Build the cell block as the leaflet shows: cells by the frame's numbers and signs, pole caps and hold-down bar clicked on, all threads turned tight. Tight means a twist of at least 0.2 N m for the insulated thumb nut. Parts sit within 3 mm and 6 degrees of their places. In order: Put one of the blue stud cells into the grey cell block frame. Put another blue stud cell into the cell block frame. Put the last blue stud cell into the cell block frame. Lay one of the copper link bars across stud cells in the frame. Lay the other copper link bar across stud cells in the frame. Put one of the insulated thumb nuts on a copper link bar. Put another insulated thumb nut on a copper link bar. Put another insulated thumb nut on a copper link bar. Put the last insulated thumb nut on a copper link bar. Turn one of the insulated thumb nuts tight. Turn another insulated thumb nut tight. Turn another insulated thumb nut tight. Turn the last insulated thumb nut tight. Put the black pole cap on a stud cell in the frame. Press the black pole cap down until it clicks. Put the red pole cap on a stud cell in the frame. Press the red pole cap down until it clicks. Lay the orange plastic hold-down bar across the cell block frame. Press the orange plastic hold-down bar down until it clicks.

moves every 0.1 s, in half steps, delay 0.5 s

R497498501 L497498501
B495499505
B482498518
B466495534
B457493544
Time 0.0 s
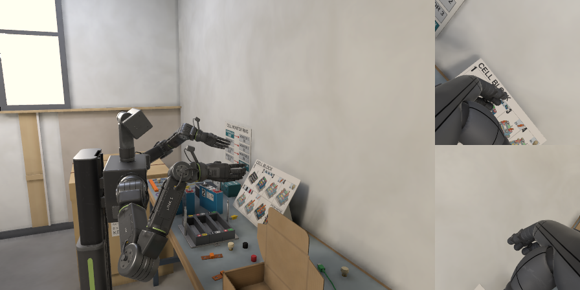C512 R512574518549507587587500451081t513490603i518589604m503590605r489590602l476588586e442632456 L506574640576508435442463428081t513510603i518411604m503411605r489410602l476412586e417600700

B456493545
R497500497 B464495536
L513506501 B480497520
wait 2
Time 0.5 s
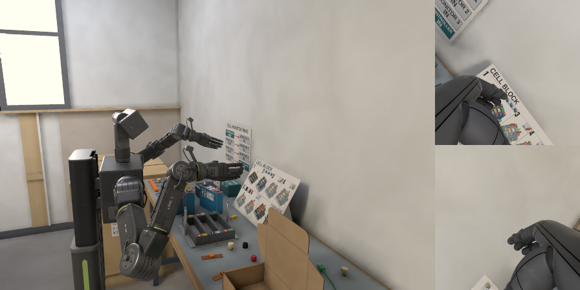C512 R508574524543507590590501457081t513490603i518589604m503590605r489590602l476588586e441632457 L493575644580508440447463424081t513510603i518411604m503411605r489410602l476412586e403600699

hold
hold
hold
hold
hold
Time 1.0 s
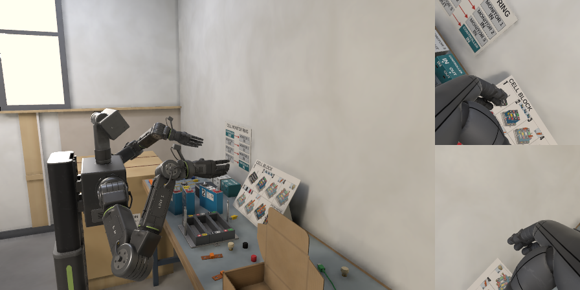C512 R498574528535507593594501465081t513490603i518589604m503590605r489590602l476588586e439632456 L473574647585508448454463419081t513510603i518411604m503411605r489410602l476412586e376600693

hold
hold
hold
L496500500r500501500
L493510506505506502500t500494501i500506501m500506500r500506500l500504502
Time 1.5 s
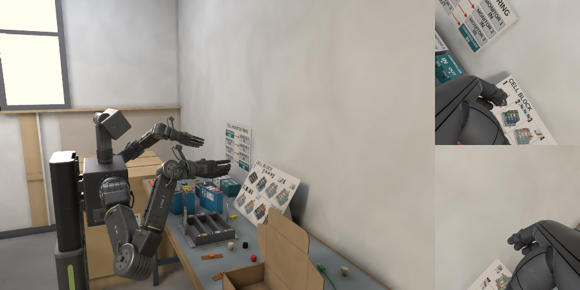C512 R499574528535507593594500465081t513490603i518589604m503590605r489590602l476588586e440632457 L473574647585507448454463419081t513510603i518411604m503411605r489410602l476412586e377600694

L491524511511512505500t500489501i500511501m500512500r500512500l500509504
L484540521521518507500t500492501i500506501m500511500
L480552526526524510500t500495500i500504500m500505500r500505500l500505502
L476560529530528511500t500494501i500503500r500502500
L477564531530530511500t501480500i500511500m500504500
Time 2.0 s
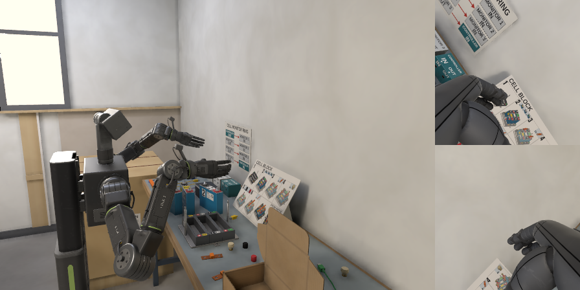C512 R499574528535507593594500465081t513490603i518589604m503590605r489590602l476588586e439632457 L473574647585508448453463419081t513510603i518411604m503411605r489411602l476412586e377600694

L477566531532532512500t500499500i500499500m500501500
L477568531532532512500t500489499i500506500m500505500
L476566529534532513500t499509499i500496499m500499500l501501501
L477568527532532512500
L477568527534532513500i500496500
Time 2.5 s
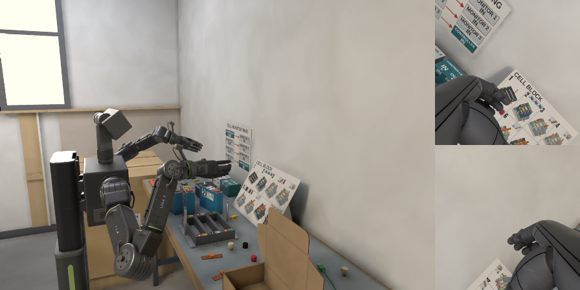C512 R499574528535507593594500465081t513490603i518589604m503590605r489590602l476588586e439632457 L470584652575522438444473422062t513497605i518423606m503422605r490422602l477422590e367602695

L479568528534532511500t500504500l500499500
L480568526534532511500
L480568526532532512500
L479570523534532513500
L479568523534532513500
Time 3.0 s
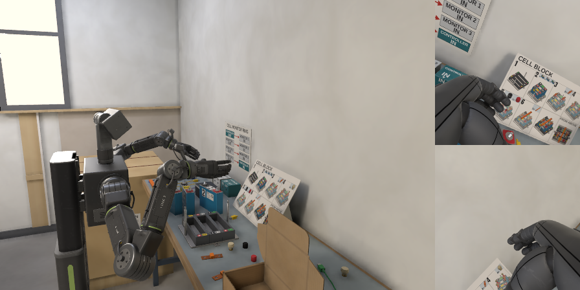C512 R499574529535507593594501465081t513490603i518589604m503590605r489590602l476588586e439632457 L465599657557543430429484432060t512496605i518423605m503424605r490422602l477422591e357604694

L479570521534532513500
L479570521534532513500
L481570518532530512500
L485568515530530511500
L488558508526526510500
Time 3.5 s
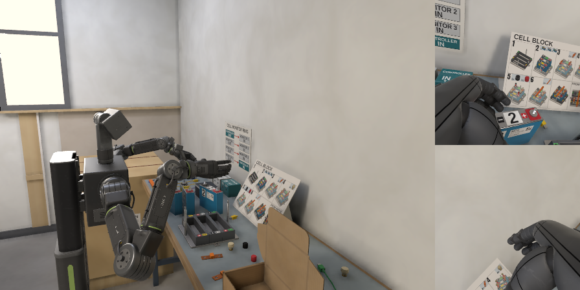C512 R499574529535507593594501465081t513490603i518589604m503590605r489590602l476588586e440632457 L461614663537563432416492446063t512498605i518423606m503423605r490422602l477422591e353605693

L491546505523520508500
L496528500
L496514498507506503500
L498504499
hold
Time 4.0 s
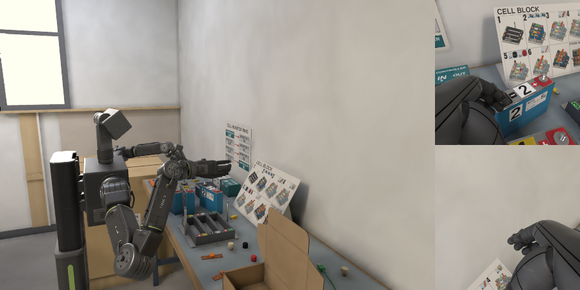C512 R499574529535507593594501465081t513490603i518589604m503590605r489590602l476588586e439632457 L457629667517580442407494465063t512498605i518423606m503423605r490422602l477422591e353607694

hold
hold
hold
hold
L496498498
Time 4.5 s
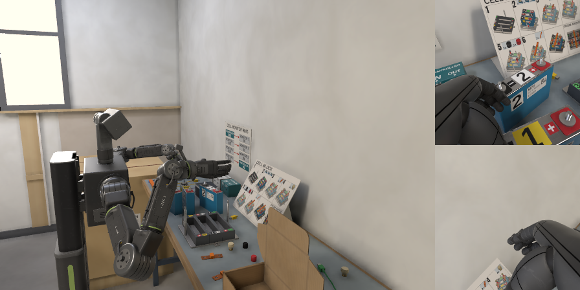C512 R499574529535507593594501465081t513490603i518589604m503590605r489590602l476588586e439632457 L456634668510585448405494471063t512498605i518423606m503423605r490422602l477422591e355608694

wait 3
L494518489
L495538478501500498500
L494554473
L497560477
L500560480
L501556483
L499540487
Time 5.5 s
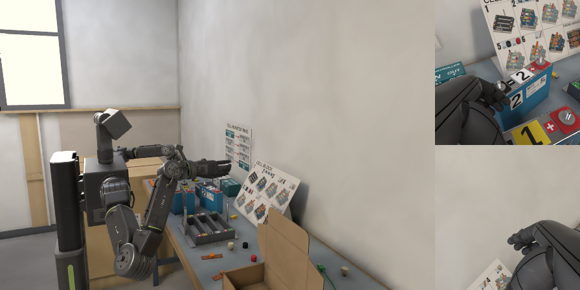C512 R499574529535507593594501465081t513490603i518589604m503590605r489590602l476588586e439632457 L456636667510585448405494471063t512498605i518423606m503423605r490422602l477422591e355608694

hold
hold
Lt500498500i500501500m500503500r500503500l499501500
Lt500496500i500504500m500505500r500505500
Lm500505500r500505500
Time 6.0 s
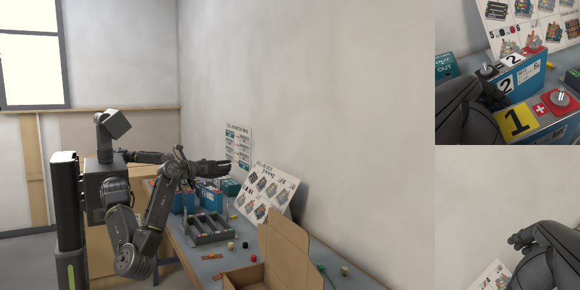C512 R499574529535507593594501465081t513490603i518589604m503590605r489590602l476588586e439632457 L456648663511585448404494471063t512498605i518423606m503423605r490422602l477422591e355610694

Lt500496500i500504500m500505500r500505500
Lt500496500i500504500m500505500r500505500
Lt500496500i500504500m500505500r500505500
Lt500496500i500504500m500505500r500505500
Lt500496500i500504500m500505500r500505500
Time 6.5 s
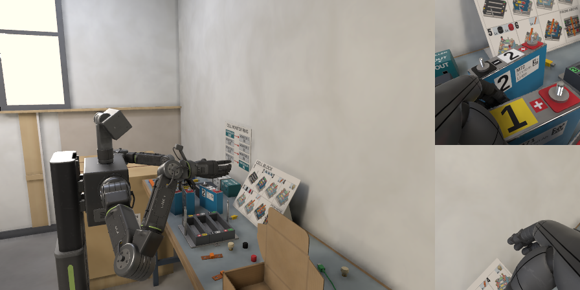C512 R499574529535507593594501465081t513490603i518589604m503590605r489590602l476588586e439632457 L456649662511585448404495471057t512496605i518425606m503427605r490426602l477424591e355611694

Lt500496500i500505500m500500499r500505500
Lt500496500i500505500m500499500r500499500
Lt500500499i500501500m500501500r500501500l499500500
Lt501481496i500510498m500507499r500503499l500501500
Lt504462488i500520495m500512497r500506499l500502501
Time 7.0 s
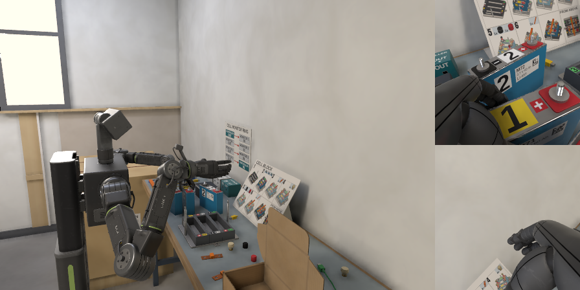C512 R499574529535507593594501465081t513490603i518589604m503590605r489590602l476588586e439632457 L456649662511585448404495471046t512490605i518431606m503433606r490433602l477424591e355611694

Lt506452477i499528491m500515495r500508499l500502501
Lt505453478
Lt505452476i499530490m501518495r501508499
hold
Lm501517495
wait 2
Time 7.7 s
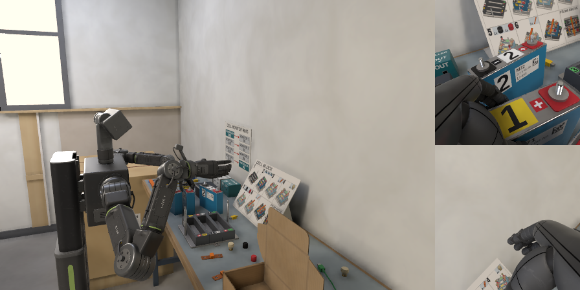C512 R499574529535507593594501465081t513490603i518589604m503590605r489590602l476588586e439632457 L456649662511585448404495471039t513486604i517435605m503434605r489435602l477426592e355611693

hold
L502474501r500508499l499498500
L502448501l500499500
L502428501e505482502
L498420499e504480502
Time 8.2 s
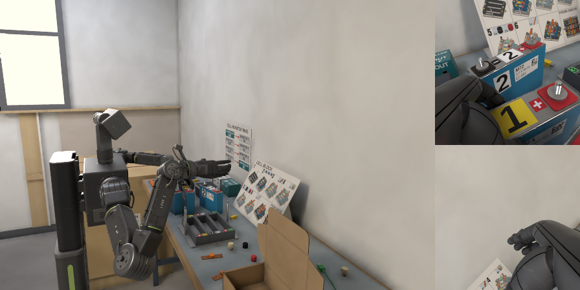C512 R499574528535507593594500465081t513490603i518589604m503590605r489590602l476588586e439632457 L455649662511585448404495471039t513486605i514435605m503435605r489436602l477428593e354611693

L494426499e502484501
Le504490502
hold
hold
hold
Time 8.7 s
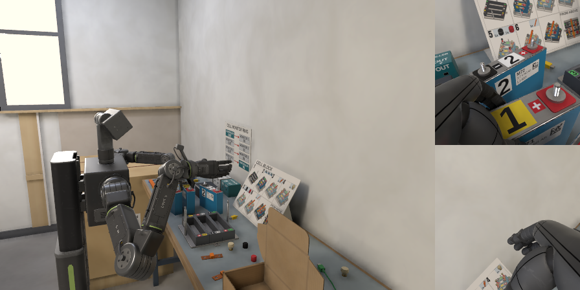C512 R500574529535507593594501465081t513490603i518589604m503590605r489590602l476588586e440632457 L456645662510585448405494471039t511486604i513435605m503435605r489436602l477427592e355610694

hold
R495496496 L496486500
R495490496e500490500 L496480500e502490501
R497480497e500480500 L496470500e502480501
R497470497e500468500 L496458498e502466501
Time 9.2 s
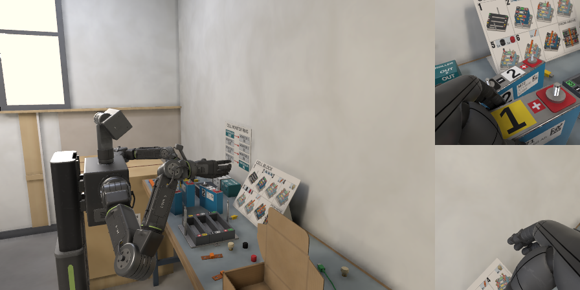C512 R499574529535507593594501465081t513490603i518589604m503590605r489590602l476588586e440632457 L456638662511585448405494471039t511486604i513435605m503435605r489436603l477427592e355608694

R495458496e500458500 L496446498e504458502
R496446494e501446498 L496434498e504450500
R496434494e503434497 L496424498e506444501
R497434497e503434497 L496426498e504444500
R497436497e503436499 L498428499e504442500
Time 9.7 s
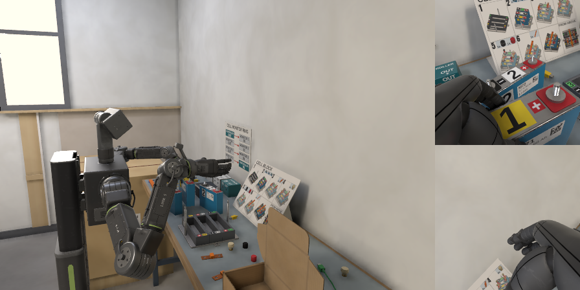C512 R499572529535507593594501465081t513490603i518589604m503590605r489590602l476588586e440630457 L456636663511585448405494471039t511486604i513435605m503435605r489436603l477427592e355607694

R495442496e500440500 L498432499e504442500
R495444496e500442500 L498432499e504442502
R495446496e500446500 L496434498e502444501
R495446496e500444500 L496434498e502446501
R495446496e500446500 L496436498e502446501
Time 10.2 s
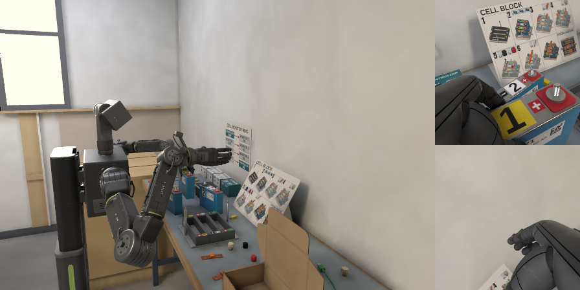C512 R499561529535507593594500465081t513490603i518589604m503590605r489590602l476588586e440619456 L456625662511585448404495471039t511486604i513435605m503435605r489436603l477427592e355597694

R495444496e500444500 L496434498e504446502
R497442497e500442500 L496432498e504444502
R497440497e500440500 L496430498e504442502
R495440496e500440500 L496430498e502440501
R495442496e500442500 L496430498e502440501
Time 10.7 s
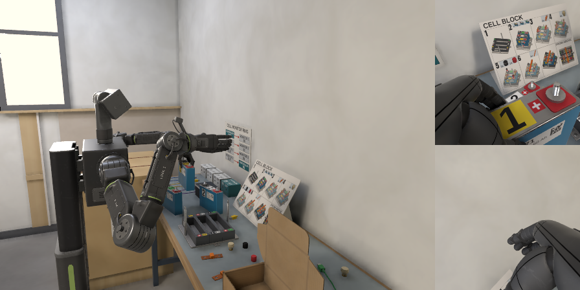C512 R499550529535507593594501465081t513490603i518589604m503590605r489590602l476588586e440608456 L456614662511585448404494471039t511486604i513435605m503435605r489436603l477427592e355585694

R496442494e500442500 L496430498e502442501
R496444494e500442500 L496432498e502442501
R496444494e500444500 L496434498e502444501
R495444496e500444500 L496434498e502444501
R495442496e500440500 L496432500e504444502
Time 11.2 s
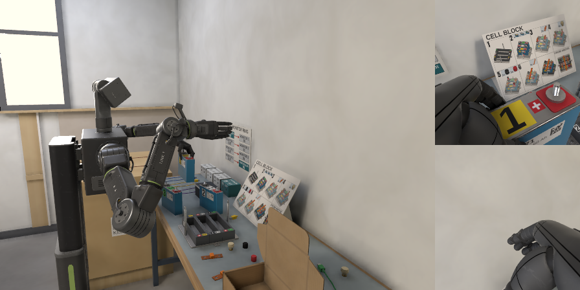C512 R499538529535507593594501465081t513490603i518589604m503590605r489590602l476588586e440596456 L456602662511585448404494471039t511486604i513435605m503435605r489436603l477427592e355574694

R495442496e500440500 L496432500e504442502
R495442496e500442500 L496432498e504442502
R495444496e500444500 L496434498e504442502
R495450496e499450502 L496440498e502444501
R496460494e497460503 L496450498e502450501
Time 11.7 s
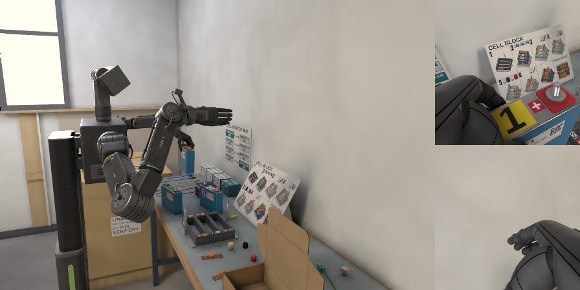C512 R499526529535507593594501465081t513490603i518589604m503590605r489590602l476588586e440585456 L456591662511585448404494471039t511486604i513435605m503435605r489436603l477427592e355562694

R496472494e497472503 L496460498e502466501
Le502482501
hold
hold
hold
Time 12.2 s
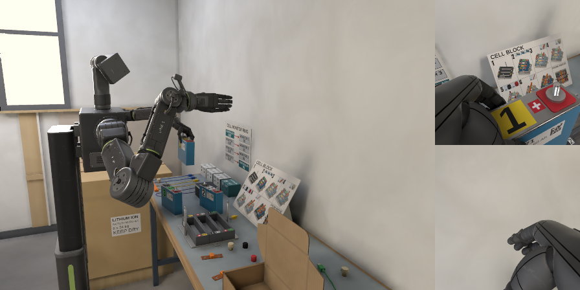C512 R499515529535507593594501465081t513490603i518589604m503590605r489590602l476588586e440573456 L456579663511585448404494471039t511486604i513435605m503435605r489436603l477427592e355550694

L499492478
L504500456
L510508428
L517514409
L519520394
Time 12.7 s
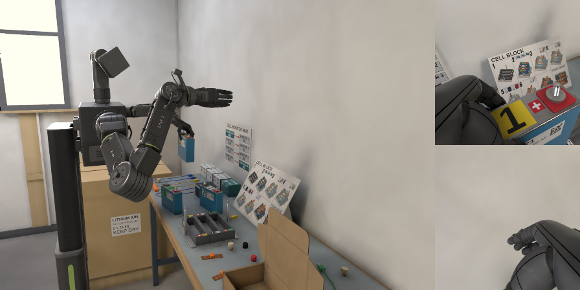C512 R499512529535507593594501465081t513490603i518589604m503590605r489590602l476588586e439570457 L456576663511585448404494471039t511486604i513435605m503435605r489436603l477427592e355546694

L520524386501500498500
L520526382e583532496
L521526380e592534491
L521526380499500497500e598542482
L522528383e602548473
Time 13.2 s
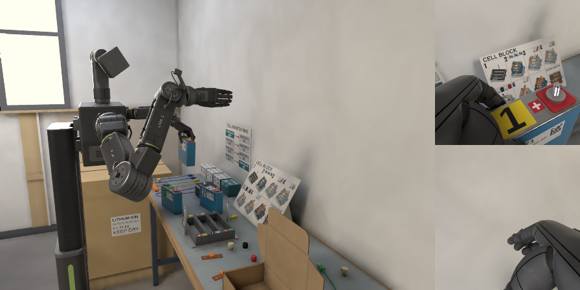C512 R499512529535507593594500465081t513490603i518589604m503590605r489590602l476588586e439570457 L458579651511585448405494471039t511486604i513435605m502435605r489436603l477427592e359548694

L520530382e603550465
L520530382e606552455
L519530384501500498500e606550445
L520532386e600552438
L520534386e595552431
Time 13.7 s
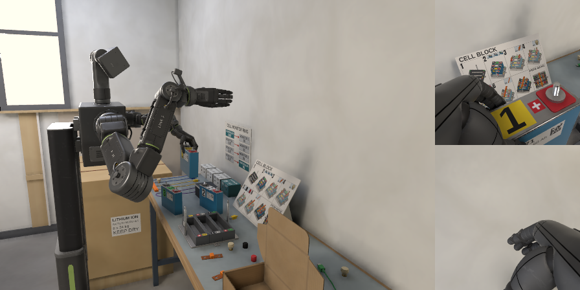C512 R499512529535507593594501465081t513490603i518589604m503590605r489590602l476588586e439570457 L464587627512585448404495471039t511486604i513435605m502435605r489436603l477427592e376555693

L519538390499500497500e585552424
L515544399e570548426
L512550414e553548432
L506560443501500498500e527544451
L501568474e502540470
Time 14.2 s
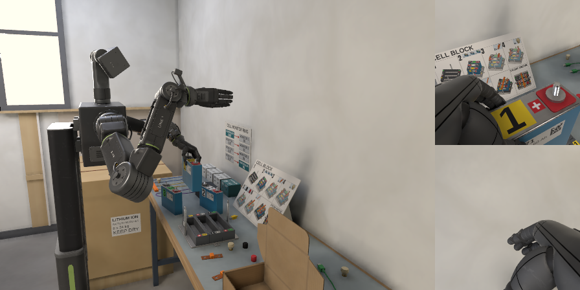C512 R500512528535507593594501465081t513490603i518589604m503590605r489590602l476588586e439570457 L469596603512585449404496471039t511486604i513435605m502435605r489436603l477427592e397567683

L495574496e485536485
L493576506e480532491
L492574507e478532490
L493572506e481530489
L494566504e483528488
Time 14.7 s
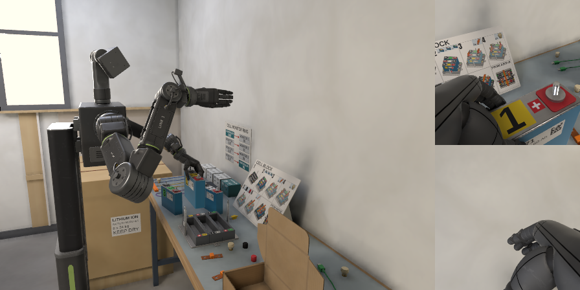C512 R500512528535507593594501465081t513490603i518589604m503590605r489590602l476588586e439570457 L473609584513585448404497471039t511486604i513435605m502435605r489436603l477427592e411578669

L494556504e487522490
L494532504e492512494
L494510504e499504497
Le502498501
hold
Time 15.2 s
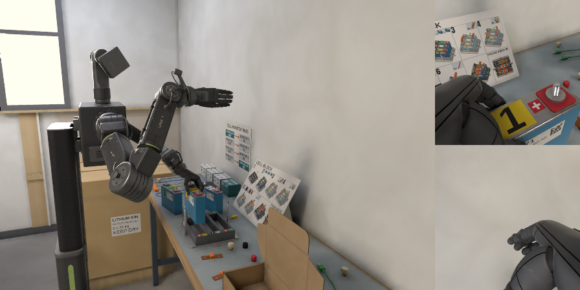C512 R500512528535507593594501465081t513490603i518589604m503590605r489590602l476588586e439570457 L473626584513585449405497470039t511486604i513435605m502435605r489436603l477427592e407586666

hold
L496506505499500497500
L495522506e493508497
L494538508e490514493
L495542506e492516490
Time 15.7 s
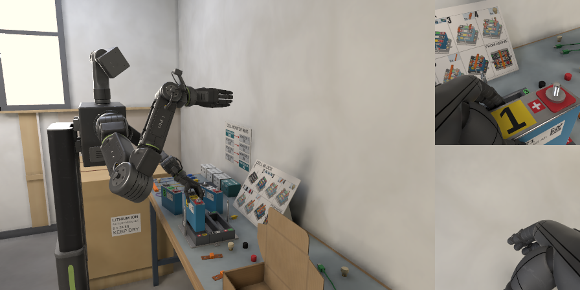C512 R500512528535507593594501465081t513490603i518589604m503590605r489590602l476588586e439570457 L473633584513585449405497470039t511486604i513435605m502435605r489436603l477427592e405590665

L494538504e492516488
R496498500 L497534501e495514487
L497524503e498508490
L494518504e499506493
L494508504e500504496
Le502500496
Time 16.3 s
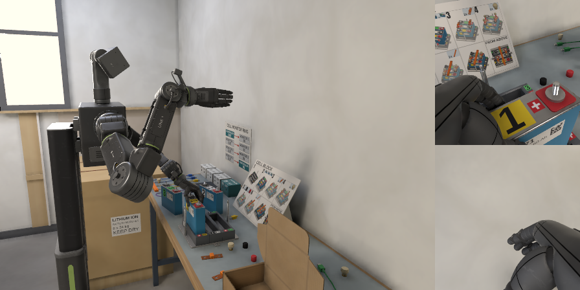C512 R499512528535507593594501465081t513490603i518589604m503590605r489590602l476588586e439570457 L473639585514585448404498471039t511486604i513435605m502435605r488436603l477427592e403592664

hold
hold
hold
hold
L497490503
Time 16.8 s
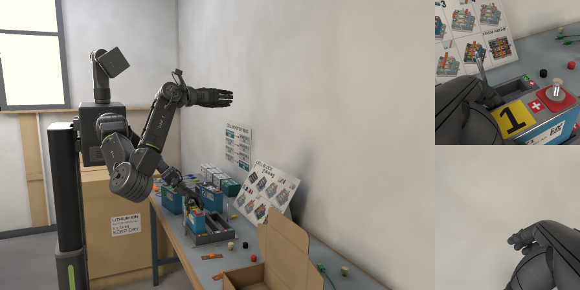C512 R500512528535507593594501465081t513490603i518589604m503590605r489590602l476588586e439570457 L473647585514584448404498471039t511486604i513435605m502435605r488436603l477427592e401595662

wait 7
L496498500t504463487i503522495m501512497r501506499
Lt501488498i501506499m500504499r500502500
Lt500501500i499500500m500499500r500499500l500499500
Lt500501500i499499500m500499500r500499500l500498500
Lt500501500i499499500m500498500r500498500l500498499
Lt500501500i500498500m500498500r500498500l500497499
Lt501506499i500494500m501494500r500494500l500494498
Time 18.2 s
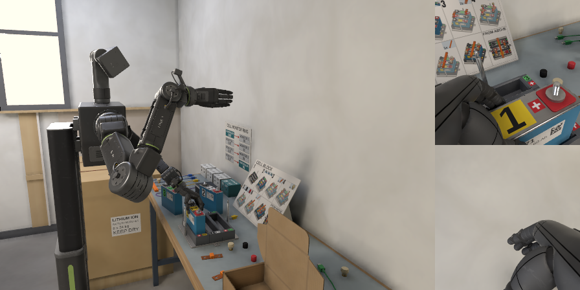C512 R499512528535507593594501465081t513490603i518589604m503590605r489590602l476588586e439570457 L473647585514585448404498471039t512486605i514435605m502435605r489436603l477427592e401595661

L497500503i502493500m501496500l500493497
L497496503t501503500i502497500m501499500r501498499l500492497
L499484502t501501501i502501500m501502500r501501499l500496498
L499470502i503504500l500498499
L499456502l500501500
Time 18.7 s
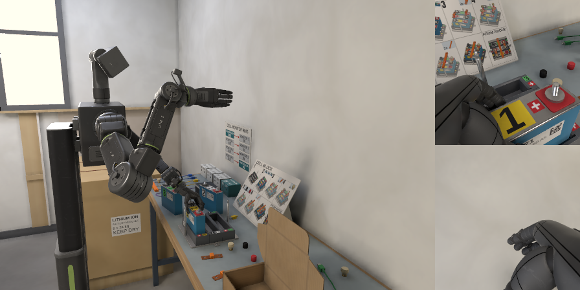C512 R499512528535507593594501465081t513490603i518589604m503590605r489590602l476588586e439570457 L473647585514584448404498471045t512489605i513432605m502432605r489433603l477427592e401595661

L497448501t500499500m500501500l500501501
L497446501i501501500l499501501
L497452501l499502501e512478512
L497466501l500503501
Ll500503501
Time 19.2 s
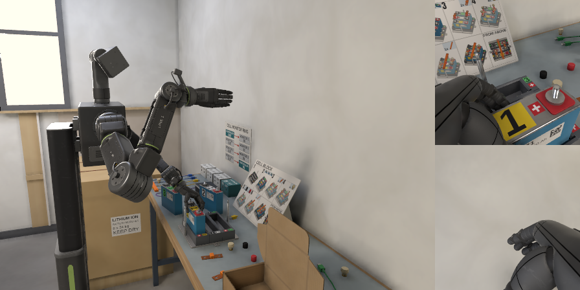C512 R499512528535507593594501465081t513490603i518589604m503590605r489590602l476588586e439570457 L473645585514585448404498470050t513492605i516428605m503430606r490430602l477421590e402594662

Ll500503500
hold
hold
Ll500501500
hold
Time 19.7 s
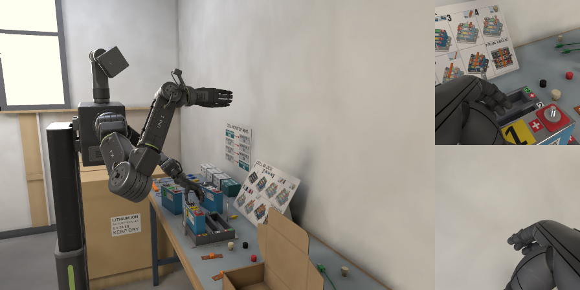C512 R499512528535507593594501465081t513490603i518589604m503590605r489590602l476588586e439570457 L474635585514585448405498470048t513491605i518430605m504430606r490430602l477424592e404590664

hold
L497500503
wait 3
B500501499
L497498501 B503504492
B509510480
B515518467
L501500507 B521525455
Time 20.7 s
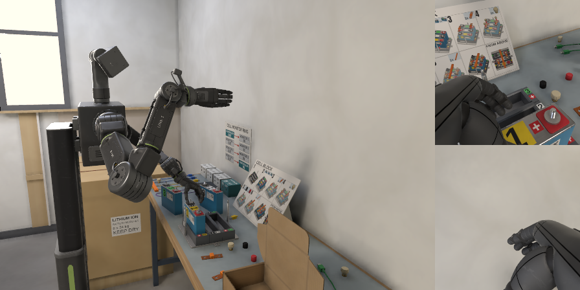C512 R499512528535507593594501465081t513490603i518589604m503590605r489590602l476588586e439570457 L473635585514584448404498471048t513491605i518430605m504430606r490430602l477429592e404590665

B526530445
B530534436
B533537430
B535539426
B536539424
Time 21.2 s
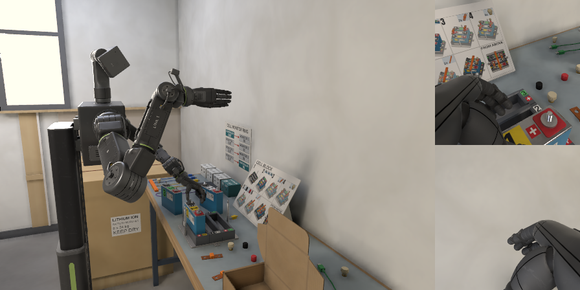C512 R498512525540506591592501460081t513490603i518589604m503590605r489590602l476588586e435569458 L476634584511585448403498476048t513491605i518430605m504430606r490430602l477429592e411590668

B535539424
B533537428
B531535434
B527531442
B522526451
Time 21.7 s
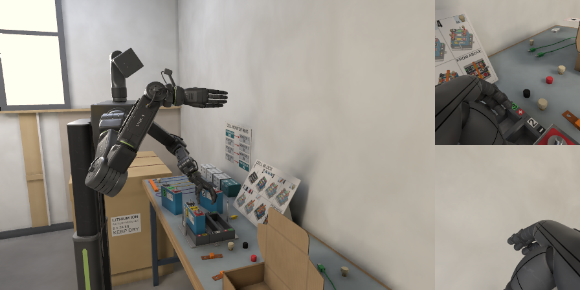C512 R496512519561507579579500439081t513490603i518589604m503590605r489590602l476588586e418570468 L488635581498584447400498500048t513491605i518430605m504430606r490430602l477429592e445590678

B517519463
B511513476
B505506489
hold
hold
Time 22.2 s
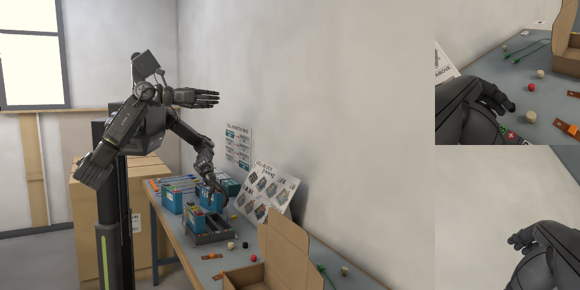C512 R491512513579507561561501421081t513490603i518589604m503590605r489590602l476588586e402570483 L499635575484584449403498526048t513491605i518430605m504430606r490430602l477429592e482590678

hold
hold
hold
hold
hold
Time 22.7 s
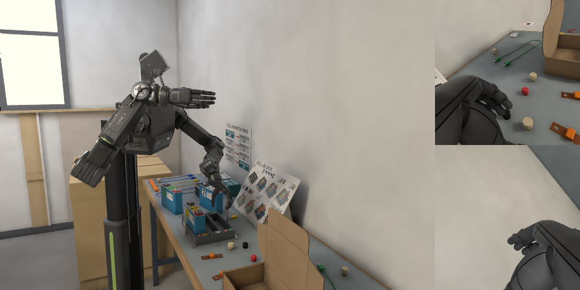C512 R489512511584507554554501416081t513490603i518589604m503590605r489590602l476588586e398570489 L502635572480584450406498533048t513491605i518430605m504430606r490430602l477429592e493590677

hold
L497488507500508500500
L499480517500518500500t500503500i500497500m500497500r500497500l500497500
L500472535500530500500t500508500i500493500m500492500r500492500l500493499
L498472548500540500500r500493500
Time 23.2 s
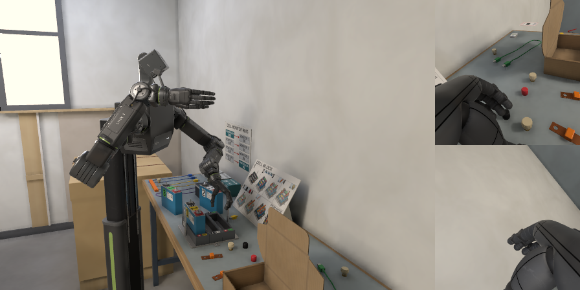C512 R489512510584507554554501416081t513490603i518589604m503590605r489590602l476588586e398570488 L502635571480584450406498533048t513491605i518430605m504430606r490430602l477429592e493590677

L496472557500546500500
L494476563500548500500
L495478566501548503500
L494482567501548503500e530396542
L494482567501550503500e531388529
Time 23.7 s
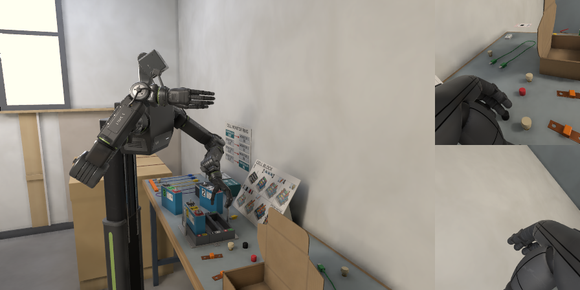C512 R489512510584507554554501416081t513490603i518589604m503590605r489590602l476588586e398570488 L502632573477585452409498541054t513494605i518427605m503427606r490426602l476425592e495586680

L494484567499550502500e533374515
L496486568499548502500e529380500
L500488568500544500500
L501490566501544498500
L497490565501546498500
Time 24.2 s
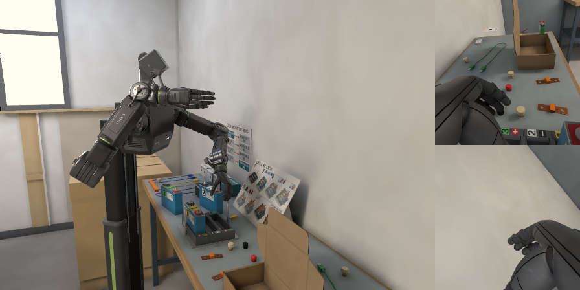C512 R489512510584507554554501416081t513490603i518589604m503590605r489590602l476588586e398570488 L500628586462585463427497568063t513499605i518423605m503423606r490422602l477422591e500571691

L490490566500550500500
L489492568499550502500
L489494568499552502500e482516525
L490496566499550502500
L491496564499550502500
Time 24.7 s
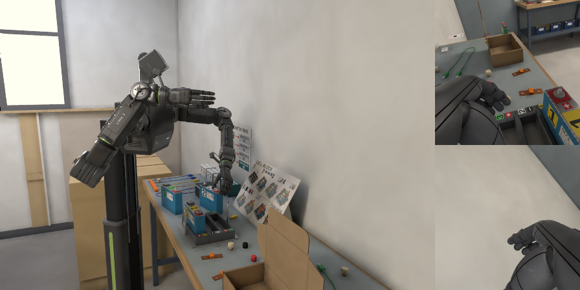C512 R489512510584507554554501416081t513490603i518589604m503590605r489590602l476588586e398570489 L499626600452585478454496589063t513499605i518423605m503423606r490422602l477422591e504551694

L490498566502550501500
L490498566502550501500
L489500568503550499500
L490502566501550498500
L489504568501550498500
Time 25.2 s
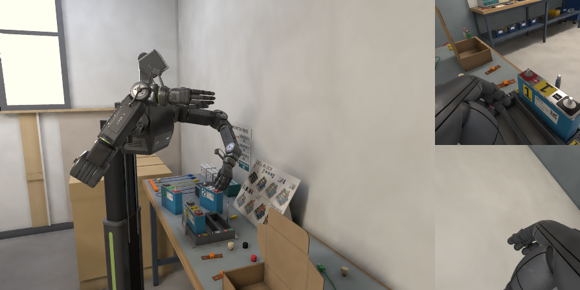C512 R489512511584507554554501416081t513490603i518589604m503590605r489590602l476588586e398570488 L498624614447585496487496599063t513499605i518423605m503423606r490422602l477422591e499556702

L488506565502550501500e508488493
L488508567502550501500e508486493
L488510565503550499500e508488493
L488512565503548499500e508488493
L488516565503550499500e509486491
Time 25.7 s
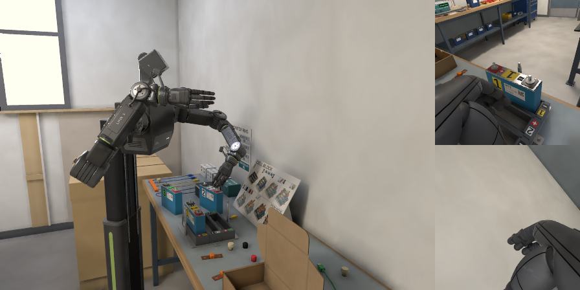C512 R489512510584507554554501416081t513490603i518589604m503590605r489590602l476588586e398570488 L496624628449585515522496598063t513499605i518423605m503423606r490422602l477422591e497556704

L487520564503550499500e513480486
L486526560501548498500e511488485
L486530555501546498500e513492482
L489532543501540498500e515494476
L491530531503534499500e516498474
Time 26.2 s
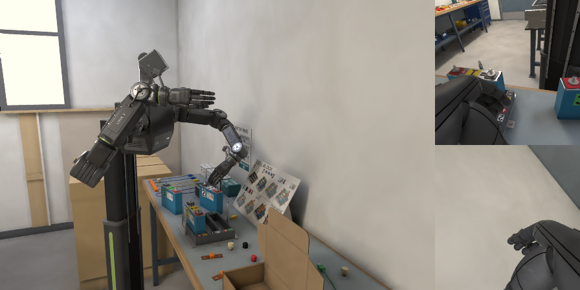C512 R489512510584507554554501416081t513490603i518589604m503590605r489590602l476588586e398570488 L494626641457585531554496584063t513499605i518423605m503423606r490422602l477422591e498554704

L494522519502522501500e514496478
Le508500486
L498504504500504500500
L497500501
hold
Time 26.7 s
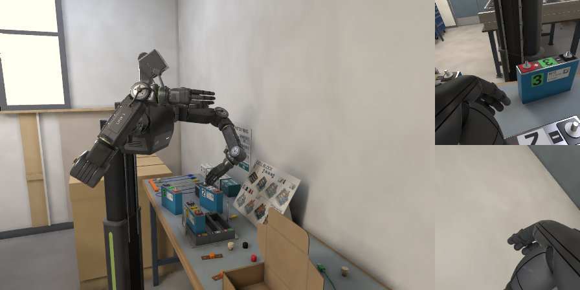C512 R489512510584507554554501416081t513490603i518589604m503590605r489590602l476588586e398570489 L492632653471585544578495562063t513499605i518423605m503423606r490422602l477422591e500552701

hold
hold
hold
L497500501
hold
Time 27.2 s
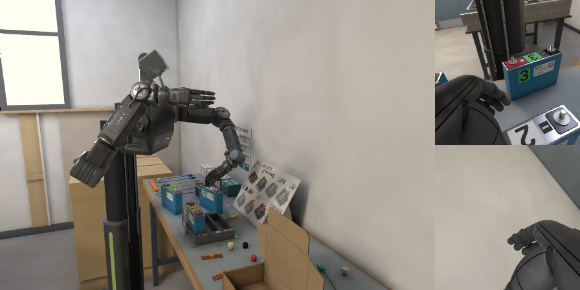C512 R489512510584507554554501416081t513490603i518589604m503590605r489590602l476588586e398570488 L492634656475584547584495554063t513499605i518423605m503423606r490422602l477422591e502552698

hold
L496520505
L495542511501500498500
L493556515
L492560518
L490560517
L491556516
L492538512498500499500
L495520506
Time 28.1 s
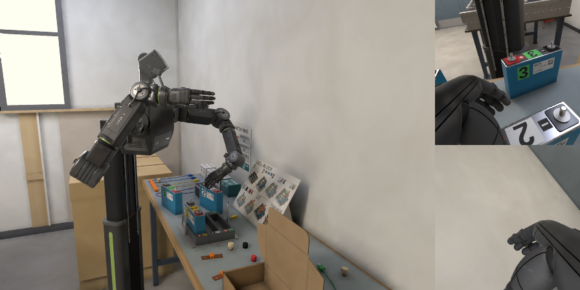C512 R489512510584507554554501416081t513490603i518589604m503590605r489590602l476588586e398570488 L491638656475584548584494554063t513499605i518423605m503423606r490422602l477422591e502553698

hold
Lt500499500i500503500m500502500r500503500
Lt500496500i500505500m500505500r500506500l500501500
Li500505500
Lt500496500i500505500m500505500r500506500
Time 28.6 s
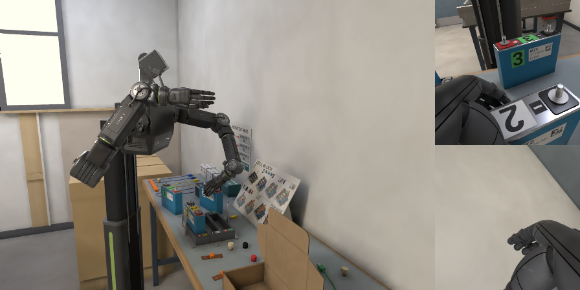C512 R489512510584507554554501416081t513490603i518589604m503590605r489590602l476588586e398570488 L490649659475584547584494554063t513499605i518423605m503423606r490422602l477422591e501560696

Lt500497500i500505500m500505500r500505500
Lt500497500i500505500m500505500r500505500l499498499
Lt500497500i500505500m500505500r500505500
Lt500496500i500505500m500505500r500505500
Lt500496500i500501500m500506500r500505500
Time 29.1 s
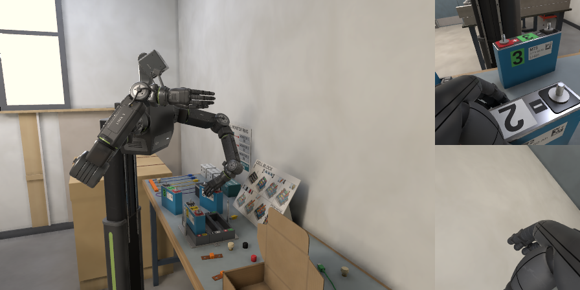C512 R489512510584507554554501416081t513490603i518589604m503590605r489590602l476588586e398570488 L490650659476585547584494554055t513495605i518428605m504427606r490428602l477425591e501560697

Lt500496500i500499500m500503500r500499500
Lt500492499i500505499m500503499r500501500l499500500
Lt502472493i499517496m500508497r500504499l500501500
Lt504456483i499525493m500514495r500507499l500502501
Lt505452478i499528491m500516494r500508499
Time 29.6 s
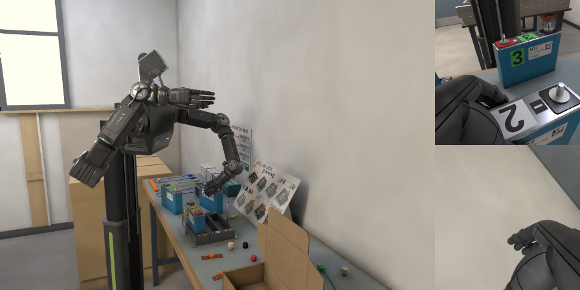C512 R489512510584507554554501416081t513490603i518589604m503590605r489590602l476588586e398570488 L490650659476585547584494554043t513490605i518435605m504435606r490435602l477425592e501560696

Lt505452476i499530490m501518494
Lr501508499
Lt505452476
hold
hold
L497474501e502478505
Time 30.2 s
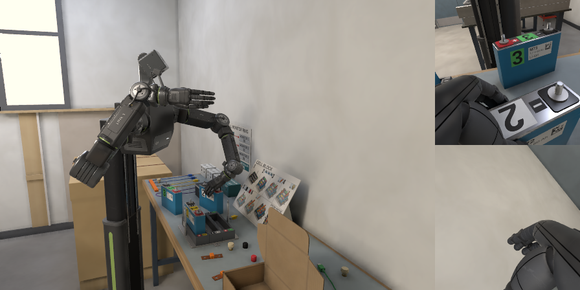C512 R489512510584507554554501416081t513490603i518589604m503590605r489590602l476588586e398570488 L490650659475585547584494554039t513487605i517436605m503435605r489436602l477427592e501560696

L498448499501498498500
L501432492501488498500
L504426482500478500500
L508418467500466500500
L513424457500458500500
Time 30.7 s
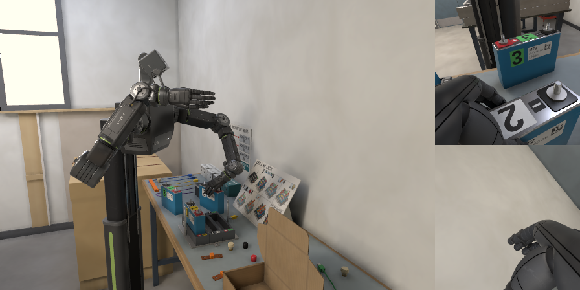C512 R489512511584507554554501416081t513490603i518589604m503590605r489590602l476588586e398570488 L490650660475585547584495554038t514487604i514436605m503436605r489437602l477427592e501560697

L518430451500454500500
L518442451500452500500e493480515
L518446449500450500500e494482513
L516448450500450500500e494480513
L517448448500450500500e491484516
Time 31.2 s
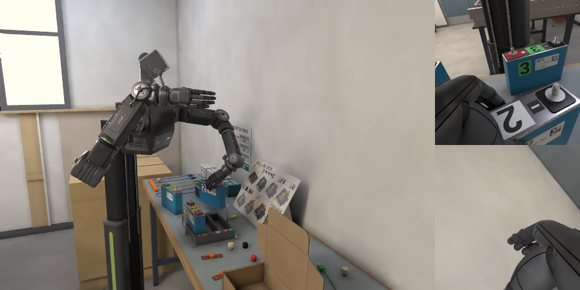C512 R489512511584507554554500416081t513490603i518589604m503590605r489590602l476588586e398570489 L491640658471585544578494562039t511487604i513436605m503436605r489436602l477427592e500554701

L516448450500450500500e492484514
L517448448498450499500e492482512
L517448448498450499500e492482512
L517448448500452500500e493484510
L517448448501452498500e493480510
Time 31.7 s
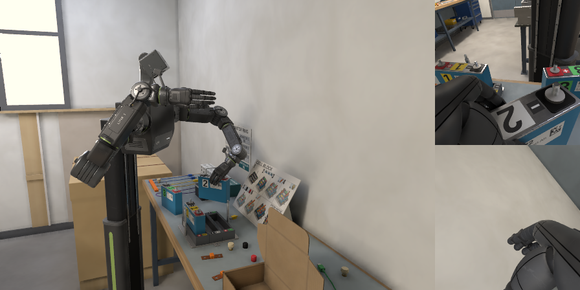C512 R489512511584507554554501416081t513490603i518589604m503590605r489590602l476588586e398570488 L494629647458585532553494585039t511487604i513436605m503436605r489437602l477427592e498550705

L515450447501452498500e494482508
L514450449498450499500e494478508
L514450449498450499500e498476505
L514450449498450499500e497472503
L517450448500450500500e500466500
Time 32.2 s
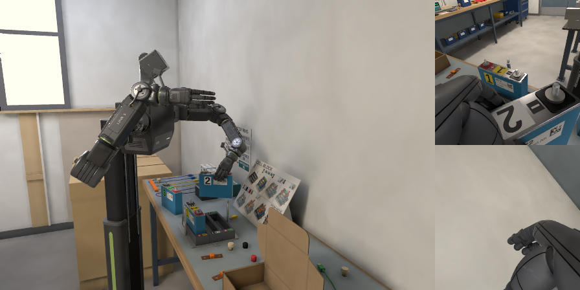C512 R489512511584507554554501416081t513490603i518589604m503590605r489590602l476588586e398570488 L498620636449585516520494598039t511487604i513436605m503436605r489437602l477427592e496547708

Re503498499 L517450448500450500500e506464492
L517450448500452500500
Re500500500 L515450447499452497500e509462484
L513452447499452497500e509458484
L512452448499450497500e511456476
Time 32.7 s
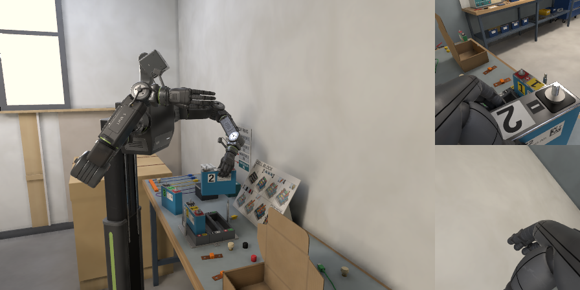C512 R489512511584507554554501416081t513490603i518589604m503590605r489590602l476588586e398570488 L501612625447585497486494599039t511487604i513436605m503436605r489437602l477427592e494542710

L512452448500450500500e513456471
L511452446500450500500e514478478
L511452446499450502500
L512454444498450499500
L514454445498450499500
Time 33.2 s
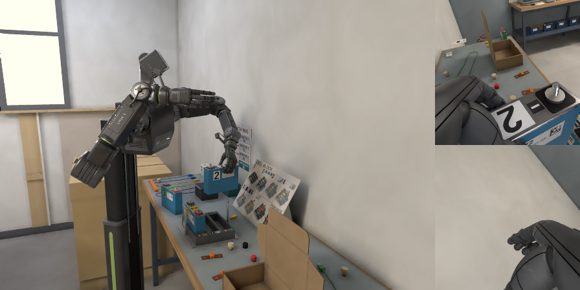C512 R489512510584507554554501416081t513490603i518589604m503590605r489590602l476588586e398570488 L505604613451585480453494588039t511487604i513436605m503436605r489437602l477427592e496535708

L514454445496450498500
L514458445496452498500
L512464448498454499500
L510474458498460499500
L505484469498468499500
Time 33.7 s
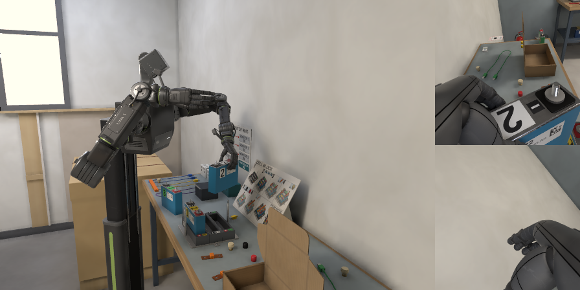C512 R489512510584507554554501416081t513490603i518589604m503590605r489590602l476588586e398570489 L508597602461585465426493567039t511487604i513436605m503436605r489436602l477427592e499532703

L503490484
L500490496500490500500
hold
hold
L498490505
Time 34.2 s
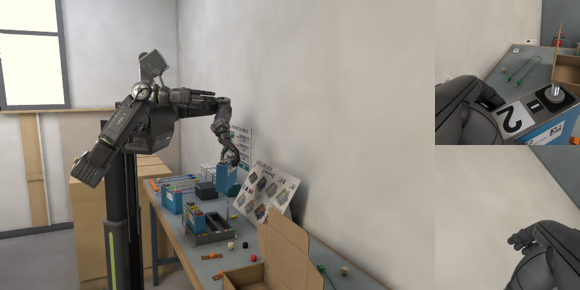C512 R489512510584507554554501416081t513490603i518589604m503590605r489590602l476588586e398570489 L511591590475585454408494540039t512487604i513436605m503436605r489437602l477427592e504536694

hold
hold
hold
L495490506
hold
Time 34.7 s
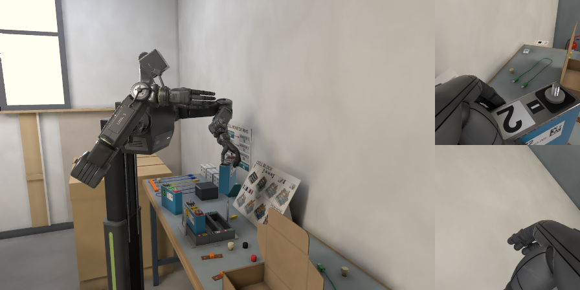C512 R489512510584507554554501416081t513490603i518589604m503590605r489590602l476588586e398570489 L512591587479585452405494532039t511487604i513436605m503436605r489436602l477427592e506537690

hold
hold
hold
B499498503
B497492512
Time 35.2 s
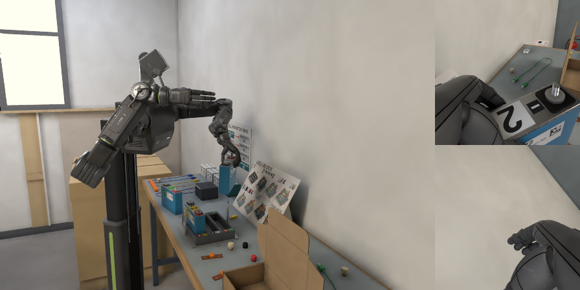C512 R489512510584507554554501416081t513490603i518589604m503590605r489590602l476588586e398570489 L512591587479585452405494532039t511487604i513436605m503436605r489436602l477427592e506537690

B494483525
B491474538
B488465549
B486458559
B484453567
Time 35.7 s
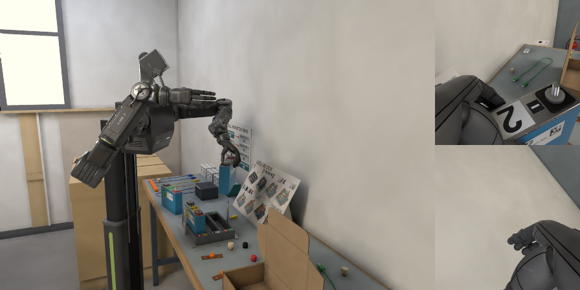C512 R490512511583507555555501416081t513490603i518589604m503590605r489590602l476588586e398570489 L512591588479585451405494531039t511487604i513436605m503436605r489436602l477427592e506537690

B483450572
B483448575
B484447576
B484449575
B485452570
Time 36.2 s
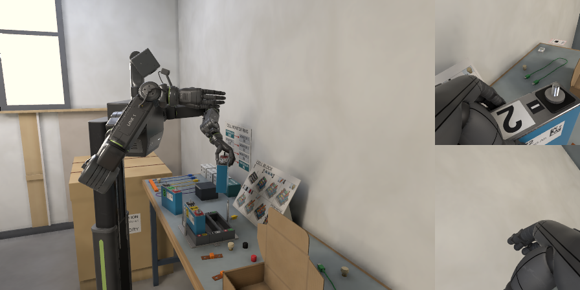C512 R497512511573507568568500427081t513490603i518589604m503590605r489590602l476588586e409570475 L505591591488585448401494514039t511487604i513436605m503436605r489436602l477427592e485537691

B486456563
B487462554
B489470544
B492478532
B495487520
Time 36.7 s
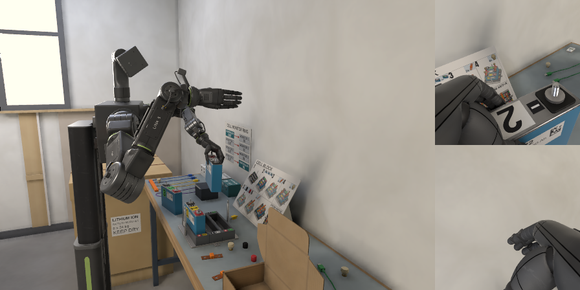C512 R509512514551507586586501449081t513490603i518589604m503590605r489590602l476588586e434570456 L494591593503585447401494486039t511487604i513436605m503436605r489436602l477427592e447537684

hold
hold
hold
hold
hold
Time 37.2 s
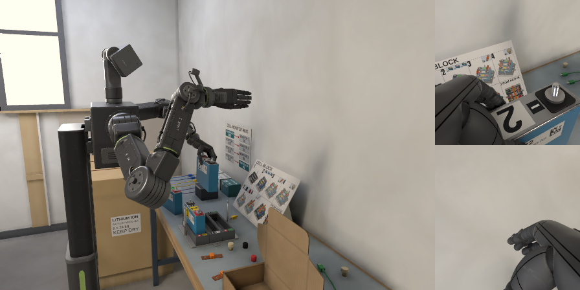C512 R515512517536507593593501464081t513490603i518589604m503590605r489590602l476588586e453570447 L488591593512585449405494469039t511487604i513436605m503436605r489436602l477427592e423537674

L495508491501500498500
L495532487
L497562483502502496500
L497580481501502494500e520562485
L496588485501502494500e515566485
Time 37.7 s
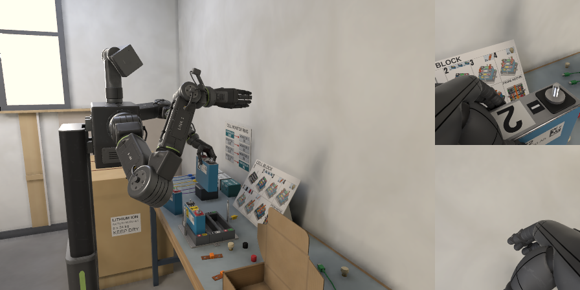C512 R515512519535507593594501465081t513490603i518589604m503590605r489590602l476588586e455570447 L487591594512585448405494469039t511487604i513436605m503436605r489436602l477427592e421537673

L495588491e508564486
L493584497e503566484
L493580501e498562486
L492580503e498556486
L492578503e498552484
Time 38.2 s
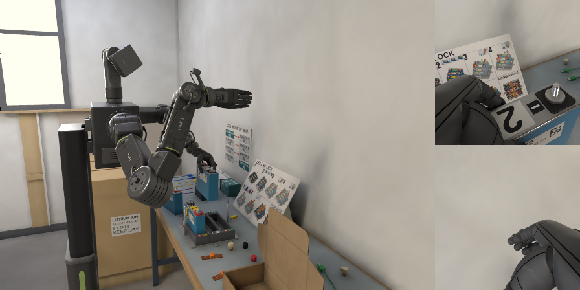C512 R515512518535507593594501465081t513490603i518589604m503590605r489590602l476588586e455570447 L488603591513585449405497470039t511487604i513436605m503436605r489436602l477427592e424545671

L493570501e498548484
L495558502e498540486
L495534502e498526490
Le501510494
hold
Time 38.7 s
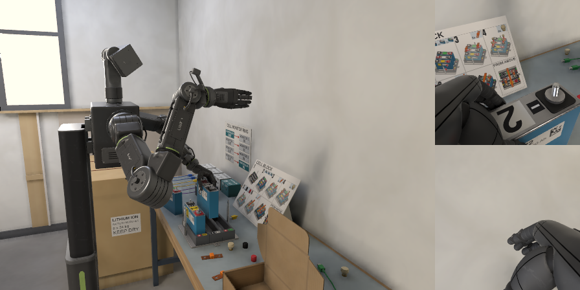C512 R515512518535507593594501465081t513490603i518589604m503590605r489590602l476588586e455570447 L488622590514585449405498470039t511487604i513436605m503436605r489436602l477427592e425559668

hold
L494488504
hold
L496498505
L497514507e500508496
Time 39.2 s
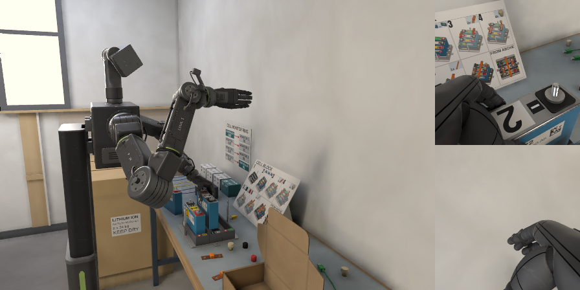C512 R515512518535507593594501465081t513490603i518589604m503590605r489590602l476588586e455570447 L488633590514585449405498470039t511487604i513436605m503436605r489436602l477427592e424568666

L497530507e500518491
L497542507e499526487
L496542505501502498500e498528486
L495538502e499524487
L495526502e499520488
L495520502e500516489
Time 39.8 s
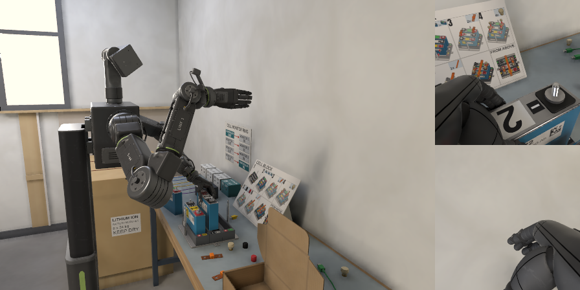C512 R515512518535507593594501465081t513490603i518589604m503590605r489590602l476588586e455570447 L488636590514585449405498470039t511487604i513436605m503436605r489436602l477427592e424568666

L495514502e501512492
Le502506495
hold
hold
hold
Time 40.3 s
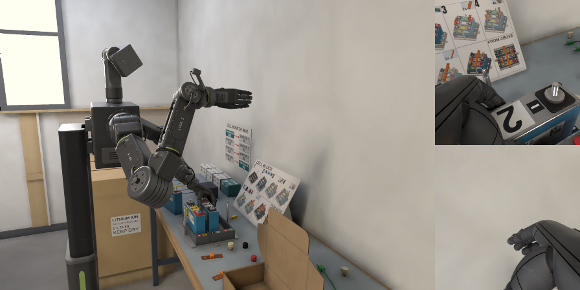C512 R515512518535507593594501465081t513490603i518589604m503590605r489590602l476588586e455570447 L488645590514585449404498471039t512487604i513436605m503436605r489437602l477427592e423574663

L497490503
hold
hold
hold
hold
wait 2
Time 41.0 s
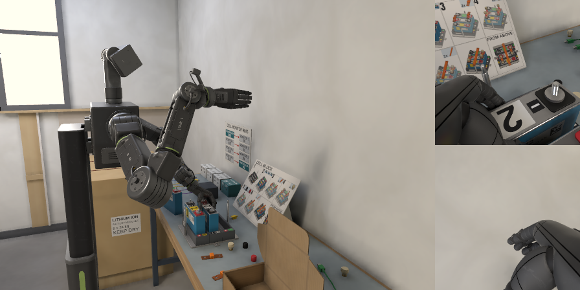C512 R515512518535507593594501465081t513490603i518589604m503590605r489590602l476588586e455570447 L488647590514585449404499471038t512487604i513436605m503436605r490437602l477427592e423576662

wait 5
L496498500t504459483i504525493m501514496r500506499
Lt501483497i502510499m500505499r500502500
Lt500501500i499500500m500499500r500499500
Lt500501500i499499500m500499500r500499500l500499500
Lt500501500i499499500m500499500r500498500l500498499
Lt500501500i499498500m500498500r500498500l500497499
Lt501505499i499495500m500496500r500495500l500495498
Lt501508499i501494500m501495500r500494500l500493498
L497498503t501506500i502497500m501497500r500497500l499493498
L497486503i504500500m501501500l499496499
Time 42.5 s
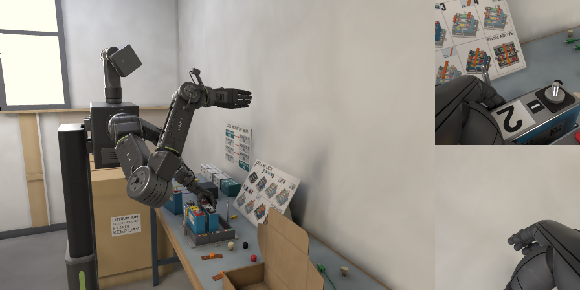C512 R515512518535507593594501465081t513490603i518589604m503590605r489590602l476588586e455570447 L488647590515585449404499471043t512489605i513434605m503434606r489435602l477427592e423576662

L498472504t501503500i503502500l499500500
L497454501t501502500i502502500l500502501
L497442501i501501500l500503501
L497430501t500498500l501503501e510452517
L499422502l500503501
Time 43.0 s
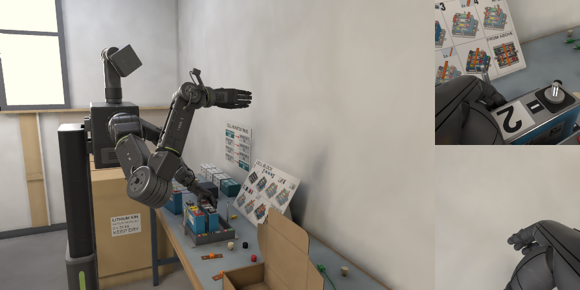C512 R515512518535507593594501465081t513490603i518589604m503590605r489590602l476588586e455570447 L488647590514585449404499471051t512492604i514428605m503429606r489429602l477421590e423576662

L499424502t499497500l500504501
L497436501l500502500
L496456500
Ll500501500
L497490501
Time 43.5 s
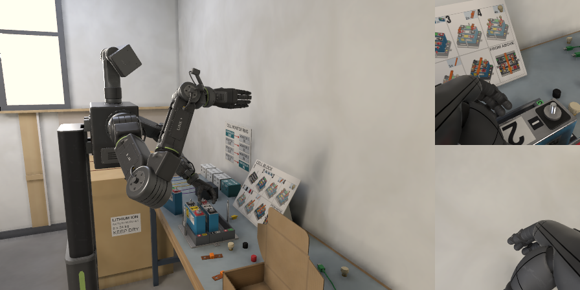C512 R515512518535507593594501465081t513490603i518589604m503590605r489590602l476588586e455570447 L488636591515585449404499470050t513493604i517430605m503431606r489430602l477424591e423571665

hold
Ll500501500
hold
hold
hold
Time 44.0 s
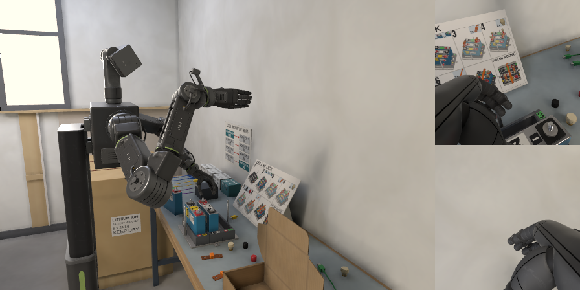C512 R515512518535507593594501465081t513490603i518589604m503590605r489590602l476588586e455570447 L488626591514585449404499471048t512491604i517430605m503431606r489430602l477427592e424563668

L499498502
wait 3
L497498501
hold
hold
B501498504
B503493516
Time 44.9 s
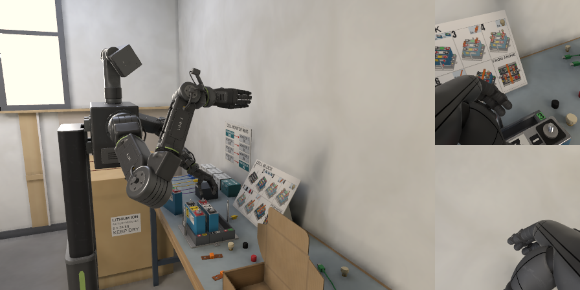C512 R515512518535507593594501465081t513490603i518589604m503590605r489590602l476588586e455570447 L489626591514585449404499471048t512491604i517430605m503431606r489430602l477429592e424563668

B505485533
B508477549
B511472559
B512470563
B511471562
B510475554
B507482540
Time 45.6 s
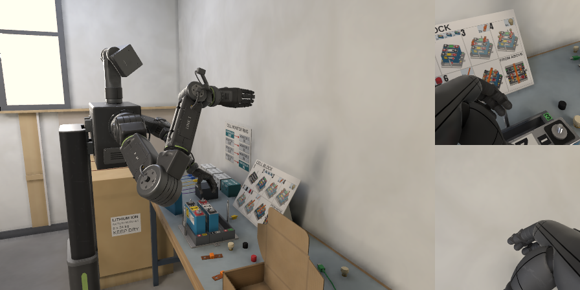C512 R519511525529507596596500471081t513490603i518589604m503590605r489590602l476588586e462570448 L488626595518585450407499464048t512491604i517430605m503431606r489430602l477429592e421563667

B504490522
hold
hold
hold
hold
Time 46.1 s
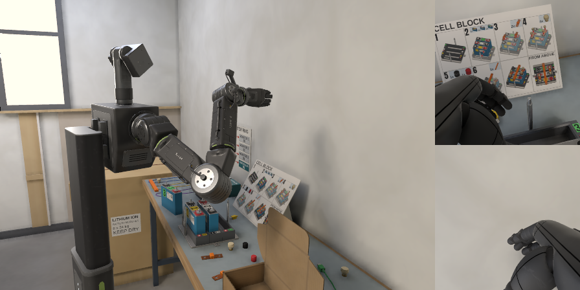C512 R535512542507506600600501493081t513490603i518589604m503590605r489590602l476588586e495570456 L490626605528585455417499445048t512491604i517430605m503431606r489430602l477429592e406563661

hold
hold
hold
hold
hold
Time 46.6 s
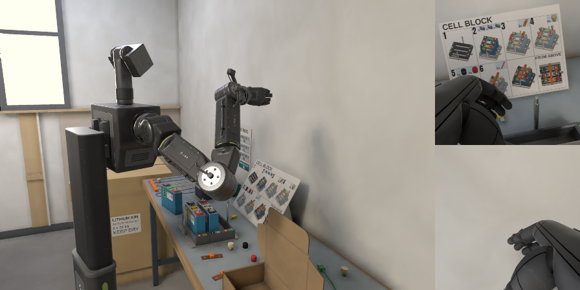C512 R535511545505507600600500495081t513490603i518589604m503590605r489590602l476588586e500570459 L488626606529585456418499443048t512491604i517430605m503431606r489430602l477429592e404563660

L484486512t500506500i500495500m500494500r500495500l500494499
L470474528t500508500i500493500m500492500r500493500l500493499
L448468553
L427470575499500502500e406454528
L412476588497502501500e387446526
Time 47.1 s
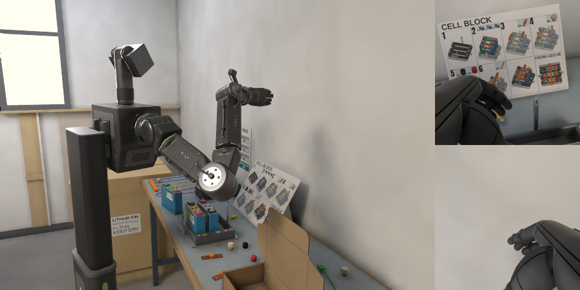C512 R536512545505507600600501495081t513490603i518589604m503590605r489590602l476588586e500570459 L489626606529585456418499443048t512491604i517430605m503431606r489430602l477429592e404563660

L405484595
L404492597497502501500
L404496597
L404502597498502504500
L404504597
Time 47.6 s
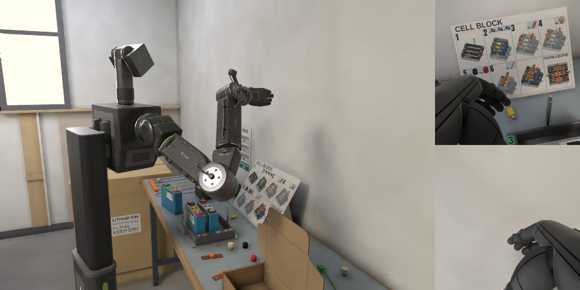C512 R536512545505507600600501495081t513490603i518589604m503590605r489590602l476588586e500570459 L480621615529585456418498443063t512498604i517424605m503423606r489423603l477422591e394558663

L404510597
L405514594499500502500e418474477
L417516581e437478480
Re500496500 L431516570499500502500e458478486
L440516561e471484491
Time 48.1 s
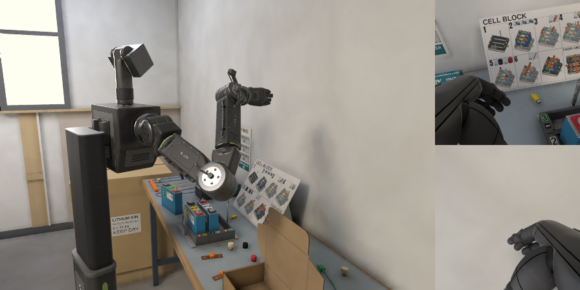C512 R536512545505507600600500495081t513490603i518589604m503590605r489590602l476588586e500570459 L461620635527585454417497444063t512499604i517423605m503423606r489423602l477422591e369549665

L443522560e468504483
Re500498500 L437532562500502500500e457528479
L436544559e462542477
L447552544
L464548527500500500500
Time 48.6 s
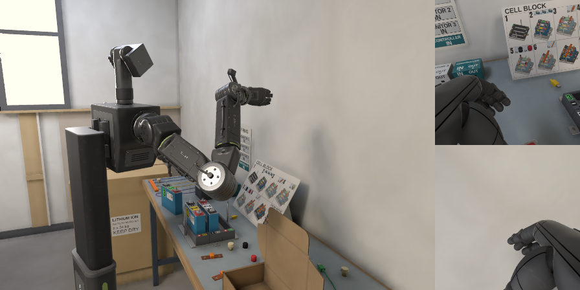C512 R535512545505507600600500495081t513490603i518589604m503590605r489590602l476588586e500570459 L444623653526585453417495445063t512499604i517423605m503423606r489423602l477422591e352543661

L482534512
hold
hold
hold
hold
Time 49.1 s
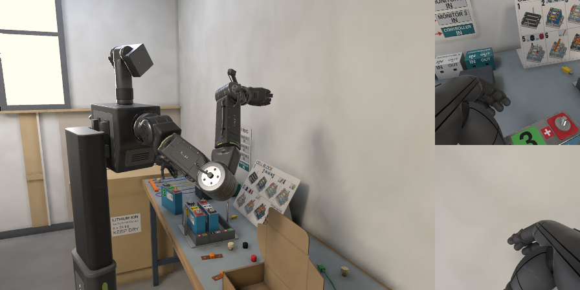C512 R535512545505507600600500495081t513490603i518589604m503590605r489590602l476588586e500570459 L432631664525584453417494445063t512499604i517423605m503423606r489423602l477422591e345547657

hold
hold
L501498498
hold
hold
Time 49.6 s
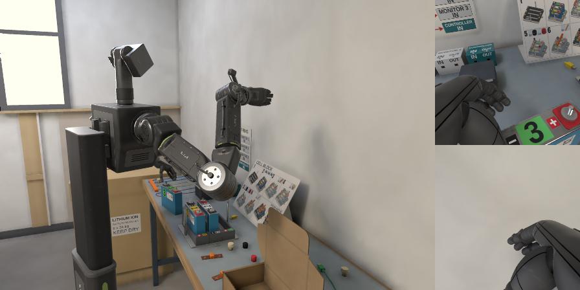C512 R536512545505507600600501495081t513490603i518589604m503590605r489590602l476588586e500570459 L431635665525585453417494445063t512499604i517423605m503423606r489423602l477422591e346549657

hold
L504520491500502500500
L507540484
L509554480
L508558482
L507558484
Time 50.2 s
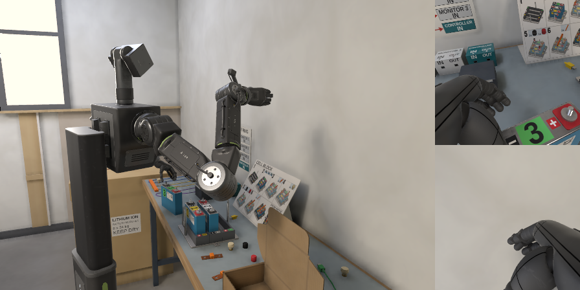C512 R536512545505507600600501495081t513490603i518589604m503590605r489590602l476588586e500570459 L431635665525585453417494445063t512499604i517423605m503423606r489423602l477422591e346549657

L505556485
L501540487
hold
hold
Lt500497500i500502500m500503500r500502500
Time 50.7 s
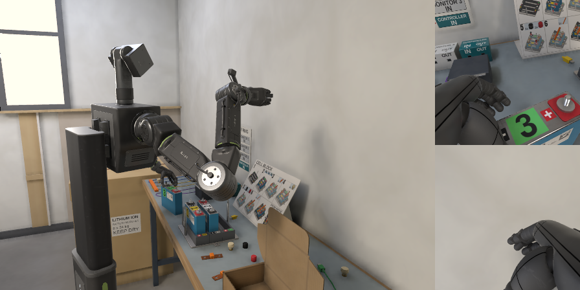C512 R536512545505507600600501495081t513490603i518589604m503590605r489590602l476588586e500570459 L433643662525584452416494446063t512499604i517423605m503423606r489423602l477422591e349554658

L499500497t500495500i500504500m500505500r500504500l500501500
Lt500495500i500504500r500504500
Lt500495500i500504500m500505500r500504500
Lt500495500i500504500m500505500r500504500
Lt500496500i500504500m500505500r500505500
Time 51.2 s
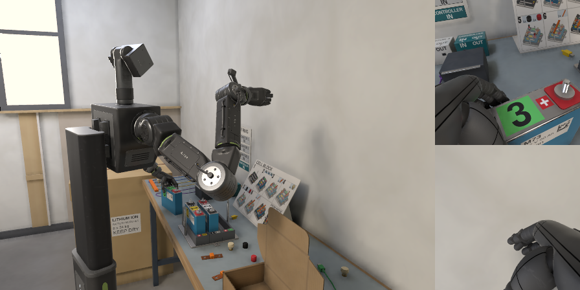C512 R536512545505507600600501495081t513490603i518589604m503590605r489590602l476588586e500570459 L433649661524585453416494446063t512499604i517423605m503423606r489423602l477422591e351559658

Lt500496500i500505500m500505500r500505500
Lt500496500i500505500m500505500r500505500
Lt500496500i500505500m500501500r500505500
Lt501492499m500503499r500506500l499500500
Lt502472493i500514497m500508497r500504499l499501501
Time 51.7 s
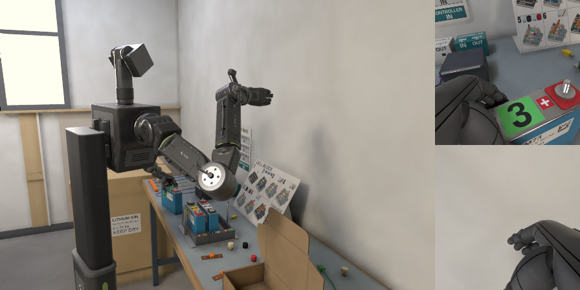C512 R536512545505507600600501495081t513490603i518589604m503590605r489590602l476588586e500570459 L434649661524585453416494446048t512491604i517430605m503431606r489429602l478425591e352559658

Lt505456482i500524493m500514495r500507498l500502501
Lt505452477i500527491m500515495r500508498
Lt505452476i499529491m500517495l500502501
Li499529491
hold
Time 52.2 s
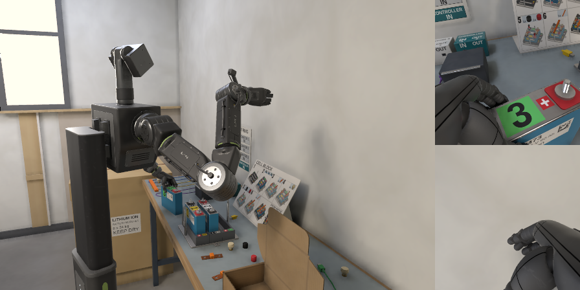C512 R536512545505507600600501495081t513490603i518589604m503590605r489590602l476588586e500570459 L434649661524585453416494446042t513488604i517434606m503434605r489435603l477425592e352559658

Lt506452475l501500500
hold
hold
L500472500e489484500
L503444499500500500500
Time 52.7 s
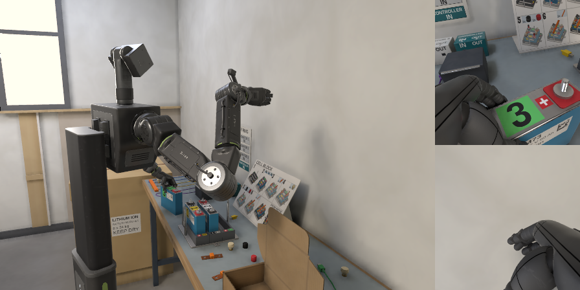C512 R535512545505507600600500495081t513490603i518589604m503590605r489590602l476588586e500570459 L433649660525585453416494446039t513486604i516435605m502435605r489435602l477428592e351560658

L515418491500502500500
L525404478501504498500
L540388459501506498500e513432515
L555388446499508497500e511448509
L568394436498508499500e508474506
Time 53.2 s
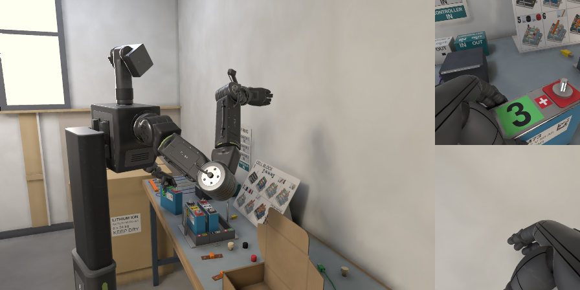C512 R536512546505507600600501495081t513490603i518589604m503590605r489590602l476588586e500570459 L433649660524585452416494446039t513486604i516435605m502435605r489435602l477427592e351559658

L575404431500506500500e515494507
L578412428501506498500
L580414429501506498500
L582416425499508497500
L580418424499508497500
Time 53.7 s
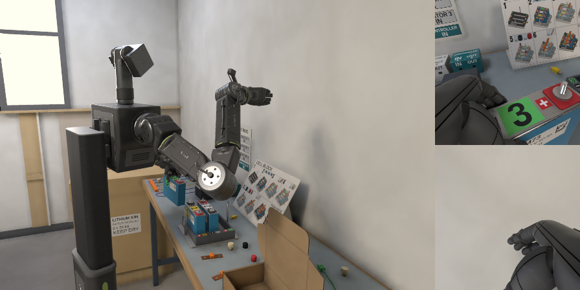C512 R535511546505507600600500495081t513490603i518589604m503590605r489590602l476588586e500570459 L440631655523585452414494450039t513486604i516435605m502435605r489436602l478427592e351547660

L581424422499508497500
L582428420499508497500
L582430420501508498500
L583432419501508498500
Re500500500 L584436419498508499500e614488505
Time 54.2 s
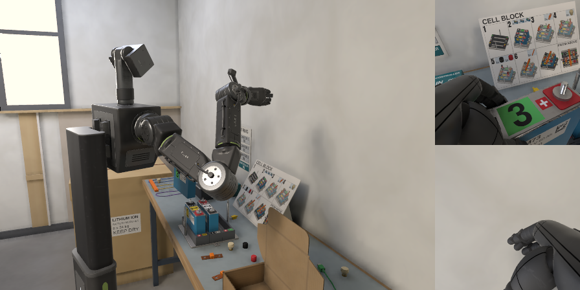C512 R536512546505507600600501495081t513490603i518589604m503590605r489590602l476588586e500570459 L457615640520585451411494454039t513486604i516435605m502435605r489436602l478427592e358547662

Re500502500 L585442418498508499500e619486499
Re500500500 L588448417499508497500e623486489
L588458417499508497500e622482482
L588476417499508497500
L584500419501508498500
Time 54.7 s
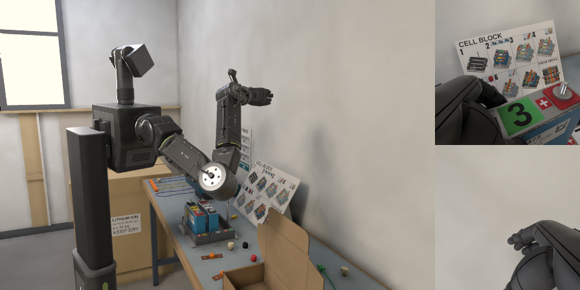C512 R536512545505507600600501495081t513490603i518589604m503590605r489590602l476588586e500570459 L474603624517585450409494459039t513486604i516435605m502435605r489436602l477427592e376546666

L567532434501508498500
L547560453499508497500
L521576477e539554476
L505582494e519556482
L496580500e508552486
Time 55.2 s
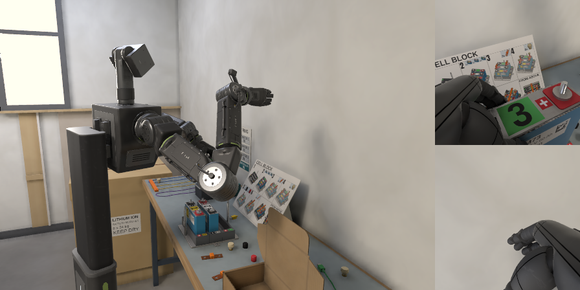C512 R536512545505507600600501495081t513490603i518589604m503590605r489590602l476588586e500570459 L493596607514585449407494465039t513486604i516435605m502435605r489436602l477427592e401544664

L492580503e505556485
L493578501e503556484
L493576501e503552484
L493568501e503544484
L492556503e502536486
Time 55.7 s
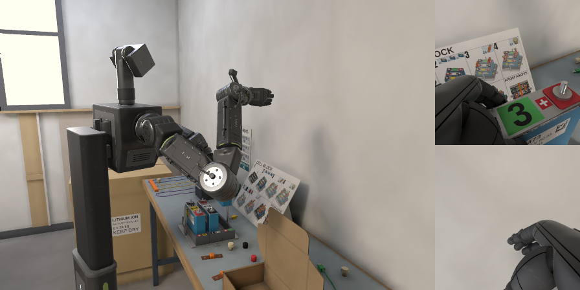C512 R536512545505507600600501495081t513490603i518589604m503590605r489590602l476588586e500570459 L502611599512585448405494469039t513486604i516435605m502435605r489436602l477427592e414553658

L492534503e502522490
Le504508495
hold
L495490502500500500500
hold
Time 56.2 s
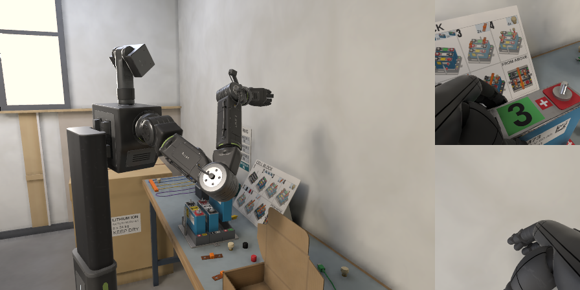C512 R536512545505507600600501495081t513490603i518589604m503590605r489590602l476588586e500570459 L502628599512585448405495469039t513486604i516435605m502435605r489436602l477427592e415565655

hold
hold
L491500500493502492500
L487514499488504488500
L487530501487504490500
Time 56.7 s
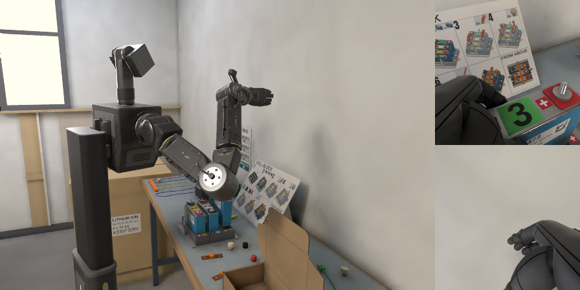C512 R536512545505507600600501495081t513490603i518589604m503590605r489590602l476588586e500570459 L502633599512585449405495469039t513486604i516435605m502435605r489436602l477427592e415568654

L489536500
L493538501
L496534500
L493536506
L490534513
L494524508
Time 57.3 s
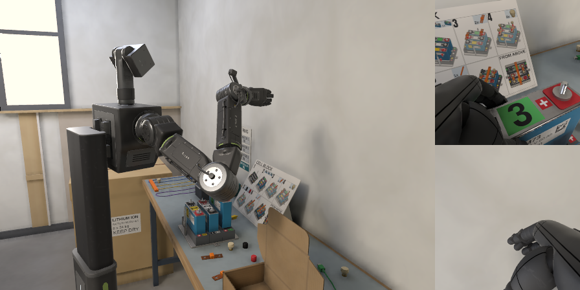C512 R536512545505507600600501495081t513490603i518589604m503590605r489590602l476588586e500570459 L501636599514582445404497471039t513486604i516435605m502435605r489436602l477427592e412572653

L493514506
L494504499
L494496499
hold
hold
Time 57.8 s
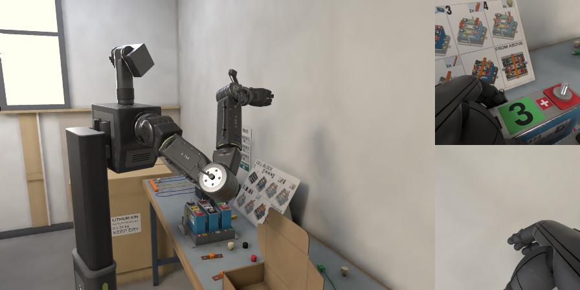C512 R536512545505507600600501495081t513490603i518589604m503590605r489590602l476588586e500570459 L501644598515581443404498472039t514486604i516435605m502435605r489436602l477427592e412577650

hold
hold
L495490502
hold
hold
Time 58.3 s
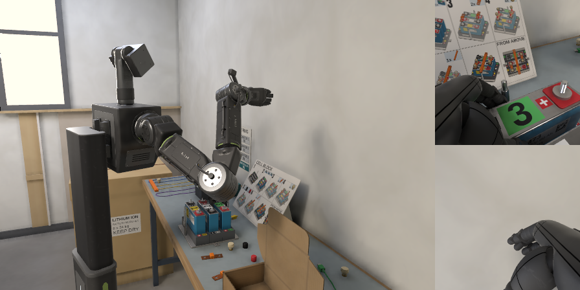C512 R536512545505507600600501495081t513490603i518589604m503590605r489590602l476588586e500570459 L501647599515581443404498471039t514486604i516435605m502435605r489436602l477427592e412579649

hold
hold
hold
hold
hold
L496498500t503463487i501521495m501512497r501505499l499500500
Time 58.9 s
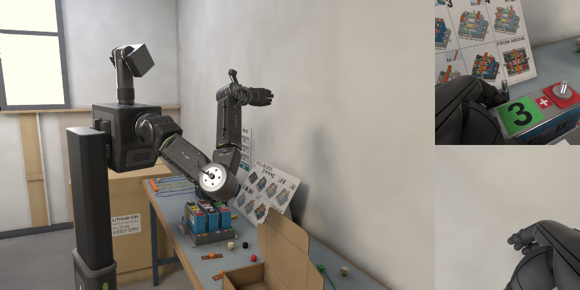C512 R536512545505507600600501495081t513490603i518589604m503590605r489590602l476588586e500570459 L501647599515581443404497471039t514486604i516435605m502435605r489436602l477427592e412579650

Lt501488498i500506499m500504499r500501500l499500500
Lt500501500i500499500m500499500r500499500l500499500
Lt500501500i500499500m500499500r500498500l501498499
Lt500501500i500498500m500498500r500498500l501497499
Lt500502499i500498500m500498500r500497500l500496499
Lt500506499i500494500m500494500r500494500l500492497
Lt500508499i501495500m501495500l500493497
L496494500t499507500i501498500m501498500r501498500
L498478499t498505500i502500500m501501500r501501500
L499456497m501502500l499497499
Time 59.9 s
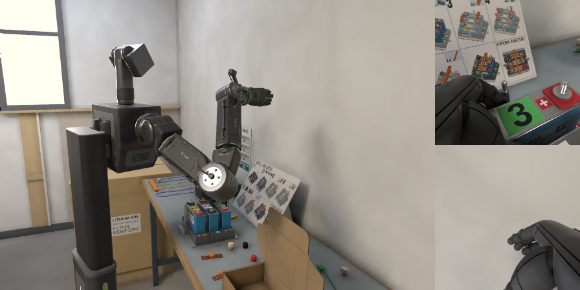C512 R536512545505507600600501495081t513490603i518589604m503590605r489590602l476588586e500570459 L501647599515581443404498471043t513488605i516432605m502433605r489434602l478427592e412579649

L499434497t499503500m501502500l499498499
L497418497i501498500l499500500
L498396499t500499500i500500499l500502501
L498380499t501497500i500502500l500503501e501426531
L497368501l500504501e501416531
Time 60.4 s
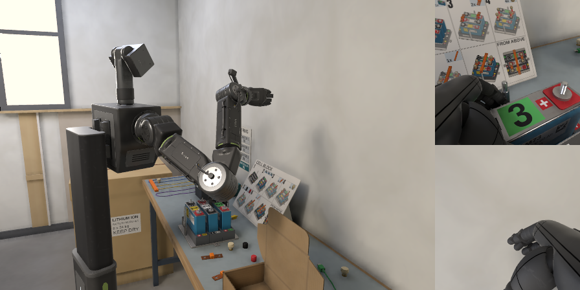C512 R536512545505507600600501495081t513490603i518589604m503590605r489590602l476588586e500570459 L501646599515581443404497471050t513492604i517429606m503429605r490429602l478422590e412578650

L497362501l500504501e503410528
L496360500l500504501e499402526
L496358498e503402519
L496360498l500502500e497402516
L496368498e498412510
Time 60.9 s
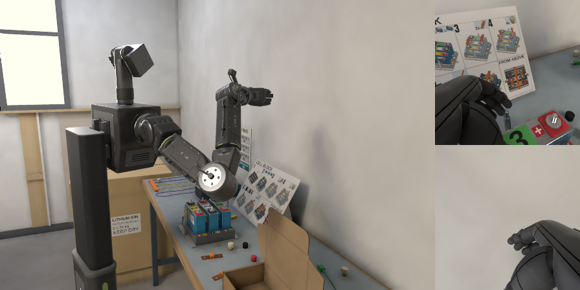C512 R536512545505507600600501495081t513490603i518589604m503590605r489590602l476588586e500570459 L501629599515581443404498471051t512493604i518429605m504430605r490430602l477422591e411569655

L496388500e496424505
L496412498
L496444500
hold
hold
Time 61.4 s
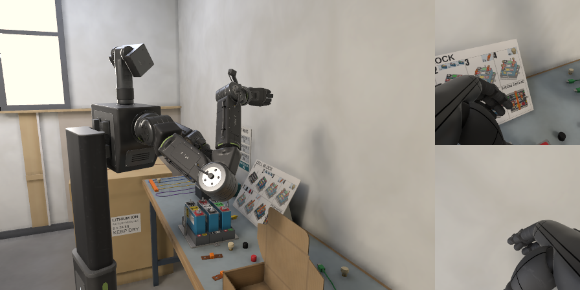C512 R536512545505507600600501495081t513490603i518589604m503590605r489590602l476588586e500570459 L501600599515581443404498471048t513491604i518430606m504430605r490430602l477428592e411550660

hold
hold
hold
hold
hold
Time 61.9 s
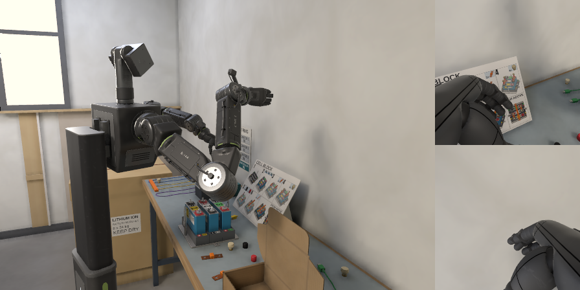C512 R536512545505507600600501495081t513490603i518589604m503590605r489590602l476588586e500570459 L501584599515581443404497471048t513491604i518430606m504430605r490430602l477428592e410539661

L495500502
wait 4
B500498500
B498493500
B497487500
B495480500
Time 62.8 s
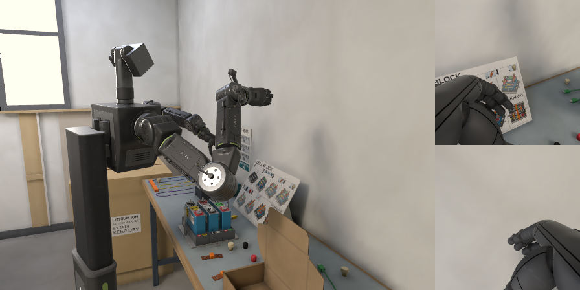C512 R536512545505507600600501495081t513490603i518589604m503590605r489590602l476588586e500570459 L501584599515581443404497471048t513491604i518430606m504430605r490430602l477428592e410539661

B494473500
L501498492 B492466500
B491461500
B489456500
B488451500
B488447500
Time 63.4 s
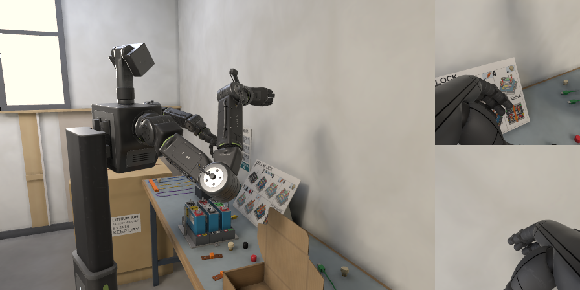C512 R537512541505507600600500495081t513490603i518589604m503590605r489590602l476588586e503570454 L503584595515581443404498471048t513491604i518430606m504430605r490430602l477428592e413539656

B487444500
B486442499
B486440499
B486438500
B485438500
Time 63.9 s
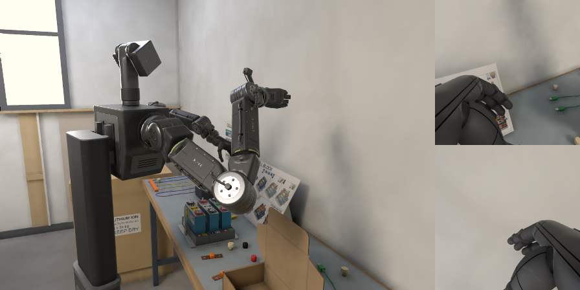C512 R548512521505507600600501495081t513490603i518589604m503590605r489590602l476588586e513570434 L513584575515581443404497471048t513491604i518430606m504430605r490430602l477428592e423539636

B485438500
B486440500
B487442500
B487445500
B487448500
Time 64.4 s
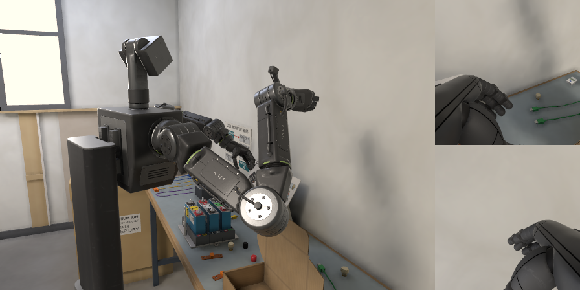C512 R563512491505507600600501495081t513490603i518589604m503590605r489590602l476588586e528570405 L528584545515581443404497471048t513491604i518430606m504430605r490430602l477428592e438539607

B488452500
B490457500
B492462500
B493468500
B494474500
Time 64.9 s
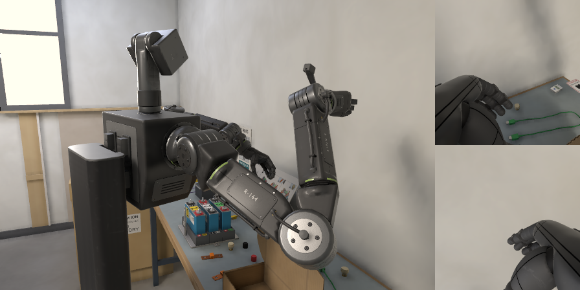C512 R578512461505507600600501495081t513490603i518589604m503590605r489590602l476588586e542570375 L543584515515581443404497471048t513491604i518430606m504430605r490430602l477428592e453539577

B495481500
B497488500
B499494500
hold
hold
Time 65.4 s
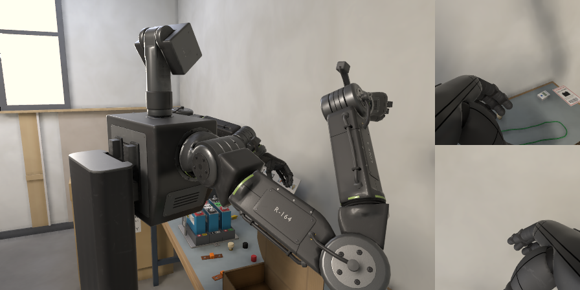C512 R589512440505506600600501495081t513490603i518589604m503590605r489590602l476588586e553570355 L554584495515581443404497471048t513491604i518430606m504430605r490430602l477428592e463539557

hold
hold
hold
hold
Lt500503501i499496501m500508497r500504499
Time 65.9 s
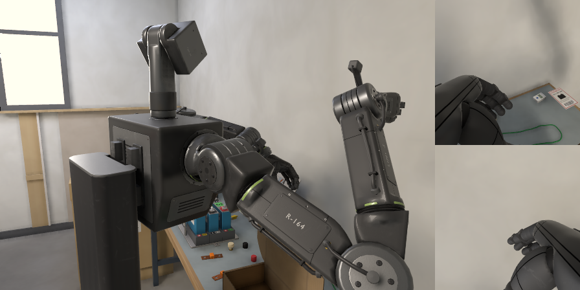C512 R591512435505507600600500495081t513490603i518589604m503590605r489590602l476588586e556570349 L556584490515581443404497471048t513491604i518430606m504430605r490430602l477428592e466539552

Lt500510501i497489500m500520487r500516493l502511500
Lt500515500i496484499m501530469r501533476l504528492
Lt500515498i496486497m502523465r502531464l505538471
Lr502517466l503525462
Ll501509472
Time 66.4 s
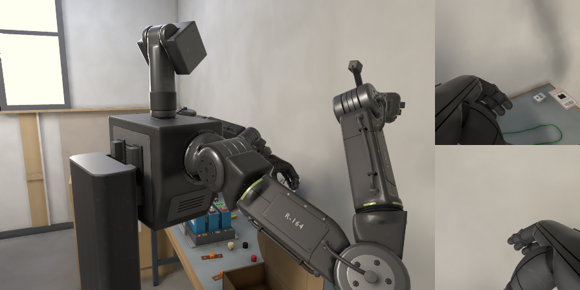C512 R591512435505507600600501495081t513490603i518589604m503590605r489590602l476588586e556570349 L557584490515581443404497471048t513491604i518430606m504430605r490430602l477428592e466539551

Lm500501495l500500487
Lm500500496r500500495l501500496
Ll500499497
Lt500498500i500501500l500499498
L491488505500494500500t500489501i500506500
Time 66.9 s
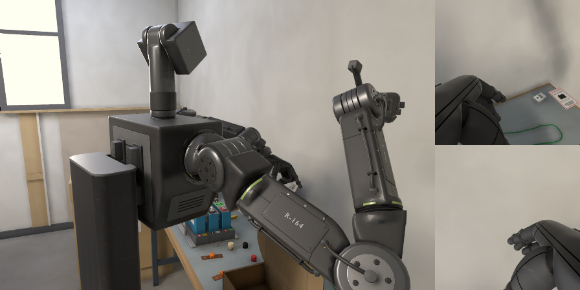C512 R591512436505507600600501495081t513490603i518589604m503590605r489590602l476588586e556570349 L556584490515581443404497471058t512509604i513414605m505463568r491466566l482468565e466539551

L480470511500486500500t500484501i500511500
L458474525502476501500t500485501
L431498541503466503500t500487500i500509499
L412532555503458503500t500495500i500504500
L405558560503454503500t500496500i500505500
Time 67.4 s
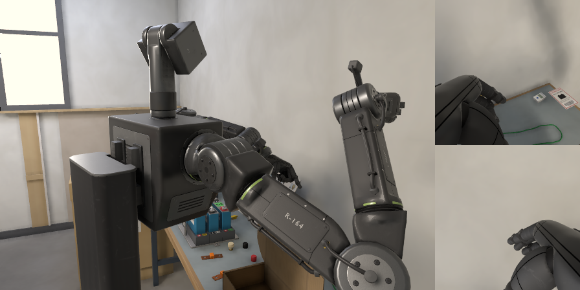C512 R591512435505507600600501495081t513490603i518589604m503590605r489590602l476588586e556570349 L556584490515581443404497471058t513510603i513416605m505463562r492466556l482467551e466539551

L408576559503452503500t500496500i500506500e416552515
L411586557503452503500t502478496i502523496m500500498r500499498l500500498e422554509
L413592553503452503500t500499500i500502500m500500501r500499500l501500500e424558503
L415594554503452503500m500500501r500500501e426560498
L415596552503452503500l500500501e433556494
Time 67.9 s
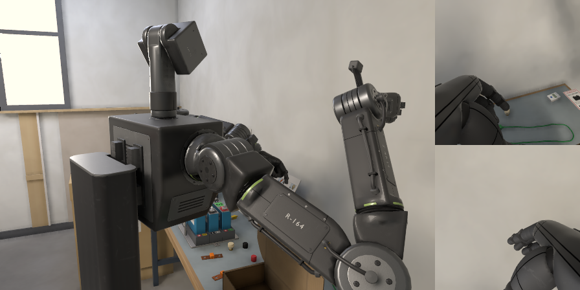C512 R591512435505507600600501495081t513490603i518589604m503590605r489590602l476588586e556570349 L548582496523582448411497455031t513490604i513430605m505463562r492467555l482467550e457540555

L418598551503452503500e441552491
L419600549503452503500
L421600548505452504500
L421600548505452504500
L424602547505452504500
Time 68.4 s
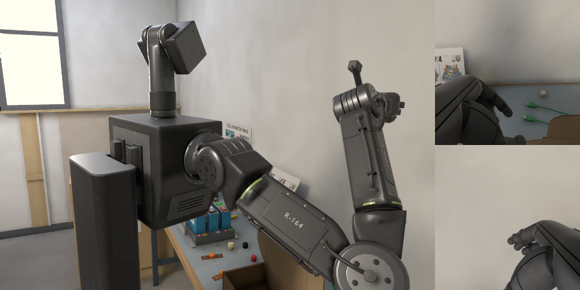C512 R591512436505507600600501495081t513490603i518589604m503590605r489590602l476588586e556570349 L531599508538583459431496428020t513483604i513438605m505463562r492466555l483467550e440551556

L424604547505452504500e475544482
L427604546503452503500e484542482
L429606545503452503500e482550477
L432606544504452502500e475564467
L435606541505452504500e469574457
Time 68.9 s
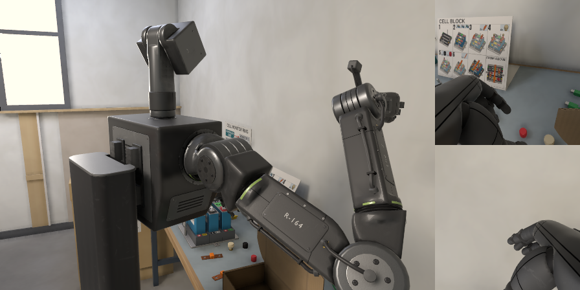C512 R591512436505507600600501495081t513490603i518589604m503590605r489590602l476588586e556570349 L515620519547585476459496409025t512487604i513435605m505463563r492466556l482467550e428562554

L438606540505454504500e467578450
L447598535503458503500e475574449
L462586527503464503500e486564454
L477560518502476501500e494546464
L488534508502486501500
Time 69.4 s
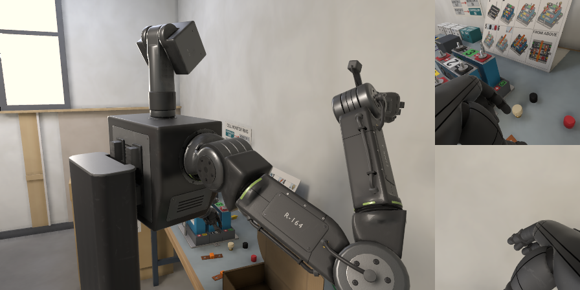C512 R591512436505507600600501495081t513490603i518589604m503590605r489590602l476588586e556570349 L501642530550586494493498400026t512487604i513435605m505463563r492466556l482467550e423572549

hold
hold
hold
hold
hold
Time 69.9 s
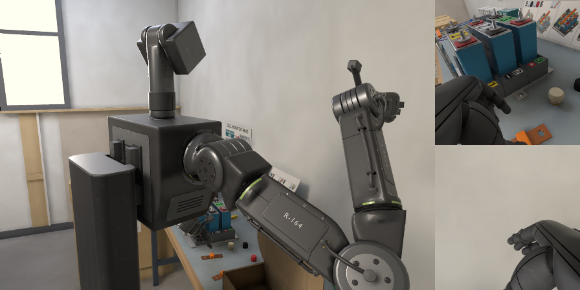C512 R591512436505507600600501495081t513490603i518589604m503590605r489590602l476588586e556570349 L492661537548587510520500402026t512487604i513435605m505463563r492466556l482467550e418586540

hold
L500498500
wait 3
L503514499e502514490
L507528499e502526481
L511540500e502534472
L511544500t500496500i499502500e501536468
L510544502t500494500i499505500e500536465
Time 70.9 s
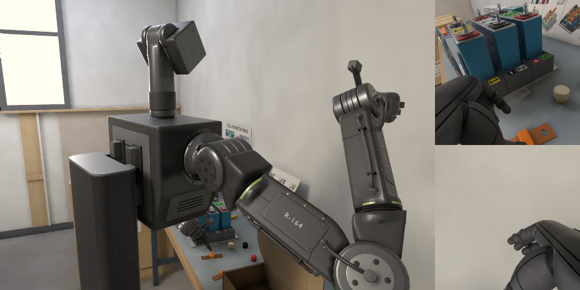C512 R591512436505507600600501495081t513490603i518589604m503590605r489590602l476588586e556570349 L491663538547587511523500403026t512487604i513435605m505463563r492466556l482467550e418588539

L508538501t500494500i500505500e500532467
L504526500t500495500i500505500e500522476
Lt500496500i500505500
Lt500496500i500505500
Lt500496500i500505500
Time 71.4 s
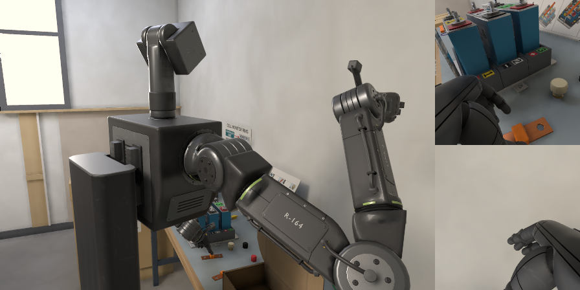C512 R591512436505507600600501495081t513490603i518589604m503590605r489590602l476588586e556570349 L493668538547587511523500403025t512486604i513435605m505463563r492466556l482467550e419592535

Lt500500499i500501500
Lt500494498i501507498m500500499r500500499l500500499
Lt501488497i502513496m500500497r500500497l500500498
Lt502483496i503516495l501500498
L498486499m500500497r500500497l501500498
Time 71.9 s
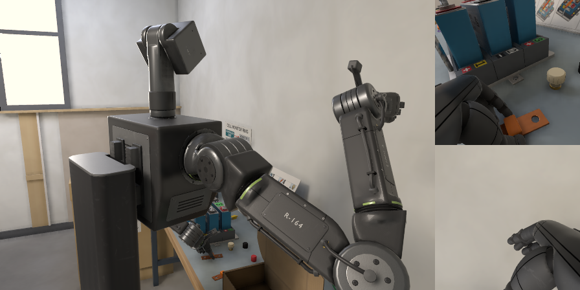C512 R591512436505507600600501495081t513490603i518589604m503590605r489590602l476588586e556570349 L494673538547587511523500403013t513479605i512442606m505463563r492466556l482467550e419596530

L497464501500498500500t502484495m500500497l501500498e482494501
L500434511498496499500r500500498e468490499
L502408525498492499500i501516495m500500497r500500498l500500498e458488496
L505390544500490500500e460486497
L509384559500490500500m500500497r500500498l500500498e463496485
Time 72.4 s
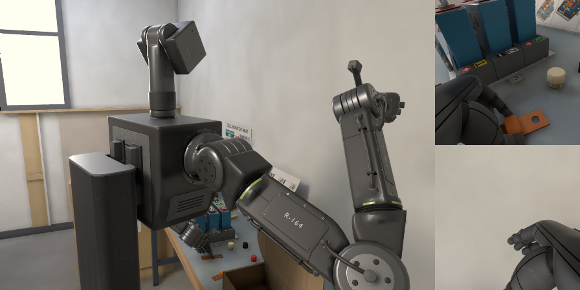C512 R591512436505507600600501495081t513490603i518589604m503590605r489590602l476588586e556570349 L494673538547587511523500403011t513477604i513444605m505463560r492466553l482467548e419596530

L514384572500490500500e465528447
L517386584501490498500e483570396
L513390598501488498500m500499498r500499498l500499499e522604354
L505398607503486499500e579614338
L499416616502484501500e621594366
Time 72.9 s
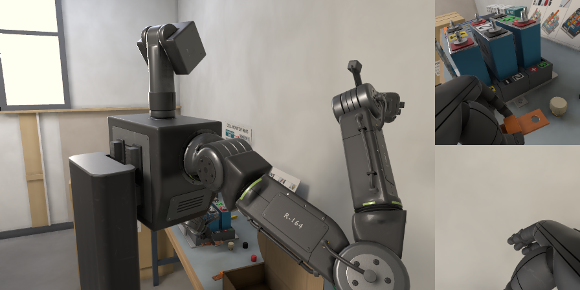C512 R591512436505507600600501495081t513490603i518589604m503590605r489590602l476588586e556570349 L495658542547588513527499404011t513477604i512444605m506463556r492466550l482467546e413594530

L500436618501484503500e634558426
L505468607499486502500r499499499l500499499e610524479
L507506578500488500500
L504528546
L500528520
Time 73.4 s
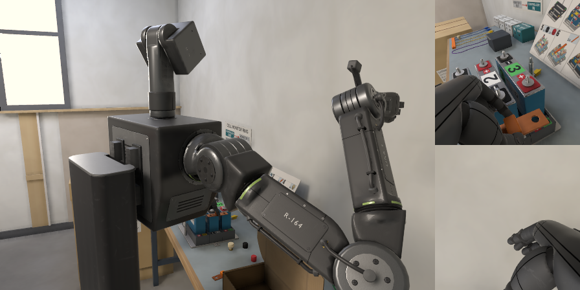C512 R591512435505507600600501495081t513490603i518589604m503590605r489590602l476588586e556570349 L500634561547587515533499406011t513477604i512444605m506462553r492466548l482466544e413607511

L499514506
hold
hold
hold
hold
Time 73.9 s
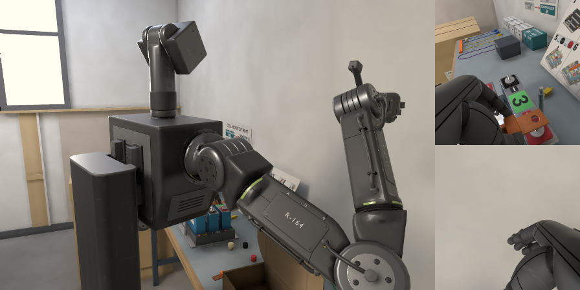C512 R591512436505507600600501495081t513490603i518589604m503590605r489590602l476588586e556570349 L500632579544588518541498409011t513477604i512444605m506462552r491465547l482465543e432614503

L498502499502500501500
L500506500503502503500
L500512500
L500514500
L498514499
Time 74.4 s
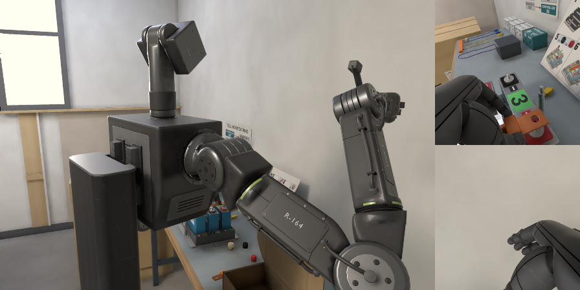C512 R591512436505507600600501495081t513490603i518589604m503590605r489590602l476588586e556570349 L500633579544588519541499409011t513477604i512444605m506462552r491465547l482465543e433615503

L498514499
L497514501
L497516501
L499498502
hold
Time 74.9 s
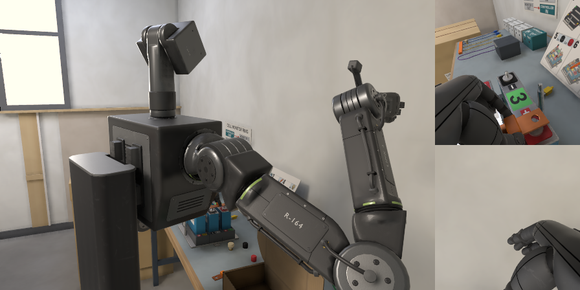C512 R591512435505507600600501495081t513490603i518589604m503590605r489590602l476588586e556570349 L501635579543588520541501409011t513477604i512444605m506462552r491465547l482465543e433615503

hold
hold
hold
hold
L498500499
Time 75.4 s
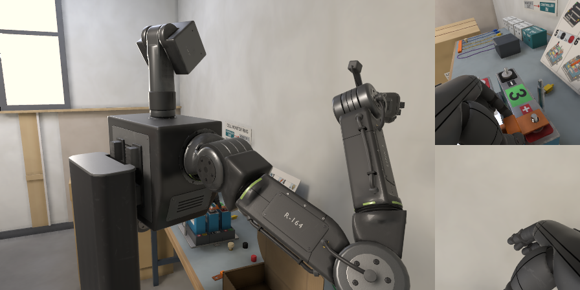C512 R591512436505507600600501495081t513490603i518589604m503590605r489590602l476588586e556570349 L501637579543588520541501409011t513477604i512444605m506462552r491465547l482465543e433615502

L498502499
L498504499
L498506499
L498508499
L498508499
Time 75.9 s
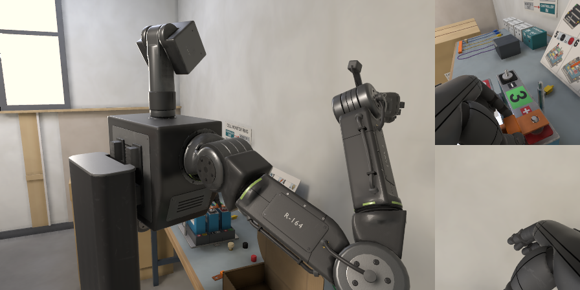C512 R591512435505507600600501495081t513490603i518589604m503590605r489590602l476588586e556570349 L501636579543588520541501409011t513477604i512444605m506462552r491465547l482465543e433615502

L498508499t501485496r500499500
L498508499
L497506501
L497504501
hold
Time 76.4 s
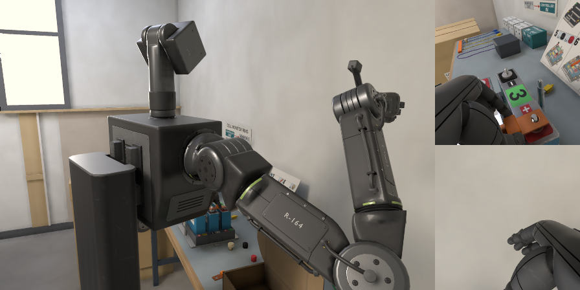C512 R591512436505507600600501495081t513490603i518589604m503590605r489590602l476588586e556570349 L501637579543588520541501409011t513477604i512444605m506462552r491465547l482465543e433615502

hold
L498500499t501488497i502512497
Lt501496499i501504499
Lt500501500i500499500
Lt500501500i500499500
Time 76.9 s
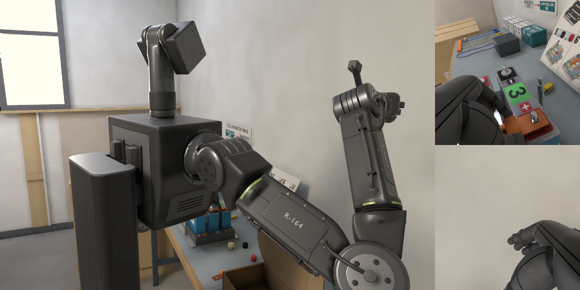C512 R591512435505507600600501495081t513490603i518589604m503590605r489590602l476588586e556570349 L501639579543588520541501409012t512478604i513443605m506462552r491464547l482465543e433615502

Lt500502500i500499500
Lt500502500i500498500
Lt500506500i500495500m500500502r500501501l500500501
Lt500505500m500501505
Lm500502506r500501505l500502504
Lm500501506r500501504l500501503
L497496501m500500505l501501504
L497482501500504500500r500501503l501501503
L498464499500508500500
L499456493500520500500
L499456487500534500500t500502500i500497500r500500502l500500501
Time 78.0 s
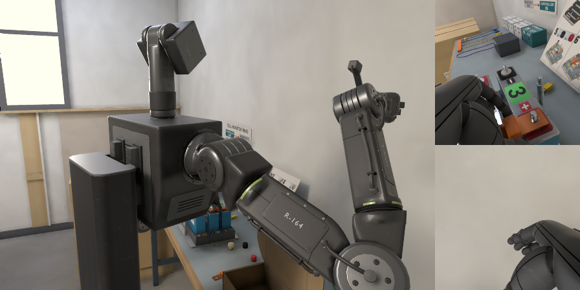C512 R591512435505507600600501495081t513490603i518589604m503590605r489590602l476588586e556570349 L501639579543588520541501409021t512484604i512437605m506464557r492465549l482466544e433615502

L500466476500544500500
L502474466498548499500t501502500i500498500e440484521
L504484458499550497500
L505492454498550499500
L505498454499552497500
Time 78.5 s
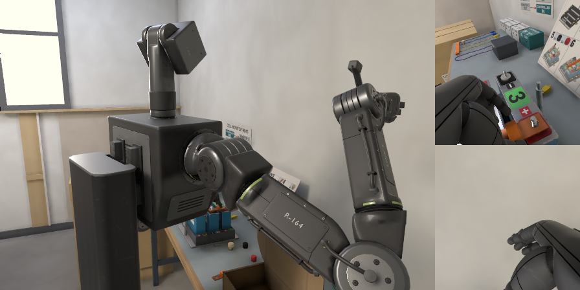C512 R591512436505507600600501495081t513490603i518589604m503590605r489590602l476588586e556570349 L501634579544588518537501407022t512485604i512437605m506464562r492467554l482467549e432614503

L507502455500552500500
L505506454500552500500
L505506454498552499500
L505508454498552499500
L504510456499550497500
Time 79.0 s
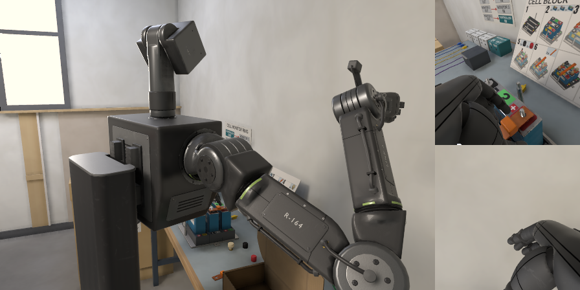C512 R591512436505507600600501495081t513490603i518589604m503590605r489590602l476588586e556570349 L502630572547588503505500400025t513487604i512435605m506464562r492467555l482467550e421611507

L504512456499550497500
L506514457499550497500
L507514455498552499500
L506514457500552500500
L506516457500552500500
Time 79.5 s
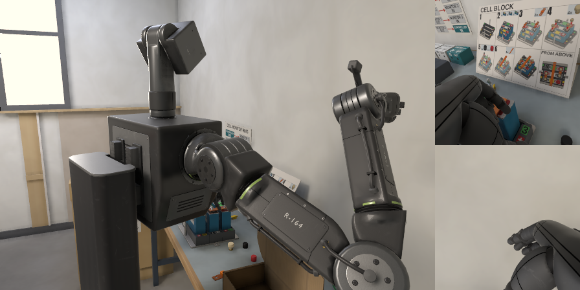C512 R591512436505507600600501495081t513490603i518589604m503590605r489590602l476588586e556570349 L504630562545588485468500405025t513487604i512434605m506464562r492467555l482467550e410606511

L506516457500550500500
L506518457498550499500
L506518457498550499500
L506518457498552499500
L506518457500552500500
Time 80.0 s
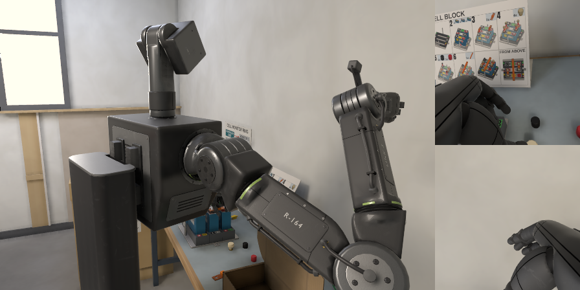C512 R591512436505507600600501495081t513490603i518589604m503590605r489590602l476588586e556570349 L505633552537588470437500423025t513487604i512434605m506464562r492467555l482467550e405600518

L506518457500552500500
L506520457500550500500
L507520455498550499500
L507522455498550499500
L507522455498552499500
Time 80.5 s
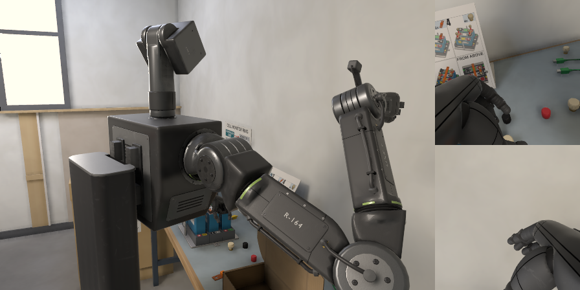C512 R591512436505507600600501495081t513490603i518589604m503590605r489590602l476588586e556570349 L507637543524588458413500450025t513487604i512434605m506464562r492467555l482467550e405595525

L508522458500552500500
L508522458500550500500
L506524457500550500500
L506524457500550500500
L504526458500552500500e555506509
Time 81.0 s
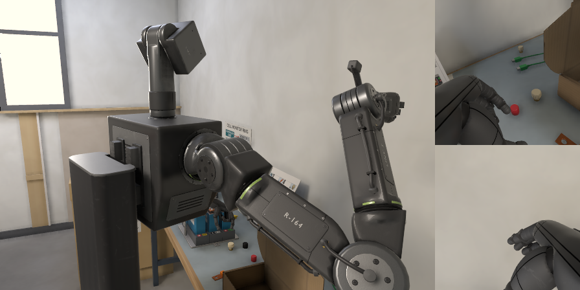C512 R591512436505507600600501495081t513490603i518589604m503590605r489590602l476588586e556570349 L508642533507588452401500484025t513487604i512434605m506464562r492467555l482467550e411595528

L505526459500552500500e557494519
L505528460500552500500e558486526
L505530460500550500500e560482527
L502530461500550500500e564482524
L501532463500550500500e567482521
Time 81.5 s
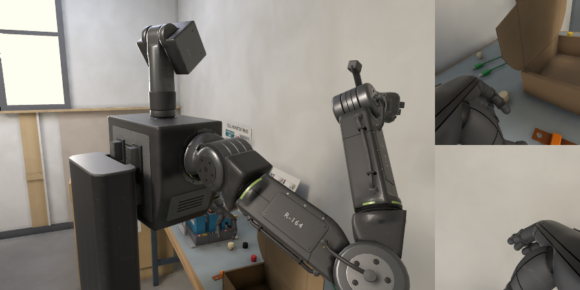C512 R591512436505507600600501495081t513490603i518589604m503590605r489590602l476588586e556570349 L509647525490587453402500520025t513487604i512434605m506464562r492467555l482467550e421598529

L500534465500550500500e570484516
L499536469500550500500e571486508
L497536472500548500500e569488502
L496532479500542500500e564490498
L496526485500532500500e553490500
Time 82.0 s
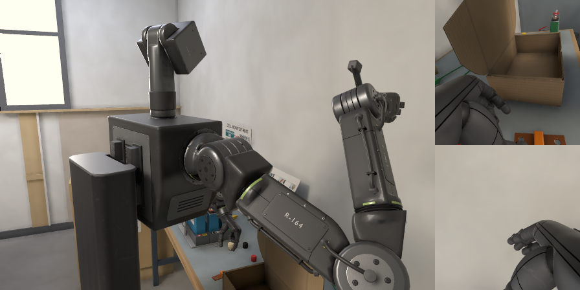C512 R591512436505507600600501495081t513490603i518589604m503590605r489590602l476588586e556570349 L510653516473587459416500554025t513487604i512434605m506464562r492467555l482467550e434596534

L495516491500520500500e535492500
L495508498
hold
hold
hold
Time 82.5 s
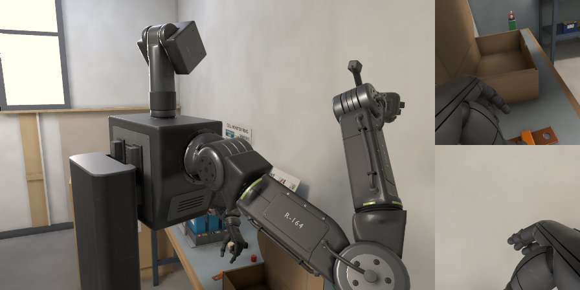C512 R591512436505507600600501495081t513490603i518589604m503590605r489590602l476588586e556570349 L510661510461587470439500580025t513487604i512434605m506464562r492467555l482467550e448594536

hold
L493522497501502498500e507502494
L488544492t500497500i500503500e513506490
L484558491t500495500i500505500e516512483
L485556493i500505500
L489540495t500496500i500505500
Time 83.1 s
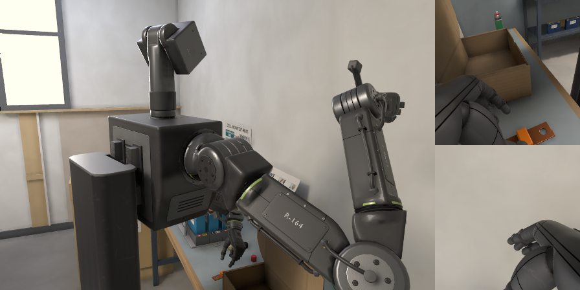C512 R591512435505507600600501495081t513490603i518589604m503590605r489590602l476588586e556570349 L509663509458587474447500585025t513487604i512434605m506464562r492467555l482467550e452592536

Lt500496500i500505500
Li500506500
Lt499497500i500506500
Lt499496500i500502500
Lt500496499i501505498
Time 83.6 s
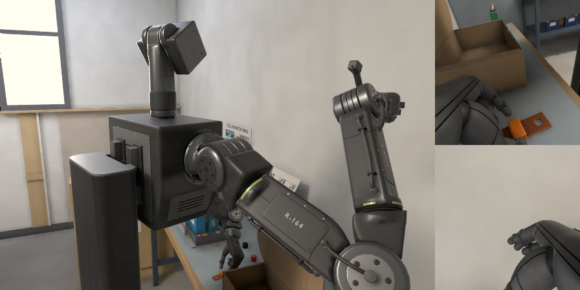C512 R591512436505507600600501495081t513490603i518589604m503590605r489590602l476588586e556570349 L507672508459587474447500585019t513482604i512439605m506464562r492467555l482467550e454594533

Lt501490498i502511497m500500498r500499498l500500499
Lt502485496i503517495m500500497r500500497l501500498
L497486501t502484496i502516495
L497464501502498501500t502483495i502516495m500500497r500500498l501500498
L496442505504490506500t502482495r500500498l501500498
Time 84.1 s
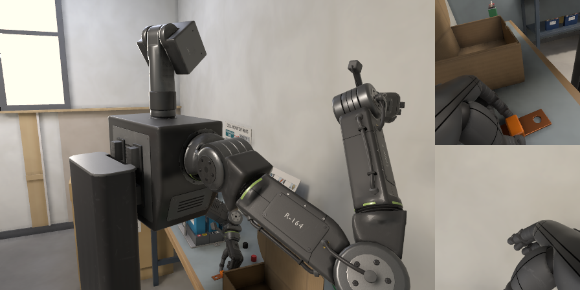C512 R591512435505507600600501495081t513490603i518589604m503590605r489590602l476588586e556570349 L507673508459587474447500585013t512479605i512444606m506464562r492467555l482467550e454595532

L494434508508478512500m500500497r500500498
L492434512512468518500t502483495r500500498l500500498
L494442517514462524500
L493450521514458524500i503517494m500500498r500500498l500500498
L494456524514458524500
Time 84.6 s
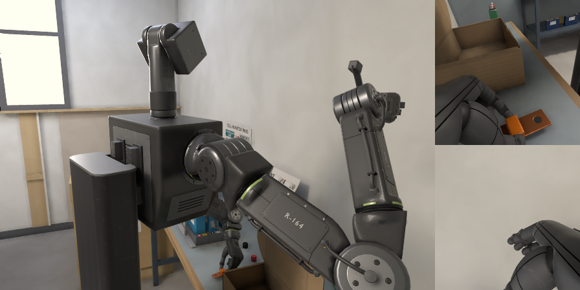C512 R591512435505507600600501495081t513490603i518589604m503590605r489590602l476588586e556570349 L507670508459587475447499585012t513479604i513446605m506463558r492466552l483467547e453594533

L493460525514456522500
L494464528513456521500m500499498r500499499l500499499e473466525
L493468530513456519500
L494470532514456517500
L493470534514454517500
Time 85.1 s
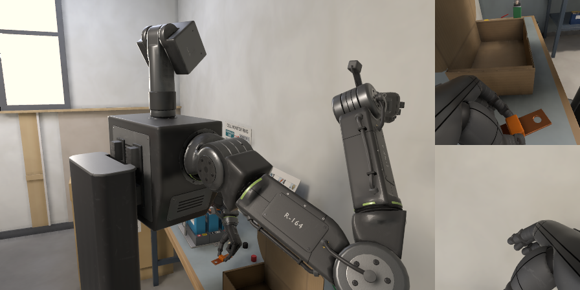C512 R591512436505507600600501495081t513490603i518589604m503590605r489590602l476588586e556570349 L506658511453584472430484569011t513478604i513445606m506463555r492467549l482467545e445588541

L494470537512454516500r499499499l500499499
L494472539513454515500
L492474542513454515500
L489474543514454513500
L490474546512452512500
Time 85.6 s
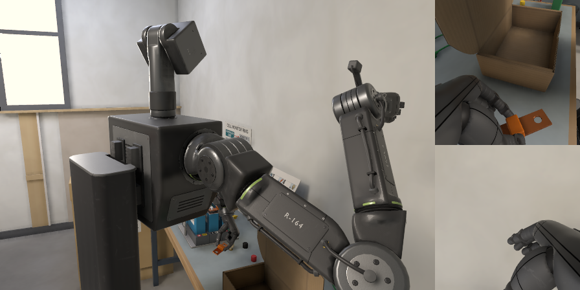C512 R591512436505507600600501495081t513490603i518589604m503590605r489590602l476588586e556570349 L505651517451580465416467542012t513478604i513446606m506462553r492466548l482466543e439582546

L490474546513452510500
L489476548513452510500
L487476549514454508500
L486476551514454508500
L485476553513452506500
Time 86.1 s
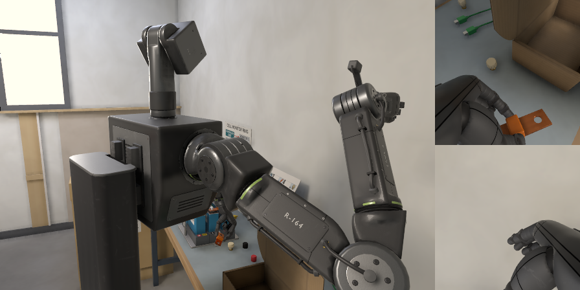C512 R591512436505507600600501495081t513490603i518589604m503590605r489590602l476588586e556570349 L504646525456579457411455509012t513478604i513446606m506462553r491465547l482465543e433576549

L484476554513452506500
L484476556514452504500
L483474558514452504500t503483495r500499499
L482474560514452502500
L479474561514452502500e472472503
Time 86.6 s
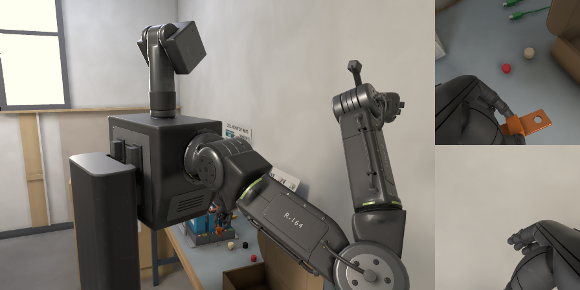C512 R591512436505507600600501495081t513490603i518589604m503590605r489590602l476588586e556570349 L502641535466580451417450475012t513478604i513446606m506462553r491465547l482465543e427571550

L477474560515452500500e471470502
L477474562516452498500
L474474563514452498500
L474472563515452496500
L471472564515452496500
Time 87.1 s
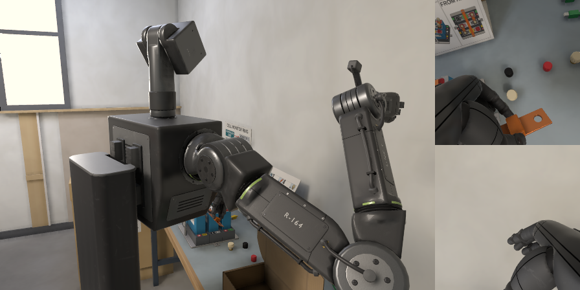C512 R591512436505507600600501495081t513490603i518589604m503590605r489590602l476588586e556570349 L500636547481584450433452444012t514478604i514446605m506462553r491464547l482465542e420566551

L471472564516452494500
L469472565517452492500
L466470566519454491500
L464470565519454491500
L462470564517454490500
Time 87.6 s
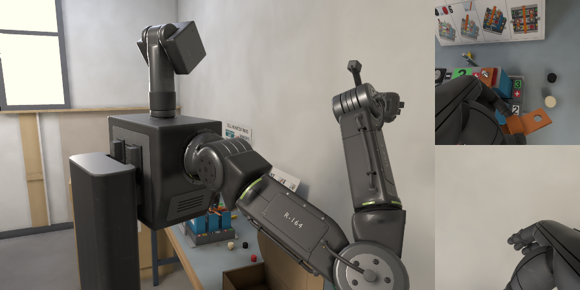C512 R591512436505507600600501495081t513490603i518589604m503590605r489590602l476588586e556570349 L496631561499589455456460420012t514478604i514446605m506462553r491464547l482465542e414561551

L462472564518454488500
L462472564519456487500
L461474563522456486500
L459478563522458486500
L457484562523458484500
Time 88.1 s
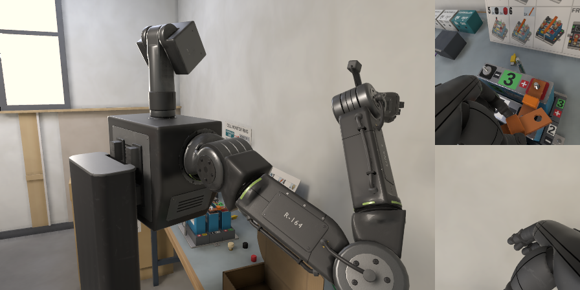C512 R591512436505507600600501495081t513490603i518589604m503590605r489590602l476588586e556570349 L490626575517594469484472405012t514478604i514446605m506462553r491464547l482465542e408556550

L455490561523458482500
L455510557523460482500
L457538553522462481500
L464562541518470484500
L475574526514480489500
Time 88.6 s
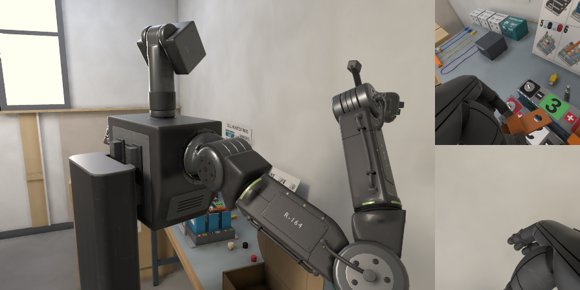C512 R591512436505507600600501495081t513490603i518589604m503590605r489590602l476588586e556570349 L482621589533594490512486402012t514478604i514446605m506462553r491464547l482465542e402553548

L486564511
L495540502
hold
hold
hold
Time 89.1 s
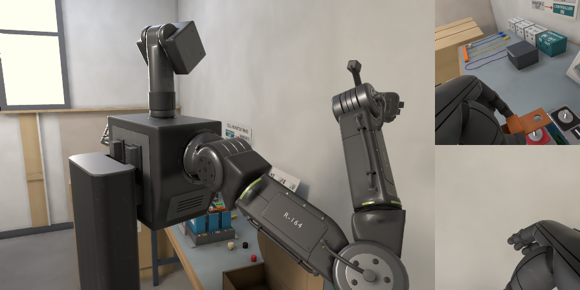C512 R591512436505507600600500495081t513490603i518589604m503590605r489590602l476588586e556570349 L475626601544589514537496407012t514478604i514446605m506462553r491464547l482465542e401554547

hold
hold
hold
L499500497502502501500
L498504495503504503500
L499508493503506503500
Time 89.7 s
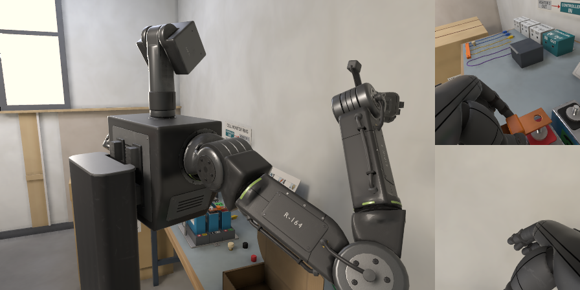C512 R591512436505507600600501495081t513490603i518589604m503590605r489590602l476588586e556570349 L474633602545588517539498408012t514478604i514446605m506462553r491464547l482465542e403558547

L498510495
L499510497
L499510497
L499510497
L499510497
L498510499
L498510499
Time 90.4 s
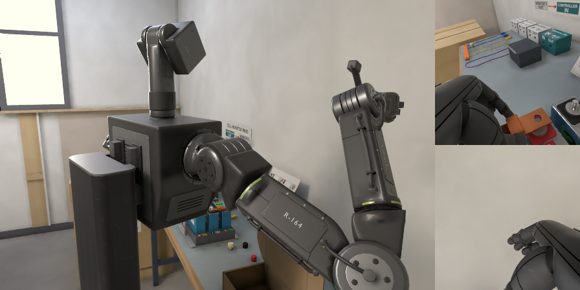C512 R591512436505507600600500495081t513490603i518589604m503590605r489590602l476588586e556570349 L474635602544588517537500407012t514478604i514446605m506462553r491464547l482465542e403559547

L499510497
L499512497e509502504
L499510497
hold
Lt501484495
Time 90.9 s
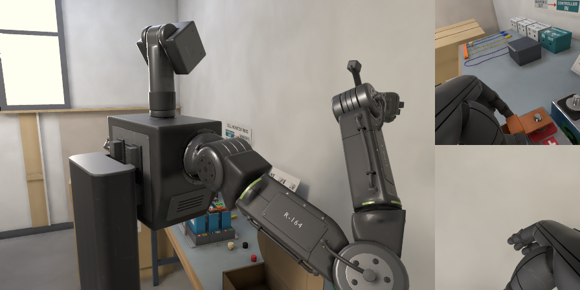C512 R591512436505507600600501495081t513490603i518589604m503590605r489590602l476588586e556570349 L474637602544588517537500407012t514478604i514446605m506462553r491464547l482465542e403560547

L498498499
hold
hold
hold
hold
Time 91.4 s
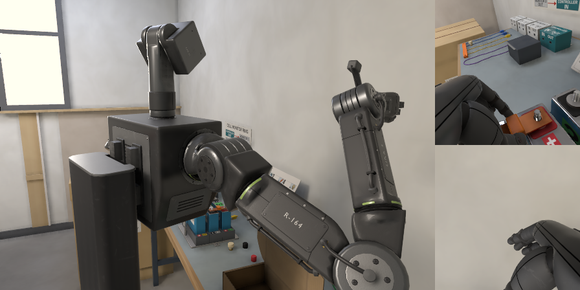C512 R591512436505507600600501495081t513490603i518589604m503590605r489590602l476588586e556570349 L474639602544588517537500407012t515478604i514446605m506462553r491464547l482465542e405561547

hold
Lt500486496i501513496
Lt500495499i500505499
Lt500501500i500499500
Li501499500
Lt501501500i501498500
Lt500502500i500498500
Lt500505500i500494500m500500501r500500501l500500501
Lt499505500m500501505r500501503
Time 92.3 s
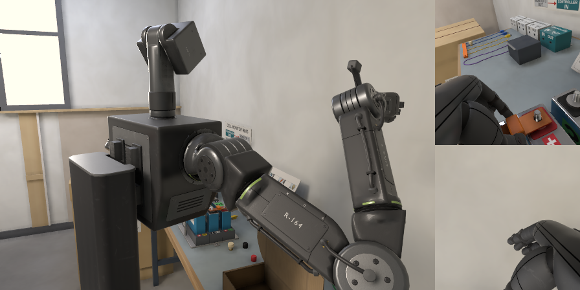C512 R591512436505507600600501495081t513490603i518589604m503590605r489590602l476588586e556570349 L474639602544588517537500407012t514479604i513445605m506462553r491464547l482465542e405561547

Lt499502500i500496500r500503504l500501503
Lt499500500i499498500m500500505r500501505l501502504
L499496497m500500505l501501505
L499478497t499500500r500500502
L501454494t499502500i500498500m499500503r500500502l500500503
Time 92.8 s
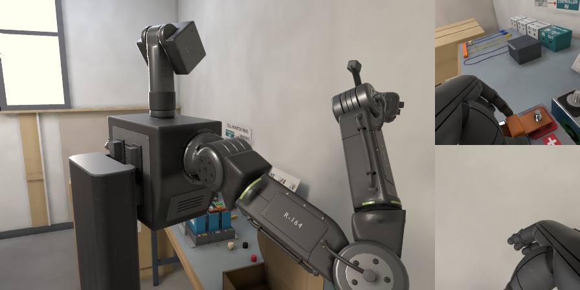C512 R591512436505507600600501495081t513490603i518589604m503590605r489590602l476588586e556570349 L474639602544588517537500407020t514483604i514440606m506462553r491464547l482465543e404561547

L510430472501504498500t499503500i500497500
L521416444502510496500m500500501r500500502
L534420414502514496500
L546434393501514494500
L556458380501514494500
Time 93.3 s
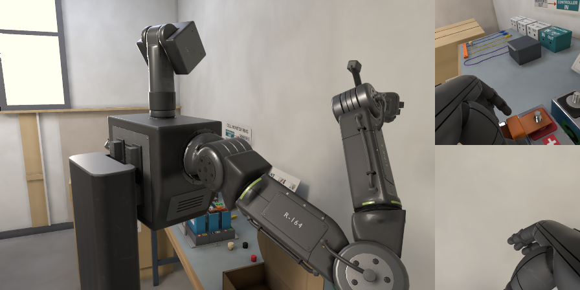C512 R591512436505507600600501495081t513490603i518589604m503590605r489590602l476588586e556570349 L474637602544588517537500407022t513485604i513437606m506463561r492466553l482467549e404560547

L564482373501514494500
L569510375501516494500
L573534381501516494500
L572560394501516494500e558574506
L570580407501514494500
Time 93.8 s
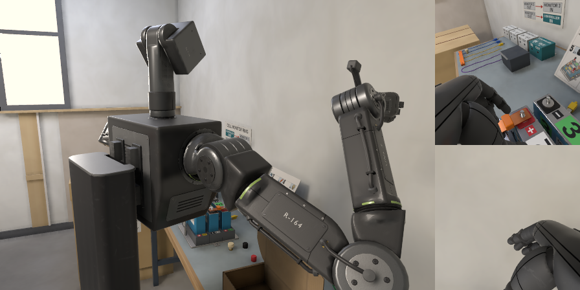C512 R591512436505507600600500495081t513490603i518589604m503590605r489590602l476588586e556570349 L480622588547587515530500405026t512487604i513434606m505463562r492466555l482467550e399553546

L567598425501514494500
L563612438501514494500
L556618457501516494500
L551622470501516494500e558576473
L539610482500512496500e551562475
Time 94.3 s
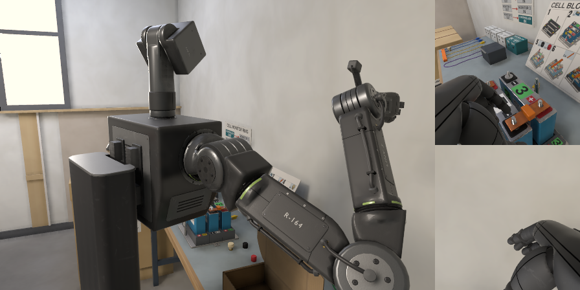C512 R591512436505507600600501495081t513490603i518589604m503590605r489590602l476588586e556570349 L494628564551585511520500402026t512487604i513434606m505463562r492466555l482467550e406563547

L528592491502510496500e543548478
L517560497501506498500
hold
hold
hold
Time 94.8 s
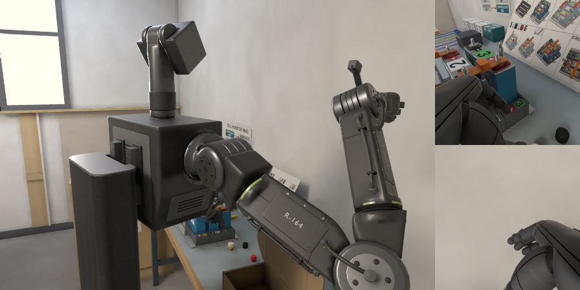C512 R591512436505507600600501495081t513490603i518589604m503590605r489590602l476588586e556570349 L507651553556583506510500401026t512487604i513434606m505463562r492466555l482467550e419580544

hold
hold
L506518501
L513538501498500499500t500496500i500503500
L515552500t500494500i500506500
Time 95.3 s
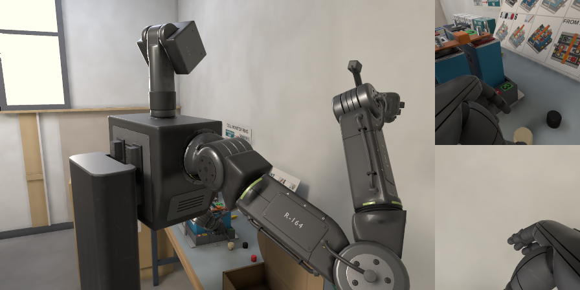C512 R591512436505507600600501495081t513490603i518589604m503590605r489590602l476588586e556570349 L511661553557582504507500400026t512487604i513434606m505463562r492466555l482467550e424587541

L515550500
L509536500t500496500i500506500
Lt500496500i500506500
Lt500496500i500506500
Lt500496500i500506500
Lt500498500i500504499
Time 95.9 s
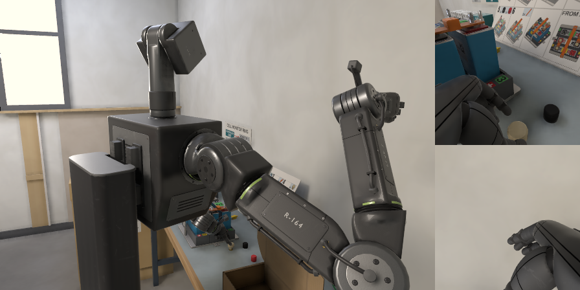C512 R591512436505507600600501495081t513490603i518589604m503590605r489590602l476588586e556570349 L513667553557582503506500400020t512483604i513438606m505463562r492466555l482467550e427590539

Lt500493498i501508497m500500498r500500499l500500499
Lt501488497i502512496m500500497r500500497l501500498
Lt501487497
L497488501t501487497i502512497m500500497r500500498l501500498
L497466501r500500498l500500498
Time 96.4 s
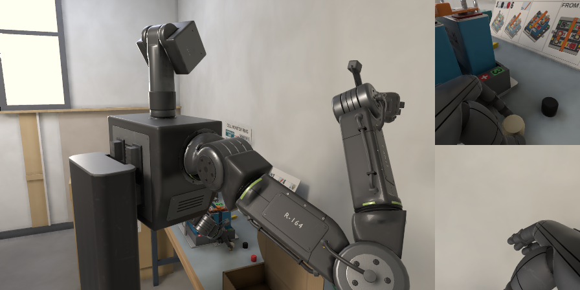C512 R591512436505507600600501495081t513490603i518589604m503590605r489590602l476588586e556570349 L514670553557582503507499400014t513480605i513444606m505463562r492466555l482467550e429592537

L497438503m500500497r500500498l500500498e482468525
L497412507501502498500r500500498l500500498e476454533
L495394515
L492382527m500500498r500500498l500499498
L489378539500502500500
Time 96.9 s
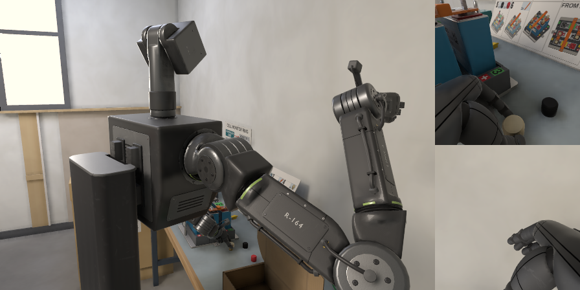C512 R591512436505507600600501495081t513490603i518589604m503590605r489590602l476588586e556570349 L514669553557582503507499400013t513479604i513445605m506463559r492466552l483467548e429592537

L486380551
L483388567m500500498r500499499l500499499e461426529
L481398581e463424525
L478416593498502499500
L476436603
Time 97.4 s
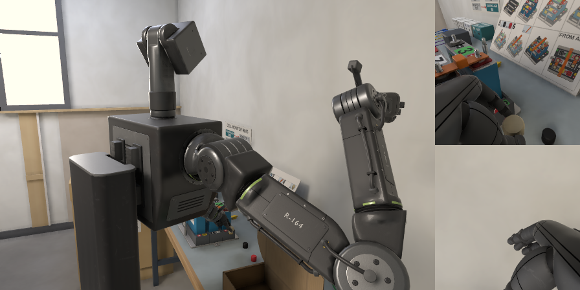C512 R591512436505507600600501495081t513490603i518589604m503590605r489590602l476588586e556570349 L513650556557582503506500400013t513479604i513445606m506463555r492466549l482466545e424583543

L475466594501502498500m500499499r500499499l500500499
L481500571
L486520540
L492520518
L495510506500500500500
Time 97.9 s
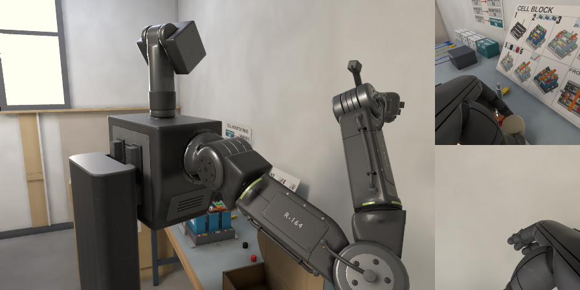C512 R591512436505507600600501495081t513490603i518589604m503590605r489590602l476588586e556570349 L510629571557582502505499400013t513479604i513445606m506463553r492465548l482465544e416568549

hold
L498500499
hold
hold
L499502497
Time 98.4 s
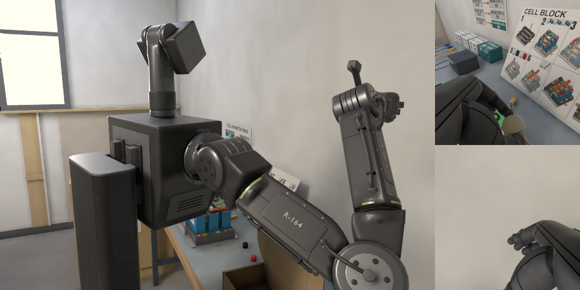C512 R591512436505507600600501495081t513490603i518589604m503590605r489590602l476588586e556570349 L507629583558582502504499400013t513479604i513445606m506462552r492465547l482465543e413565549

L500506496
L500510496
L500510496
L499512497
L499512497
L498512499
L498510499
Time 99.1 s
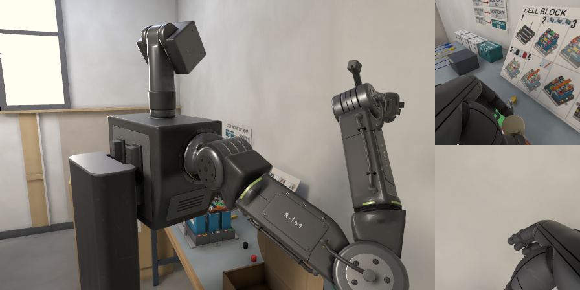C512 R591512436505507600600501495081t513490603i518589604m503590605r489590602l476588586e556570349 L507630583558582502504499400013t513479604i513445606m506462552r492465547l482465543e414565549

L498508499
Lt502487497r499499500
hold
hold
Lt501490498i500509498
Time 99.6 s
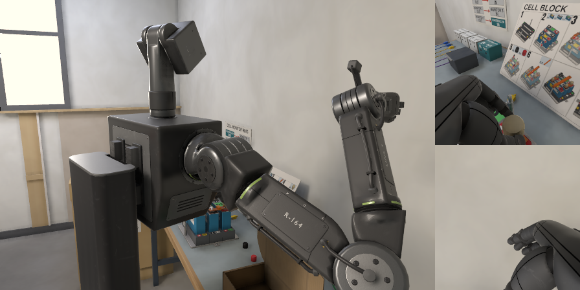C512 R591512436505507600600501495081t513490603i518589604m503590605r489590602l476588586e556570349 L507633583558582502504499400013t512479604i513445606m506462552r492465547l482465543e414567549

Lt500497499i500503499
Lt500501500i500499500
Lt500501500i501499500
Lt500502500i500498500
Lt500502500i500498500
Lt500506500i500493500m500500502r500501501l500500501
Lt500505500m500501505r500500501
Lt500502500r501502503l500501503
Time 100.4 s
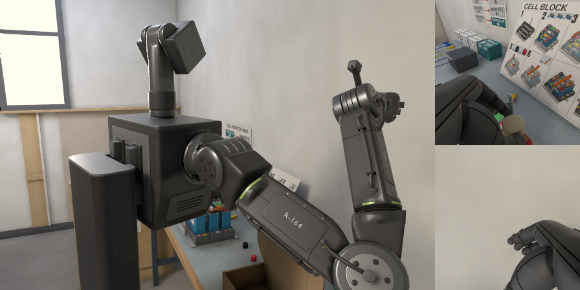C512 R591512436505507600600501495081t513490603i518589604m503590605r489590602l476588586e556570349 L507634583558582502504499400015t513480604i513444606m506462552r491464547l481465543e415567549

Lm500500505r500502506l501502504
L499494497t500499500m500500505r500500504l501501505
L501476494500502500500r500500502
L505460485500506500500t500502500i500498500m500500503r500500502l500500503
L520470454500514500500r500501503l500500501
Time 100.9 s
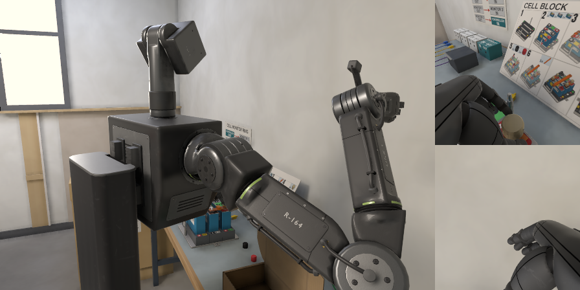C512 R591512436505507600600501495081t513490603i518589604m503590605r489590602l476588586e556570349 L507634583558582502504499400023t513486604i513438606m506463555r491464548l481465543e415567549

L538494421500522500500r500500502l500500501e516506503
L553522392500530500500r500500501
L560538380500534500500i499499500
L561548378500536500500
L560554376500536500500
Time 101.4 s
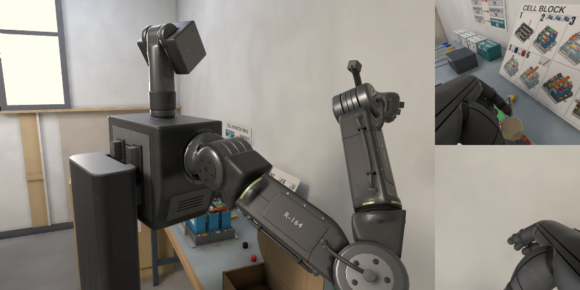C512 R591512436505507600600501495081t513490603i518589604m503590605r489590602l476588586e556570349 L508631582558582501503499400024t513486604i513436606m506463562r492466553l482467549e414566549

L559558378500536500500e554552487
L559560378500536500500
L558562379500536500500
L558564381500536500500
L559566384500536500500e567554469
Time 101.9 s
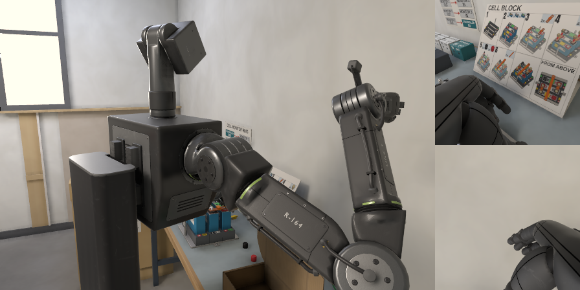C512 R591512436505507600600501495081t513490603i518589604m503590605r489590602l476588586e556570349 L518635562557582490483500401026t513487604i512434606m506463562r492466555l482467550e419571549

L556568389500536500500e568550465
L548564408500530500500e561544466
L536556430500524500500e549536469
L521538459e531522481
L508518482500508500500
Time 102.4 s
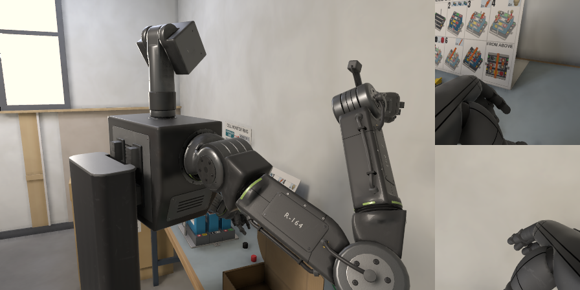C512 R591512436505507600600501495081t513490603i518589604m503590605r489590602l476588586e556570349 L530647537552582476459500409026t513487604i512434606m506463562r492466555l482467550e431583544

hold
L498500499
hold
hold
L502518496
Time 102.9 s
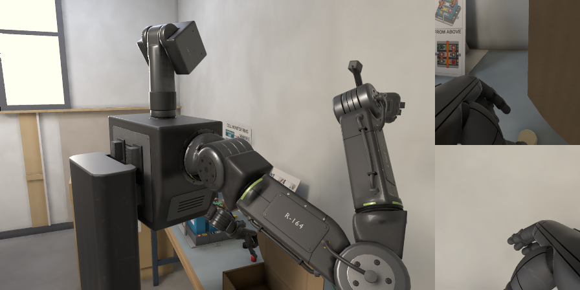C512 R591512435505507600600501495081t513490603i518589604m503590605r489590602l476588586e556570349 L540660518546582467441500419026t513487604i512434606m506463562r492466555l482467550e442592538

L505536494499500497500t500497500i500504500
L509550491t500495500i500506500
L509550491t500495500i501506500
L507536494t500496500i501507500
Lt500496500i500507500
Lt500496500i500507500
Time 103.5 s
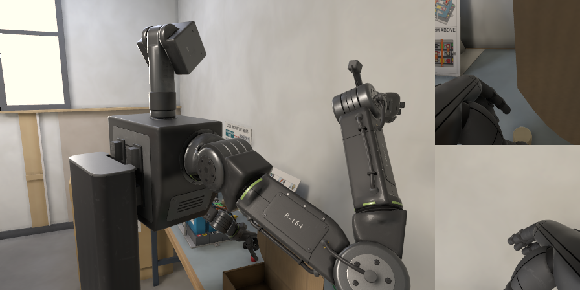C512 R591512435505507600600501495081t513490603i518589604m503590605r489590602l476588586e556570349 L540661518545582466440500420026t513487604i512434606m506463562r492466555l482467550e443592537

Lt500496500i500507500
Lt500497499i501505498
Lt500492498i501509497m500500498r500500498l501500499
Lt501487497i502512496m500500497l501500498
Lr500500497
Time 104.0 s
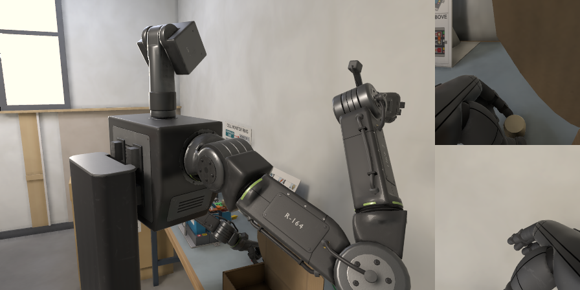C512 R591512435505507600600501495081t513490603i518589604m503590605r489590602l476588586e556570349 L542670516546582465440500420016t513481605i513443606m506463562r492466555l482467550e446597532

L493488497500498500500t501486497i502512496m500500497l500500498
L485470495500496500500r500500498l500500498
L462452496500492500500m500500497r500500498e465480524
L431436502500484500500t500487497r500500498l501500498e436472530
L408424516500478500500e416462537
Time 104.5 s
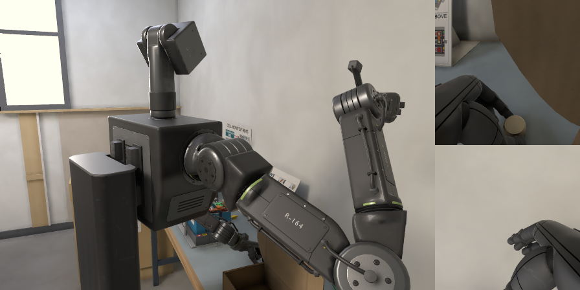C512 R591512435505507600600501495081t513490603i518589604m503590605r489590602l476588586e556570349 L542670516546582465440500420014t513481604i513446605m506463561r492466554l482467549e446598532

L399416534500474500500t501487497m500500498r500500498l500500498e404452538
L403410555501474498500e406442539
L410408569501474498500e411432537
L417408581500472500500m500500498r500499499l500499499
L423410588500472500500
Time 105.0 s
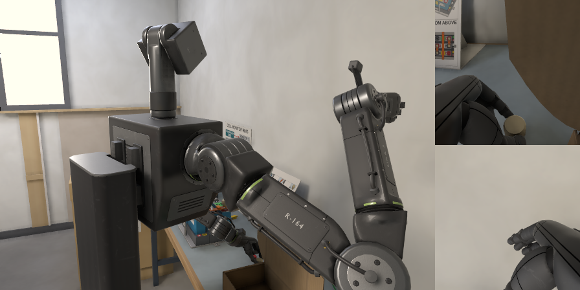C512 R591512435505507600600501495081t513490603i518589604m503590605r489590602l476588586e556570349 L538664516547582468444500417013t513480604i513447605m506463557r492466551l482467546e440595535

L429412595500472500500
L433414601500472500500
L435418605500472500500m500499499r500499499l500499499
L437422610500472500500
L440430614501472498500
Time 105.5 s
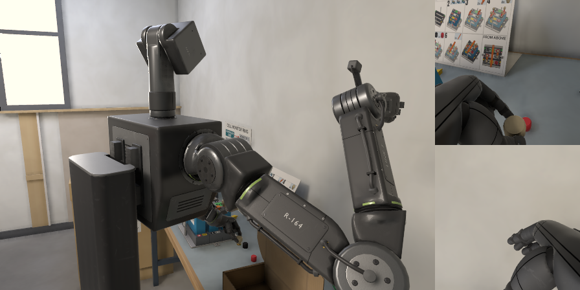C512 R591512436505507600600500495081t513490603i518589604m503590605r489590602l476588586e556570349 L519646527553582477460500408013t513480604i513447605m506463554r492466549l482466544e422583543

L442438619501472498500
L444460620500472500500
L449490619500472500500
L458524599500476500500
L471550566502480501500e510514502
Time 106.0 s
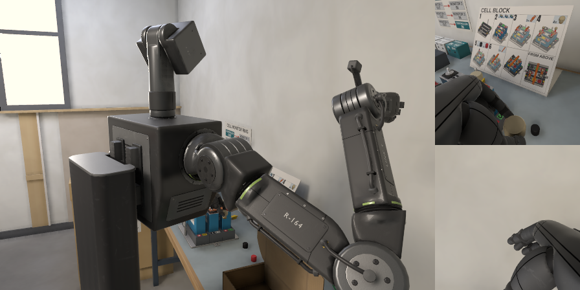C512 R591512436505507600600500495081t513490603i518589604m503590605r489590602l476588586e556570349 L505629548556582488479500402014t513480604i513447605m506462552r492465548l482465543e407566546

L483552532502486501500e520522505
L493536510
L497516501
hold
hold
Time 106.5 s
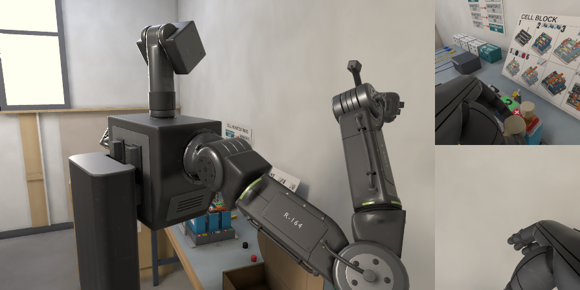C512 R591512436505507600600501495081t513490603i518589604m503590605r489590602l476588586e556570349 L495623573558582499498500400014t513480604i513447605m506462552r492465547l482465543e400557546

hold
hold
L498498495501500498500
L497500492499500497500
L497502492
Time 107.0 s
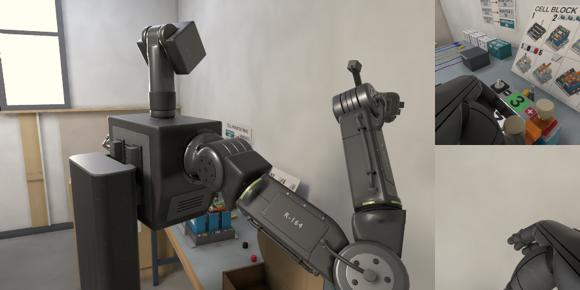C512 R591512436505507600600501495081t513490603i518589604m503590605r489590602l476588586e556570349 L493630577557582503504500400014t513480604i513447605m506462552r492465547l482465543e402559546

L498506495
L499510497t502487497i501511497r499499499
L499512497
L499512497
L499510497
L498508499
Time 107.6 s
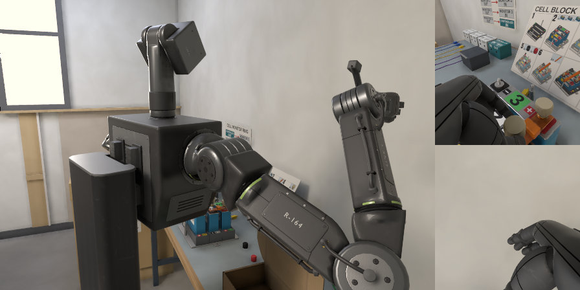C512 R591512436505507600600501495081t513490603i518589604m503590605r489590602l476588586e556570349 L493630576558581502504500400014t513480604i513447605m506462552r492465547l482465543e402559546

L498498499
hold
hold
hold
hold
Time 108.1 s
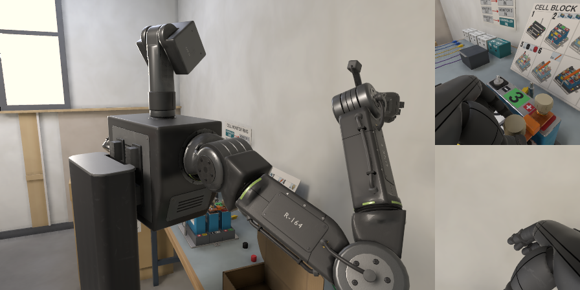C512 R591512436505507600600500495081t513490603i518589604m503590605r489590602l476588586e556570349 L493632576558581503504500400013t514480604i513446606m506462552r491464547l482465543e403560546

hold
hold
L498502499
hold
hold
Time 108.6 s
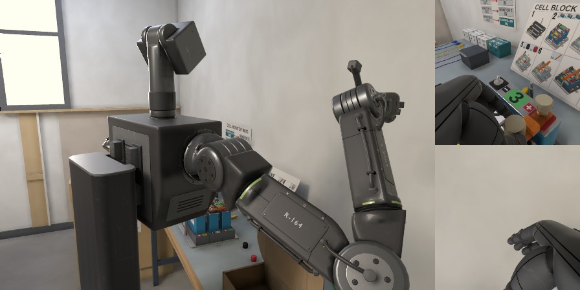C512 R591512436505507600600501495081t513490603i518589604m503590605r489590602l476588586e556570349 L493631576558581502504500400013t514480604i513446606m506462552r491464547l482465543e403560546

L498504499t499487497i502513496
hold
L498506499
hold
L498506499
L498500499
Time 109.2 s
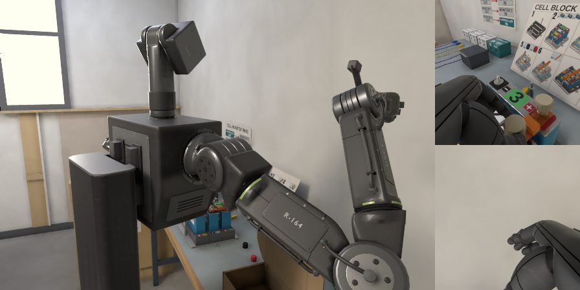C512 R591512436505507600600501495081t513490603i518589604m503590605r489590602l476588586e556570349 L493632576558581502504500400013t514480604i513446606m506462552r491464547l482465543e403560546

hold
hold
hold
hold
hold
Lt499492498i501508498
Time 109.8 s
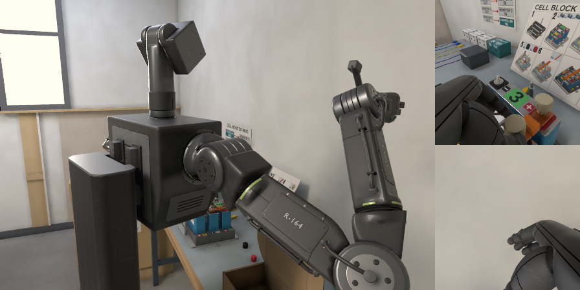C512 R591512435505507600600501495081t513490603i518589604m503590605r489590602l476588586e556570349 L493632576558581503504500400013t514480604i513446605m506462552r491464547l482465543e403560546

Lt500498500i500502500
Lt500501500i500499500
Lt500501500i500499500
Lt500502500i500498500
Lt500502500i500498500
Lt500506500i500492500m500501502r500500501l500500501
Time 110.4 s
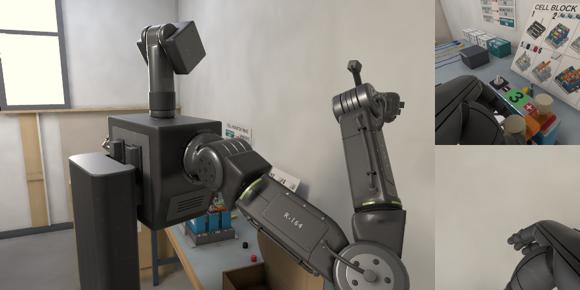C512 R591512436505507600600501495081t513490603i518589604m503590605r489590602l476588586e556570349 L493632576558581502504500400014t514480604i513446605m506462552r491464547l482465543e403560546

Lt499504500m500501506r501503503l500500503
Lt499501500m500502506r500502505l500501503
Lm499501506r500501503l501502505
L498492499m499500504r500500502l500501503
L498474499m500499503r500499503
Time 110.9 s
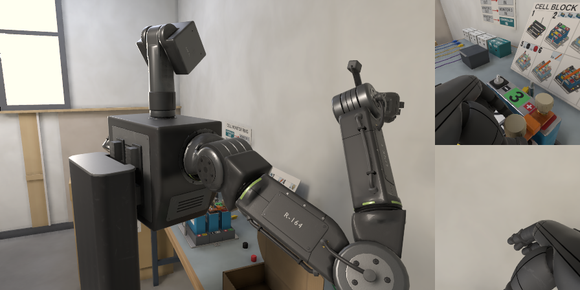C512 R591512436505507600600501495081t513490603i518589604m503590605r489590602l476588586e556570349 L493632576558581502504500400018t514483605i512443606m506462552r491464547l482465543e403560546

L498450499l500500501
L499424497m500500501r500500503
L499404497
L498390499l501500501
L498388499
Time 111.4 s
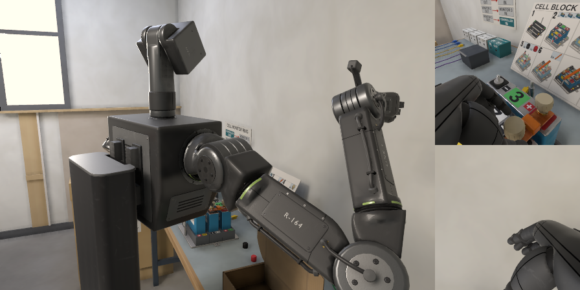C512 R591512436505507600600501495081t513490603i518589604m503590605r489590602l476588586e556570349 L493632576558581502504500400023t513486605i512436606m505464560r492466551l482466548e403560546

L499402497
L499424497l500501501
L499454497
hold
hold
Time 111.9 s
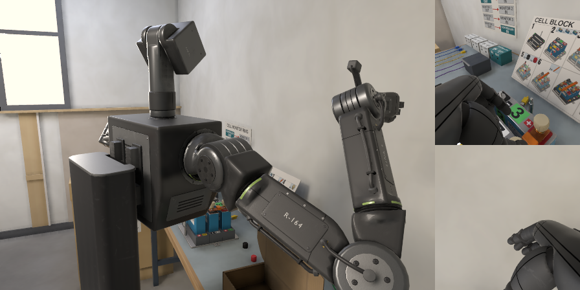C512 R591512436505507600600500495081t513490603i518589604m503590605r489590602l476588586e556570349 L493617576558581503505500400023t513486605i513436606m505463562r492466555l482466549e399553546

hold
hold
B500501498
B502503491
B506508479
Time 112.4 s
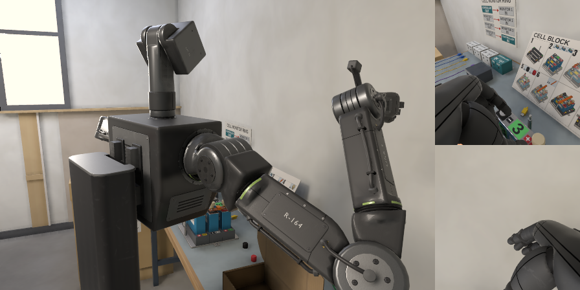C512 R591512436505507600600501495081t513490603i518589604m503590605r489590602l476588586e556570349 L493602576558581502504500400023t513486605i513436606m505463562r492466555l482467550e396547545

B509513466
B512518454
B516522443
B518525435
B520526429
B521527426
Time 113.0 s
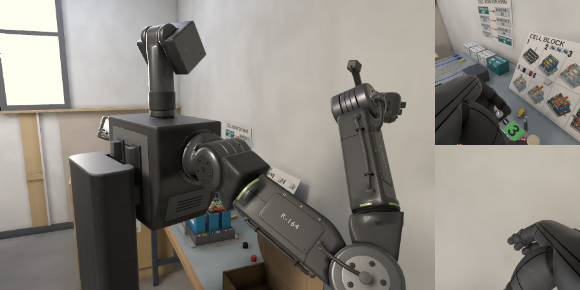C512 R591512433508506599600500492081t513490603i518589604m503590605r489590602l476588586e553570348 L497602576558581501501500400023t513486605i513436606m505463562r492466555l482467550e399547548

B521528424
B520527426
B519526430
B518524436
B515521445
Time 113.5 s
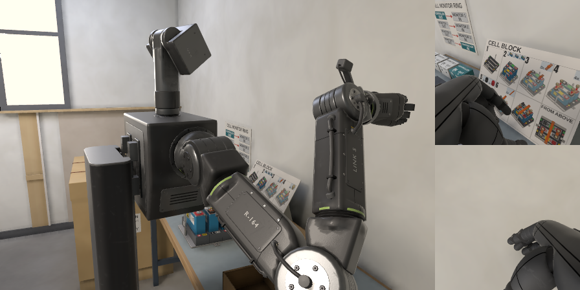C512 R588512419529507595596500471081t513490603i518589604m503590605r489590602l476588586e533570344 L528602579557581488480500402023t513486605i513436606m505463562r492466555l482467550e426547573

B512516456
B508512468
B505507480
hold
hold
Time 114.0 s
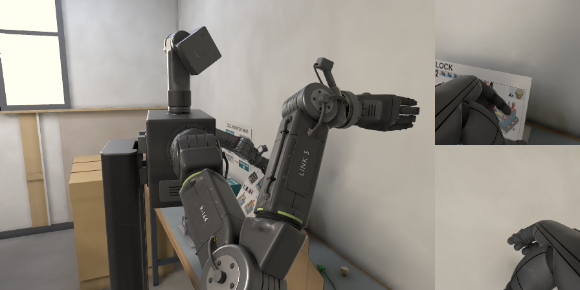C512 R582512403554507584584500446081t513490603i518589604m503590605r489590602l476588586e508570345 L566602573552581473454500411023t513486605i513436606m505463562r492466555l482467550e466547594

hold
hold
hold
hold
hold
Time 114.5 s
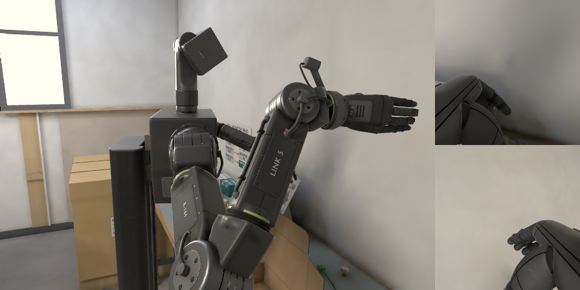C512 R578512397562507578578500437081t513490603i518589604m503590605r489590602l476588586e498570347 L580602568548581468445500416023t513486605i513436606m505463562r492466555l482467550e483547599

hold
L506512483
L517530466t500502500i500498500
L532552444500502500500
L542566431
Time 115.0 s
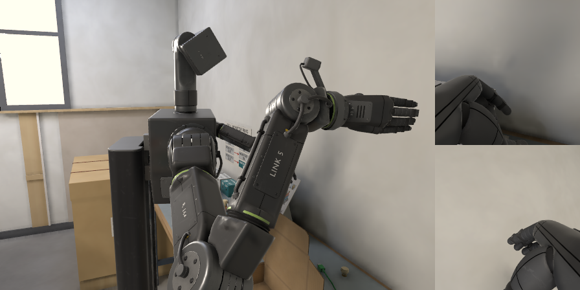C512 R578512396562507578578501438081t513490603i518589604m503590605r489590602l476588586e499570347 L580602567548581468445500416023t513486605i513436606m505463562r492466555l482467550e483547599

L548576418499502497500
L550582413499502497500
L551584411
L551584411501502498500
L549584410501502498500e571580433
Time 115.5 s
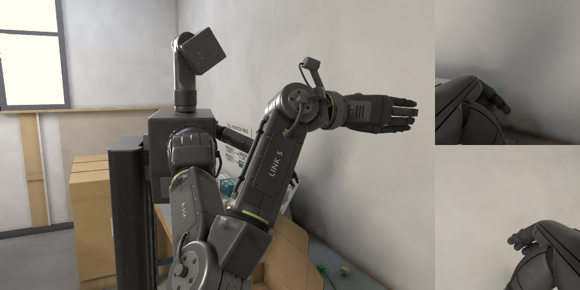C512 R577512396562507578578500438081t513490603i518589604m503590605r489590602l476588586e499570347 L582606563548581468445500417025t513487605i513435606m505463562r492466555l482467550e487552598

L551584411499504497500e569574428
L550586413
L552586414
L549586415500502500500
L551586415500502500500
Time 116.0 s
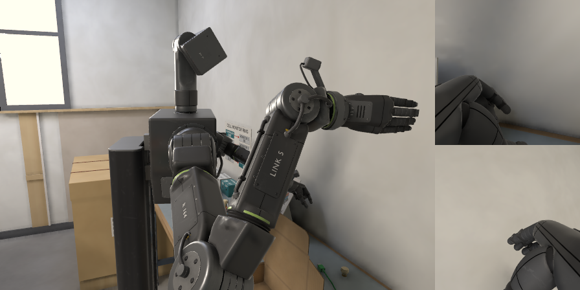C512 R578512396562507578578501438081t513490603i518589604m503590605r489590602l476588586e499570347 L593623546549581467444500417026t513487605i513434606m505463562r492466555l482467550e503571589

L549588419501502498500e551550400
L547586425499502497500
L539576438
L529560456
L516538474500502500500
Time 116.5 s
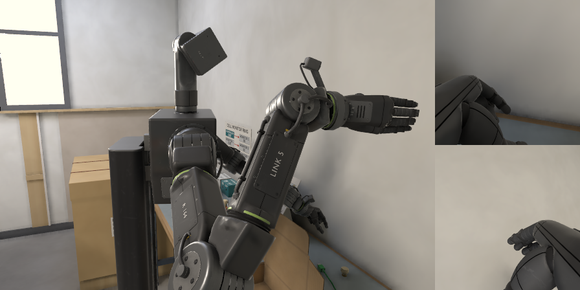C512 R578512396562507578578501438081t513490603i518589604m503590605r489590602l476588586e499570347 L604641528548580465442500418026t513487605i513434606m505463562r492466555l482467550e515586573

hold
hold
hold
hold
hold
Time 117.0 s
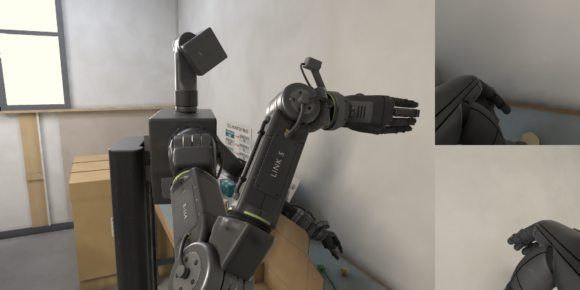C512 R578512396562507578578501438081t513490603i518589604m503590605r489590602l476588586e499570347 L614658513549580464441500419026t513487605i513434606m505463562r492466555l482467550e524595554

L504520500
L510540498t500496500i500504500
L512552492t500494500i500506500
L512550492i500506500
L507536494t500495500i500507500
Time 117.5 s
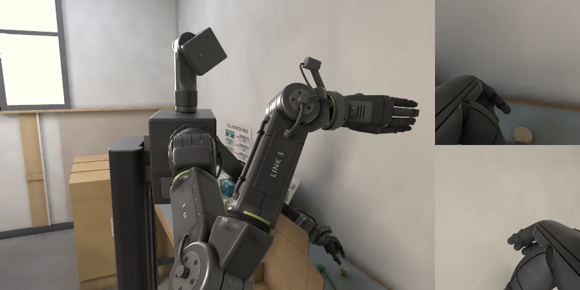C512 R578512396562507578578501438081t513490603i518589604m503590605r489590602l476588586e499570347 L615660511548580464440500420026t513487605i513434606m505463562r492466555l482467550e525596551

Lt500496500i500507500
Lt500496500i500507500
Lt500499500i500503500
Lt500495499i501507498l500500499
Lt500490497i501510496m500500498r500500498l501500498
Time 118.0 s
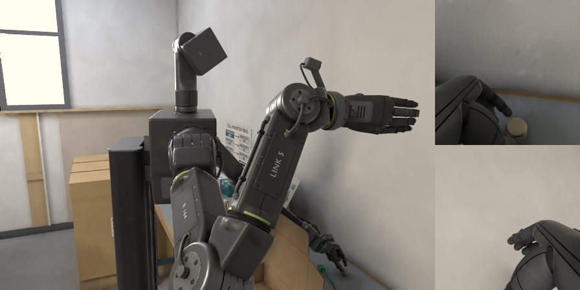C512 R578512396562507578578501438081t513490603i518589604m503590605r489590602l476588586e499570347 L617669510548580464440500420018t513482605i513440606m505464562r492466555l482467550e526598544

Lt501486497i502512496m500500497
Lr500500498l501500498
L499486502m500500497r500500498l501500498
L497464501501502498500r500500498e504486526
L490434493501510498500t500488497m500500497r500500498l500500498e501476551
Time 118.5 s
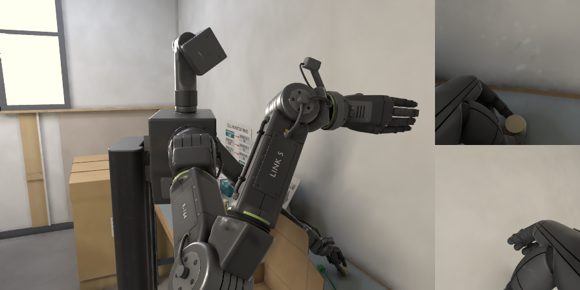C512 R578512396562507578578501438081t513490603i518589604m503590605r489590602l476588586e499570347 L617670510548580464440500420013t513480605i513445606m505464562r492466555l482467550e526599541

L476410480500520500500e495468575
L462394468500528500500m500500497r500500498l500500498e491464584
L450386456497534501500e490460581
L440384447497538501500t501488497m500500498r500500498l500499498e491458573
L437386441497540501500e494458563
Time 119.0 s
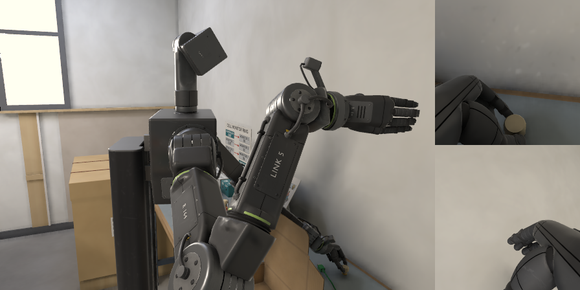C512 R578512396562507578578501438081t513490603i518589604m503590605r489590602l476588586e499570347 L617667510548580464440501420012t513479605i513445605m505463558r492466552l483467547e526598543

L434388437500540500500e499458552
L430392436500538500500t502488497m500499499r500499499l500499499e503458543
L429394433500538500500e507458534
L427396432500540500500e512460527
L426396430499540502500e515462520
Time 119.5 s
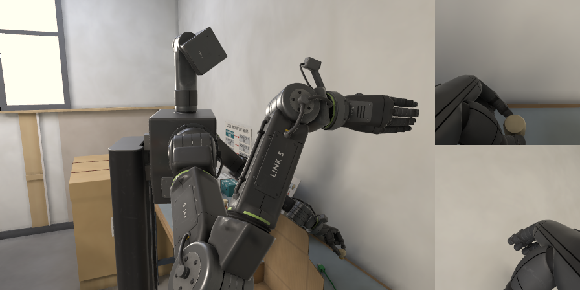C512 R578512396562507578578501438081t513490603i518589604m503590605r489590602l476588586e499570347 L609645502540580455425500434012t512479605i513445605m505463554r492466549l482467544e525591558

L424398429499540502500r499499499l500499500e518464513
L423400426497540501500e524462504
L423402426498538499500e529464498
L422406425498538499500e534464489
L421408423500540500500
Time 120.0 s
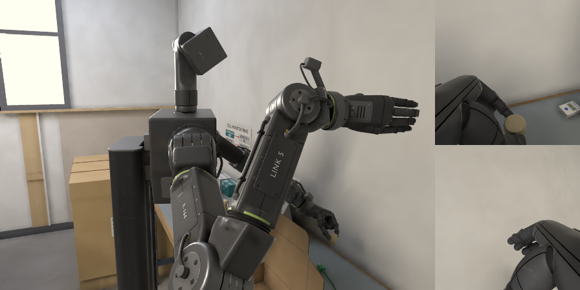C512 R578512396562507578578501438081t513490603i518589604m503590605r489590602l476588586e499570347 L595624488527580446410501456013t513479605i513445605m505462553r492465548l482466543e525583567

L417414421499540502500
L414422418499538502500
L422444425500534500500
L435476440500530500500
L456498461498522499500
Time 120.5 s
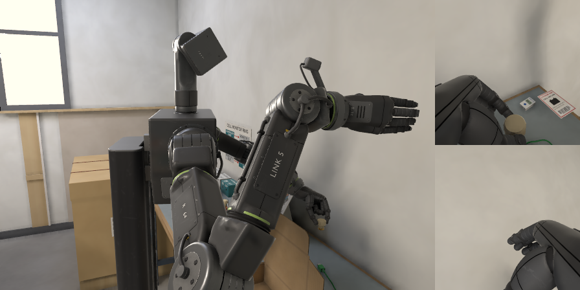C512 R578512396562507578578501438081t513490603i518589604m503590605r489590602l476588586e499570347 L579604473512580441402500481013t513479605i513445605m505462553r491465547l482465543e530575568

L474508480
hold
hold
hold
hold
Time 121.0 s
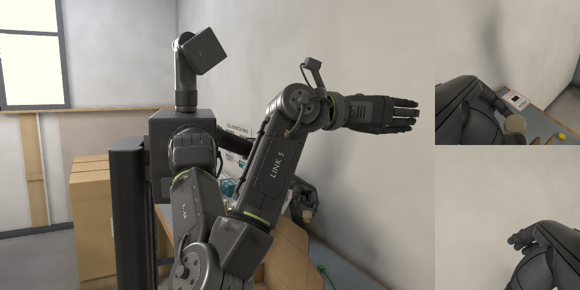C512 R578512396562507578578501438081t513490603i518589604m503590605r489590602l476588586e499570347 L564592457497580440400500505013t513479605i513445605m505462553r491465547l482465543e538571560

hold
B498503501
B495509503
L496498505500500500500 B492516506
B489523508
B486529510
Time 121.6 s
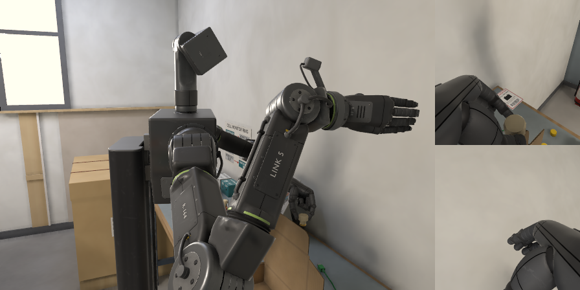C512 R578512396562507578578501438081t513490603i518589604m503590605r489590602l476588586e499570347 L562593455495580440400500509013t513479605i513445605m505462553r491465547l482465543e538573559

B482535512
B479541514
L497498501 B477546515
B475550517
B473553519
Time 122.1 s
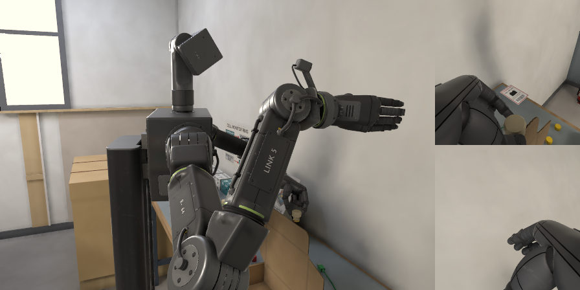C512 R575512405561507579579501439081t513490603i518589604m503590605r489590602l476588586e497570353 L557594464496580440400500507013t513479605i513445605m505462553r491465547l482465543e533573567

B471557520
B469560520
B468562521
L495498502 B467563522
B467564523
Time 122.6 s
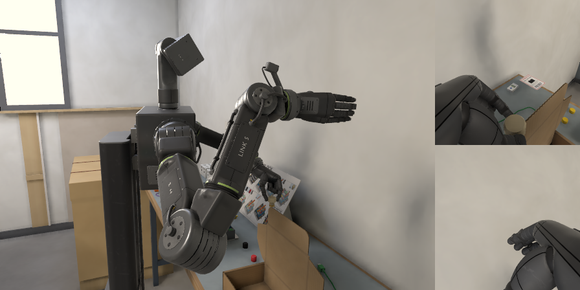C512 R564512435556507583583501444081t513490603i518589604m503590605r489590602l476588586e490570377 L543593493499580440400500502013t513479605i513445605m505462553r491465547l482465543e514573591

B467564522
B467564522
B468562521
B469560521
B471557520
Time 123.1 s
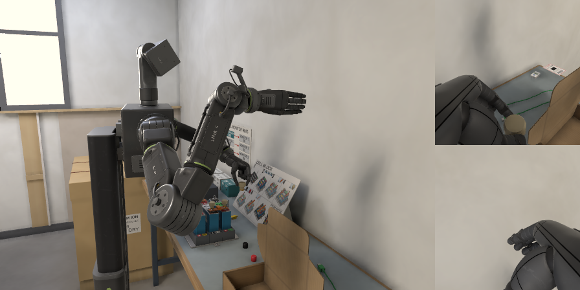C512 R546512474549507587587501451081t513490603i518589604m503590605r489590602l476588586e477570410 L521593530504580440400500494013t513479605i513445605m505462553r491465547l482465543e485573625

B473554519
B475550517
B477545515
B479540514
B482535512
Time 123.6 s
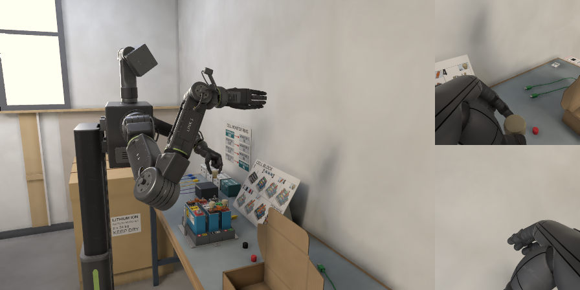C512 R524512513542507590591500458081t513490603i518589604m503590605r489590602l476588586e461570443 L495593567509580440401500485013t513479605i513445605m505462553r491465547l482465543e451573658

B486529510
B489523508
B492516506
B495509503
hold
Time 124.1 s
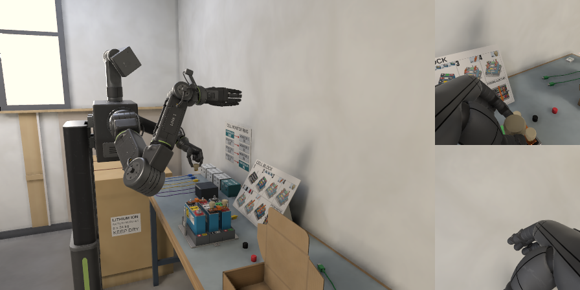C512 R506512540537507593593500463081t513490603i518589604m503590605r489590602l476588586e447570468 L474593592512580441402500480013t513479605i513445605m505462553r491465547l482465543e424573682

hold
hold
hold
hold
hold
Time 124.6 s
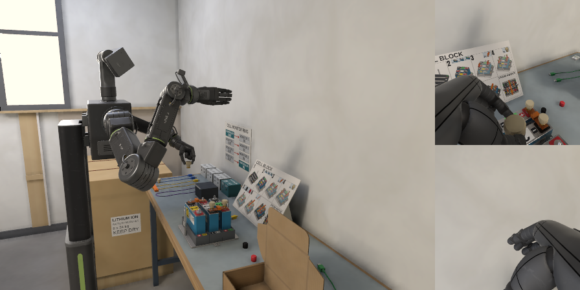C512 R499512550535507594594500465081t513490603i518589604m503590605r489590602l476588586e440570478 L466593601514579441403500477013t513479605i513445605m505462553r491465547l482465543e411573691

hold
hold
hold
L500524500
L500554500
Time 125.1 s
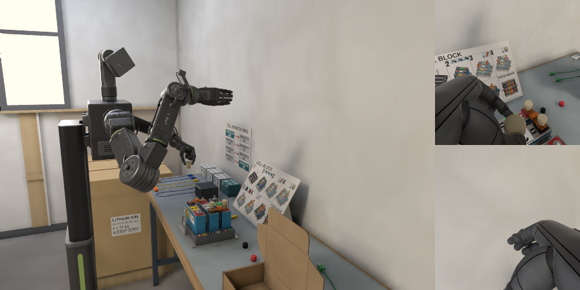C512 R500512549535507594594501465081t513490603i518589604m503590605r489590602l476588586e440570478 L466593600514580441403500477013t513479605i513445605m505462553r491465547l482465543e411573691

L502592501
L504616500500502500500e468554488
L505632498e468556483
L505634498e469554482
L501620498e471548481
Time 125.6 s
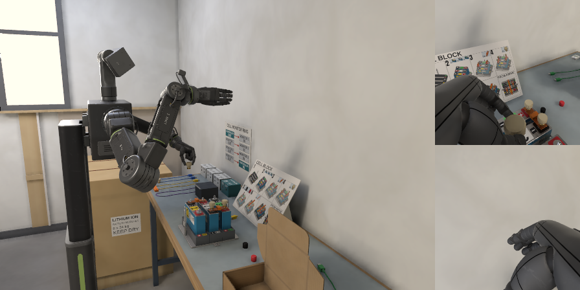C512 R500512549535507594594501465081t513490603i518589604m503590605r489590602l476588586e440570478 L466595600514580441403500477013t513479605i513445605m505462553r491465547l482465543e411573691

L498596499500500500500
L496560500
L497530501
hold
hold
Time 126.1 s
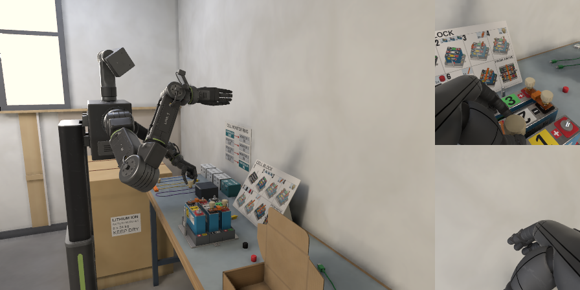C512 R500512549535507594594501465081t513490603i518589604m503590605r489590602l476588586e440570478 L468619600513580441402500478013t513479605i513445605m505462553r491465547l482465543e405584689

hold
hold
hold
L495504502
L497508503
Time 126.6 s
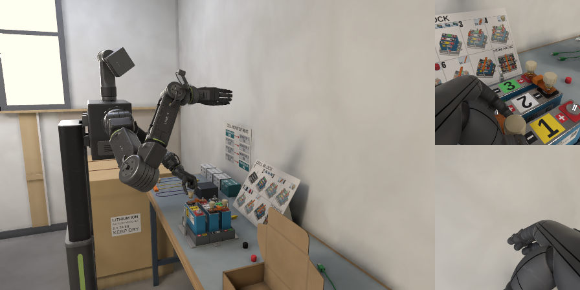C512 R500512549535507594594501465081t513490603i518589604m503590605r489590602l476588586e440570478 L468630600513580441402500478013t513479605i513445605m505462553r491465547l482465543e402589686

L497510503
L497510501
L497510501
L497512501
L497512501
hold
L497504501
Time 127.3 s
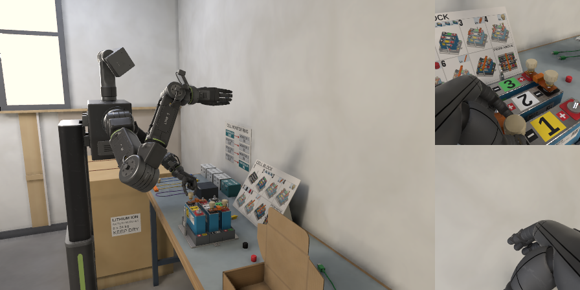C512 R500512549535507594594501465081t513490603i518589604m503590605r489590602l476588586e440570478 L468631600513580441402500478013t513479605i513445605m505462553r491465547l482465543e402589686

hold
hold
Lt500493499i500505499
Lt499500500i500501500
Lt500501500i500499500
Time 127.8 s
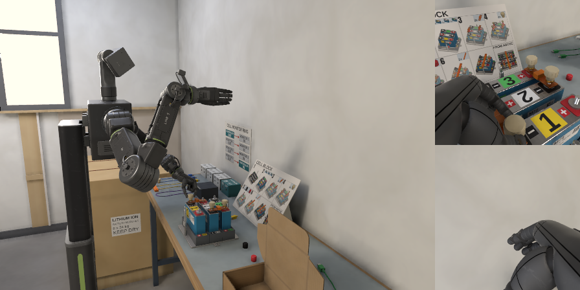C512 R500512549535507594594501465081t513490603i518589604m503590605r489590602l476588586e440570478 L468633600513580441402500478013t513479605i513445605m505462553r491465547l482465543e401590686

Lt500502500i500498500
Lt500502500i500498500
Lt500502500i500497500
Lt500505500i500493500m500501503r500500502l500502502
Lt500503500m500501506r500501503l500501502
Lm500501506r501502504l501502504
Lm500500505r500501505l501500503
L497488501m500500504l500500502
L498466504499500502500r500499503l500500501
L505450518497492503500t500502500i500498500r500500502l500500501
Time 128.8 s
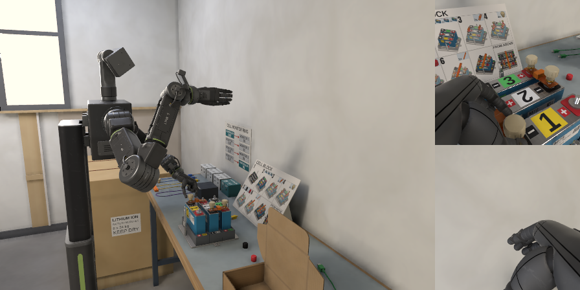C512 R500512549535507594594501465081t513490603i518589604m503590605r489590602l476588586e440570478 L468634600513580441402500478021t513485605i513439606m505463555r491465548l481466544e401591685

L519450541494480504500l500500501e502478521
L530466564490468507500l500500501e489482524
L535484584488460508500e479490523
L534500596488456508500l501500501e470496522
L528514604490452508500e466500522
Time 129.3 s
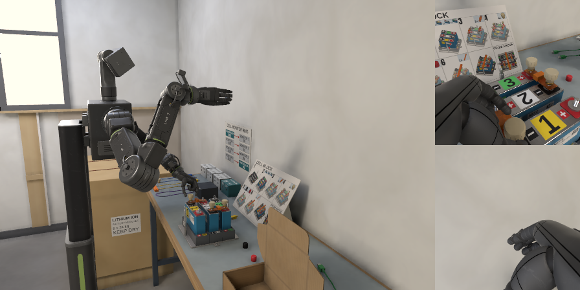C512 R500512549535507594594501465081t513490603i518589604m503590605r489590602l476588586e440570478 L468631600512580441402499478023t513486605i513436606m505464562r492466554l482467548e401590686

L521522610490452508500e462500522
L515528614491452509500l500501501e460500521
L506532619491452509500e455498522
L500536623494452508500e453498521
L491538627494452508500e452496520
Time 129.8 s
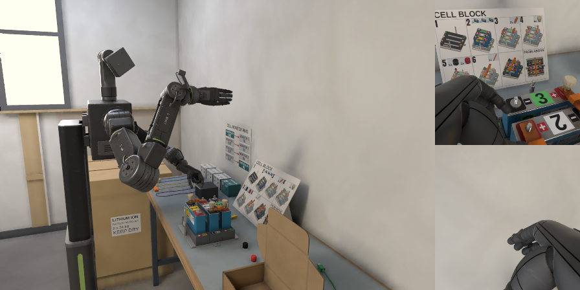C512 R500512549535507594594501465081t513490603i518589604m503590605r489590602l476588586e440570478 L475626614523576440411492456026t513487605i513434606m505464562r491466555l482467549e399587691

L483542631494452508500e451496522
L474544631496452509500e449494521
L467544632497454507500e450492519
L461542631499454506500e450490519
L455542629499456506500e452488518
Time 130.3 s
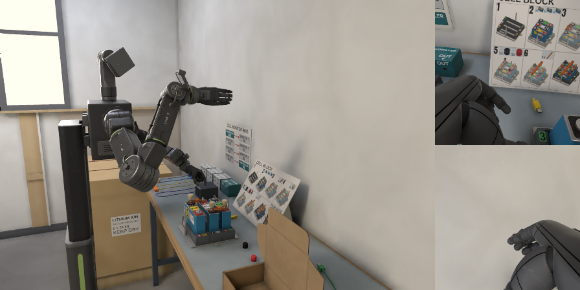C512 R500512549535507594594501465081t513490603i518589604m503590605r489590602l476588586e440570478 L478632639538575445431483429026t513487605i513434606m505464562r491466555l482467550e390586695

L450540627501456507500e453486516
L444538624501458507500e454486514
L438536623501458507500e454484514
L433534621502460505500e454482514
L427532619504460506500e457480513
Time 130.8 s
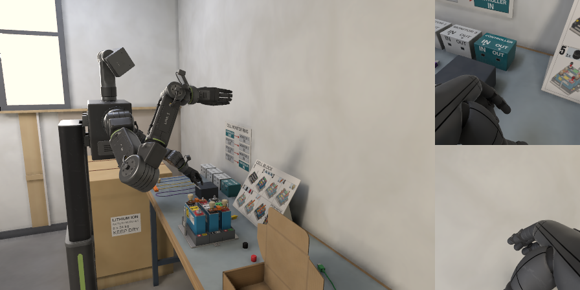C512 R500512549535507594594501465081t513490603i518589604m503590605r489590602l476588586e440570478 L473641666550576457459477412026t513487605i513434606m505464562r491466555l482468550e379585700

L423530617505462504500e459480512
L420528615506462507500
L417524612506462505500
L413522610506462505500
L410520609506464505500
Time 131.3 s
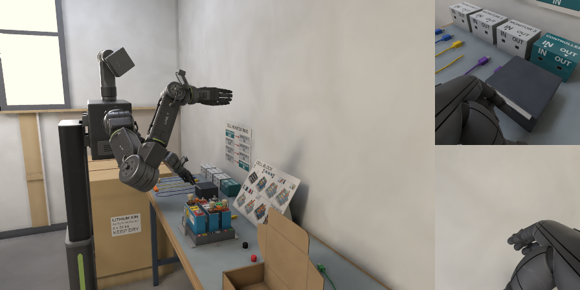C512 R500512549535507594594501465081t513490603i518589604m503590605r489590602l476588586e440570478 L462649692556578473488476404026t513487605i513434606m505464562r491466555l482468550e369582703

L408516608507464503500
L405512604509466504500e470474508
L402510601509466504500e474472510
L400508600511466505500
L398506597511466505500
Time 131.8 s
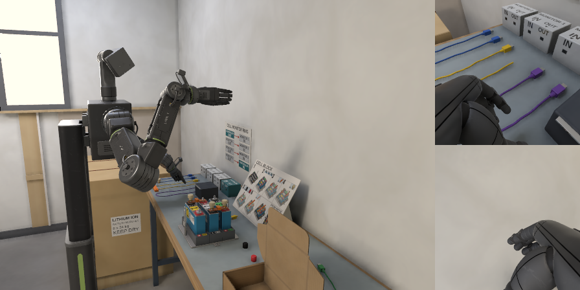C512 R500512549535507594594501465081t513490603i518589604m503590605r489590602l476588586e440570478 L445655716558581492515480403026t513487605i513434606m505464562r491466555l482468550e360577705

L396502596512466503500
L394498595512466503500
L393498592513468501500
L393498592514468502500
L395500589514470502500
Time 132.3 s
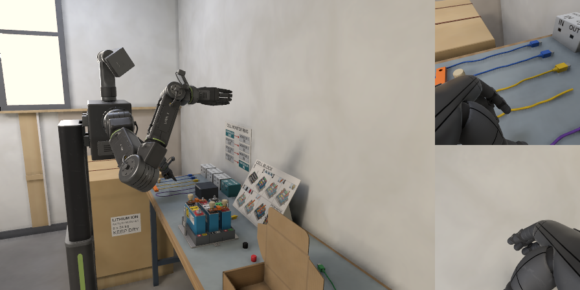C512 R500512550535507594594501465081t513490603i518589604m503590605r489590602l476588586e440570478 L426658738556582511538486409026t513487605i513434606m505464562r491466555l482468550e354572707

L407506581514472504500
L427516566512478503500e487538479
L452518544508484501500e496540480
L472514523
L488506508
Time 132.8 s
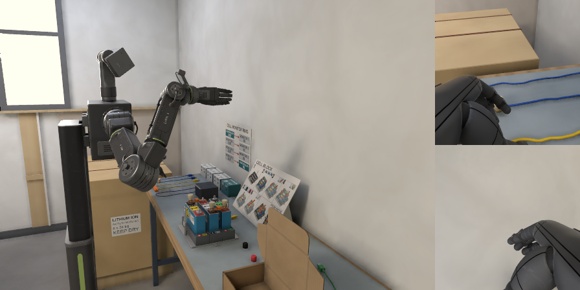C512 R500512550535507594594500465081t513490603i518589604m503590605r489590602l476588586e440570478 L404658759550581530559494419026t513487605i513434606m505464562r491466555l482468550e348568708

hold
hold
hold
hold
hold
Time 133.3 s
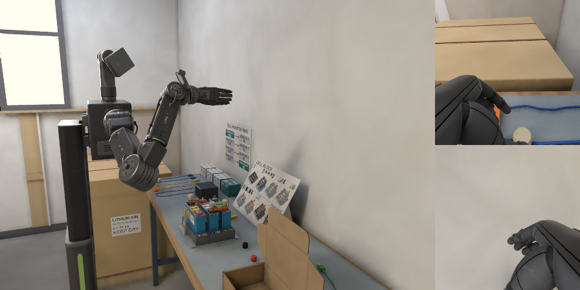C512 R500512550535507594594500465081t513490603i518589604m503590605r489590602l476588586e440570478 L392661770544580541568499427026t513487605i513434606m505464562r491466555l482468550e345574704

L506516505
L514536508t500497500i500503500e523552478
L517548512t500495500i500506500e532570468
L513550510t500495500e533568465
L506536505t500495500i500506500
Lt500495500i500506500
Lt500495500i500506500
Lt499495500i500506500
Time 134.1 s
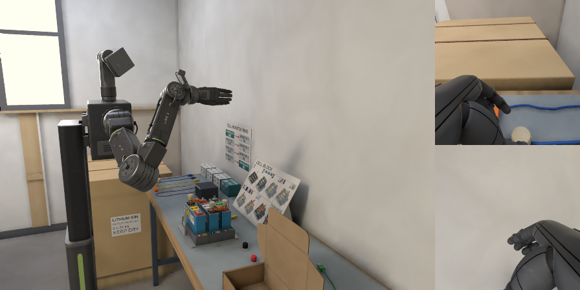C512 R500512550535507594594500465081t513490603i518589604m503590605r489590602l476588586e440570478 L393663771544580541569499427025t513487605i513435606m505464562r491466555l482468550e347578703

Lt499496499i500505499
Lt500492498i501509497m500500499r500500499l500499499
Lt501487496i502513495m500500497r500500497l501500498
Li502512496l501500498
L500488496m500500497l501500498
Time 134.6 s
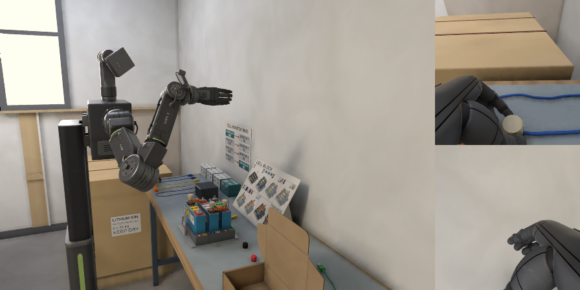C512 R500512550535507594594501465081t513490603i518589604m503590605r489590602l476588586e440570478 L395670773544580541569499427014t513480605i513443606m505464562r491466555l482468550e351586698

L502470490500504500500m500500497r500500498l501500498e474484504
L513454471500512500500r500500498e453476503
L527448440500524500500m500500497r500500498l500500498e436478496
L545450410500534500500e430484486
L555454391500540500500m500500498r500500498l500500498e432494476
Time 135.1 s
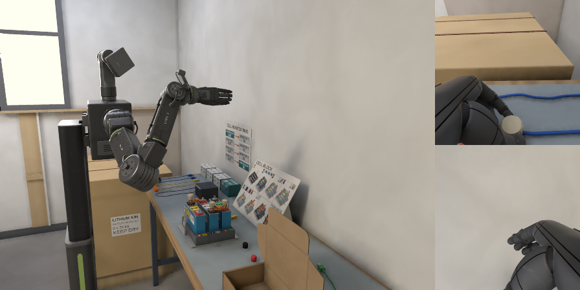C512 R500512550535507594594501465081t513490603i518589604m503590605r489590602l476588586e440570478 L395670773544580541569499427012t513479604i513445605m505464560r492466553l482467548e351587698

L559456384501544498500e438504468
L560458380501546498500m500499498r500499498l500499498e448504470
L560460380501546498500
L562462381501546498500
L563466379501546498500e483486499
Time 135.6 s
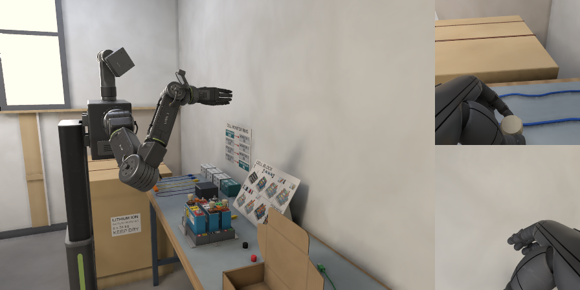C512 R500512550535507594594500465081t513490603i518589604m503590605r489590602l476588586e440570478 L399663764548580536561499421012t513479604i513445605m506463555r492467550l482467546e342583698

L564468377501546498500r500499499l500499499e492488503
L564468377500546500500e498490505
L562468377500546500500e504496506
L562468377498546499500e509502504
L564470377498546499500e514506504
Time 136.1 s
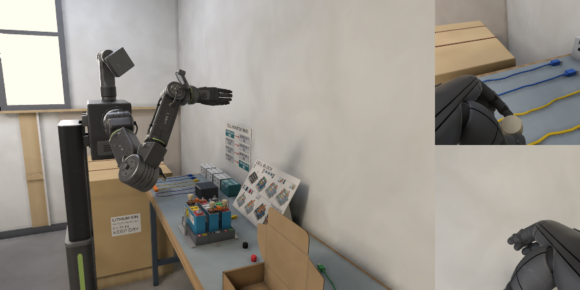C512 R500512549535507594594500465081t513490603i518589604m503590605r489590602l476588586e440570478 L412654740556580520533500406013t513479604i513445605m506462553r492466548l482466543e332582693

L564470377498548499500e519512502
L564470377498548499500e524518500
L564470377499546497500e529524498
L566470376499546497500e537530497
L566470376498546499500e544534495
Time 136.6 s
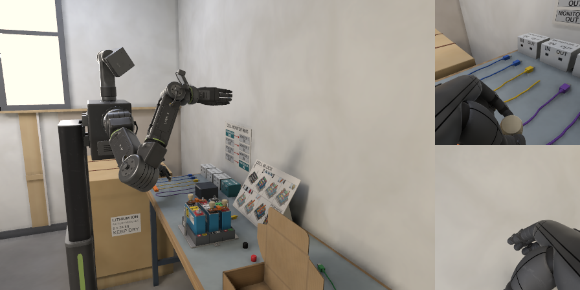C512 R500512549535507594594501465081t513490603i518589604m503590605r489590602l476588586e440570478 L425648715560580502503500400013t513479604i513445605m506462553r492465547l482465542e332581694

L566470376498548499500e551536494
L566472376500548500500e558538493
L566472376500548500500e564540489
L567472375498546499500e572540486
L566472376498546499500e579538485
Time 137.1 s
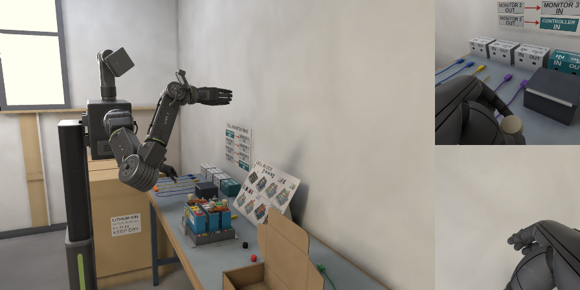C512 R500512549535507594594501465081t513490603i518589604m503590605r489590602l476588586e440570478 L438642689557580483471500404013t513479604i513445605m506462553r492465547l482465542e337585694

L566472376498546499500e586536484
L567474375498548499500e592534480
L567474375499548497500e600530477
L567474375499548497500e606524473
L567476375500546500500e611518468
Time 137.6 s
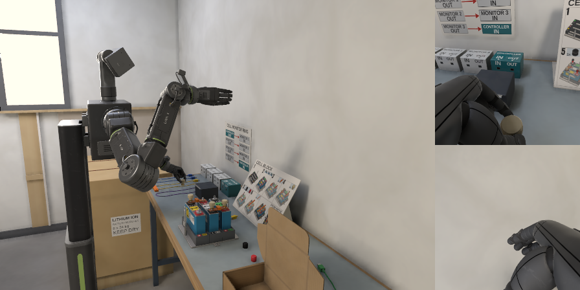C512 R500512549535507594594501465081t513490603i518589604m503590605r489590602l476588586e440570478 L452636664548580465442500419013t513479604i513445605m506462553r492465547l482465542e348593691

L567476375500546500500e615512464
L567480375500546500500e616506460
L566482376498546499500e616498456
L559490388498540499500e605494457
L546504413500532500500
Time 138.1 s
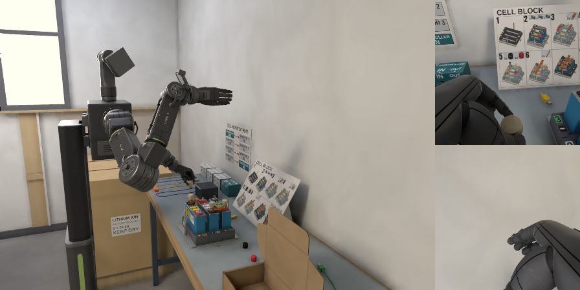C512 R500512549535507594594501465081t513490603i518589604m503590605r489590602l476588586e440570478 L465631638535580451419500441013t513479604i513445605m506462553r492465547l482465542e367601687

L531510441501522498500
hold
Lt502488497r499499500
hold
L498500499
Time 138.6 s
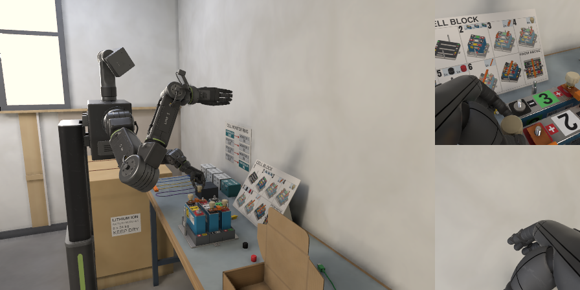C512 R500512549535507594594501465081t513490603i518589604m503590605r489590602l476588586e440570478 L478628613518580443405499469013t513479604i513445605m506462553r492465547l482465542e389602679

hold
L498500499
L496504498
L496506500499500502500
L496510500
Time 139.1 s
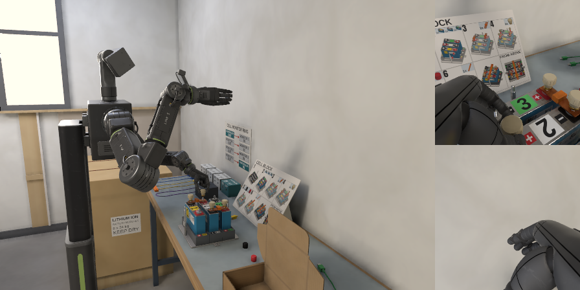C512 R500512549535507594594501465081t513490603i518589604m503590605r489590602l476588586e440570478 L482629605513580441402500478013t514479604i513445605m506462553r491464547l482465542e396601675

L496510500
L497512501
L497512501
L497512501
L497510501
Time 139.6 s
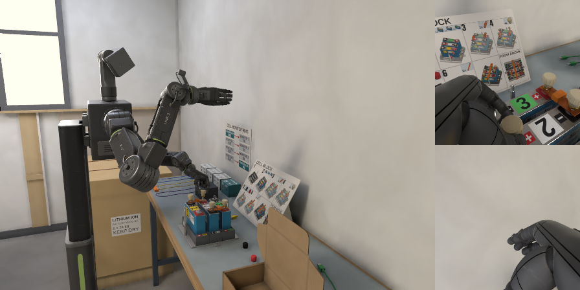C512 R500512549535507594594501465081t513490603i518589604m503590605r489590602l476588586e440570478 L482630605513580441402500478013t514479604i513445605m506462553r491464547l482465542e396602675

L497506501
hold
hold
Lt501491498i501508498
Lt500497499i500503499
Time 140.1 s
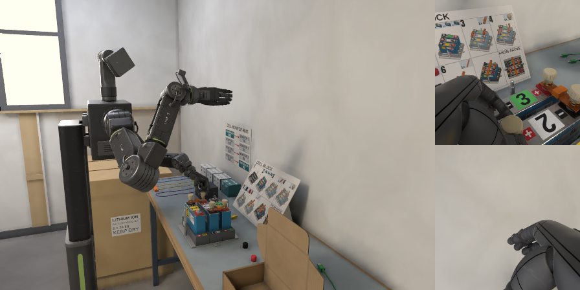C512 R500512549535507594594501465081t513490603i518589604m503590605r489590602l476588586e440570478 L482633605513580441402499478013t514479604i513445605m506462553r491464547l482465542e396602674

Lt500501500i500499500
Lt500501500i500499500
Lt500502500i500498500
Lt500502500i500498500
L497500501t500505500i500494500m500500501r500501501l500500501
Lt500503500m500501505r500501504l500501503
Lt499502500i500496500m500500505r500501503l501502505
Li500498500m500500505r500501505l500501503
L497496501m500500505l500500501
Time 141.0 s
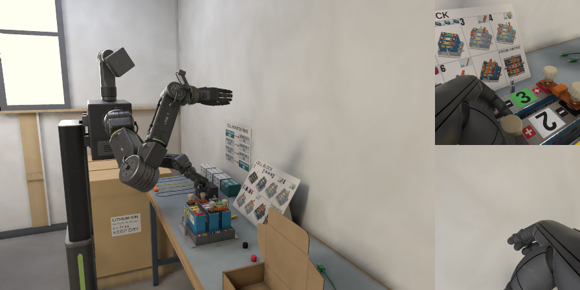C512 R500512549535507594594501465081t513490603i518589604m503590605r489590602l476588586e440570478 L482634605513580441402499478016t514481604i513443605m506462553r491464547l482465542e395603674

L497480501r500501504l500500501
L497460501r500500502
L497438501r500500502l501500501
L497424501l501500501
L497422501l500500501
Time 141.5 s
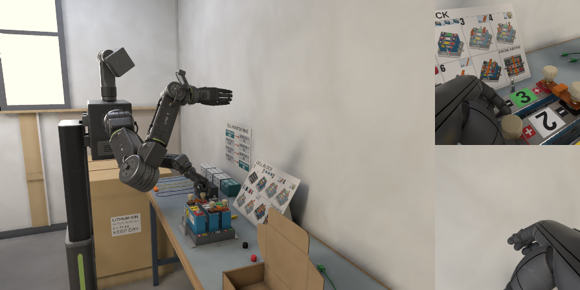C512 R500512549535507594594501465081t513490603i518589604m503590605r489590602l476588586e440570478 L482634605513580441402499478022t513485604i513437605m506463559r491466552l482467547e395603674

L497432501l500500501e522478514
L496456500l500500501
L496476500
Ll501500501
hold
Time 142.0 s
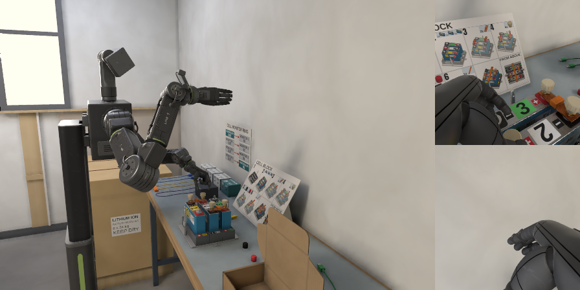C512 R500512549535507594594501465081t513490603i518589604m503590605r489590602l476588586e440570478 L482624605513580441403499478023t513485604i513437605m506463562r491466556l482467548e397601675

hold
L497500501
B500498502
B500493507
B499485515
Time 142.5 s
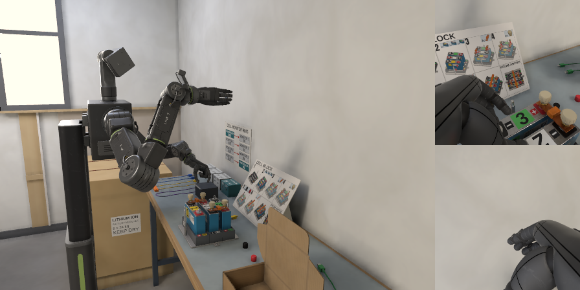C512 R500512549535507594594501465081t513490603i518589604m503590605r489590602l476588586e440570478 L482617605513580441402499478023t513485604i513437605m506463562r491466556l482467550e400598677

B499476523
B499468530
B499462536
B499456543
B499450548
B499446552
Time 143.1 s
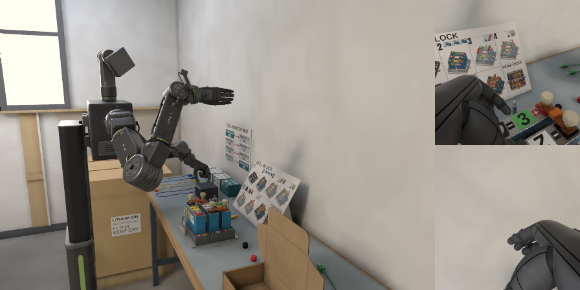C512 R502511550532507595595500468081t513490603i518589604m503590605r489590602l476588586e444570476 L483617605515580441403499475023t513485604i513437605m506463562r491466556l482467550e399598675

B499443555
B499441557
B500440558
B500441558
B500442556
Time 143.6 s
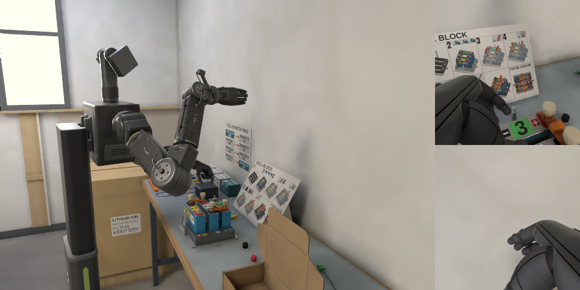C512 R515512549517507598599500483081t513490603i518589604m503590605r489590602l476588586e467570468 L487617600523580444408499460023t513485604i513437605m506463562r491466556l482467550e394598658

B499444554
B499448551
B499453546
B499458540
B499465534
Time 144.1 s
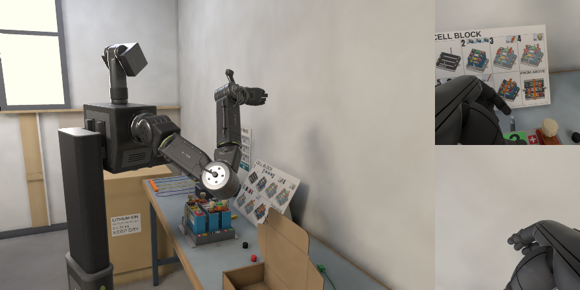C512 R533512551495507600600501505081t513490603i518589604m503590605r489590602l476588586e502570463 L495617596535580451419499441023t513485604i513437605m506463562r491466556l482467550e391598633

B499472528
B499480520
B499487512
hold
hold
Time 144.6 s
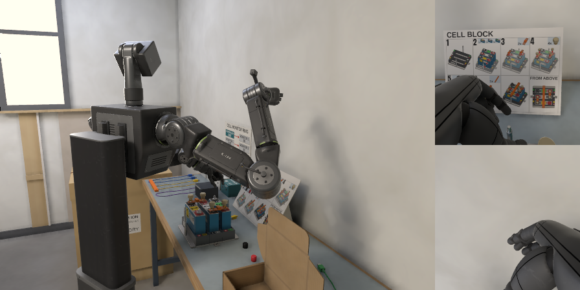C512 R547512556478507597598501522081t513490603i518589604m503590605r489590602l476588586e533570464 L501617594543580458430499428023t513485604i513437605m506463562r491466556l482467550e392598611

hold
hold
hold
hold
hold
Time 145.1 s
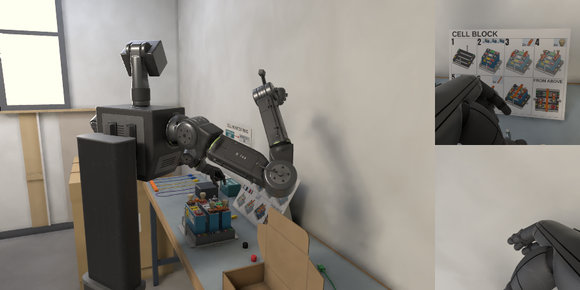C512 R550512559473507596596501527081t513490603i518589604m503590605r489590602l476588586e544570466 L503617593545580460434499425023t513485604i513437605m506463562r491466556l482467550e394598603

hold
hold
hold
Lt500503501i501495501m499500505
Lt500511501i503487501m499496521
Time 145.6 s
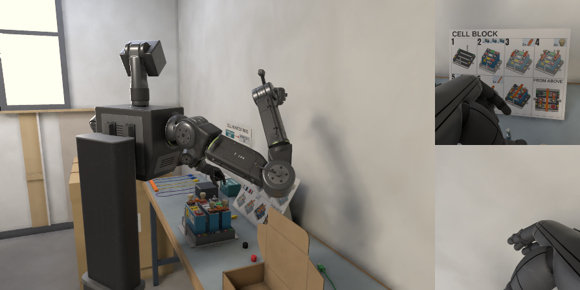C512 R550512559473507596596501527081t513490603i518589604m503590605r489590602l476588586e544570466 L503617593545580460434499425023t513485604i513437605m506463562r491466556l482467550e394598603

Lt500519500i504482500m499477537
Lt500521498i505483499m498457536
Lt500515498i505487498m499457521
Lm503471504
Lm502485499
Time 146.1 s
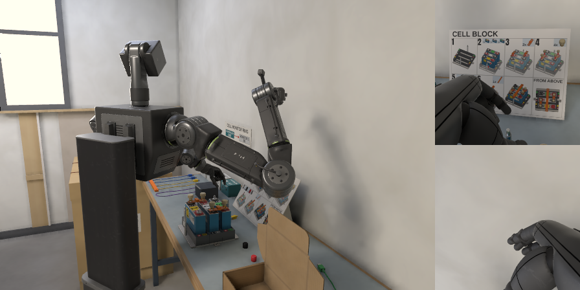C512 R550512559473507596596501527081t513490603i518589604m503590605r489590602l476588586e544570466 L503617593545580460434499425026t513487605i513433606m505464566r491466556l482467550e394598603

hold
hold
Rr500498500
Ri501500500m501500500r500479500l501492504
Ri502500500r501454487l503466504
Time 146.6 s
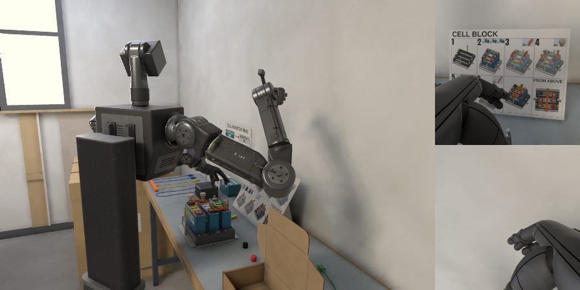C512 R550512559473507596596501527081t513490603i518589604m503590605r489590602l476588586e544570466 L503617593545580460434499425081t512510603i520411604m504416605r491466556l482467550e394598603

Rm502500500r502451465l506448486
Rr502469455l505458464
Rr501491470l502481464
Rr500499487l501497480
Rr500500496
R496500498500498500500t500503501i500498501m500497500l500501496 L496498500501500503500t500497501i500503501m500504500
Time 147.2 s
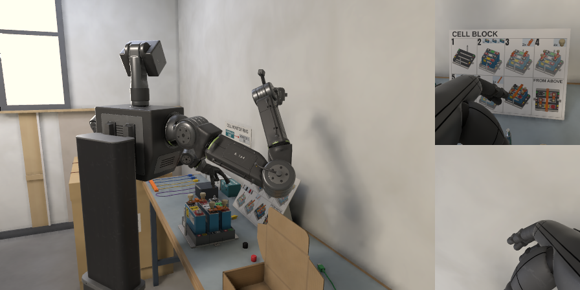C512 R550512559473507596596501527081t513490603i519589604m504590605r490565601l478574591e544570466 L503617593545580460434499425081t512510603i520411604m505411605r491466556l482467550e394598603

R493508501497492497500t500509502i500493502m500495500r500500498l500501497 L487500505503498508500t500492501i500509501m500510500
R489518504495482491500t500502501i500495501m500498500r500500499 L475500511505496518500t500489501i500512501m500513500
R488530508492472488500t500505500i500492500m500494500r500500501 L463504519509494528500t500488500i500511500m500512500
R484538511491464485500t500508500i500490500m500490500r500500501 L454504523511492538500t500489500i500510500m500512500
R482544512490458483500t500512500i500490500m500488500 L448508527513492543500t500489500i500510500m500512500e514454541
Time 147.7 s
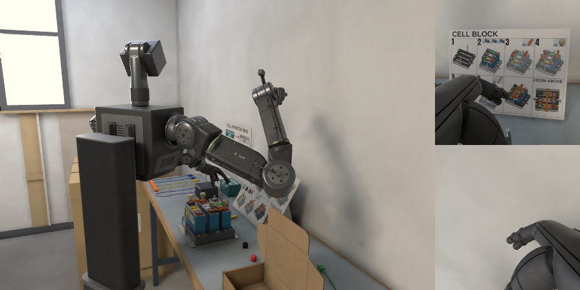C512 R550512559473507596596501527081t513489603i520589604m505590605r491534556l482532553e544570466 L503617593545580460434499425081t512510603i520411604m505411605r491466556l482467550e394598603

R482546512488456482500t500511500i500490500m500488500 L446510528513490545500t500494500i500510500m500505500e517434556
R482546512489456480500t500510500i500490500m500488500 L446512528514490546500t500495500i500504500m500505500e521402575
R481546513489456480500t500504500i500500499m500498500 L446516528514490546500t500496500i500503500e531372582
R481546513489456480500t501522497i500491499m500490498r500500498l500500498 L448522529514490548500t500496500e543356576
R481546513488456482500t500501500i500497500m500497500r501500500l500499500 L452528529513490545500t500498500i500503500e551362558
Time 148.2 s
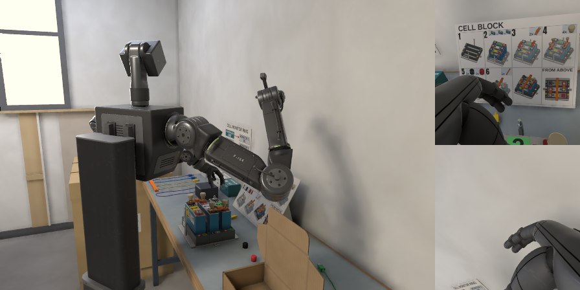C512 R548516560461512591592497540068t513498605i520578606m505581605r492534556l482533550e542574466 L498618596534587465437493423056t513496605i520427606m505427605r491466556l482467550e395596606

R479546513487456481500t500502500i500498500m500498500r500500501l500500501 L463532525511492538500t500494499i500504499m500504499r500500498l500500499e551396534
R479546513487456479500t499495501i500501500m500500501r500500501l500500501 L476530515509494528500t500499500i500500499m501500500r500500499l500500501e545432516
R479546513489456480500 L485522509m500499500l500500501e531466505
R478546514489454480500t500499500 Li500498500r500500501
R476546514489454480500e522468519
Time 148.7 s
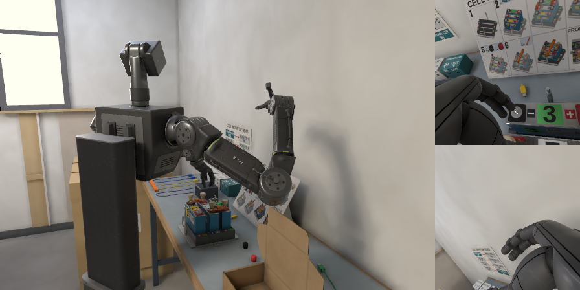C512 R545527562437525574574490566039t513515605i520567605m505567605r492534555l482533550e541576467 L487622601507597475446483418038t513487605i520436606m505436605r491466556l482467550e399576619

R476546515487456479500e526452511 L496500500499500502500
R476546514487456481500e527440508 L498498499
R478546514487456481500e529436513
R478546514488456482500e527444523
R478548514489458480500e524462539
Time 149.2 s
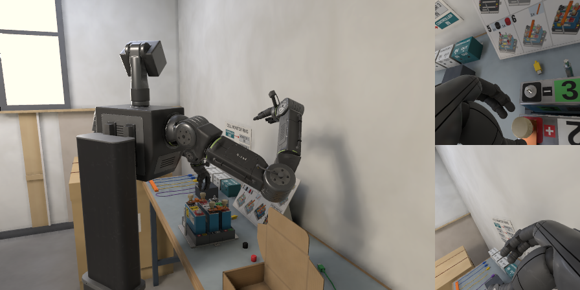C512 R541537564422540548548488587036t512515605i520564605m505563605r492534556l482533550e544574471 L482627605490598480453478414035t512485605i520437605m505437605r491466555l482467550e407562624

R476548514489458480500e521476551
R476548514489456480500e518488558
R474548515487456479500e519480561
R473548516487456481500e520456553
R473548516487456481500e521434551
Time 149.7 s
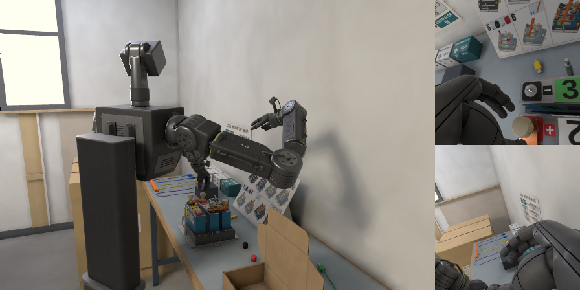C512 R536547567418554518516492598036t513515605i520564605m505563605r492534556l482533550e550563474 L482627605489597480453477414036t512485605i520436605m505436605r491466556l482467550e407562624

R474548515488456482500e519418550
R475550513491456481500e515418550
R475550511494458480500e510426555
R478550510502458481500e507446553
R476548509509458484500e504468550
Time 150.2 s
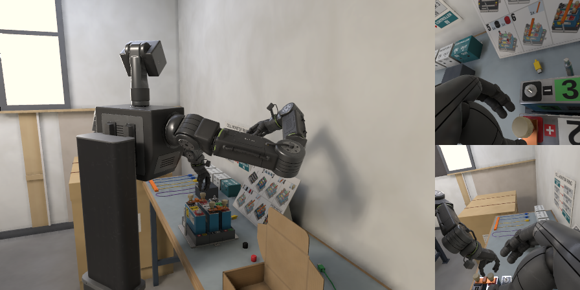C512 R532558569425565488484500599036t513515605i520564605m505563605r492534556l482533550e554558484 L482627605489597480453477415036t512485605i520436605m505436605r491466556l482467550e407562624

R476550509516456488500e502486549
R474548510518456488500e500494548
R474548510520456489500e500498548
R474548510520456489500e498500548
R474548510521456492500e497502545
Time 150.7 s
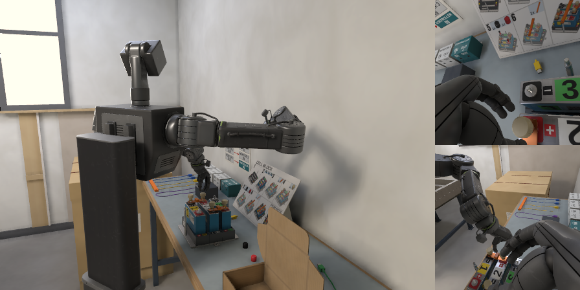C512 R528569572442573463454509588036t513515605i520564605m505563605r492534556l482533550e557543494 L482627605489597480453477415036t512485605i520436605m505436605r491466556l482467550e407562624

R474548510521456492500e495504546
R472548509521456492500e494506543
R473548507520456489500e495500546
R473548507520456489500e490490546 Le500500500
R474548508522456490500e489486548
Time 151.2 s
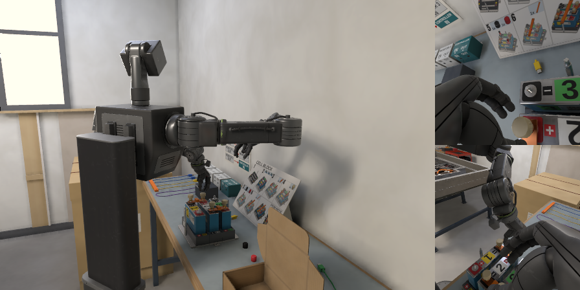C512 R524579574461581457429503571036t513515605i520564605m505563605r492534556l482533550e557541503 L482627605489597480453477415036t512485605i520436605m505436605r491466556l482467550e407562624

R474548508521456492500e489488543
R474548508521456492500e488486545 Le500500500
R475548506520456489500e488496541
R475550506520456489500e487504543
R476550505522456490500e486502540
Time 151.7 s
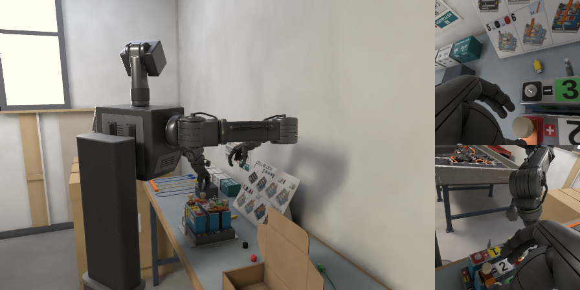C512 R520590576479589460411500545036t513515605i520564605m505563605r492534556l482533550e555541512 L482627605489597480453477415036t512485605i520436605m505436605r491466556l482467550e407562624

R475550506521456492500e486498542
R478550505521456492500e485500537
R478548505521456492500e486508535
R476550505522456490500e487516534
R478548505522456490500e486514531
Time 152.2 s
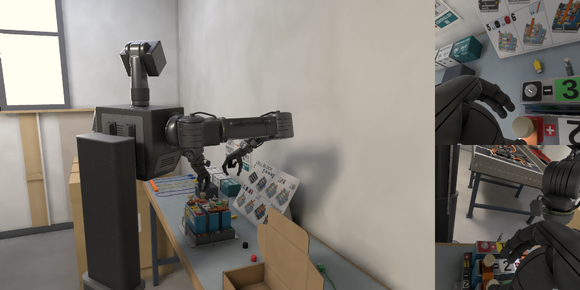C512 R516601578497595470401501515036t513515605i520564605m505563605r492534556l482533550e553539520 L482627605489597480453477415036t512485605i520436605m505436605r491466556l482467550e407562624

R479550504520456489500
R479550504519456491500
R480550504521456492500
R481550503519458491500
R487546501517466492500
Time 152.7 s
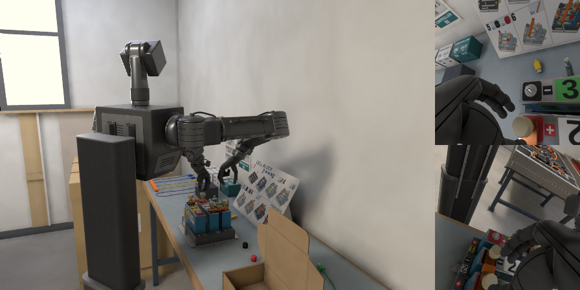C512 R512611580509599486402507484036t513515605i520564605m505563605r492534556l482533550e551540527 L482627605489597480453477415036t512485605i520436605m505436605r491466556l482467550e407562624

R489538500511474494500
R494524499
hold
R499502497503498499500
hold
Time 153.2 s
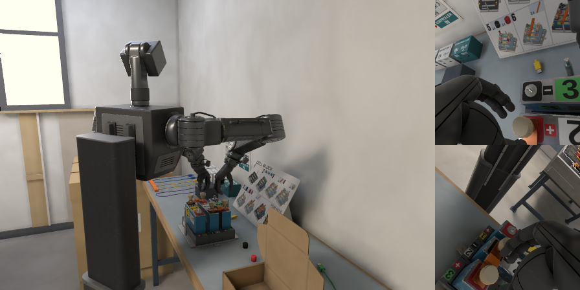C512 R508622582517598504412517456036t513515605i520564605m505563605r492534556l482533550e548543533 L482627605489597480453477415036t512485605i520436605m505436605r491466556l482467550e407562624

hold
R498500499t500501500m500499500 L496502498t500499500
R496508498t500503500i500499500m500498500 L497508497t500496499m500501500
R496516498t500508499i500497500m500496499r500500498l500500499 L497518497t501492499i500503500m500503500r500500498l500500499e507498499
R497522497t500501500i500498500m500499500r500500499l501500500 L497522497501498498500t500498500i500500501m501500500r500500499e509494500
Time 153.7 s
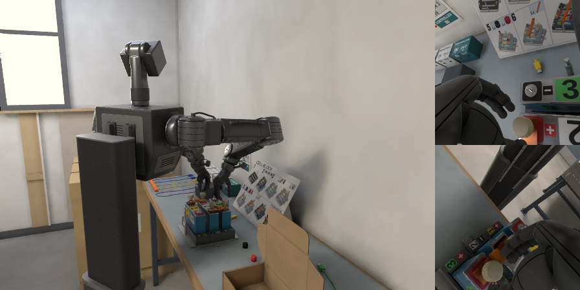C512 R507627582519598511418522447036t513515605i520564605m505563605r492534556l482533550e547546534 L482627605489597480453477415036t512485605i520436605m505436605r491466556l482467550e407562624

R499524497t500498500m500501500r500500501 L499524497t500502500i500501500m501500500r501500500e513490499
R499524497r500500501 L499524497r500500501l501500500e512494499
R498522499t500503500i500498500m500497500 L498522499t500499500i500503500m500502500e512494499
R496516498t500505500i500495500m500495500 L498514499t500496500i500504500m499504500
Rt500505500m500495500 Li500505500m499504500
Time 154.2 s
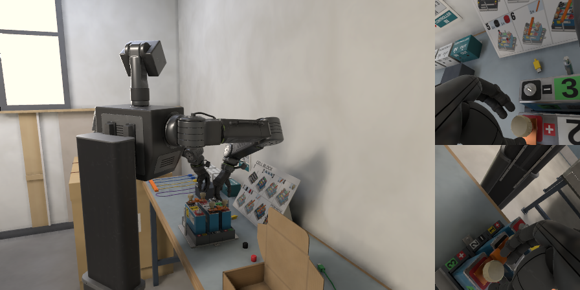C512 R507628582519597512418522447031t513518605i520563605m505561605r492534555l482533550e547546534 L482628605489597480453477415031t513481604i520437605m505437605r491466555l482467550e408562624

Rt500504500i500495500m500496500 Lt500497500i500505500m500504500
Rt500504499i500499500m500499500 L496500498t500502500m500504500
Rt501509498i500498499m500497499r500500498l500500498 Lt500497500i499501500m500501500
Rt501514496i499495498m500495498 Lt501492498i499503499m500502499r500500498l500500498
Rr500500497l500500498 Lt501491498i499504499
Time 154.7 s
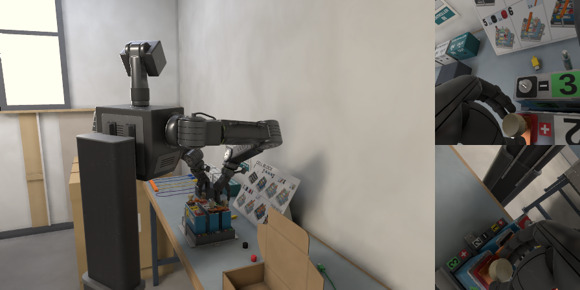C512 R507633582519597512418522447027t513520605i520560605m505559605r492534556l483533550e546549535 L482633605490597480454478414028t513480604i520440605m505439605r492466555l482467550e410561623

R499498497500508500500t501514497i499493499m500494498l501500498e499498502 L498500499500508500500t500491498i499506499m500504499r500500497
R498498499500550500500r500500498e509494484 L499500497500550500500l501500498e494474508
R497500501500598500500r500500498l500500498 L499500497500598500500r500500498
R497500501500634500500t502513496r500500498l500500498e525486454 L500500496500634500500t500491498r500500498l500500498e479444517
R499500502502648501500 L498498495500650500500t500490498i500507498m500504499r500500498l500500498
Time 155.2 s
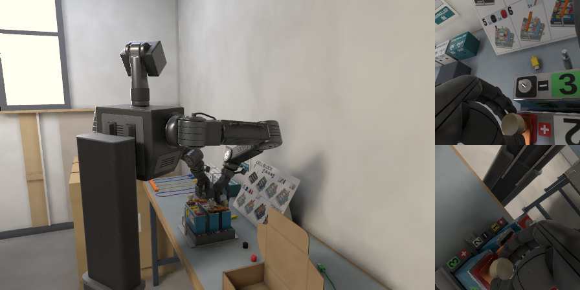C512 R507634582519597512418522447022t513522604i520557605m505556605r492534554l482533549e546549535 L482634605490597480454478414023t513478604i520443605m505443605r492466554l482467549e410561623

R499500502502650501500r500500498l500500498 L498498495500650500500t500489498r500500498
R497500501502646501500e521500448 L498498495498648499500t501488497i499508498m500505498r500500498l500499498
R499498502502642501500e516524450 L498500495499642497500r500499498
R500498500502640501500r500501499l500501499 L499500497499638497500
R500498500502642501500 L499500497499640497500r500499499l500499499
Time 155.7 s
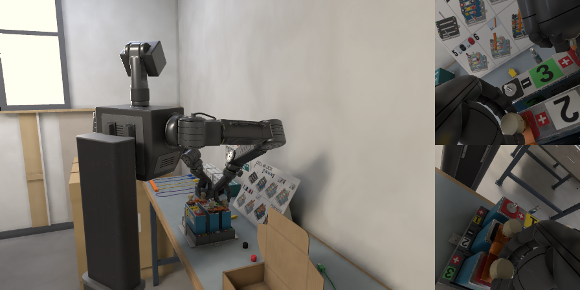C512 R507634582523597500403523497021t512523604i520557605m506556605r492534551l482533546e549548531 L482634605480597488417477449022t513478604i520443606m505444605r492467551l482467546e407556625

R500500500503648499500 L495498496498648499500
R500500500503652499500t504513497m499493498r499501499l500501499 L492498494498654499500
R503498499503656497500e488550512 L491498496496658500500e551538475
R501498498501658498500e480532539 L491498496496658500500t499490497r500499499e567518473
R499498497501658498500e476498573 L492498499497658501500e573506469
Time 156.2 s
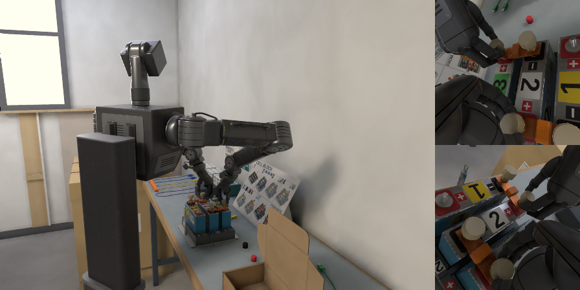C512 R508634582513597480446524581021t511523604i520557605m506557605r492534549l482533544e553548521 L482634605479597511414476544021t513477604i520443606m505443604r492466548l482466544e409547626

R498498499502606496500t501506499i499496499m500497499e479462576 L492498499498604499500t500495499i500504499m500503499e553502480
R497498501502510496500t499500500i500499500m501500500e493444545 L496498498500510500500t501500500i500499500m500500501r500501501e508500497
R495498502500422496500t500499500i500501500m500501500 L498498499500422500500t501500500i500498500m500499500e470496513
R493498501499370497500t501499500i500502500m500502500 L500498500500370500500t501501500i500498500m500498500
R494498499500350500500t500499500i500503500m500502500e514458473 L500498500500348500500t501501500i500497500m500498500e443480525
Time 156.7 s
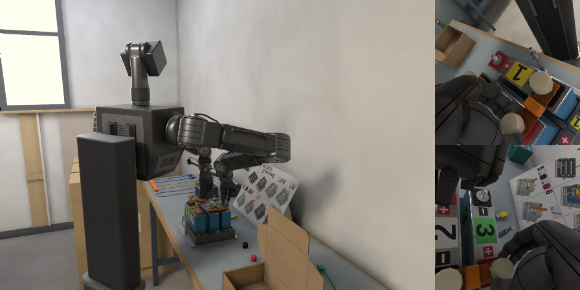C512 R508634582488597479546524585021t512523604i520557605m505557605r491535547l482535543e552558518 L482634605500597523499477597021t512477604i520443606m505443605r492465547l482465543e416555623

R495498498500346500500t500498500i500503500m500502500e511474474 L502498501501342498500t501501500
R496498498502348501500m500502500e507468490 L504498502499346497500m500500499
R496498498502356501500 L502498501497354497500
R497496501504364502500e490458533 L501496498497362497500e479478508
R497496503504370502500e494500519 L499496497497370497500e462528507
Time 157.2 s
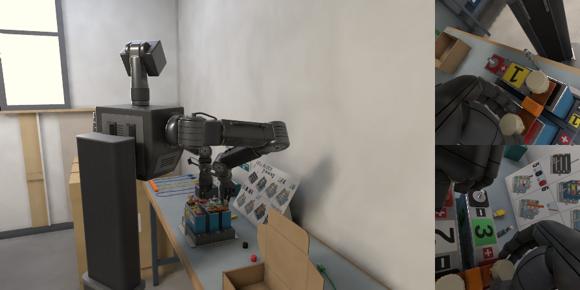C512 R507634582492597478532523592026t512521605i520559606m505559605r491535547l482535543e551549525 L482634605496597523485477596026t512479604i520441606m505440605r492466548l482465543e418554622

R496496500502374501500i500499500m500499500r500499502l500500501 L499496497500372496500
R495498498501368503500r500499505l500499504 L499498502502366496500
R494498493499358502500t501502500l501498507 L500498504502356496500i500502500m500498501r500500502l500501502
R494498493499348502500t501505500i500494500m501495500r500500506 L500498504502348496500t500497500i500506500r500500507l501502507
R496498494499344502500e471524555 L498498504502344496500e530546483
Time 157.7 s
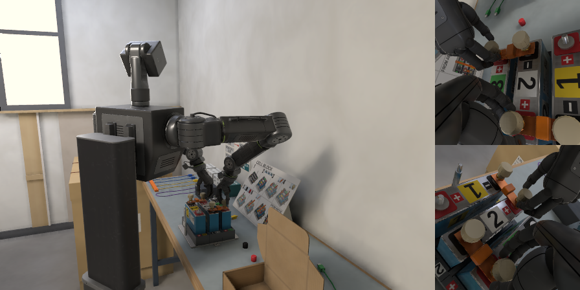C512 R508634582515597482437524574030t512519605i520561606m505561605r491535547l482535543e552541525 L482634605477597508409476535028t513480604i520438606m505439604r492466548l482465543e411545626

R496498498499404502500t500502500i500499500m500499500l500500501 L497498503503404497500i499502500m500501500
R497498501499500502500t500507498i500498499m500498499r500500499l500500499 L498498499503500499500t500494499i499503499m500504499r499500500l500500499
R497498501500586500500t499513496i499495498m500496498r500500497l500500498e516494470 L499498497502586501500t501488497i499505498m500506498r500500497e487468510
R497498501500632500500t500514496i499494498m500495498l501500498 L500498496500634500500t501490497i499504498
R499498502502648501500t501514496i499493498m499494498r500500498l501500498e521472457 L500498496500650500500t500490497i499505498l501500498e492442512
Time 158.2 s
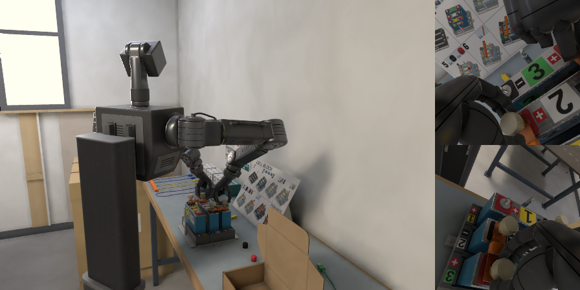C512 R507634582523597502403523489024t513521605i520558606m505558606r491534554l482533549e550548529 L482634605481597486421477444027t513478604i520441606m505437605r492466553l482467547e406557626

R497498503502652501500m499493498r500500498l501501498e520482456 L499498497498652499500r500500498
R497498503502650501500r500500498e518510449 L499496497499650497500t500490497i500508498m500504499r500500498l500500498
R497498501502646501500t503513497r500500498l500500498 L499496497499646497500r500500498l500500498
R499496502502646501500 L499496497499646497500i499508499r500500498
R499496502502650501500t503514496r500500498l500500498 L498496495497650497500
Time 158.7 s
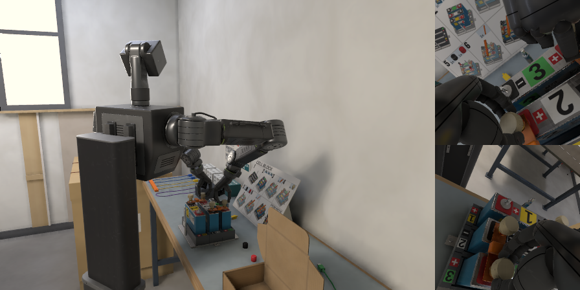C512 R508634582523597497403523509022t512523604i520557605m506558605r491534553l482533548e549548529 L482634604478597491411477461022t513476604i520441605m505441604r492466552l482467548e406556625

R502498501503654499500 L496496494496654498500m500505499r500499498l500499498
R502498501503658499500e488556503 L494496495496656498500e549540478
R503498499503660499500t504513496r500501498l500501499e482542529 L494498495496658500500e565518472
R501496498503660499500e476510564 L493498497497658501500e575504470
R498496499502622496500t502508498i499496499m500496499r500500499e478464582 L495496498497620501500t500494498i500504499m500502499e562492475
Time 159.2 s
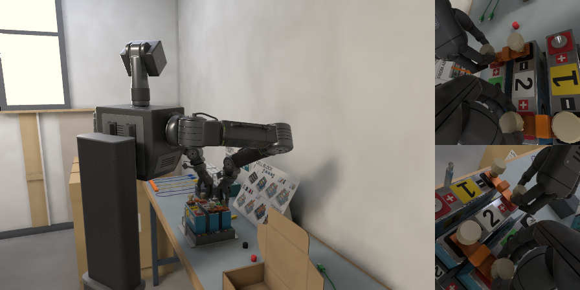C512 R507634582510597478459524588021t511523604i520557605m505557605r492534550l482533545e553550519 L482634605480597515422476557022t513475604i520441605m505441604r492466549l482467545e409549626

R497496501502530496500t500502500i500499500m500499500r500499501l500499501e489440559 L496496498498528499500t500498500i501500500m500499500
R497496501500438496500t500499500i500501500m500501500 L499496497500438500500t500499500i500498500e483488510
R496498500499378497500t501499500i500502500m500502500 L499498497503378499500t500501500i500497500m500498500
R495498498498352499500t500499500i500503500m500503500 L501498498501354498500m500498500e447476525
R495498498498344499500t500499500e513466475 L502498501501344498500
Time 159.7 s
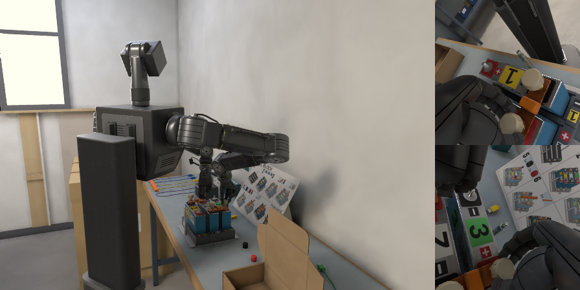C512 R507634582484597482560524576022t512523604i520557605m505557605r492535548l482534543e551559520 L482634605503597522516477596022t513476604i520442605m505442604r492465548l482466543e419555622

R496498498500346500500i500501500e507480484 L502498501499346497500t501499500
R496498498502356501500t500498500r500500502l501500501 L502498501499354497500t500501500m500501500r500500502l500500501
R498498499504366502500t501498500r500500503l500500502 L500498500497366497500e493450506
R497498501504372502500t501499500r500500503l500500503e493490521 L499498497497372497500m500502500e471506507
R497498501502372501500r500500503l500500503e494526513 L498498499497372497500t500501500r500501501l500500501e457548509
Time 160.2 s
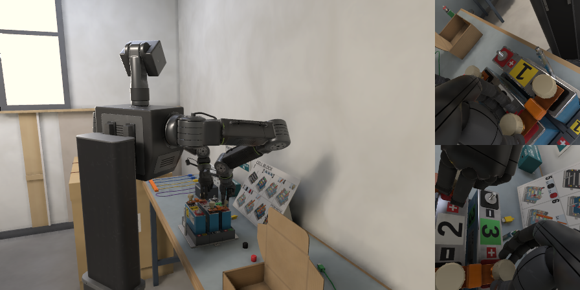C512 R507634582496597477516523596027t511520605i520559605m504560605r492534549l482533544e551548524 L482634605492597522468476592027t513479604i520439605m505439604r492465548l482466543e416552623

R494496499500366500500m501499500r500500503 L499496502499364497500t500501500m500501501r500500502l500501502
R494498495499356502500 L499498506502354496500r500500502
R494498493501348503500t500505500i500496500m501495500r500500502l500500502 L498498505503348497500t500497501i500505500m500499501r499500505l500501505e500562491
R496498494500344504500m500495500 L498498505503344497500e522550486
R497498497499388502500i500496500 L497498503503386497500t500501500i500501500m500501500e534516489
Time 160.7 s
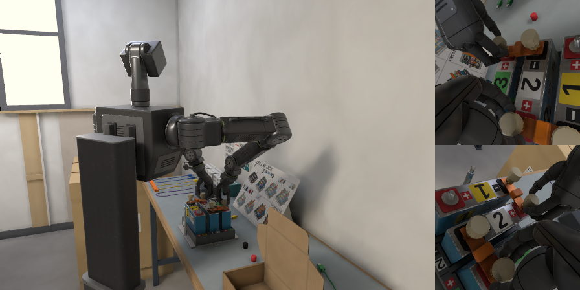C512 R508634582517597484428523566029t512518605i520560605m504561605r492533552l482533547e552542525 L482634604477597505406476523027t513479604i520439605m505440604r492465550l482466544e412543625

R498498499499480502500t500504499i499500500m500499499 L498498499501478498500t500496498i499502499m500504499
R497498501500570500500t500510497i499498499m500497498r500501498l501500498e512494477 L499498497500570500500t501491497i499504499m500506498r500500497l501500498
R497498501500626500500t500512497i499496499m500496498r500500497 L500498496500626500500t501492498i499503499
R498498504500646500500t501509498i500496499e521476457 L500498496500646500500t500492498i499504499
R498498504502646501500t502509498r500500498l501500498 L498498495501646498500t500492498i499505499m500504499r500500498l501500498
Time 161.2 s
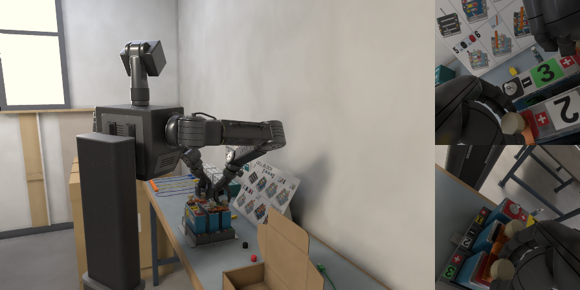C512 R507634582522597507406523473024t513521605i520557605m505557606r492533555l482533550e549549530 L482634605484597483431477431025t513478605i521442606m505439606r491466555l482467549e408555625

R497498501502640501500t502511497i499495499m500495498r500500498e517506453 L498496495499640497500t500491498i500506499r500500498
R497498501501636503500m500494498r500500498l500500498 L499496497499634497500r500500498l500500498e517488497
R500498500501634503500t501513496i499493498m500493498r500500498l500500498e511544450 L499496497499632497500r500500498l500500498
R500496500502638501500i499494499r500500498 L498498495499638497500r500500498
R500496500503646499500t502513497r500500498l500500498 L495498496499646497500t499489497i499508498m500507498r500499498l500499498
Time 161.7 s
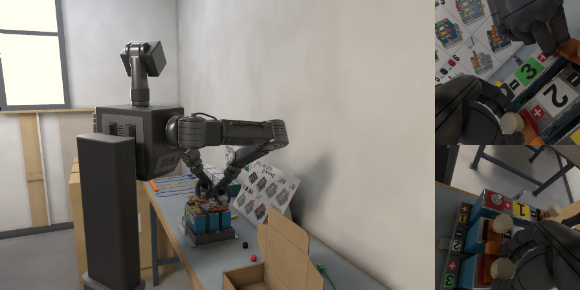C512 R508634582523597494406524525022t512523604i520557605m505557605r492533553l482533548e550548527 L482634605477597494406476477022t513476604i520441605m505442605r491466552l482467548e408550626

R500498500503654499500 L494498495498654499500r500499498
R502498501503658499500e484548517 L494498495498658499500e555540476
R501498498501658498500t504512497i499493498r499501499l500501499e479526547 L493496497498658499500e562524473
R501498498501656498500e476492579 L493496497498656499500t500491498i499506499m501506498r500499499l500499499e569508469
R499496497500622496500e476478577 L492496499497622501500t500493498i499504499m501504499e560496474
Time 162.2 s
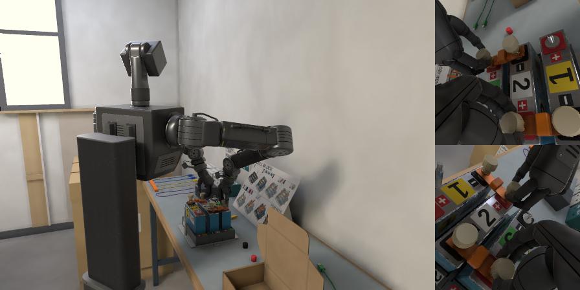C512 R507634582507597478467524591021t511523604i520557605m506557605r492533550l482533545e553552518 L482634605482597515427476564022t513476604i520442605m505442605r492466549l482467545e411548626

R498496499500576496500 L494496499499574502500t500492498
Rt504513496r500501499l500501500
Lt500492498
hold
L496498498t501490497i499505499m500505498
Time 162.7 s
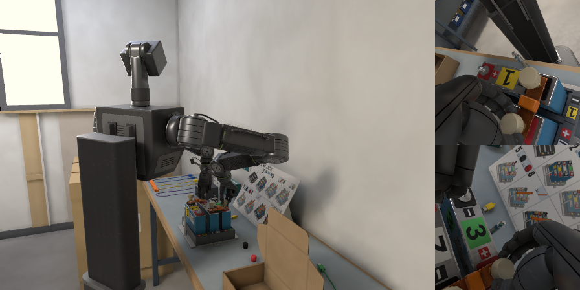C512 R508634582483597484566524571021t511523604i520557605m506557605r491534548l482534543e551559521 L482634605506597522524477594021t512477604i520443605m505443605r492465547l482466543e420555621

R496496500498484499500t502509498i499496499m500496499r500501500e500480509 L496498498501486498500t501493499i500503500m500504499
R495498502498440499500t501502500i500499500m500499500r500501500e510460498 L496498498501442498500t500499500i500501500m500501500
R495498502498394499500t500499500i500501500m500501500r500499500 L498498499501394498500t500501500i500499500m500499500
R493498501498362499500t500499500i500501500m500502500r500499500 L500498500500362500500t500501500i500498500m500498500e440492526
R493498501500348500500t500499500i500502500m500502500 L500498500498348499500t501502500i500497500m500498500
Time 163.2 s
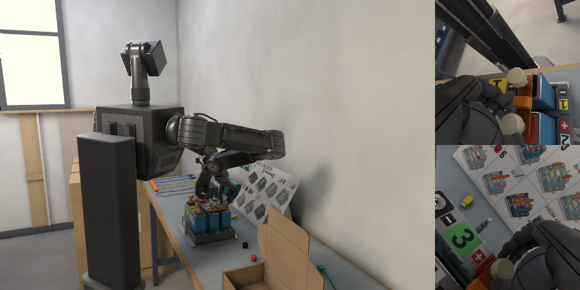C512 R508634582481597488581522554021t512523604i520556605m506556605r491535547l482535543e549557527 L482634605509598520544478587022t512477604i520443605m505443605r492464547l482465543e424554619

R494498499500344500500t500498500i500503500m500502500e512458477 L502498501499344497500e450468524
R496496498502348501500i500502500e503456497 L502498501499346497500i499500500
R495498498501358503500t500498500i500501500 L502498501499358497500i500501500
R496496500502372501500r500499503l501498502e483444543 L498498499497370497500e490454507
R498496504502380501500e489478530 L498498499497378497500e470498508
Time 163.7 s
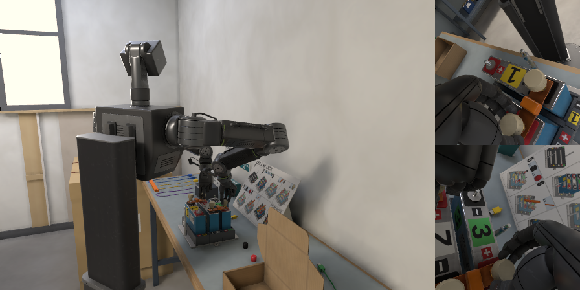C512 R507634582491597479538523589025t512521605i520558605m505559605r492535547l482535543e551551526 L482634605497597523490477597026t511479604i520441605m505440605r492464547l482465543e419554622

R497496503502380501500l501498503e498530504 L498498499497380497500i500502500e457542507
R496498498501376503500t501500500r500501504l500500504 L497498501499374497500
R494498493499364502500r500500503l500500503 L498498504501364498500
R496498494501354503500t501504500i500498500m500497500r500500504l500500503 L498498505503354499500t500497500i499501500r500502508l501502507e497556492
R494498495499346502500t500506500i500496500m500495500l500500502 L498498505503346497500i499503499m500502499
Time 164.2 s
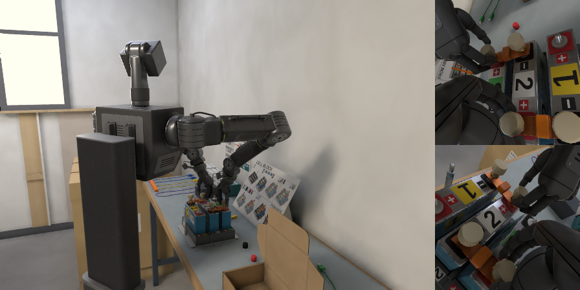C512 R507634582514597481443523579029t512518605i520560605m505560605r492534549l482534544e551541526 L482634605479597510412476542028t512480604i521440605m505440605r492464547l482465543e412545625

R495498496499360502500t500505500i500496500m500495500 L498498505503360497500t501493499i499505499m500504499r500501505l500501505e537526486
R495498498499442502500t500503499i499500500m500499499 L498498504502440496500t501489497i499508498m500506498r500499498l500499499
R497498501500536500500t500508497i499497499m500498498r500500499l500500499e506500487 L498498499501536498500t501489496m500505498r500500497l501500498
R497500501500610500500t500512496i499495498m500497498r500500497l501500498 L499498497500610500500t501488497i499508499m500505499l501500498
R497498503501642498500t500507498i500498499m500498499e521480457 L500498496500642500500r500500498l500500498
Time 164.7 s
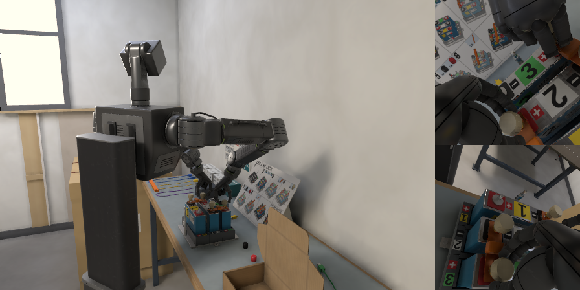C512 R508634582523597499403523502026t513520605i520559605m505559605r492534554l482533549e550547528 L482634604479597489414476455027t512479604i521440606m505439605r492466551l482467546e406554626

R497498503502648501500t502507499i500497500r500500498l501500498 L498496495501650498500r500500498
R497496503502646501500t503509498m500497500r500500498l501500498e520490454 L498496495499648497500i498508498r500500498l500500498
R497498501504642502500t503511497i499496499m500496499r500500498e517522448 L497498497499644497500r500500498l500499498
R497498501502640501500t503513497i499495499r500500498l500500498 L499496497499640497500e512504497
R497498501502642501500r500500498l500500498 L499496497499642497500
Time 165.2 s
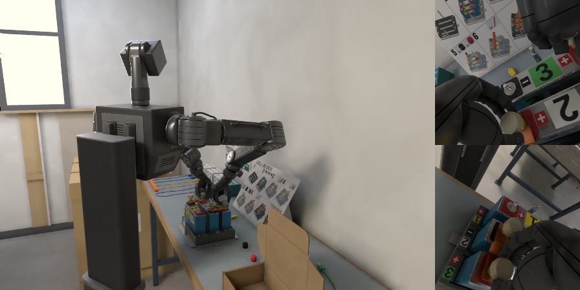C512 R507634583523597500403523497022t512522604i520557605m505556604r492534553l482533548e549549530 L482634605480597488417477449021t513476604i521442606m505443604r492466552l483467547e408555625

R497498501502648501500r500500498 L495498496497648497500r500499499l500499499
R497496501503654499500t504512497r500501498l500501498 L493498497496654498500e534550482
R500498500503656497500e486550511 L491498496496656498500e552534477
R500498500503658497500e481534538 L493496497496658498500e570514472
R498498499503658497500e475500570 L492496499498658499500t500492498i499508498m500504499r499499499e572506471
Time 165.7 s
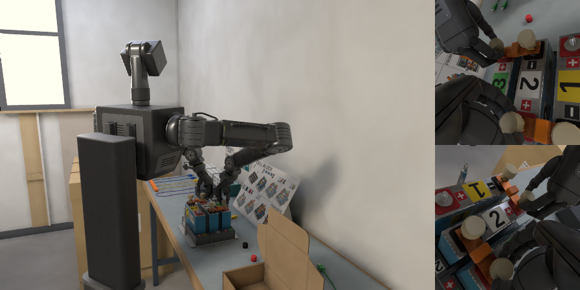C512 R508634582513597480446524581021t511523604i520557605m506556604r492534550l483533546e553549520 L482634605478597511414476544021t513476604i520442606m505442605r492466549l482466544e410546626

R496496500503604497500t503506498i500497499m500498499e479456581 L494498499497604501500t500496499i500504499m500502499r500499500e550502476
R495496502501510498500t501500500i501500500m500499500 L496498498500510500500t500499500i500499500m501500500r500501500
R494496504499422497500t501499500i500501500m500501500 L496498498500422500500t501500500m500499500r500501500e470498513
R492498503499370497500t501499500i500502500m500502500 L498498499502370501500t501501500i500498500m500498500
R493498501499350497500t501499500i499503500m500502500 L500498500500348500500t501501500i500497500m500498500e443476525
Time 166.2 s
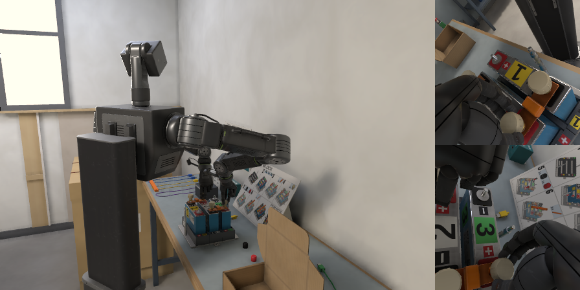C512 R508634582488597479546524585022t511523604i520557605m506556604r492534548l482534543e552559518 L482634605500597523499477597021t512476604i520442606m505442605r492465548l482465543e416555623

R496498498500346500500t500499500i500502500m500501500e512464479 L502498501501342498500t500501500m500498500
R498498499502348501500e507468490 L504498502499346497500
R498498499501356503500 L502498501499354497500e484442511
R497496501504364502500t500499500r500500501l500500501e490466528 L501496498497362497500e476476509
R497496501502368501500e493504516 L499496497498368495500m500502500e457528509
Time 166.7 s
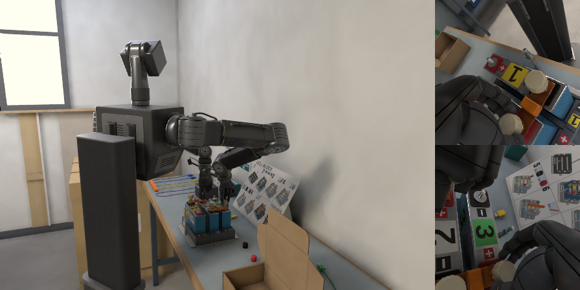C512 R507634583492597478532523592026t511520604i520559605m505559605r492534548l482534543e551551525 L481634605495597523485477596026t512478605i520440606m505440605r492466547l482465543e418554622

R496496500502370501500t501499500r500500502l500499503 L498496499498368495500t500502500i500501500r500500503l500500502
R493498497501362503500 L498498504502362496500
R494498495501354503500t502501500r500499506l500499505 L499498506502354496500t500499500i500502500m500501500r500501507l500502506
R494498493501348503500t501505500i500496500m500496500 L500498504503346497500l501502505
R496498494499348502500e471522555 L498498504503346497500t501493499i499504499m500503499r500500503e532540483
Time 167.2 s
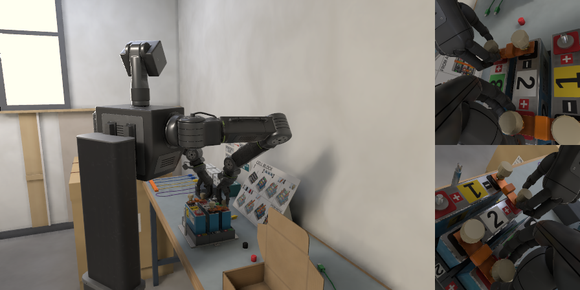C512 R507634582515597482437524574028t511519604i520560605m505559605r492534549l482534544e552542525 L481635605477597508409476535028t512479605i520438606m505438605r492466547l482465543e411545626

R497498497499412502500i500496500 L499498502503412497500t501489497i499507498m500506498r500499499l500500499e530506492
R496498500499508502500t500504499i499499500m500501500 L498498499501510498500t501487496i499508498m500506498r500500497l500500498
R497500501500592500500t500509498i499497499m500499499r500501498l500501498e517492468 L500498496500592500500
R499500502500636500500t501513496i499495498m500496498r500500497l501500498 L500498496500636500500t502488497r500500498l501499498
R499498502500648500500t502512497l501501498 L500498496500648500500r500500498
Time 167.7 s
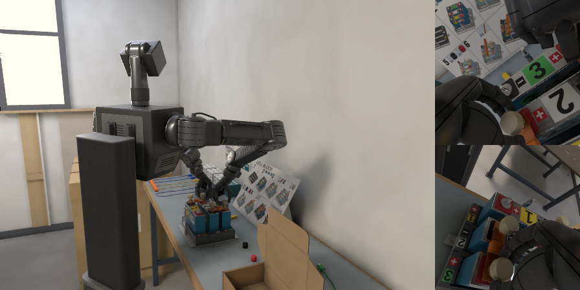C512 R507634582523597503404523488025t513521604i520558605m505558605r492533555l482532549e549549529 L481634605481597486422476442027t512479605i520439606m505439605r492467554l482467549e405557625

R497498501502648501500t504513497i499493499m500495499r500500498l501501498 L498498495501648498500r500500498l501499498
R496498500502646501500r500500498l500500498e518510451 L498496495499644497500m500504499r500500498l500500498
R496496500502644501500r499500498l500500498 L498496495499642497500
R498498499504646502500m500497499r499500498l500500498 L498496495499644497500r500499498l500500498
R498498499504650500500 L496498494499650497500
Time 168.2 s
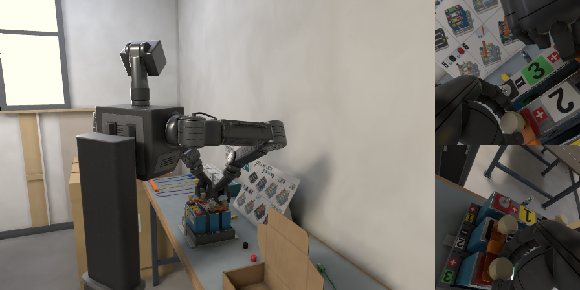C512 R507635583523597497403523511021t511523604i520558605m505556604r492534553l482533548e549549529 L482635605478597491410477463021t512476604i520441605m505443604r492466551l482466547e407554626

R498498499504654500500r500501498l500500498 L493498492498654499500
R498498499503658499500e488556503 L492498494498658499500e552540477
R498498499503658499500t506513497l500501499e481544529 L492496494498658499500t500490497r499499499l500499500e567520473
R498498499503658499500e476512564 L493496497497658501500e573506469
R496496500503620497500t504508498i499496499m500498499e478466582 L492498499497620501500t500494498i499505499m500502499e560502474
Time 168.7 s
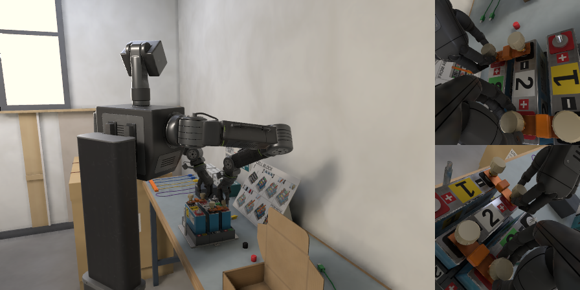C512 R508634582510597478460524588021t510523604i520557605m505555604r491534550l482534545e553551519 L482634605481597514422476557021t513475604i520440605m505443604r492466549l482466544e409548626

R494496504502530496500t501501500i500499500m500499500l500499500e492440558 L496498500498530499500t500499500i500501500m500501500r501501500l500501500e519500493
R493496506502438496500t500499500i500501500m500501500 L496498500500438500500t501500500i500499500m500499500
R491498505501378498500t501499500i500502500m500501500 L497498501501378498500t501500500i500497500m500498500e451492522
R491498500500352500500t501499500i500503500m500502500 L498498499501352498500t501500500m500498500
R495498498500346500500t501499500m500502500e511458481 L502498501501344498500i500499500e448468523
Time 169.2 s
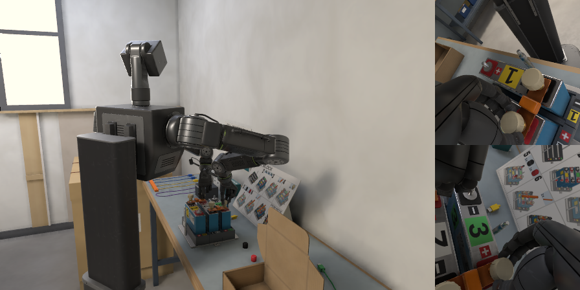C512 R508634582484597481560524576021t510523604i520557605m505555604r492534548l482535543e551560520 L482634605503597522516477596022t513476604i520441605m505443604r491465547l482465543e418555622

R496498498502350501500t500499500 L504498502499346497500i500501500
R496498498502360501500m500501500 L504498502499358497500
R497496501504372502500e485442537 L502496501497370497500e481464509
R497496501502380501500t500499500r500500502l501500501e491484525 L498496499497378497500i500501500e468508508
R496496500502380501500t502499500l500500503e497524507 L498496499497378497500e458546505
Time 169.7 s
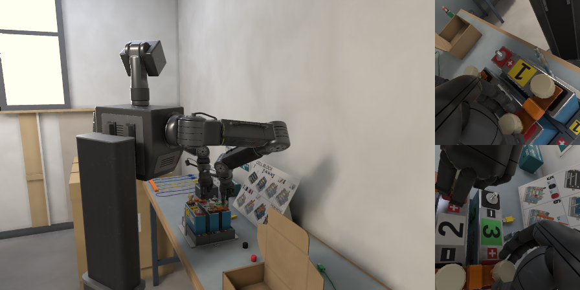C512 R507634583496597477515524596027t510520604i520559605m505558605r492534548l482533543e551549524 L481634605492597522468477592027t513478604i520439605m505439604r492466548l482466543e415554623

R495498498502374501500r500499505 L497498501499374497500i500502500
R494498495501362503500l500499504 L498498504502362496500
R496498494499352502500t501504500i500496500m500498501r500500505l501499504e483536534 L498498504503352497500t500498500i500501500m500499501r499500508l501501507
R496498494499346502500t501505500i500495500m500496501r500500503 L498498505503346497500t500496499i499502499m500501500e520548485
R495498496499354502500t501505500m500496500 L498498505503354497500t501492498i499505499m500503499r499500504l500500503e544518485
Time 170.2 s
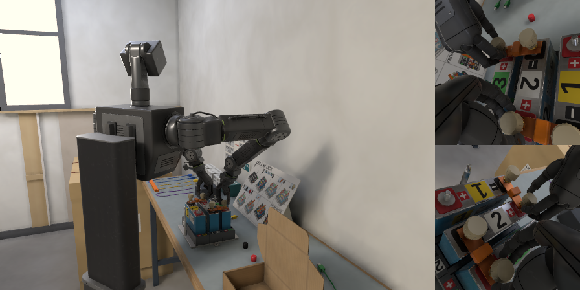C512 R507635582517597483431524568029t510519604i520560606m505560605r492534549l482533544e551540527 L481635605477597506406476526026t513478604i520439605m505440604r492466548l482466543e409547626

R495498496499398502500t501502499i500497499m500499499 L498498504503396497500t501488497i499507499m500506499r500500498l500500498e544496489
R496498498499444502500t500508498i499496499m500498499r500500498l500501499 L500498500
Rt499513496i499494498m500496498l501500498 Lt503487497m500504499r500500498l501500498
Rr500500497l501500498 Lt505487496r500500498l501499498
Rt499514496i499493498m500496498l501500498 Lr500500498
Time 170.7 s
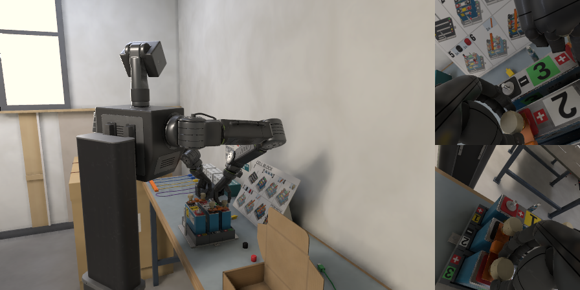C512 R507634582523597505405523479024t512521605i520558606m505558606r492534556l482532550e549547531 L481634605483597484427477435025t512477604i520440605m505439605r492466554l483467549e405559625

Rm500496499r500500498l500500498 Li499505499r500500498l500500498
R498498499501532498500r500500498l500500498 L501498498499532502500r500500498l500500498
R497498501501580498500t498513496r500500498l500500498 L502498496497580501500t506487497r500499498
R497498503501622498500e524490456 L502498496497622501500e476456515
R498498504500644500500t500513497r500500498l500501498 L502498495498646499500
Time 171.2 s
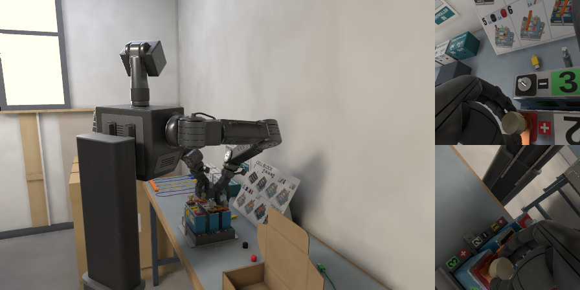C512 R507634582518598512418522448022t514522604i520557605m505556604r492533553l483533548e546548536 L481635605490598481454478414020t510476604i520442605m505444604r492466551l483467546e411559624

R498498504502648501500 L503498493498650499500
R498498504502646501500 L501498492499646497500t503488496i500508498r500499499l500499500e516442503
R499498502502640501500i499494499r500501498l500501499 L500498491499642497500e525454498
R499498502501638503500e511500470 L499498493499638497500
R497498501502638501500 L499498493499638497500
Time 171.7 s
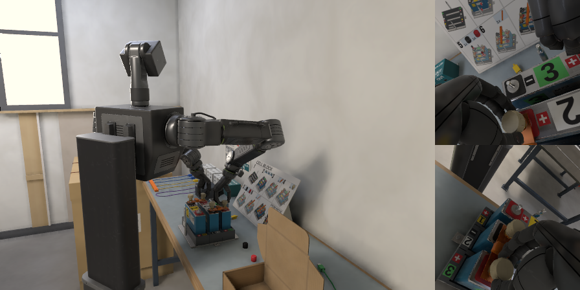C512 R507635582523597502403523488021t512522604i520557605m505555604r492533550l482533545e548548532 L481635605481597487422477442021t513475604i520441605m505444604r492465548l482467543e408556625

R498498499502644501500 L497498492498642499500
R500498500503650499500t504514497r499501499l500501500 L495498491496650498500
R502498501503656499500e493564490 L493498492496654500500e544548480
R502498501503658497500 L491498491496658500500e555534474
R501498498503660497500e479538543 L491498496497658501500e569520469
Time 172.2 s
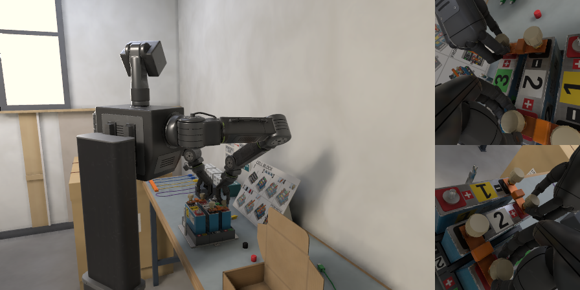C512 R507635582515597481439524575021t511522604i520556605m505555604r492534548l482534543e552543525 L481635605478597509410476536021t512475604i520440605m505443604r492465547l482466543e410546626

R498498499502642496500t504510497i499496499m500496499r500501500e473496569 L490498498498642499500t503491498i499506499m500502500e564506474
R497498501502560496500t501504500i500499500m500499500e485460557 L492498499500558500500t501497500i500502500m500501500e534496487
R495498502499464497500t500499500i500501500m500501500r500499500 L494498499500464500500t501500500i500499500m500499500e489492506
R493498501499392497500t501499500r500499500e513440490 L497498501502390501500t500501500i500498500m500498500
R491498500498358499500t501499500i500502500m500502500e516454474 L499498502502356501500i500497500m500498500
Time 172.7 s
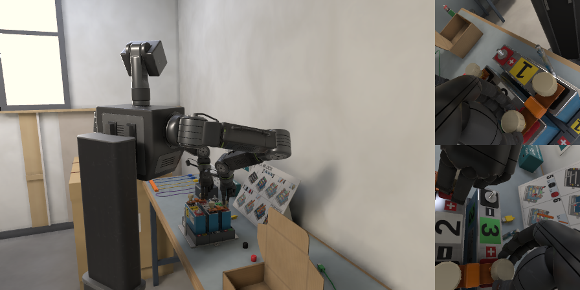C512 R507635582491597478536524590021t510522604i520556605m505556605r491535547l482535543e552555520 L482635605497597523488477597021t512475604i520441605m505443604r492465547l482466543e415554623

R495498498500348500500t500499500i500503500m500502500e515474467 L501498503500346500500i500499500
R497498497500346500500t499498500i500503500m500502500e508476482 L502498501499344497500i500501500
R499498497502356501500 L502498501499354497500i500502500
R498498499504368502500t501499500r500500501l500500501 L502498501499366497500
R497498501502378501500m500499500l500499502e488468532 L500498500497376497500e487476505
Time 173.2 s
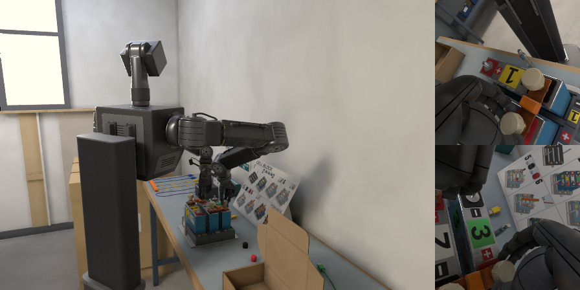C512 R507635583490597479542523588025t510520605i520557605m505558605r491535547l482535543e550550527 L482635605499597523495477597025t512478604i520439605m505442604r492464547l482466543e419554622

R497498501502380501500t502500500m500499500r500499503l500499502e493510515 L498498499497380497500e468524508
R496498498502378501500m500501500r500498503l501498504 L498498499499376497500m500501500e457558507
R495498496501366503500t502500500m500501500r500499505l500499503 L498496504501366498500m500502500
R495498496501356503500t501503500i500498500m500499500r500500505l501499504 L500496504503356497500t501499500i500502500m501498501r500502506l500501505
R496498494499348502500t501506500i500495500m500496500r500501504 L499498506503346497500i500505500r500502508l500502507e508560488
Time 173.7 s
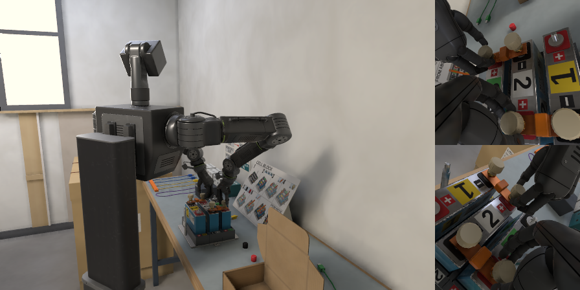C512 R507635582512597480446523581030t510518605i520560605m505560605r491535548l482535543e552542525 L482635605479597511414476545025t512478604i520440605m505441604r492464547l482466543e413544625

R495498496499350502500i500495500m500496500 L498498505503350497500t501498500i499501500m500501500e531538485
R495498496499422502500t500502499i500499499m501500500 L499498502502422496500t501492498i499502499m500504499r500500502l500500501
R496498498500518500500t500506498i499497499m500499499r500500499e502500496 L500498500501518498500t502487496i499504498m500506498r500500498l501500498
R497498501500598500500t500512496i499495498m500497498r500500497l500500498 L502498496500598500500t502486496i499505498m500505498
R498498504500638500500t500511497i499496499m500497499e522476460 L502498496502638501500i500506499r500500497l501500498e491446511
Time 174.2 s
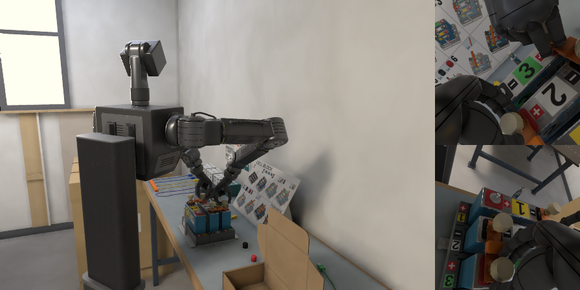C512 R507635582523597498403523507027t512520605i520559605m505559605r492533554l482533549e550546528 L481635605478597490412476459025t512478604i520440605m505440605r492466551l482467546e407552626

R499498502502646501500t502511497i499495499 L501498494500648500500l501500498
R499498502502644501500t503512497i499495499m500497499r500500498l501500498e519474462 L500496496499646497500r500500498l500500498
R497498501502638501500i499494499r500500498 L498496495499638497500m500504499r500500498l500500498
R497498501502636501500t503513497i499493499m499496499r500500498l500500498 L500496496499632497500r500500498l500500498
R496496500502634501500r500500498l500500498 L498496495501632498500
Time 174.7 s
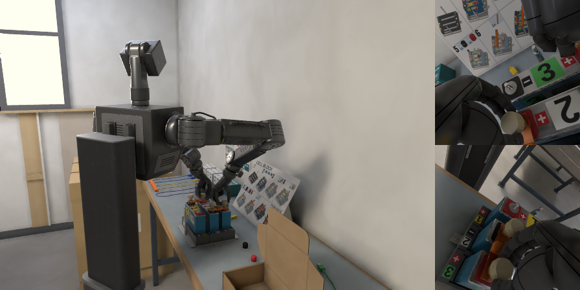C512 R507635583523597501403523492022t511522604i520557605m505556604r492534554l482533548e548548532 L482635605481597487419477446022t512476604i519442605m505443604r492467553l483468548e408555625

R497498501502642501500r500500498 L496498494499640497500t502489497i499508498r499499498l500499499
R499498502502650501500 L494498493498650499500
R500498500503656499500t505513497r500501498l500501499 L492498494496656498500e543552478
R500498500503658497500 L492496494498658499500e561532472
R498498499503658497500e476536544 L491498496498658499500r500499499l500499499e569518469
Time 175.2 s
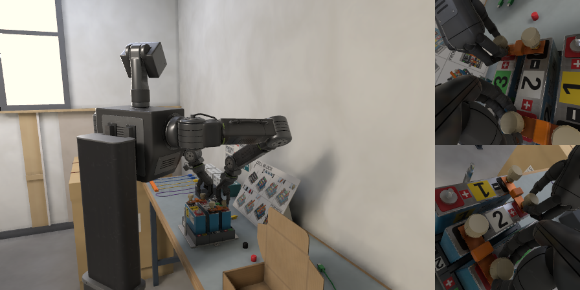C512 R508635582515597481441524577021t511523604i520557605m505556604r492534551l482533546e552544524 L482635605478597509411476539021t512476604i520441605m505442604r492467550l483467545e410546626

R496498498503636499500t504509498i500496499m500497499l500500499e474496567 L492498499498636499500t501492498i499505499m500503499e565502472
R496498500501550498500t501503500i500499500m500499500l500499500e487460553 L494496499498550499500t500498500i500501500m500501500r500501500l500501500e529496489
R495498502499456497500t500499500i500501500m500501500 L496498500500456500500t500500499i500499500m500499500r500501501l500501501
R492498503499386497500t501499500i500502500m500501500r500500501l500500501e512442492 L497498501502386501500t500501500i500498500m500498500e456488520
R493498501499356497500t501499500i500502500m500502500e513452480 L499498502502354501500i500498500m500498500
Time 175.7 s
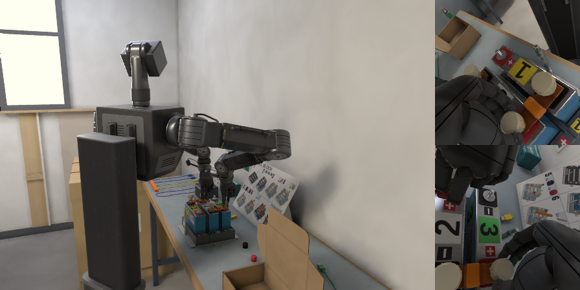C512 R508635582490597478538524589021t510523604i520557605m505556604r492534548l482534544e552555520 L482635605498597523490477597021t512476604i520441605m505443604r491466548l482466544e415555623

R495498498500348500500t501498500i500503500m500502500e514464473 L502498501500344500500i500499500
R497498497500348500500i500502500e507474485 L504498502499344497500i500501500
R496498498501354503500 L504498502500352496500
R497498501504364502500 L500498500499362497500e485452509
R497498503504372502500t501499500r500500502l500500501e488472532 L499498497497372497500e470502508
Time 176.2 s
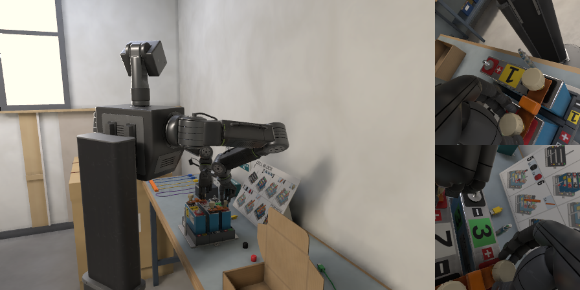C512 R507635583491597479540523589025t510520605i520558605m504558604r492534548l482533544e550550526 L482635605498597523493477597026t511478604i520440605m505440604r492466549l482467544e419555622

R497496503502378501500e495518511 L498496499497378497500m500501500e455544508
R496496500502378501500t501500500r500499503l501499503 L497496501500376496500i500501500m500502500
R494498495499366502500t501500500m501500501r500499504l501499503 L498498504502366496500
R497498492499356502500t502504500i500497500m501499501r500500504l501499504 L500498504503354497500t501498500i499500500m500499500r500500507l501501506
R496498494499346502500t502506500i500495500m501496501l500500503e474530548 L500498504503346497500t501497500i499502500m500501500e515556485
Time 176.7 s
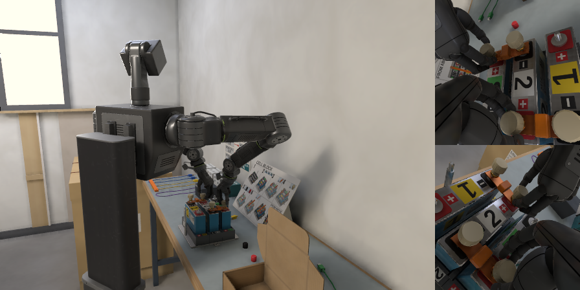C512 R507635582513597481443523579029t510518605i520560605m504560604r492534549l482534544e551542526 L482635605478597511412476542026t511478604i520440605m505440604r492466549l482467544e412545625

R495498496499360502500t501502500i500499500m500499500 L498498504503360497500t502492498i499504499m500503499r500499503l500500503e535528485
R496498498501442503500t501505499i500498499m500498499l500501500 L497498501501442498500t502487497i499507499m500505499r500500498l500499498
R498498499499536502500t500510497i499495498m500496498r500500498l500500498e505500489 L501498498501536498500l501500498
R500498500500610500500t501513496i499494498m500495498l501500498 L502498495500608500500t503487497i499506499m500504500r500500498l501499498
R499498502500642500500r500500498l501500498e523474458 L501498494500642500500i500507498m500503499r500500498l501499498
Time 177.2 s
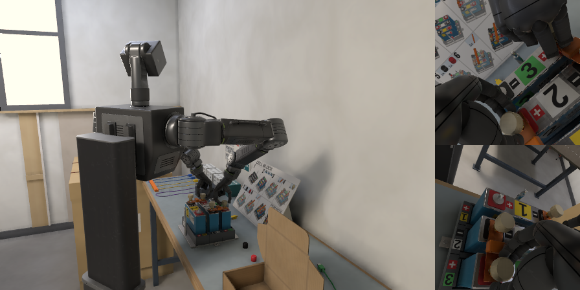C512 R507635582524597499403524502027t512520605i520559606m505559605r492534554l482532549e550547529 L482635605479597489414476455026t512478604i520440605m505440605r492467552l482468547e406555626

R497498501502650501500t503512497i499494499m499495499r500500498l501500498e521480457 L501498494500650500500r500500498
R497498501502648501500i499493499r500500498l500500498e520504450 L499498493499648497500r500500498l500500498
R496496500502642501500m500496499r500500498l500500498e519538438 L499496493499642497500m500504499r500500498l500500498
R498496499504638502500t503513497r500500498l500500498 L500496496499638497500
R498498499504642500500 L498496495499640497500
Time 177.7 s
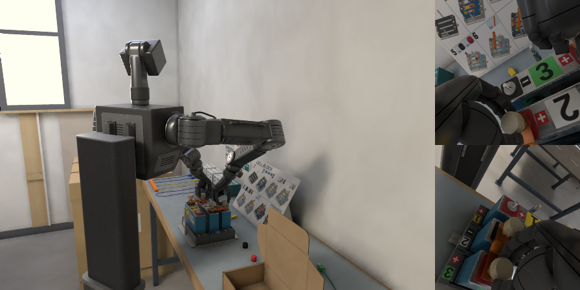C512 R507635583523597500403523496021t511523604i520558605m506556604r492534553l482533548e548548531 L482635605480597488417477449021t512476604i519442605m505443604r492466552l482467547e407556625

R498498499503648499500t505513497r500500498l500501498 L496498494499646497500r500499499l500499499
R497498501503654499500 L493498492498654499500
R500498500503656499500e485548513 L492498494496658498500e553538475
R498498499503658497500t506513497r499501499l500501499e481534538 L491498496496658498500e567518473
R498498499503658497500e477502571 L490498498498658499500t501488496r500499499e573506469
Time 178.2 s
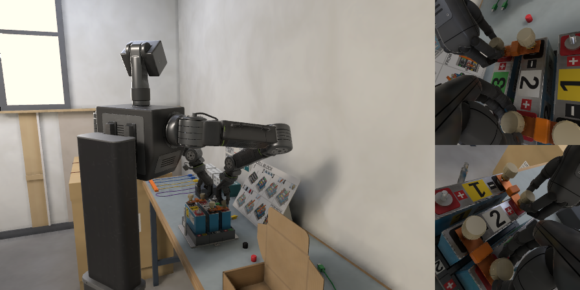C512 R508635582513597480446524581021t510523604i520557605m505555605r492534550l482533545e553550520 L482635605479597511414476545021t512476604i520441605m505443604r492466549l482466544e410547626

R496496500502630496500e476482577 L492496499498632499500e562500473
R496496500502582496500 L494496499500584500500
R495496502t507513496r500501499
hold
hold
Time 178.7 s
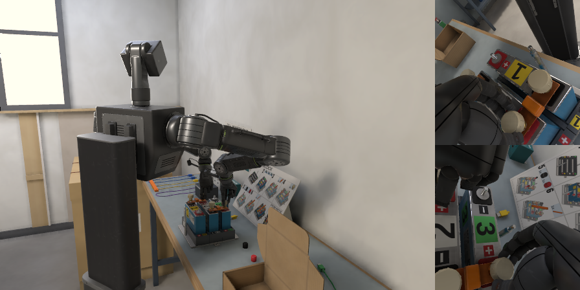C512 R508635582488597479547524585021t511523604i520557605m505556605r492534548l482534543e551561518 L482635605500597523499477597021t512476604i520441605m505443604r492465548l482465543e417555622

L495498502500500500500
R494496504500500500500
hold
R496498500
hold
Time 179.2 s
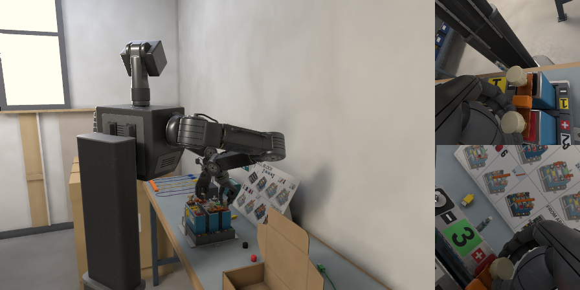C512 R508635582481597488581522555021t511523604i520557605m505556605r491535547l482535543e549559527 L482635604510598520544478587021t512476604i520441605m505443604r492465547l482465543e424555619

hold
hold
R493498506498450499500t505511497i499494498r500501500e507464503 L496498500503450499500t503490498i499506499
R490498508498400499500t502504499i500498499m500498499 L497498501503400499500t501496499i499503499m500502499
R490496508498362499500t499500500i500501500m500501500r500499500 L497498501501362498500t501500500i500499500m500499500e442494527
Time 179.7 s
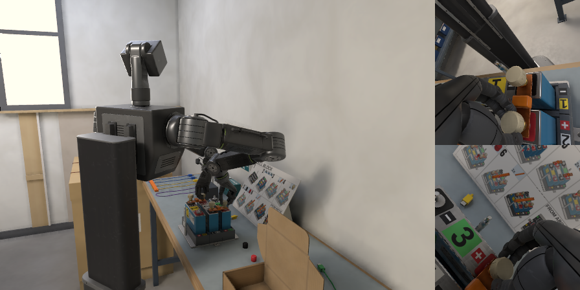C512 R508635582481597488581523554021t512523604i520557605m505556605r491535547l482535543e549559527 L482635605510598519545478587021t511475604i520441605m505442604r492465547l482465543e424555619

R489496506500346500500t499499500r500499500 L497498501499346497500t501501500i500498500
R490496502502342501500t499499500i500502500m500502500 L499498502499342497500t501501500i500498500m500498500e447470525
R494498499502344501500t500499500i500503500m500502500e507462490 L499498502499342497500t501501500i500498500
R496498498502354501500i500502500 L502496501499350497500
R498498499504364502500 L502496501497360497500e483456510
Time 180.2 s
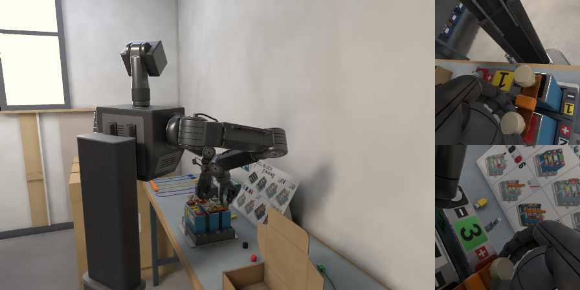C512 R508635582486597482561523576022t513522604i520558605m505556604r492536547l482535543e550555527 L482635605503597523516477596022t510476604i520441605m505442604r492465547l482465543e422555620

R497498501504370502500e487468534 L501496498497370497500e470504508
R497496503502374501500e494514513 L498498499497374497500e450546508
R494496499502374501500t500499500r500500502l500500502 L497496501500372496500t501503500i500502500r500500501l500500501
R494496495499364502500 L498496504502362496500r500500503
R496498494499354502500t500501500i500498500m500498500r500499508l500498507 L500496504502354496500t502498500m500499501r500502508l500502507
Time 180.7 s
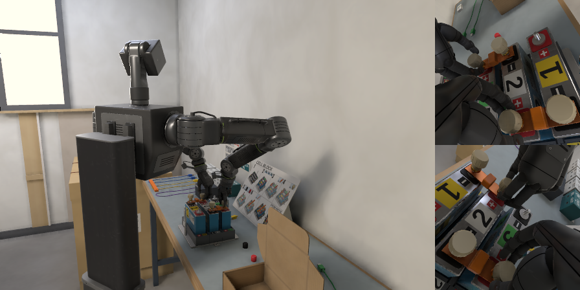C512 R507635582509597478461524589028t513519604i520560605m505559605r492535547l482535543e552545524 L481635605481597515423475559027t511478604i520438605m506439605r492465547l482465543e412548625

R496498494499346502500t500501500i500496500m500496500e473528549 L500498504502346496500t501497500i499501500m500500501e514556484
R495498496500360504500 L498498504503360497500t501493499i499503500m500502500r500501503l500501503e535528485
R496498498499442502500t500501500i500501500m500501500 L497498501503442497500t501489497i499505499m500505498r500500498l500499498
R497500501500536500500t500507499i500499500m500499500r500500499l501500499e505500489 L501498498503536499500t502487497i499506499m500506498l501500498
R499500502500610500500t501512498i500496499m500496499r500500497l501500498e520486465 L502500495500610500500t502487497r500500498l501499498
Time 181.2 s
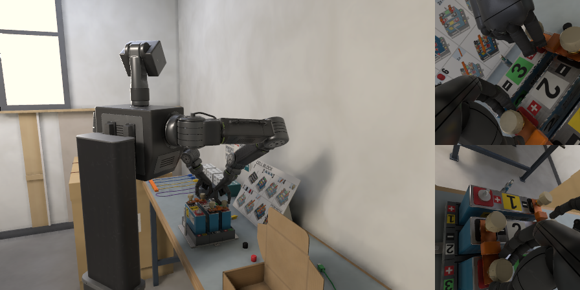C512 R507635583523597494406524523029t513518605i520560605m505559605r492535549l482535545e550546527 L481635605477597493406476474029t512480604i521439605m506439604r492465549l482465544e405554626

R500500500500642500500t501514496i499494498m500494498 L502498495500642500500i500506499r500500498l501499498
R500498500502648501500r500500498l501500498 L501498494498650499500r500500498l500500498
R498498499502646501500t504514497i499494499m500496499r500500498l501500498e520500450 L501498494498648499500m500503500r500500498l500500498
R496498498503644503500t504513497r500500498e517524446 L499498493499644497500i499507498r500500498l500500498
R496498498504644502500i499493499r500500498l500500498 L498498495499642497500r500500498
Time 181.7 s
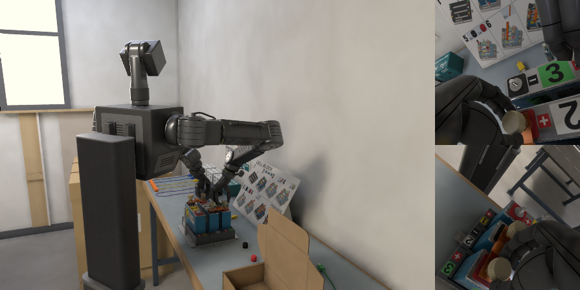C512 R507635583522597505405523478024t512521604i520558605m505556605r492534555l482533550e547549533 L481635605484597485428478434022t512476604i519441605m506443604r492466552l482467547e407559624

R496498498504648502500t505513497m500497499r500500498l500500498 L496498494499644497500
R496498500503652499500 L494498493499650497500
R497498501504656500500r500500498l500501498 L492498494496656498500r499499499l500499499
R496498500504658500500e486552511 L492498494496658498500e557532475
R496498500504660500500e480532539 L489498495498658499500e570512472
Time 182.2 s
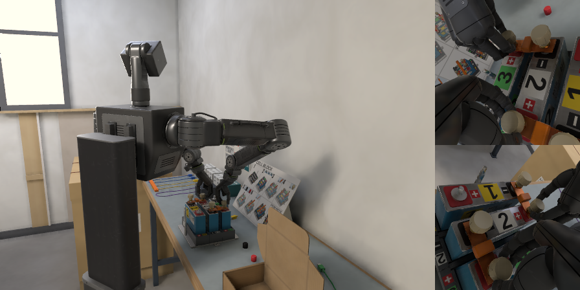C512 R508635583517597483432524569020t510523604i520557605m505553604r492534551l483533547e552547524 L481635605477597506407476528021t511475604i520440605m506443604r492466549l482466544e408549626

R496498500503658499500t506513497r500501499e474498574 L490498498498658499500t502490497i500507499e575502470
R495498502503596497500t503506499i500497500m500498500e480462574 L491498500499596502500t501495499i500503500m500502500
R491496505502500496500t501500500i500501500m500501500r500500501e494446543 L493498501499500502500t501500500i500499500m500499500
R490498507501416498500t501499500r500499501e508440506 L495498502500414500500t501500500i500498500
R489498506500368500500t501499500i500502500m500502500e516440483 L497500503503366499500t501501500i500498500m500498500
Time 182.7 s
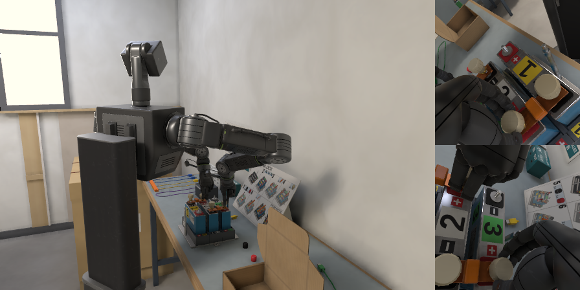C512 R508635582493597477528524593020t510523604i519557605m505554604r492534549l482534544e552558517 L482635605495597522480477595021t511475604i519440605m505443604r491466548l482465543e414555624

R490498502500350500500t501499500i500503500m500501500e514454478 L499500502501348498500
R493496497502344501500t501499500m500501500e512464477 L502498501501344498500i500501500
R495498496502350501500t500499500i500501500e506468492 L502498501499348497500i500503500
R496498498504358502500m500500499 L502496501499358497500e477450512
R497498501504368502500e489460534 L500496500497366497500m500503499e472486509
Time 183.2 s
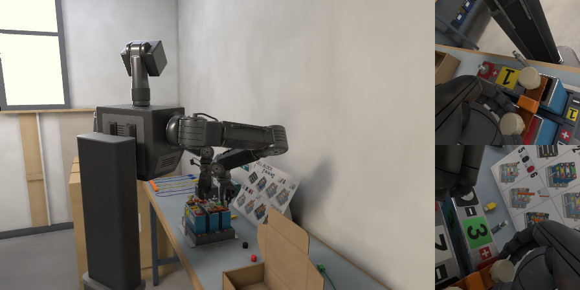C512 R507635583488597480549523584024t509520604i519557605m505556605r492534549l482534544e550553527 L482635605500597522502478597025t510478604i520439605m505441605r491466548l482465543e420555621

R497496503504374502500e492500518 L500496500497372497500e457534507
R495496502502374501500 L499498502500374496500i499503499m500502499
R493496497501368503500t501500500m501501501r500500502l500500502 L498496504502366496500
R494498493499358502500t503502500m501502501r500500503l500498504 L498496504502358496500t501501500i500501499m499500500r500500502l500501502
R494498493499348502500t503505500i500495500m501497501r499500506l500499506 L498496504502348496500t502499500i500501500r500501508l500502507
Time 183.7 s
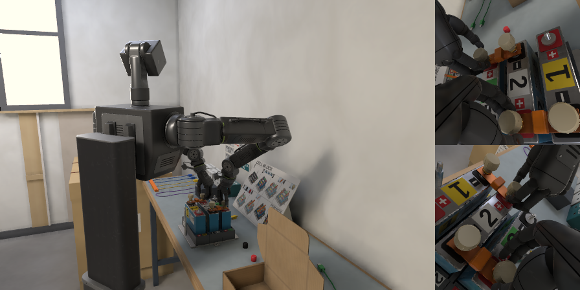C512 R507635582512597479451524584028t510518604i520560605m504558605r492533549l482534544e552544525 L481635605479597512417476550026t511477604i520440605m505439605r491466548l482465543e411548625

R496498494499344502500t502505500e470526552 L498498505502344496500t502494499i500504500m500502500r500500506l500502505e528548482
R495498498499404502500t501502500i500499500m500499500 L498498504502404496500t502488497i499506499m500504499r500499501l500500501
R496498500499500502500t500507498i500498499m500499499r500501500l500501500 L500498500503500499500t502487497i499507499m500505499r500500498l501499498
R497500501500586500500t499513496i500496498m499497498r500500498l501500498e515492472 L502498496502586501500t503486496m500504499r500500498e491464511
R499500502500632500500t499515496i499495499m499496498l501500498 L502498495500634500500r500500498l501499498
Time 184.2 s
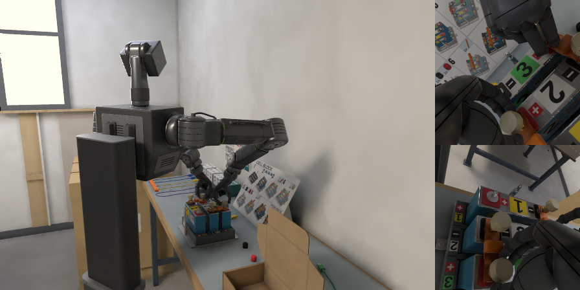C512 R507635583523597497403524511027t511519604i520559605m505559605r492533552l482532547e550547528 L481635605478597491410476462026t512478604i520440605m505440604r491466549l482466544e405556626

R499498502502648501500i499494499m500496499r500500498l501500498 L501498494498650499500i499507499r500500498
R497498501502652501500t503513497r500500498l501500498e522490451 L501498494499654497500r500500498l500500498e509440509
R496498500502650501500r500500498l500500498e519514447 L498498495499650497500t503489497i500508498r500500498l500500498
R496496498504648502500t505513497r500500498l500500498 L498496495499646497500r500499498
R496496498504646502500r500500498l500500498 L499496493499644497500
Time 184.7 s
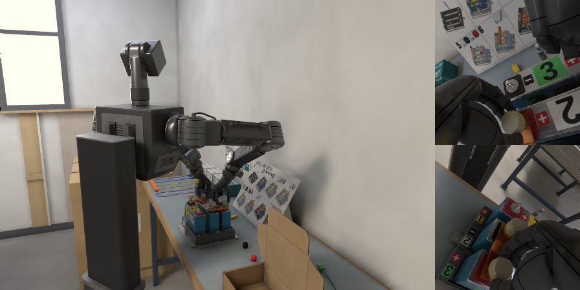C512 R507635583523597502403523489021t511522604i520557605m505555604r491534554l482533549e548550532 L481635605481597487422477442021t512476604i520441605m505444604r492466552l482466546e406560625

R497498501504650500500r500500498 L496496494499648497500
R497498501504654500500 L493498492496654498500
R497498501503658499500t506512497r500501498l500501499e486554507 L491496491496658498500t500489497i499509498r500499499l500499499e552536477
R497496501503660497500e482540531 L490496493496658500500e567516473
R496496500503658497500e475508566 L489496495497658501500e575504470
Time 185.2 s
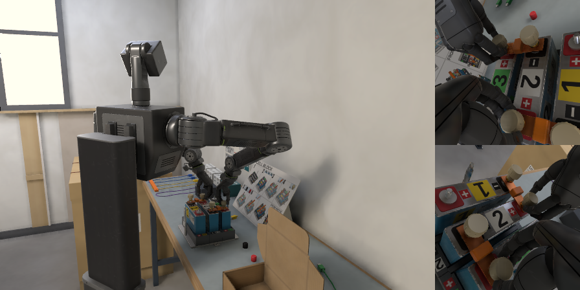C512 R508635583514597480442524578020t510523604i520557605m505554604r492533551l482533546e552549522 L481635605478597510412476540021t512475604i520440606m505443604r492465549l482466544e408550626

R493496501503640497500t507513497r500501499l500501499e476484579 L488496497497640501500e570492470
R494496504503594497500 L491496500500596500500e551490479
R494496504 Lt495488496i499505498
Rt509513497r500501499
Lt493488496i500503499m501504499
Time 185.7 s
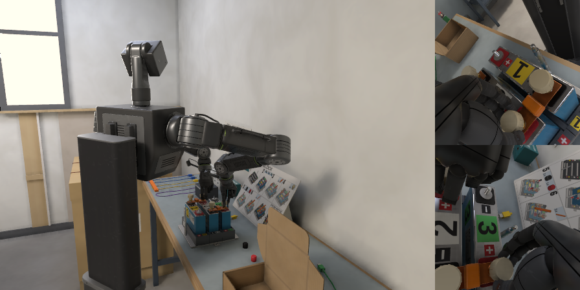C512 R508635582489597478543525587020t510523604i520557605m505554604r492534548l482534544e551560518 L482635605499597523494477597021t515475604i520441605m504443604r492464547l482465543e415556623

hold
R493496506501496498500t509511497e498492510 Lt491489497
R492498507500460500500t504504499i500498499m500498499e505462509
R490498508502412501500t499500500i500501500m500501500
R490496508502372501500t500499500
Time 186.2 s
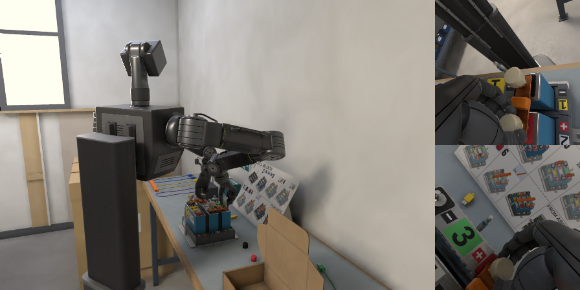C512 R508635582481597487581523554020t509523604i520557605m505555605r492535547l482535543e548558527 L481635605510598519543478587020t517475604i520443604m505442604r492464547l482465543e424555619

R489496504502352501500t500499500i500502500m500501500
R494496499500344500500t501499500i500503500m500501500e518456471
R495498498502344501500i500502500m500502500e512468479
R496498498502350501500e502466501
R496496500504358502500
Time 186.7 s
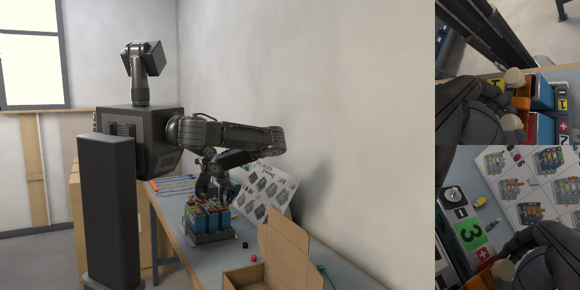C512 R507635583485597482563523574024t508521604i520558605m505557605r492536547l482535543e549554528 L481635605510598519544478587020t516475604i520444604m505442604r492464547l482465543e424555619

R496496500504366502500t503501500i500496500m500496500r500498508l501498507e488468532 Le505500498
R497496501504372502500e493512516
R496496500501382503500i500496500
R496496498501448503500t501505499i500501500m500501500
R498498499501528503500t501511498i499498499m500499499r500500499l500500499e499494502
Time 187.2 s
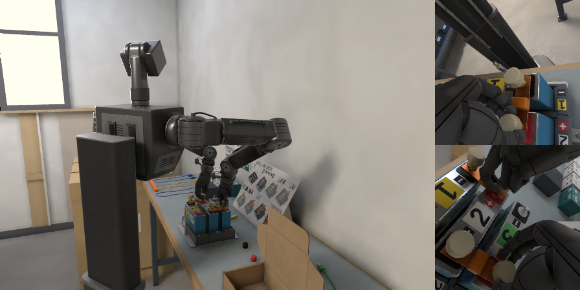C512 R507635582509597477464524590028t509519604i520560605m505559605r492536547l482535543e552546523 L481635605510598520543478587019t516475604i520444604m505442604r492464547l482465543e424555619

R498498499500592500500t501516496i499496498m500496498r500500497l500500498
R498498499500622500500 Lt492489496i500502500m501506498
R496498500502634501500i499494499r500500498l501500498
R497498501504644502500t504513497m500496499r500500498l501501498
R499498502504652500500r500500498
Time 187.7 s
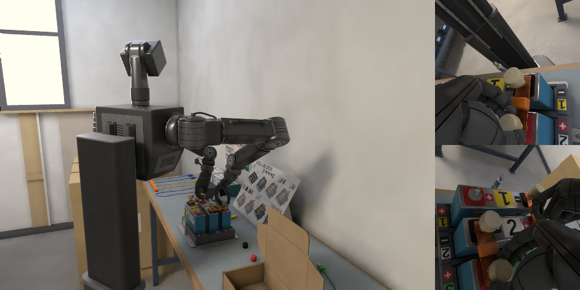C512 R507635583520597489414523546025t513519604i520557605m505556605r492534555l482533550e551546526 L481635605510598520543478587019t516475604i520444604m505441604r492464547l482465543e424554619

R499498502503658497500t507513497r500500498l500500498e493564497
R500498500503660497500
R498498499503658497500t509513497r500500498l500500498e476526553
R498496499503640497500e473496571
R498496499502594496500t511513497m500493498r500501498
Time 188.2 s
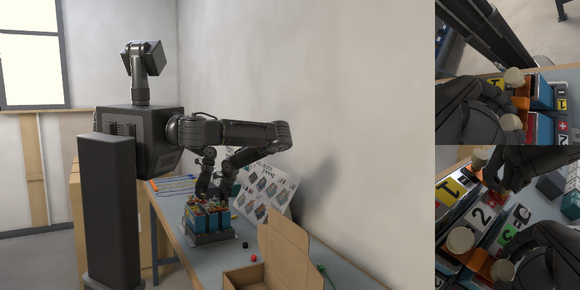C512 R507635582505597476479524595021t509522604i519556605m505555604r492534551l483533547e552548521 L481635605510598520543478587020t516474604i521443605m506441604r492464547l482465543e424554619

hold
Rt505512497i500497499m499491497l500501499
R500498496500506500500t501510497r499501499
hold
hold
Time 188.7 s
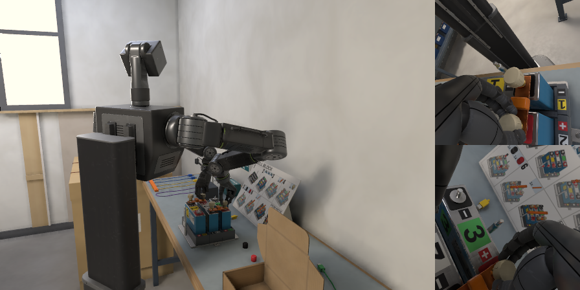C512 R507635583482597485572523565021t511522604i519555605m505558605r492534549l482533544e550557525 L481635605510598520543478587020t516475604i521444605m506441604r492464547l482465543e424554619

R498498499500452500500t500509498i499499500m500492498r500501500l500501500e508468497
R496498500500402500500t500504499i500499500m500497499
R496498500500364500500t500499500i500501500m500501500r500499500l500499500e519440478
R494498499500350500500t499499500m500502500r500499500l500499500e518456471
R496498498500344500500t498498500i500502500m500503500e517468466
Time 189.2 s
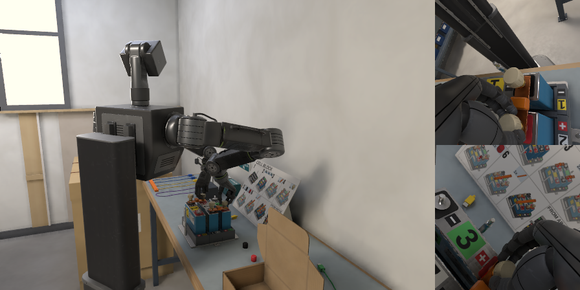C512 R507635583481597487581523555019t515524604i520554604m505558605r491535547l482534543e548556529 L481635605510598520543478587020t515475604i521444605m506441604r492464547l482465543e424554619

R497498497502346501500t498498500i500503500e509474480
R496498498502356501500m500501500
R496498500504368502500t498499500
R497496503504378502500t496499500i500498501m501496500r500499508l501499507e489466534
R498496504504382502500e495514511
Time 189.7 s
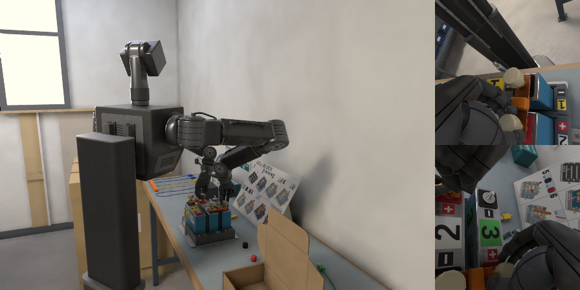C512 R506635583495597477522524595022t517522604i520555604m505559605r492535547l481534543e551548526 L481635605510597520543478587020t515475604i521444605m506441604r492464547l482465543e424554619

R497496501501384503500m500496500
R495496498501436503500t499505500i500500499m500500499l500500501
R496496498501512503500t500510498i500498499m500499499r500501499l500500499
R498498499500578500500t500513497i499496499m500498499r500500497l501500498
R498498499500612500500t501513497m500497499
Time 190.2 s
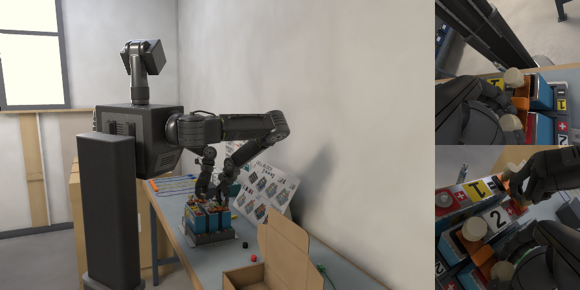C512 R507635582516597483434524571026t515519605i520557605m505558605r492533551l482533547e550540528 L481635605510597520543478587020t515475604i521444605m506441604r492464547l482465543e424554619

R496498500502626501500t503513497i499495498r500500498l501500498
R497498501502638501500t505512497i499494498m500497499r500500498l500500498
R499498502503648499500t508512497r500500498l500500498e503564473
R501498503503656499500t511512498i499496499r500500498l500500498
R499496502505658498500t514511498m499496499r500500498e486560511
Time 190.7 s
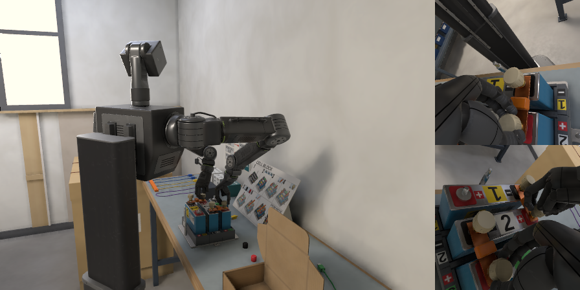C512 R507635583518597485426524564022t511521604i520556605m505555604r492534553l482533548e551543527 L481635605510598520543478587020t515475604i521444605m506441604r492464547l482465543e424554619

R500498500503660497500e479542537
R498498499503654497500t511512497r500501498l500501498e472508568
R501498498502614496500t504509498i499498500e475488566
R502498496502564496500t499503499
Rt496501500i500501500m500494498r500501499l500501499
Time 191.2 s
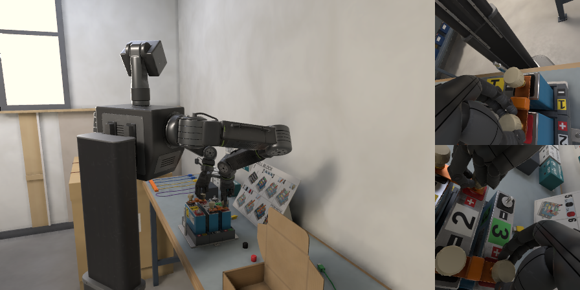C512 R507635582496597476513525596021t507522604i520555604m505556604r492534550l482533545e552552521 L481635605510597520543478587020t515475604i521444605m506441604r492464547l482465543e424554619

Ri501500500
Rt496503499m500493497
Rt496504499i500499500r499501499
R499498497500500500500t496507498i500496499m499490497
hold
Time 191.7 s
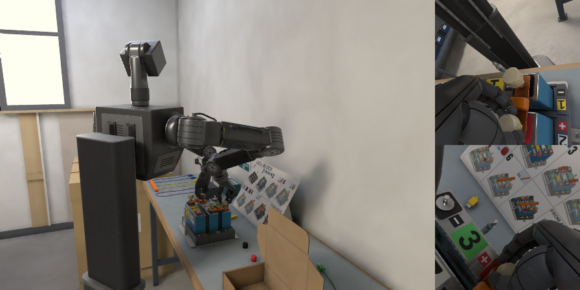C512 R507635584481597487580522556016t518526603i519553604m505558605r492534548l482534543e548555530 L481635605510598520543478587020t514475604i521444605m506441604r492464547l482465543e424554619

hold
Rt497507498m500490496
Lt494490496i500501500m500507498
R499500493501470498500t498504499m500495498e503484499 L500498496497472501500t497495498m500503499
R500500491505422494500t500500499i500501500m499500500 L501500498490424502500t500501500i500500499m501500500
R498500490511380490500t500499500m499501500 L502500501486382502500i500499500m500499500e444514521
R496500489515356491500t498498500i500502500m500502500e529478436 L501500503480358500500t500501500i500498500m500498500
R496500489518346495500t497497500i500503500m500503500e532486420 L502500505480348495500t501501500i500497500m499498500
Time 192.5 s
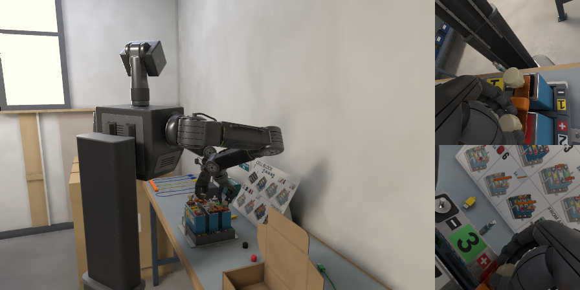C512 R507635584481598488581522555014t516526604i520550604m505557605r491536547l482535543e548555531 L481635605510598520543478587020t514475604i521444605m506441604r492464547l482465543e424554619

R498500490521344498500t497496500i500504500m500504500e525490424 L502500505482346492500t500502500i500497500m500498500
R501500494522364501500m500502500e517484446 L500498504483366490500t500502500
R502498496518396504500t498498500i500502500e508476477 L497496503487400490500
R500496500514426504500i500500501 L497498503492428490500i499500500m500502500
R498496499509442504500i500499500 L496498500495444491500m500503500
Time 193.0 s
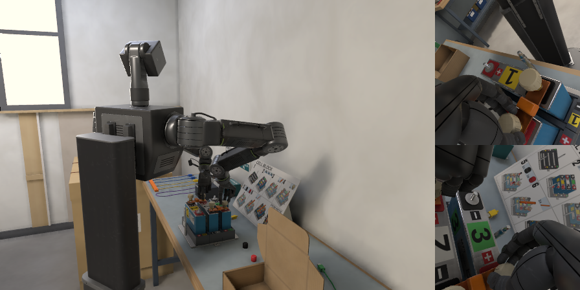C512 R507635583493599485543516589017t519525603i520551604m505557605r491536547l482535543e551550526 L481635605499599516493484598024t514476604i521443605m506438604r492464547l482465543e417556622

R496498498506450505500t500501500i500499500e485438553 L497500501497450492500i499501500m500504500e498476504
R499498497506454505500e478432565 L496500500498452495500e526442501
R502496501505466502500t496497501i500501501m500498500r500498509l501498507e479448552 L496498498496456494500t498498500i499499500r500502508l500502507
R503496503i500499501m500496501 Lt498497500m499504500e516468498
Ri500498501 L496496494497484497500t499497500m499504501e504490500
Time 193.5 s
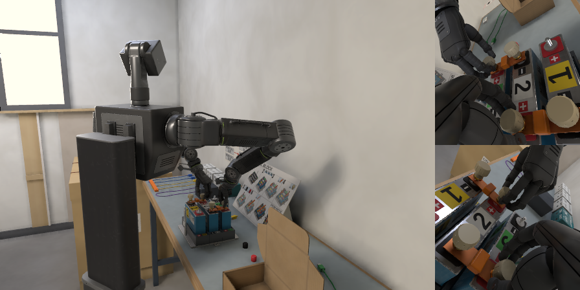C512 R507636582502600495458506591025t516520603i520556604m505561605r491536547l482535543e554546516 L481635606496600503419495559028t514478604i521438605m506437604r492464547l482465543e403551627

Ri500497500m500496500r500500502l500500502 Lt500497500
Ri500502500m500495500 L497500497500498500500t500497500m500504500
Rm500495500 L497500497t500497500
Rm500495500 Lt500501500m500501499
Rt500501500m500499500 Lt501491497i500504500m500505498r500500499l501500499
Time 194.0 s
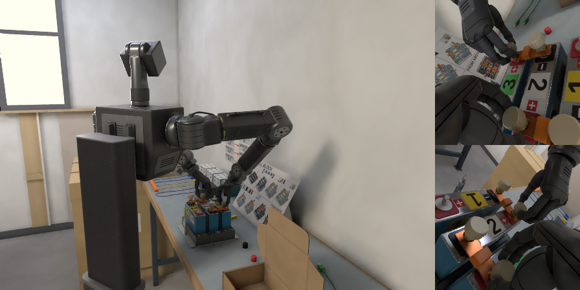C512 R507635582500600499434501575026t514518604i520555605m505559605r491534553l482533548e551536525 L481636606500600500405500530025t513477604i520437605m506442605r492466553l482467548e405543627

Rt501513498i499494499m500495498r500500499l500500499 Lt502482494i499509499m500509497r500500497l501500498
Rt502524493i498488497m500489495r500500497l500500498 Lt503478491i499511498m500511496
R491500496500502500500t502523493m500489495l501500498e497500507 L498498495500502500500t502480492l500500498e504500500
R489500495500512500500i499491497m499489495r500500498l501501498e519552452 L498498495500514500500t502480492i499510498m499511496r500500498l500500498e513494499
R491500496500526500500t502523493i499490497m499488495r500500498l501501498 L498500495500526500500t503477490i499512497m499512495r500500498
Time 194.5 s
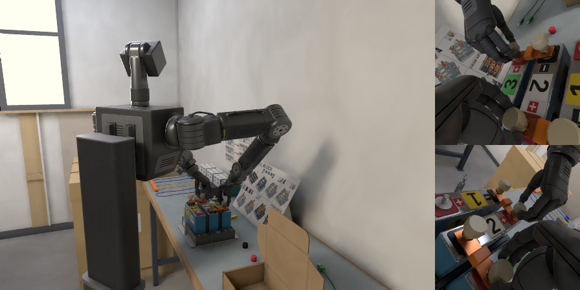C512 R507635582500600499433501574025t513517604i520556605m505553606r491534555l482533550e551535526 L481635606500600500404500528021t513475605i520437605m505445605r492466555l482467550e405542627

R496498494500536500500t504528491i499490497m499488495r500500498 L498498495500534500500t503474488i499513496m500513494r500500498l500500498
R500498496503540499500t507531489i499490497m500487494r500500498l500500498 L497498492500538500500t502477490i499512497m500507497r500500498
R499498497503542499500t508533487i498488496m500484492r500500498 L494498493498542499500t501474488i499514497r500500498l500499498e463578499
R499500497503542499500t510533486r500500498l500500498 L494498493498542499500t501471486i499516496m500507497r500499498e474570495
R497500497500544500500r500501498 L494498493500544500500t500472486
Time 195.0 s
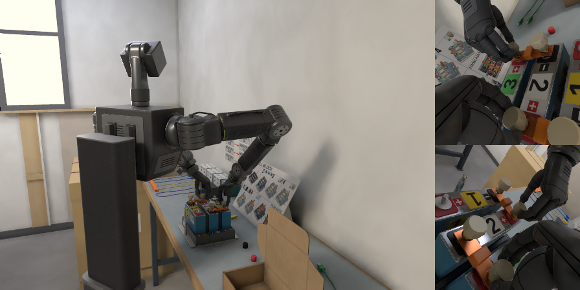C512 R507636582500600499434501575020t511519604i519552605m505551605r491534553l482533548e552537525 L481636606500600500405500530016t513472604i519439605m505447605r492466552l482467547e406542627

R496500494500568500500t512533486m496483491r500501498l500501498 L495498491500568500500t499472486i498519494m500508496l500499499
R496500494500598500500 L495498491500598500500t498472486m500507497r499499499
R498498495503594499500t515532486m494481490r500501499 L493498490498592499500
Rt518531487i498489495m494479489 L492498490496562498500t499474487i500521494
R497496497503530499500t520531487r500501499
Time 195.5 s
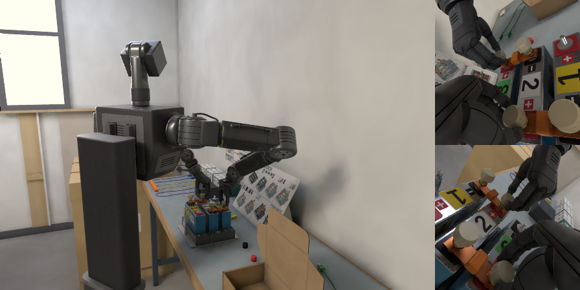C512 R507635583500600499456501590019t507520604i519551605m509552605r492534550l482534545e555553510 L481636607500600500415500553013t516471604i520438605m504452604r492466549l482466544e401552627

Rt521531486m494478488 Li501522494m501504498r500499499
hold
Rt522532486m497480490
L487498490501520503500t498474487m500503499e520498496
L484498491501562503500e553502484
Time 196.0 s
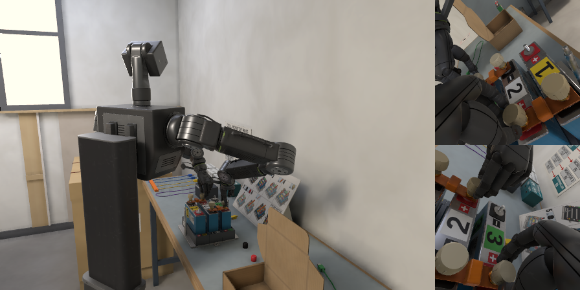C512 R507636583499600499505501600017t503522603i520550605m510553606r492535547l482535543e552565505 L483636607501600500451500587010t515468603i517438605m504455603r491465548l482465543e405561624

Ri497487495m498480489 L484498491501586503500e577506475
L484498491499572502500t502474486i502519495m500507495
Rm499482490 L482498492499542502500
Rt519531486i496484493m502487494 Lt507480489
Rt518530486i495481492m501488494
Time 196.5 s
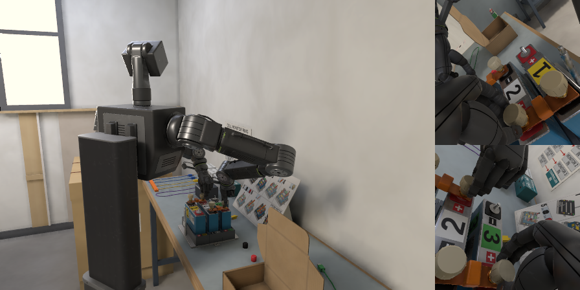C512 R507636582499600500509501600017t505523603i521551604m507553605r492536547l482535543e552566505 L483636607501600499456501590010t515469603i517438605m505455603r491464547l482465543e406562624

R486498498
Rt513526489i496483493m500490495 Lt505482490i501513496m499505497
Rt507511497i498493498m501497498 Lt502492497i501505499m500502499
R485496500t500499500i500501500m501502501 L476498496t500501500i500499500m500499500
Rt500499500m501503501
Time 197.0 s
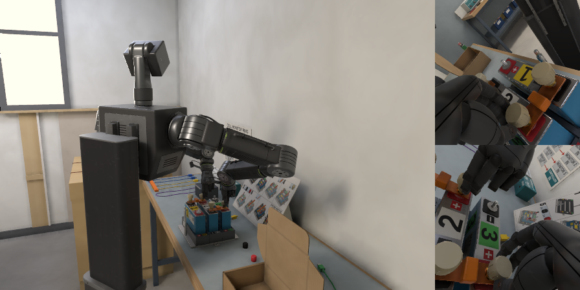C512 R509635582499600500510500600015t510524604i522554605m505548604r492536547l482535543e552566505 L484635606501600499493501600002t511464601i517441605m505457602r491464547l482465543e416562621

R484494502t501498500i500501500m501503500 L480496495t502500500i500499500m500498500
R487494501t502498500i500502500m501503500 L483494494t502501500i500499500m501496500
R488492501t502496500i500504500m500505500 L483494494t503504500i500497500m501493501
Rt504494501i499506500m500512501r500498502l501498502 L483494494t504514502i501492500m502482503r500502502l500500502
Rt504496501i499504500m501512501r500498505l500499504 Lt505517502i502494500m502477504r500502505l500502504
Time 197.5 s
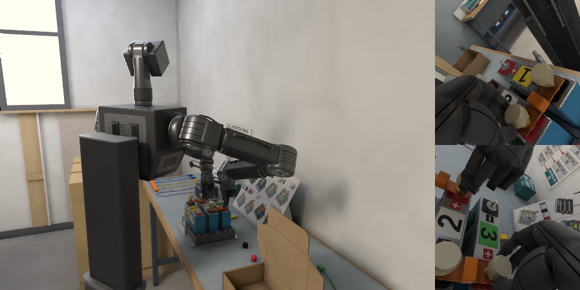C512 R509635582500600499510501600016t510523604i522555605m504548604r492536547l482535543e552566505 L484635606501600499494501600006t509466602i516439605m505457602r491464547l482465543e416562621

Ri499502500m501507501r500499504l500499503 Li503497500m502474504r500501504l500501503
Rt501501500i499500500m500501500l500500502 Lt501505501i502501500m502474504l501501504
Rt500502500i499500500m500499500r500500502l500500501 Li501503500m501489501r500500502l501501503
Rl500500501 Li500504500m499504500
Rr500500502l500500501 Li500505500m499509500r500500502
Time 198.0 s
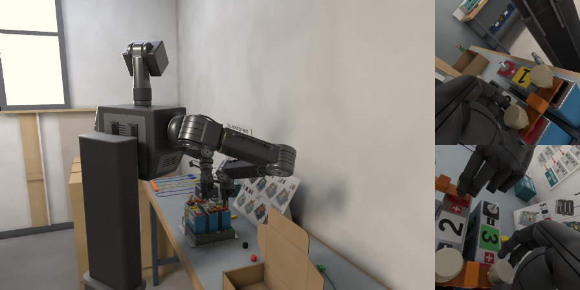C512 R507635583499600499510501599029t510517604i522560605m505556604r492535547l482534543e552566506 L483635606500600499494501600015t510472603i517434605m505455601r491465547l482465543e416562621

Rr500500502l501500501 Li500505500m499508500r500500502l500500501
R499500502l501500501 L500500500
R498498499r500500502l500500501 L500500500r500500502
Rl500500501 Lr500500501
Rl500500501
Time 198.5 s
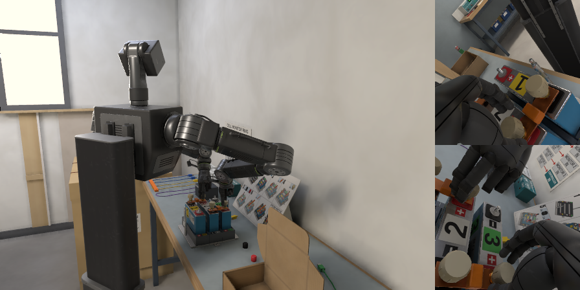C512 R506634582500600500510500599033t513516605i520562605m505562605r492534552l482533547e552566505 L481634605500600499495501600040t513484605i520434605m506430605r491466553l482467549e416562621

hold
Rl500500501
hold
L496498498
R496486498500498500500 L496486498500498500500
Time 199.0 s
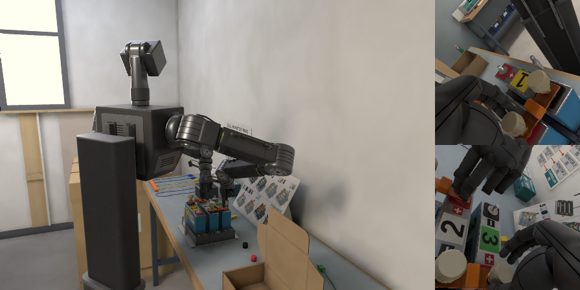C512 R507634583500600500510500599033t513516605i520562605m505562605r492534555l482533549e552566505 L482635605500600499495501600033t513484605i520438605m505438605r492466555l482467550e417562621

R498470499500494500500 L496470498502496501500
R497464501499484497500 L496464498502486501500
R496472498499472497500t500499500i500501500m500501500 L495472498502472501500t500501500i500498500m500499500
R495482498497460497500i500502500 L493480497502462501500
R491488496496454498500 L493486497504456502500e462480516
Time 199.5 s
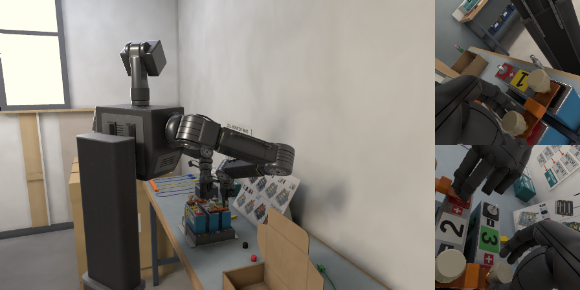C512 R507634583500600499510501599033t513516605i520562605m505562605r492534555l482533550e552566505 L482635605500600499495501600033t513484605i520438605m505438605r492466555l482467550e417562621

R490488498496450498500m500501500 L491488496503452503500m500499500e467476516
R490488498496450498500 L491490496503452503500e463478514
R489490495496450498500 L489490495503450503500e464482512
R489492495496450498500 L489492495504452502500e466478511
R489492495496450498500 L489492495504452502500
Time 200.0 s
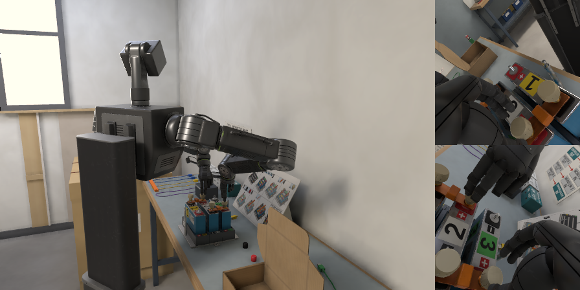C512 R507629583501600499493502600035t513516605i520563605m505563605r492534555l482533550e554561505 L482629605499600501479499598035t513484605i520437605m505437605r492466555l482467550e412559623

R487492494496450498500 L487492494504452502500
R487492494497450497500 L488492492504450502500
R487492494497450497500e497464536 L488492492504450502500
R487494494495448496500 L488492492504450502500
R489494495495448498500 L487492494503452503500
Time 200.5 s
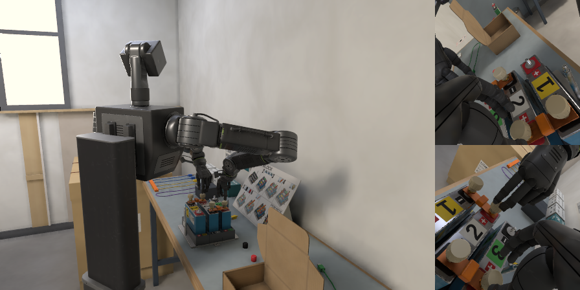C512 R505628582503600497459505591036t513515605i520564605m505564605r492534555l482533550e555555507 L480628605496600503447495585036t513484605i520437605m505436605r492466555l482467550e405554626

R487494494495448498500 L487494494503452503500
R487494494496450498500 L488494492501452503500
R485494493496450498500 L488494492502452501500e497474501
R486494492496450498500 L488494492503450503500e490492502
R486494492497448497500 L488494492503450503500e483506503
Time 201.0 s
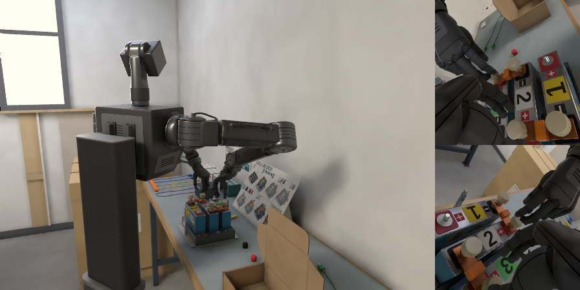C512 R503626581507600496429508570036t513515605i520564605m505564605r492534555l482533550e555548512 L478626604493600504421492561036t513484605i520437605m505436605r492466555l482467550e400547628

R485496493500448496500 L488496492501450503500
R487496494502448496500 L489494495501450503500
R487496494502450496500 L489494495498450504500
R488496492502450496500 L489496495498450504500
R486496492500450496500e487502534 L489496495498450504500
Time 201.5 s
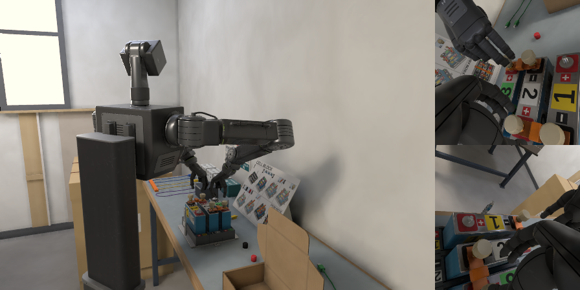C512 R501625580510599496409511541036t513515605i520564605m505564605r492534555l482533550e554546518 L476625603489599503406489531036t513484605i520437605m505436605r492466555l482467550e398540628

R486498492500450496500e486498535 L487498494498450504500
R486496492502450496500 L487498494498450504500
R488498492502450495500 L487498494498450504500
R488498492502450495500 L487498494498452504500
R489498491501450494500 L489496495498452504500e510512498
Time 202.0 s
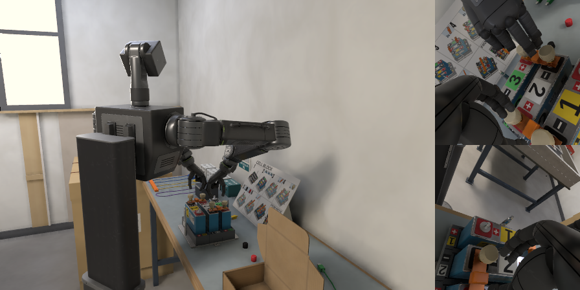C512 R499625579513599501401513506036t513515605i520564605m505564605r492534555l482533550e552548522 L473625602486599498401486496036t513484605i520437605m505436605r492466555l482467550e394545628

R489498491500448496500 L487498494498452504500
R488498492502448496500 L487498494499452506500e518502499
R488500492502450496500 L487500494499450506500e521506498
R488502492502450496500 L487502494500450504500e525500498
R489502491500450496500 L487502494498452504500e527490499
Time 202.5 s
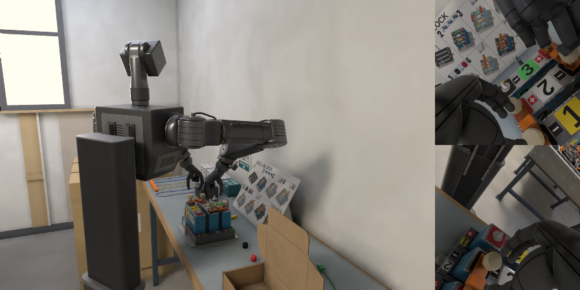C512 R497625578515599507406517471036t513515605i520564605m505564605r492534555l482533550e550547528 L471624601485599491409483462036t513484605i520437605m505436605r492466555l482467550e393550628

R490502493502450496500 L489504495498452504500e533480500
R490504493502452495500 L491506496498454504500e538478497
R494510495502458496500e482494529 L493510497498460504500e537480497
R495514496502466496500e483492528 L495512498498468504500e533486495
R497512497501478498500e486490522 L496512498499478502500
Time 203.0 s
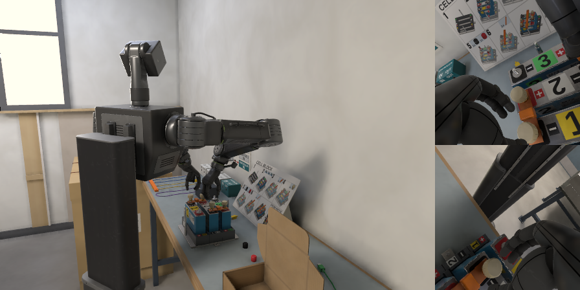C512 R495625577514598514423520439036t513515605i520564605m505564605r492534555l482533550e547548534 L469625600486598485428480433036t513484605i520437605m505436605r492466555l482467550e396551628

Re492494512
R499502497
hold
hold
hold
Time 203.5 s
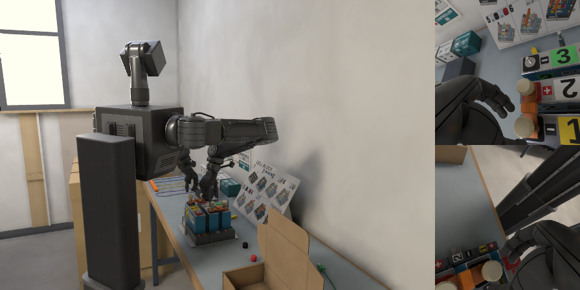C512 R493627576512598519446522419036t513515605i520564605m505564605r492534555l482533550e544547540 L467627599489597480451477416036t513484605i520437605m505436605r492466555l482467550e403548627

hold
L499498497
R495498496 L496498494
R494498495 L494496493
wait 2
R497498497
hold
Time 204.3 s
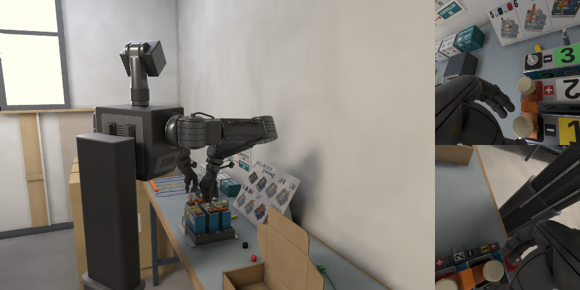C512 R493627576511597519448522417036t513515605i520564605m505564605r492534555l482533550e543546541 L467627599489597480454477414036t513484605i520437605m505436605r492466555l482467550e404548627

hold
R501508498t500501500i500499500 L501510498502500501500t500499500e509496500
R502518501499498497500i500498500m500498500 L503518499i500501500m500502500e520498496
R502524501 L503524499e522500495
R502526501m500499500 L502526501m500501500e517500497
R501524498 L500526500e512506497
R499522497t500503500i500497500m500497500 L498524499t500497500i500503500m500503500e511510496
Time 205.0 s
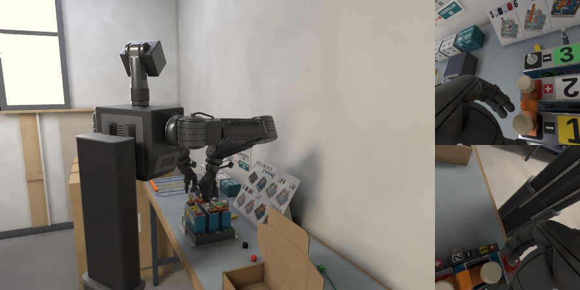C512 R493627576511597519448522417036t513515605i520564605m505564605r492534555l482533550e543546541 L467627599489597480454477414036t513484605i520437605m505436605r492466555l482467550e404548627

R499516497t500505500i500495500m500495500 Lt500495500i500505500m500505500
Rt500505500i500495500m500495500 L497508497t500495500i500505500m500505500
Rt500505500i500496500m500495500 L499502497t500495500i500505500m500505500
Rt500503499i500498499m500499499 Lt500496499i500502500m500501500
Rt500508498i499496499m500497499r500500498l501500498 Lt500491498i500504499m500503499r500500498l500500499
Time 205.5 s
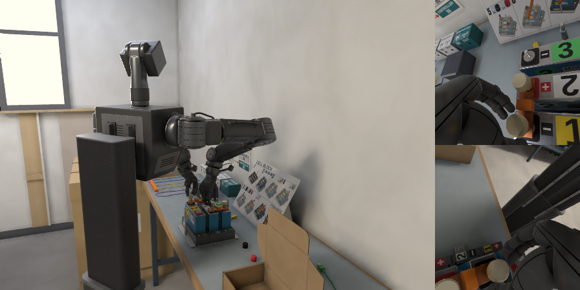C512 R493632576512597519449522417033t513516605i520562605m505562605r492534555l482533550e542548542 L468632599489597480454477414034t513484605i520437605m505438605r492466555l482467550e407548626

Rt501513496i499494498m500495498 Lt501487496i499506498m500505498l501500498
Rt501512497r500500497 Lr500500497
R498498499500508500500t501512497i499493498m500493498l500500498 L498500499500508500500t501486496i499507498m500506498l501499498
R496498498500550500500r500500498 L501500498500550500500r500500498l501500498
R496498500501598498500r500500498l500500498 L502498496500598500500r500500498l500500498
R497498503503634499500m499494498r500500498l501501498e535502446 L502498496499634502500r500500498l500500498e459472508
R497498503502650501500 L501498494500650500500e459478508
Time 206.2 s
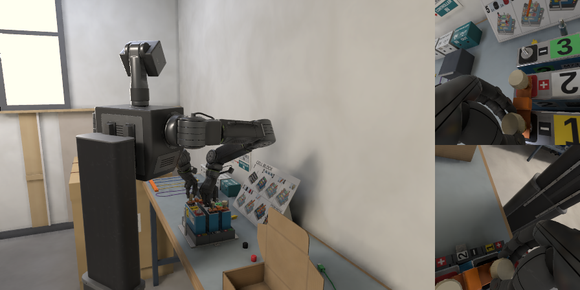C512 R493634576512597519449522417022t513522604i520557605m505557605r492534554l482533548e541549543 L467634599489597480454478414022t513478604i520443605m505443605r492466554l482467549e408549626

R498498504502654501500r500500498l500500498 L498498495500654500500r500500498l500500498e464486506
R498498504502654501500 L497500492498654499500
R499498502501642503500 L497500492499642497500e541440492
R499498502501626503500r500501499l500501499 L498498495499626497500t501488497i499508498m500507498r500499499l500499499e543450491
R500498500501618503500 L499498497499616497500e514506498
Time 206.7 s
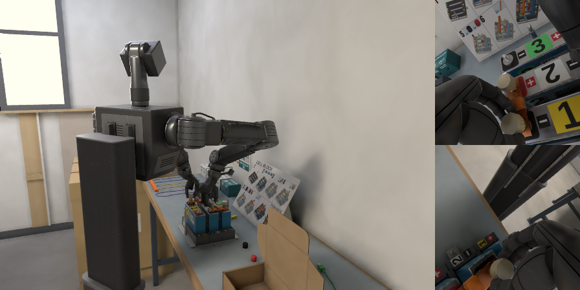C512 R493634576520597512419523446021t513522604i520556605m505556605r492534551l482533546e545550538 L468634599481597487422477441022t513478604i520443605m505444605r492466551l482467546e404545627

R500498500500626500500 L497498497500626500500
R500498500500640500500r499501499l500501499 L494498495498640499500
R502500501501652498500 L492498494498652499500r500499499l500499499
R502498501503656499500 L491498496497656501500
R503498499503658499500e480566506 L491498496497658501500e553532484
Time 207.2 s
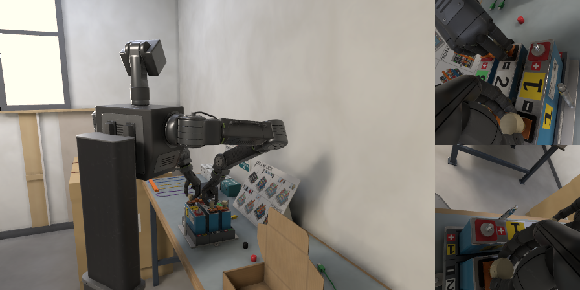C512 R493634576521597490412523542021t513523604i520557605m505556605r492534549l482534544e550548527 L467634599478597509410477537022t512477604i520442605m505443605r492466549l482466544e405537627

R501498498503636499500t501508498i499495499m500496499r500501499e481524538 L492498499497636501500t501492498i500506499m500505498e556516483
R498498499503550499500t500502500i500498500m500499500r500501500e494478537 L495498498498550499500t501497500i500501500m500502500e523506493
R496498500501456498500t500499500i500501500m500501500r500500501 L498498499500456500500t501500500i500499500m500499500
R494498499501386498500t500499500i500502500m500502500r500499500e515432505 L498498499502386501500t500501500i500498500m500498500e454490510
R493498497500356500500t500499500i500502500m500502500 L500500500502356501500t501501500i500497500m500498500e452478514
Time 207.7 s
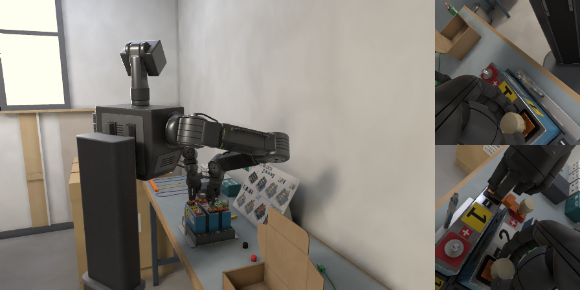C512 R493634576503597476484524596021t512523604i520557605m505557605r491535547l482535543e551560519 L468634599496597523479477595021t513477604i520442605m505443605r492465547l482465543e406547627

R495498498500348500500t499499500i500502500m500502500 L502500501501346498500t501501500m500498500
R496498498502346501500e486400555 L504498502499346497500i500499500e454478510
R498496499502356501500i500500499 L503496499497354497500i500501500e439516508
R499496502502366501500i500499500e474440558 L501496498497364497500i500502500e437544504
R497496501502368501500e487506525 L500498500500364496500e455538502
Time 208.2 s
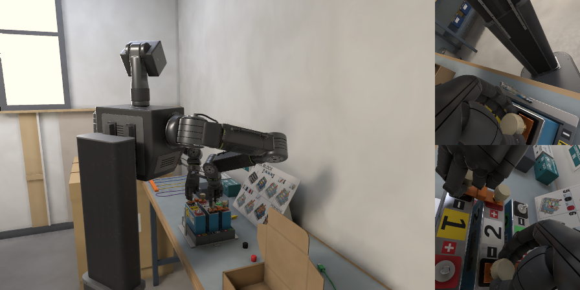C512 R493634576498597477507523597025t513521605i520558605m505558605r491535548l482535542e550557523 L468634599501597523503477597025t512479605i520441605m505442605r492465547l482465542e409548626

R496498498499360502500m500499500 L499498502502356496500m500501500e452568494
R497498492498350504500 L502498501502348496500
R497498492498344504500t501501500i500501500m501500500r500500502l500499502 L503498503502342496500t499499500i499501500m501501500r500501502l500501502e485580485
R496498494498342504500t501504500m501495500r500499508l501497508 L499498506502342496500t499497500i500501500m501502500r500502508l501502508e515558485
R498498495499342502500r500499508 L498498505502342496500t500493499i500503500m500504499r500501507l501502506e540546485
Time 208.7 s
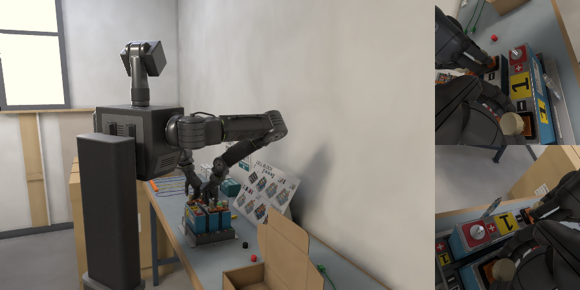C512 R494634576519597487419524554027t512520605i520559605m505561605r492535547l482535542e548540532 L467634599479597512417476551027t513479605i520440605m505439605r492465547l482465542e398547628

R499498497499404502500i500499500m500499500 L497498503503404499500t501489497i499506499m500505498r500499502l501500502
R498498499500500500500t500508498i499496500m500499499r500500501l500501500 L501498498503500499500t502487496i499506498m500505498r500500498l500500498
R498498499500586500500t500513496i499494499m500497498r500500497l500500498 L502498495502586501500t503486496i499507498m500505498r500500498e488458512
R497498501501634498500t500513496i499494499m500496498 L502498495502634501500m500504499r500500498l500500498
R497498501500650500500t501511497i499495499l501500498e532484449 L501498492500652500500r500500498l501499498e497422516
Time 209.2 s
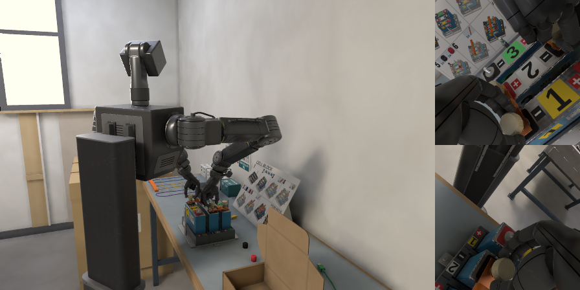C512 R493634576521597509412523458026t512521605i520560605m505559605r492534550l482534545e545546538 L467634599479597489415476453026t513479605i520440605m505440606r492466550l482466545e393560626

R497498501502654501500t502511497r500500498l501501498e531490446 L500498491498656499500r500500498
R497498501502652501500r500500498e529498445 L500496491498652499500r500500498l500500498
R498498499501646503500r500500498l500500498 L499496493498644499500e550432501
R498498499501644503500r500500498l500500498 L498496495499640497500
R498498499502646501500 L496498494499644497500m500505499r499499499l500499499
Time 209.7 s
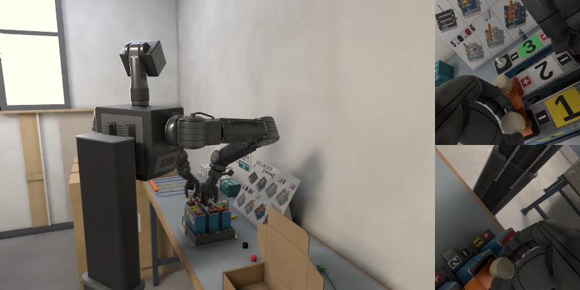C512 R493634576521597509413523457022t512523604i520558605m505557605r492534553l482532548e545547538 L467634599480597489416477452021t512477604i520442605m505444604r492466551l482467546e394559627

R497498501502652501500i499494499r500501498l500501498 L494498493498650499500
R499498502503656499500 L493498492498656499500
R502498501503658499500e490568489 L492496494497658501500i499509499r500499499e552534486
R502498501503660499500e480550520 L489498495497658501500e563522482
R500498500503622499500t502507498i500497499m500497499e482506545 L491498496497622501500t501492498i500505499m500503499
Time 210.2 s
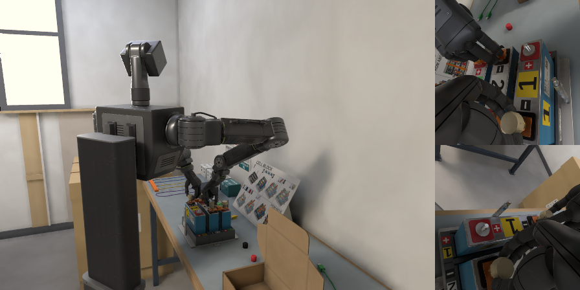C512 R494634576519597486419524554022t512524604i520559605m505557604r492534550l482533545e550547527 L468634599480597513417476551021t512476604i520441605m505443604r492466549l482466544e400544628

R497498501502532496500t500501500i500499500m500499500e494470537 L493498497500530500500t501498500i500500499m500501500r500501500
R495498502502438496500t500499500i500501500m500501500e507440519 L496498498500440500500t501500500i500498500m500499500
R493498501499378497500t500499500i500502500m500502500 L497498501502378501500t501500500i500497500m500497500
R495498498498354499500t500499500i500503500m500503500 L499498502502352501500t501500499i500497500m500497500e448478514
R497498497500346500500i500501500e500430520 L502498501500344500500i500499500
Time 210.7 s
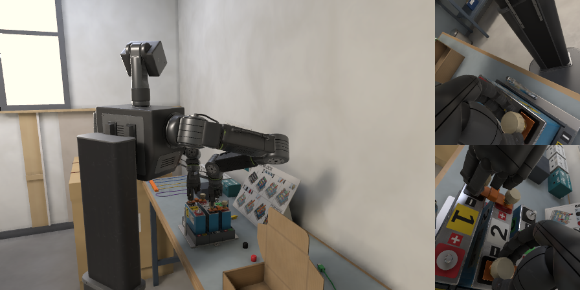C512 R494634576496597476510524597022t511524604i520558605m505558604r492535548l482534543e550560521 L468634599502597523505477597021t512476604i520442606m505443605r492465548l482465543e408550626

R496496498502348501500 L502498501499346497500i500501500e461472509
R498496499501356503500e475428555 L503498499499356497500e447506507
R499496502502366501500t500499500r500500501l500500501e481468542 L501498498499364497500
R497498501502364501500e488514523 L500498500499364497500e448556499
R496498498501356503500 L499498502502356496500m500501500
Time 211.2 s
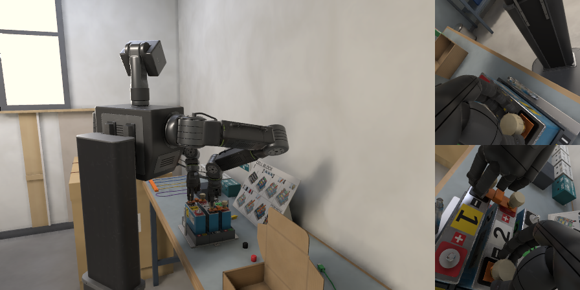C512 R493634576504597477483524596027t511521604i520560605m505560605r492535548l482534543e551551525 L467634599495597523478477595026t512479605i520439605m505441605r492466548l482465543e405549627

R496498494498348504500t500499500m500499500r500500501l500500501 L501498503502348496500
R496498494498344504500t501502500i500498500m500499501r500499506l500499506e471528546 L500498504502342496500t501501501m501500500r500501506l500502505e493568486
R496498494499342502500t502504500i500495500m500496501 L499498506502340496500r500501508l500502507e522552486
R498498495499348502500i500495500m500496500 L498498504503348497500t501496499i500503499m500502499r500500506l500501505e541542486
R499498497499422502500t501501500i500499500m500499500 L497498501503422499500t501490498i499506499m500505499r500499500l500499500
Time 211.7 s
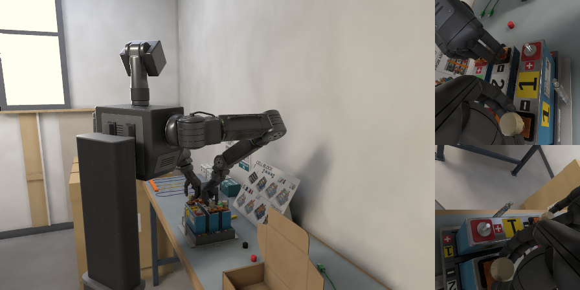C512 R494634576522597491410524536028t511520604i520560605m505561605r492534549l482534544e548541533 L467634599477597508408476531026t512479604i520440605m505440605r492466548l482465543e396550628

R498498499500518500500t499507498i499498499m500499499l501500499 L500498496503518499500t501487497i499507499m500507499r500500497l501499498e502484505
R499500502501598498500t499512496i499495498m500496498r500500498l501500498e525498463 L502498495502598501500
R499500502501638498500t500514496i499493498m500495498 L502498495500638500500t501488497i499507499r500500498l501500498
R499498502500652500500r500500497l500500498 L501498494500652500500r500500498e500422515
R499498502502656501500l500500498e532494442 L499498493498656499500t502488497m500504499r500500498l500500498
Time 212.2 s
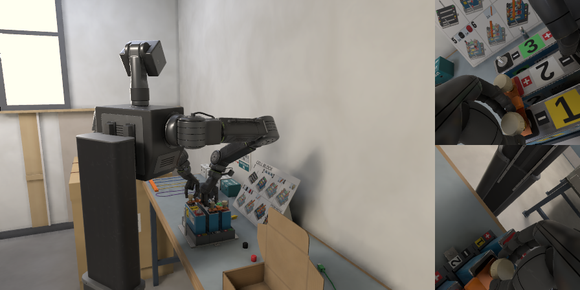C512 R493634576518597515426523437024t513521605i520558606m505558606r492533555l482533550e543546541 L467634599483597484430476433026t513479604i520441605m506440605r492467555l482467549e395563625

R499498502501652503500r500500498 L497498492498652499500r500500498l500500498
R498498499501644503500r500500498l501500498e526530437 L498498495499644497500e548438502
R498498499501642503500 L498498495499640497500i499508498m500506498r500499498l500499498e532486497
R498498499502648501500r500500498l500500498 L495498496499644497500
R500498500503654499500 L494498495498652499500
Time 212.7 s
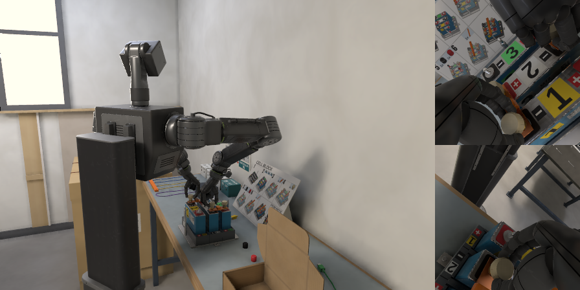C512 R493634576523597504405524481022t511523604i520557605m505557604r492533553l482533548e546546536 L467634599477597495406476476022t512477604i520442605m505443605r492466551l483466546e394555627

R500498500503658499500t505512497m500494498r500501498l500500498 L492498494498658499500e544536489
R502498501503658499500e485568493 L492498494497658501500r500499499e559528487
R500498500503658499500e479546528 L491498496497658501500e567516482
R500498500503632499500e478520545 L492498499497632501500t501493498i500506499m500503499
R498498499501584498500m500495499r499501499l500501500 L494498499500584500500t502491498m500503499r499499499
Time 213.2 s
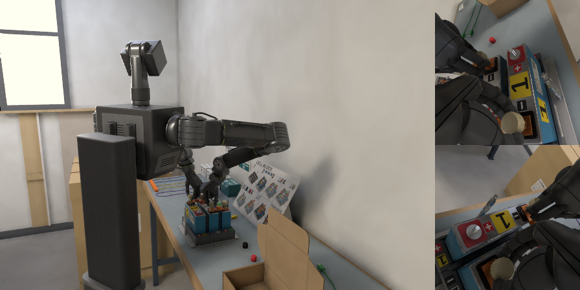C512 R494634576515597482435524572022t510523604i520558605m505558605r492533550l483533545e551551524 L468634599484597517431476569022t513476604i520442605m505443605r492466548l482466543e401545628

R497496501501540498500 L494498499500540500500t502492498i500505499m500502499l500499500
R496496500499514497500 Lt502491498
Lt502489497m500503499
R496498500 Lt502488497i499506499m500504499
Lt502487496i499506498
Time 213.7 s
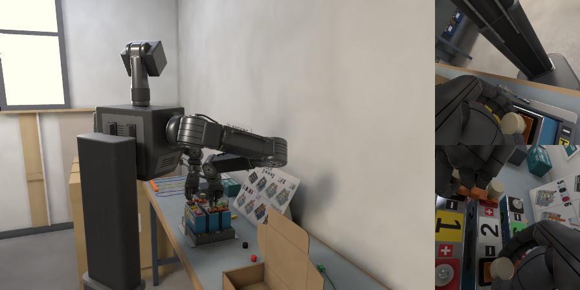C512 R494634576491597479533523591022t512523604i520557605m505557604r492534548l482533543e549563522 L468634599507597521529478593022t512477604i520442605m505443605r492465547l482465543e411550625

R496498500498492499500t503510498i499495499m500497499r500501500l500501500e500486509 L496498500501492498500t501490498i499505499m500503499
R495498502498450499500t501503500i500498500m500499500e510464502 L496498498503450499500t500497500i500501500m500501500
R493498501498402499500t500499500i500501500m500501500r500499500l500499500 L498498499503402499500t500501500i500499500m500499500
R491498500498366499500t500499500i500501500r500499500l500499500e519430493 L498498499500366500500t501501500i500499500m500498500e444492517
R492498499500350500500t499499500i500502500m500502500e514420504 L500500500501348498500t501502500i500498500m500498500
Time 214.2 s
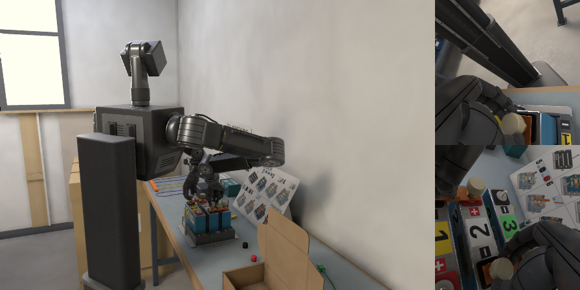C512 R494634576488597481549523584022t512523604i520557605m505557605r491535547l482534543e548563525 L468634599510598519545478587022t512477604i520443605m505443604r491464547l482464543e414550624

R495498496500346500500t499499500i500502500m500502500e507424514 L502498501499344497500i500498500m500498500
R497498497501346503500i500501500e496430529 L504498502499342497500e456468511
R497498497501348503500 L503498499497348497500e444506508
R497496501501354503500e481460546 L501498498497352497500m500501499e439536503
R497496501502354501500e484510530 L501498498499352497500m500501499
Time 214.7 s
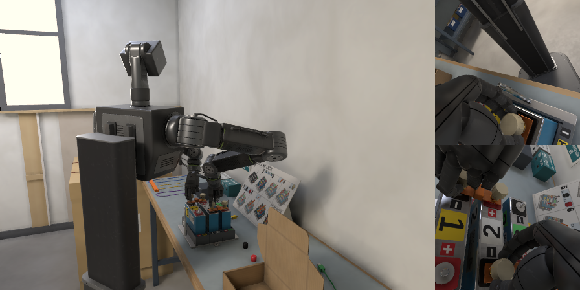C512 R493634576497597477510523597025t512521605i520558605m505558605r491535548l482534543e550557524 L467634599501597523506477597025t511479605i520442605m505441605r491464547l482464543e408550626

R496498498501350503500 L499498502500348496500t500501500m500502500r500500501l500500501
R497498492500344504500m500499500 L501496503502344496500
R498498490498342504500t501503500m500499500r500499506l501499505 L501498503502342496500t501498500m500499501r500502507l501503506e495566487
R499498493499342502500t501502500m500500501r500499508l501499507e463514558 L500498504502340496500t501496500i499502500m500501500r500502508l501503506e522554486
R500498496499348502500t501506499i499497500m500498500r500500506l501499505 L498498504503348497500t501492498i499504499m500503499r500501505l501501504e541544486
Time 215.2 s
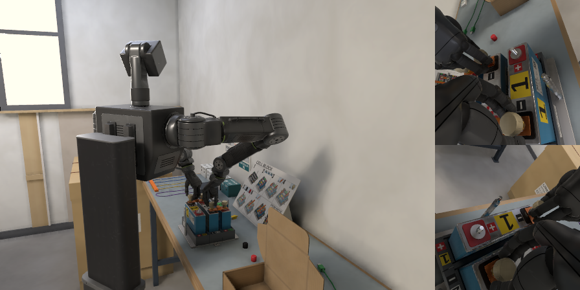C512 R494634576519597486419524554028t511520605i520560605m505561605r491535548l481534543e549542531 L467634599479597513417476550028t512480605i520439605m505439605r491464547l482464543e398548628

R499498497499422502500t501510497i499495499m500495498r500501500l500501500 L497498501503422499500t501488497i499507499m500506498r500500499l500499499
R496498500500518500500t501513496i499494498m500494497l501500498e502500496 L499498497503518499500t501487496i499507498m500506498l501500498e502484505
R496498500500598500500m500495498r500500498l501500498 L500498496502598501500t503487497l501500498
R496498500501638498500t500513497i500495499m500495499r500500498l501500498e531492450 L501498494500638500500i499507499r500500498l501500498e486436516
R497498503500652500500r500500498l500500498 L499498493500654500500r500500498
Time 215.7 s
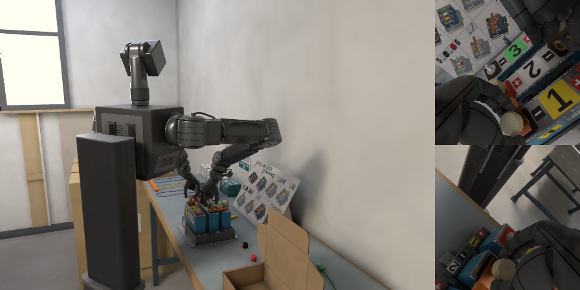C512 R494634576521597510414523454026t512522605i520560605m505560605r492533553l482533548e545548537 L467634599480597488417476450027t512479605i520439606m505439605r491466553l482467548e393561626

R498498504502656501500r500500498l500500498e528478451 L499498493498656499500r500500498l500500498
R498498504501652503500r500500498l500500498e526500448 L499498493498650499500r500500498l500500498
R499498502501644503500 L498498495499644497500
R499498502501642503500i498494499r500500498l500501498 L498498495501642498500e541478496
R499498502502648501500 L496498494500646500500t503490497i499508498m501505499r500499498l500499499
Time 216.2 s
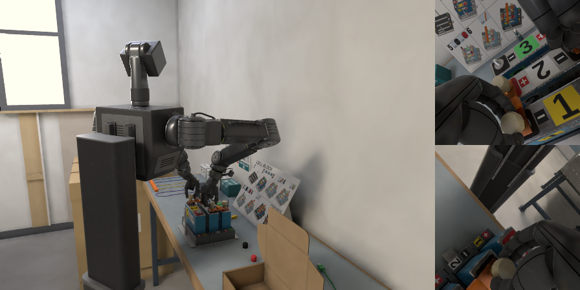C512 R494634576522597509411523460022t513523604i520558605m505558604r492534552l483533547e545548537 L467634599479597490414477455021t512476604i520441605m505443604r491466552l483467547e394558627

R499498502503654499500 L494498493498652499500
R503498503503658499500r500501499l500501499 L494498495496656500500e540538489
R504498502503658499500e487570490 L492498494496658500500e555528485
R504498500503658499500e479548523 L491498496497658501500e565516481
R502498501503606499500t500506498i500497499m500497499e486500542 Lt501494498i500504499m500502499r500499500
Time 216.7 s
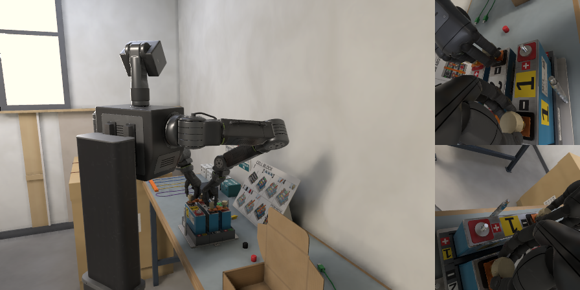C512 R494634576518597485422524557022t513524604i520558605m506559605r492534549l482533544e551548526 L467634599481597514419476554021t512475604i520441606m505442604r492466549l482467544e400544628

R500498500503510499500t499500500i500499500m500499500r500499500e497462531 L496498498500510500500t500499500i500499500m500499500r500501500
R497498501501422498500t500499500i500501500m500501500 L498498499500422500500t500501500i500498500r500501500
R494498499500370500500t500499500i500502500m500502500e513424506 L500498500502370501500i500498500m500498500r500501500e448488514
R495498498500352500500t500499500i500503500m500503500 L500498500500350500500t501501500i500498500m500498500r500499500
R495498498501348503500t499499500e501428522 L502498501501346498500t501500500i500499500e460462511
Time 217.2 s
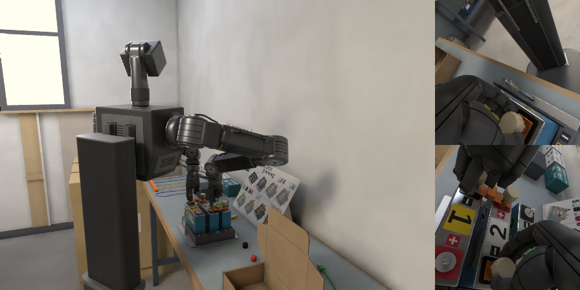C512 R493634576496597476515524596022t513524604i520558605m505559605r492535548l482535543e550562521 L467634599503597523510477597021t512476604i520442605m505443604r492465547l482466543e409550626

R496498498501350503500e489430539 L503498499499350497500m500499500e461474509
R496496500501354503500i500499500 L503498499499356497500e449512506
R497496501504358502500e483476538 L501496498497358497500m500501500
R497496503503356503500e487518525 L500498500500354496500t500501500r500500501l500500501
R495496498501352503500m500499500 L501498503502348496500t500502500r500501502l500501502
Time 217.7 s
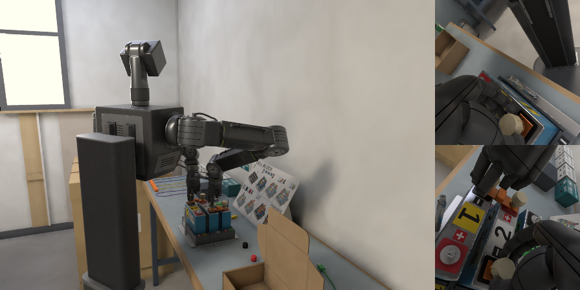C512 R493634576505597477479524595026t513521605i520560605m505560605r492534548l482535543e551551525 L467634599494597523474476594026t512478604i520439605m505440604r492466548l482466543e405549627

R496496494498346504500m500498500 L503496503502344496500i500501500m500502500
R499498493498342504500t500503500i500497500m500497500r500500508l500498507 L502498505502342496500t500497500i500501500m500499501r500501507l501501506e500568485
R498498495498342504500i500495500m500495500 L498498505503342497500t501496499i500502499m500501500r500500506e526554485
R499498497499364502500t500501500i500499500m500499500 L497498503503364497500t501491498i500504499m500503499r500500502l500500502e536538488
R498498499500452500500t500506498i499499499m500499499r500500501 L500498500503450497500t501488497i499507499m500506498r500500498l500500498
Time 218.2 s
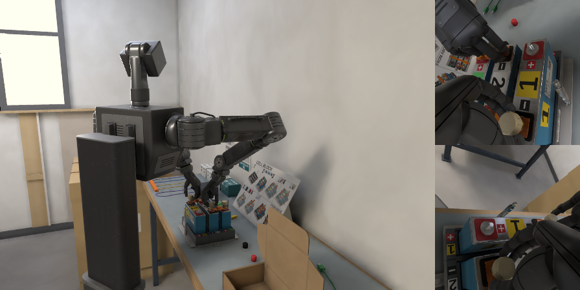C512 R494635576523597492408525530028t513521605i520561605m505562605r492534548l482535543e548543532 L467634599476597506407476526028t512479604i520439605m505438605r492465548l482466543e395551628

R497498501500546500500t499512497i499497499m500498499r500500498l501501498e510498487 L502498496503546499500t502488497e497474507
R497500501501614498500t499514496i499495499m500495498 L502498495502616501500t503488497r500500498l501500498
R497498501500644500500t500511497m500496499r500500497e532488449 L501498494500646500500t503487497i500506499m500502500r500500498l501499498e488432517
R499498502502654501500t501513497m500496499l500500498 L499498493498654499500t502488497r500500498
R499498502502654501500i499495499r500500498e528494447 L499498493498654499500r500500498l500500498
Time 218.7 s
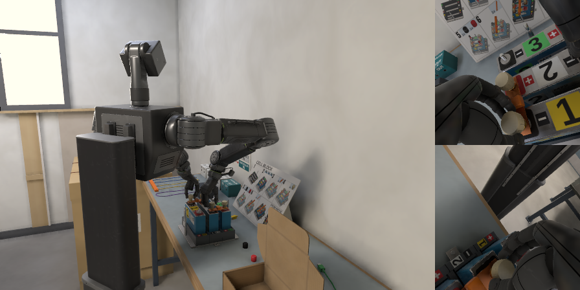C512 R493634576517597515429522433024t514521605i520558605m505558605r492534555l482533549e543548541 L467634599484597483433476429025t512477604i520440605m505440605r492466555l482467549e395563625

R499498502502650501500r500500498l500500498e527506444 L499498493498648499500i499508498m500503499r500500498l500500498
R499498502501644503500r500500498 L498498495499642497500e551444499
R500498500501644503500 L498498495499642497500
R500498500502648501500t502511496i499493498m499495498r500500498l500501498 L496498494499648497500t504490497m501505499r499499499l500499499
R499500502503654499500 L494498493498654499500
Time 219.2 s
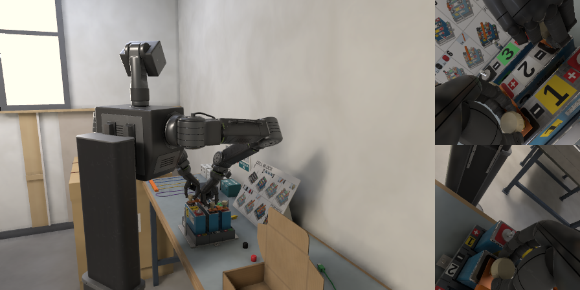C512 R494634576524597502404524487022t512523604i520558605m505558605r492534552l482534547e547546534 L467634599477597496404476482021t512475604i520441605m505442604r492466551l483466546e394554627

R501498503503658499500 L493498492497658501500
R504498502503660499500t502511497i499494499r499501499l500501499e485566500 L492498494497658501500e557528482
R503498499503654499500t502510497i500495499m500496499e479532537 L491498496497652501500t502491498i499506499m500503499r500499499e564514480
R500498500503578497500t500504499i500498500m500499500r500501500e488484545 L493496497497578501500t501496499i500502500m500501500
R497498501503482499500t499500500i499500500m500501500r501499501l500499501 L495498498499482502500t500499500i500499500m500499500r500501500
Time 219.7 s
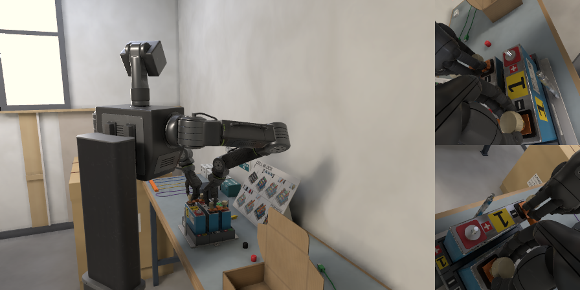C512 R494634576514597480440524576022t512524604i520559605m505559605r492534549l482534544e552552523 L467634599485597518436476573021t512475604i520441605m505442604r492466549l482466544e402545628

R496498500501402498500t499499500i499501500m500502500e513428510 L496498498502402501500t500500499i500498500m500498500r500501501
R494498499498362499500i500502500 L498498499502362501500t501500500i500497500m500497500
R495498498500348500500m500501500 L500498500500350500500t501500500i500498500m500498500e450474513
R495496498499348502500m500499500e497430527 L502498501501348498500t501499500i500501500
R496496498501352503500 L503498499499352497500i500501500e459482508
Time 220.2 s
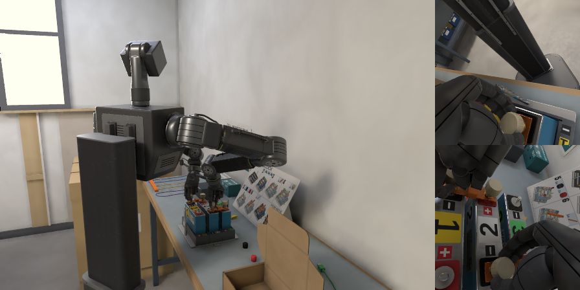C512 R494634576491597479533523592023t513523604i520558605m505558604r492534548l482535543e549562523 L468634599507597521528478593022t512477604i520442605m505443604r491465548l482465543e411550625

R498496499503358503500i500499500e477446551 L501498498499356497500e443524505
R497496501504360502500i500498500m500498500e483494532 L501498498499358497500m500501500
R496496500502354501500 L499498502499354497500m500501500
R494498493499348502500m500497499 L501498503502348496500
R497498492498344504500m500499499 L501498503502342496500e482574486
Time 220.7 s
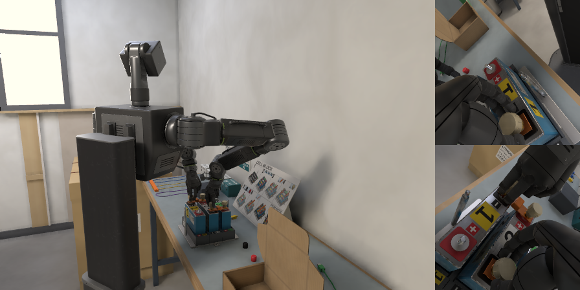C512 R493635576511597478453524585026t512522604i520560605m505560604r493533549l482534544e551547527 L467635599488597521449476583026t512478604i520439605m505439604r492466548l482465543e403547627

R499498493498342504500t501499500i500499500m501501501r499501507l501499506 L500498504503340497500t500501500m500499501r500500507l500502507e509562484
R499498493498342504500t501505499i500498499m501498500r499501506 L498498504503340497500t501496499i499503499m500501500r500500506l500502506e546526490
R500498496499364502500t501510498i499495499m500496499r499501502l500500502 L498498504503364497500t501491498i499506499m500503499r500499503l500500503e565494496
R499498497499412502500t501513497i499494499m500494498r500500498l500500498 L497498501503412499500t501488497i499507499m500506499r500500498l501499498
Lm500504499
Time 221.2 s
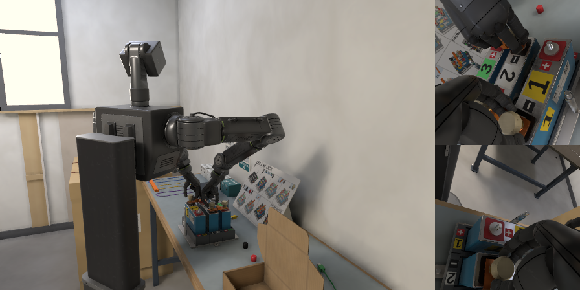C512 R494634576525597499403525504025t512522604i520560605m505559605r493533549l482534544e547544534 L467635599476597500403476500026t512478604i521439605m505439605r492466548l482465543e393555627

Rt499512497m500495499r500500498l500500498 L498498499502484501500t502487497m500503499r500500498
Rr500500498l500500498 Li499506499m500503499r500500498l500500498
Rr500500498 Lr500500498
Rr500500498l500501498 Lr500500498l500500498
R496500498501504498500 L499498502499506502500r500499498e505486502
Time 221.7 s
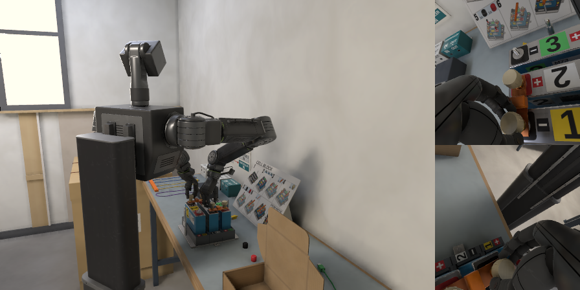C512 R494634576513597518443523421022t514523604i520557605m505558604r492534553l482534548e541547543 L467635599488597481448477418022t512477604i520442605m505442604r492466553l482467548e399561626

R496500498501544498500t498512497r500501498 L500498500499546502500e499464508
R496500500501592498500 L501498498499594502500e488446512
R495500502500632500500 L500498496500632500500e481434513
R497500503502650501500t499508498i500498500m500497499r500501499l500501499 L500498496500650500500t502487496r500499499l500499499
R498500504502654501500t499510497 L498498495500656500500e499428508
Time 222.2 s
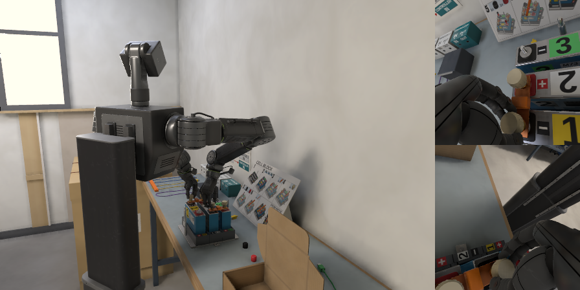C512 R494634576512597519449522417022t514523604i520557605m505558605r492534550l482534545e541547544 L467634599489597480454478414022t512476604i520442605m505442604r492466550l482466545e401560626

R498498504502654501500t499511497i499497499m500495499e532496442 L498498495498656499500e517432501
R498498504501644503500t500512497i499495499r499501499 L498498495498644499500
R498498504501630503500 L500498496499628497500e550446492
R499498502502622501500m499494498e517532453 L500498496499620497500t503490497i499508498m500505499r499499499e520498500
R501500503502630501500 L498498495501628498500
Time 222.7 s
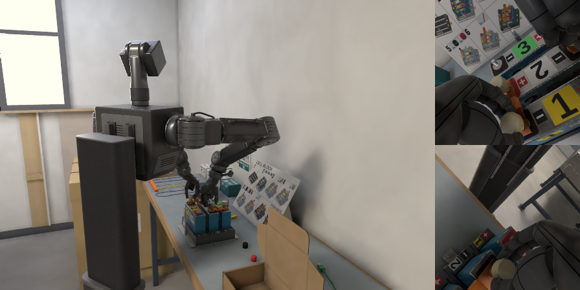C512 R494634576522597508410523462022t513523604i520557605m505558605r492535548l482535543e545547538 L467634599479597490413477457021t512476604i520442605m505442604r492465548l482466544e399550628

R501500503502642501500 L496498494498642499500
R503500503503652499500e500576461 L494498495497652501500
R505500502503656499500e489568484 L494498495496658500500
R506498501503658499500e481560507 L493498497497658501500
R504498500503636499500t501508498i499497499m500496499e481528533 L493498497498636499500t501492498i499505499m501502499
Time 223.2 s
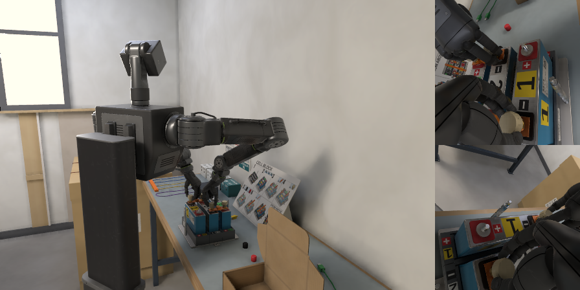C512 R493634576519597486419524554022t512524604i520557605m505559605r491536547l482535543e550547527 L467635599480597513417476550021t513475604i520441605m504442604r492464547l482465543e404539627

R502498501503550499500t500502500i500499500m500499500e492486532 L497498497500550500500t500498500i500501500m500501500
R498500499501456498500t500499500i500501500m500501500 L499498497500454500500t500501500i500499500m500499500
R496500498499386497500t500499500m500502500e513430506 L501498498500386500500i500498500m500498500e456492515
R495500498500356500500t499499499i500502500m500503500 L501498498500356500500t501500499m500498500
R495498498500346500500i500502500 L502498501501344498500
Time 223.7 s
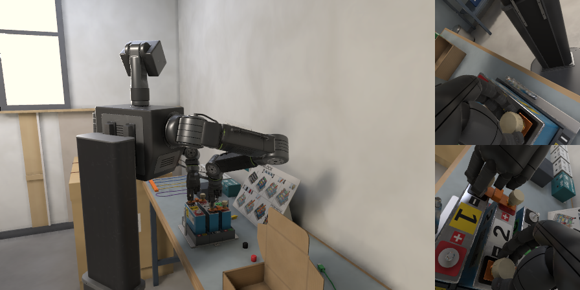C512 R493634576497597476506524597021t512524604i520557605m505558605r491536547l482535543e550561520 L467635599501597523502477597021t513475604i520441605m504442604r491464547l482465543e409549626

R495496498501346503500t499499500m500499500 L502498501499344497500e449482510
R496496498501354503500e472402573 L503498499497354497500e439516508
R499494502504366502500t500499500e475440557 L503498499497366497500i500501500e435546504
R498496504504370502500e488508521 L500498500500368496500e456540500
R498496499502362501500e495548506 L502496501502360496500m500501500e453568492
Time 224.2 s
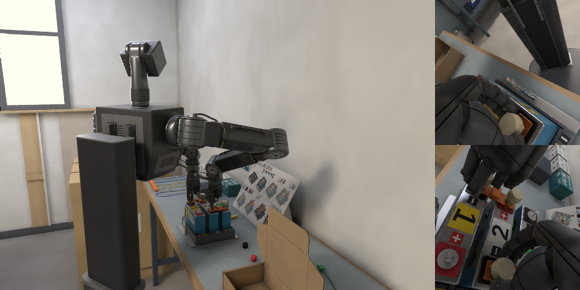C512 R493635576503597476487524596026t512521604i521559605m505560605r491536547l482535543e551554524 L467635599496597523483477596026t512478604i520440605m504440604r491464547l482465543e407548626

R497498492499352502500t500499500r500500501l500500501 L503496499502350496500
R497498492498344504500t501499500r501497503l501498504 L503498503502344496500e483578484
R496498494498342504500t501504500i499494500m501500500r501498509l501497507 L499498506502342496500t500499501m501498501r501503509l500502507e514558484
R497498497499342502500m501500500 L498498505503342497500t500498500i500503499m501501500r501502508e540544485
R499498497499396502500t501501500i500497500 L499498502503396497500t501493499i499505499m501503499r500501504l500501503e536520492
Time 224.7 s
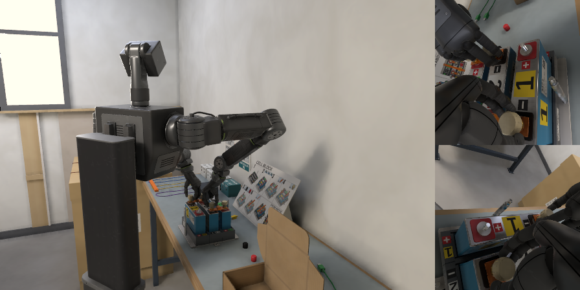C512 R494635576522597490412524540028t511520604i521561605m505560605r491536547l482535543e548540533 L467635599477597509410476536026t513478603i520439605m504439604r491464547l482465543e396551628

R498498499500490500500t500504499i500499499m500498499r499500501 L502498496503490499500t501489497i499507499m500506498r500500498l501499498
R498500499500578500500t500509498i499497499m500495499r499500498l500500498e519498473 L502498495500578500500t502489497e490456513
R499500502500630500500t500513496i499494498m500494498 L502498495500630500500t503487497i500506499m500504500r500500498l501499498
R499498502500650500500t501512497r500500497l501500498 L501498494500650500500t502488497i500507499m500503500r500500498l500500498e494424517
R499498502500656500500t502512497i499494498m500495499l501501498 L499498493498656499500r500500498l500500498
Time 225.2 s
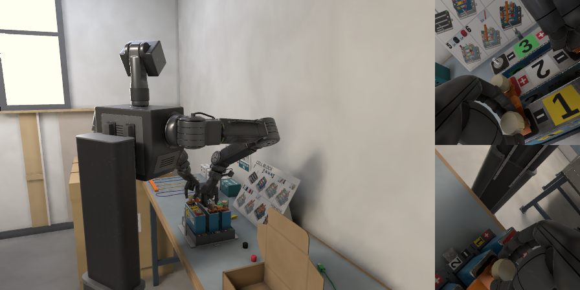C512 R493635576519597514423523441025t512521604i520557606m505560605r492534554l482533549e544548540 L467635599482597485426476437026t512478604i520440605m505439605r492466553l482467548e394564625

R499498502502652501500r500500498e531500441 L499498493498652499500r500500498
R499498502502646501500i499493499r500500498l500500498 L499498493499646497500i499508498m500505499r500500498l500499498
R500498500502642501500r500500498l500500498 L498498495499642497500e540464498
R500498500502646501500 L498498495499644497500
R500498500502652501500r500500498l500501498 L496498494498650499500r500499499l500499499
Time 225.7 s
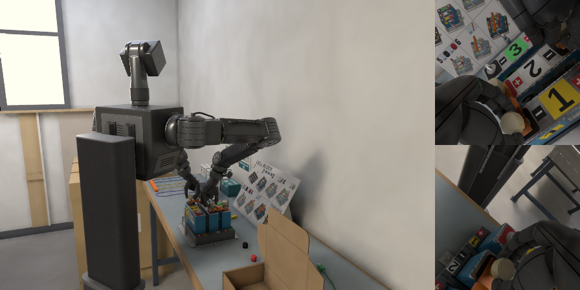C512 R493635576523597505406523474022t512523604i520557605m506557604r491534553l482533548e546547536 L467635599477597493408476469021t512476604i520441605m505443604r492466551l482466546e394557627

R502498501503656499500 L494498493497656501500
R504498502503658499500e490572483 L492498494497658501500e552530486
R504498500503660497500t503511497m499494498r500501499l500501499e481562509 L492498494497658501500e562518484
R503498499503630497500t502507499i499495499m500496499e480524535 L493496497498628499500t501493498i499505499m500503499r500499500e556508488
R498498499503540497500t499502500i500499500m500499500r500500501l500499500e493482530 L495498498498540499500t501498500i500501500m500501500r500499500e519504497
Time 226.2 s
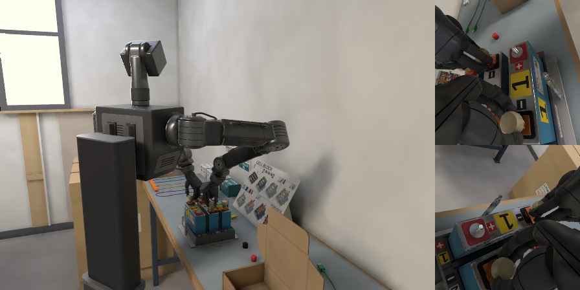C512 R494635576516597482431524568021t512524604i520557605m506558605r492534550l482533545e551550525 L467635599483597516427476564021t512476604i520441606m505443604r492466548l482466543e401545628

R496498500501446498500t499500500i500501500m500501500r500499501l500499501 L496498498500448500500t501500500i500498500m500499500r500501500
R494500499500382500500t499500499i500502500m500502500e513432506 L498498499502382501500t501500500i500498500m500498500r500501500
R495498498500354500500t499499499i500502500m500503500 L500498500502354501500t501500500i500497500m500497500
R495498498502346501500i500502500 L502498501500344500500e458468512
R495496498501346503500m500502500e487408553 L502498501499344497500i500499500e458468510
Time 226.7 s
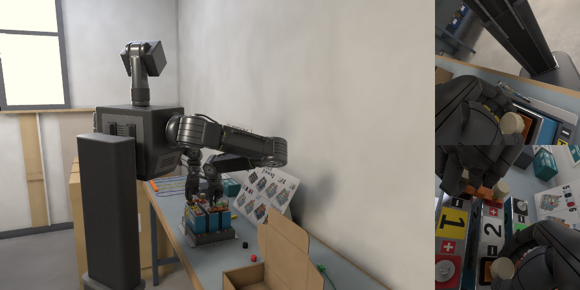C512 R494635576492597478527524593022t512523604i521557606m505557605r492534548l482535543e549563522 L468635599506597522522477595022t512477604i520442605m505443604r492465547l482465543e411551625

R496496498501356503500 L503498499499354497500e451504507
R499496502502366501500e477454551 L501498498498364495500
R498496504502366501500m501499500e488518521 L501498498500364496500
R496498498501358503500t500499501m500499500r500500501 L502498501502356496500t500502500m500501500r500500502l500501503
R497498492498348504500t500498501m500498500r500500502l500500501 L504496502502348496500
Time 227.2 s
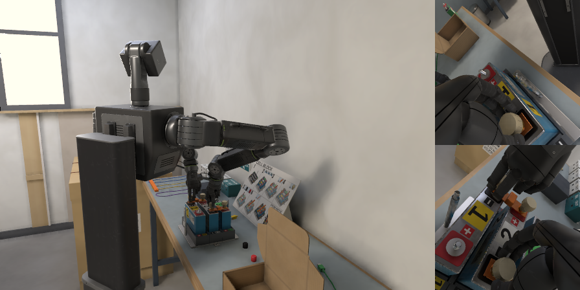C512 R493635576509597478464524590027t511521604i521560606m505561605r492533549l482534544e551550525 L467635599490597522460476589026t512478604i520439605m504440605r492466547l482465543e404548627

R497498492498344504500t501499501i499497500m500499501r500500506l501499506 L503496503502344496500t500499500i500502500m501499501r500501505l501502505e489572484
R498498495498342504500t501504500i499494499m500496500 L499498506502342496500t500497500i500506500r499501507l501502505e515556485
R497498497499346502500t501503500i499498500m500499500 L498498505502344496500e536548483
R499498497499412502500t501506499i499497499m500497499r500501500l500501500 L499498502503412497500i499502499m500502499r500500502l500500502
R498498499500510500500t501511497i499495498m500496498r500500497l500500498 L501498498503510499500t502492498i499503498m500505498r500499499l500499499
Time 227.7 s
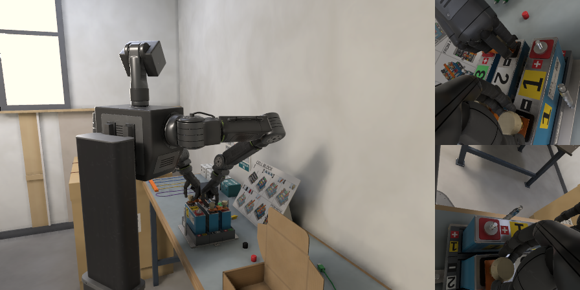C512 R494635576524597495405525519028t511521604i521561606m506561605r492533550l482534544e548544533 L467635599476597504404476514027t513478604i520439605m505439605r492466548l482465543e394553628

R498500499500592500500t501512497i500494498m499495498e523502464 L501498494502594501500t503487496i499504498m499507498r500500497l500500498e485458513
R497500501501636498500t500512497i500493499m499495499l501500498 L501498494500636500500t503486496i499505499l501500498e486434518
R499498502502652501500t501512497r500500498l501500498 L501498494498652499500t501488496i499506499r500500498l501500498
R498498504502656501500i499493499m500495499r500500498 L501498494498656499500t500489497m500504499r500500498l501500498
R499498502501652503500r500500498l500500498e527504444 L501498494499652497500i499507499r500500498l500500498
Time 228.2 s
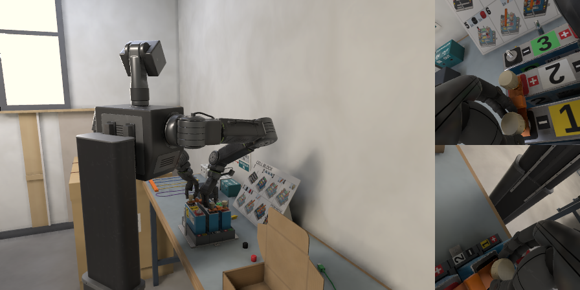C512 R493635576516597516435523428024t513522605i520558605m506559605r492533555l482533550e542548542 L467635599485597482439477424026t512479605i521442606m506439605r492467555l482467550e396564625

R499498502501646503500r500500498l500500498 L500496496499644497500r500500498l500500498
R500498500502644501500 L499496497499642497500m501505499r500500498l500500498e543468497
R500498500502646501500i498492498r500501498l500501498 L497498497501644498500
R502500501503652499500 L495498496498652499500r500499498l500499499
R504500502503656499500 L494498495498656499500
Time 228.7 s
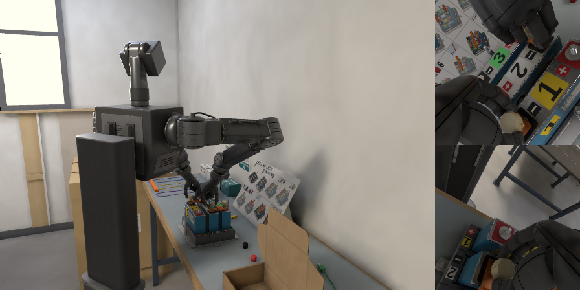C512 R494635576524597499403524500021t512523604i521557605m505558605r492533551l483533546e548547533 L467635599476597499403476495021t513476604i520441605m504442604r492467552l483467547e395553628

R504498502503658499500e488572488 L494498495496658500500e551530484
R504498500503660499500t503511497m500494498r499501499l500501499e480552520 L494498495497658501500e564518480
R503498499503636497500e479524541 L493496497497636501500t501492498i500506499r500499499l500499499e560508483
R503498499503590497500 L495496498499590502500t501493498i500504499m500504499
L495498498500544500500t502490498i499504499
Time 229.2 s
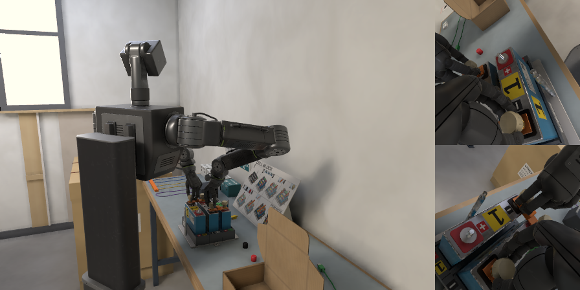C512 R493635576511597479450524583021t511524604i520557605m505558605r492534548l482534544e552554522 L468635599487597521446476581022t513476604i520441605m505442604r492467549l482467544e403547627

Rm500496499r500501499 L496498498t502489497i499505498m500504498r499499499
Lt502488497i499505499
Lt502486497i499506499m500505499
R498498499500494500500t500510497i499494498m500497499e502488505 L496498498500494500500t501489497i500505499m500504499
R498498499500454500500t500504499i500498499m500499499e510462502 L497498497500454500500t500496499i500502499m500502499
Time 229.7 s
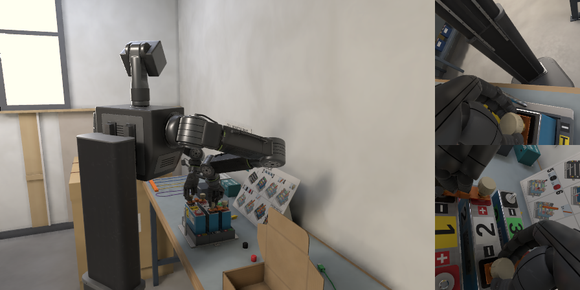C512 R494635576489597480543523587021t513523604i520557605m505557605r491535547l482535543e548564524 L468635599509598520539478590022t512477604i520442605m505442605r492465548l482465543e413551625

R496498498498406499500t500499500i500501500m500501500 L499498497503406499500t500501500i500500499m500500499
R494498499498368499500t500499500i500501500e519430493 L501498498503368499500t501501500i500498500m500499500e446490517
R494498499499350502500t499498500i500502500m500502500 L503498499501350498500t501502500i500497500m500498500
R495498498499344502500t499498500i500502500m500503500e506424516 L503498499499344497500e450470513
R495498498501344503500e495430531 L502498501499342497500i499500500
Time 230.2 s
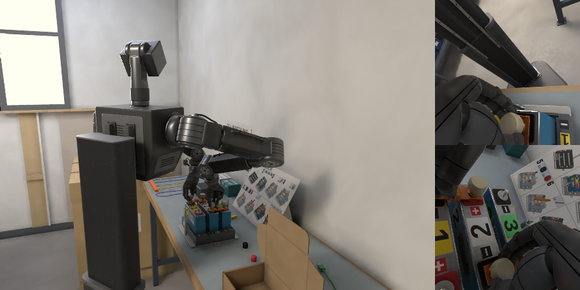C512 R494635576488597481549522584021t513522604i520557605m505557605r491536547l482535542e548564525 L468635599511598519544478587022t512477604i520442605m505443605r491464547l482465543e414551624

R495496498501350503500t500499500 L503498499497348497500e450492508
R496496500503358503500e478446554 L501496498497354497500i500501500e441532504
R497496501504360502500e483498534 L501498498497356497500i500502500
R496496500501354503500 L501496503500350496500i500501500
R496496494499346502500m500499500 L501496503502346496500
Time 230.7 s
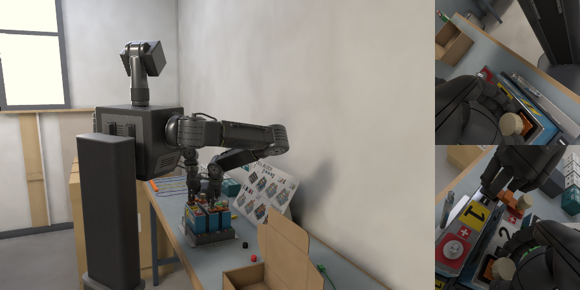C512 R493635576507597477470524592027t513520604i520560605m505560605r491536547l482535542e551551525 L467635599492597523466476591027t511480604i520440605m505440604r491464547l482465543e405549627

R497498492498342504500m500500501r500499502l500499502 L503496503503342497500t501500500i500499500m500499501r500501502l500501502e489570486
R499498493498342504500t500505500i500495500m500496500r500498509l500498508 L501498507503342497500t501499500i500501500r500502509l501502507e515558485
R498498495499344502500m500498500 L499498506503342497500t501494499i500503500m500502500r500501507l501502506e538548484
R497498497499404502500t500501500i499500500m500499500 L499498502502404496500t501490498i499505499m500504499r500500502l501500502
R498498499500500500500t500504499i499499499m500498499r500500501l501500501 L499498497502500496500t502487497i499506499m500506498r500500498l500500498e507486503
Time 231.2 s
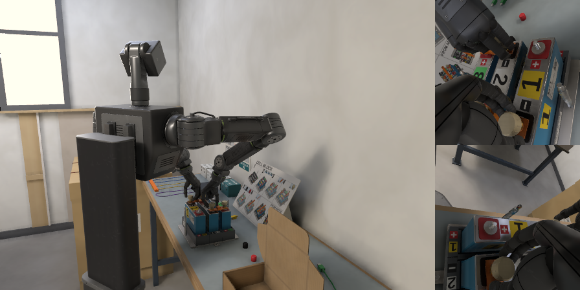C512 R494635576524597495405524521029t513519604i520561605m505561605r491536547l482535542e548544533 L467635599476597504404476516027t511480604i520440605m505439604r491464547l482465543e394553628

R497500501500586500500t500509497i499497498m500496498r500500498l501500498 L501498494501586498500
R497500501500634500500t500512497i499494499m500495498e534494449 L501498494502634501500t503487497i499507499m500504499r500500498l500500498
R499498502500650500500t501509497i500496499m500497499r500500497l501500498 L501498492500652500500t501488497r500500498l501499498
R499498502500654500500t502510497i500496499m500497499l501500498e531490446 L501498492500656500500r500500498e520416513
R499498502502652501500i499495499m500496499r500500498e531500441 L499498493498652499500r500499498l500499498
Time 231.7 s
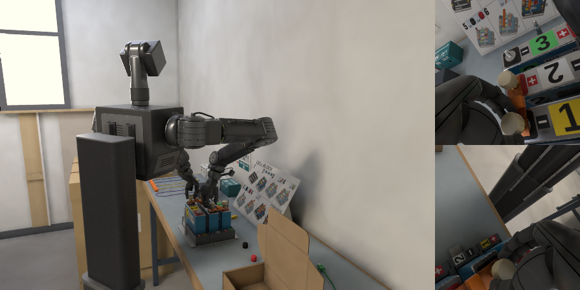C512 R493635576516597517434523428024t513521605i520558606m505559605r491534555l482533550e542548542 L467635599485597482438476425024t511478604i520442605m505441605r491466554l482467549e396565625

R499498502502646501500t502509498m500495499r500500498l500500498 L498498495499646497500t503489497r500499498
R500498500501644503500t501510498i499493499m500494499r500500498l500500498 L500498496499640497500e543466497
R500498500501646503500 L498498495499644497500
R500498500502652501500r500500498l500500498 L496498494498650499500r500499499l500499499
R502498501503656499500 L494498493497656501500
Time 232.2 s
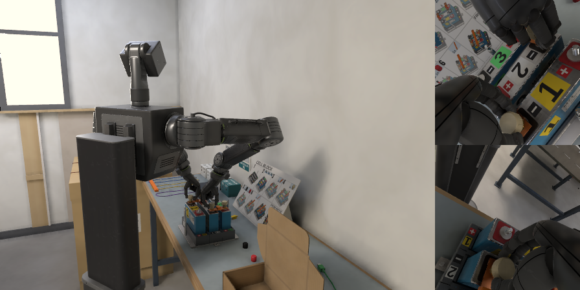C512 R494635576524597500403524497022t512524604i520558605m505558604r492533552l483533547e547546534 L467635599476597499403476493021t511476604i520441606m505442604r492466550l482466545e395553628

R504498502503660499500e487572485 L494498493497658501500e552532486
R504498500503660499500e479560513 L494498495497658501500e564520480
R503498499503622497500t501507498i499496499m500497499l500501500e481520538 L494498495498622499500t501493499i500505499m500502500e553508484
R498498499503530499500t499501500i500499500m500500499l500501500e496478529 L495498496498530499500t500498500i500501500m501500500e513504495
R496498500501438498500t499500500i500501500m500501500l500499500 L497498497500438500500t500499500i500498500m500498500
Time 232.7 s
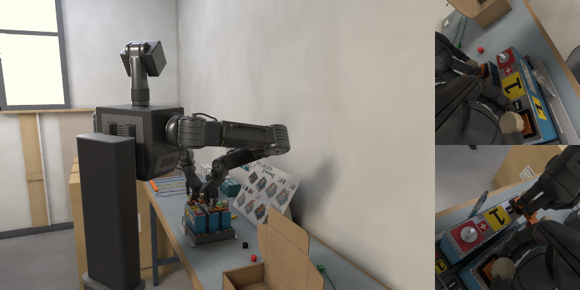C512 R493635576512597479448524582021t512524604i520558605m505558605r492533550l482533545e552553522 L468635599487597520444476579021t512476604i520441606m505442604r492465548l482465544e403547627

R494498499500378500500t499499500i500502500m500502500l500499500e515430505 L500498500502378501500t500500499i500497500m500497500e453488512
R495498498500352500500t499499500i500503500m500503501 L500500500500352500500t501500499i500497500m499497500
R495498496500344500500m500502500 L502498501501344498500m500499500
R495498498502346501500 L502498501499346497500t501500500m500501500
R496496498501356503500i500499500e473410571 L501496498499356497500t500502500r500500501l500500501e451504507
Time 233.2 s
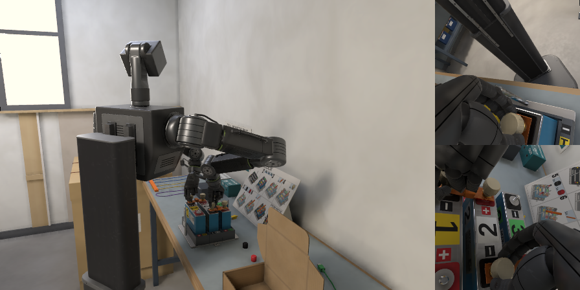C512 R494635576491597479532523592022t513522604i521557605m505557605r492533549l482534544e549562523 L468635599507597521527478593023t512478605i520442606m505443604r492464548l481465543e411551625

R499496502502366501500i500499500e478456549 L501498498497364497500t500502500
R499496502502366501500e490520517 L501498498500364496500
R496496498501358503500 L502498501502356496500l500501500
R496498494498348504500m500499500 L501498503502348496500m500502500
R499498493498344504500t500502500i499498500r500500506l501500505 L502498505502342496500t501500501i500503500m500499501r500502507l501502506e489574484
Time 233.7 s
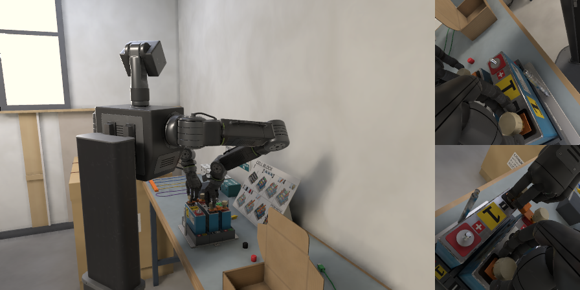C512 R493635575514597480443524579027t512521605i521561605m505561605r492533549l482533544e550546528 L467635599485597519440475576027t512479604i520439606m505440604r492464548l481465543e402547627

R498498495498342504500t500503500i499499500m500496501r500501507l501500506 L499498506502342496500t501496501i500506500e518558484
R497498497499348502500t501503499i499499500m501500500 L498498505503348497500e538548484
R498498499499422502500t501507498i500497499m500498499r500501501l500501501 L497498501503422499500t500498499i500502499m500501499
R498498499500518500500t501512497i499495499m500496498r500500497l500500498 L499498497503518499500t501494498i499503499m500504499r500499499l500500499e500486504
R498498499500598500500t500512497i499494499 L500498496500598500500t502488496i499505498m500506498r500500497l500500498
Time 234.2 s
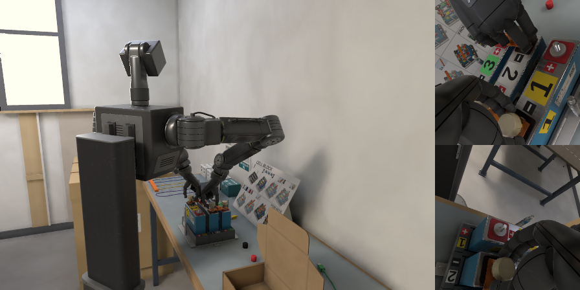C512 R494635576524597500403524496027t512521605i521560605m505561605r492533549l482533544e547546534 L467635598476597498403476491029t512481604i520439606m505440605r492464548l481465544e393556627

R496498500501638498500t500512497i499494499m500495499l501500498e534494449 L499498493500638500500m500505499l501500498e486432518
R497500503500652500500i499493499r500500498l501501498 L499498493498654499500t500488497i499508498m500505499r500500498l501500498
R497498503502656501500m500495499r500500498 L499498493499656497500r500500498l501500498
R498498504502652501500r500500498l500500498e526504446 L498496495499650497500t500490497m500506498r500500498
R499498502501646503500 L500496496499644497500r500500498l500500498
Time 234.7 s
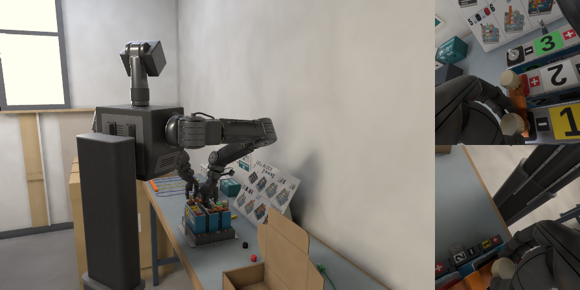C512 R494635576516597516431522431022t514523604i520558605m505559605r492534554l482533549e542548541 L468635599484597483435477427024t512478604i520443605m505441605r492466555l482467550e396564625

R499498502501644503500i499493498r500500498l500500498 L499496497499642497500e546472496
R500498500502648501500 L497496497498646499500t502490498r500500498l500500498
R501498503503652499500 L495496496498652499500
R503498503503656499500t502512497r499501499l500501499 L494496495498656499500
R504498502503658499500e486568492 L494496495496658500500t498492498r500499499l500499499e553530484
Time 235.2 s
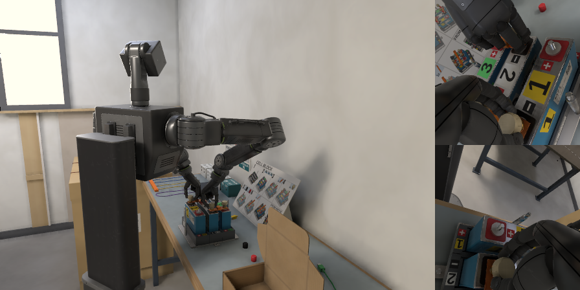C512 R494635576523597494406524523022t513524604i520558606m505558605r492534550l483533546e549547531 L467635599477597505405476518021t512476604i520443605m505442605r492466551l483467546e397549628

R504498500503660499500e478554519 L493498497497658501500t497490497e565516481
R504498500503632499500e479528537 L496498498497632501500t495491498i500506499m501505499r500499499e559506480
R504498500503584499500t504512496m500494498r500501499l500501499 L499498497498584499500t493490497l500499499
L502498496500542500500m501505498r499499499
R503498499501514498500t507513496r500501499 Lt491491497m500506498
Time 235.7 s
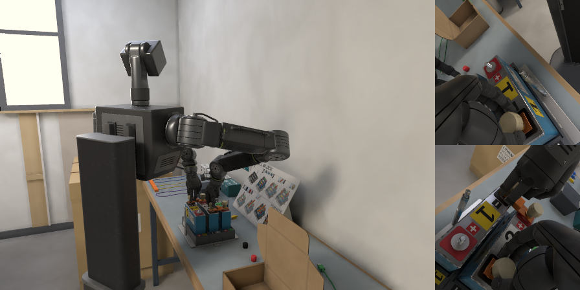C512 R493635576506597477472524593021t512524604i520558605m505559605r492534548l482534544e551558520 L468635599492597523467476591021t515476604i520442605m504442604r492467549l482467544e404549627

Lt490491497r500499499
Rt508514497m499496499
hold
R498498499500492500500t507511498i499496499m500497499e502490505 L506498496500492500500t493493498i500501500m500504499
R498500499505452498500t502504499i500499500m500499500e511472496 L505498498496450500500t497498500m500501500
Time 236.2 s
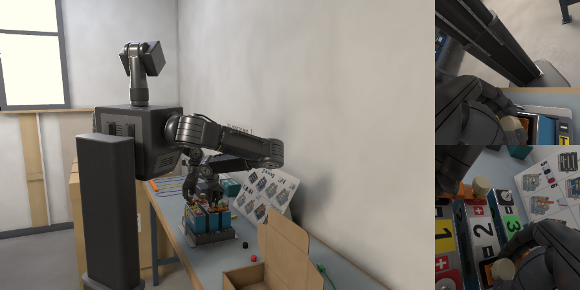C512 R493635576488597480547523585022t509523604i520557605m506558605r491535547l482535543e548565523 L467635599510598519542478588018t518475604i520446605m505443605r492465548l482465543e413551624

R497500497512404499500t500499500i500501500m501501500 L507500499490404502500t500501500i500499500m500499500
R498500495516368498500t499499500i500501500m500502500e528438467 L506500501485368500500t500501500i500499500e429512516
R497500492520352500500t499499500i500502500m500503500 L505500504481352498500t500501500i500498500m500499500
R497500492520348505500t499498499i500502500m500503500 L502500505481348494500t500502500i499498500m500498500e408494516
R495498491517352510500i500502500e505402524 L499500506483354490500t500502500i499498500m500497500
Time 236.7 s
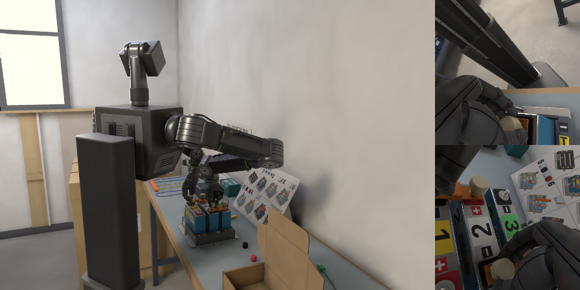C512 R493635576489598481547522585022t510523604i520557605m505557605r491536547l482535542e548565524 L467635599510598519542478588018t518475604i520446605m505443605r492464547l482465543e413551624

R499496497515382511500m501500500e489398554 L498498505487382490500e451480507
R502494501513418510500t500499500m500498500 L497498503490418489500i500500499m500499500e469468506
R504494502507446508500i500499500e469420569 L496496500493446492500m500502500e486474502
R505496502505460504500e474446554 L496498498496458494500i499502499e486486502
R504498502503464503500e488484523 L497498497498462495500i499503499e478508499
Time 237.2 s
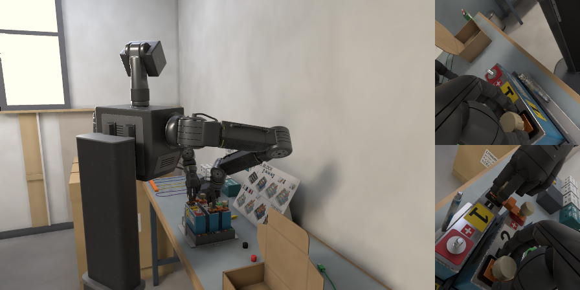C512 R493636575504599489459512590028t510520604i520560605m505561605r491536547l482535542e553553519 L468636599495599511454488588025t518478605i520441606m505440605r492464547l482465543e400552627

R499500502505464502500 L498498495498462495500
R496498498505462504500 L499498497498462495500e454544495
R497498497504462506500t503500501i499499500r500499502l500499502 L499498497498464495500t497500500i499500500m501499501r500501502l500501502e448558490
R500498496502470505500t503504500i499495500m500496500r500498509l501498508 L500500500497470497500t494496500i500499501m501504501r500502509l500502508
Li500498501
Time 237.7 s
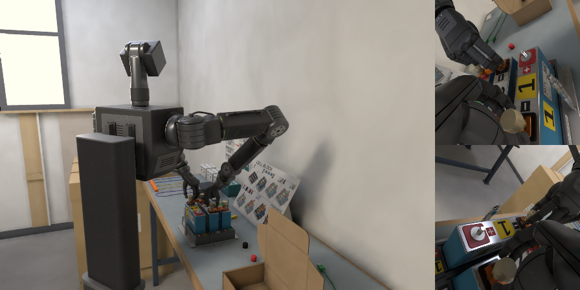C512 R494635575502600497418504557029t510519604i520560605m506561605r491536547l482535542e549536530 L467636600497600503415496552027t518480605i520439605m505440605r492464547l482465543e393547628

Rt501505500i500500499m500501500 L497500501t497495500m500506500
Ri500501499 Lt499498500m500501499
Rt501504499i500495499m500497499 Lt501491497i500505499m499507497r500500499l501500499
Rt502516495i499488498m499490497r500500498l500500498 Lt502485495i499509498m499510496r500500497l501500498
Rt503526489i498483495m499484494 Lt502483494i499509498m499511496
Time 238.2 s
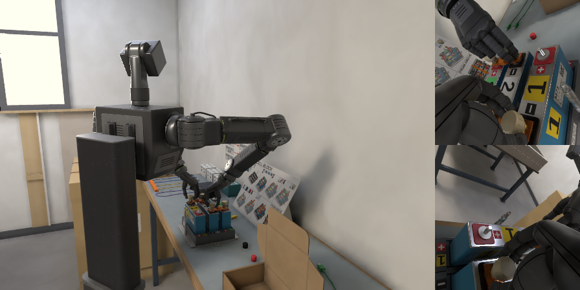C512 R494635576500600499406500535026t512520604i520559606m506559605r492534552l482533547e551544525 L467635600499600500405499530025t514478605i520439605m506442606r492466552l482467547e384555627

Rt503528488i498483495m499484494r500500497 Lt502481493i499510498m500511496r500500497l501500498
R499498497501508498500t504529487i497483494l501500498 L498498495500510500500t502480492l501500498
R499498497501524498500r500500498e501492498 L498498495500524500500t502479492i499511497r500500498
R499500497501538498500r500500498l500500498 L498498495500538500500t502478491i499512497m500512495r500500498l500500498e538462508
R500500500501546498500r500500498l500500498e486450531 L499498497502544501500t502475489i499514496m499513494r500500498l500500498e531476505
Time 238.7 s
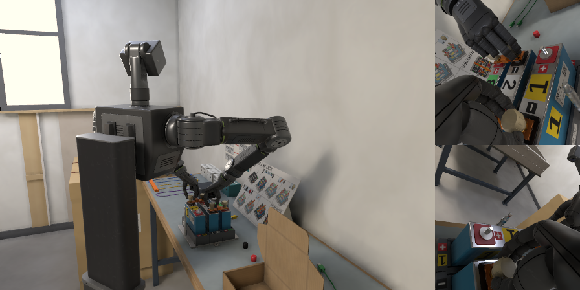C512 R494635576500600499406500534020t513524604i520557605m505558605r491534555l482533549e552545525 L467636600500600500404500528019t513475604i520441605m505445605r492466554l482467549e383556627

R495498498499546502500e502486501 L498498495500548500500t502472488i498515496m499514494r500500498l500500498
R496498498501548503500m500483493r500500498l500500498 L498498495500550500500t501471487i498517495m500514494r500499498e506524496
R496500498499566502500 L498498495500566500500t500472487l500499499
R501500498500594500500t509529487i498486495r500501498l500501498 L496498494500592500500t498472486m501512494l500499499
R506498501503600497500 L495498491498598499500
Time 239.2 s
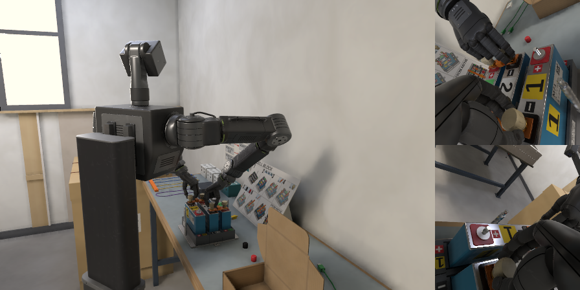C512 R494636575501600499411501546019t511525604i520556605m505558605r492534551l482533546e552543525 L467636600500600500409500541018t515474604i520441605m505446605r492467551l483467546e386553628

R508498501503576497500t515530487i499489496r500501499 L493498490496572498500t494472487m500511495r499499499l500499499
R508498501
Rt516528488i497487496r500501499l500501499 Lt494474487i500520494m500509496
L489498491499508502500
Rt516528487i496486494m498482492
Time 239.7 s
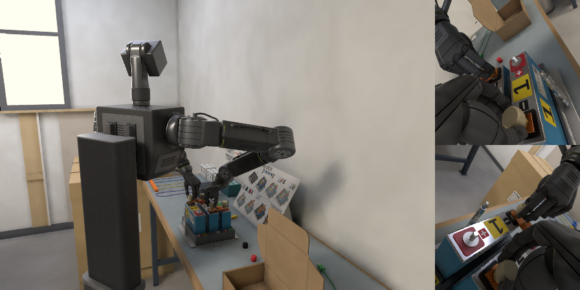C512 R493636575499600498439501579017t504525603i519552604m506558605r492534549l482534544e554552515 L468636601500600502436498577016t519473604i519439605m505448604r492466548l482466544e389556627

hold
Rt517528487i495485494r500501500 L490498493499508502500t493473487m501510495r500499499
R503498499 L490498493499542502500
L490498493499582502500e565508492
L490498493499582502500t493474487
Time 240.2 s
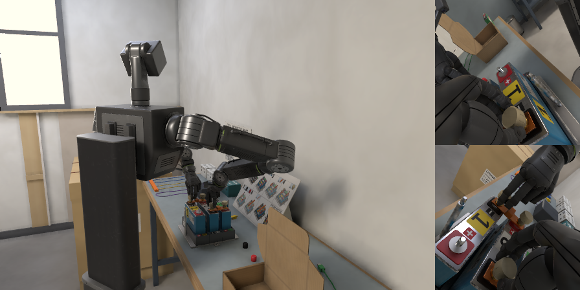C512 R493636575499600499460500592017t506526603i522553605m506558605r492535547l482535542e553563506 L468636600501600501455500589015t517472604i519439605m504449605r491465547l482465543e393560626

Rt516528486i496483494m500483493
L487498494499526502500
L485498495t504472487m500512494
Ri494481492 Lt511478490
Rt515527487i494480492 Lt511483493
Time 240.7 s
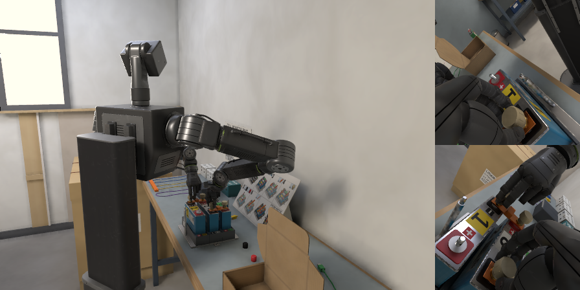C512 R493636575499600499460500592017t508526603i522555605m504557605r492536547l482535542e553563506 L469636600501600501478500598015t516472604i519439605m504449604r491464547l482465543e397561626

Rt509515494i496488496m500490496 L482498501t511486494i499515496m501508496r500500501
R500496500t500502500i501498500m500499500 L483498499t510499500i499508498m501501498l500500502
Rt499499500i501500500m500501500 L484496497t508515504i500500499m501490501r500502505l500501503
R497494501t499499500i501501500m500501500 L484496497t507522505i501496500m501485502r500503506l500501504
R495494502t500498500i500501500m500501500 L486494498t509523505i501495500m501485502r500501506
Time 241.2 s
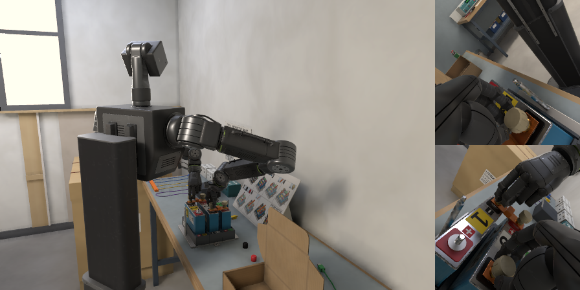C512 R494635575499600500460500592018t511527603i522556606m504558605r492536547l482535542e553563506 L469635599501600500494500600000t503460599i519443605m503453603r491464547l482465543e403561625

R495494502t500498500i500501500m500502500 L491494496t512516502
R497494501t501493500i499505499m500505500r500500501l500499501 Lt506506500m500498500r500500502l500500501
Rt502493500i498504499m501503499r500500503l500498504 Lt501499500m500501500r500500501l500500501
Rt502494501i497502500m501500500r500499503l500499503 Ll500500501
Rt502498501i498500500r500498505l500500504 L499498497t498497500i500501500l501501502
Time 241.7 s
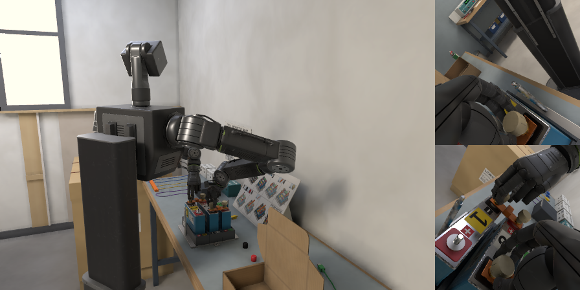C512 R494635576499600499461500592022t510525604i524559606m504560606r492536547l482535542e553563506 L468635599500600500495500600024t507477603i520440605m505442605r492467552l482466547e402561625

Rl501499503 Ll500500501
Rr499500503l501499503 Ll500500501
Rt500501500i499500500r500500502l500500501 Ll500500501
Rl500500502
R498492499 L498490499
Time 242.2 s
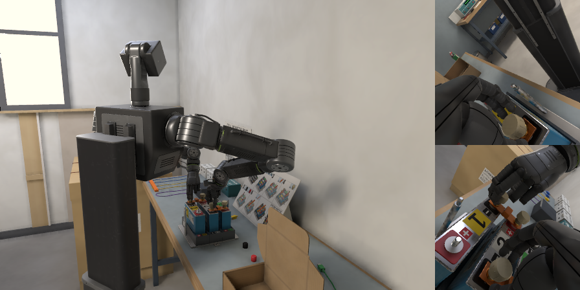C512 R494634576499600499461500592034t512516604i521563605m505563605r492535550l481534546e553562506 L468634599500600500495500600034t513485604i520438605m505438605r492466555l482466548e402560625

R498478499r500500501 L496470498500498500500
R496462498 L487450501498490499500
R496454498 L469434506495478502500
R496458498 L448428509492468503500
L432426515489460504500e399458510
L422426518488456503500e389458503
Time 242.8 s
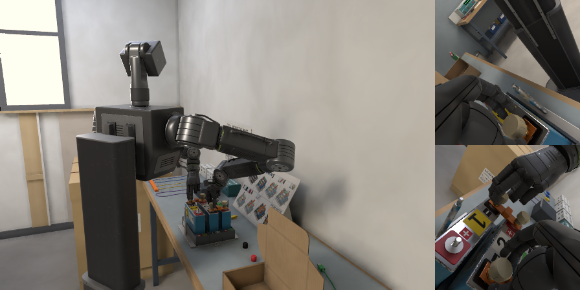C512 R494634576499600499461500592033t513517605i520562605m505562606r492534555l482533550e553562506 L468634599500600500495500600033t513483604i520439605m505438605r492466555l482467550e402560625

L417428518487456505500
L416430517487456505500
R499498497 L416430517487456505500
L414432516487454505500
L414432516487454505500
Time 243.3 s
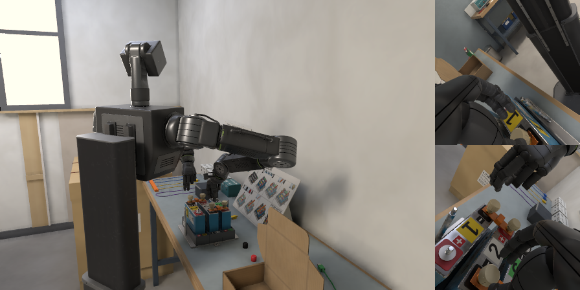C512 R494627576499600499461500592033t513517605i520562605m505562606r492534555l482533550e554559505 L461622600500600497480503598033t513483604i520439605m505438605r492466555l482467550e390554628

L413434518487454505500
L412436520487456505500
L410436519487456505500
L411438517489456506500
L409438516489456506500
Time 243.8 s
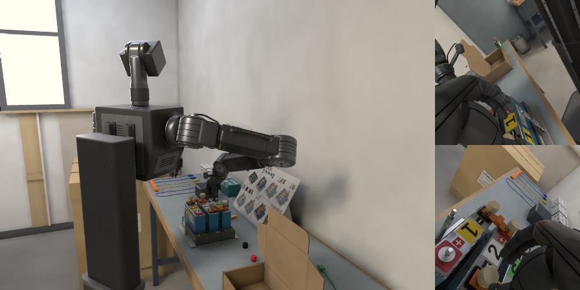C512 R494626576499600499461500592033t513517605i520562605m505562606r492534555l482533550e554558505 L444607604499599488450510586033t513483604i520439605m505438605r492466555l482467550e364547624

L409440516487456505500
L409442518487456505500
L409446518487456505500
L416456517489460504500
L428472514491466505500e459508429
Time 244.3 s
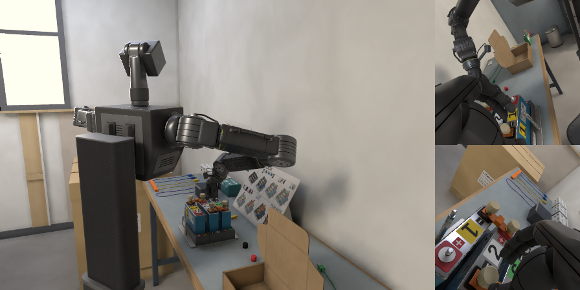C512 R493626576499600499461500592033t513517605i520562605m505562606r492534555l482533550e554558505 L426594608502598479425515564033t513483604i520439605m505438605r492466555l482467550e340543611

Re500496504 L448486509494476504500e473510453
hold
hold
L496500498
hold
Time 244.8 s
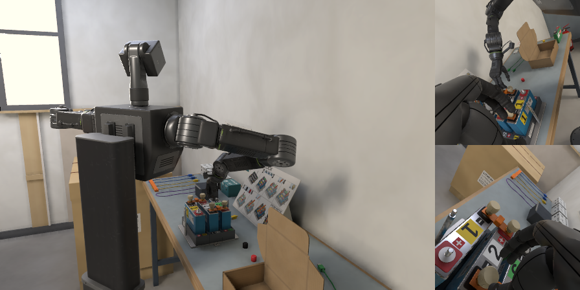C512 R493626576500600499461501592033t513517605i520562605m505562606r492534555l482533550e554558505 L407582612507596472408517536033t513483604i520439605m505438605r492466555l482467550e324542592

hold
hold
hold
L502498496
hold
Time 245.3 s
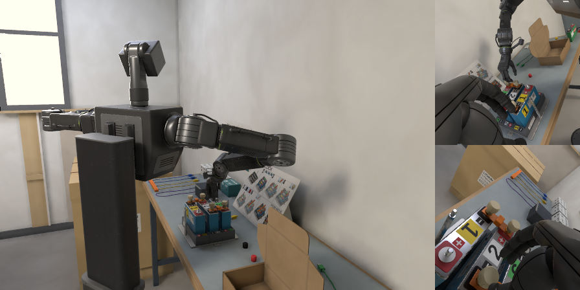C512 R493626576500600499461501592033t513517605i520562605m505562606r492534555l482533550e554558506 L401581614508595470405516525033t513483604i520439605m505438605r492466555l482467550e321543586

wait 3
B500506493
B499518481
B498531467
B498541456
B499549447
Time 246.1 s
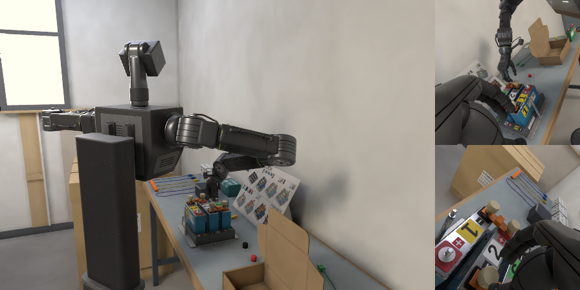C512 R493626576500600499461501592033t513517605i520562605m505562606r492534555l482533550e554558506 L401581614508595470405516526033t513483604i520439605m505438605r492466555l482467550e321543586

B499553443
B499552443
B499548448
B499540456
B499530467
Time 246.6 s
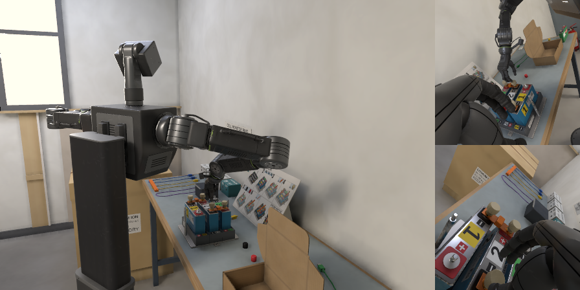C512 R490626575499600500469500595033t513517605i520562605m505562606r492534555l482533550e543558500 L401580620505595470407516534033t513483604i520439605m505438605r492466555l482467550e318543600

B500517481
hold
L504498491
hold
hold
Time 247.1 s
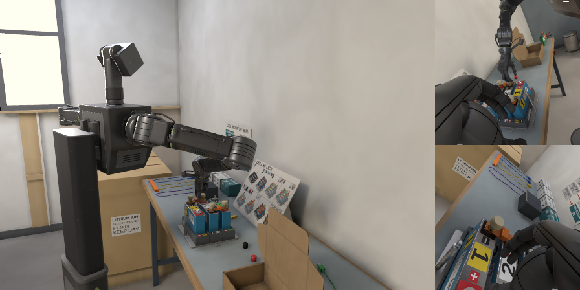C512 R478626577500600499489501599033t513517605i520562605m505562606r492534555l482533550e517558491 L400581639500595469416517551033t513483604i520439605m505438605r492466555l482467550e316543635

hold
hold
hold
hold
hold
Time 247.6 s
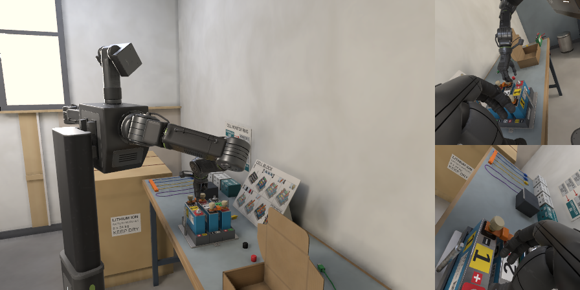C512 R478626576499600500492500600033t513517605i520562605m505562606r492534555l482533550e513558490 L402581640498595469418516554033t513483604i520439605m505438605r492466555l482467550e317543640

hold
Rt500498500i500503501m500497498
Rt500490501i498512502m499486490
Rt500481500i496520500m499477476
Rt500477499i495521498m500481468
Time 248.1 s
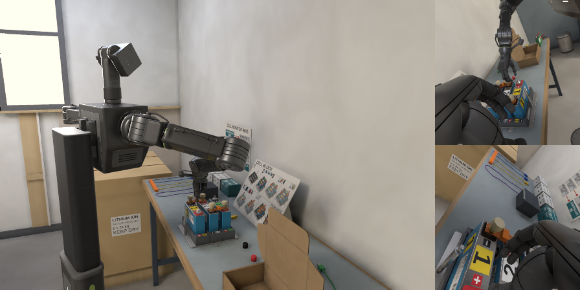C512 R477626577499600499492501600033t513517605i520562605m505562606r492534555l482533550e513558490 L401581641499595469418516554033t513483604i520439605m505438605r492466555l482467550e316543640

Rt500482498i495514497m501490472
hold
Rm500498494
Rm500500495
R499498497t500502501i500498501
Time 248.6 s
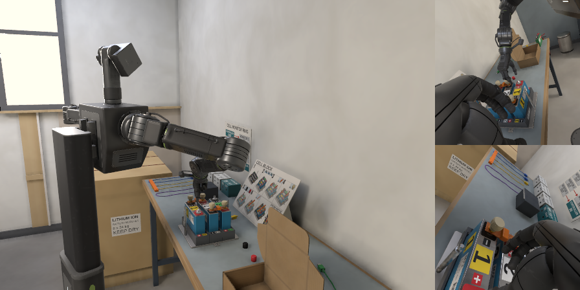C512 R477626576499600499492501600041t513507606i518575607m504547594r492534555l482533550e513558490 L401581641498595469418516554033t513483604i520439605m505438605r492466555l482467550e316543640

R500488496502508501500m500500498
R504474495505516504500t500506501
R516462489507528508500t500511501i500494501
R528456482510536511500t500513501i500489501
R543468473512542512500t500511500i500487500
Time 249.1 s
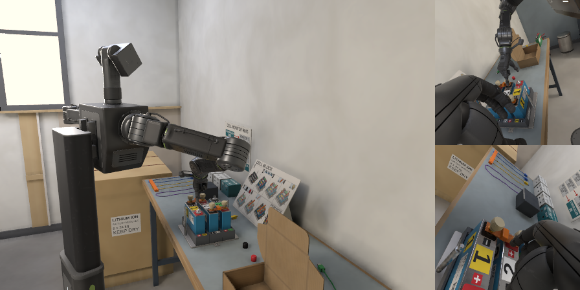C512 R477626576499600499492501600060t513489603i513589604m505536565r492534555l482533550e513558490 L401581641498595469418516554033t513483604i520439605m505438605r492466555l482467550e316543640

R556484468514544513500t500510500i500489500
R561504466514544513500t500510500i500489500
R564518465515546511500t500503500i500496500
R561528466515546511500t501512498i501488498m500500498r500500498l500500498
R561534466512546512500t500501500i500497500m500501500r500499500l501500500
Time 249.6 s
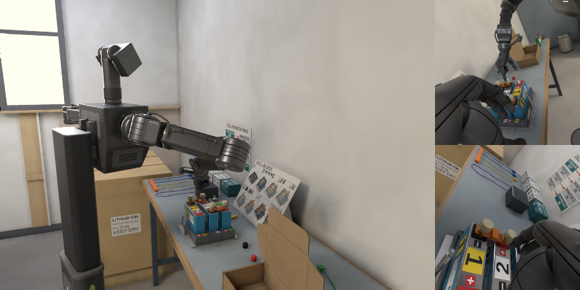C512 R479621576496600503505497600045t513501605i513580606m505536563r492534555l482533550e512557486 L401581641498595469418516554033t513483604i520439605m505438605r492466555l482467550e316543640

R559536467514546513500t500501500i500497500m500500501
R556540468512546512500i499503500m500500501r500500501l500500501
R553542469515546511500
R553544469513546510500
R552546471513546510500
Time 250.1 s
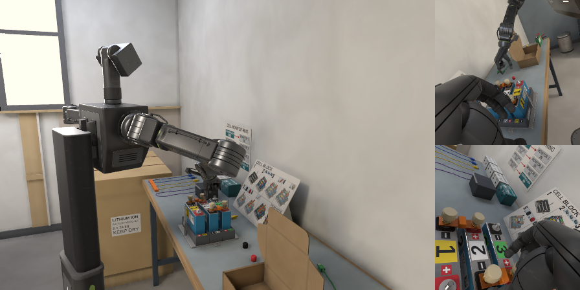C512 R491622570490598515537490592024t513514605i513565605m505536562r492534555l482533550e507557472 L401581641498595469418516554033t513483604i520439605m505438605r492466555l482467550e316543640

R552548471514546513500
R550548472514546513500
R549550474514546513500e493522501
R547550473512546512500
R546552475513546510500
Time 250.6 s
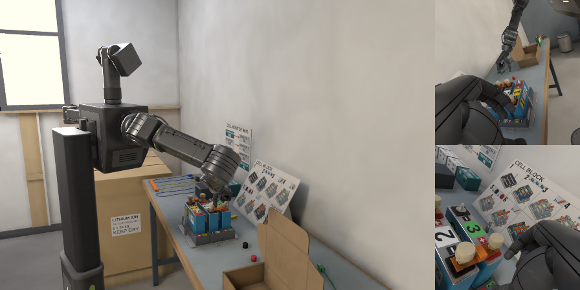C512 R503630564488595528566486574023t513515605i513564605m505537563r492534555l482533550e503560466 L401581641498595469418516554033t513483604i520439605m505438605r492466555l482467550e316543640

R546552477513546510500
R546552477515546511500
R543554478514546513500
R543556478514546513500
R539558482512546512500
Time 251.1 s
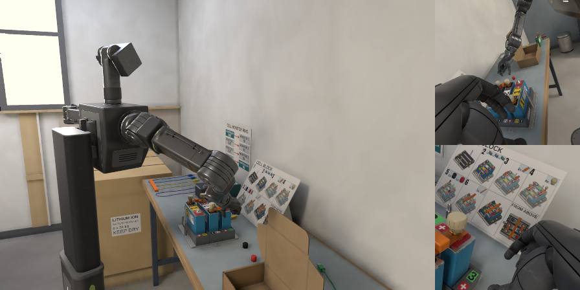C512 R514640559490591540587488548023t513515605i513564605m505537563r492534555l482533550e500565465 L401581641498595469418516554033t513483604i520439605m505438605r492466555l482467550e316543640

R536558483513544510500
R528552491511540509500e494540528
R520544494507532508500
R510528498505520504500
hold
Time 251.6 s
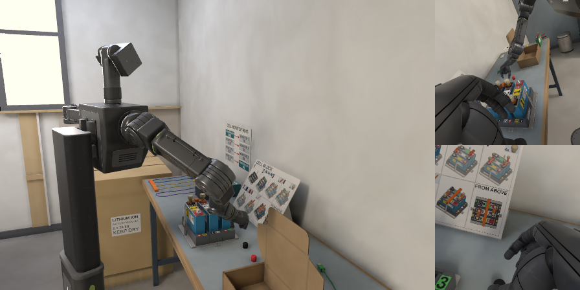C512 R523651555497586551598493517023t513515605i513564605m505537563r492534555l482533550e498572467 L401581641498595469418516554033t513483604i520439605m505438605r492466555l482467550e316543640

R501504498
R498500499500502500500
hold
hold
hold
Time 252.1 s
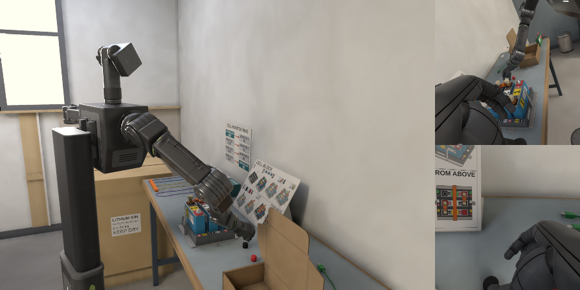C512 R529661554506582557600500491023t513515605i513564605m505537563r492534555l482533550e497580472 L401581641498595469418516554033t513483604i520439605m505438605r492466555l482467550e316543640

R498514504
R499528508
R497540512
R499542513t500504500i500498501
R499542513t500506500i500496501
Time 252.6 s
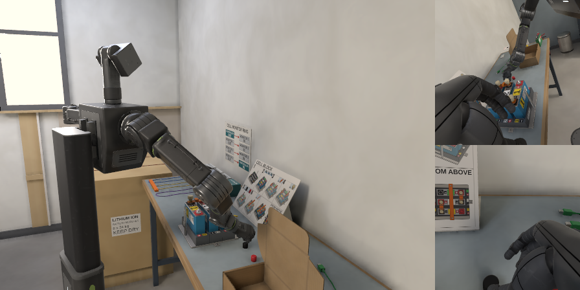C512 R530662554507582557599500488023t513515605i513564605m505537563r492534555l482533550e497580473 L401581641498595469418516554033t513483604i520439605m505438605r492466555l482467550e316543640

R500538511i500496500e482534520
R499526506t500505500i500494500e484526512
Rt500505500i500494500
Ri500495500
Rt499504500i500494500
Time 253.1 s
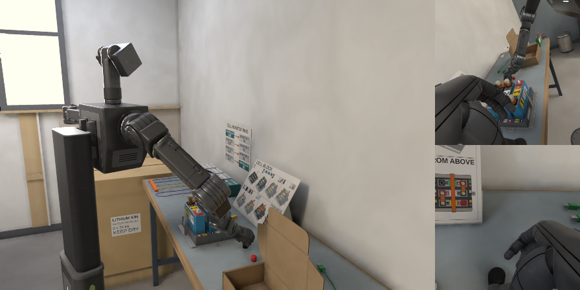C512 R529668556506582557599500489021t513517605i513564605m505537563r492534555l482533550e495584476 L401581641498595469418516554033t513483604i520439605m505438605r492466555l482467550e316543640

Rt499505500i500494500
Rt500503499i500496499
Rt501508497i501492497m500500498r500500498l500500498
Rt502512496i502488496m500500497l501500498
R500486500500498500500r500500497l501500498
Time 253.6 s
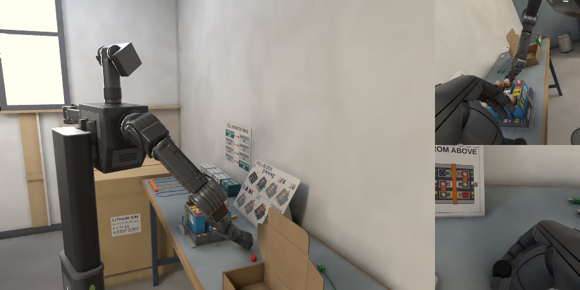C512 R529672557507582557599500489010t513524605i513556606m505537563r492534555l482533550e493589478 L401581641498595469418516554033t513483604i520439605m505438605r492466555l482467550e316543640

R498464499500496500500t501513496m500500497l501500498
R500434500500492500500i502488496r500500498
R498406504500486500500m500500497r500500498l500500498
R495386511502478501500
R487374518502474501500t501512497m500500497r500500498l500500498e530422463
R480370530502472501500e528424471
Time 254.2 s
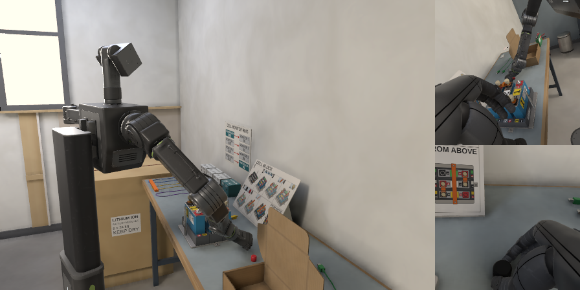C512 R529672557506582557599500489008t513525604i513554605m505537560r492534553l483533548e493589478 L401581641498595469418516554033t513483604i520439605m505438605r492466555l482467550e316543640

R472372542500472500500m500500498r500500498l500501498e527434484
R464380556500472500500e523450497
R458390569500470500500m500501498r499501498e523464512
R450404583502470501500e524482530
R443418593502470501500e525496546
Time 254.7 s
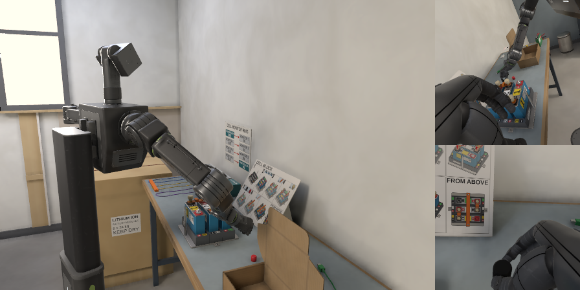C512 R529654559500582557600500499008t513525604i513554605m505537556r492534550l482533546e498578471 L401581641498595469418516554033t513483604i520439605m505438605r492466555l482467550e316543640

R436436603502472501500e526512564
R431454609500472500500e525522581
R430472613500472500500e522528593
R429490615500470500500e516532601
R430510611502472501500e508536604
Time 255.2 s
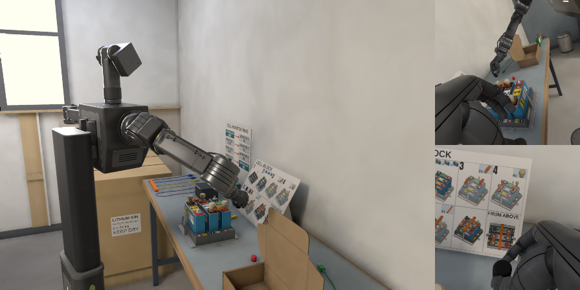C512 R521630571489582556598500519008t513525604i513554605m505538553r491534548l482534544e503568471 L401581641498595469418516554033t513483604i520439605m505438605r492466555l482467550e316543640

R435532607502472501500
R445548587503476499500
R462558560501480498500
R478552530
R491534509500494500500
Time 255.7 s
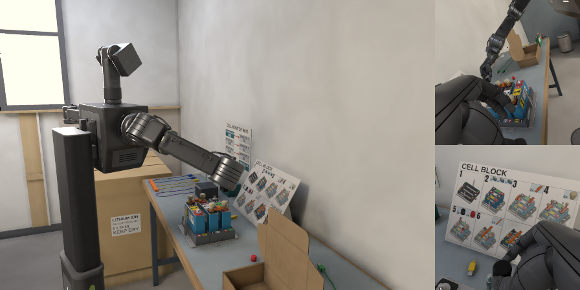C512 R507621593478582552592500538008t513525604i513554605m505538553r491534548l482534544e507572488 L401581641498595469418516554033t513483604i520439605m505438605r492466555l482467550e316543640

hold
hold
hold
R499500497
hold
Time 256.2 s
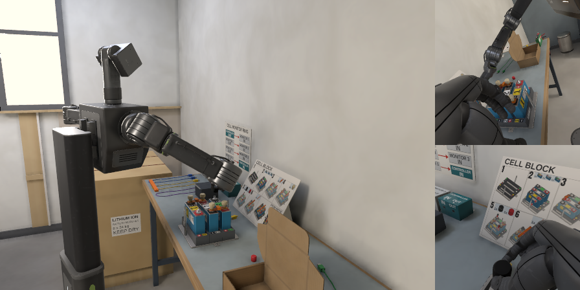C512 R497630610470582549585500553008t513525604i513554605m505538553r491534548l482534544e506579504 L401581641498595469418516554033t513483604i520439605m505438605r492466555l482467550e316543640

R497502497
R494506495
R494510495
R495512496
R499514497
R499514497
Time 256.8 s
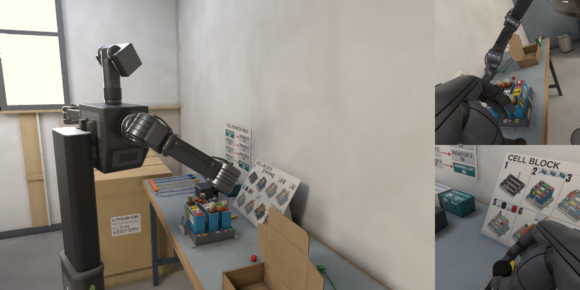C512 R497632611469582548584500554008t513525604i513554605m505538553r491534548l482534544e506580504 L401581641498595469418516554033t513483604i520439605m505438605r492466555l482467550e316543640

R499514497
R499514497t502513496i501489497r500501499l500501499
R499514497
R499512497
R499508497
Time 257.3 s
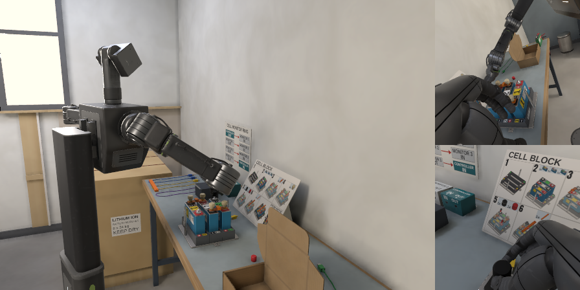C512 R496634610469582548584500554008t513525604i513554605m505538553r491534548l482534544e505582504 L401581641498595469418516554033t513483604i520439605m505438605r492466555l482467550e316543640

hold
hold
Rt501509498i502491498r500501500
Rt500503499i500497499
Rt500499500i500501500r500499500
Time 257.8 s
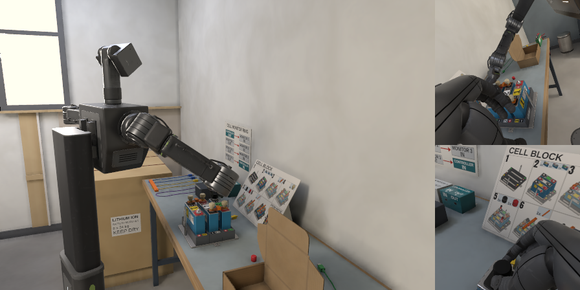C512 R496637610469582548584500554008t513526604i513554605m505538553r491535547l482535543e504583504 L401581641498595469418516554033t513483604i520439605m505438605r492466555l482467550e316543640

Rt500499500i500501500r500499500
Rt500498500i500502500
Rt500498500i500502500
Rt500494500i500505500m500500501r500500501l500500501
Rm500499505r500499503
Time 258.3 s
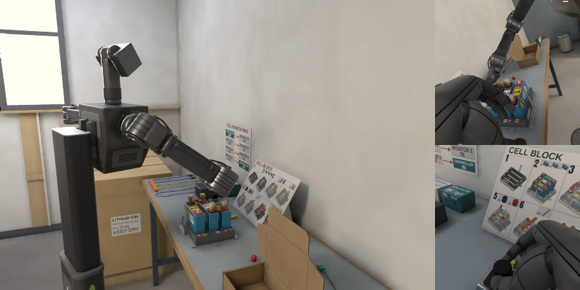C512 R496638610469582548584500554009t513525604i513555605m505538553r492536547l482535543e504584504 L401581641498595469418516554033t513483604i520439605m505438605r492466555l482467550e316543640

Rm500498506r500499506l500499503
Rt499499500m500499506l501497504
R501496498m500500505l501499505
R501482498r500500502e508486501
R499466497499500497500t500503500i500496500r500500503l500500503e514478502
R498466499490500493500t500505500i500494500
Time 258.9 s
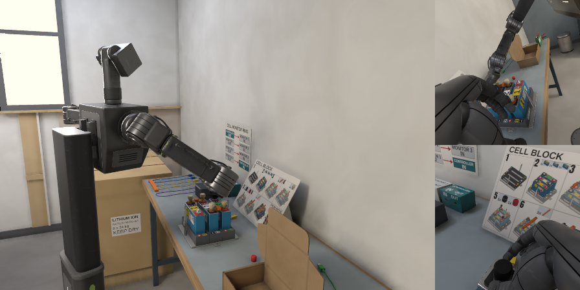C512 R496638610469582548584500554018t513518604i513561606m505537556r492534549l482535544e503584504 L401581641498595469418516554033t513483604i520439605m505438605r492466555l482467550e316543640

R496476500478500486500t500505500i500494500
R495486502470498480500t500505500i500494500
R495492502464498477500t500504500i500494500
R497494503462500477500t500504500i501494500
R497496501462500477500t500504500i501494500
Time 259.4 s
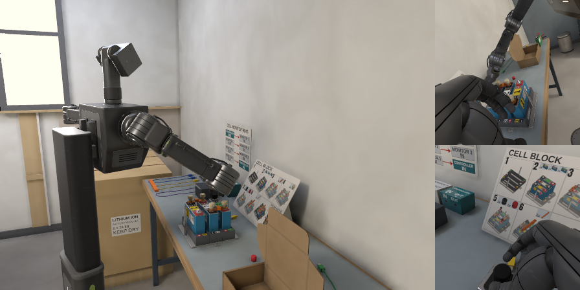C512 R496635610470582548585500553016t513519604i513560606m505536562r492534555l482533550e504582504 L401581641498595469418516554033t513483604i520439605m505438605r492466555l482467550e316543640

R497496503462500477500t500504500i501494500
R495496502462500477500t500505500i501494500e498476569
R495496502464500477500t500505500i501494499e497470571
R495496502468500479500t500505500i500496499e497462571
R497496501478500486500t500505500
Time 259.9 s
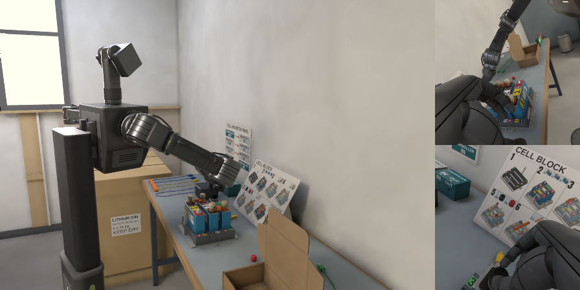C512 R496633611482594528584500554004t513526605i513550606m505536562r492534556l482533550e507578513 L401581641498595469418516554033t513483604i520439605m505438605r492466555l482467550e316543640

Rt500502499
R499498497495500496500t500506498i501493498m500500499r500500499l500500499
Rt500505498i501494498m500500498r500500498l500500498
Ri501494498m500500497r500500497l501500498
Rl501500498
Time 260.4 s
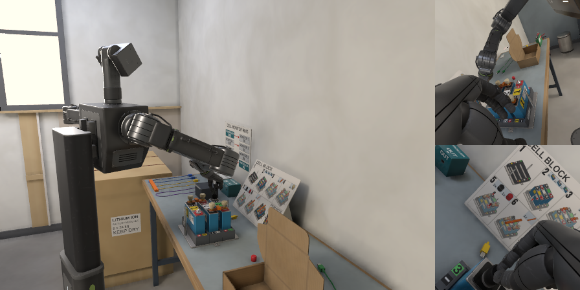C512 R495633611498600504584500554000t513532605i514543605m505536562r492534556l482533550e506573526 L401581641498595469418516554033t513483604i520439605m505438605r492466555l482467550e316543640

Rm500500498r500500498
Rm500500498r500501498l500501499
Rl500501499
Rt501504498i501495498l500501499
hold
R500500496i501496499
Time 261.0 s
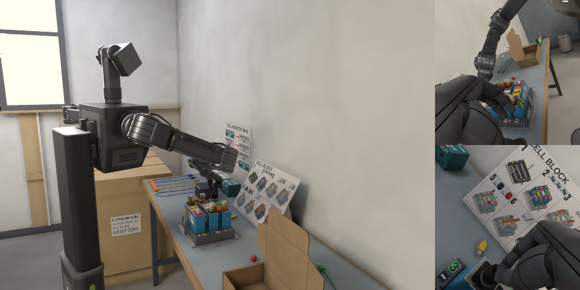C512 R495633611500600500584499554000t512534604i514542605m505536559r492534553l483533548e506571530 L401581641498595469418516554033t513483604i520439605m505438605r492466555l482467550e316543640

R502500495
hold
hold
Rt500504499
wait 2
R499502497
R499508497
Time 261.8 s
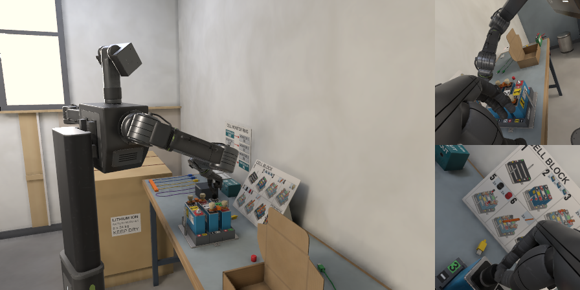C512 R496633611500600500584500554000t513533604i515542605m505536557r492535551l482534546e506571530 L401581641498595469418516554033t513483604i520439605m505438605r492466555l482467550e316543640

R499514497
R499516497t500504499
R500516496t501506498i501495498
R500520496t501508497i501494497
Ri501493497r500500499
Rl500500499
R500520496m500500499
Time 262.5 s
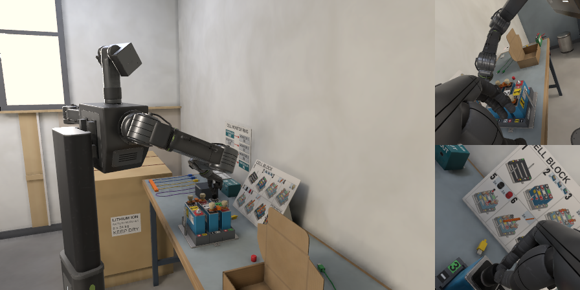C512 R496634611501600501584499554000t512533604i515541605m505536557r492535551l482534546e506572530 L401581641498595469418516554033t513483604i520439605m505438605r492466555l482467550e316543640

Rt502509498
hold
hold
R500520496
R500522496
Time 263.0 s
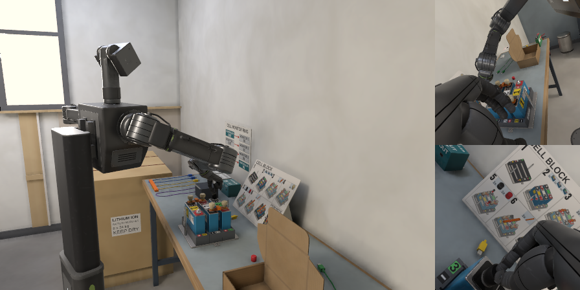C512 R496634611501600501584499554000t512532604i515541605m505537557r492535550l482534546e506572530 L401581641499595469418516554033t513483604i520439605m505438605r492466555l482467550e317543640

R500526496
hold
hold
R499528497
hold
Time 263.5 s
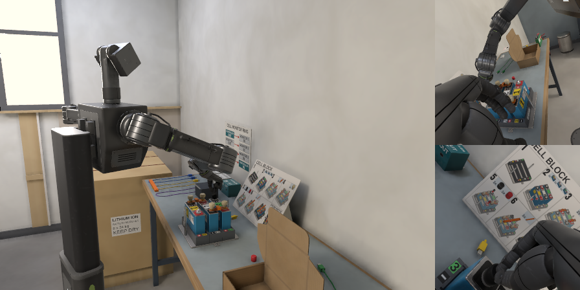C512 R496634611501600501584499554000t511532605i515540605m505536556r492534550l482534545e505572530 L401581641499595469418516554033t513483604i520439605m505438605r492466555l482467550e317543640

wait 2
R500480500t502509497e510472507
R499456497t502503499i500501500m500500501r500500501l500500501e519442511
R499422497t501490500i498513501m500500504r500499502l500500502e527414514
R498400495t501482500i498521500m500500505r500498503l500500503e527396514
R495390491t500483500i498520500m500500505r500499503e522388514
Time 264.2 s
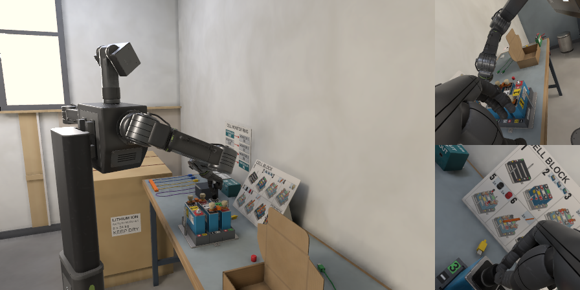C512 R496634611501600501584498554000t511532605i515540604m505536556r492534550l482534545e505572530 L400581640499595469418516554033t513483604i520439605m505438605r492466555l482467550e317543640

R497390492m500500502e515384515
R498404495m500500501r500501502l500499502e511390509
R501424498e505412509
R500452500e499444508
Re500470504
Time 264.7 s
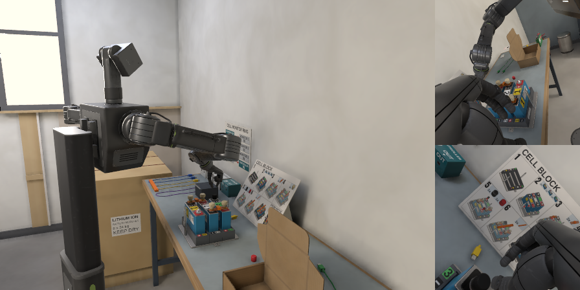C512 R496623611500600501584499554012t513521605i513556605m505536561r492533553l482534548e509561532 L401581641498595469418516554033t513483604i520439605m505438605r492466555l482467550e316543640

R500490496
hold
hold
hold
B501503500
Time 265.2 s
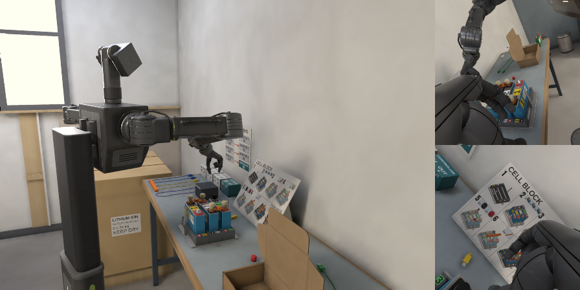C512 R496606611500600500584499554023t512514604i513564605m505536562r492534555l482533550e511541533 L401581641498595469418516554033t513483604i520439605m505438605r492466555l482467550e316543640

B504513500
B509526500
B513538500
B515545500
B516547500
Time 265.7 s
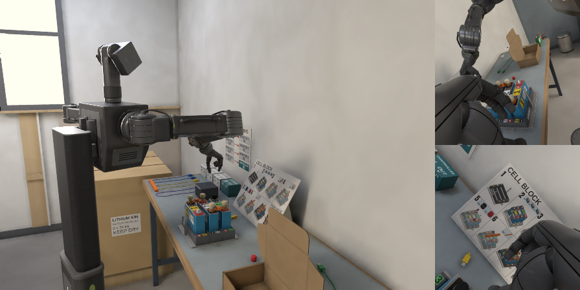C512 R496606611500600500584500554023t512514604i513564605m505536562r492534555l482533550e511540533 L401581641498595469418516554033t513483604i520439605m505438605r492466555l482467550e316542640

B515544500
B512537500
B508526500
B504512500
hold
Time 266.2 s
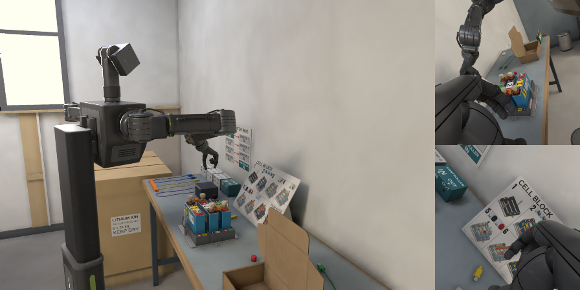C512 R489606628500600500584500554023t512514604i513564605m505536562r492534555l482533550e505540549 L394581658498595469418516554033t513483604i520439605m505438605r492466555l482467550e311542655

hold
hold
hold
hold
hold
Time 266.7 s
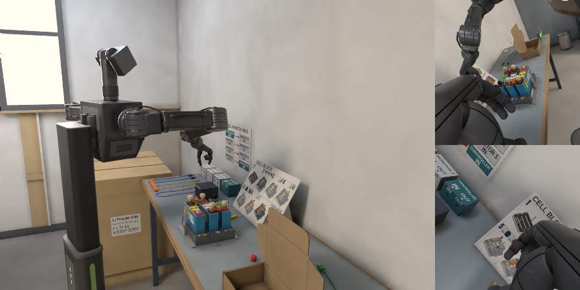C512 R483606643501600500584499554023t512514604i513564605m505536562r492534555l482533550e499540564 L388581673499595469418516554033t513483604i520439605m505438605r492466555l482467550e304542671

hold
hold
hold
hold
hold
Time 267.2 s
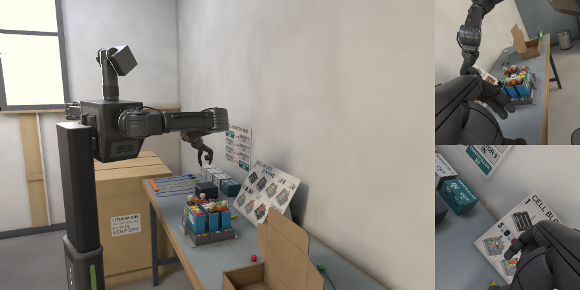C512 R483606642500600500584500554023t512514604i513564605m505536562r492534555l482533550e499540565 L389581672498595469418516554033t513483604i520439605m505438605r492466555l482467550e304542671

hold
R508500473504506500500e506490483 Le501516503
R518504445507514499500e512472464
R531510411512524499500e513454447
R539516388516532498500e513444436
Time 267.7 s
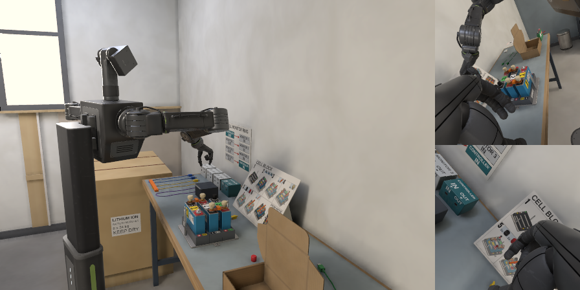C512 R483606642500600500584500554023t512514604i513564605m505536562r492534555l482533550e499540564 L389581672498595469418516554033t513483604i520439605m505438605r492466555l482467550e304542671

R544524373518536499500e513458422
R545526365518538499500e517486404
R546532363518540499500e517516389
R546534363518540499500e512532380
R548538364519540497500e504548368
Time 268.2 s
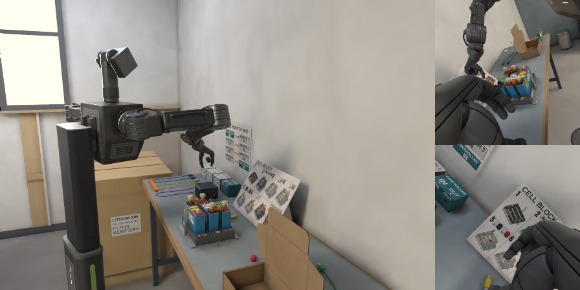C512 R486607633501600505588496546023t512514604i513564605m505536562r492534555l482533550e500536560 L389581672498595469418516554033t513483604i520439605m505438605r492466555l482467550e304544671

R548538364519540497500e493550365
R547540366519540497500e482554358
R546542367519538497500e463560352
R547544370519538497500e449564354
R548546368517540497500e440554361
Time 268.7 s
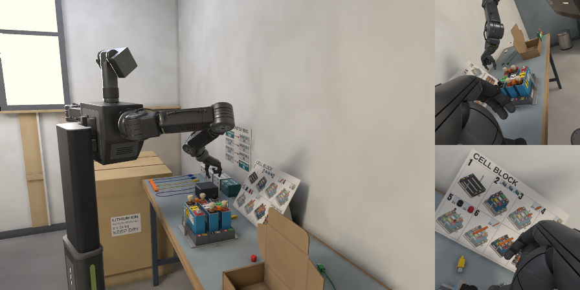C512 R496613607505598517598491520023t512514604i513564605m505536562r492534555l482533550e503534539 L389581672499595469418516554033t513483604i520439605m505438605r492466555l482467550e304544671

R550548369517540497500e435538377
R550550369517540497500e438522400
R550554373519538497500
R549558375519538497500
R550562380519538497500
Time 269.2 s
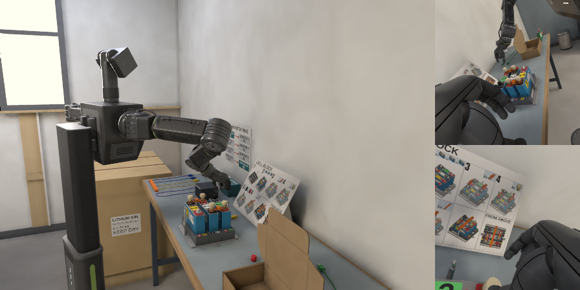C512 R506621581513595529599490491023t512514604i513564605m505536562r492534555l482533550e499546510 L389581672498595469418516554033t513483604i520439605m505438605r492466555l482467550e304544671

R549564386517538497500
R538554410514530498500
R526540437510522498500
R517530457507516499500
R514524469505514498500
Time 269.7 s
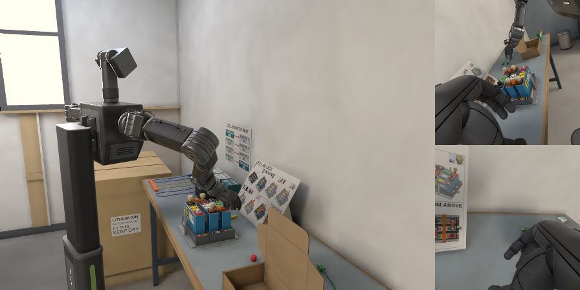C512 R517632555523591536593491463023t512514604i513564605m505536562r492534555l482533550e487550489 L389581672498595469418516554033t513483604i520439605m505438605r492466555l482467550e304544671

R512524473504512500500e496512500
R513524475504510500500e488520492
R513526471504510500500e482528487
R515530472505512498500e478538486
R515534472505514498500e477542488
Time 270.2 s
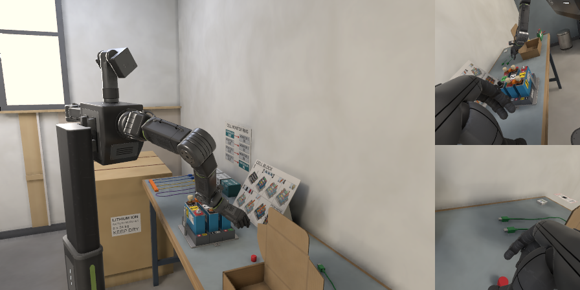C512 R525642540531587539584494446023t512514604i513564605m505536562r492534555l482533550e484551486 L389581672498595469418516554033t513483604i520439605m505438605r492466555l482467550e304544671

R517538472507514499500e474546489
R516540474507514499500e474548490
R517540472507516499500e475548493
R516546479508516497500e476556500
R517554486508518497500e476566509
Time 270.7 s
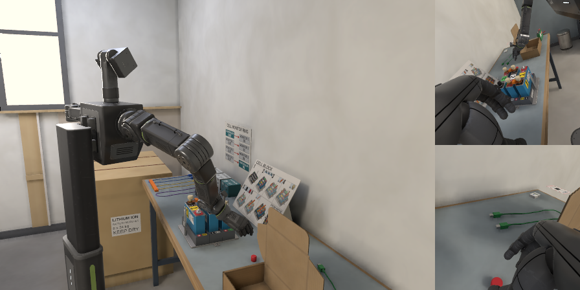C512 R528648535534585539580496440023t512514604i513564605m505536562r492534555l482533550e482555485 L389581672498595469418516554033t513483604i520439605m505438605r492466555l482467550e304544671

R512548492507514499500e480558511
R506530496504510500500
R501512498
hold
hold
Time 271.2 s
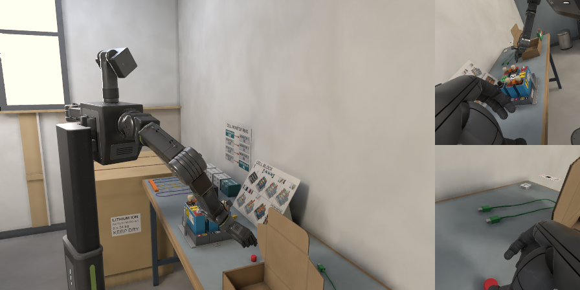C512 R532657530539583540573499432023t512514604i513564605m505536562r492534555l482533550e477565483 L389581672498595469418516554033t513483604i520439605m505438605r492466555l482467550e304544671

hold
hold
hold
R497498501
hold
hold
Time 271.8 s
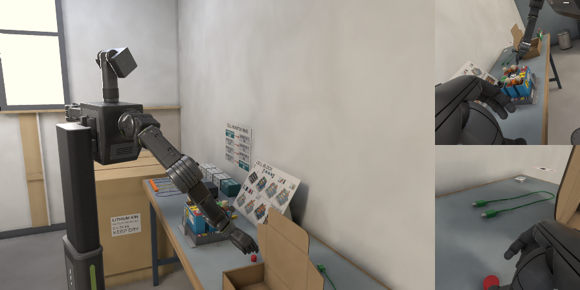C512 R533662530541582539569500427023t512514604i513564605m505536562r492534555l482533550e474573484 L389581672498595469418516554033t513483604i520439605m505438605r492466555l482467550e304544671

hold
R501514503
R504528506e483538510
R507540510e472556514
R507544508501500498500t500503500i500498500e467560516
R507544508t500505500i500495500e468560518
R506540505t500505500e470552517
R503526503t500504500i500495500e479536513
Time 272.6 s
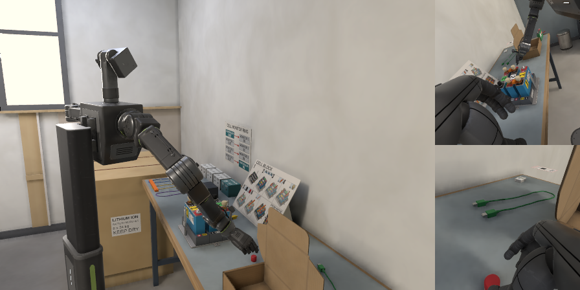C512 R534663530541582539569500427023t512514604i513564605m505536562r492534555l482533550e474573485 L389581672498595469418516554033t513483604i520439605m505438605r492466555l482467550e304544671

Rt500504500i500495500
R500504500i500495500
Rt500504500i500495500
Rt500504500i500495500
Rt500501500i500498500
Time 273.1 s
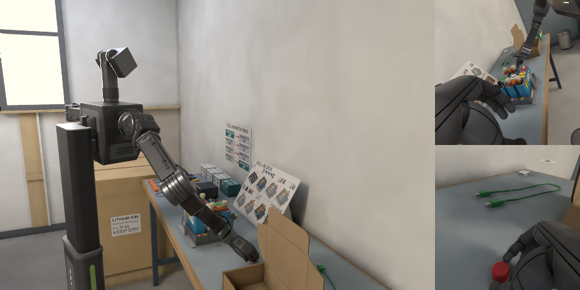C512 R535671532542582540569500428016t512519604i513560605m505536562r492534555l482533550e468585488 L389581672498595469418516554033t513483604i520439605m505438605r492466555l482467550e304544671

Rt500506498i501494498m500500499r500500499l501500499
Rt501510497i502490496m500500497r500500497l501500498
R493490497
R486470492500502500500t501511497i501489497m500500497l501500498e492484479
R470450478500508500500m500500497r500500498l500500498e479470460
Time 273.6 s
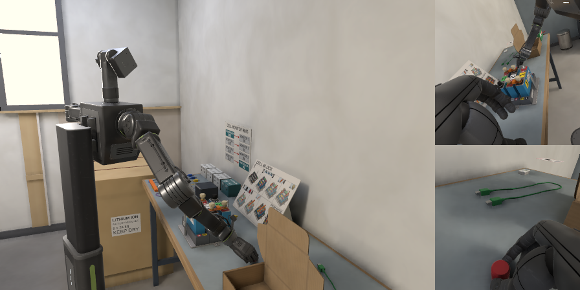C512 R536673532542582540569500428011t513522605i513555606m505536562r492534555l482533550e467587489 L389581672498595469418516554033t513483604i520439605m505438605r492466555l482467550e304544671

R451432454500516500500t501511497r500500498l500500498e464458442
R443418433502524501500m500500497r500500498l500500498e455444429
R447406417502526501500r500500498l500500498e449432427
R459398409502528501500m500500497r500500498e442430430
R475392405500528500500e426440436
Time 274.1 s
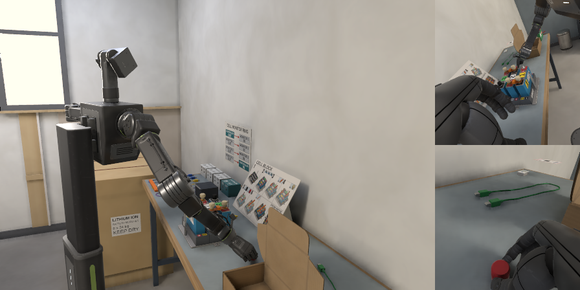C512 R534670532542582540568500427009t513523604i513554605m506536559r492534552l483533548e467586488 L389581672498595469418516554033t513483604i520439605m505438605r492466555l482467550e304544671

R487390402500530500500t501511497m500501498r500501498l500501499e406462447
R497390400500530500500e389486459
R504390394500530500500e385504473
R507392391500530500500e391522488
R512394389500530500500r499501499l500501499e407534502
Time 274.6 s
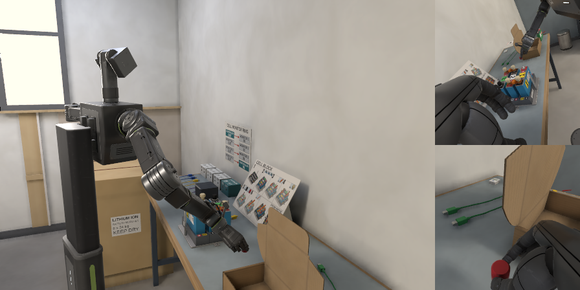C512 R525653517547582533556502417009t513524604i513554605m506537555r492534549l482533545e458574474 L389581672498595469418516554033t513483604i520439605m505438605r492466555l482467550e304544671

R515396388500530500500e428546514
R519402388500530500500e453554523
R523408385500530500500e479546521
R529424382500530500500e505524513
R533446377500530500500e524504504
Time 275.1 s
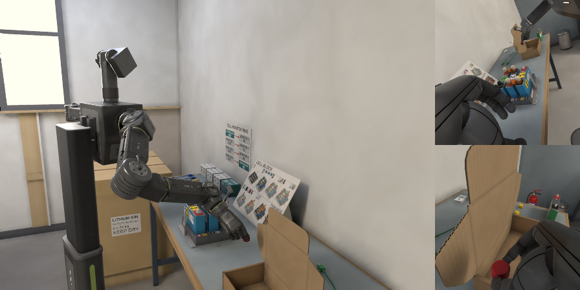C512 R525630497552582523538503407009t513524604i513554605m506538553r492534548l482534544e438571466 L389581672498595469418516554033t513483604i520439605m505438605r492466555l482467550e304544671

R532480394500528500500e530498501
R524520423500524500500e529506504
R513536457500518500500e521512507
R505532480
hold
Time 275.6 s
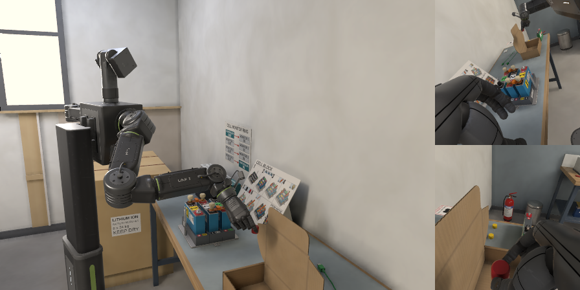C512 R530612473555583513518503402009t513524604i513554605m506538553r491535547l482535543e429579469 L389581672498595469418516554033t513483604i520439605m505438605r492466555l482467550e304544671

hold
hold
hold
B500502500
B502507500
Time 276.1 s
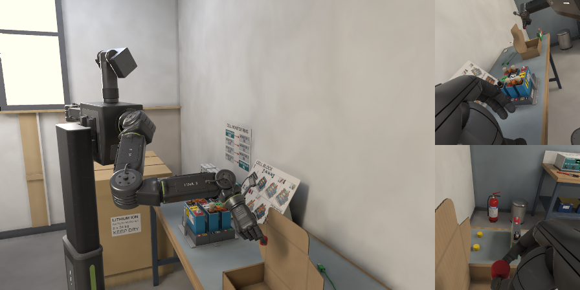C512 R534615461556583506505503400009t513524604i513554605m506538553r491535547l482535543e433580470 L389581672498595469418516554033t513483604i520439605m505438605r492466555l482467550e304544671

B504514500
B506523500
B507531499
B509537499
B510543499
B512549500
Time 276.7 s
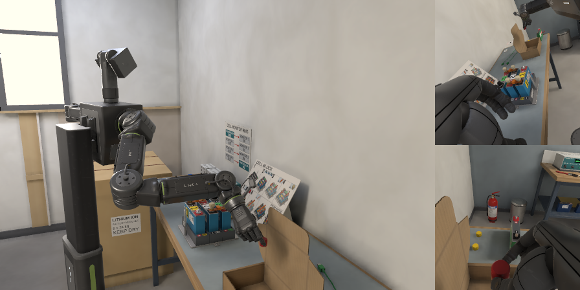C512 R533615461556583505504503400009t513524604i513554605m506538553r491535547l482535543e433580471 L388580672498595469418516554033t513483604i520439605m505438605r492466555l482467550e304544672

B513554499
B514558499
B515562499
B515565499
B516566499
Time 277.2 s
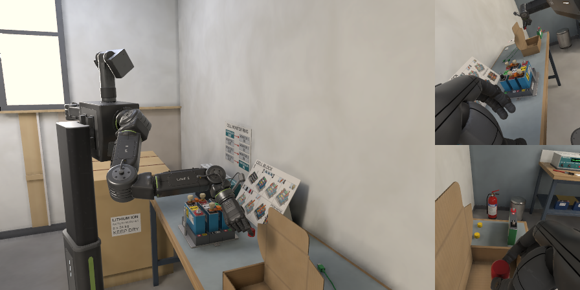C512 R525615477556583505504503400009t513524604i513554605m506538553r491535547l482535543e424580487 L380581688498595469418516554033t513483604i520439605m505438605r492466555l482467550e296544688

B516566499
B516566499
B515565499
B515563499
B514559499
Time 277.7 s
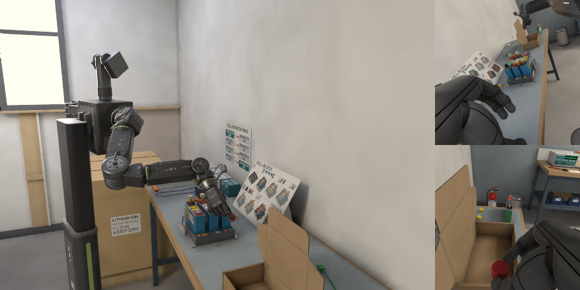C512 R510615506556583505504503400009t513524604i513554605m506538553r491535547l482535543e409580516 L366581718498595469418516555033t513483604i520439605m505438605r492466555l482467550e281544718

B513555499
B512551500
B511545500
R502502496 B509539499
B508532499
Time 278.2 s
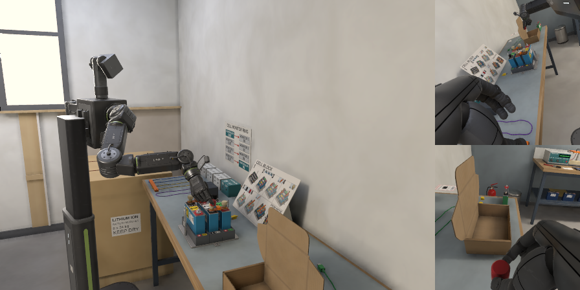C512 R493615538556583505503503400009t513524604i513554605m506538553r491535547l482535543e393580548 L350581751498595469418516555033t513483604i520439605m505438605r492466555l482467550e265544751

B506525500
B504517500
B502510500
hold
hold
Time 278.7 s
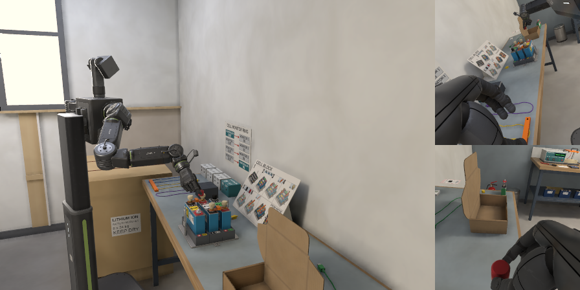C512 R480614562556583504503503400009t513524604i513554605m506538553r491535547l482535543e381580572 L338581775498595469418516555033t513483604i520439605m505438605r492466555l482467550e254544775

hold
hold
hold
hold
R498516504
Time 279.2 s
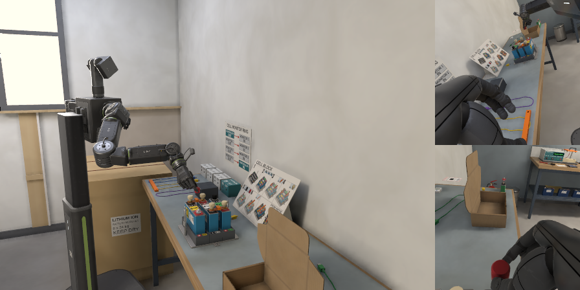C512 R477615570556583504503503400009t513524604i513554605m506538553r491535547l482535543e377580580 L334581783498595469418516555033t513483604i520439605m505438605r492466555l482467550e250544783

R500536504
R504560506
R503572508501498498500i502488496r500501500e503522512
R501572507e503520512
R500560504
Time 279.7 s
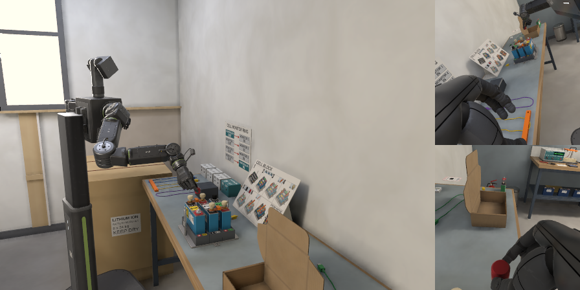C512 R477615569556583504503503400009t513524604i513554605m506538553r491535547l482535543e377580580 L334581782498595469418516555033t513483604i520439605m505438605r492466555l482467550e250544783

R499538502
hold
hold
hold
hold
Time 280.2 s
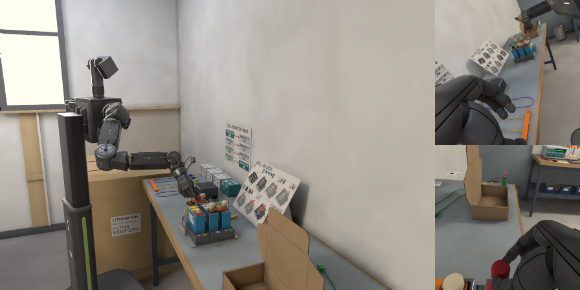C512 R478626571556582505504503400009t513524604i513553605m506538553r491536547l482535543e377584582 L335581782498595469418516555033t513483604i520439605m505438605r492466555l482467550e250544783

hold
R498504499
R499508497499500502500
R499510497
R499510497
R499512497
R498512499
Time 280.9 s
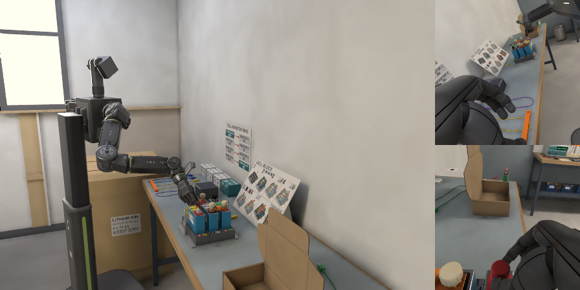C512 R478631571557582505504503400009t513523604i513553605m506538553r491536547l482535543e377585583 L334581782498595469418516555033t513483604i520439605m505438605r492466555l482467550e250544783

R500512500
R500512500
R500514500
R500500500
hold
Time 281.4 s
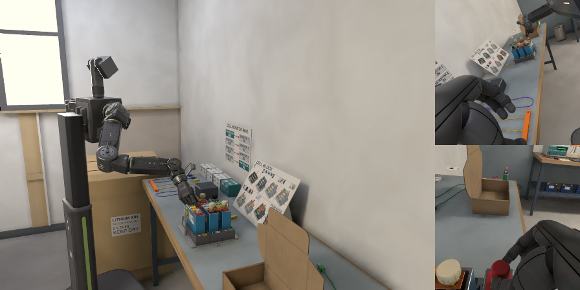C512 R478633570556583505504503400009t513523604i513553605m506538553r491536547l482535543e378586584 L334581782498595469418516555033t513483604i520439605m505438605r492466555l482467550e250544783

hold
hold
hold
hold
hold
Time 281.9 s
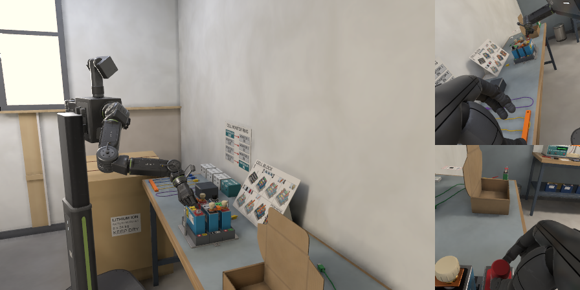C512 R477634570556583505504503400010t513523604i513553605m506538553r491536547l482535543e378587584 L334581782498595469418516555033t513483604i520439605m505438605r492466555l482467550e250544783

R500502500
R500506500
R500508500
R500510500
R501512498
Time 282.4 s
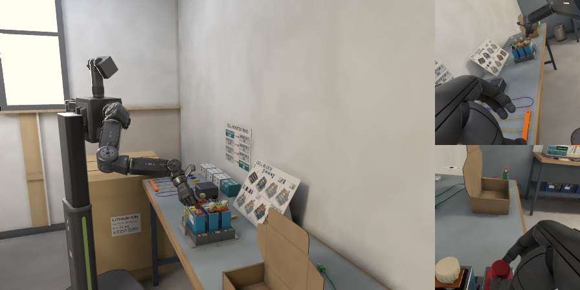C512 R478634570556583505504503400010t513523604i513553605m506538553r491536547l482535543e378586584 L334581782498595469418516555033t513483604i520439605m505438605r492466555l482467550e250544783

R501502498
R501500498
hold
hold
hold
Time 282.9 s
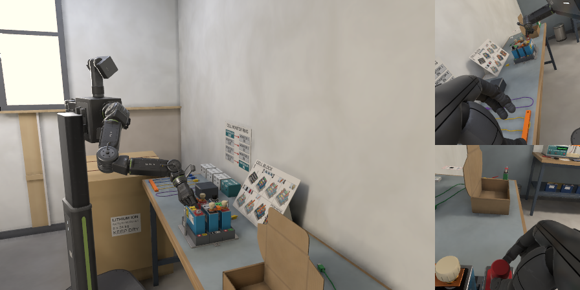C512 R478634571556583505504503400010t513523604i513553605m506538553r491536547l482535543e378587584 L334581782498595469418516555033t513483604i520439605m505438605r492466555l482467550e250544783

hold
hold
hold
hold
hold
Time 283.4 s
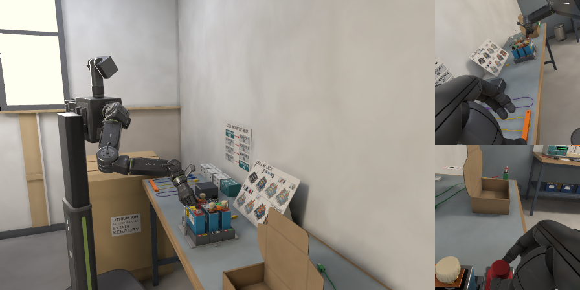C512 R478634570556583505504503400010t513523604i513553605m506538553r491536547l482535543e378587584 L334581782498595469418516555033t513483604i520439605m505438605r492466555l482467550e250544783

R498500499
hold
R500498500
R504496502
R502498501
R500502500
R498504499
R498504499
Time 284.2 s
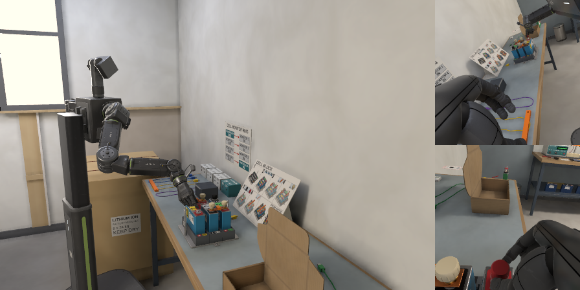C512 R478634570556583505504503400010t513523604i513553605m506538553r491536547l482535543e378587584 L334581782498595469418516555033t513483604i520439605m505438605r492466555l482467550e250544783

hold
hold
hold
R500500496
hold
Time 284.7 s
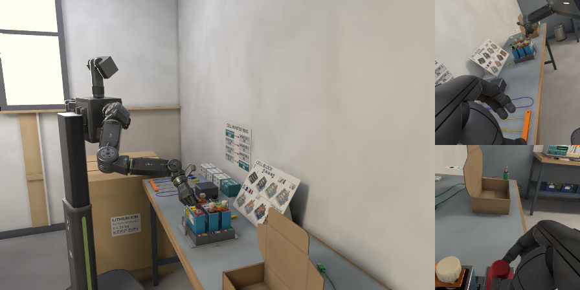C512 R478634571556583505504503400010t513523604i513553605m506538553r491536547l482535543e378587584 L334581782498595469418516555033t513483604i520439605m505438605r492466555l482467550e250544783

R500498496
R497496497
R497498497
R498500499
R500502500
R499504502
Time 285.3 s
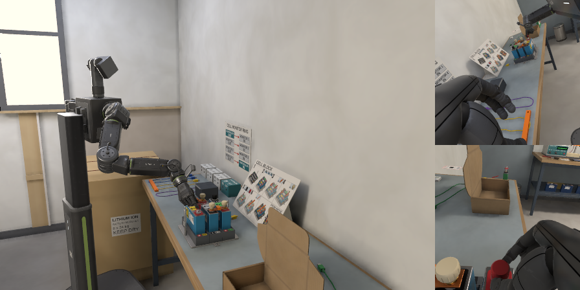C512 R478634570556583505504503400010t513523604i513553605m506538553r491536547l482535543e378587584 L334581782498595469418516555033t513483604i520439605m505438605r492466555l482467550e250544783

hold
R500504500t500513497i501490497
hold
R498504499
hold
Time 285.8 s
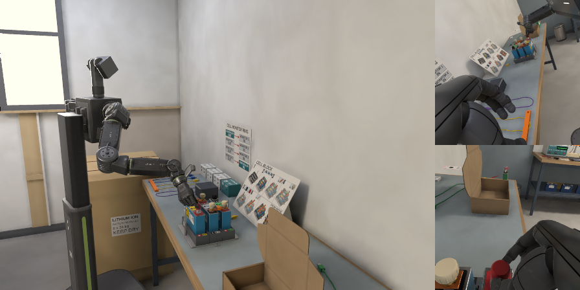C512 R478634570556583505504503400010t513523604i513553605m506538553r491536547l482535543e378587584 L334581782498595469418516555033t513483604i520439605m505438605r492466555l482467550e250544783

R498504499
hold
R498504499
hold
R498504499
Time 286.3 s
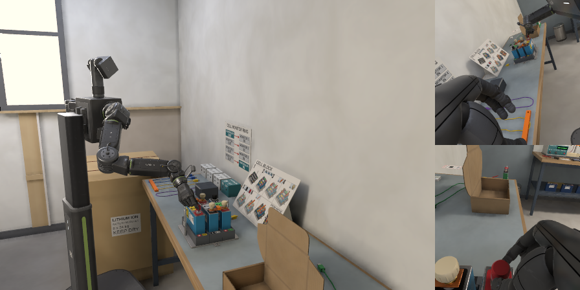C512 R478635570556583505504503400009t512524604i513553605m506538553r491536547l482535543e378587585 L335581782498595469418516555033t513483604i520439605m505438605r492466555l482467550e250544783

hold
R500502500
R500502500
R498504499
Rt502511497i502489497
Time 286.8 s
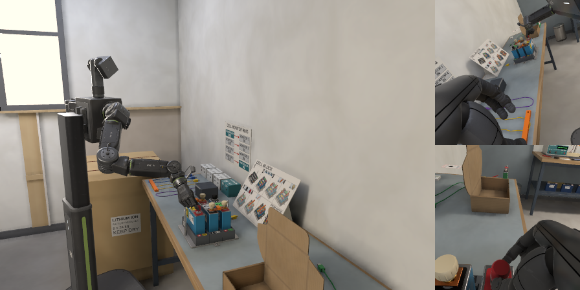C512 R478636570556583505504503400009t512524604i513553605m506538553r491536547l482535543e378587585 L334581782498595469418516555033t513483604i520439605m505438605r492466555l482467550e250544783

R498504499
hold
R500502500
R500502500
R500502500
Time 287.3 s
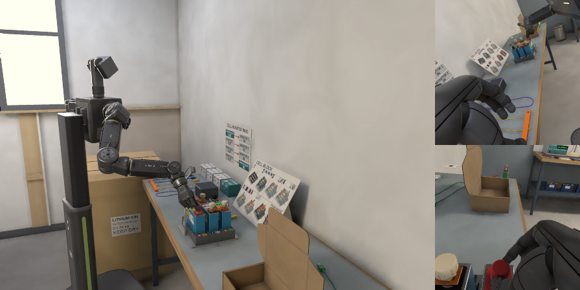C512 R478636570556583505504503400009t512524604i513553605m506538553r491536547l482535543e378588585 L334581782498595469418516555033t513483604i520439605m505438605r492466555l482467550e250544783

R500504500
hold
R498504499
hold
R498504499
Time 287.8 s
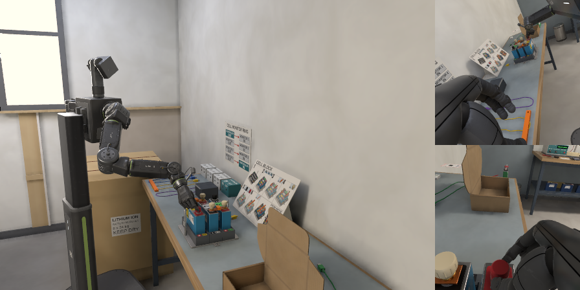C512 R478637570556583505504503400009t513524604i513554605m506538553r491536547l482535543e378588585 L334581782498595469418516555033t513483604i520439605m505438605r492466555l482467550e250544783

hold
R500506500
hold
R498506499
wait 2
R501504498
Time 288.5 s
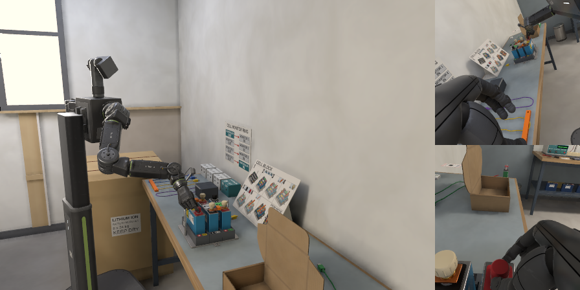C512 R478638570556583505504503400009t513524604i513554605m506538553r491536547l482535543e378588586 L334581782498595469418516555033t513483604i520439605m505438605r492466555l482467550e250544783

R501500498500500500500
hold
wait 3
Rt500509498i501491498
Rt500503499i500497499
Rt500499500i500501500
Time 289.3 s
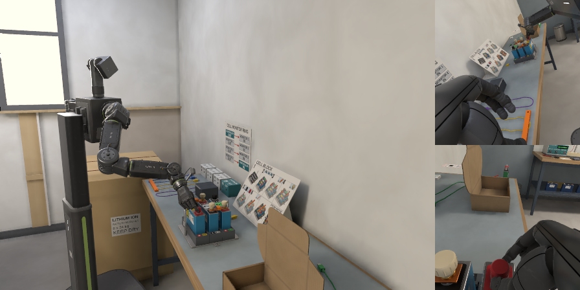C512 R478638570556583505504503400009t513524604i513554605m506538553r491536547l482535543e378589586 L334581782498595469418516555033t513483604i520439605m505438605r492466555l482467550e250544783

Rt500499500i500501500
R500502500t500498500i500502500
Rt500498500i500502500
Rt500496500i500505500m500500501r500499501l500500501
Rm500499505l500499503
Rm500499506r500499505l500499502
Rm500499506r500499504l501499504
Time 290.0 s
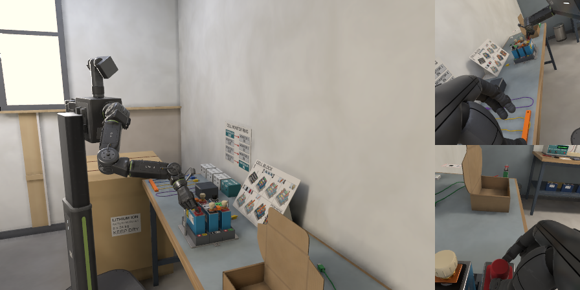C512 R478638570556583505504503400012t513522604i513555605m506538553r491536547l482535543e378589586 L334581782498595469418516555033t513483604i520439605m505438605r492466555l482467550e250544783

R498496499m500500504l500500503
R500480500m500500503r500500502
R500466500499498502500t500503500i500497500r500500504l500499503
R502466501496494514500t500505500i500495500l501499502
R504476500495488526500i500495500
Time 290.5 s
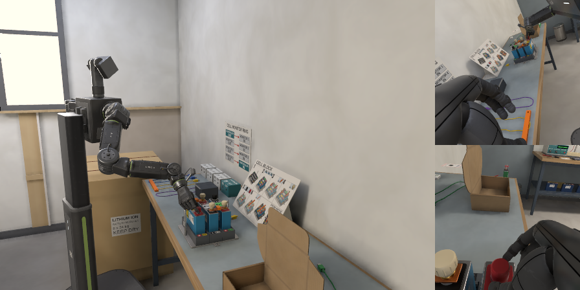C512 R478638570556583505504503400018t513518604i513560605m506536558r492535550l481534545e378589586 L334581782498595469418516555033t513483604i520439605m505438605r492466555l482467550e250544783

R506488501493484536500t500504500i500495500e541454477
R506494501491482540500t500504500i500495500
R506496501490482542500i500495500
R506496501491482544500t499504500i500494500
R506494501491482544500t499504500i500494500
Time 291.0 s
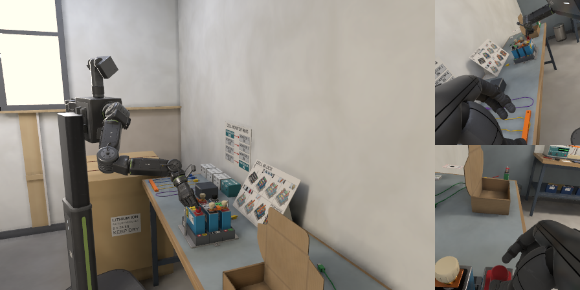C512 R478634570553585505506502400013t513521604i513557606m506536562r492534555l482533550e378587585 L334581782498595469418516555033t513483604i520439605m505438605r492466555l482467550e250544783

R506494501492480542500t500504500i501494500
R505496502491482540500t500504500i501494499
R505498502493484536500t500504500
R504498502493488525500t500504500
Rt500505500i500499500
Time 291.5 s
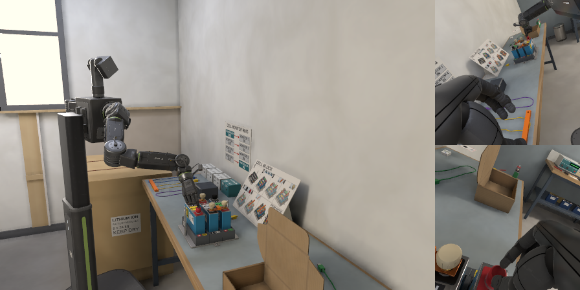C512 R478633570526596504518499402004t513527604i513549606m506536562r492534556l482533550e387578581 L335581782498595469418516555033t513483604i520439605m505438605r492466555l482467550e250544783

R498498499t500505500
Rt500503499i500497499
Rt501508497i502491497m500500499r500500498l500500499
Rt501505498i501494498m500500497l500500498
Rr500500497
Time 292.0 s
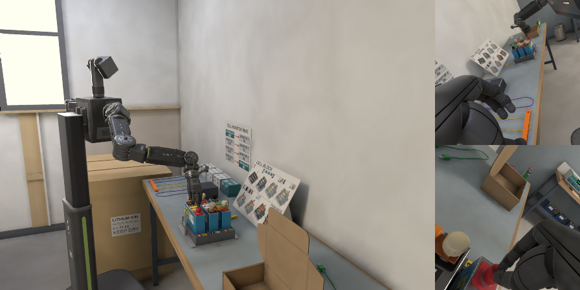C512 R479633571501600500529500404000t513532605i514543605m506536562r492534556l482533550e397572581 L335581782498595469418516555033t513483604i520439605m505438605r492466555l482467550e250544783

Rm500500497l500500498
Rr500500498
Rl500501498
R498502499
R498508499r500501499
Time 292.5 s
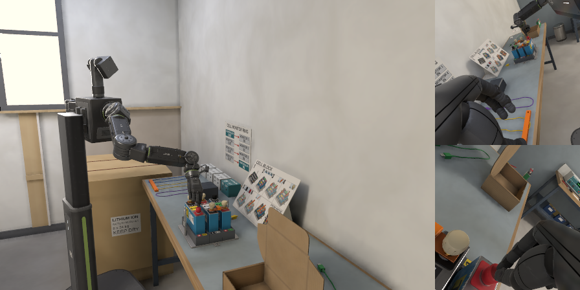C512 R479633570500600500530500405000t513534604i514543605m506536560r492534554l482533549e398571581 L335581782498595469418516555033t513483604i520439605m505438605r492466555l482467550e250544783

R498512499i501496498
R498514499
R498518499t501507498i501494498
R498520499t501508497i502492497m500501499
R498522499i501492497
Ri501492497
hold
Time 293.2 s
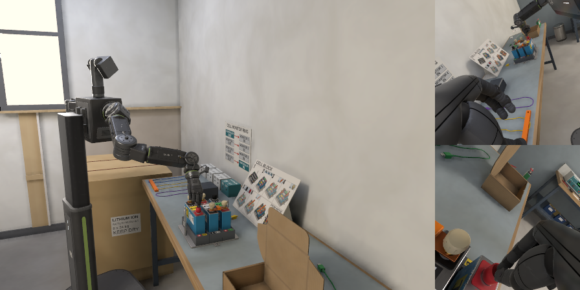C512 R479634570500600500530500405000t512534605i514542605m506536558r492535551l482534546e398572581 L334581782498595469418516555033t513483604i520439605m505438605r492466555l482467550e250544783

R499520497r500500499
hold
hold
hold
R499524497
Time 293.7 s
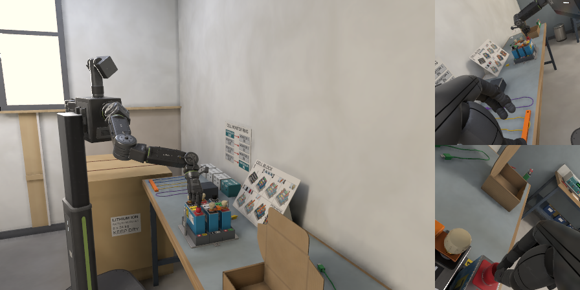C512 R479634571501600499530499405000t512533604i515542605m506537557r492535551l482534546e399572582 L334581783498595469418516555033t513483604i520439605m505438605r492466555l482467550e250544783

R499528497
R499530497
hold
hold
hold
R499530497
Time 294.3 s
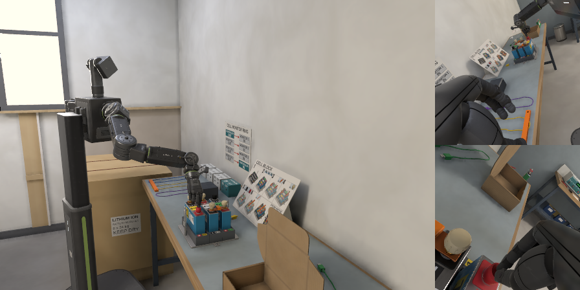C512 R479634571501600499530499405000t512533604i515542605m506537557r492535550l482534546e399572582 L334581783498595469418516555033t513483604i520439605m505438605r492466555l482467550e250544783

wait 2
R503486497t501506498i500495498e502476490
R501466498t501496500i499506501m500499502r500500502l500500501e496468485
R501440498t500485500i498518501m500499504r500498503l500499503e496454480
R497422501t500482500i498521500m499500505r500498503e499438478
R495422502m500500503r500499503l501499502e505432480
R494436504i500508499m500500502l500500501e505438485
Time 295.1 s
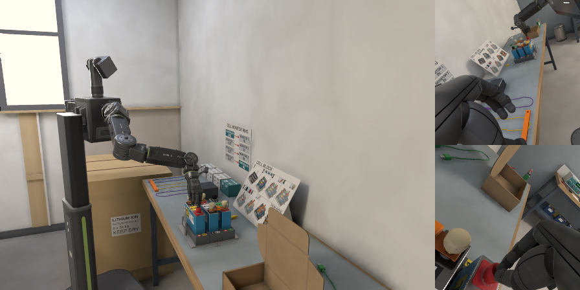C512 R479634571502600499530498405000t512533604i515542605m506537557r492535550l482534546e399572582 L333581783498595469418517555033t513483604i520439605m505438605r492466555l482467550e250544783

R498460505l500500501e506456492
Ri500501500r500501501l500500501
hold
hold
R498498499
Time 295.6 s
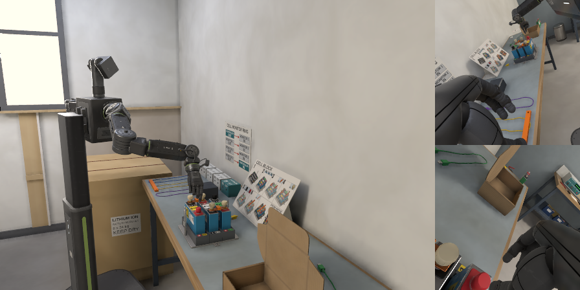C512 R479624570500600500530500405019t512517604i512562605m505537562r492533554l482533549e398563578 L335581782498595469418516555033t513483604i520439605m505438605r492466555l482467550e250544783

hold
B500500504
B500500517
B499500534
B499500550
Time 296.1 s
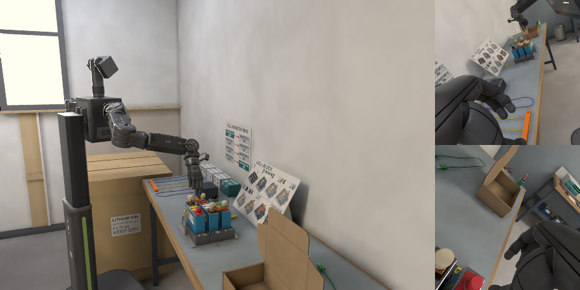C512 R479619571500600500530500405023t512515604i512564605m505536563r492534555l482533550e399557577 L335581782498595469418516555033t513483604i520439605m505438605r492466555l482467550e250544783

B499500561
B499501565
B499501563
B499500556
B499500544
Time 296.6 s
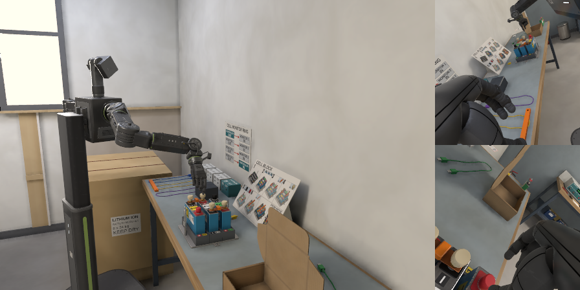C512 R484619578500600500535500406023t512515604i512564605m505536563r492534555l482533550e404557581 L329581782499595469416516551033t513483604i520439605m505438605r492466555l482467550e245544779

B500500528
hold
hold
hold
hold
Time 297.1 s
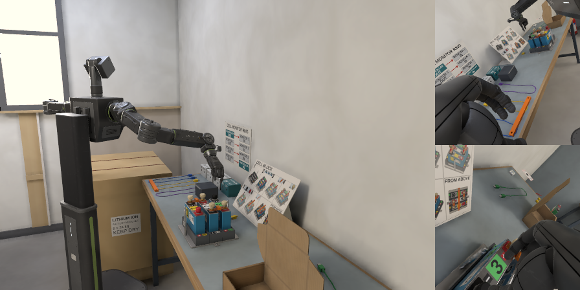C512 R501618617500600500555500417023t512515604i512564605m505536563r492534555l482533550e423557601 L304581781507595470406516531033t513483604i520439605m505438605r492466555l482467550e223544758

hold
R481504518503494499500t500499500i500501500
R463510538505488498500
R439518563508482497500e473510481
R423524579510476498500
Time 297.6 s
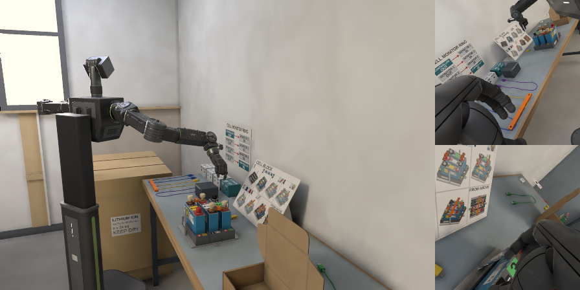C512 R504619626500600500559500419023t512515604i512564605m505536563r492534555l482533550e426557606 L299581780508595470405516526033t513483604i520439605m505438605r492466555l482467550e219544753

R412528590512472497500
R406530596514470498500e464530484
R405530600516470498500e464540488
R404530602516470498500
R404532602516470498500
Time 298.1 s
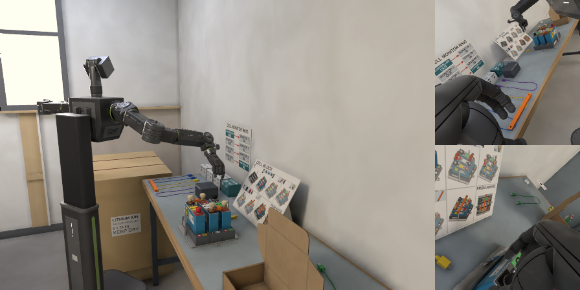C512 R499620631501600502563501423024t512514604i512565605m505536563r492534555l482533550e424559604 L299581780508595470405516526033t513483604i520439605m505438605r492466555l482467550e219544753

R404532602514470498500e494520504
R406532602514470498500e507514510
R406532602514468498500e513514515
R406532602516468498500e520516520
R404532602516468498500e524522529
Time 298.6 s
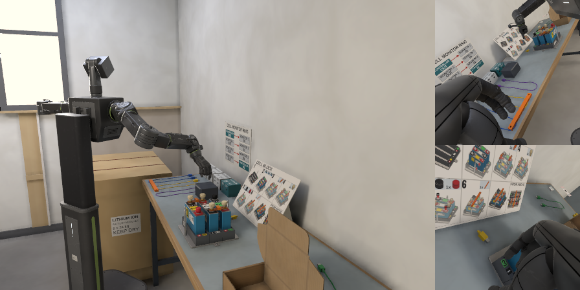C512 R481626650502599511578505437024t512514604i512565605m505536563r492534555l482533550e417564601 L299581780508595470405516526033t513483604i520439605m505438605r492466555l482467550e219544753

R405532600516470498500e528528535
R405534600514470498500
R407534601514470498500
R407534601515468496500
R407534601517468497500
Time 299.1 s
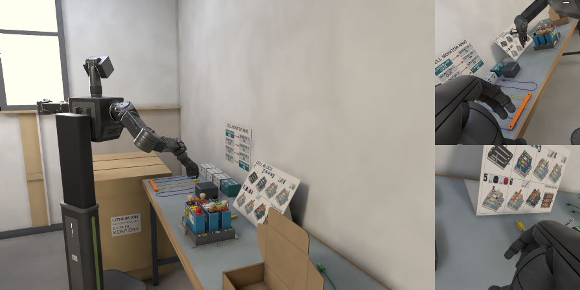C512 R462633672501598520589508456024t512514604i512565605m505536563r492534555l482533550e418568603 L299581780508595470405516526033t513483604i520439605m505438605r492466555l482467550e219544753

R406534602516468498500e473588551
R406534602516468498500e467588555
R406534602514468498500e462584560
R408536603515468496500e457580562
R408536601515468496500e454572563
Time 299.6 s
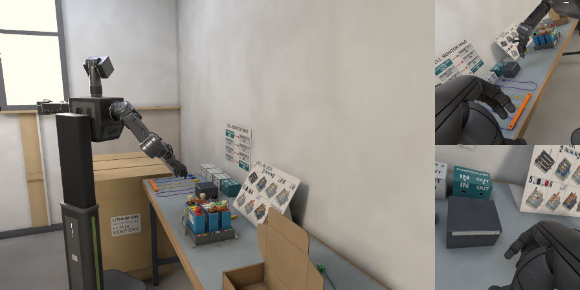C512 R443640693499595530597509476024t512514604i512565605m505536563r492534555l482533550e422578612 L299581780508595470405516526033t513483604i520439605m505438605r492466555l482467550e219544753

R407536601514468498500e453566565
R407536601514468498500e454560567
R407538601514468498500e455554570
R409540600514468498500e457550571
R410542598515468496500e459544572
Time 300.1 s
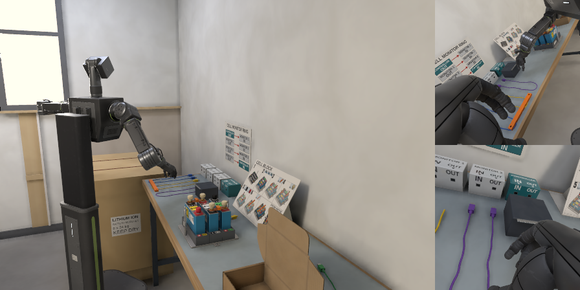C512 R424647714493592538600508499024t512514604i512565605m505536563r492534555l482533550e414596623 L299581780508595470405516526033t513483604i520439605m505438605r492466555l482467550e219544753

R414542593514470498500e462536571
R429542580512474497500e468528562
R446538561510480498500e475520550
R467526535505486498500
hold
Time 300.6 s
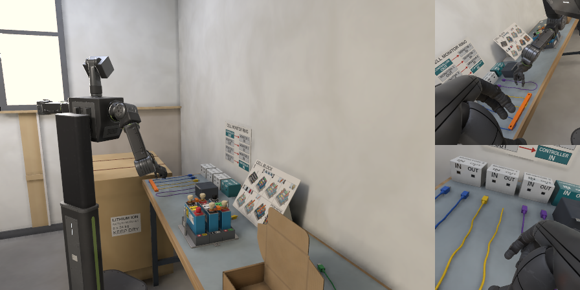C512 R405654735486588545598505521024t512514604i512565605m505536563r492534555l482533550e405609637 L299581780508595470405516526033t513483604i520439605m505438605r492466555l482467550e219544753

hold
hold
R501500498
hold
hold
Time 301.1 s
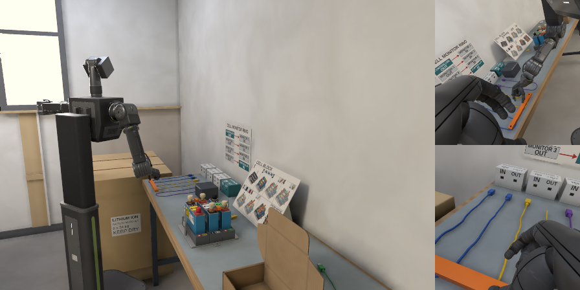C512 R391662751481585549593500537024t512514604i512565605m505536563r492534555l482533550e398615649 L299581780508595470405516526033t513483604i520439605m505438605r492466555l482467550e219544753

hold
R503500497
hold
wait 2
R498514499502500501500
R497530503
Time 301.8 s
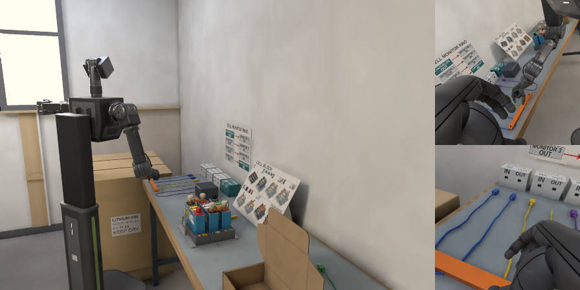C512 R390663752480585549592500538024t512514604i512565605m505536563r492534555l482533550e398615649 L299581780508595470405516526033t513483604i520439605m505438605r492466555l482467550e219544753

R493542506
R494544508t500503500i500498500
R494542508t500505500i500495500
R497538507
R498526504t500504500i500495500
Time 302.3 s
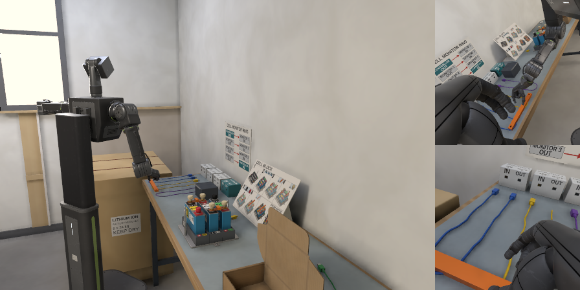C512 R390664752480585549592500538024t512514604i512565605m505536563r492534555l482533550e398615649 L299581780508595470405516526033t513483604i520439605m505438605r492466555l482467550e219544753

Rt500504500i500495500
R499504497i500495500
Rt500503500i500495500
Rt500504500i500495500
Rt500504500i501500500
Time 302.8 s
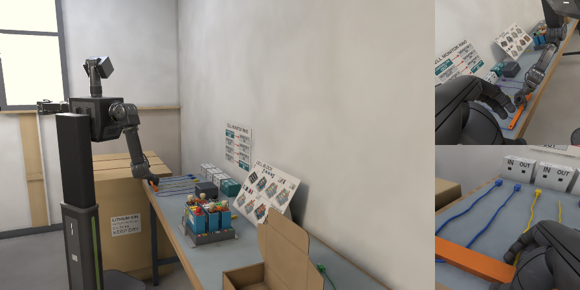C512 R389673754480585549592500538018t512518604i512561605m505536563r492534555l482533550e395616652 L299581780508595470405516526033t513483604i520439605m505438605r492466555l482467550e219544753

Rt500505499i501494499m500500499
Rt501512497i502487496m500500497r500500498l501500498
R504490495500502500500t501517494i502481493
R507468490500504500500t501514496i502486495m500500497r500500497e511496490
R518446471500510500500t500508498i501492498m500500497l501500498e517490468
R534434439502518501500t500507498i501494498r500500498e520482441
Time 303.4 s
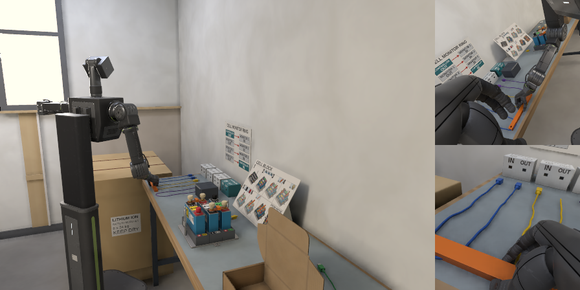C512 R389674754480585549592500538011t513522605i513556606m506536563r492534555l482533550e394616653 L299581780508595470405516526033t513483604i520439605m505438605r492466555l482467550e219544753

R552432409502526501500t500508498i501493498m500500497r500500498l500500498e520474417
R563436390500530500500t501510497i502491497r500500498l500500498e521466404
R566440383500532500500t501512497i502489497m500500497r500500498l500500498e523458401
R569444380500534500500t502513496i502487496r500500498e523450401
R570446378501534498500t502515496i502485495m500500498r500501498l500501499e524442403
R571448376501534498500t502516495i502484494m500501498l500501499e526434404
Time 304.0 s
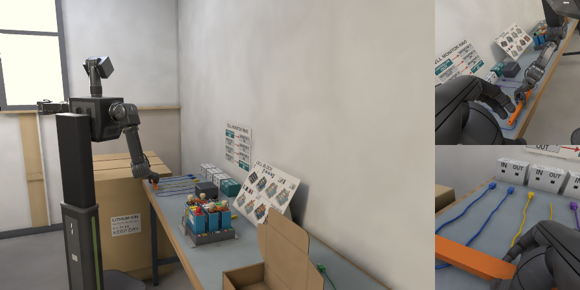C512 R391667750482585550594500534011t513522604i513554605m506537558r492534552l483533547e396615648 L299581780508595470405516526033t513483604i520439605m505438605r492466555l482467550e219544753

R571450376501534498500e510430404
R573450377500534500500r499501499l500501499e497426404
R573452377500534500500i503484495e497418409
R574454375501534498500e507408416
R574456375501534498500e515398423
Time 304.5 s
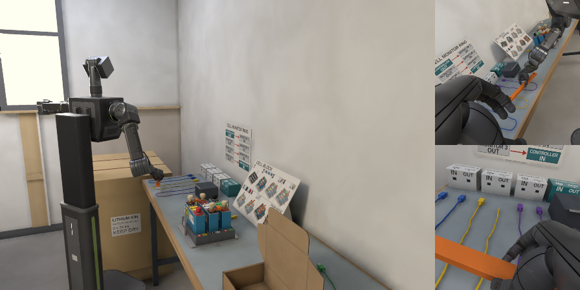C512 R405655727493585553599501512010t513523604i513554605m506537554r492534549l482533544e401606628 L299581780508595470405516526033t513483604i520439605m505438605r492466555l482467550e219544753

R574458375499534497500
R572460379499534497500e476404432
R569462386500534500500e402438434
R566464387500532500500e314486451
R569462380499534497500e276516476
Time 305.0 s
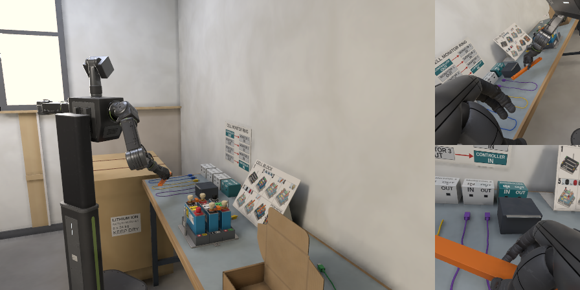C512 R420645702505585553599501489010t513523604i513554605m506538553r491535548l482535543e403590609 L299581780508595470405516526033t513483604i520439605m505438605r492466555l482467550e219544753

R572462370498534495500e295522502
R573462366498534495500e348516515
R575466367499536497500e397514520
R577468368501536498500e435514519
R578470370501536498500e460518517
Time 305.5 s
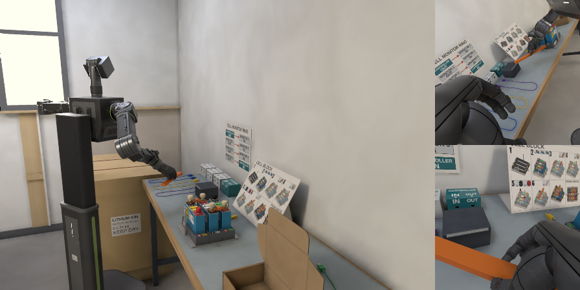C512 R435637679516585551594502467010t513523604i514554605m506538553r491535548l482535543e393574595 L299581780508595470405516526033t513483604i520439605m505438605r492466555l482467550e219544753

R576472370499536497500e484512511
R576472370498534499500e500520511
R576476370498536499500e507534519
R576480370500536500500e516544523
R577484368501536498500t503516495r500501499e525556531
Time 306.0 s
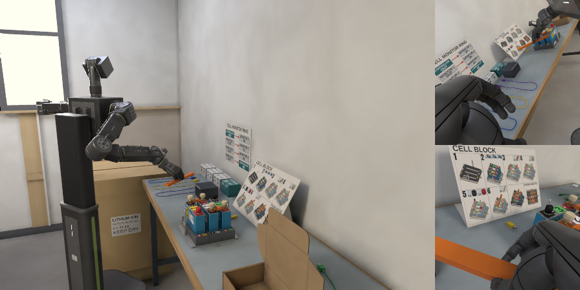C512 R450629653528585545584501446010t513523604i514554605m506538553r491535548l482535543e363577596 L299581780508595470405516526033t513483604i520439605m505438605r492466555l482467550e219544753

R577490368499534497500e537568539
R577498368498536499500e550570544
R575510372500536500500e563554535
R570528378500536500500e570536525
R562546392500532500500
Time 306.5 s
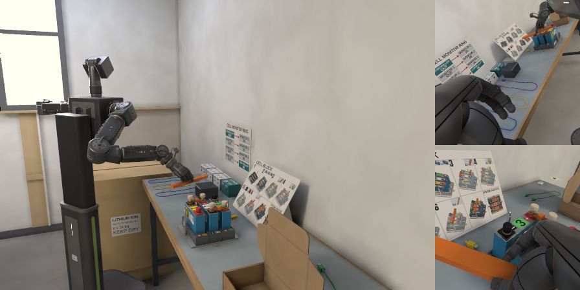C512 R465624627538585537569501428010t513523604i514554605m506538553r491535548l482535543e363581598 L299581780508595470405516526033t513483604i520439605m505438605r492466555l482467550e219544753

R544560421498528499500
R526562452498520499500
R512546479
hold
R499508497498504499500
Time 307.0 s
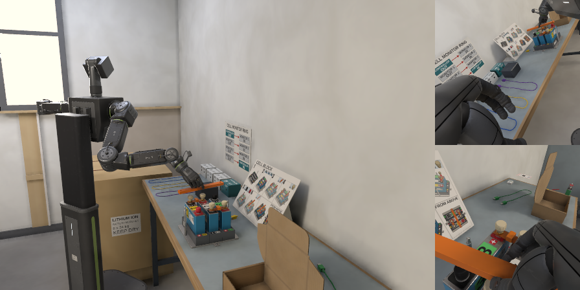C512 R481624600546585527550501414010t514523604i514554605m506538553r491536547l482535543e374592604 L299581780508595470405516526033t513483604i520439605m505438605r492466555l482467550e219544753

R499502497t501512497i501487496
Rt501507499i500492498
Rt500506499i500493498
R500502500497500501500
R497506501493500501500m500500501
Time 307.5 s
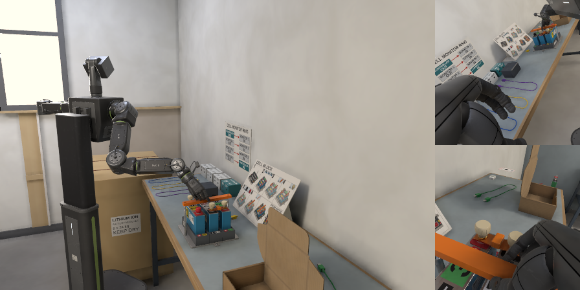C512 R487634590549585521539500408010t514523604i514554605m506538553r491536547l482535543e381596608 L299581779508595470405516526033t513483604i520439605m505438605r492466555l482467550e219544753

R497510503491500500500
R497512503
R499512502
R500514500
R500514500
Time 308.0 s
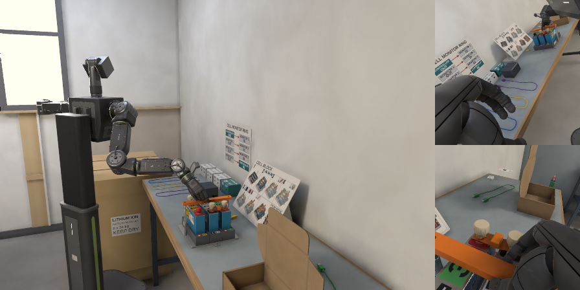C512 R487635590549585520538500407011t514522605i513555605m506538553r491536547l482535543e381596609 L299581779508595470405516526033t513483604i520439605m505438605r492466555l482467550e219544753

R500500500t500509498i501492498
Rt500510497i502491497
hold
Rm500500499
Ri501491498
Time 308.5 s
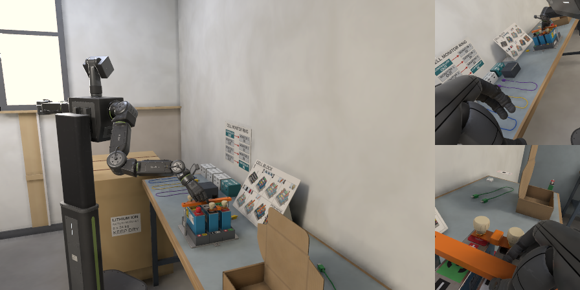C512 R487637590549585516538496408011t514522604i513554605m506538553r491536547l482535543e381598610 L299581780508595470405516526033t513483604i520439605m505438605r492466555l482467550e219544753

hold
Rt499506499i500493499
R500502500
R501504498m500500501
R500508500t500507498i501493498
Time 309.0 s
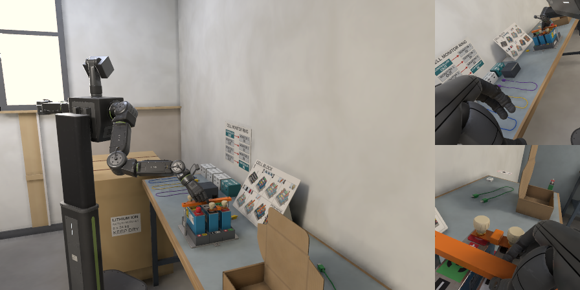C512 R487637590549586516538496408011t514523604i513554605m506538553r491536547l482535543e381598610 L299581779508595470405516526033t513483604i520439605m505438605r492466555l482467550e219544753

R500508500
R500508500
R498508499
R498508499t501508498i501492498
R500510500t501510498i502490497
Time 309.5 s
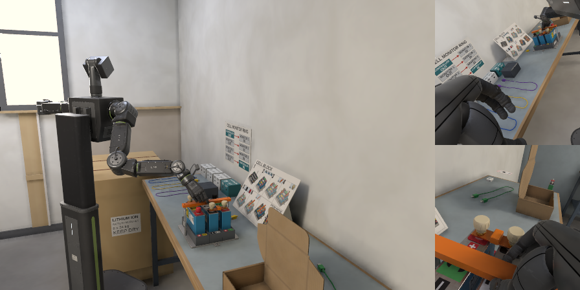C512 R487637590549586516538496408011t513522604i513555605m506537553r491536547l482535543e381598610 L299581780508595470405516526033t513483604i520439605m505438605r492466555l482467550e219544753

Rt501512497i502489496
Rt501513497i502487496
Rt501515496i502486496m500500499
Rt501517495i502484495
hold
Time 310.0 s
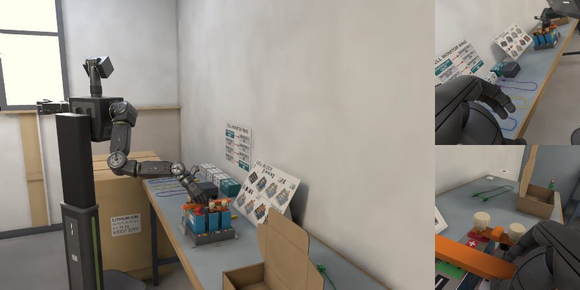C512 R487639590549586516538496408011t513522604i513555605m506537553r491536547l482535543e381598611 L299581780508595470405516526033t513483604i520439605m505438605r492466555l482467550e219544753

hold
Ri503484494
hold
R497500501
hold
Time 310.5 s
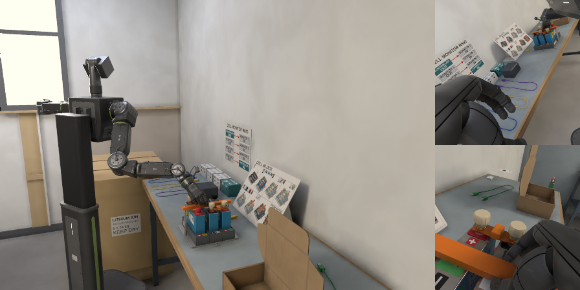C512 R487640590549586516538496408010t513523604i513554605m506537553r491536547l482535543e381599611 L299581780508595470405516526033t513483604i520439605m505438605r492466555l482467550e219544753

hold
Rt501514496i502486496
Rt501506499i501494499
Rt500499500i500501500
hold
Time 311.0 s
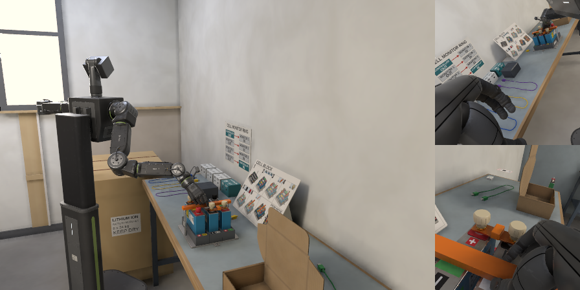C512 R487640590549586516538496408010t513523604i513554605m506537552r491536547l482535543e381599611 L299581779508595470405516526033t513483604i520439605m505438605r492466555l482467550e219544753

Rt500498500i500501500
Rt500498500i500501500
Rt500496500i500503500
hold
Ri500503500m500499502r500500501l500500501
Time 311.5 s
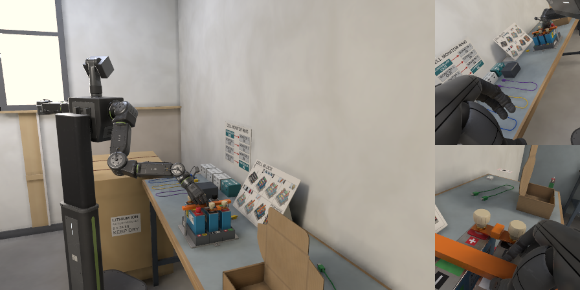C512 R487640590549586516538496408012t513522604i513556606m506537552r491536547l482535543e381599612 L299581780508595470405516526033t513483604i520439605m505438605r492466555l482467550e219544753

Rm500499506r500497503l501498502
R500498500m500499507r500498505l500499504
R500486500499500502500t500499500r500499503l500499503
R500472500499500506500t499501500i499498500m499500505r500500505l500500505
R502470501494500517500t499505500i499495500r500500504
R504480502491500529500i500494500
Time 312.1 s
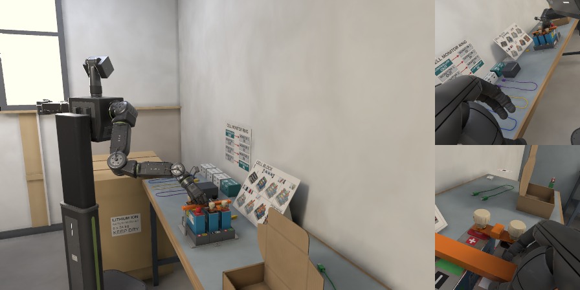C512 R487640590549586516538496408018t513518604i513560605m506537554r491536548l482535544e381599612 L299581780508595470405516526033t513483604i520439605m505438605r492466555l482467550e219544753

R507490503487500538500t500504500i500494500
R507496503487500544500t500504500i500494500
R507496503484500545500i501494500
R507496503484500545500t500504500i501493500e568462485
R505496502485502544500t500504500i501494500e568462489
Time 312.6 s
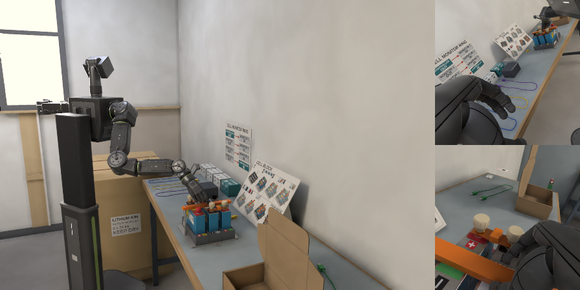C512 R486636590545588515538497408014t512520604i512558606m505536562r492534555l482533550e382597610 L299581780508595470405516526033t513483604i520439605m505438605r492466555l482467550e219544753

R505498502488502541500t500504500i501494499e570444481
R504498502491502531500t500504500i501494499e555446481
Rt500504500
Rt500504500i500498500
Rt500504500
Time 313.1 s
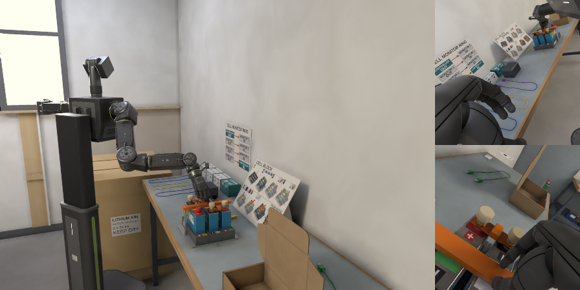C512 R487636591516599505539499408004t513526604i513549606m505536563r492534555l482533550e393591606 L299581780508595470405516526033t513483604i520439605m505438605r492466555l482467550e219544753

Rt500505500
Rt500505500
Rt501504498i501495498m500500499
Rt501505498i501494498m500500498r500500498l500500498
Ri501494498m500500497
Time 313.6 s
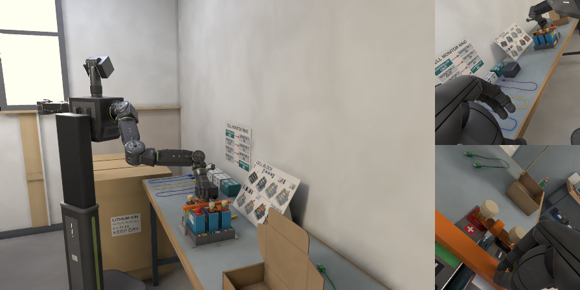C512 R487636591500600500538500407000t513531605i514543605m505536563r492534555l482533550e403583603 L299581779508595470405516526033t513483604i520439605m505438605r492466555l482467550e219544753

Rr500500497
Rm501500498l501500498
R498506499m501500498r500501498
R500512500
R500516500m500501499
R500516500l500500499
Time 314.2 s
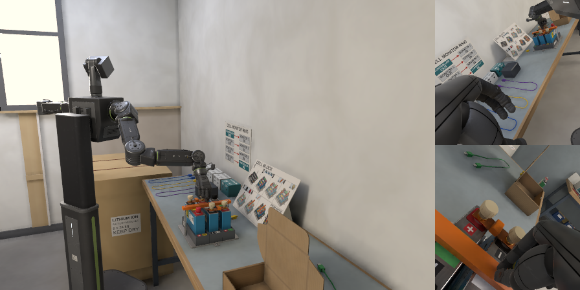C512 R487636591499600500538500407000t513533604i514542605m505536560r492534553l482533549e403583603 L299581780508595470405516526033t513483604i520439605m505438605r492466555l482467550e219544753

R500520500t501508497i501492497
R501522498t501512496i502487495m500500498r500500498l500501499
Rl500501498
Rt502512496m500500498r500500498
Rm500500498r500501498l500501498
Rt501509497i501492497
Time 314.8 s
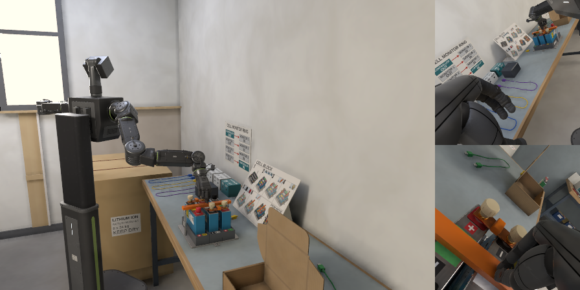C512 R487637591500600500538500407000t513534604i514542605m506537558r492535551l482533547e403583604 L299581780508595470405516526033t513483604i520439605m505438605r492466555l482467550e219543753

Rt501508497i501493497r500501500l501500500
R503502497500500500500m500500501r500500501l500500501
R502488501500496500500t501503499i501497499m500500502l501499502
R499468508500492500500t501502500i500501500m500500505r500498503l501498502
R492450527502480496500t501497500i499507501m500499506r500497504l500499502e475480478
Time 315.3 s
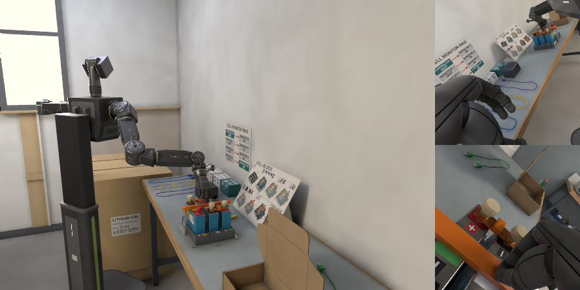C512 R487637591500600500538500407000t512534604i514541605m506537555r492535549l482534544e404584604 L298581780508595470405516526033t513483604i520439605m505438605r492466555l482467550e219544753

R488442547503468493500t501492500i498515501m500500505r500499505l500498503e464480473
R484444565505460489500t500486500i498521501e457482474
R484448574506456487500t500483500i499519499r500501503l500500501
R486452579506454487500t500482500i500518499l500500501
R488454580506452487500t500482499i500517499
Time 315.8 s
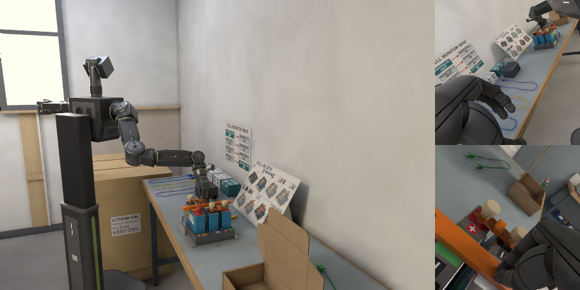C512 R487636591500600500539500408000t512532605i515541605m506537557r492535550l483534545e403583603 L299581779508595470405516526033t513483604i520439605m505438605r492466555l482467550e219544753

R487456582508452488500t500484500i500515500l500500501
R487456584508452488500
R487456584508452488500l500501501e470506498
R487458584506452487500e474514504
R487458584506452487500e478516505
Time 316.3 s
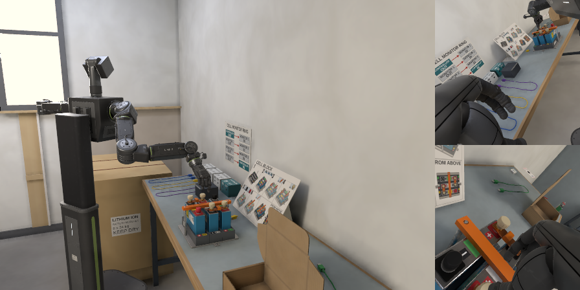C512 R485625604507600504562499421024t513514605i513565606m506537562r492534555l482532548e395580599 L299581780508595470405516526033t513483604i520439605m505438605r492466555l482467550e219544753

R487458582506452487500e481526513
R489458583508452488500e486522511
R489460583508454488500e492522514
R488462585508454486500e495524515
R487462584507454485500e501520513
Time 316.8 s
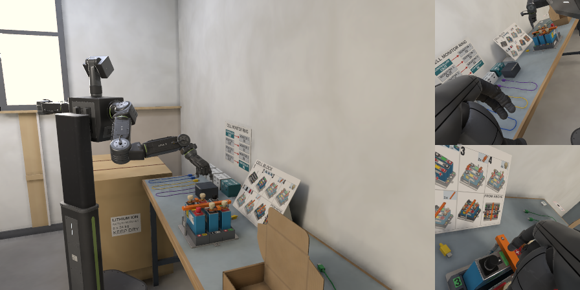C512 R483616621513599511584495446048t513498605i513580606m506537562r492534556l482533550e388580597 L299581780508595470405516526033t513483604i520439605m505438605r492466555l482467550e219543753

R487462582509452489500e508522517
R489460583511452494500e519518517
R491460584512452497500
R491462584514452498500
R491464584514452498500
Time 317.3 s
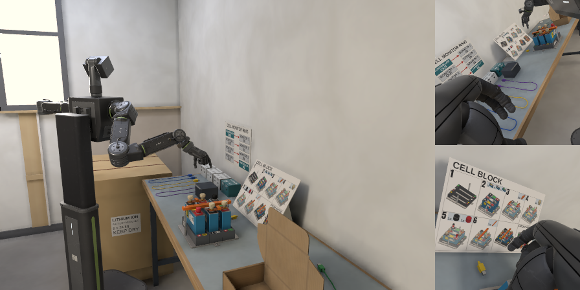C512 R480607638516597520597488477048t513498605i513580606m506537562r492534556l482533550e386585600 L299581780508595470405516526033t513483604i520439605m505438605r492466555l482467550e219543753

R489462583516452498500
R489462583515454500500
R489464583515454500500
R491464584515454500500
R491466584516452498500
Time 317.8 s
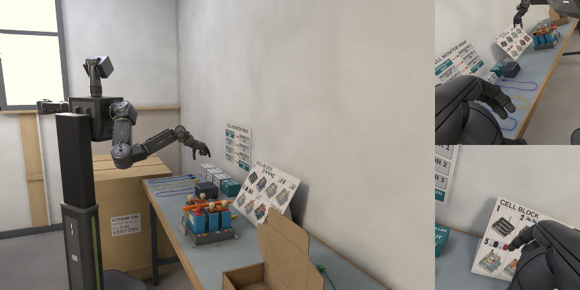C512 R478599656513594532598484509048t513498605i513580606m506537562r492534556l482533550e389587602 L299581780508595470405516526033t513483604i520439605m505438605r492466555l482467550e219543753

R490466585516452498500
R490466585515452500500
R490466585513454499500
R492468586513454499500
R490470585514454498500
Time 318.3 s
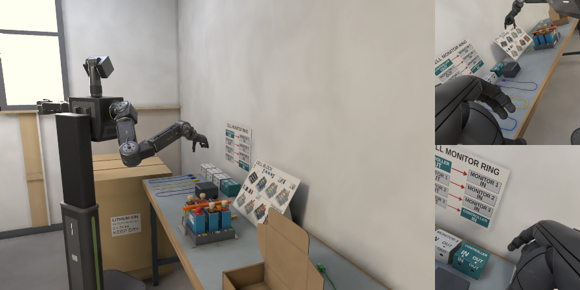C512 R475592674501590544590481539048t513498605i513580606m506537562r492534556l482533550e399584603 L299581780508595470405516526033t513483604i520439605m505438605r492466555l482467550e219543753

R491474584516456498500
R491482573513460499500
R493492560512468499500
R494498539507478499500
hold
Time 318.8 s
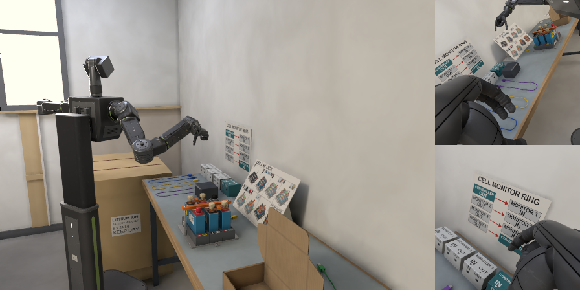C512 R473585692485585550572475565048t513498605i513580606m506537562r492534556l482533550e413582608 L299581780508595470405516526033t513483604i520439605m505438605r492466555l482467550e219543753

hold
hold
hold
hold
hold
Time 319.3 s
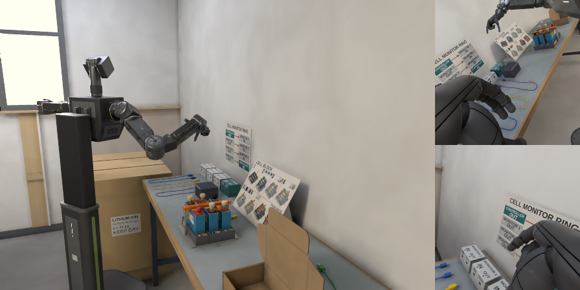C512 R471582707472581551552468579048t513498605i513580606m506537562r492534556l482533550e425579615 L299581780508595470405516526033t513483604i520439605m505438605r492466555l482467550e219543753

hold
hold
hold
hold
hold
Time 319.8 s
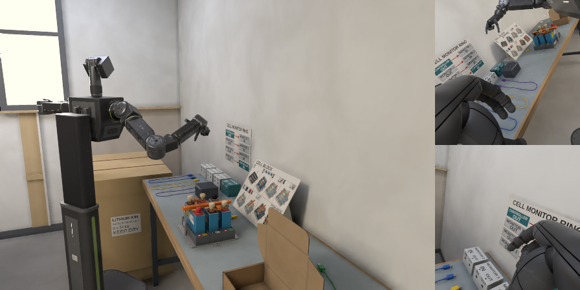C512 R471582708471581551551468580048t513498605i513580606m506537562r492534556l482533550e425579616 L299581780508595470405516526033t513483604i520439605m505438605r492466555l482467550e219543753

hold
hold
hold
hold
hold
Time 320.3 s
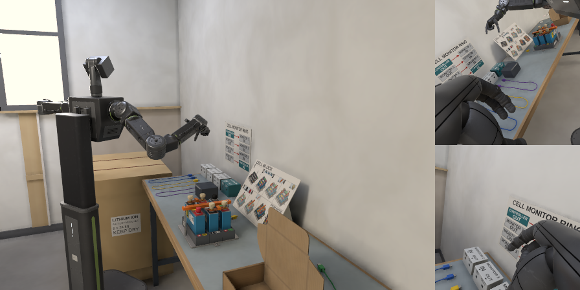C512 R471582708471581551551468580048t513498605i513580606m506537562r492534556l482533550e425579616 L299581780508595470405516526033t513483604i520439605m505438605r492466555l482467550e219543753

done
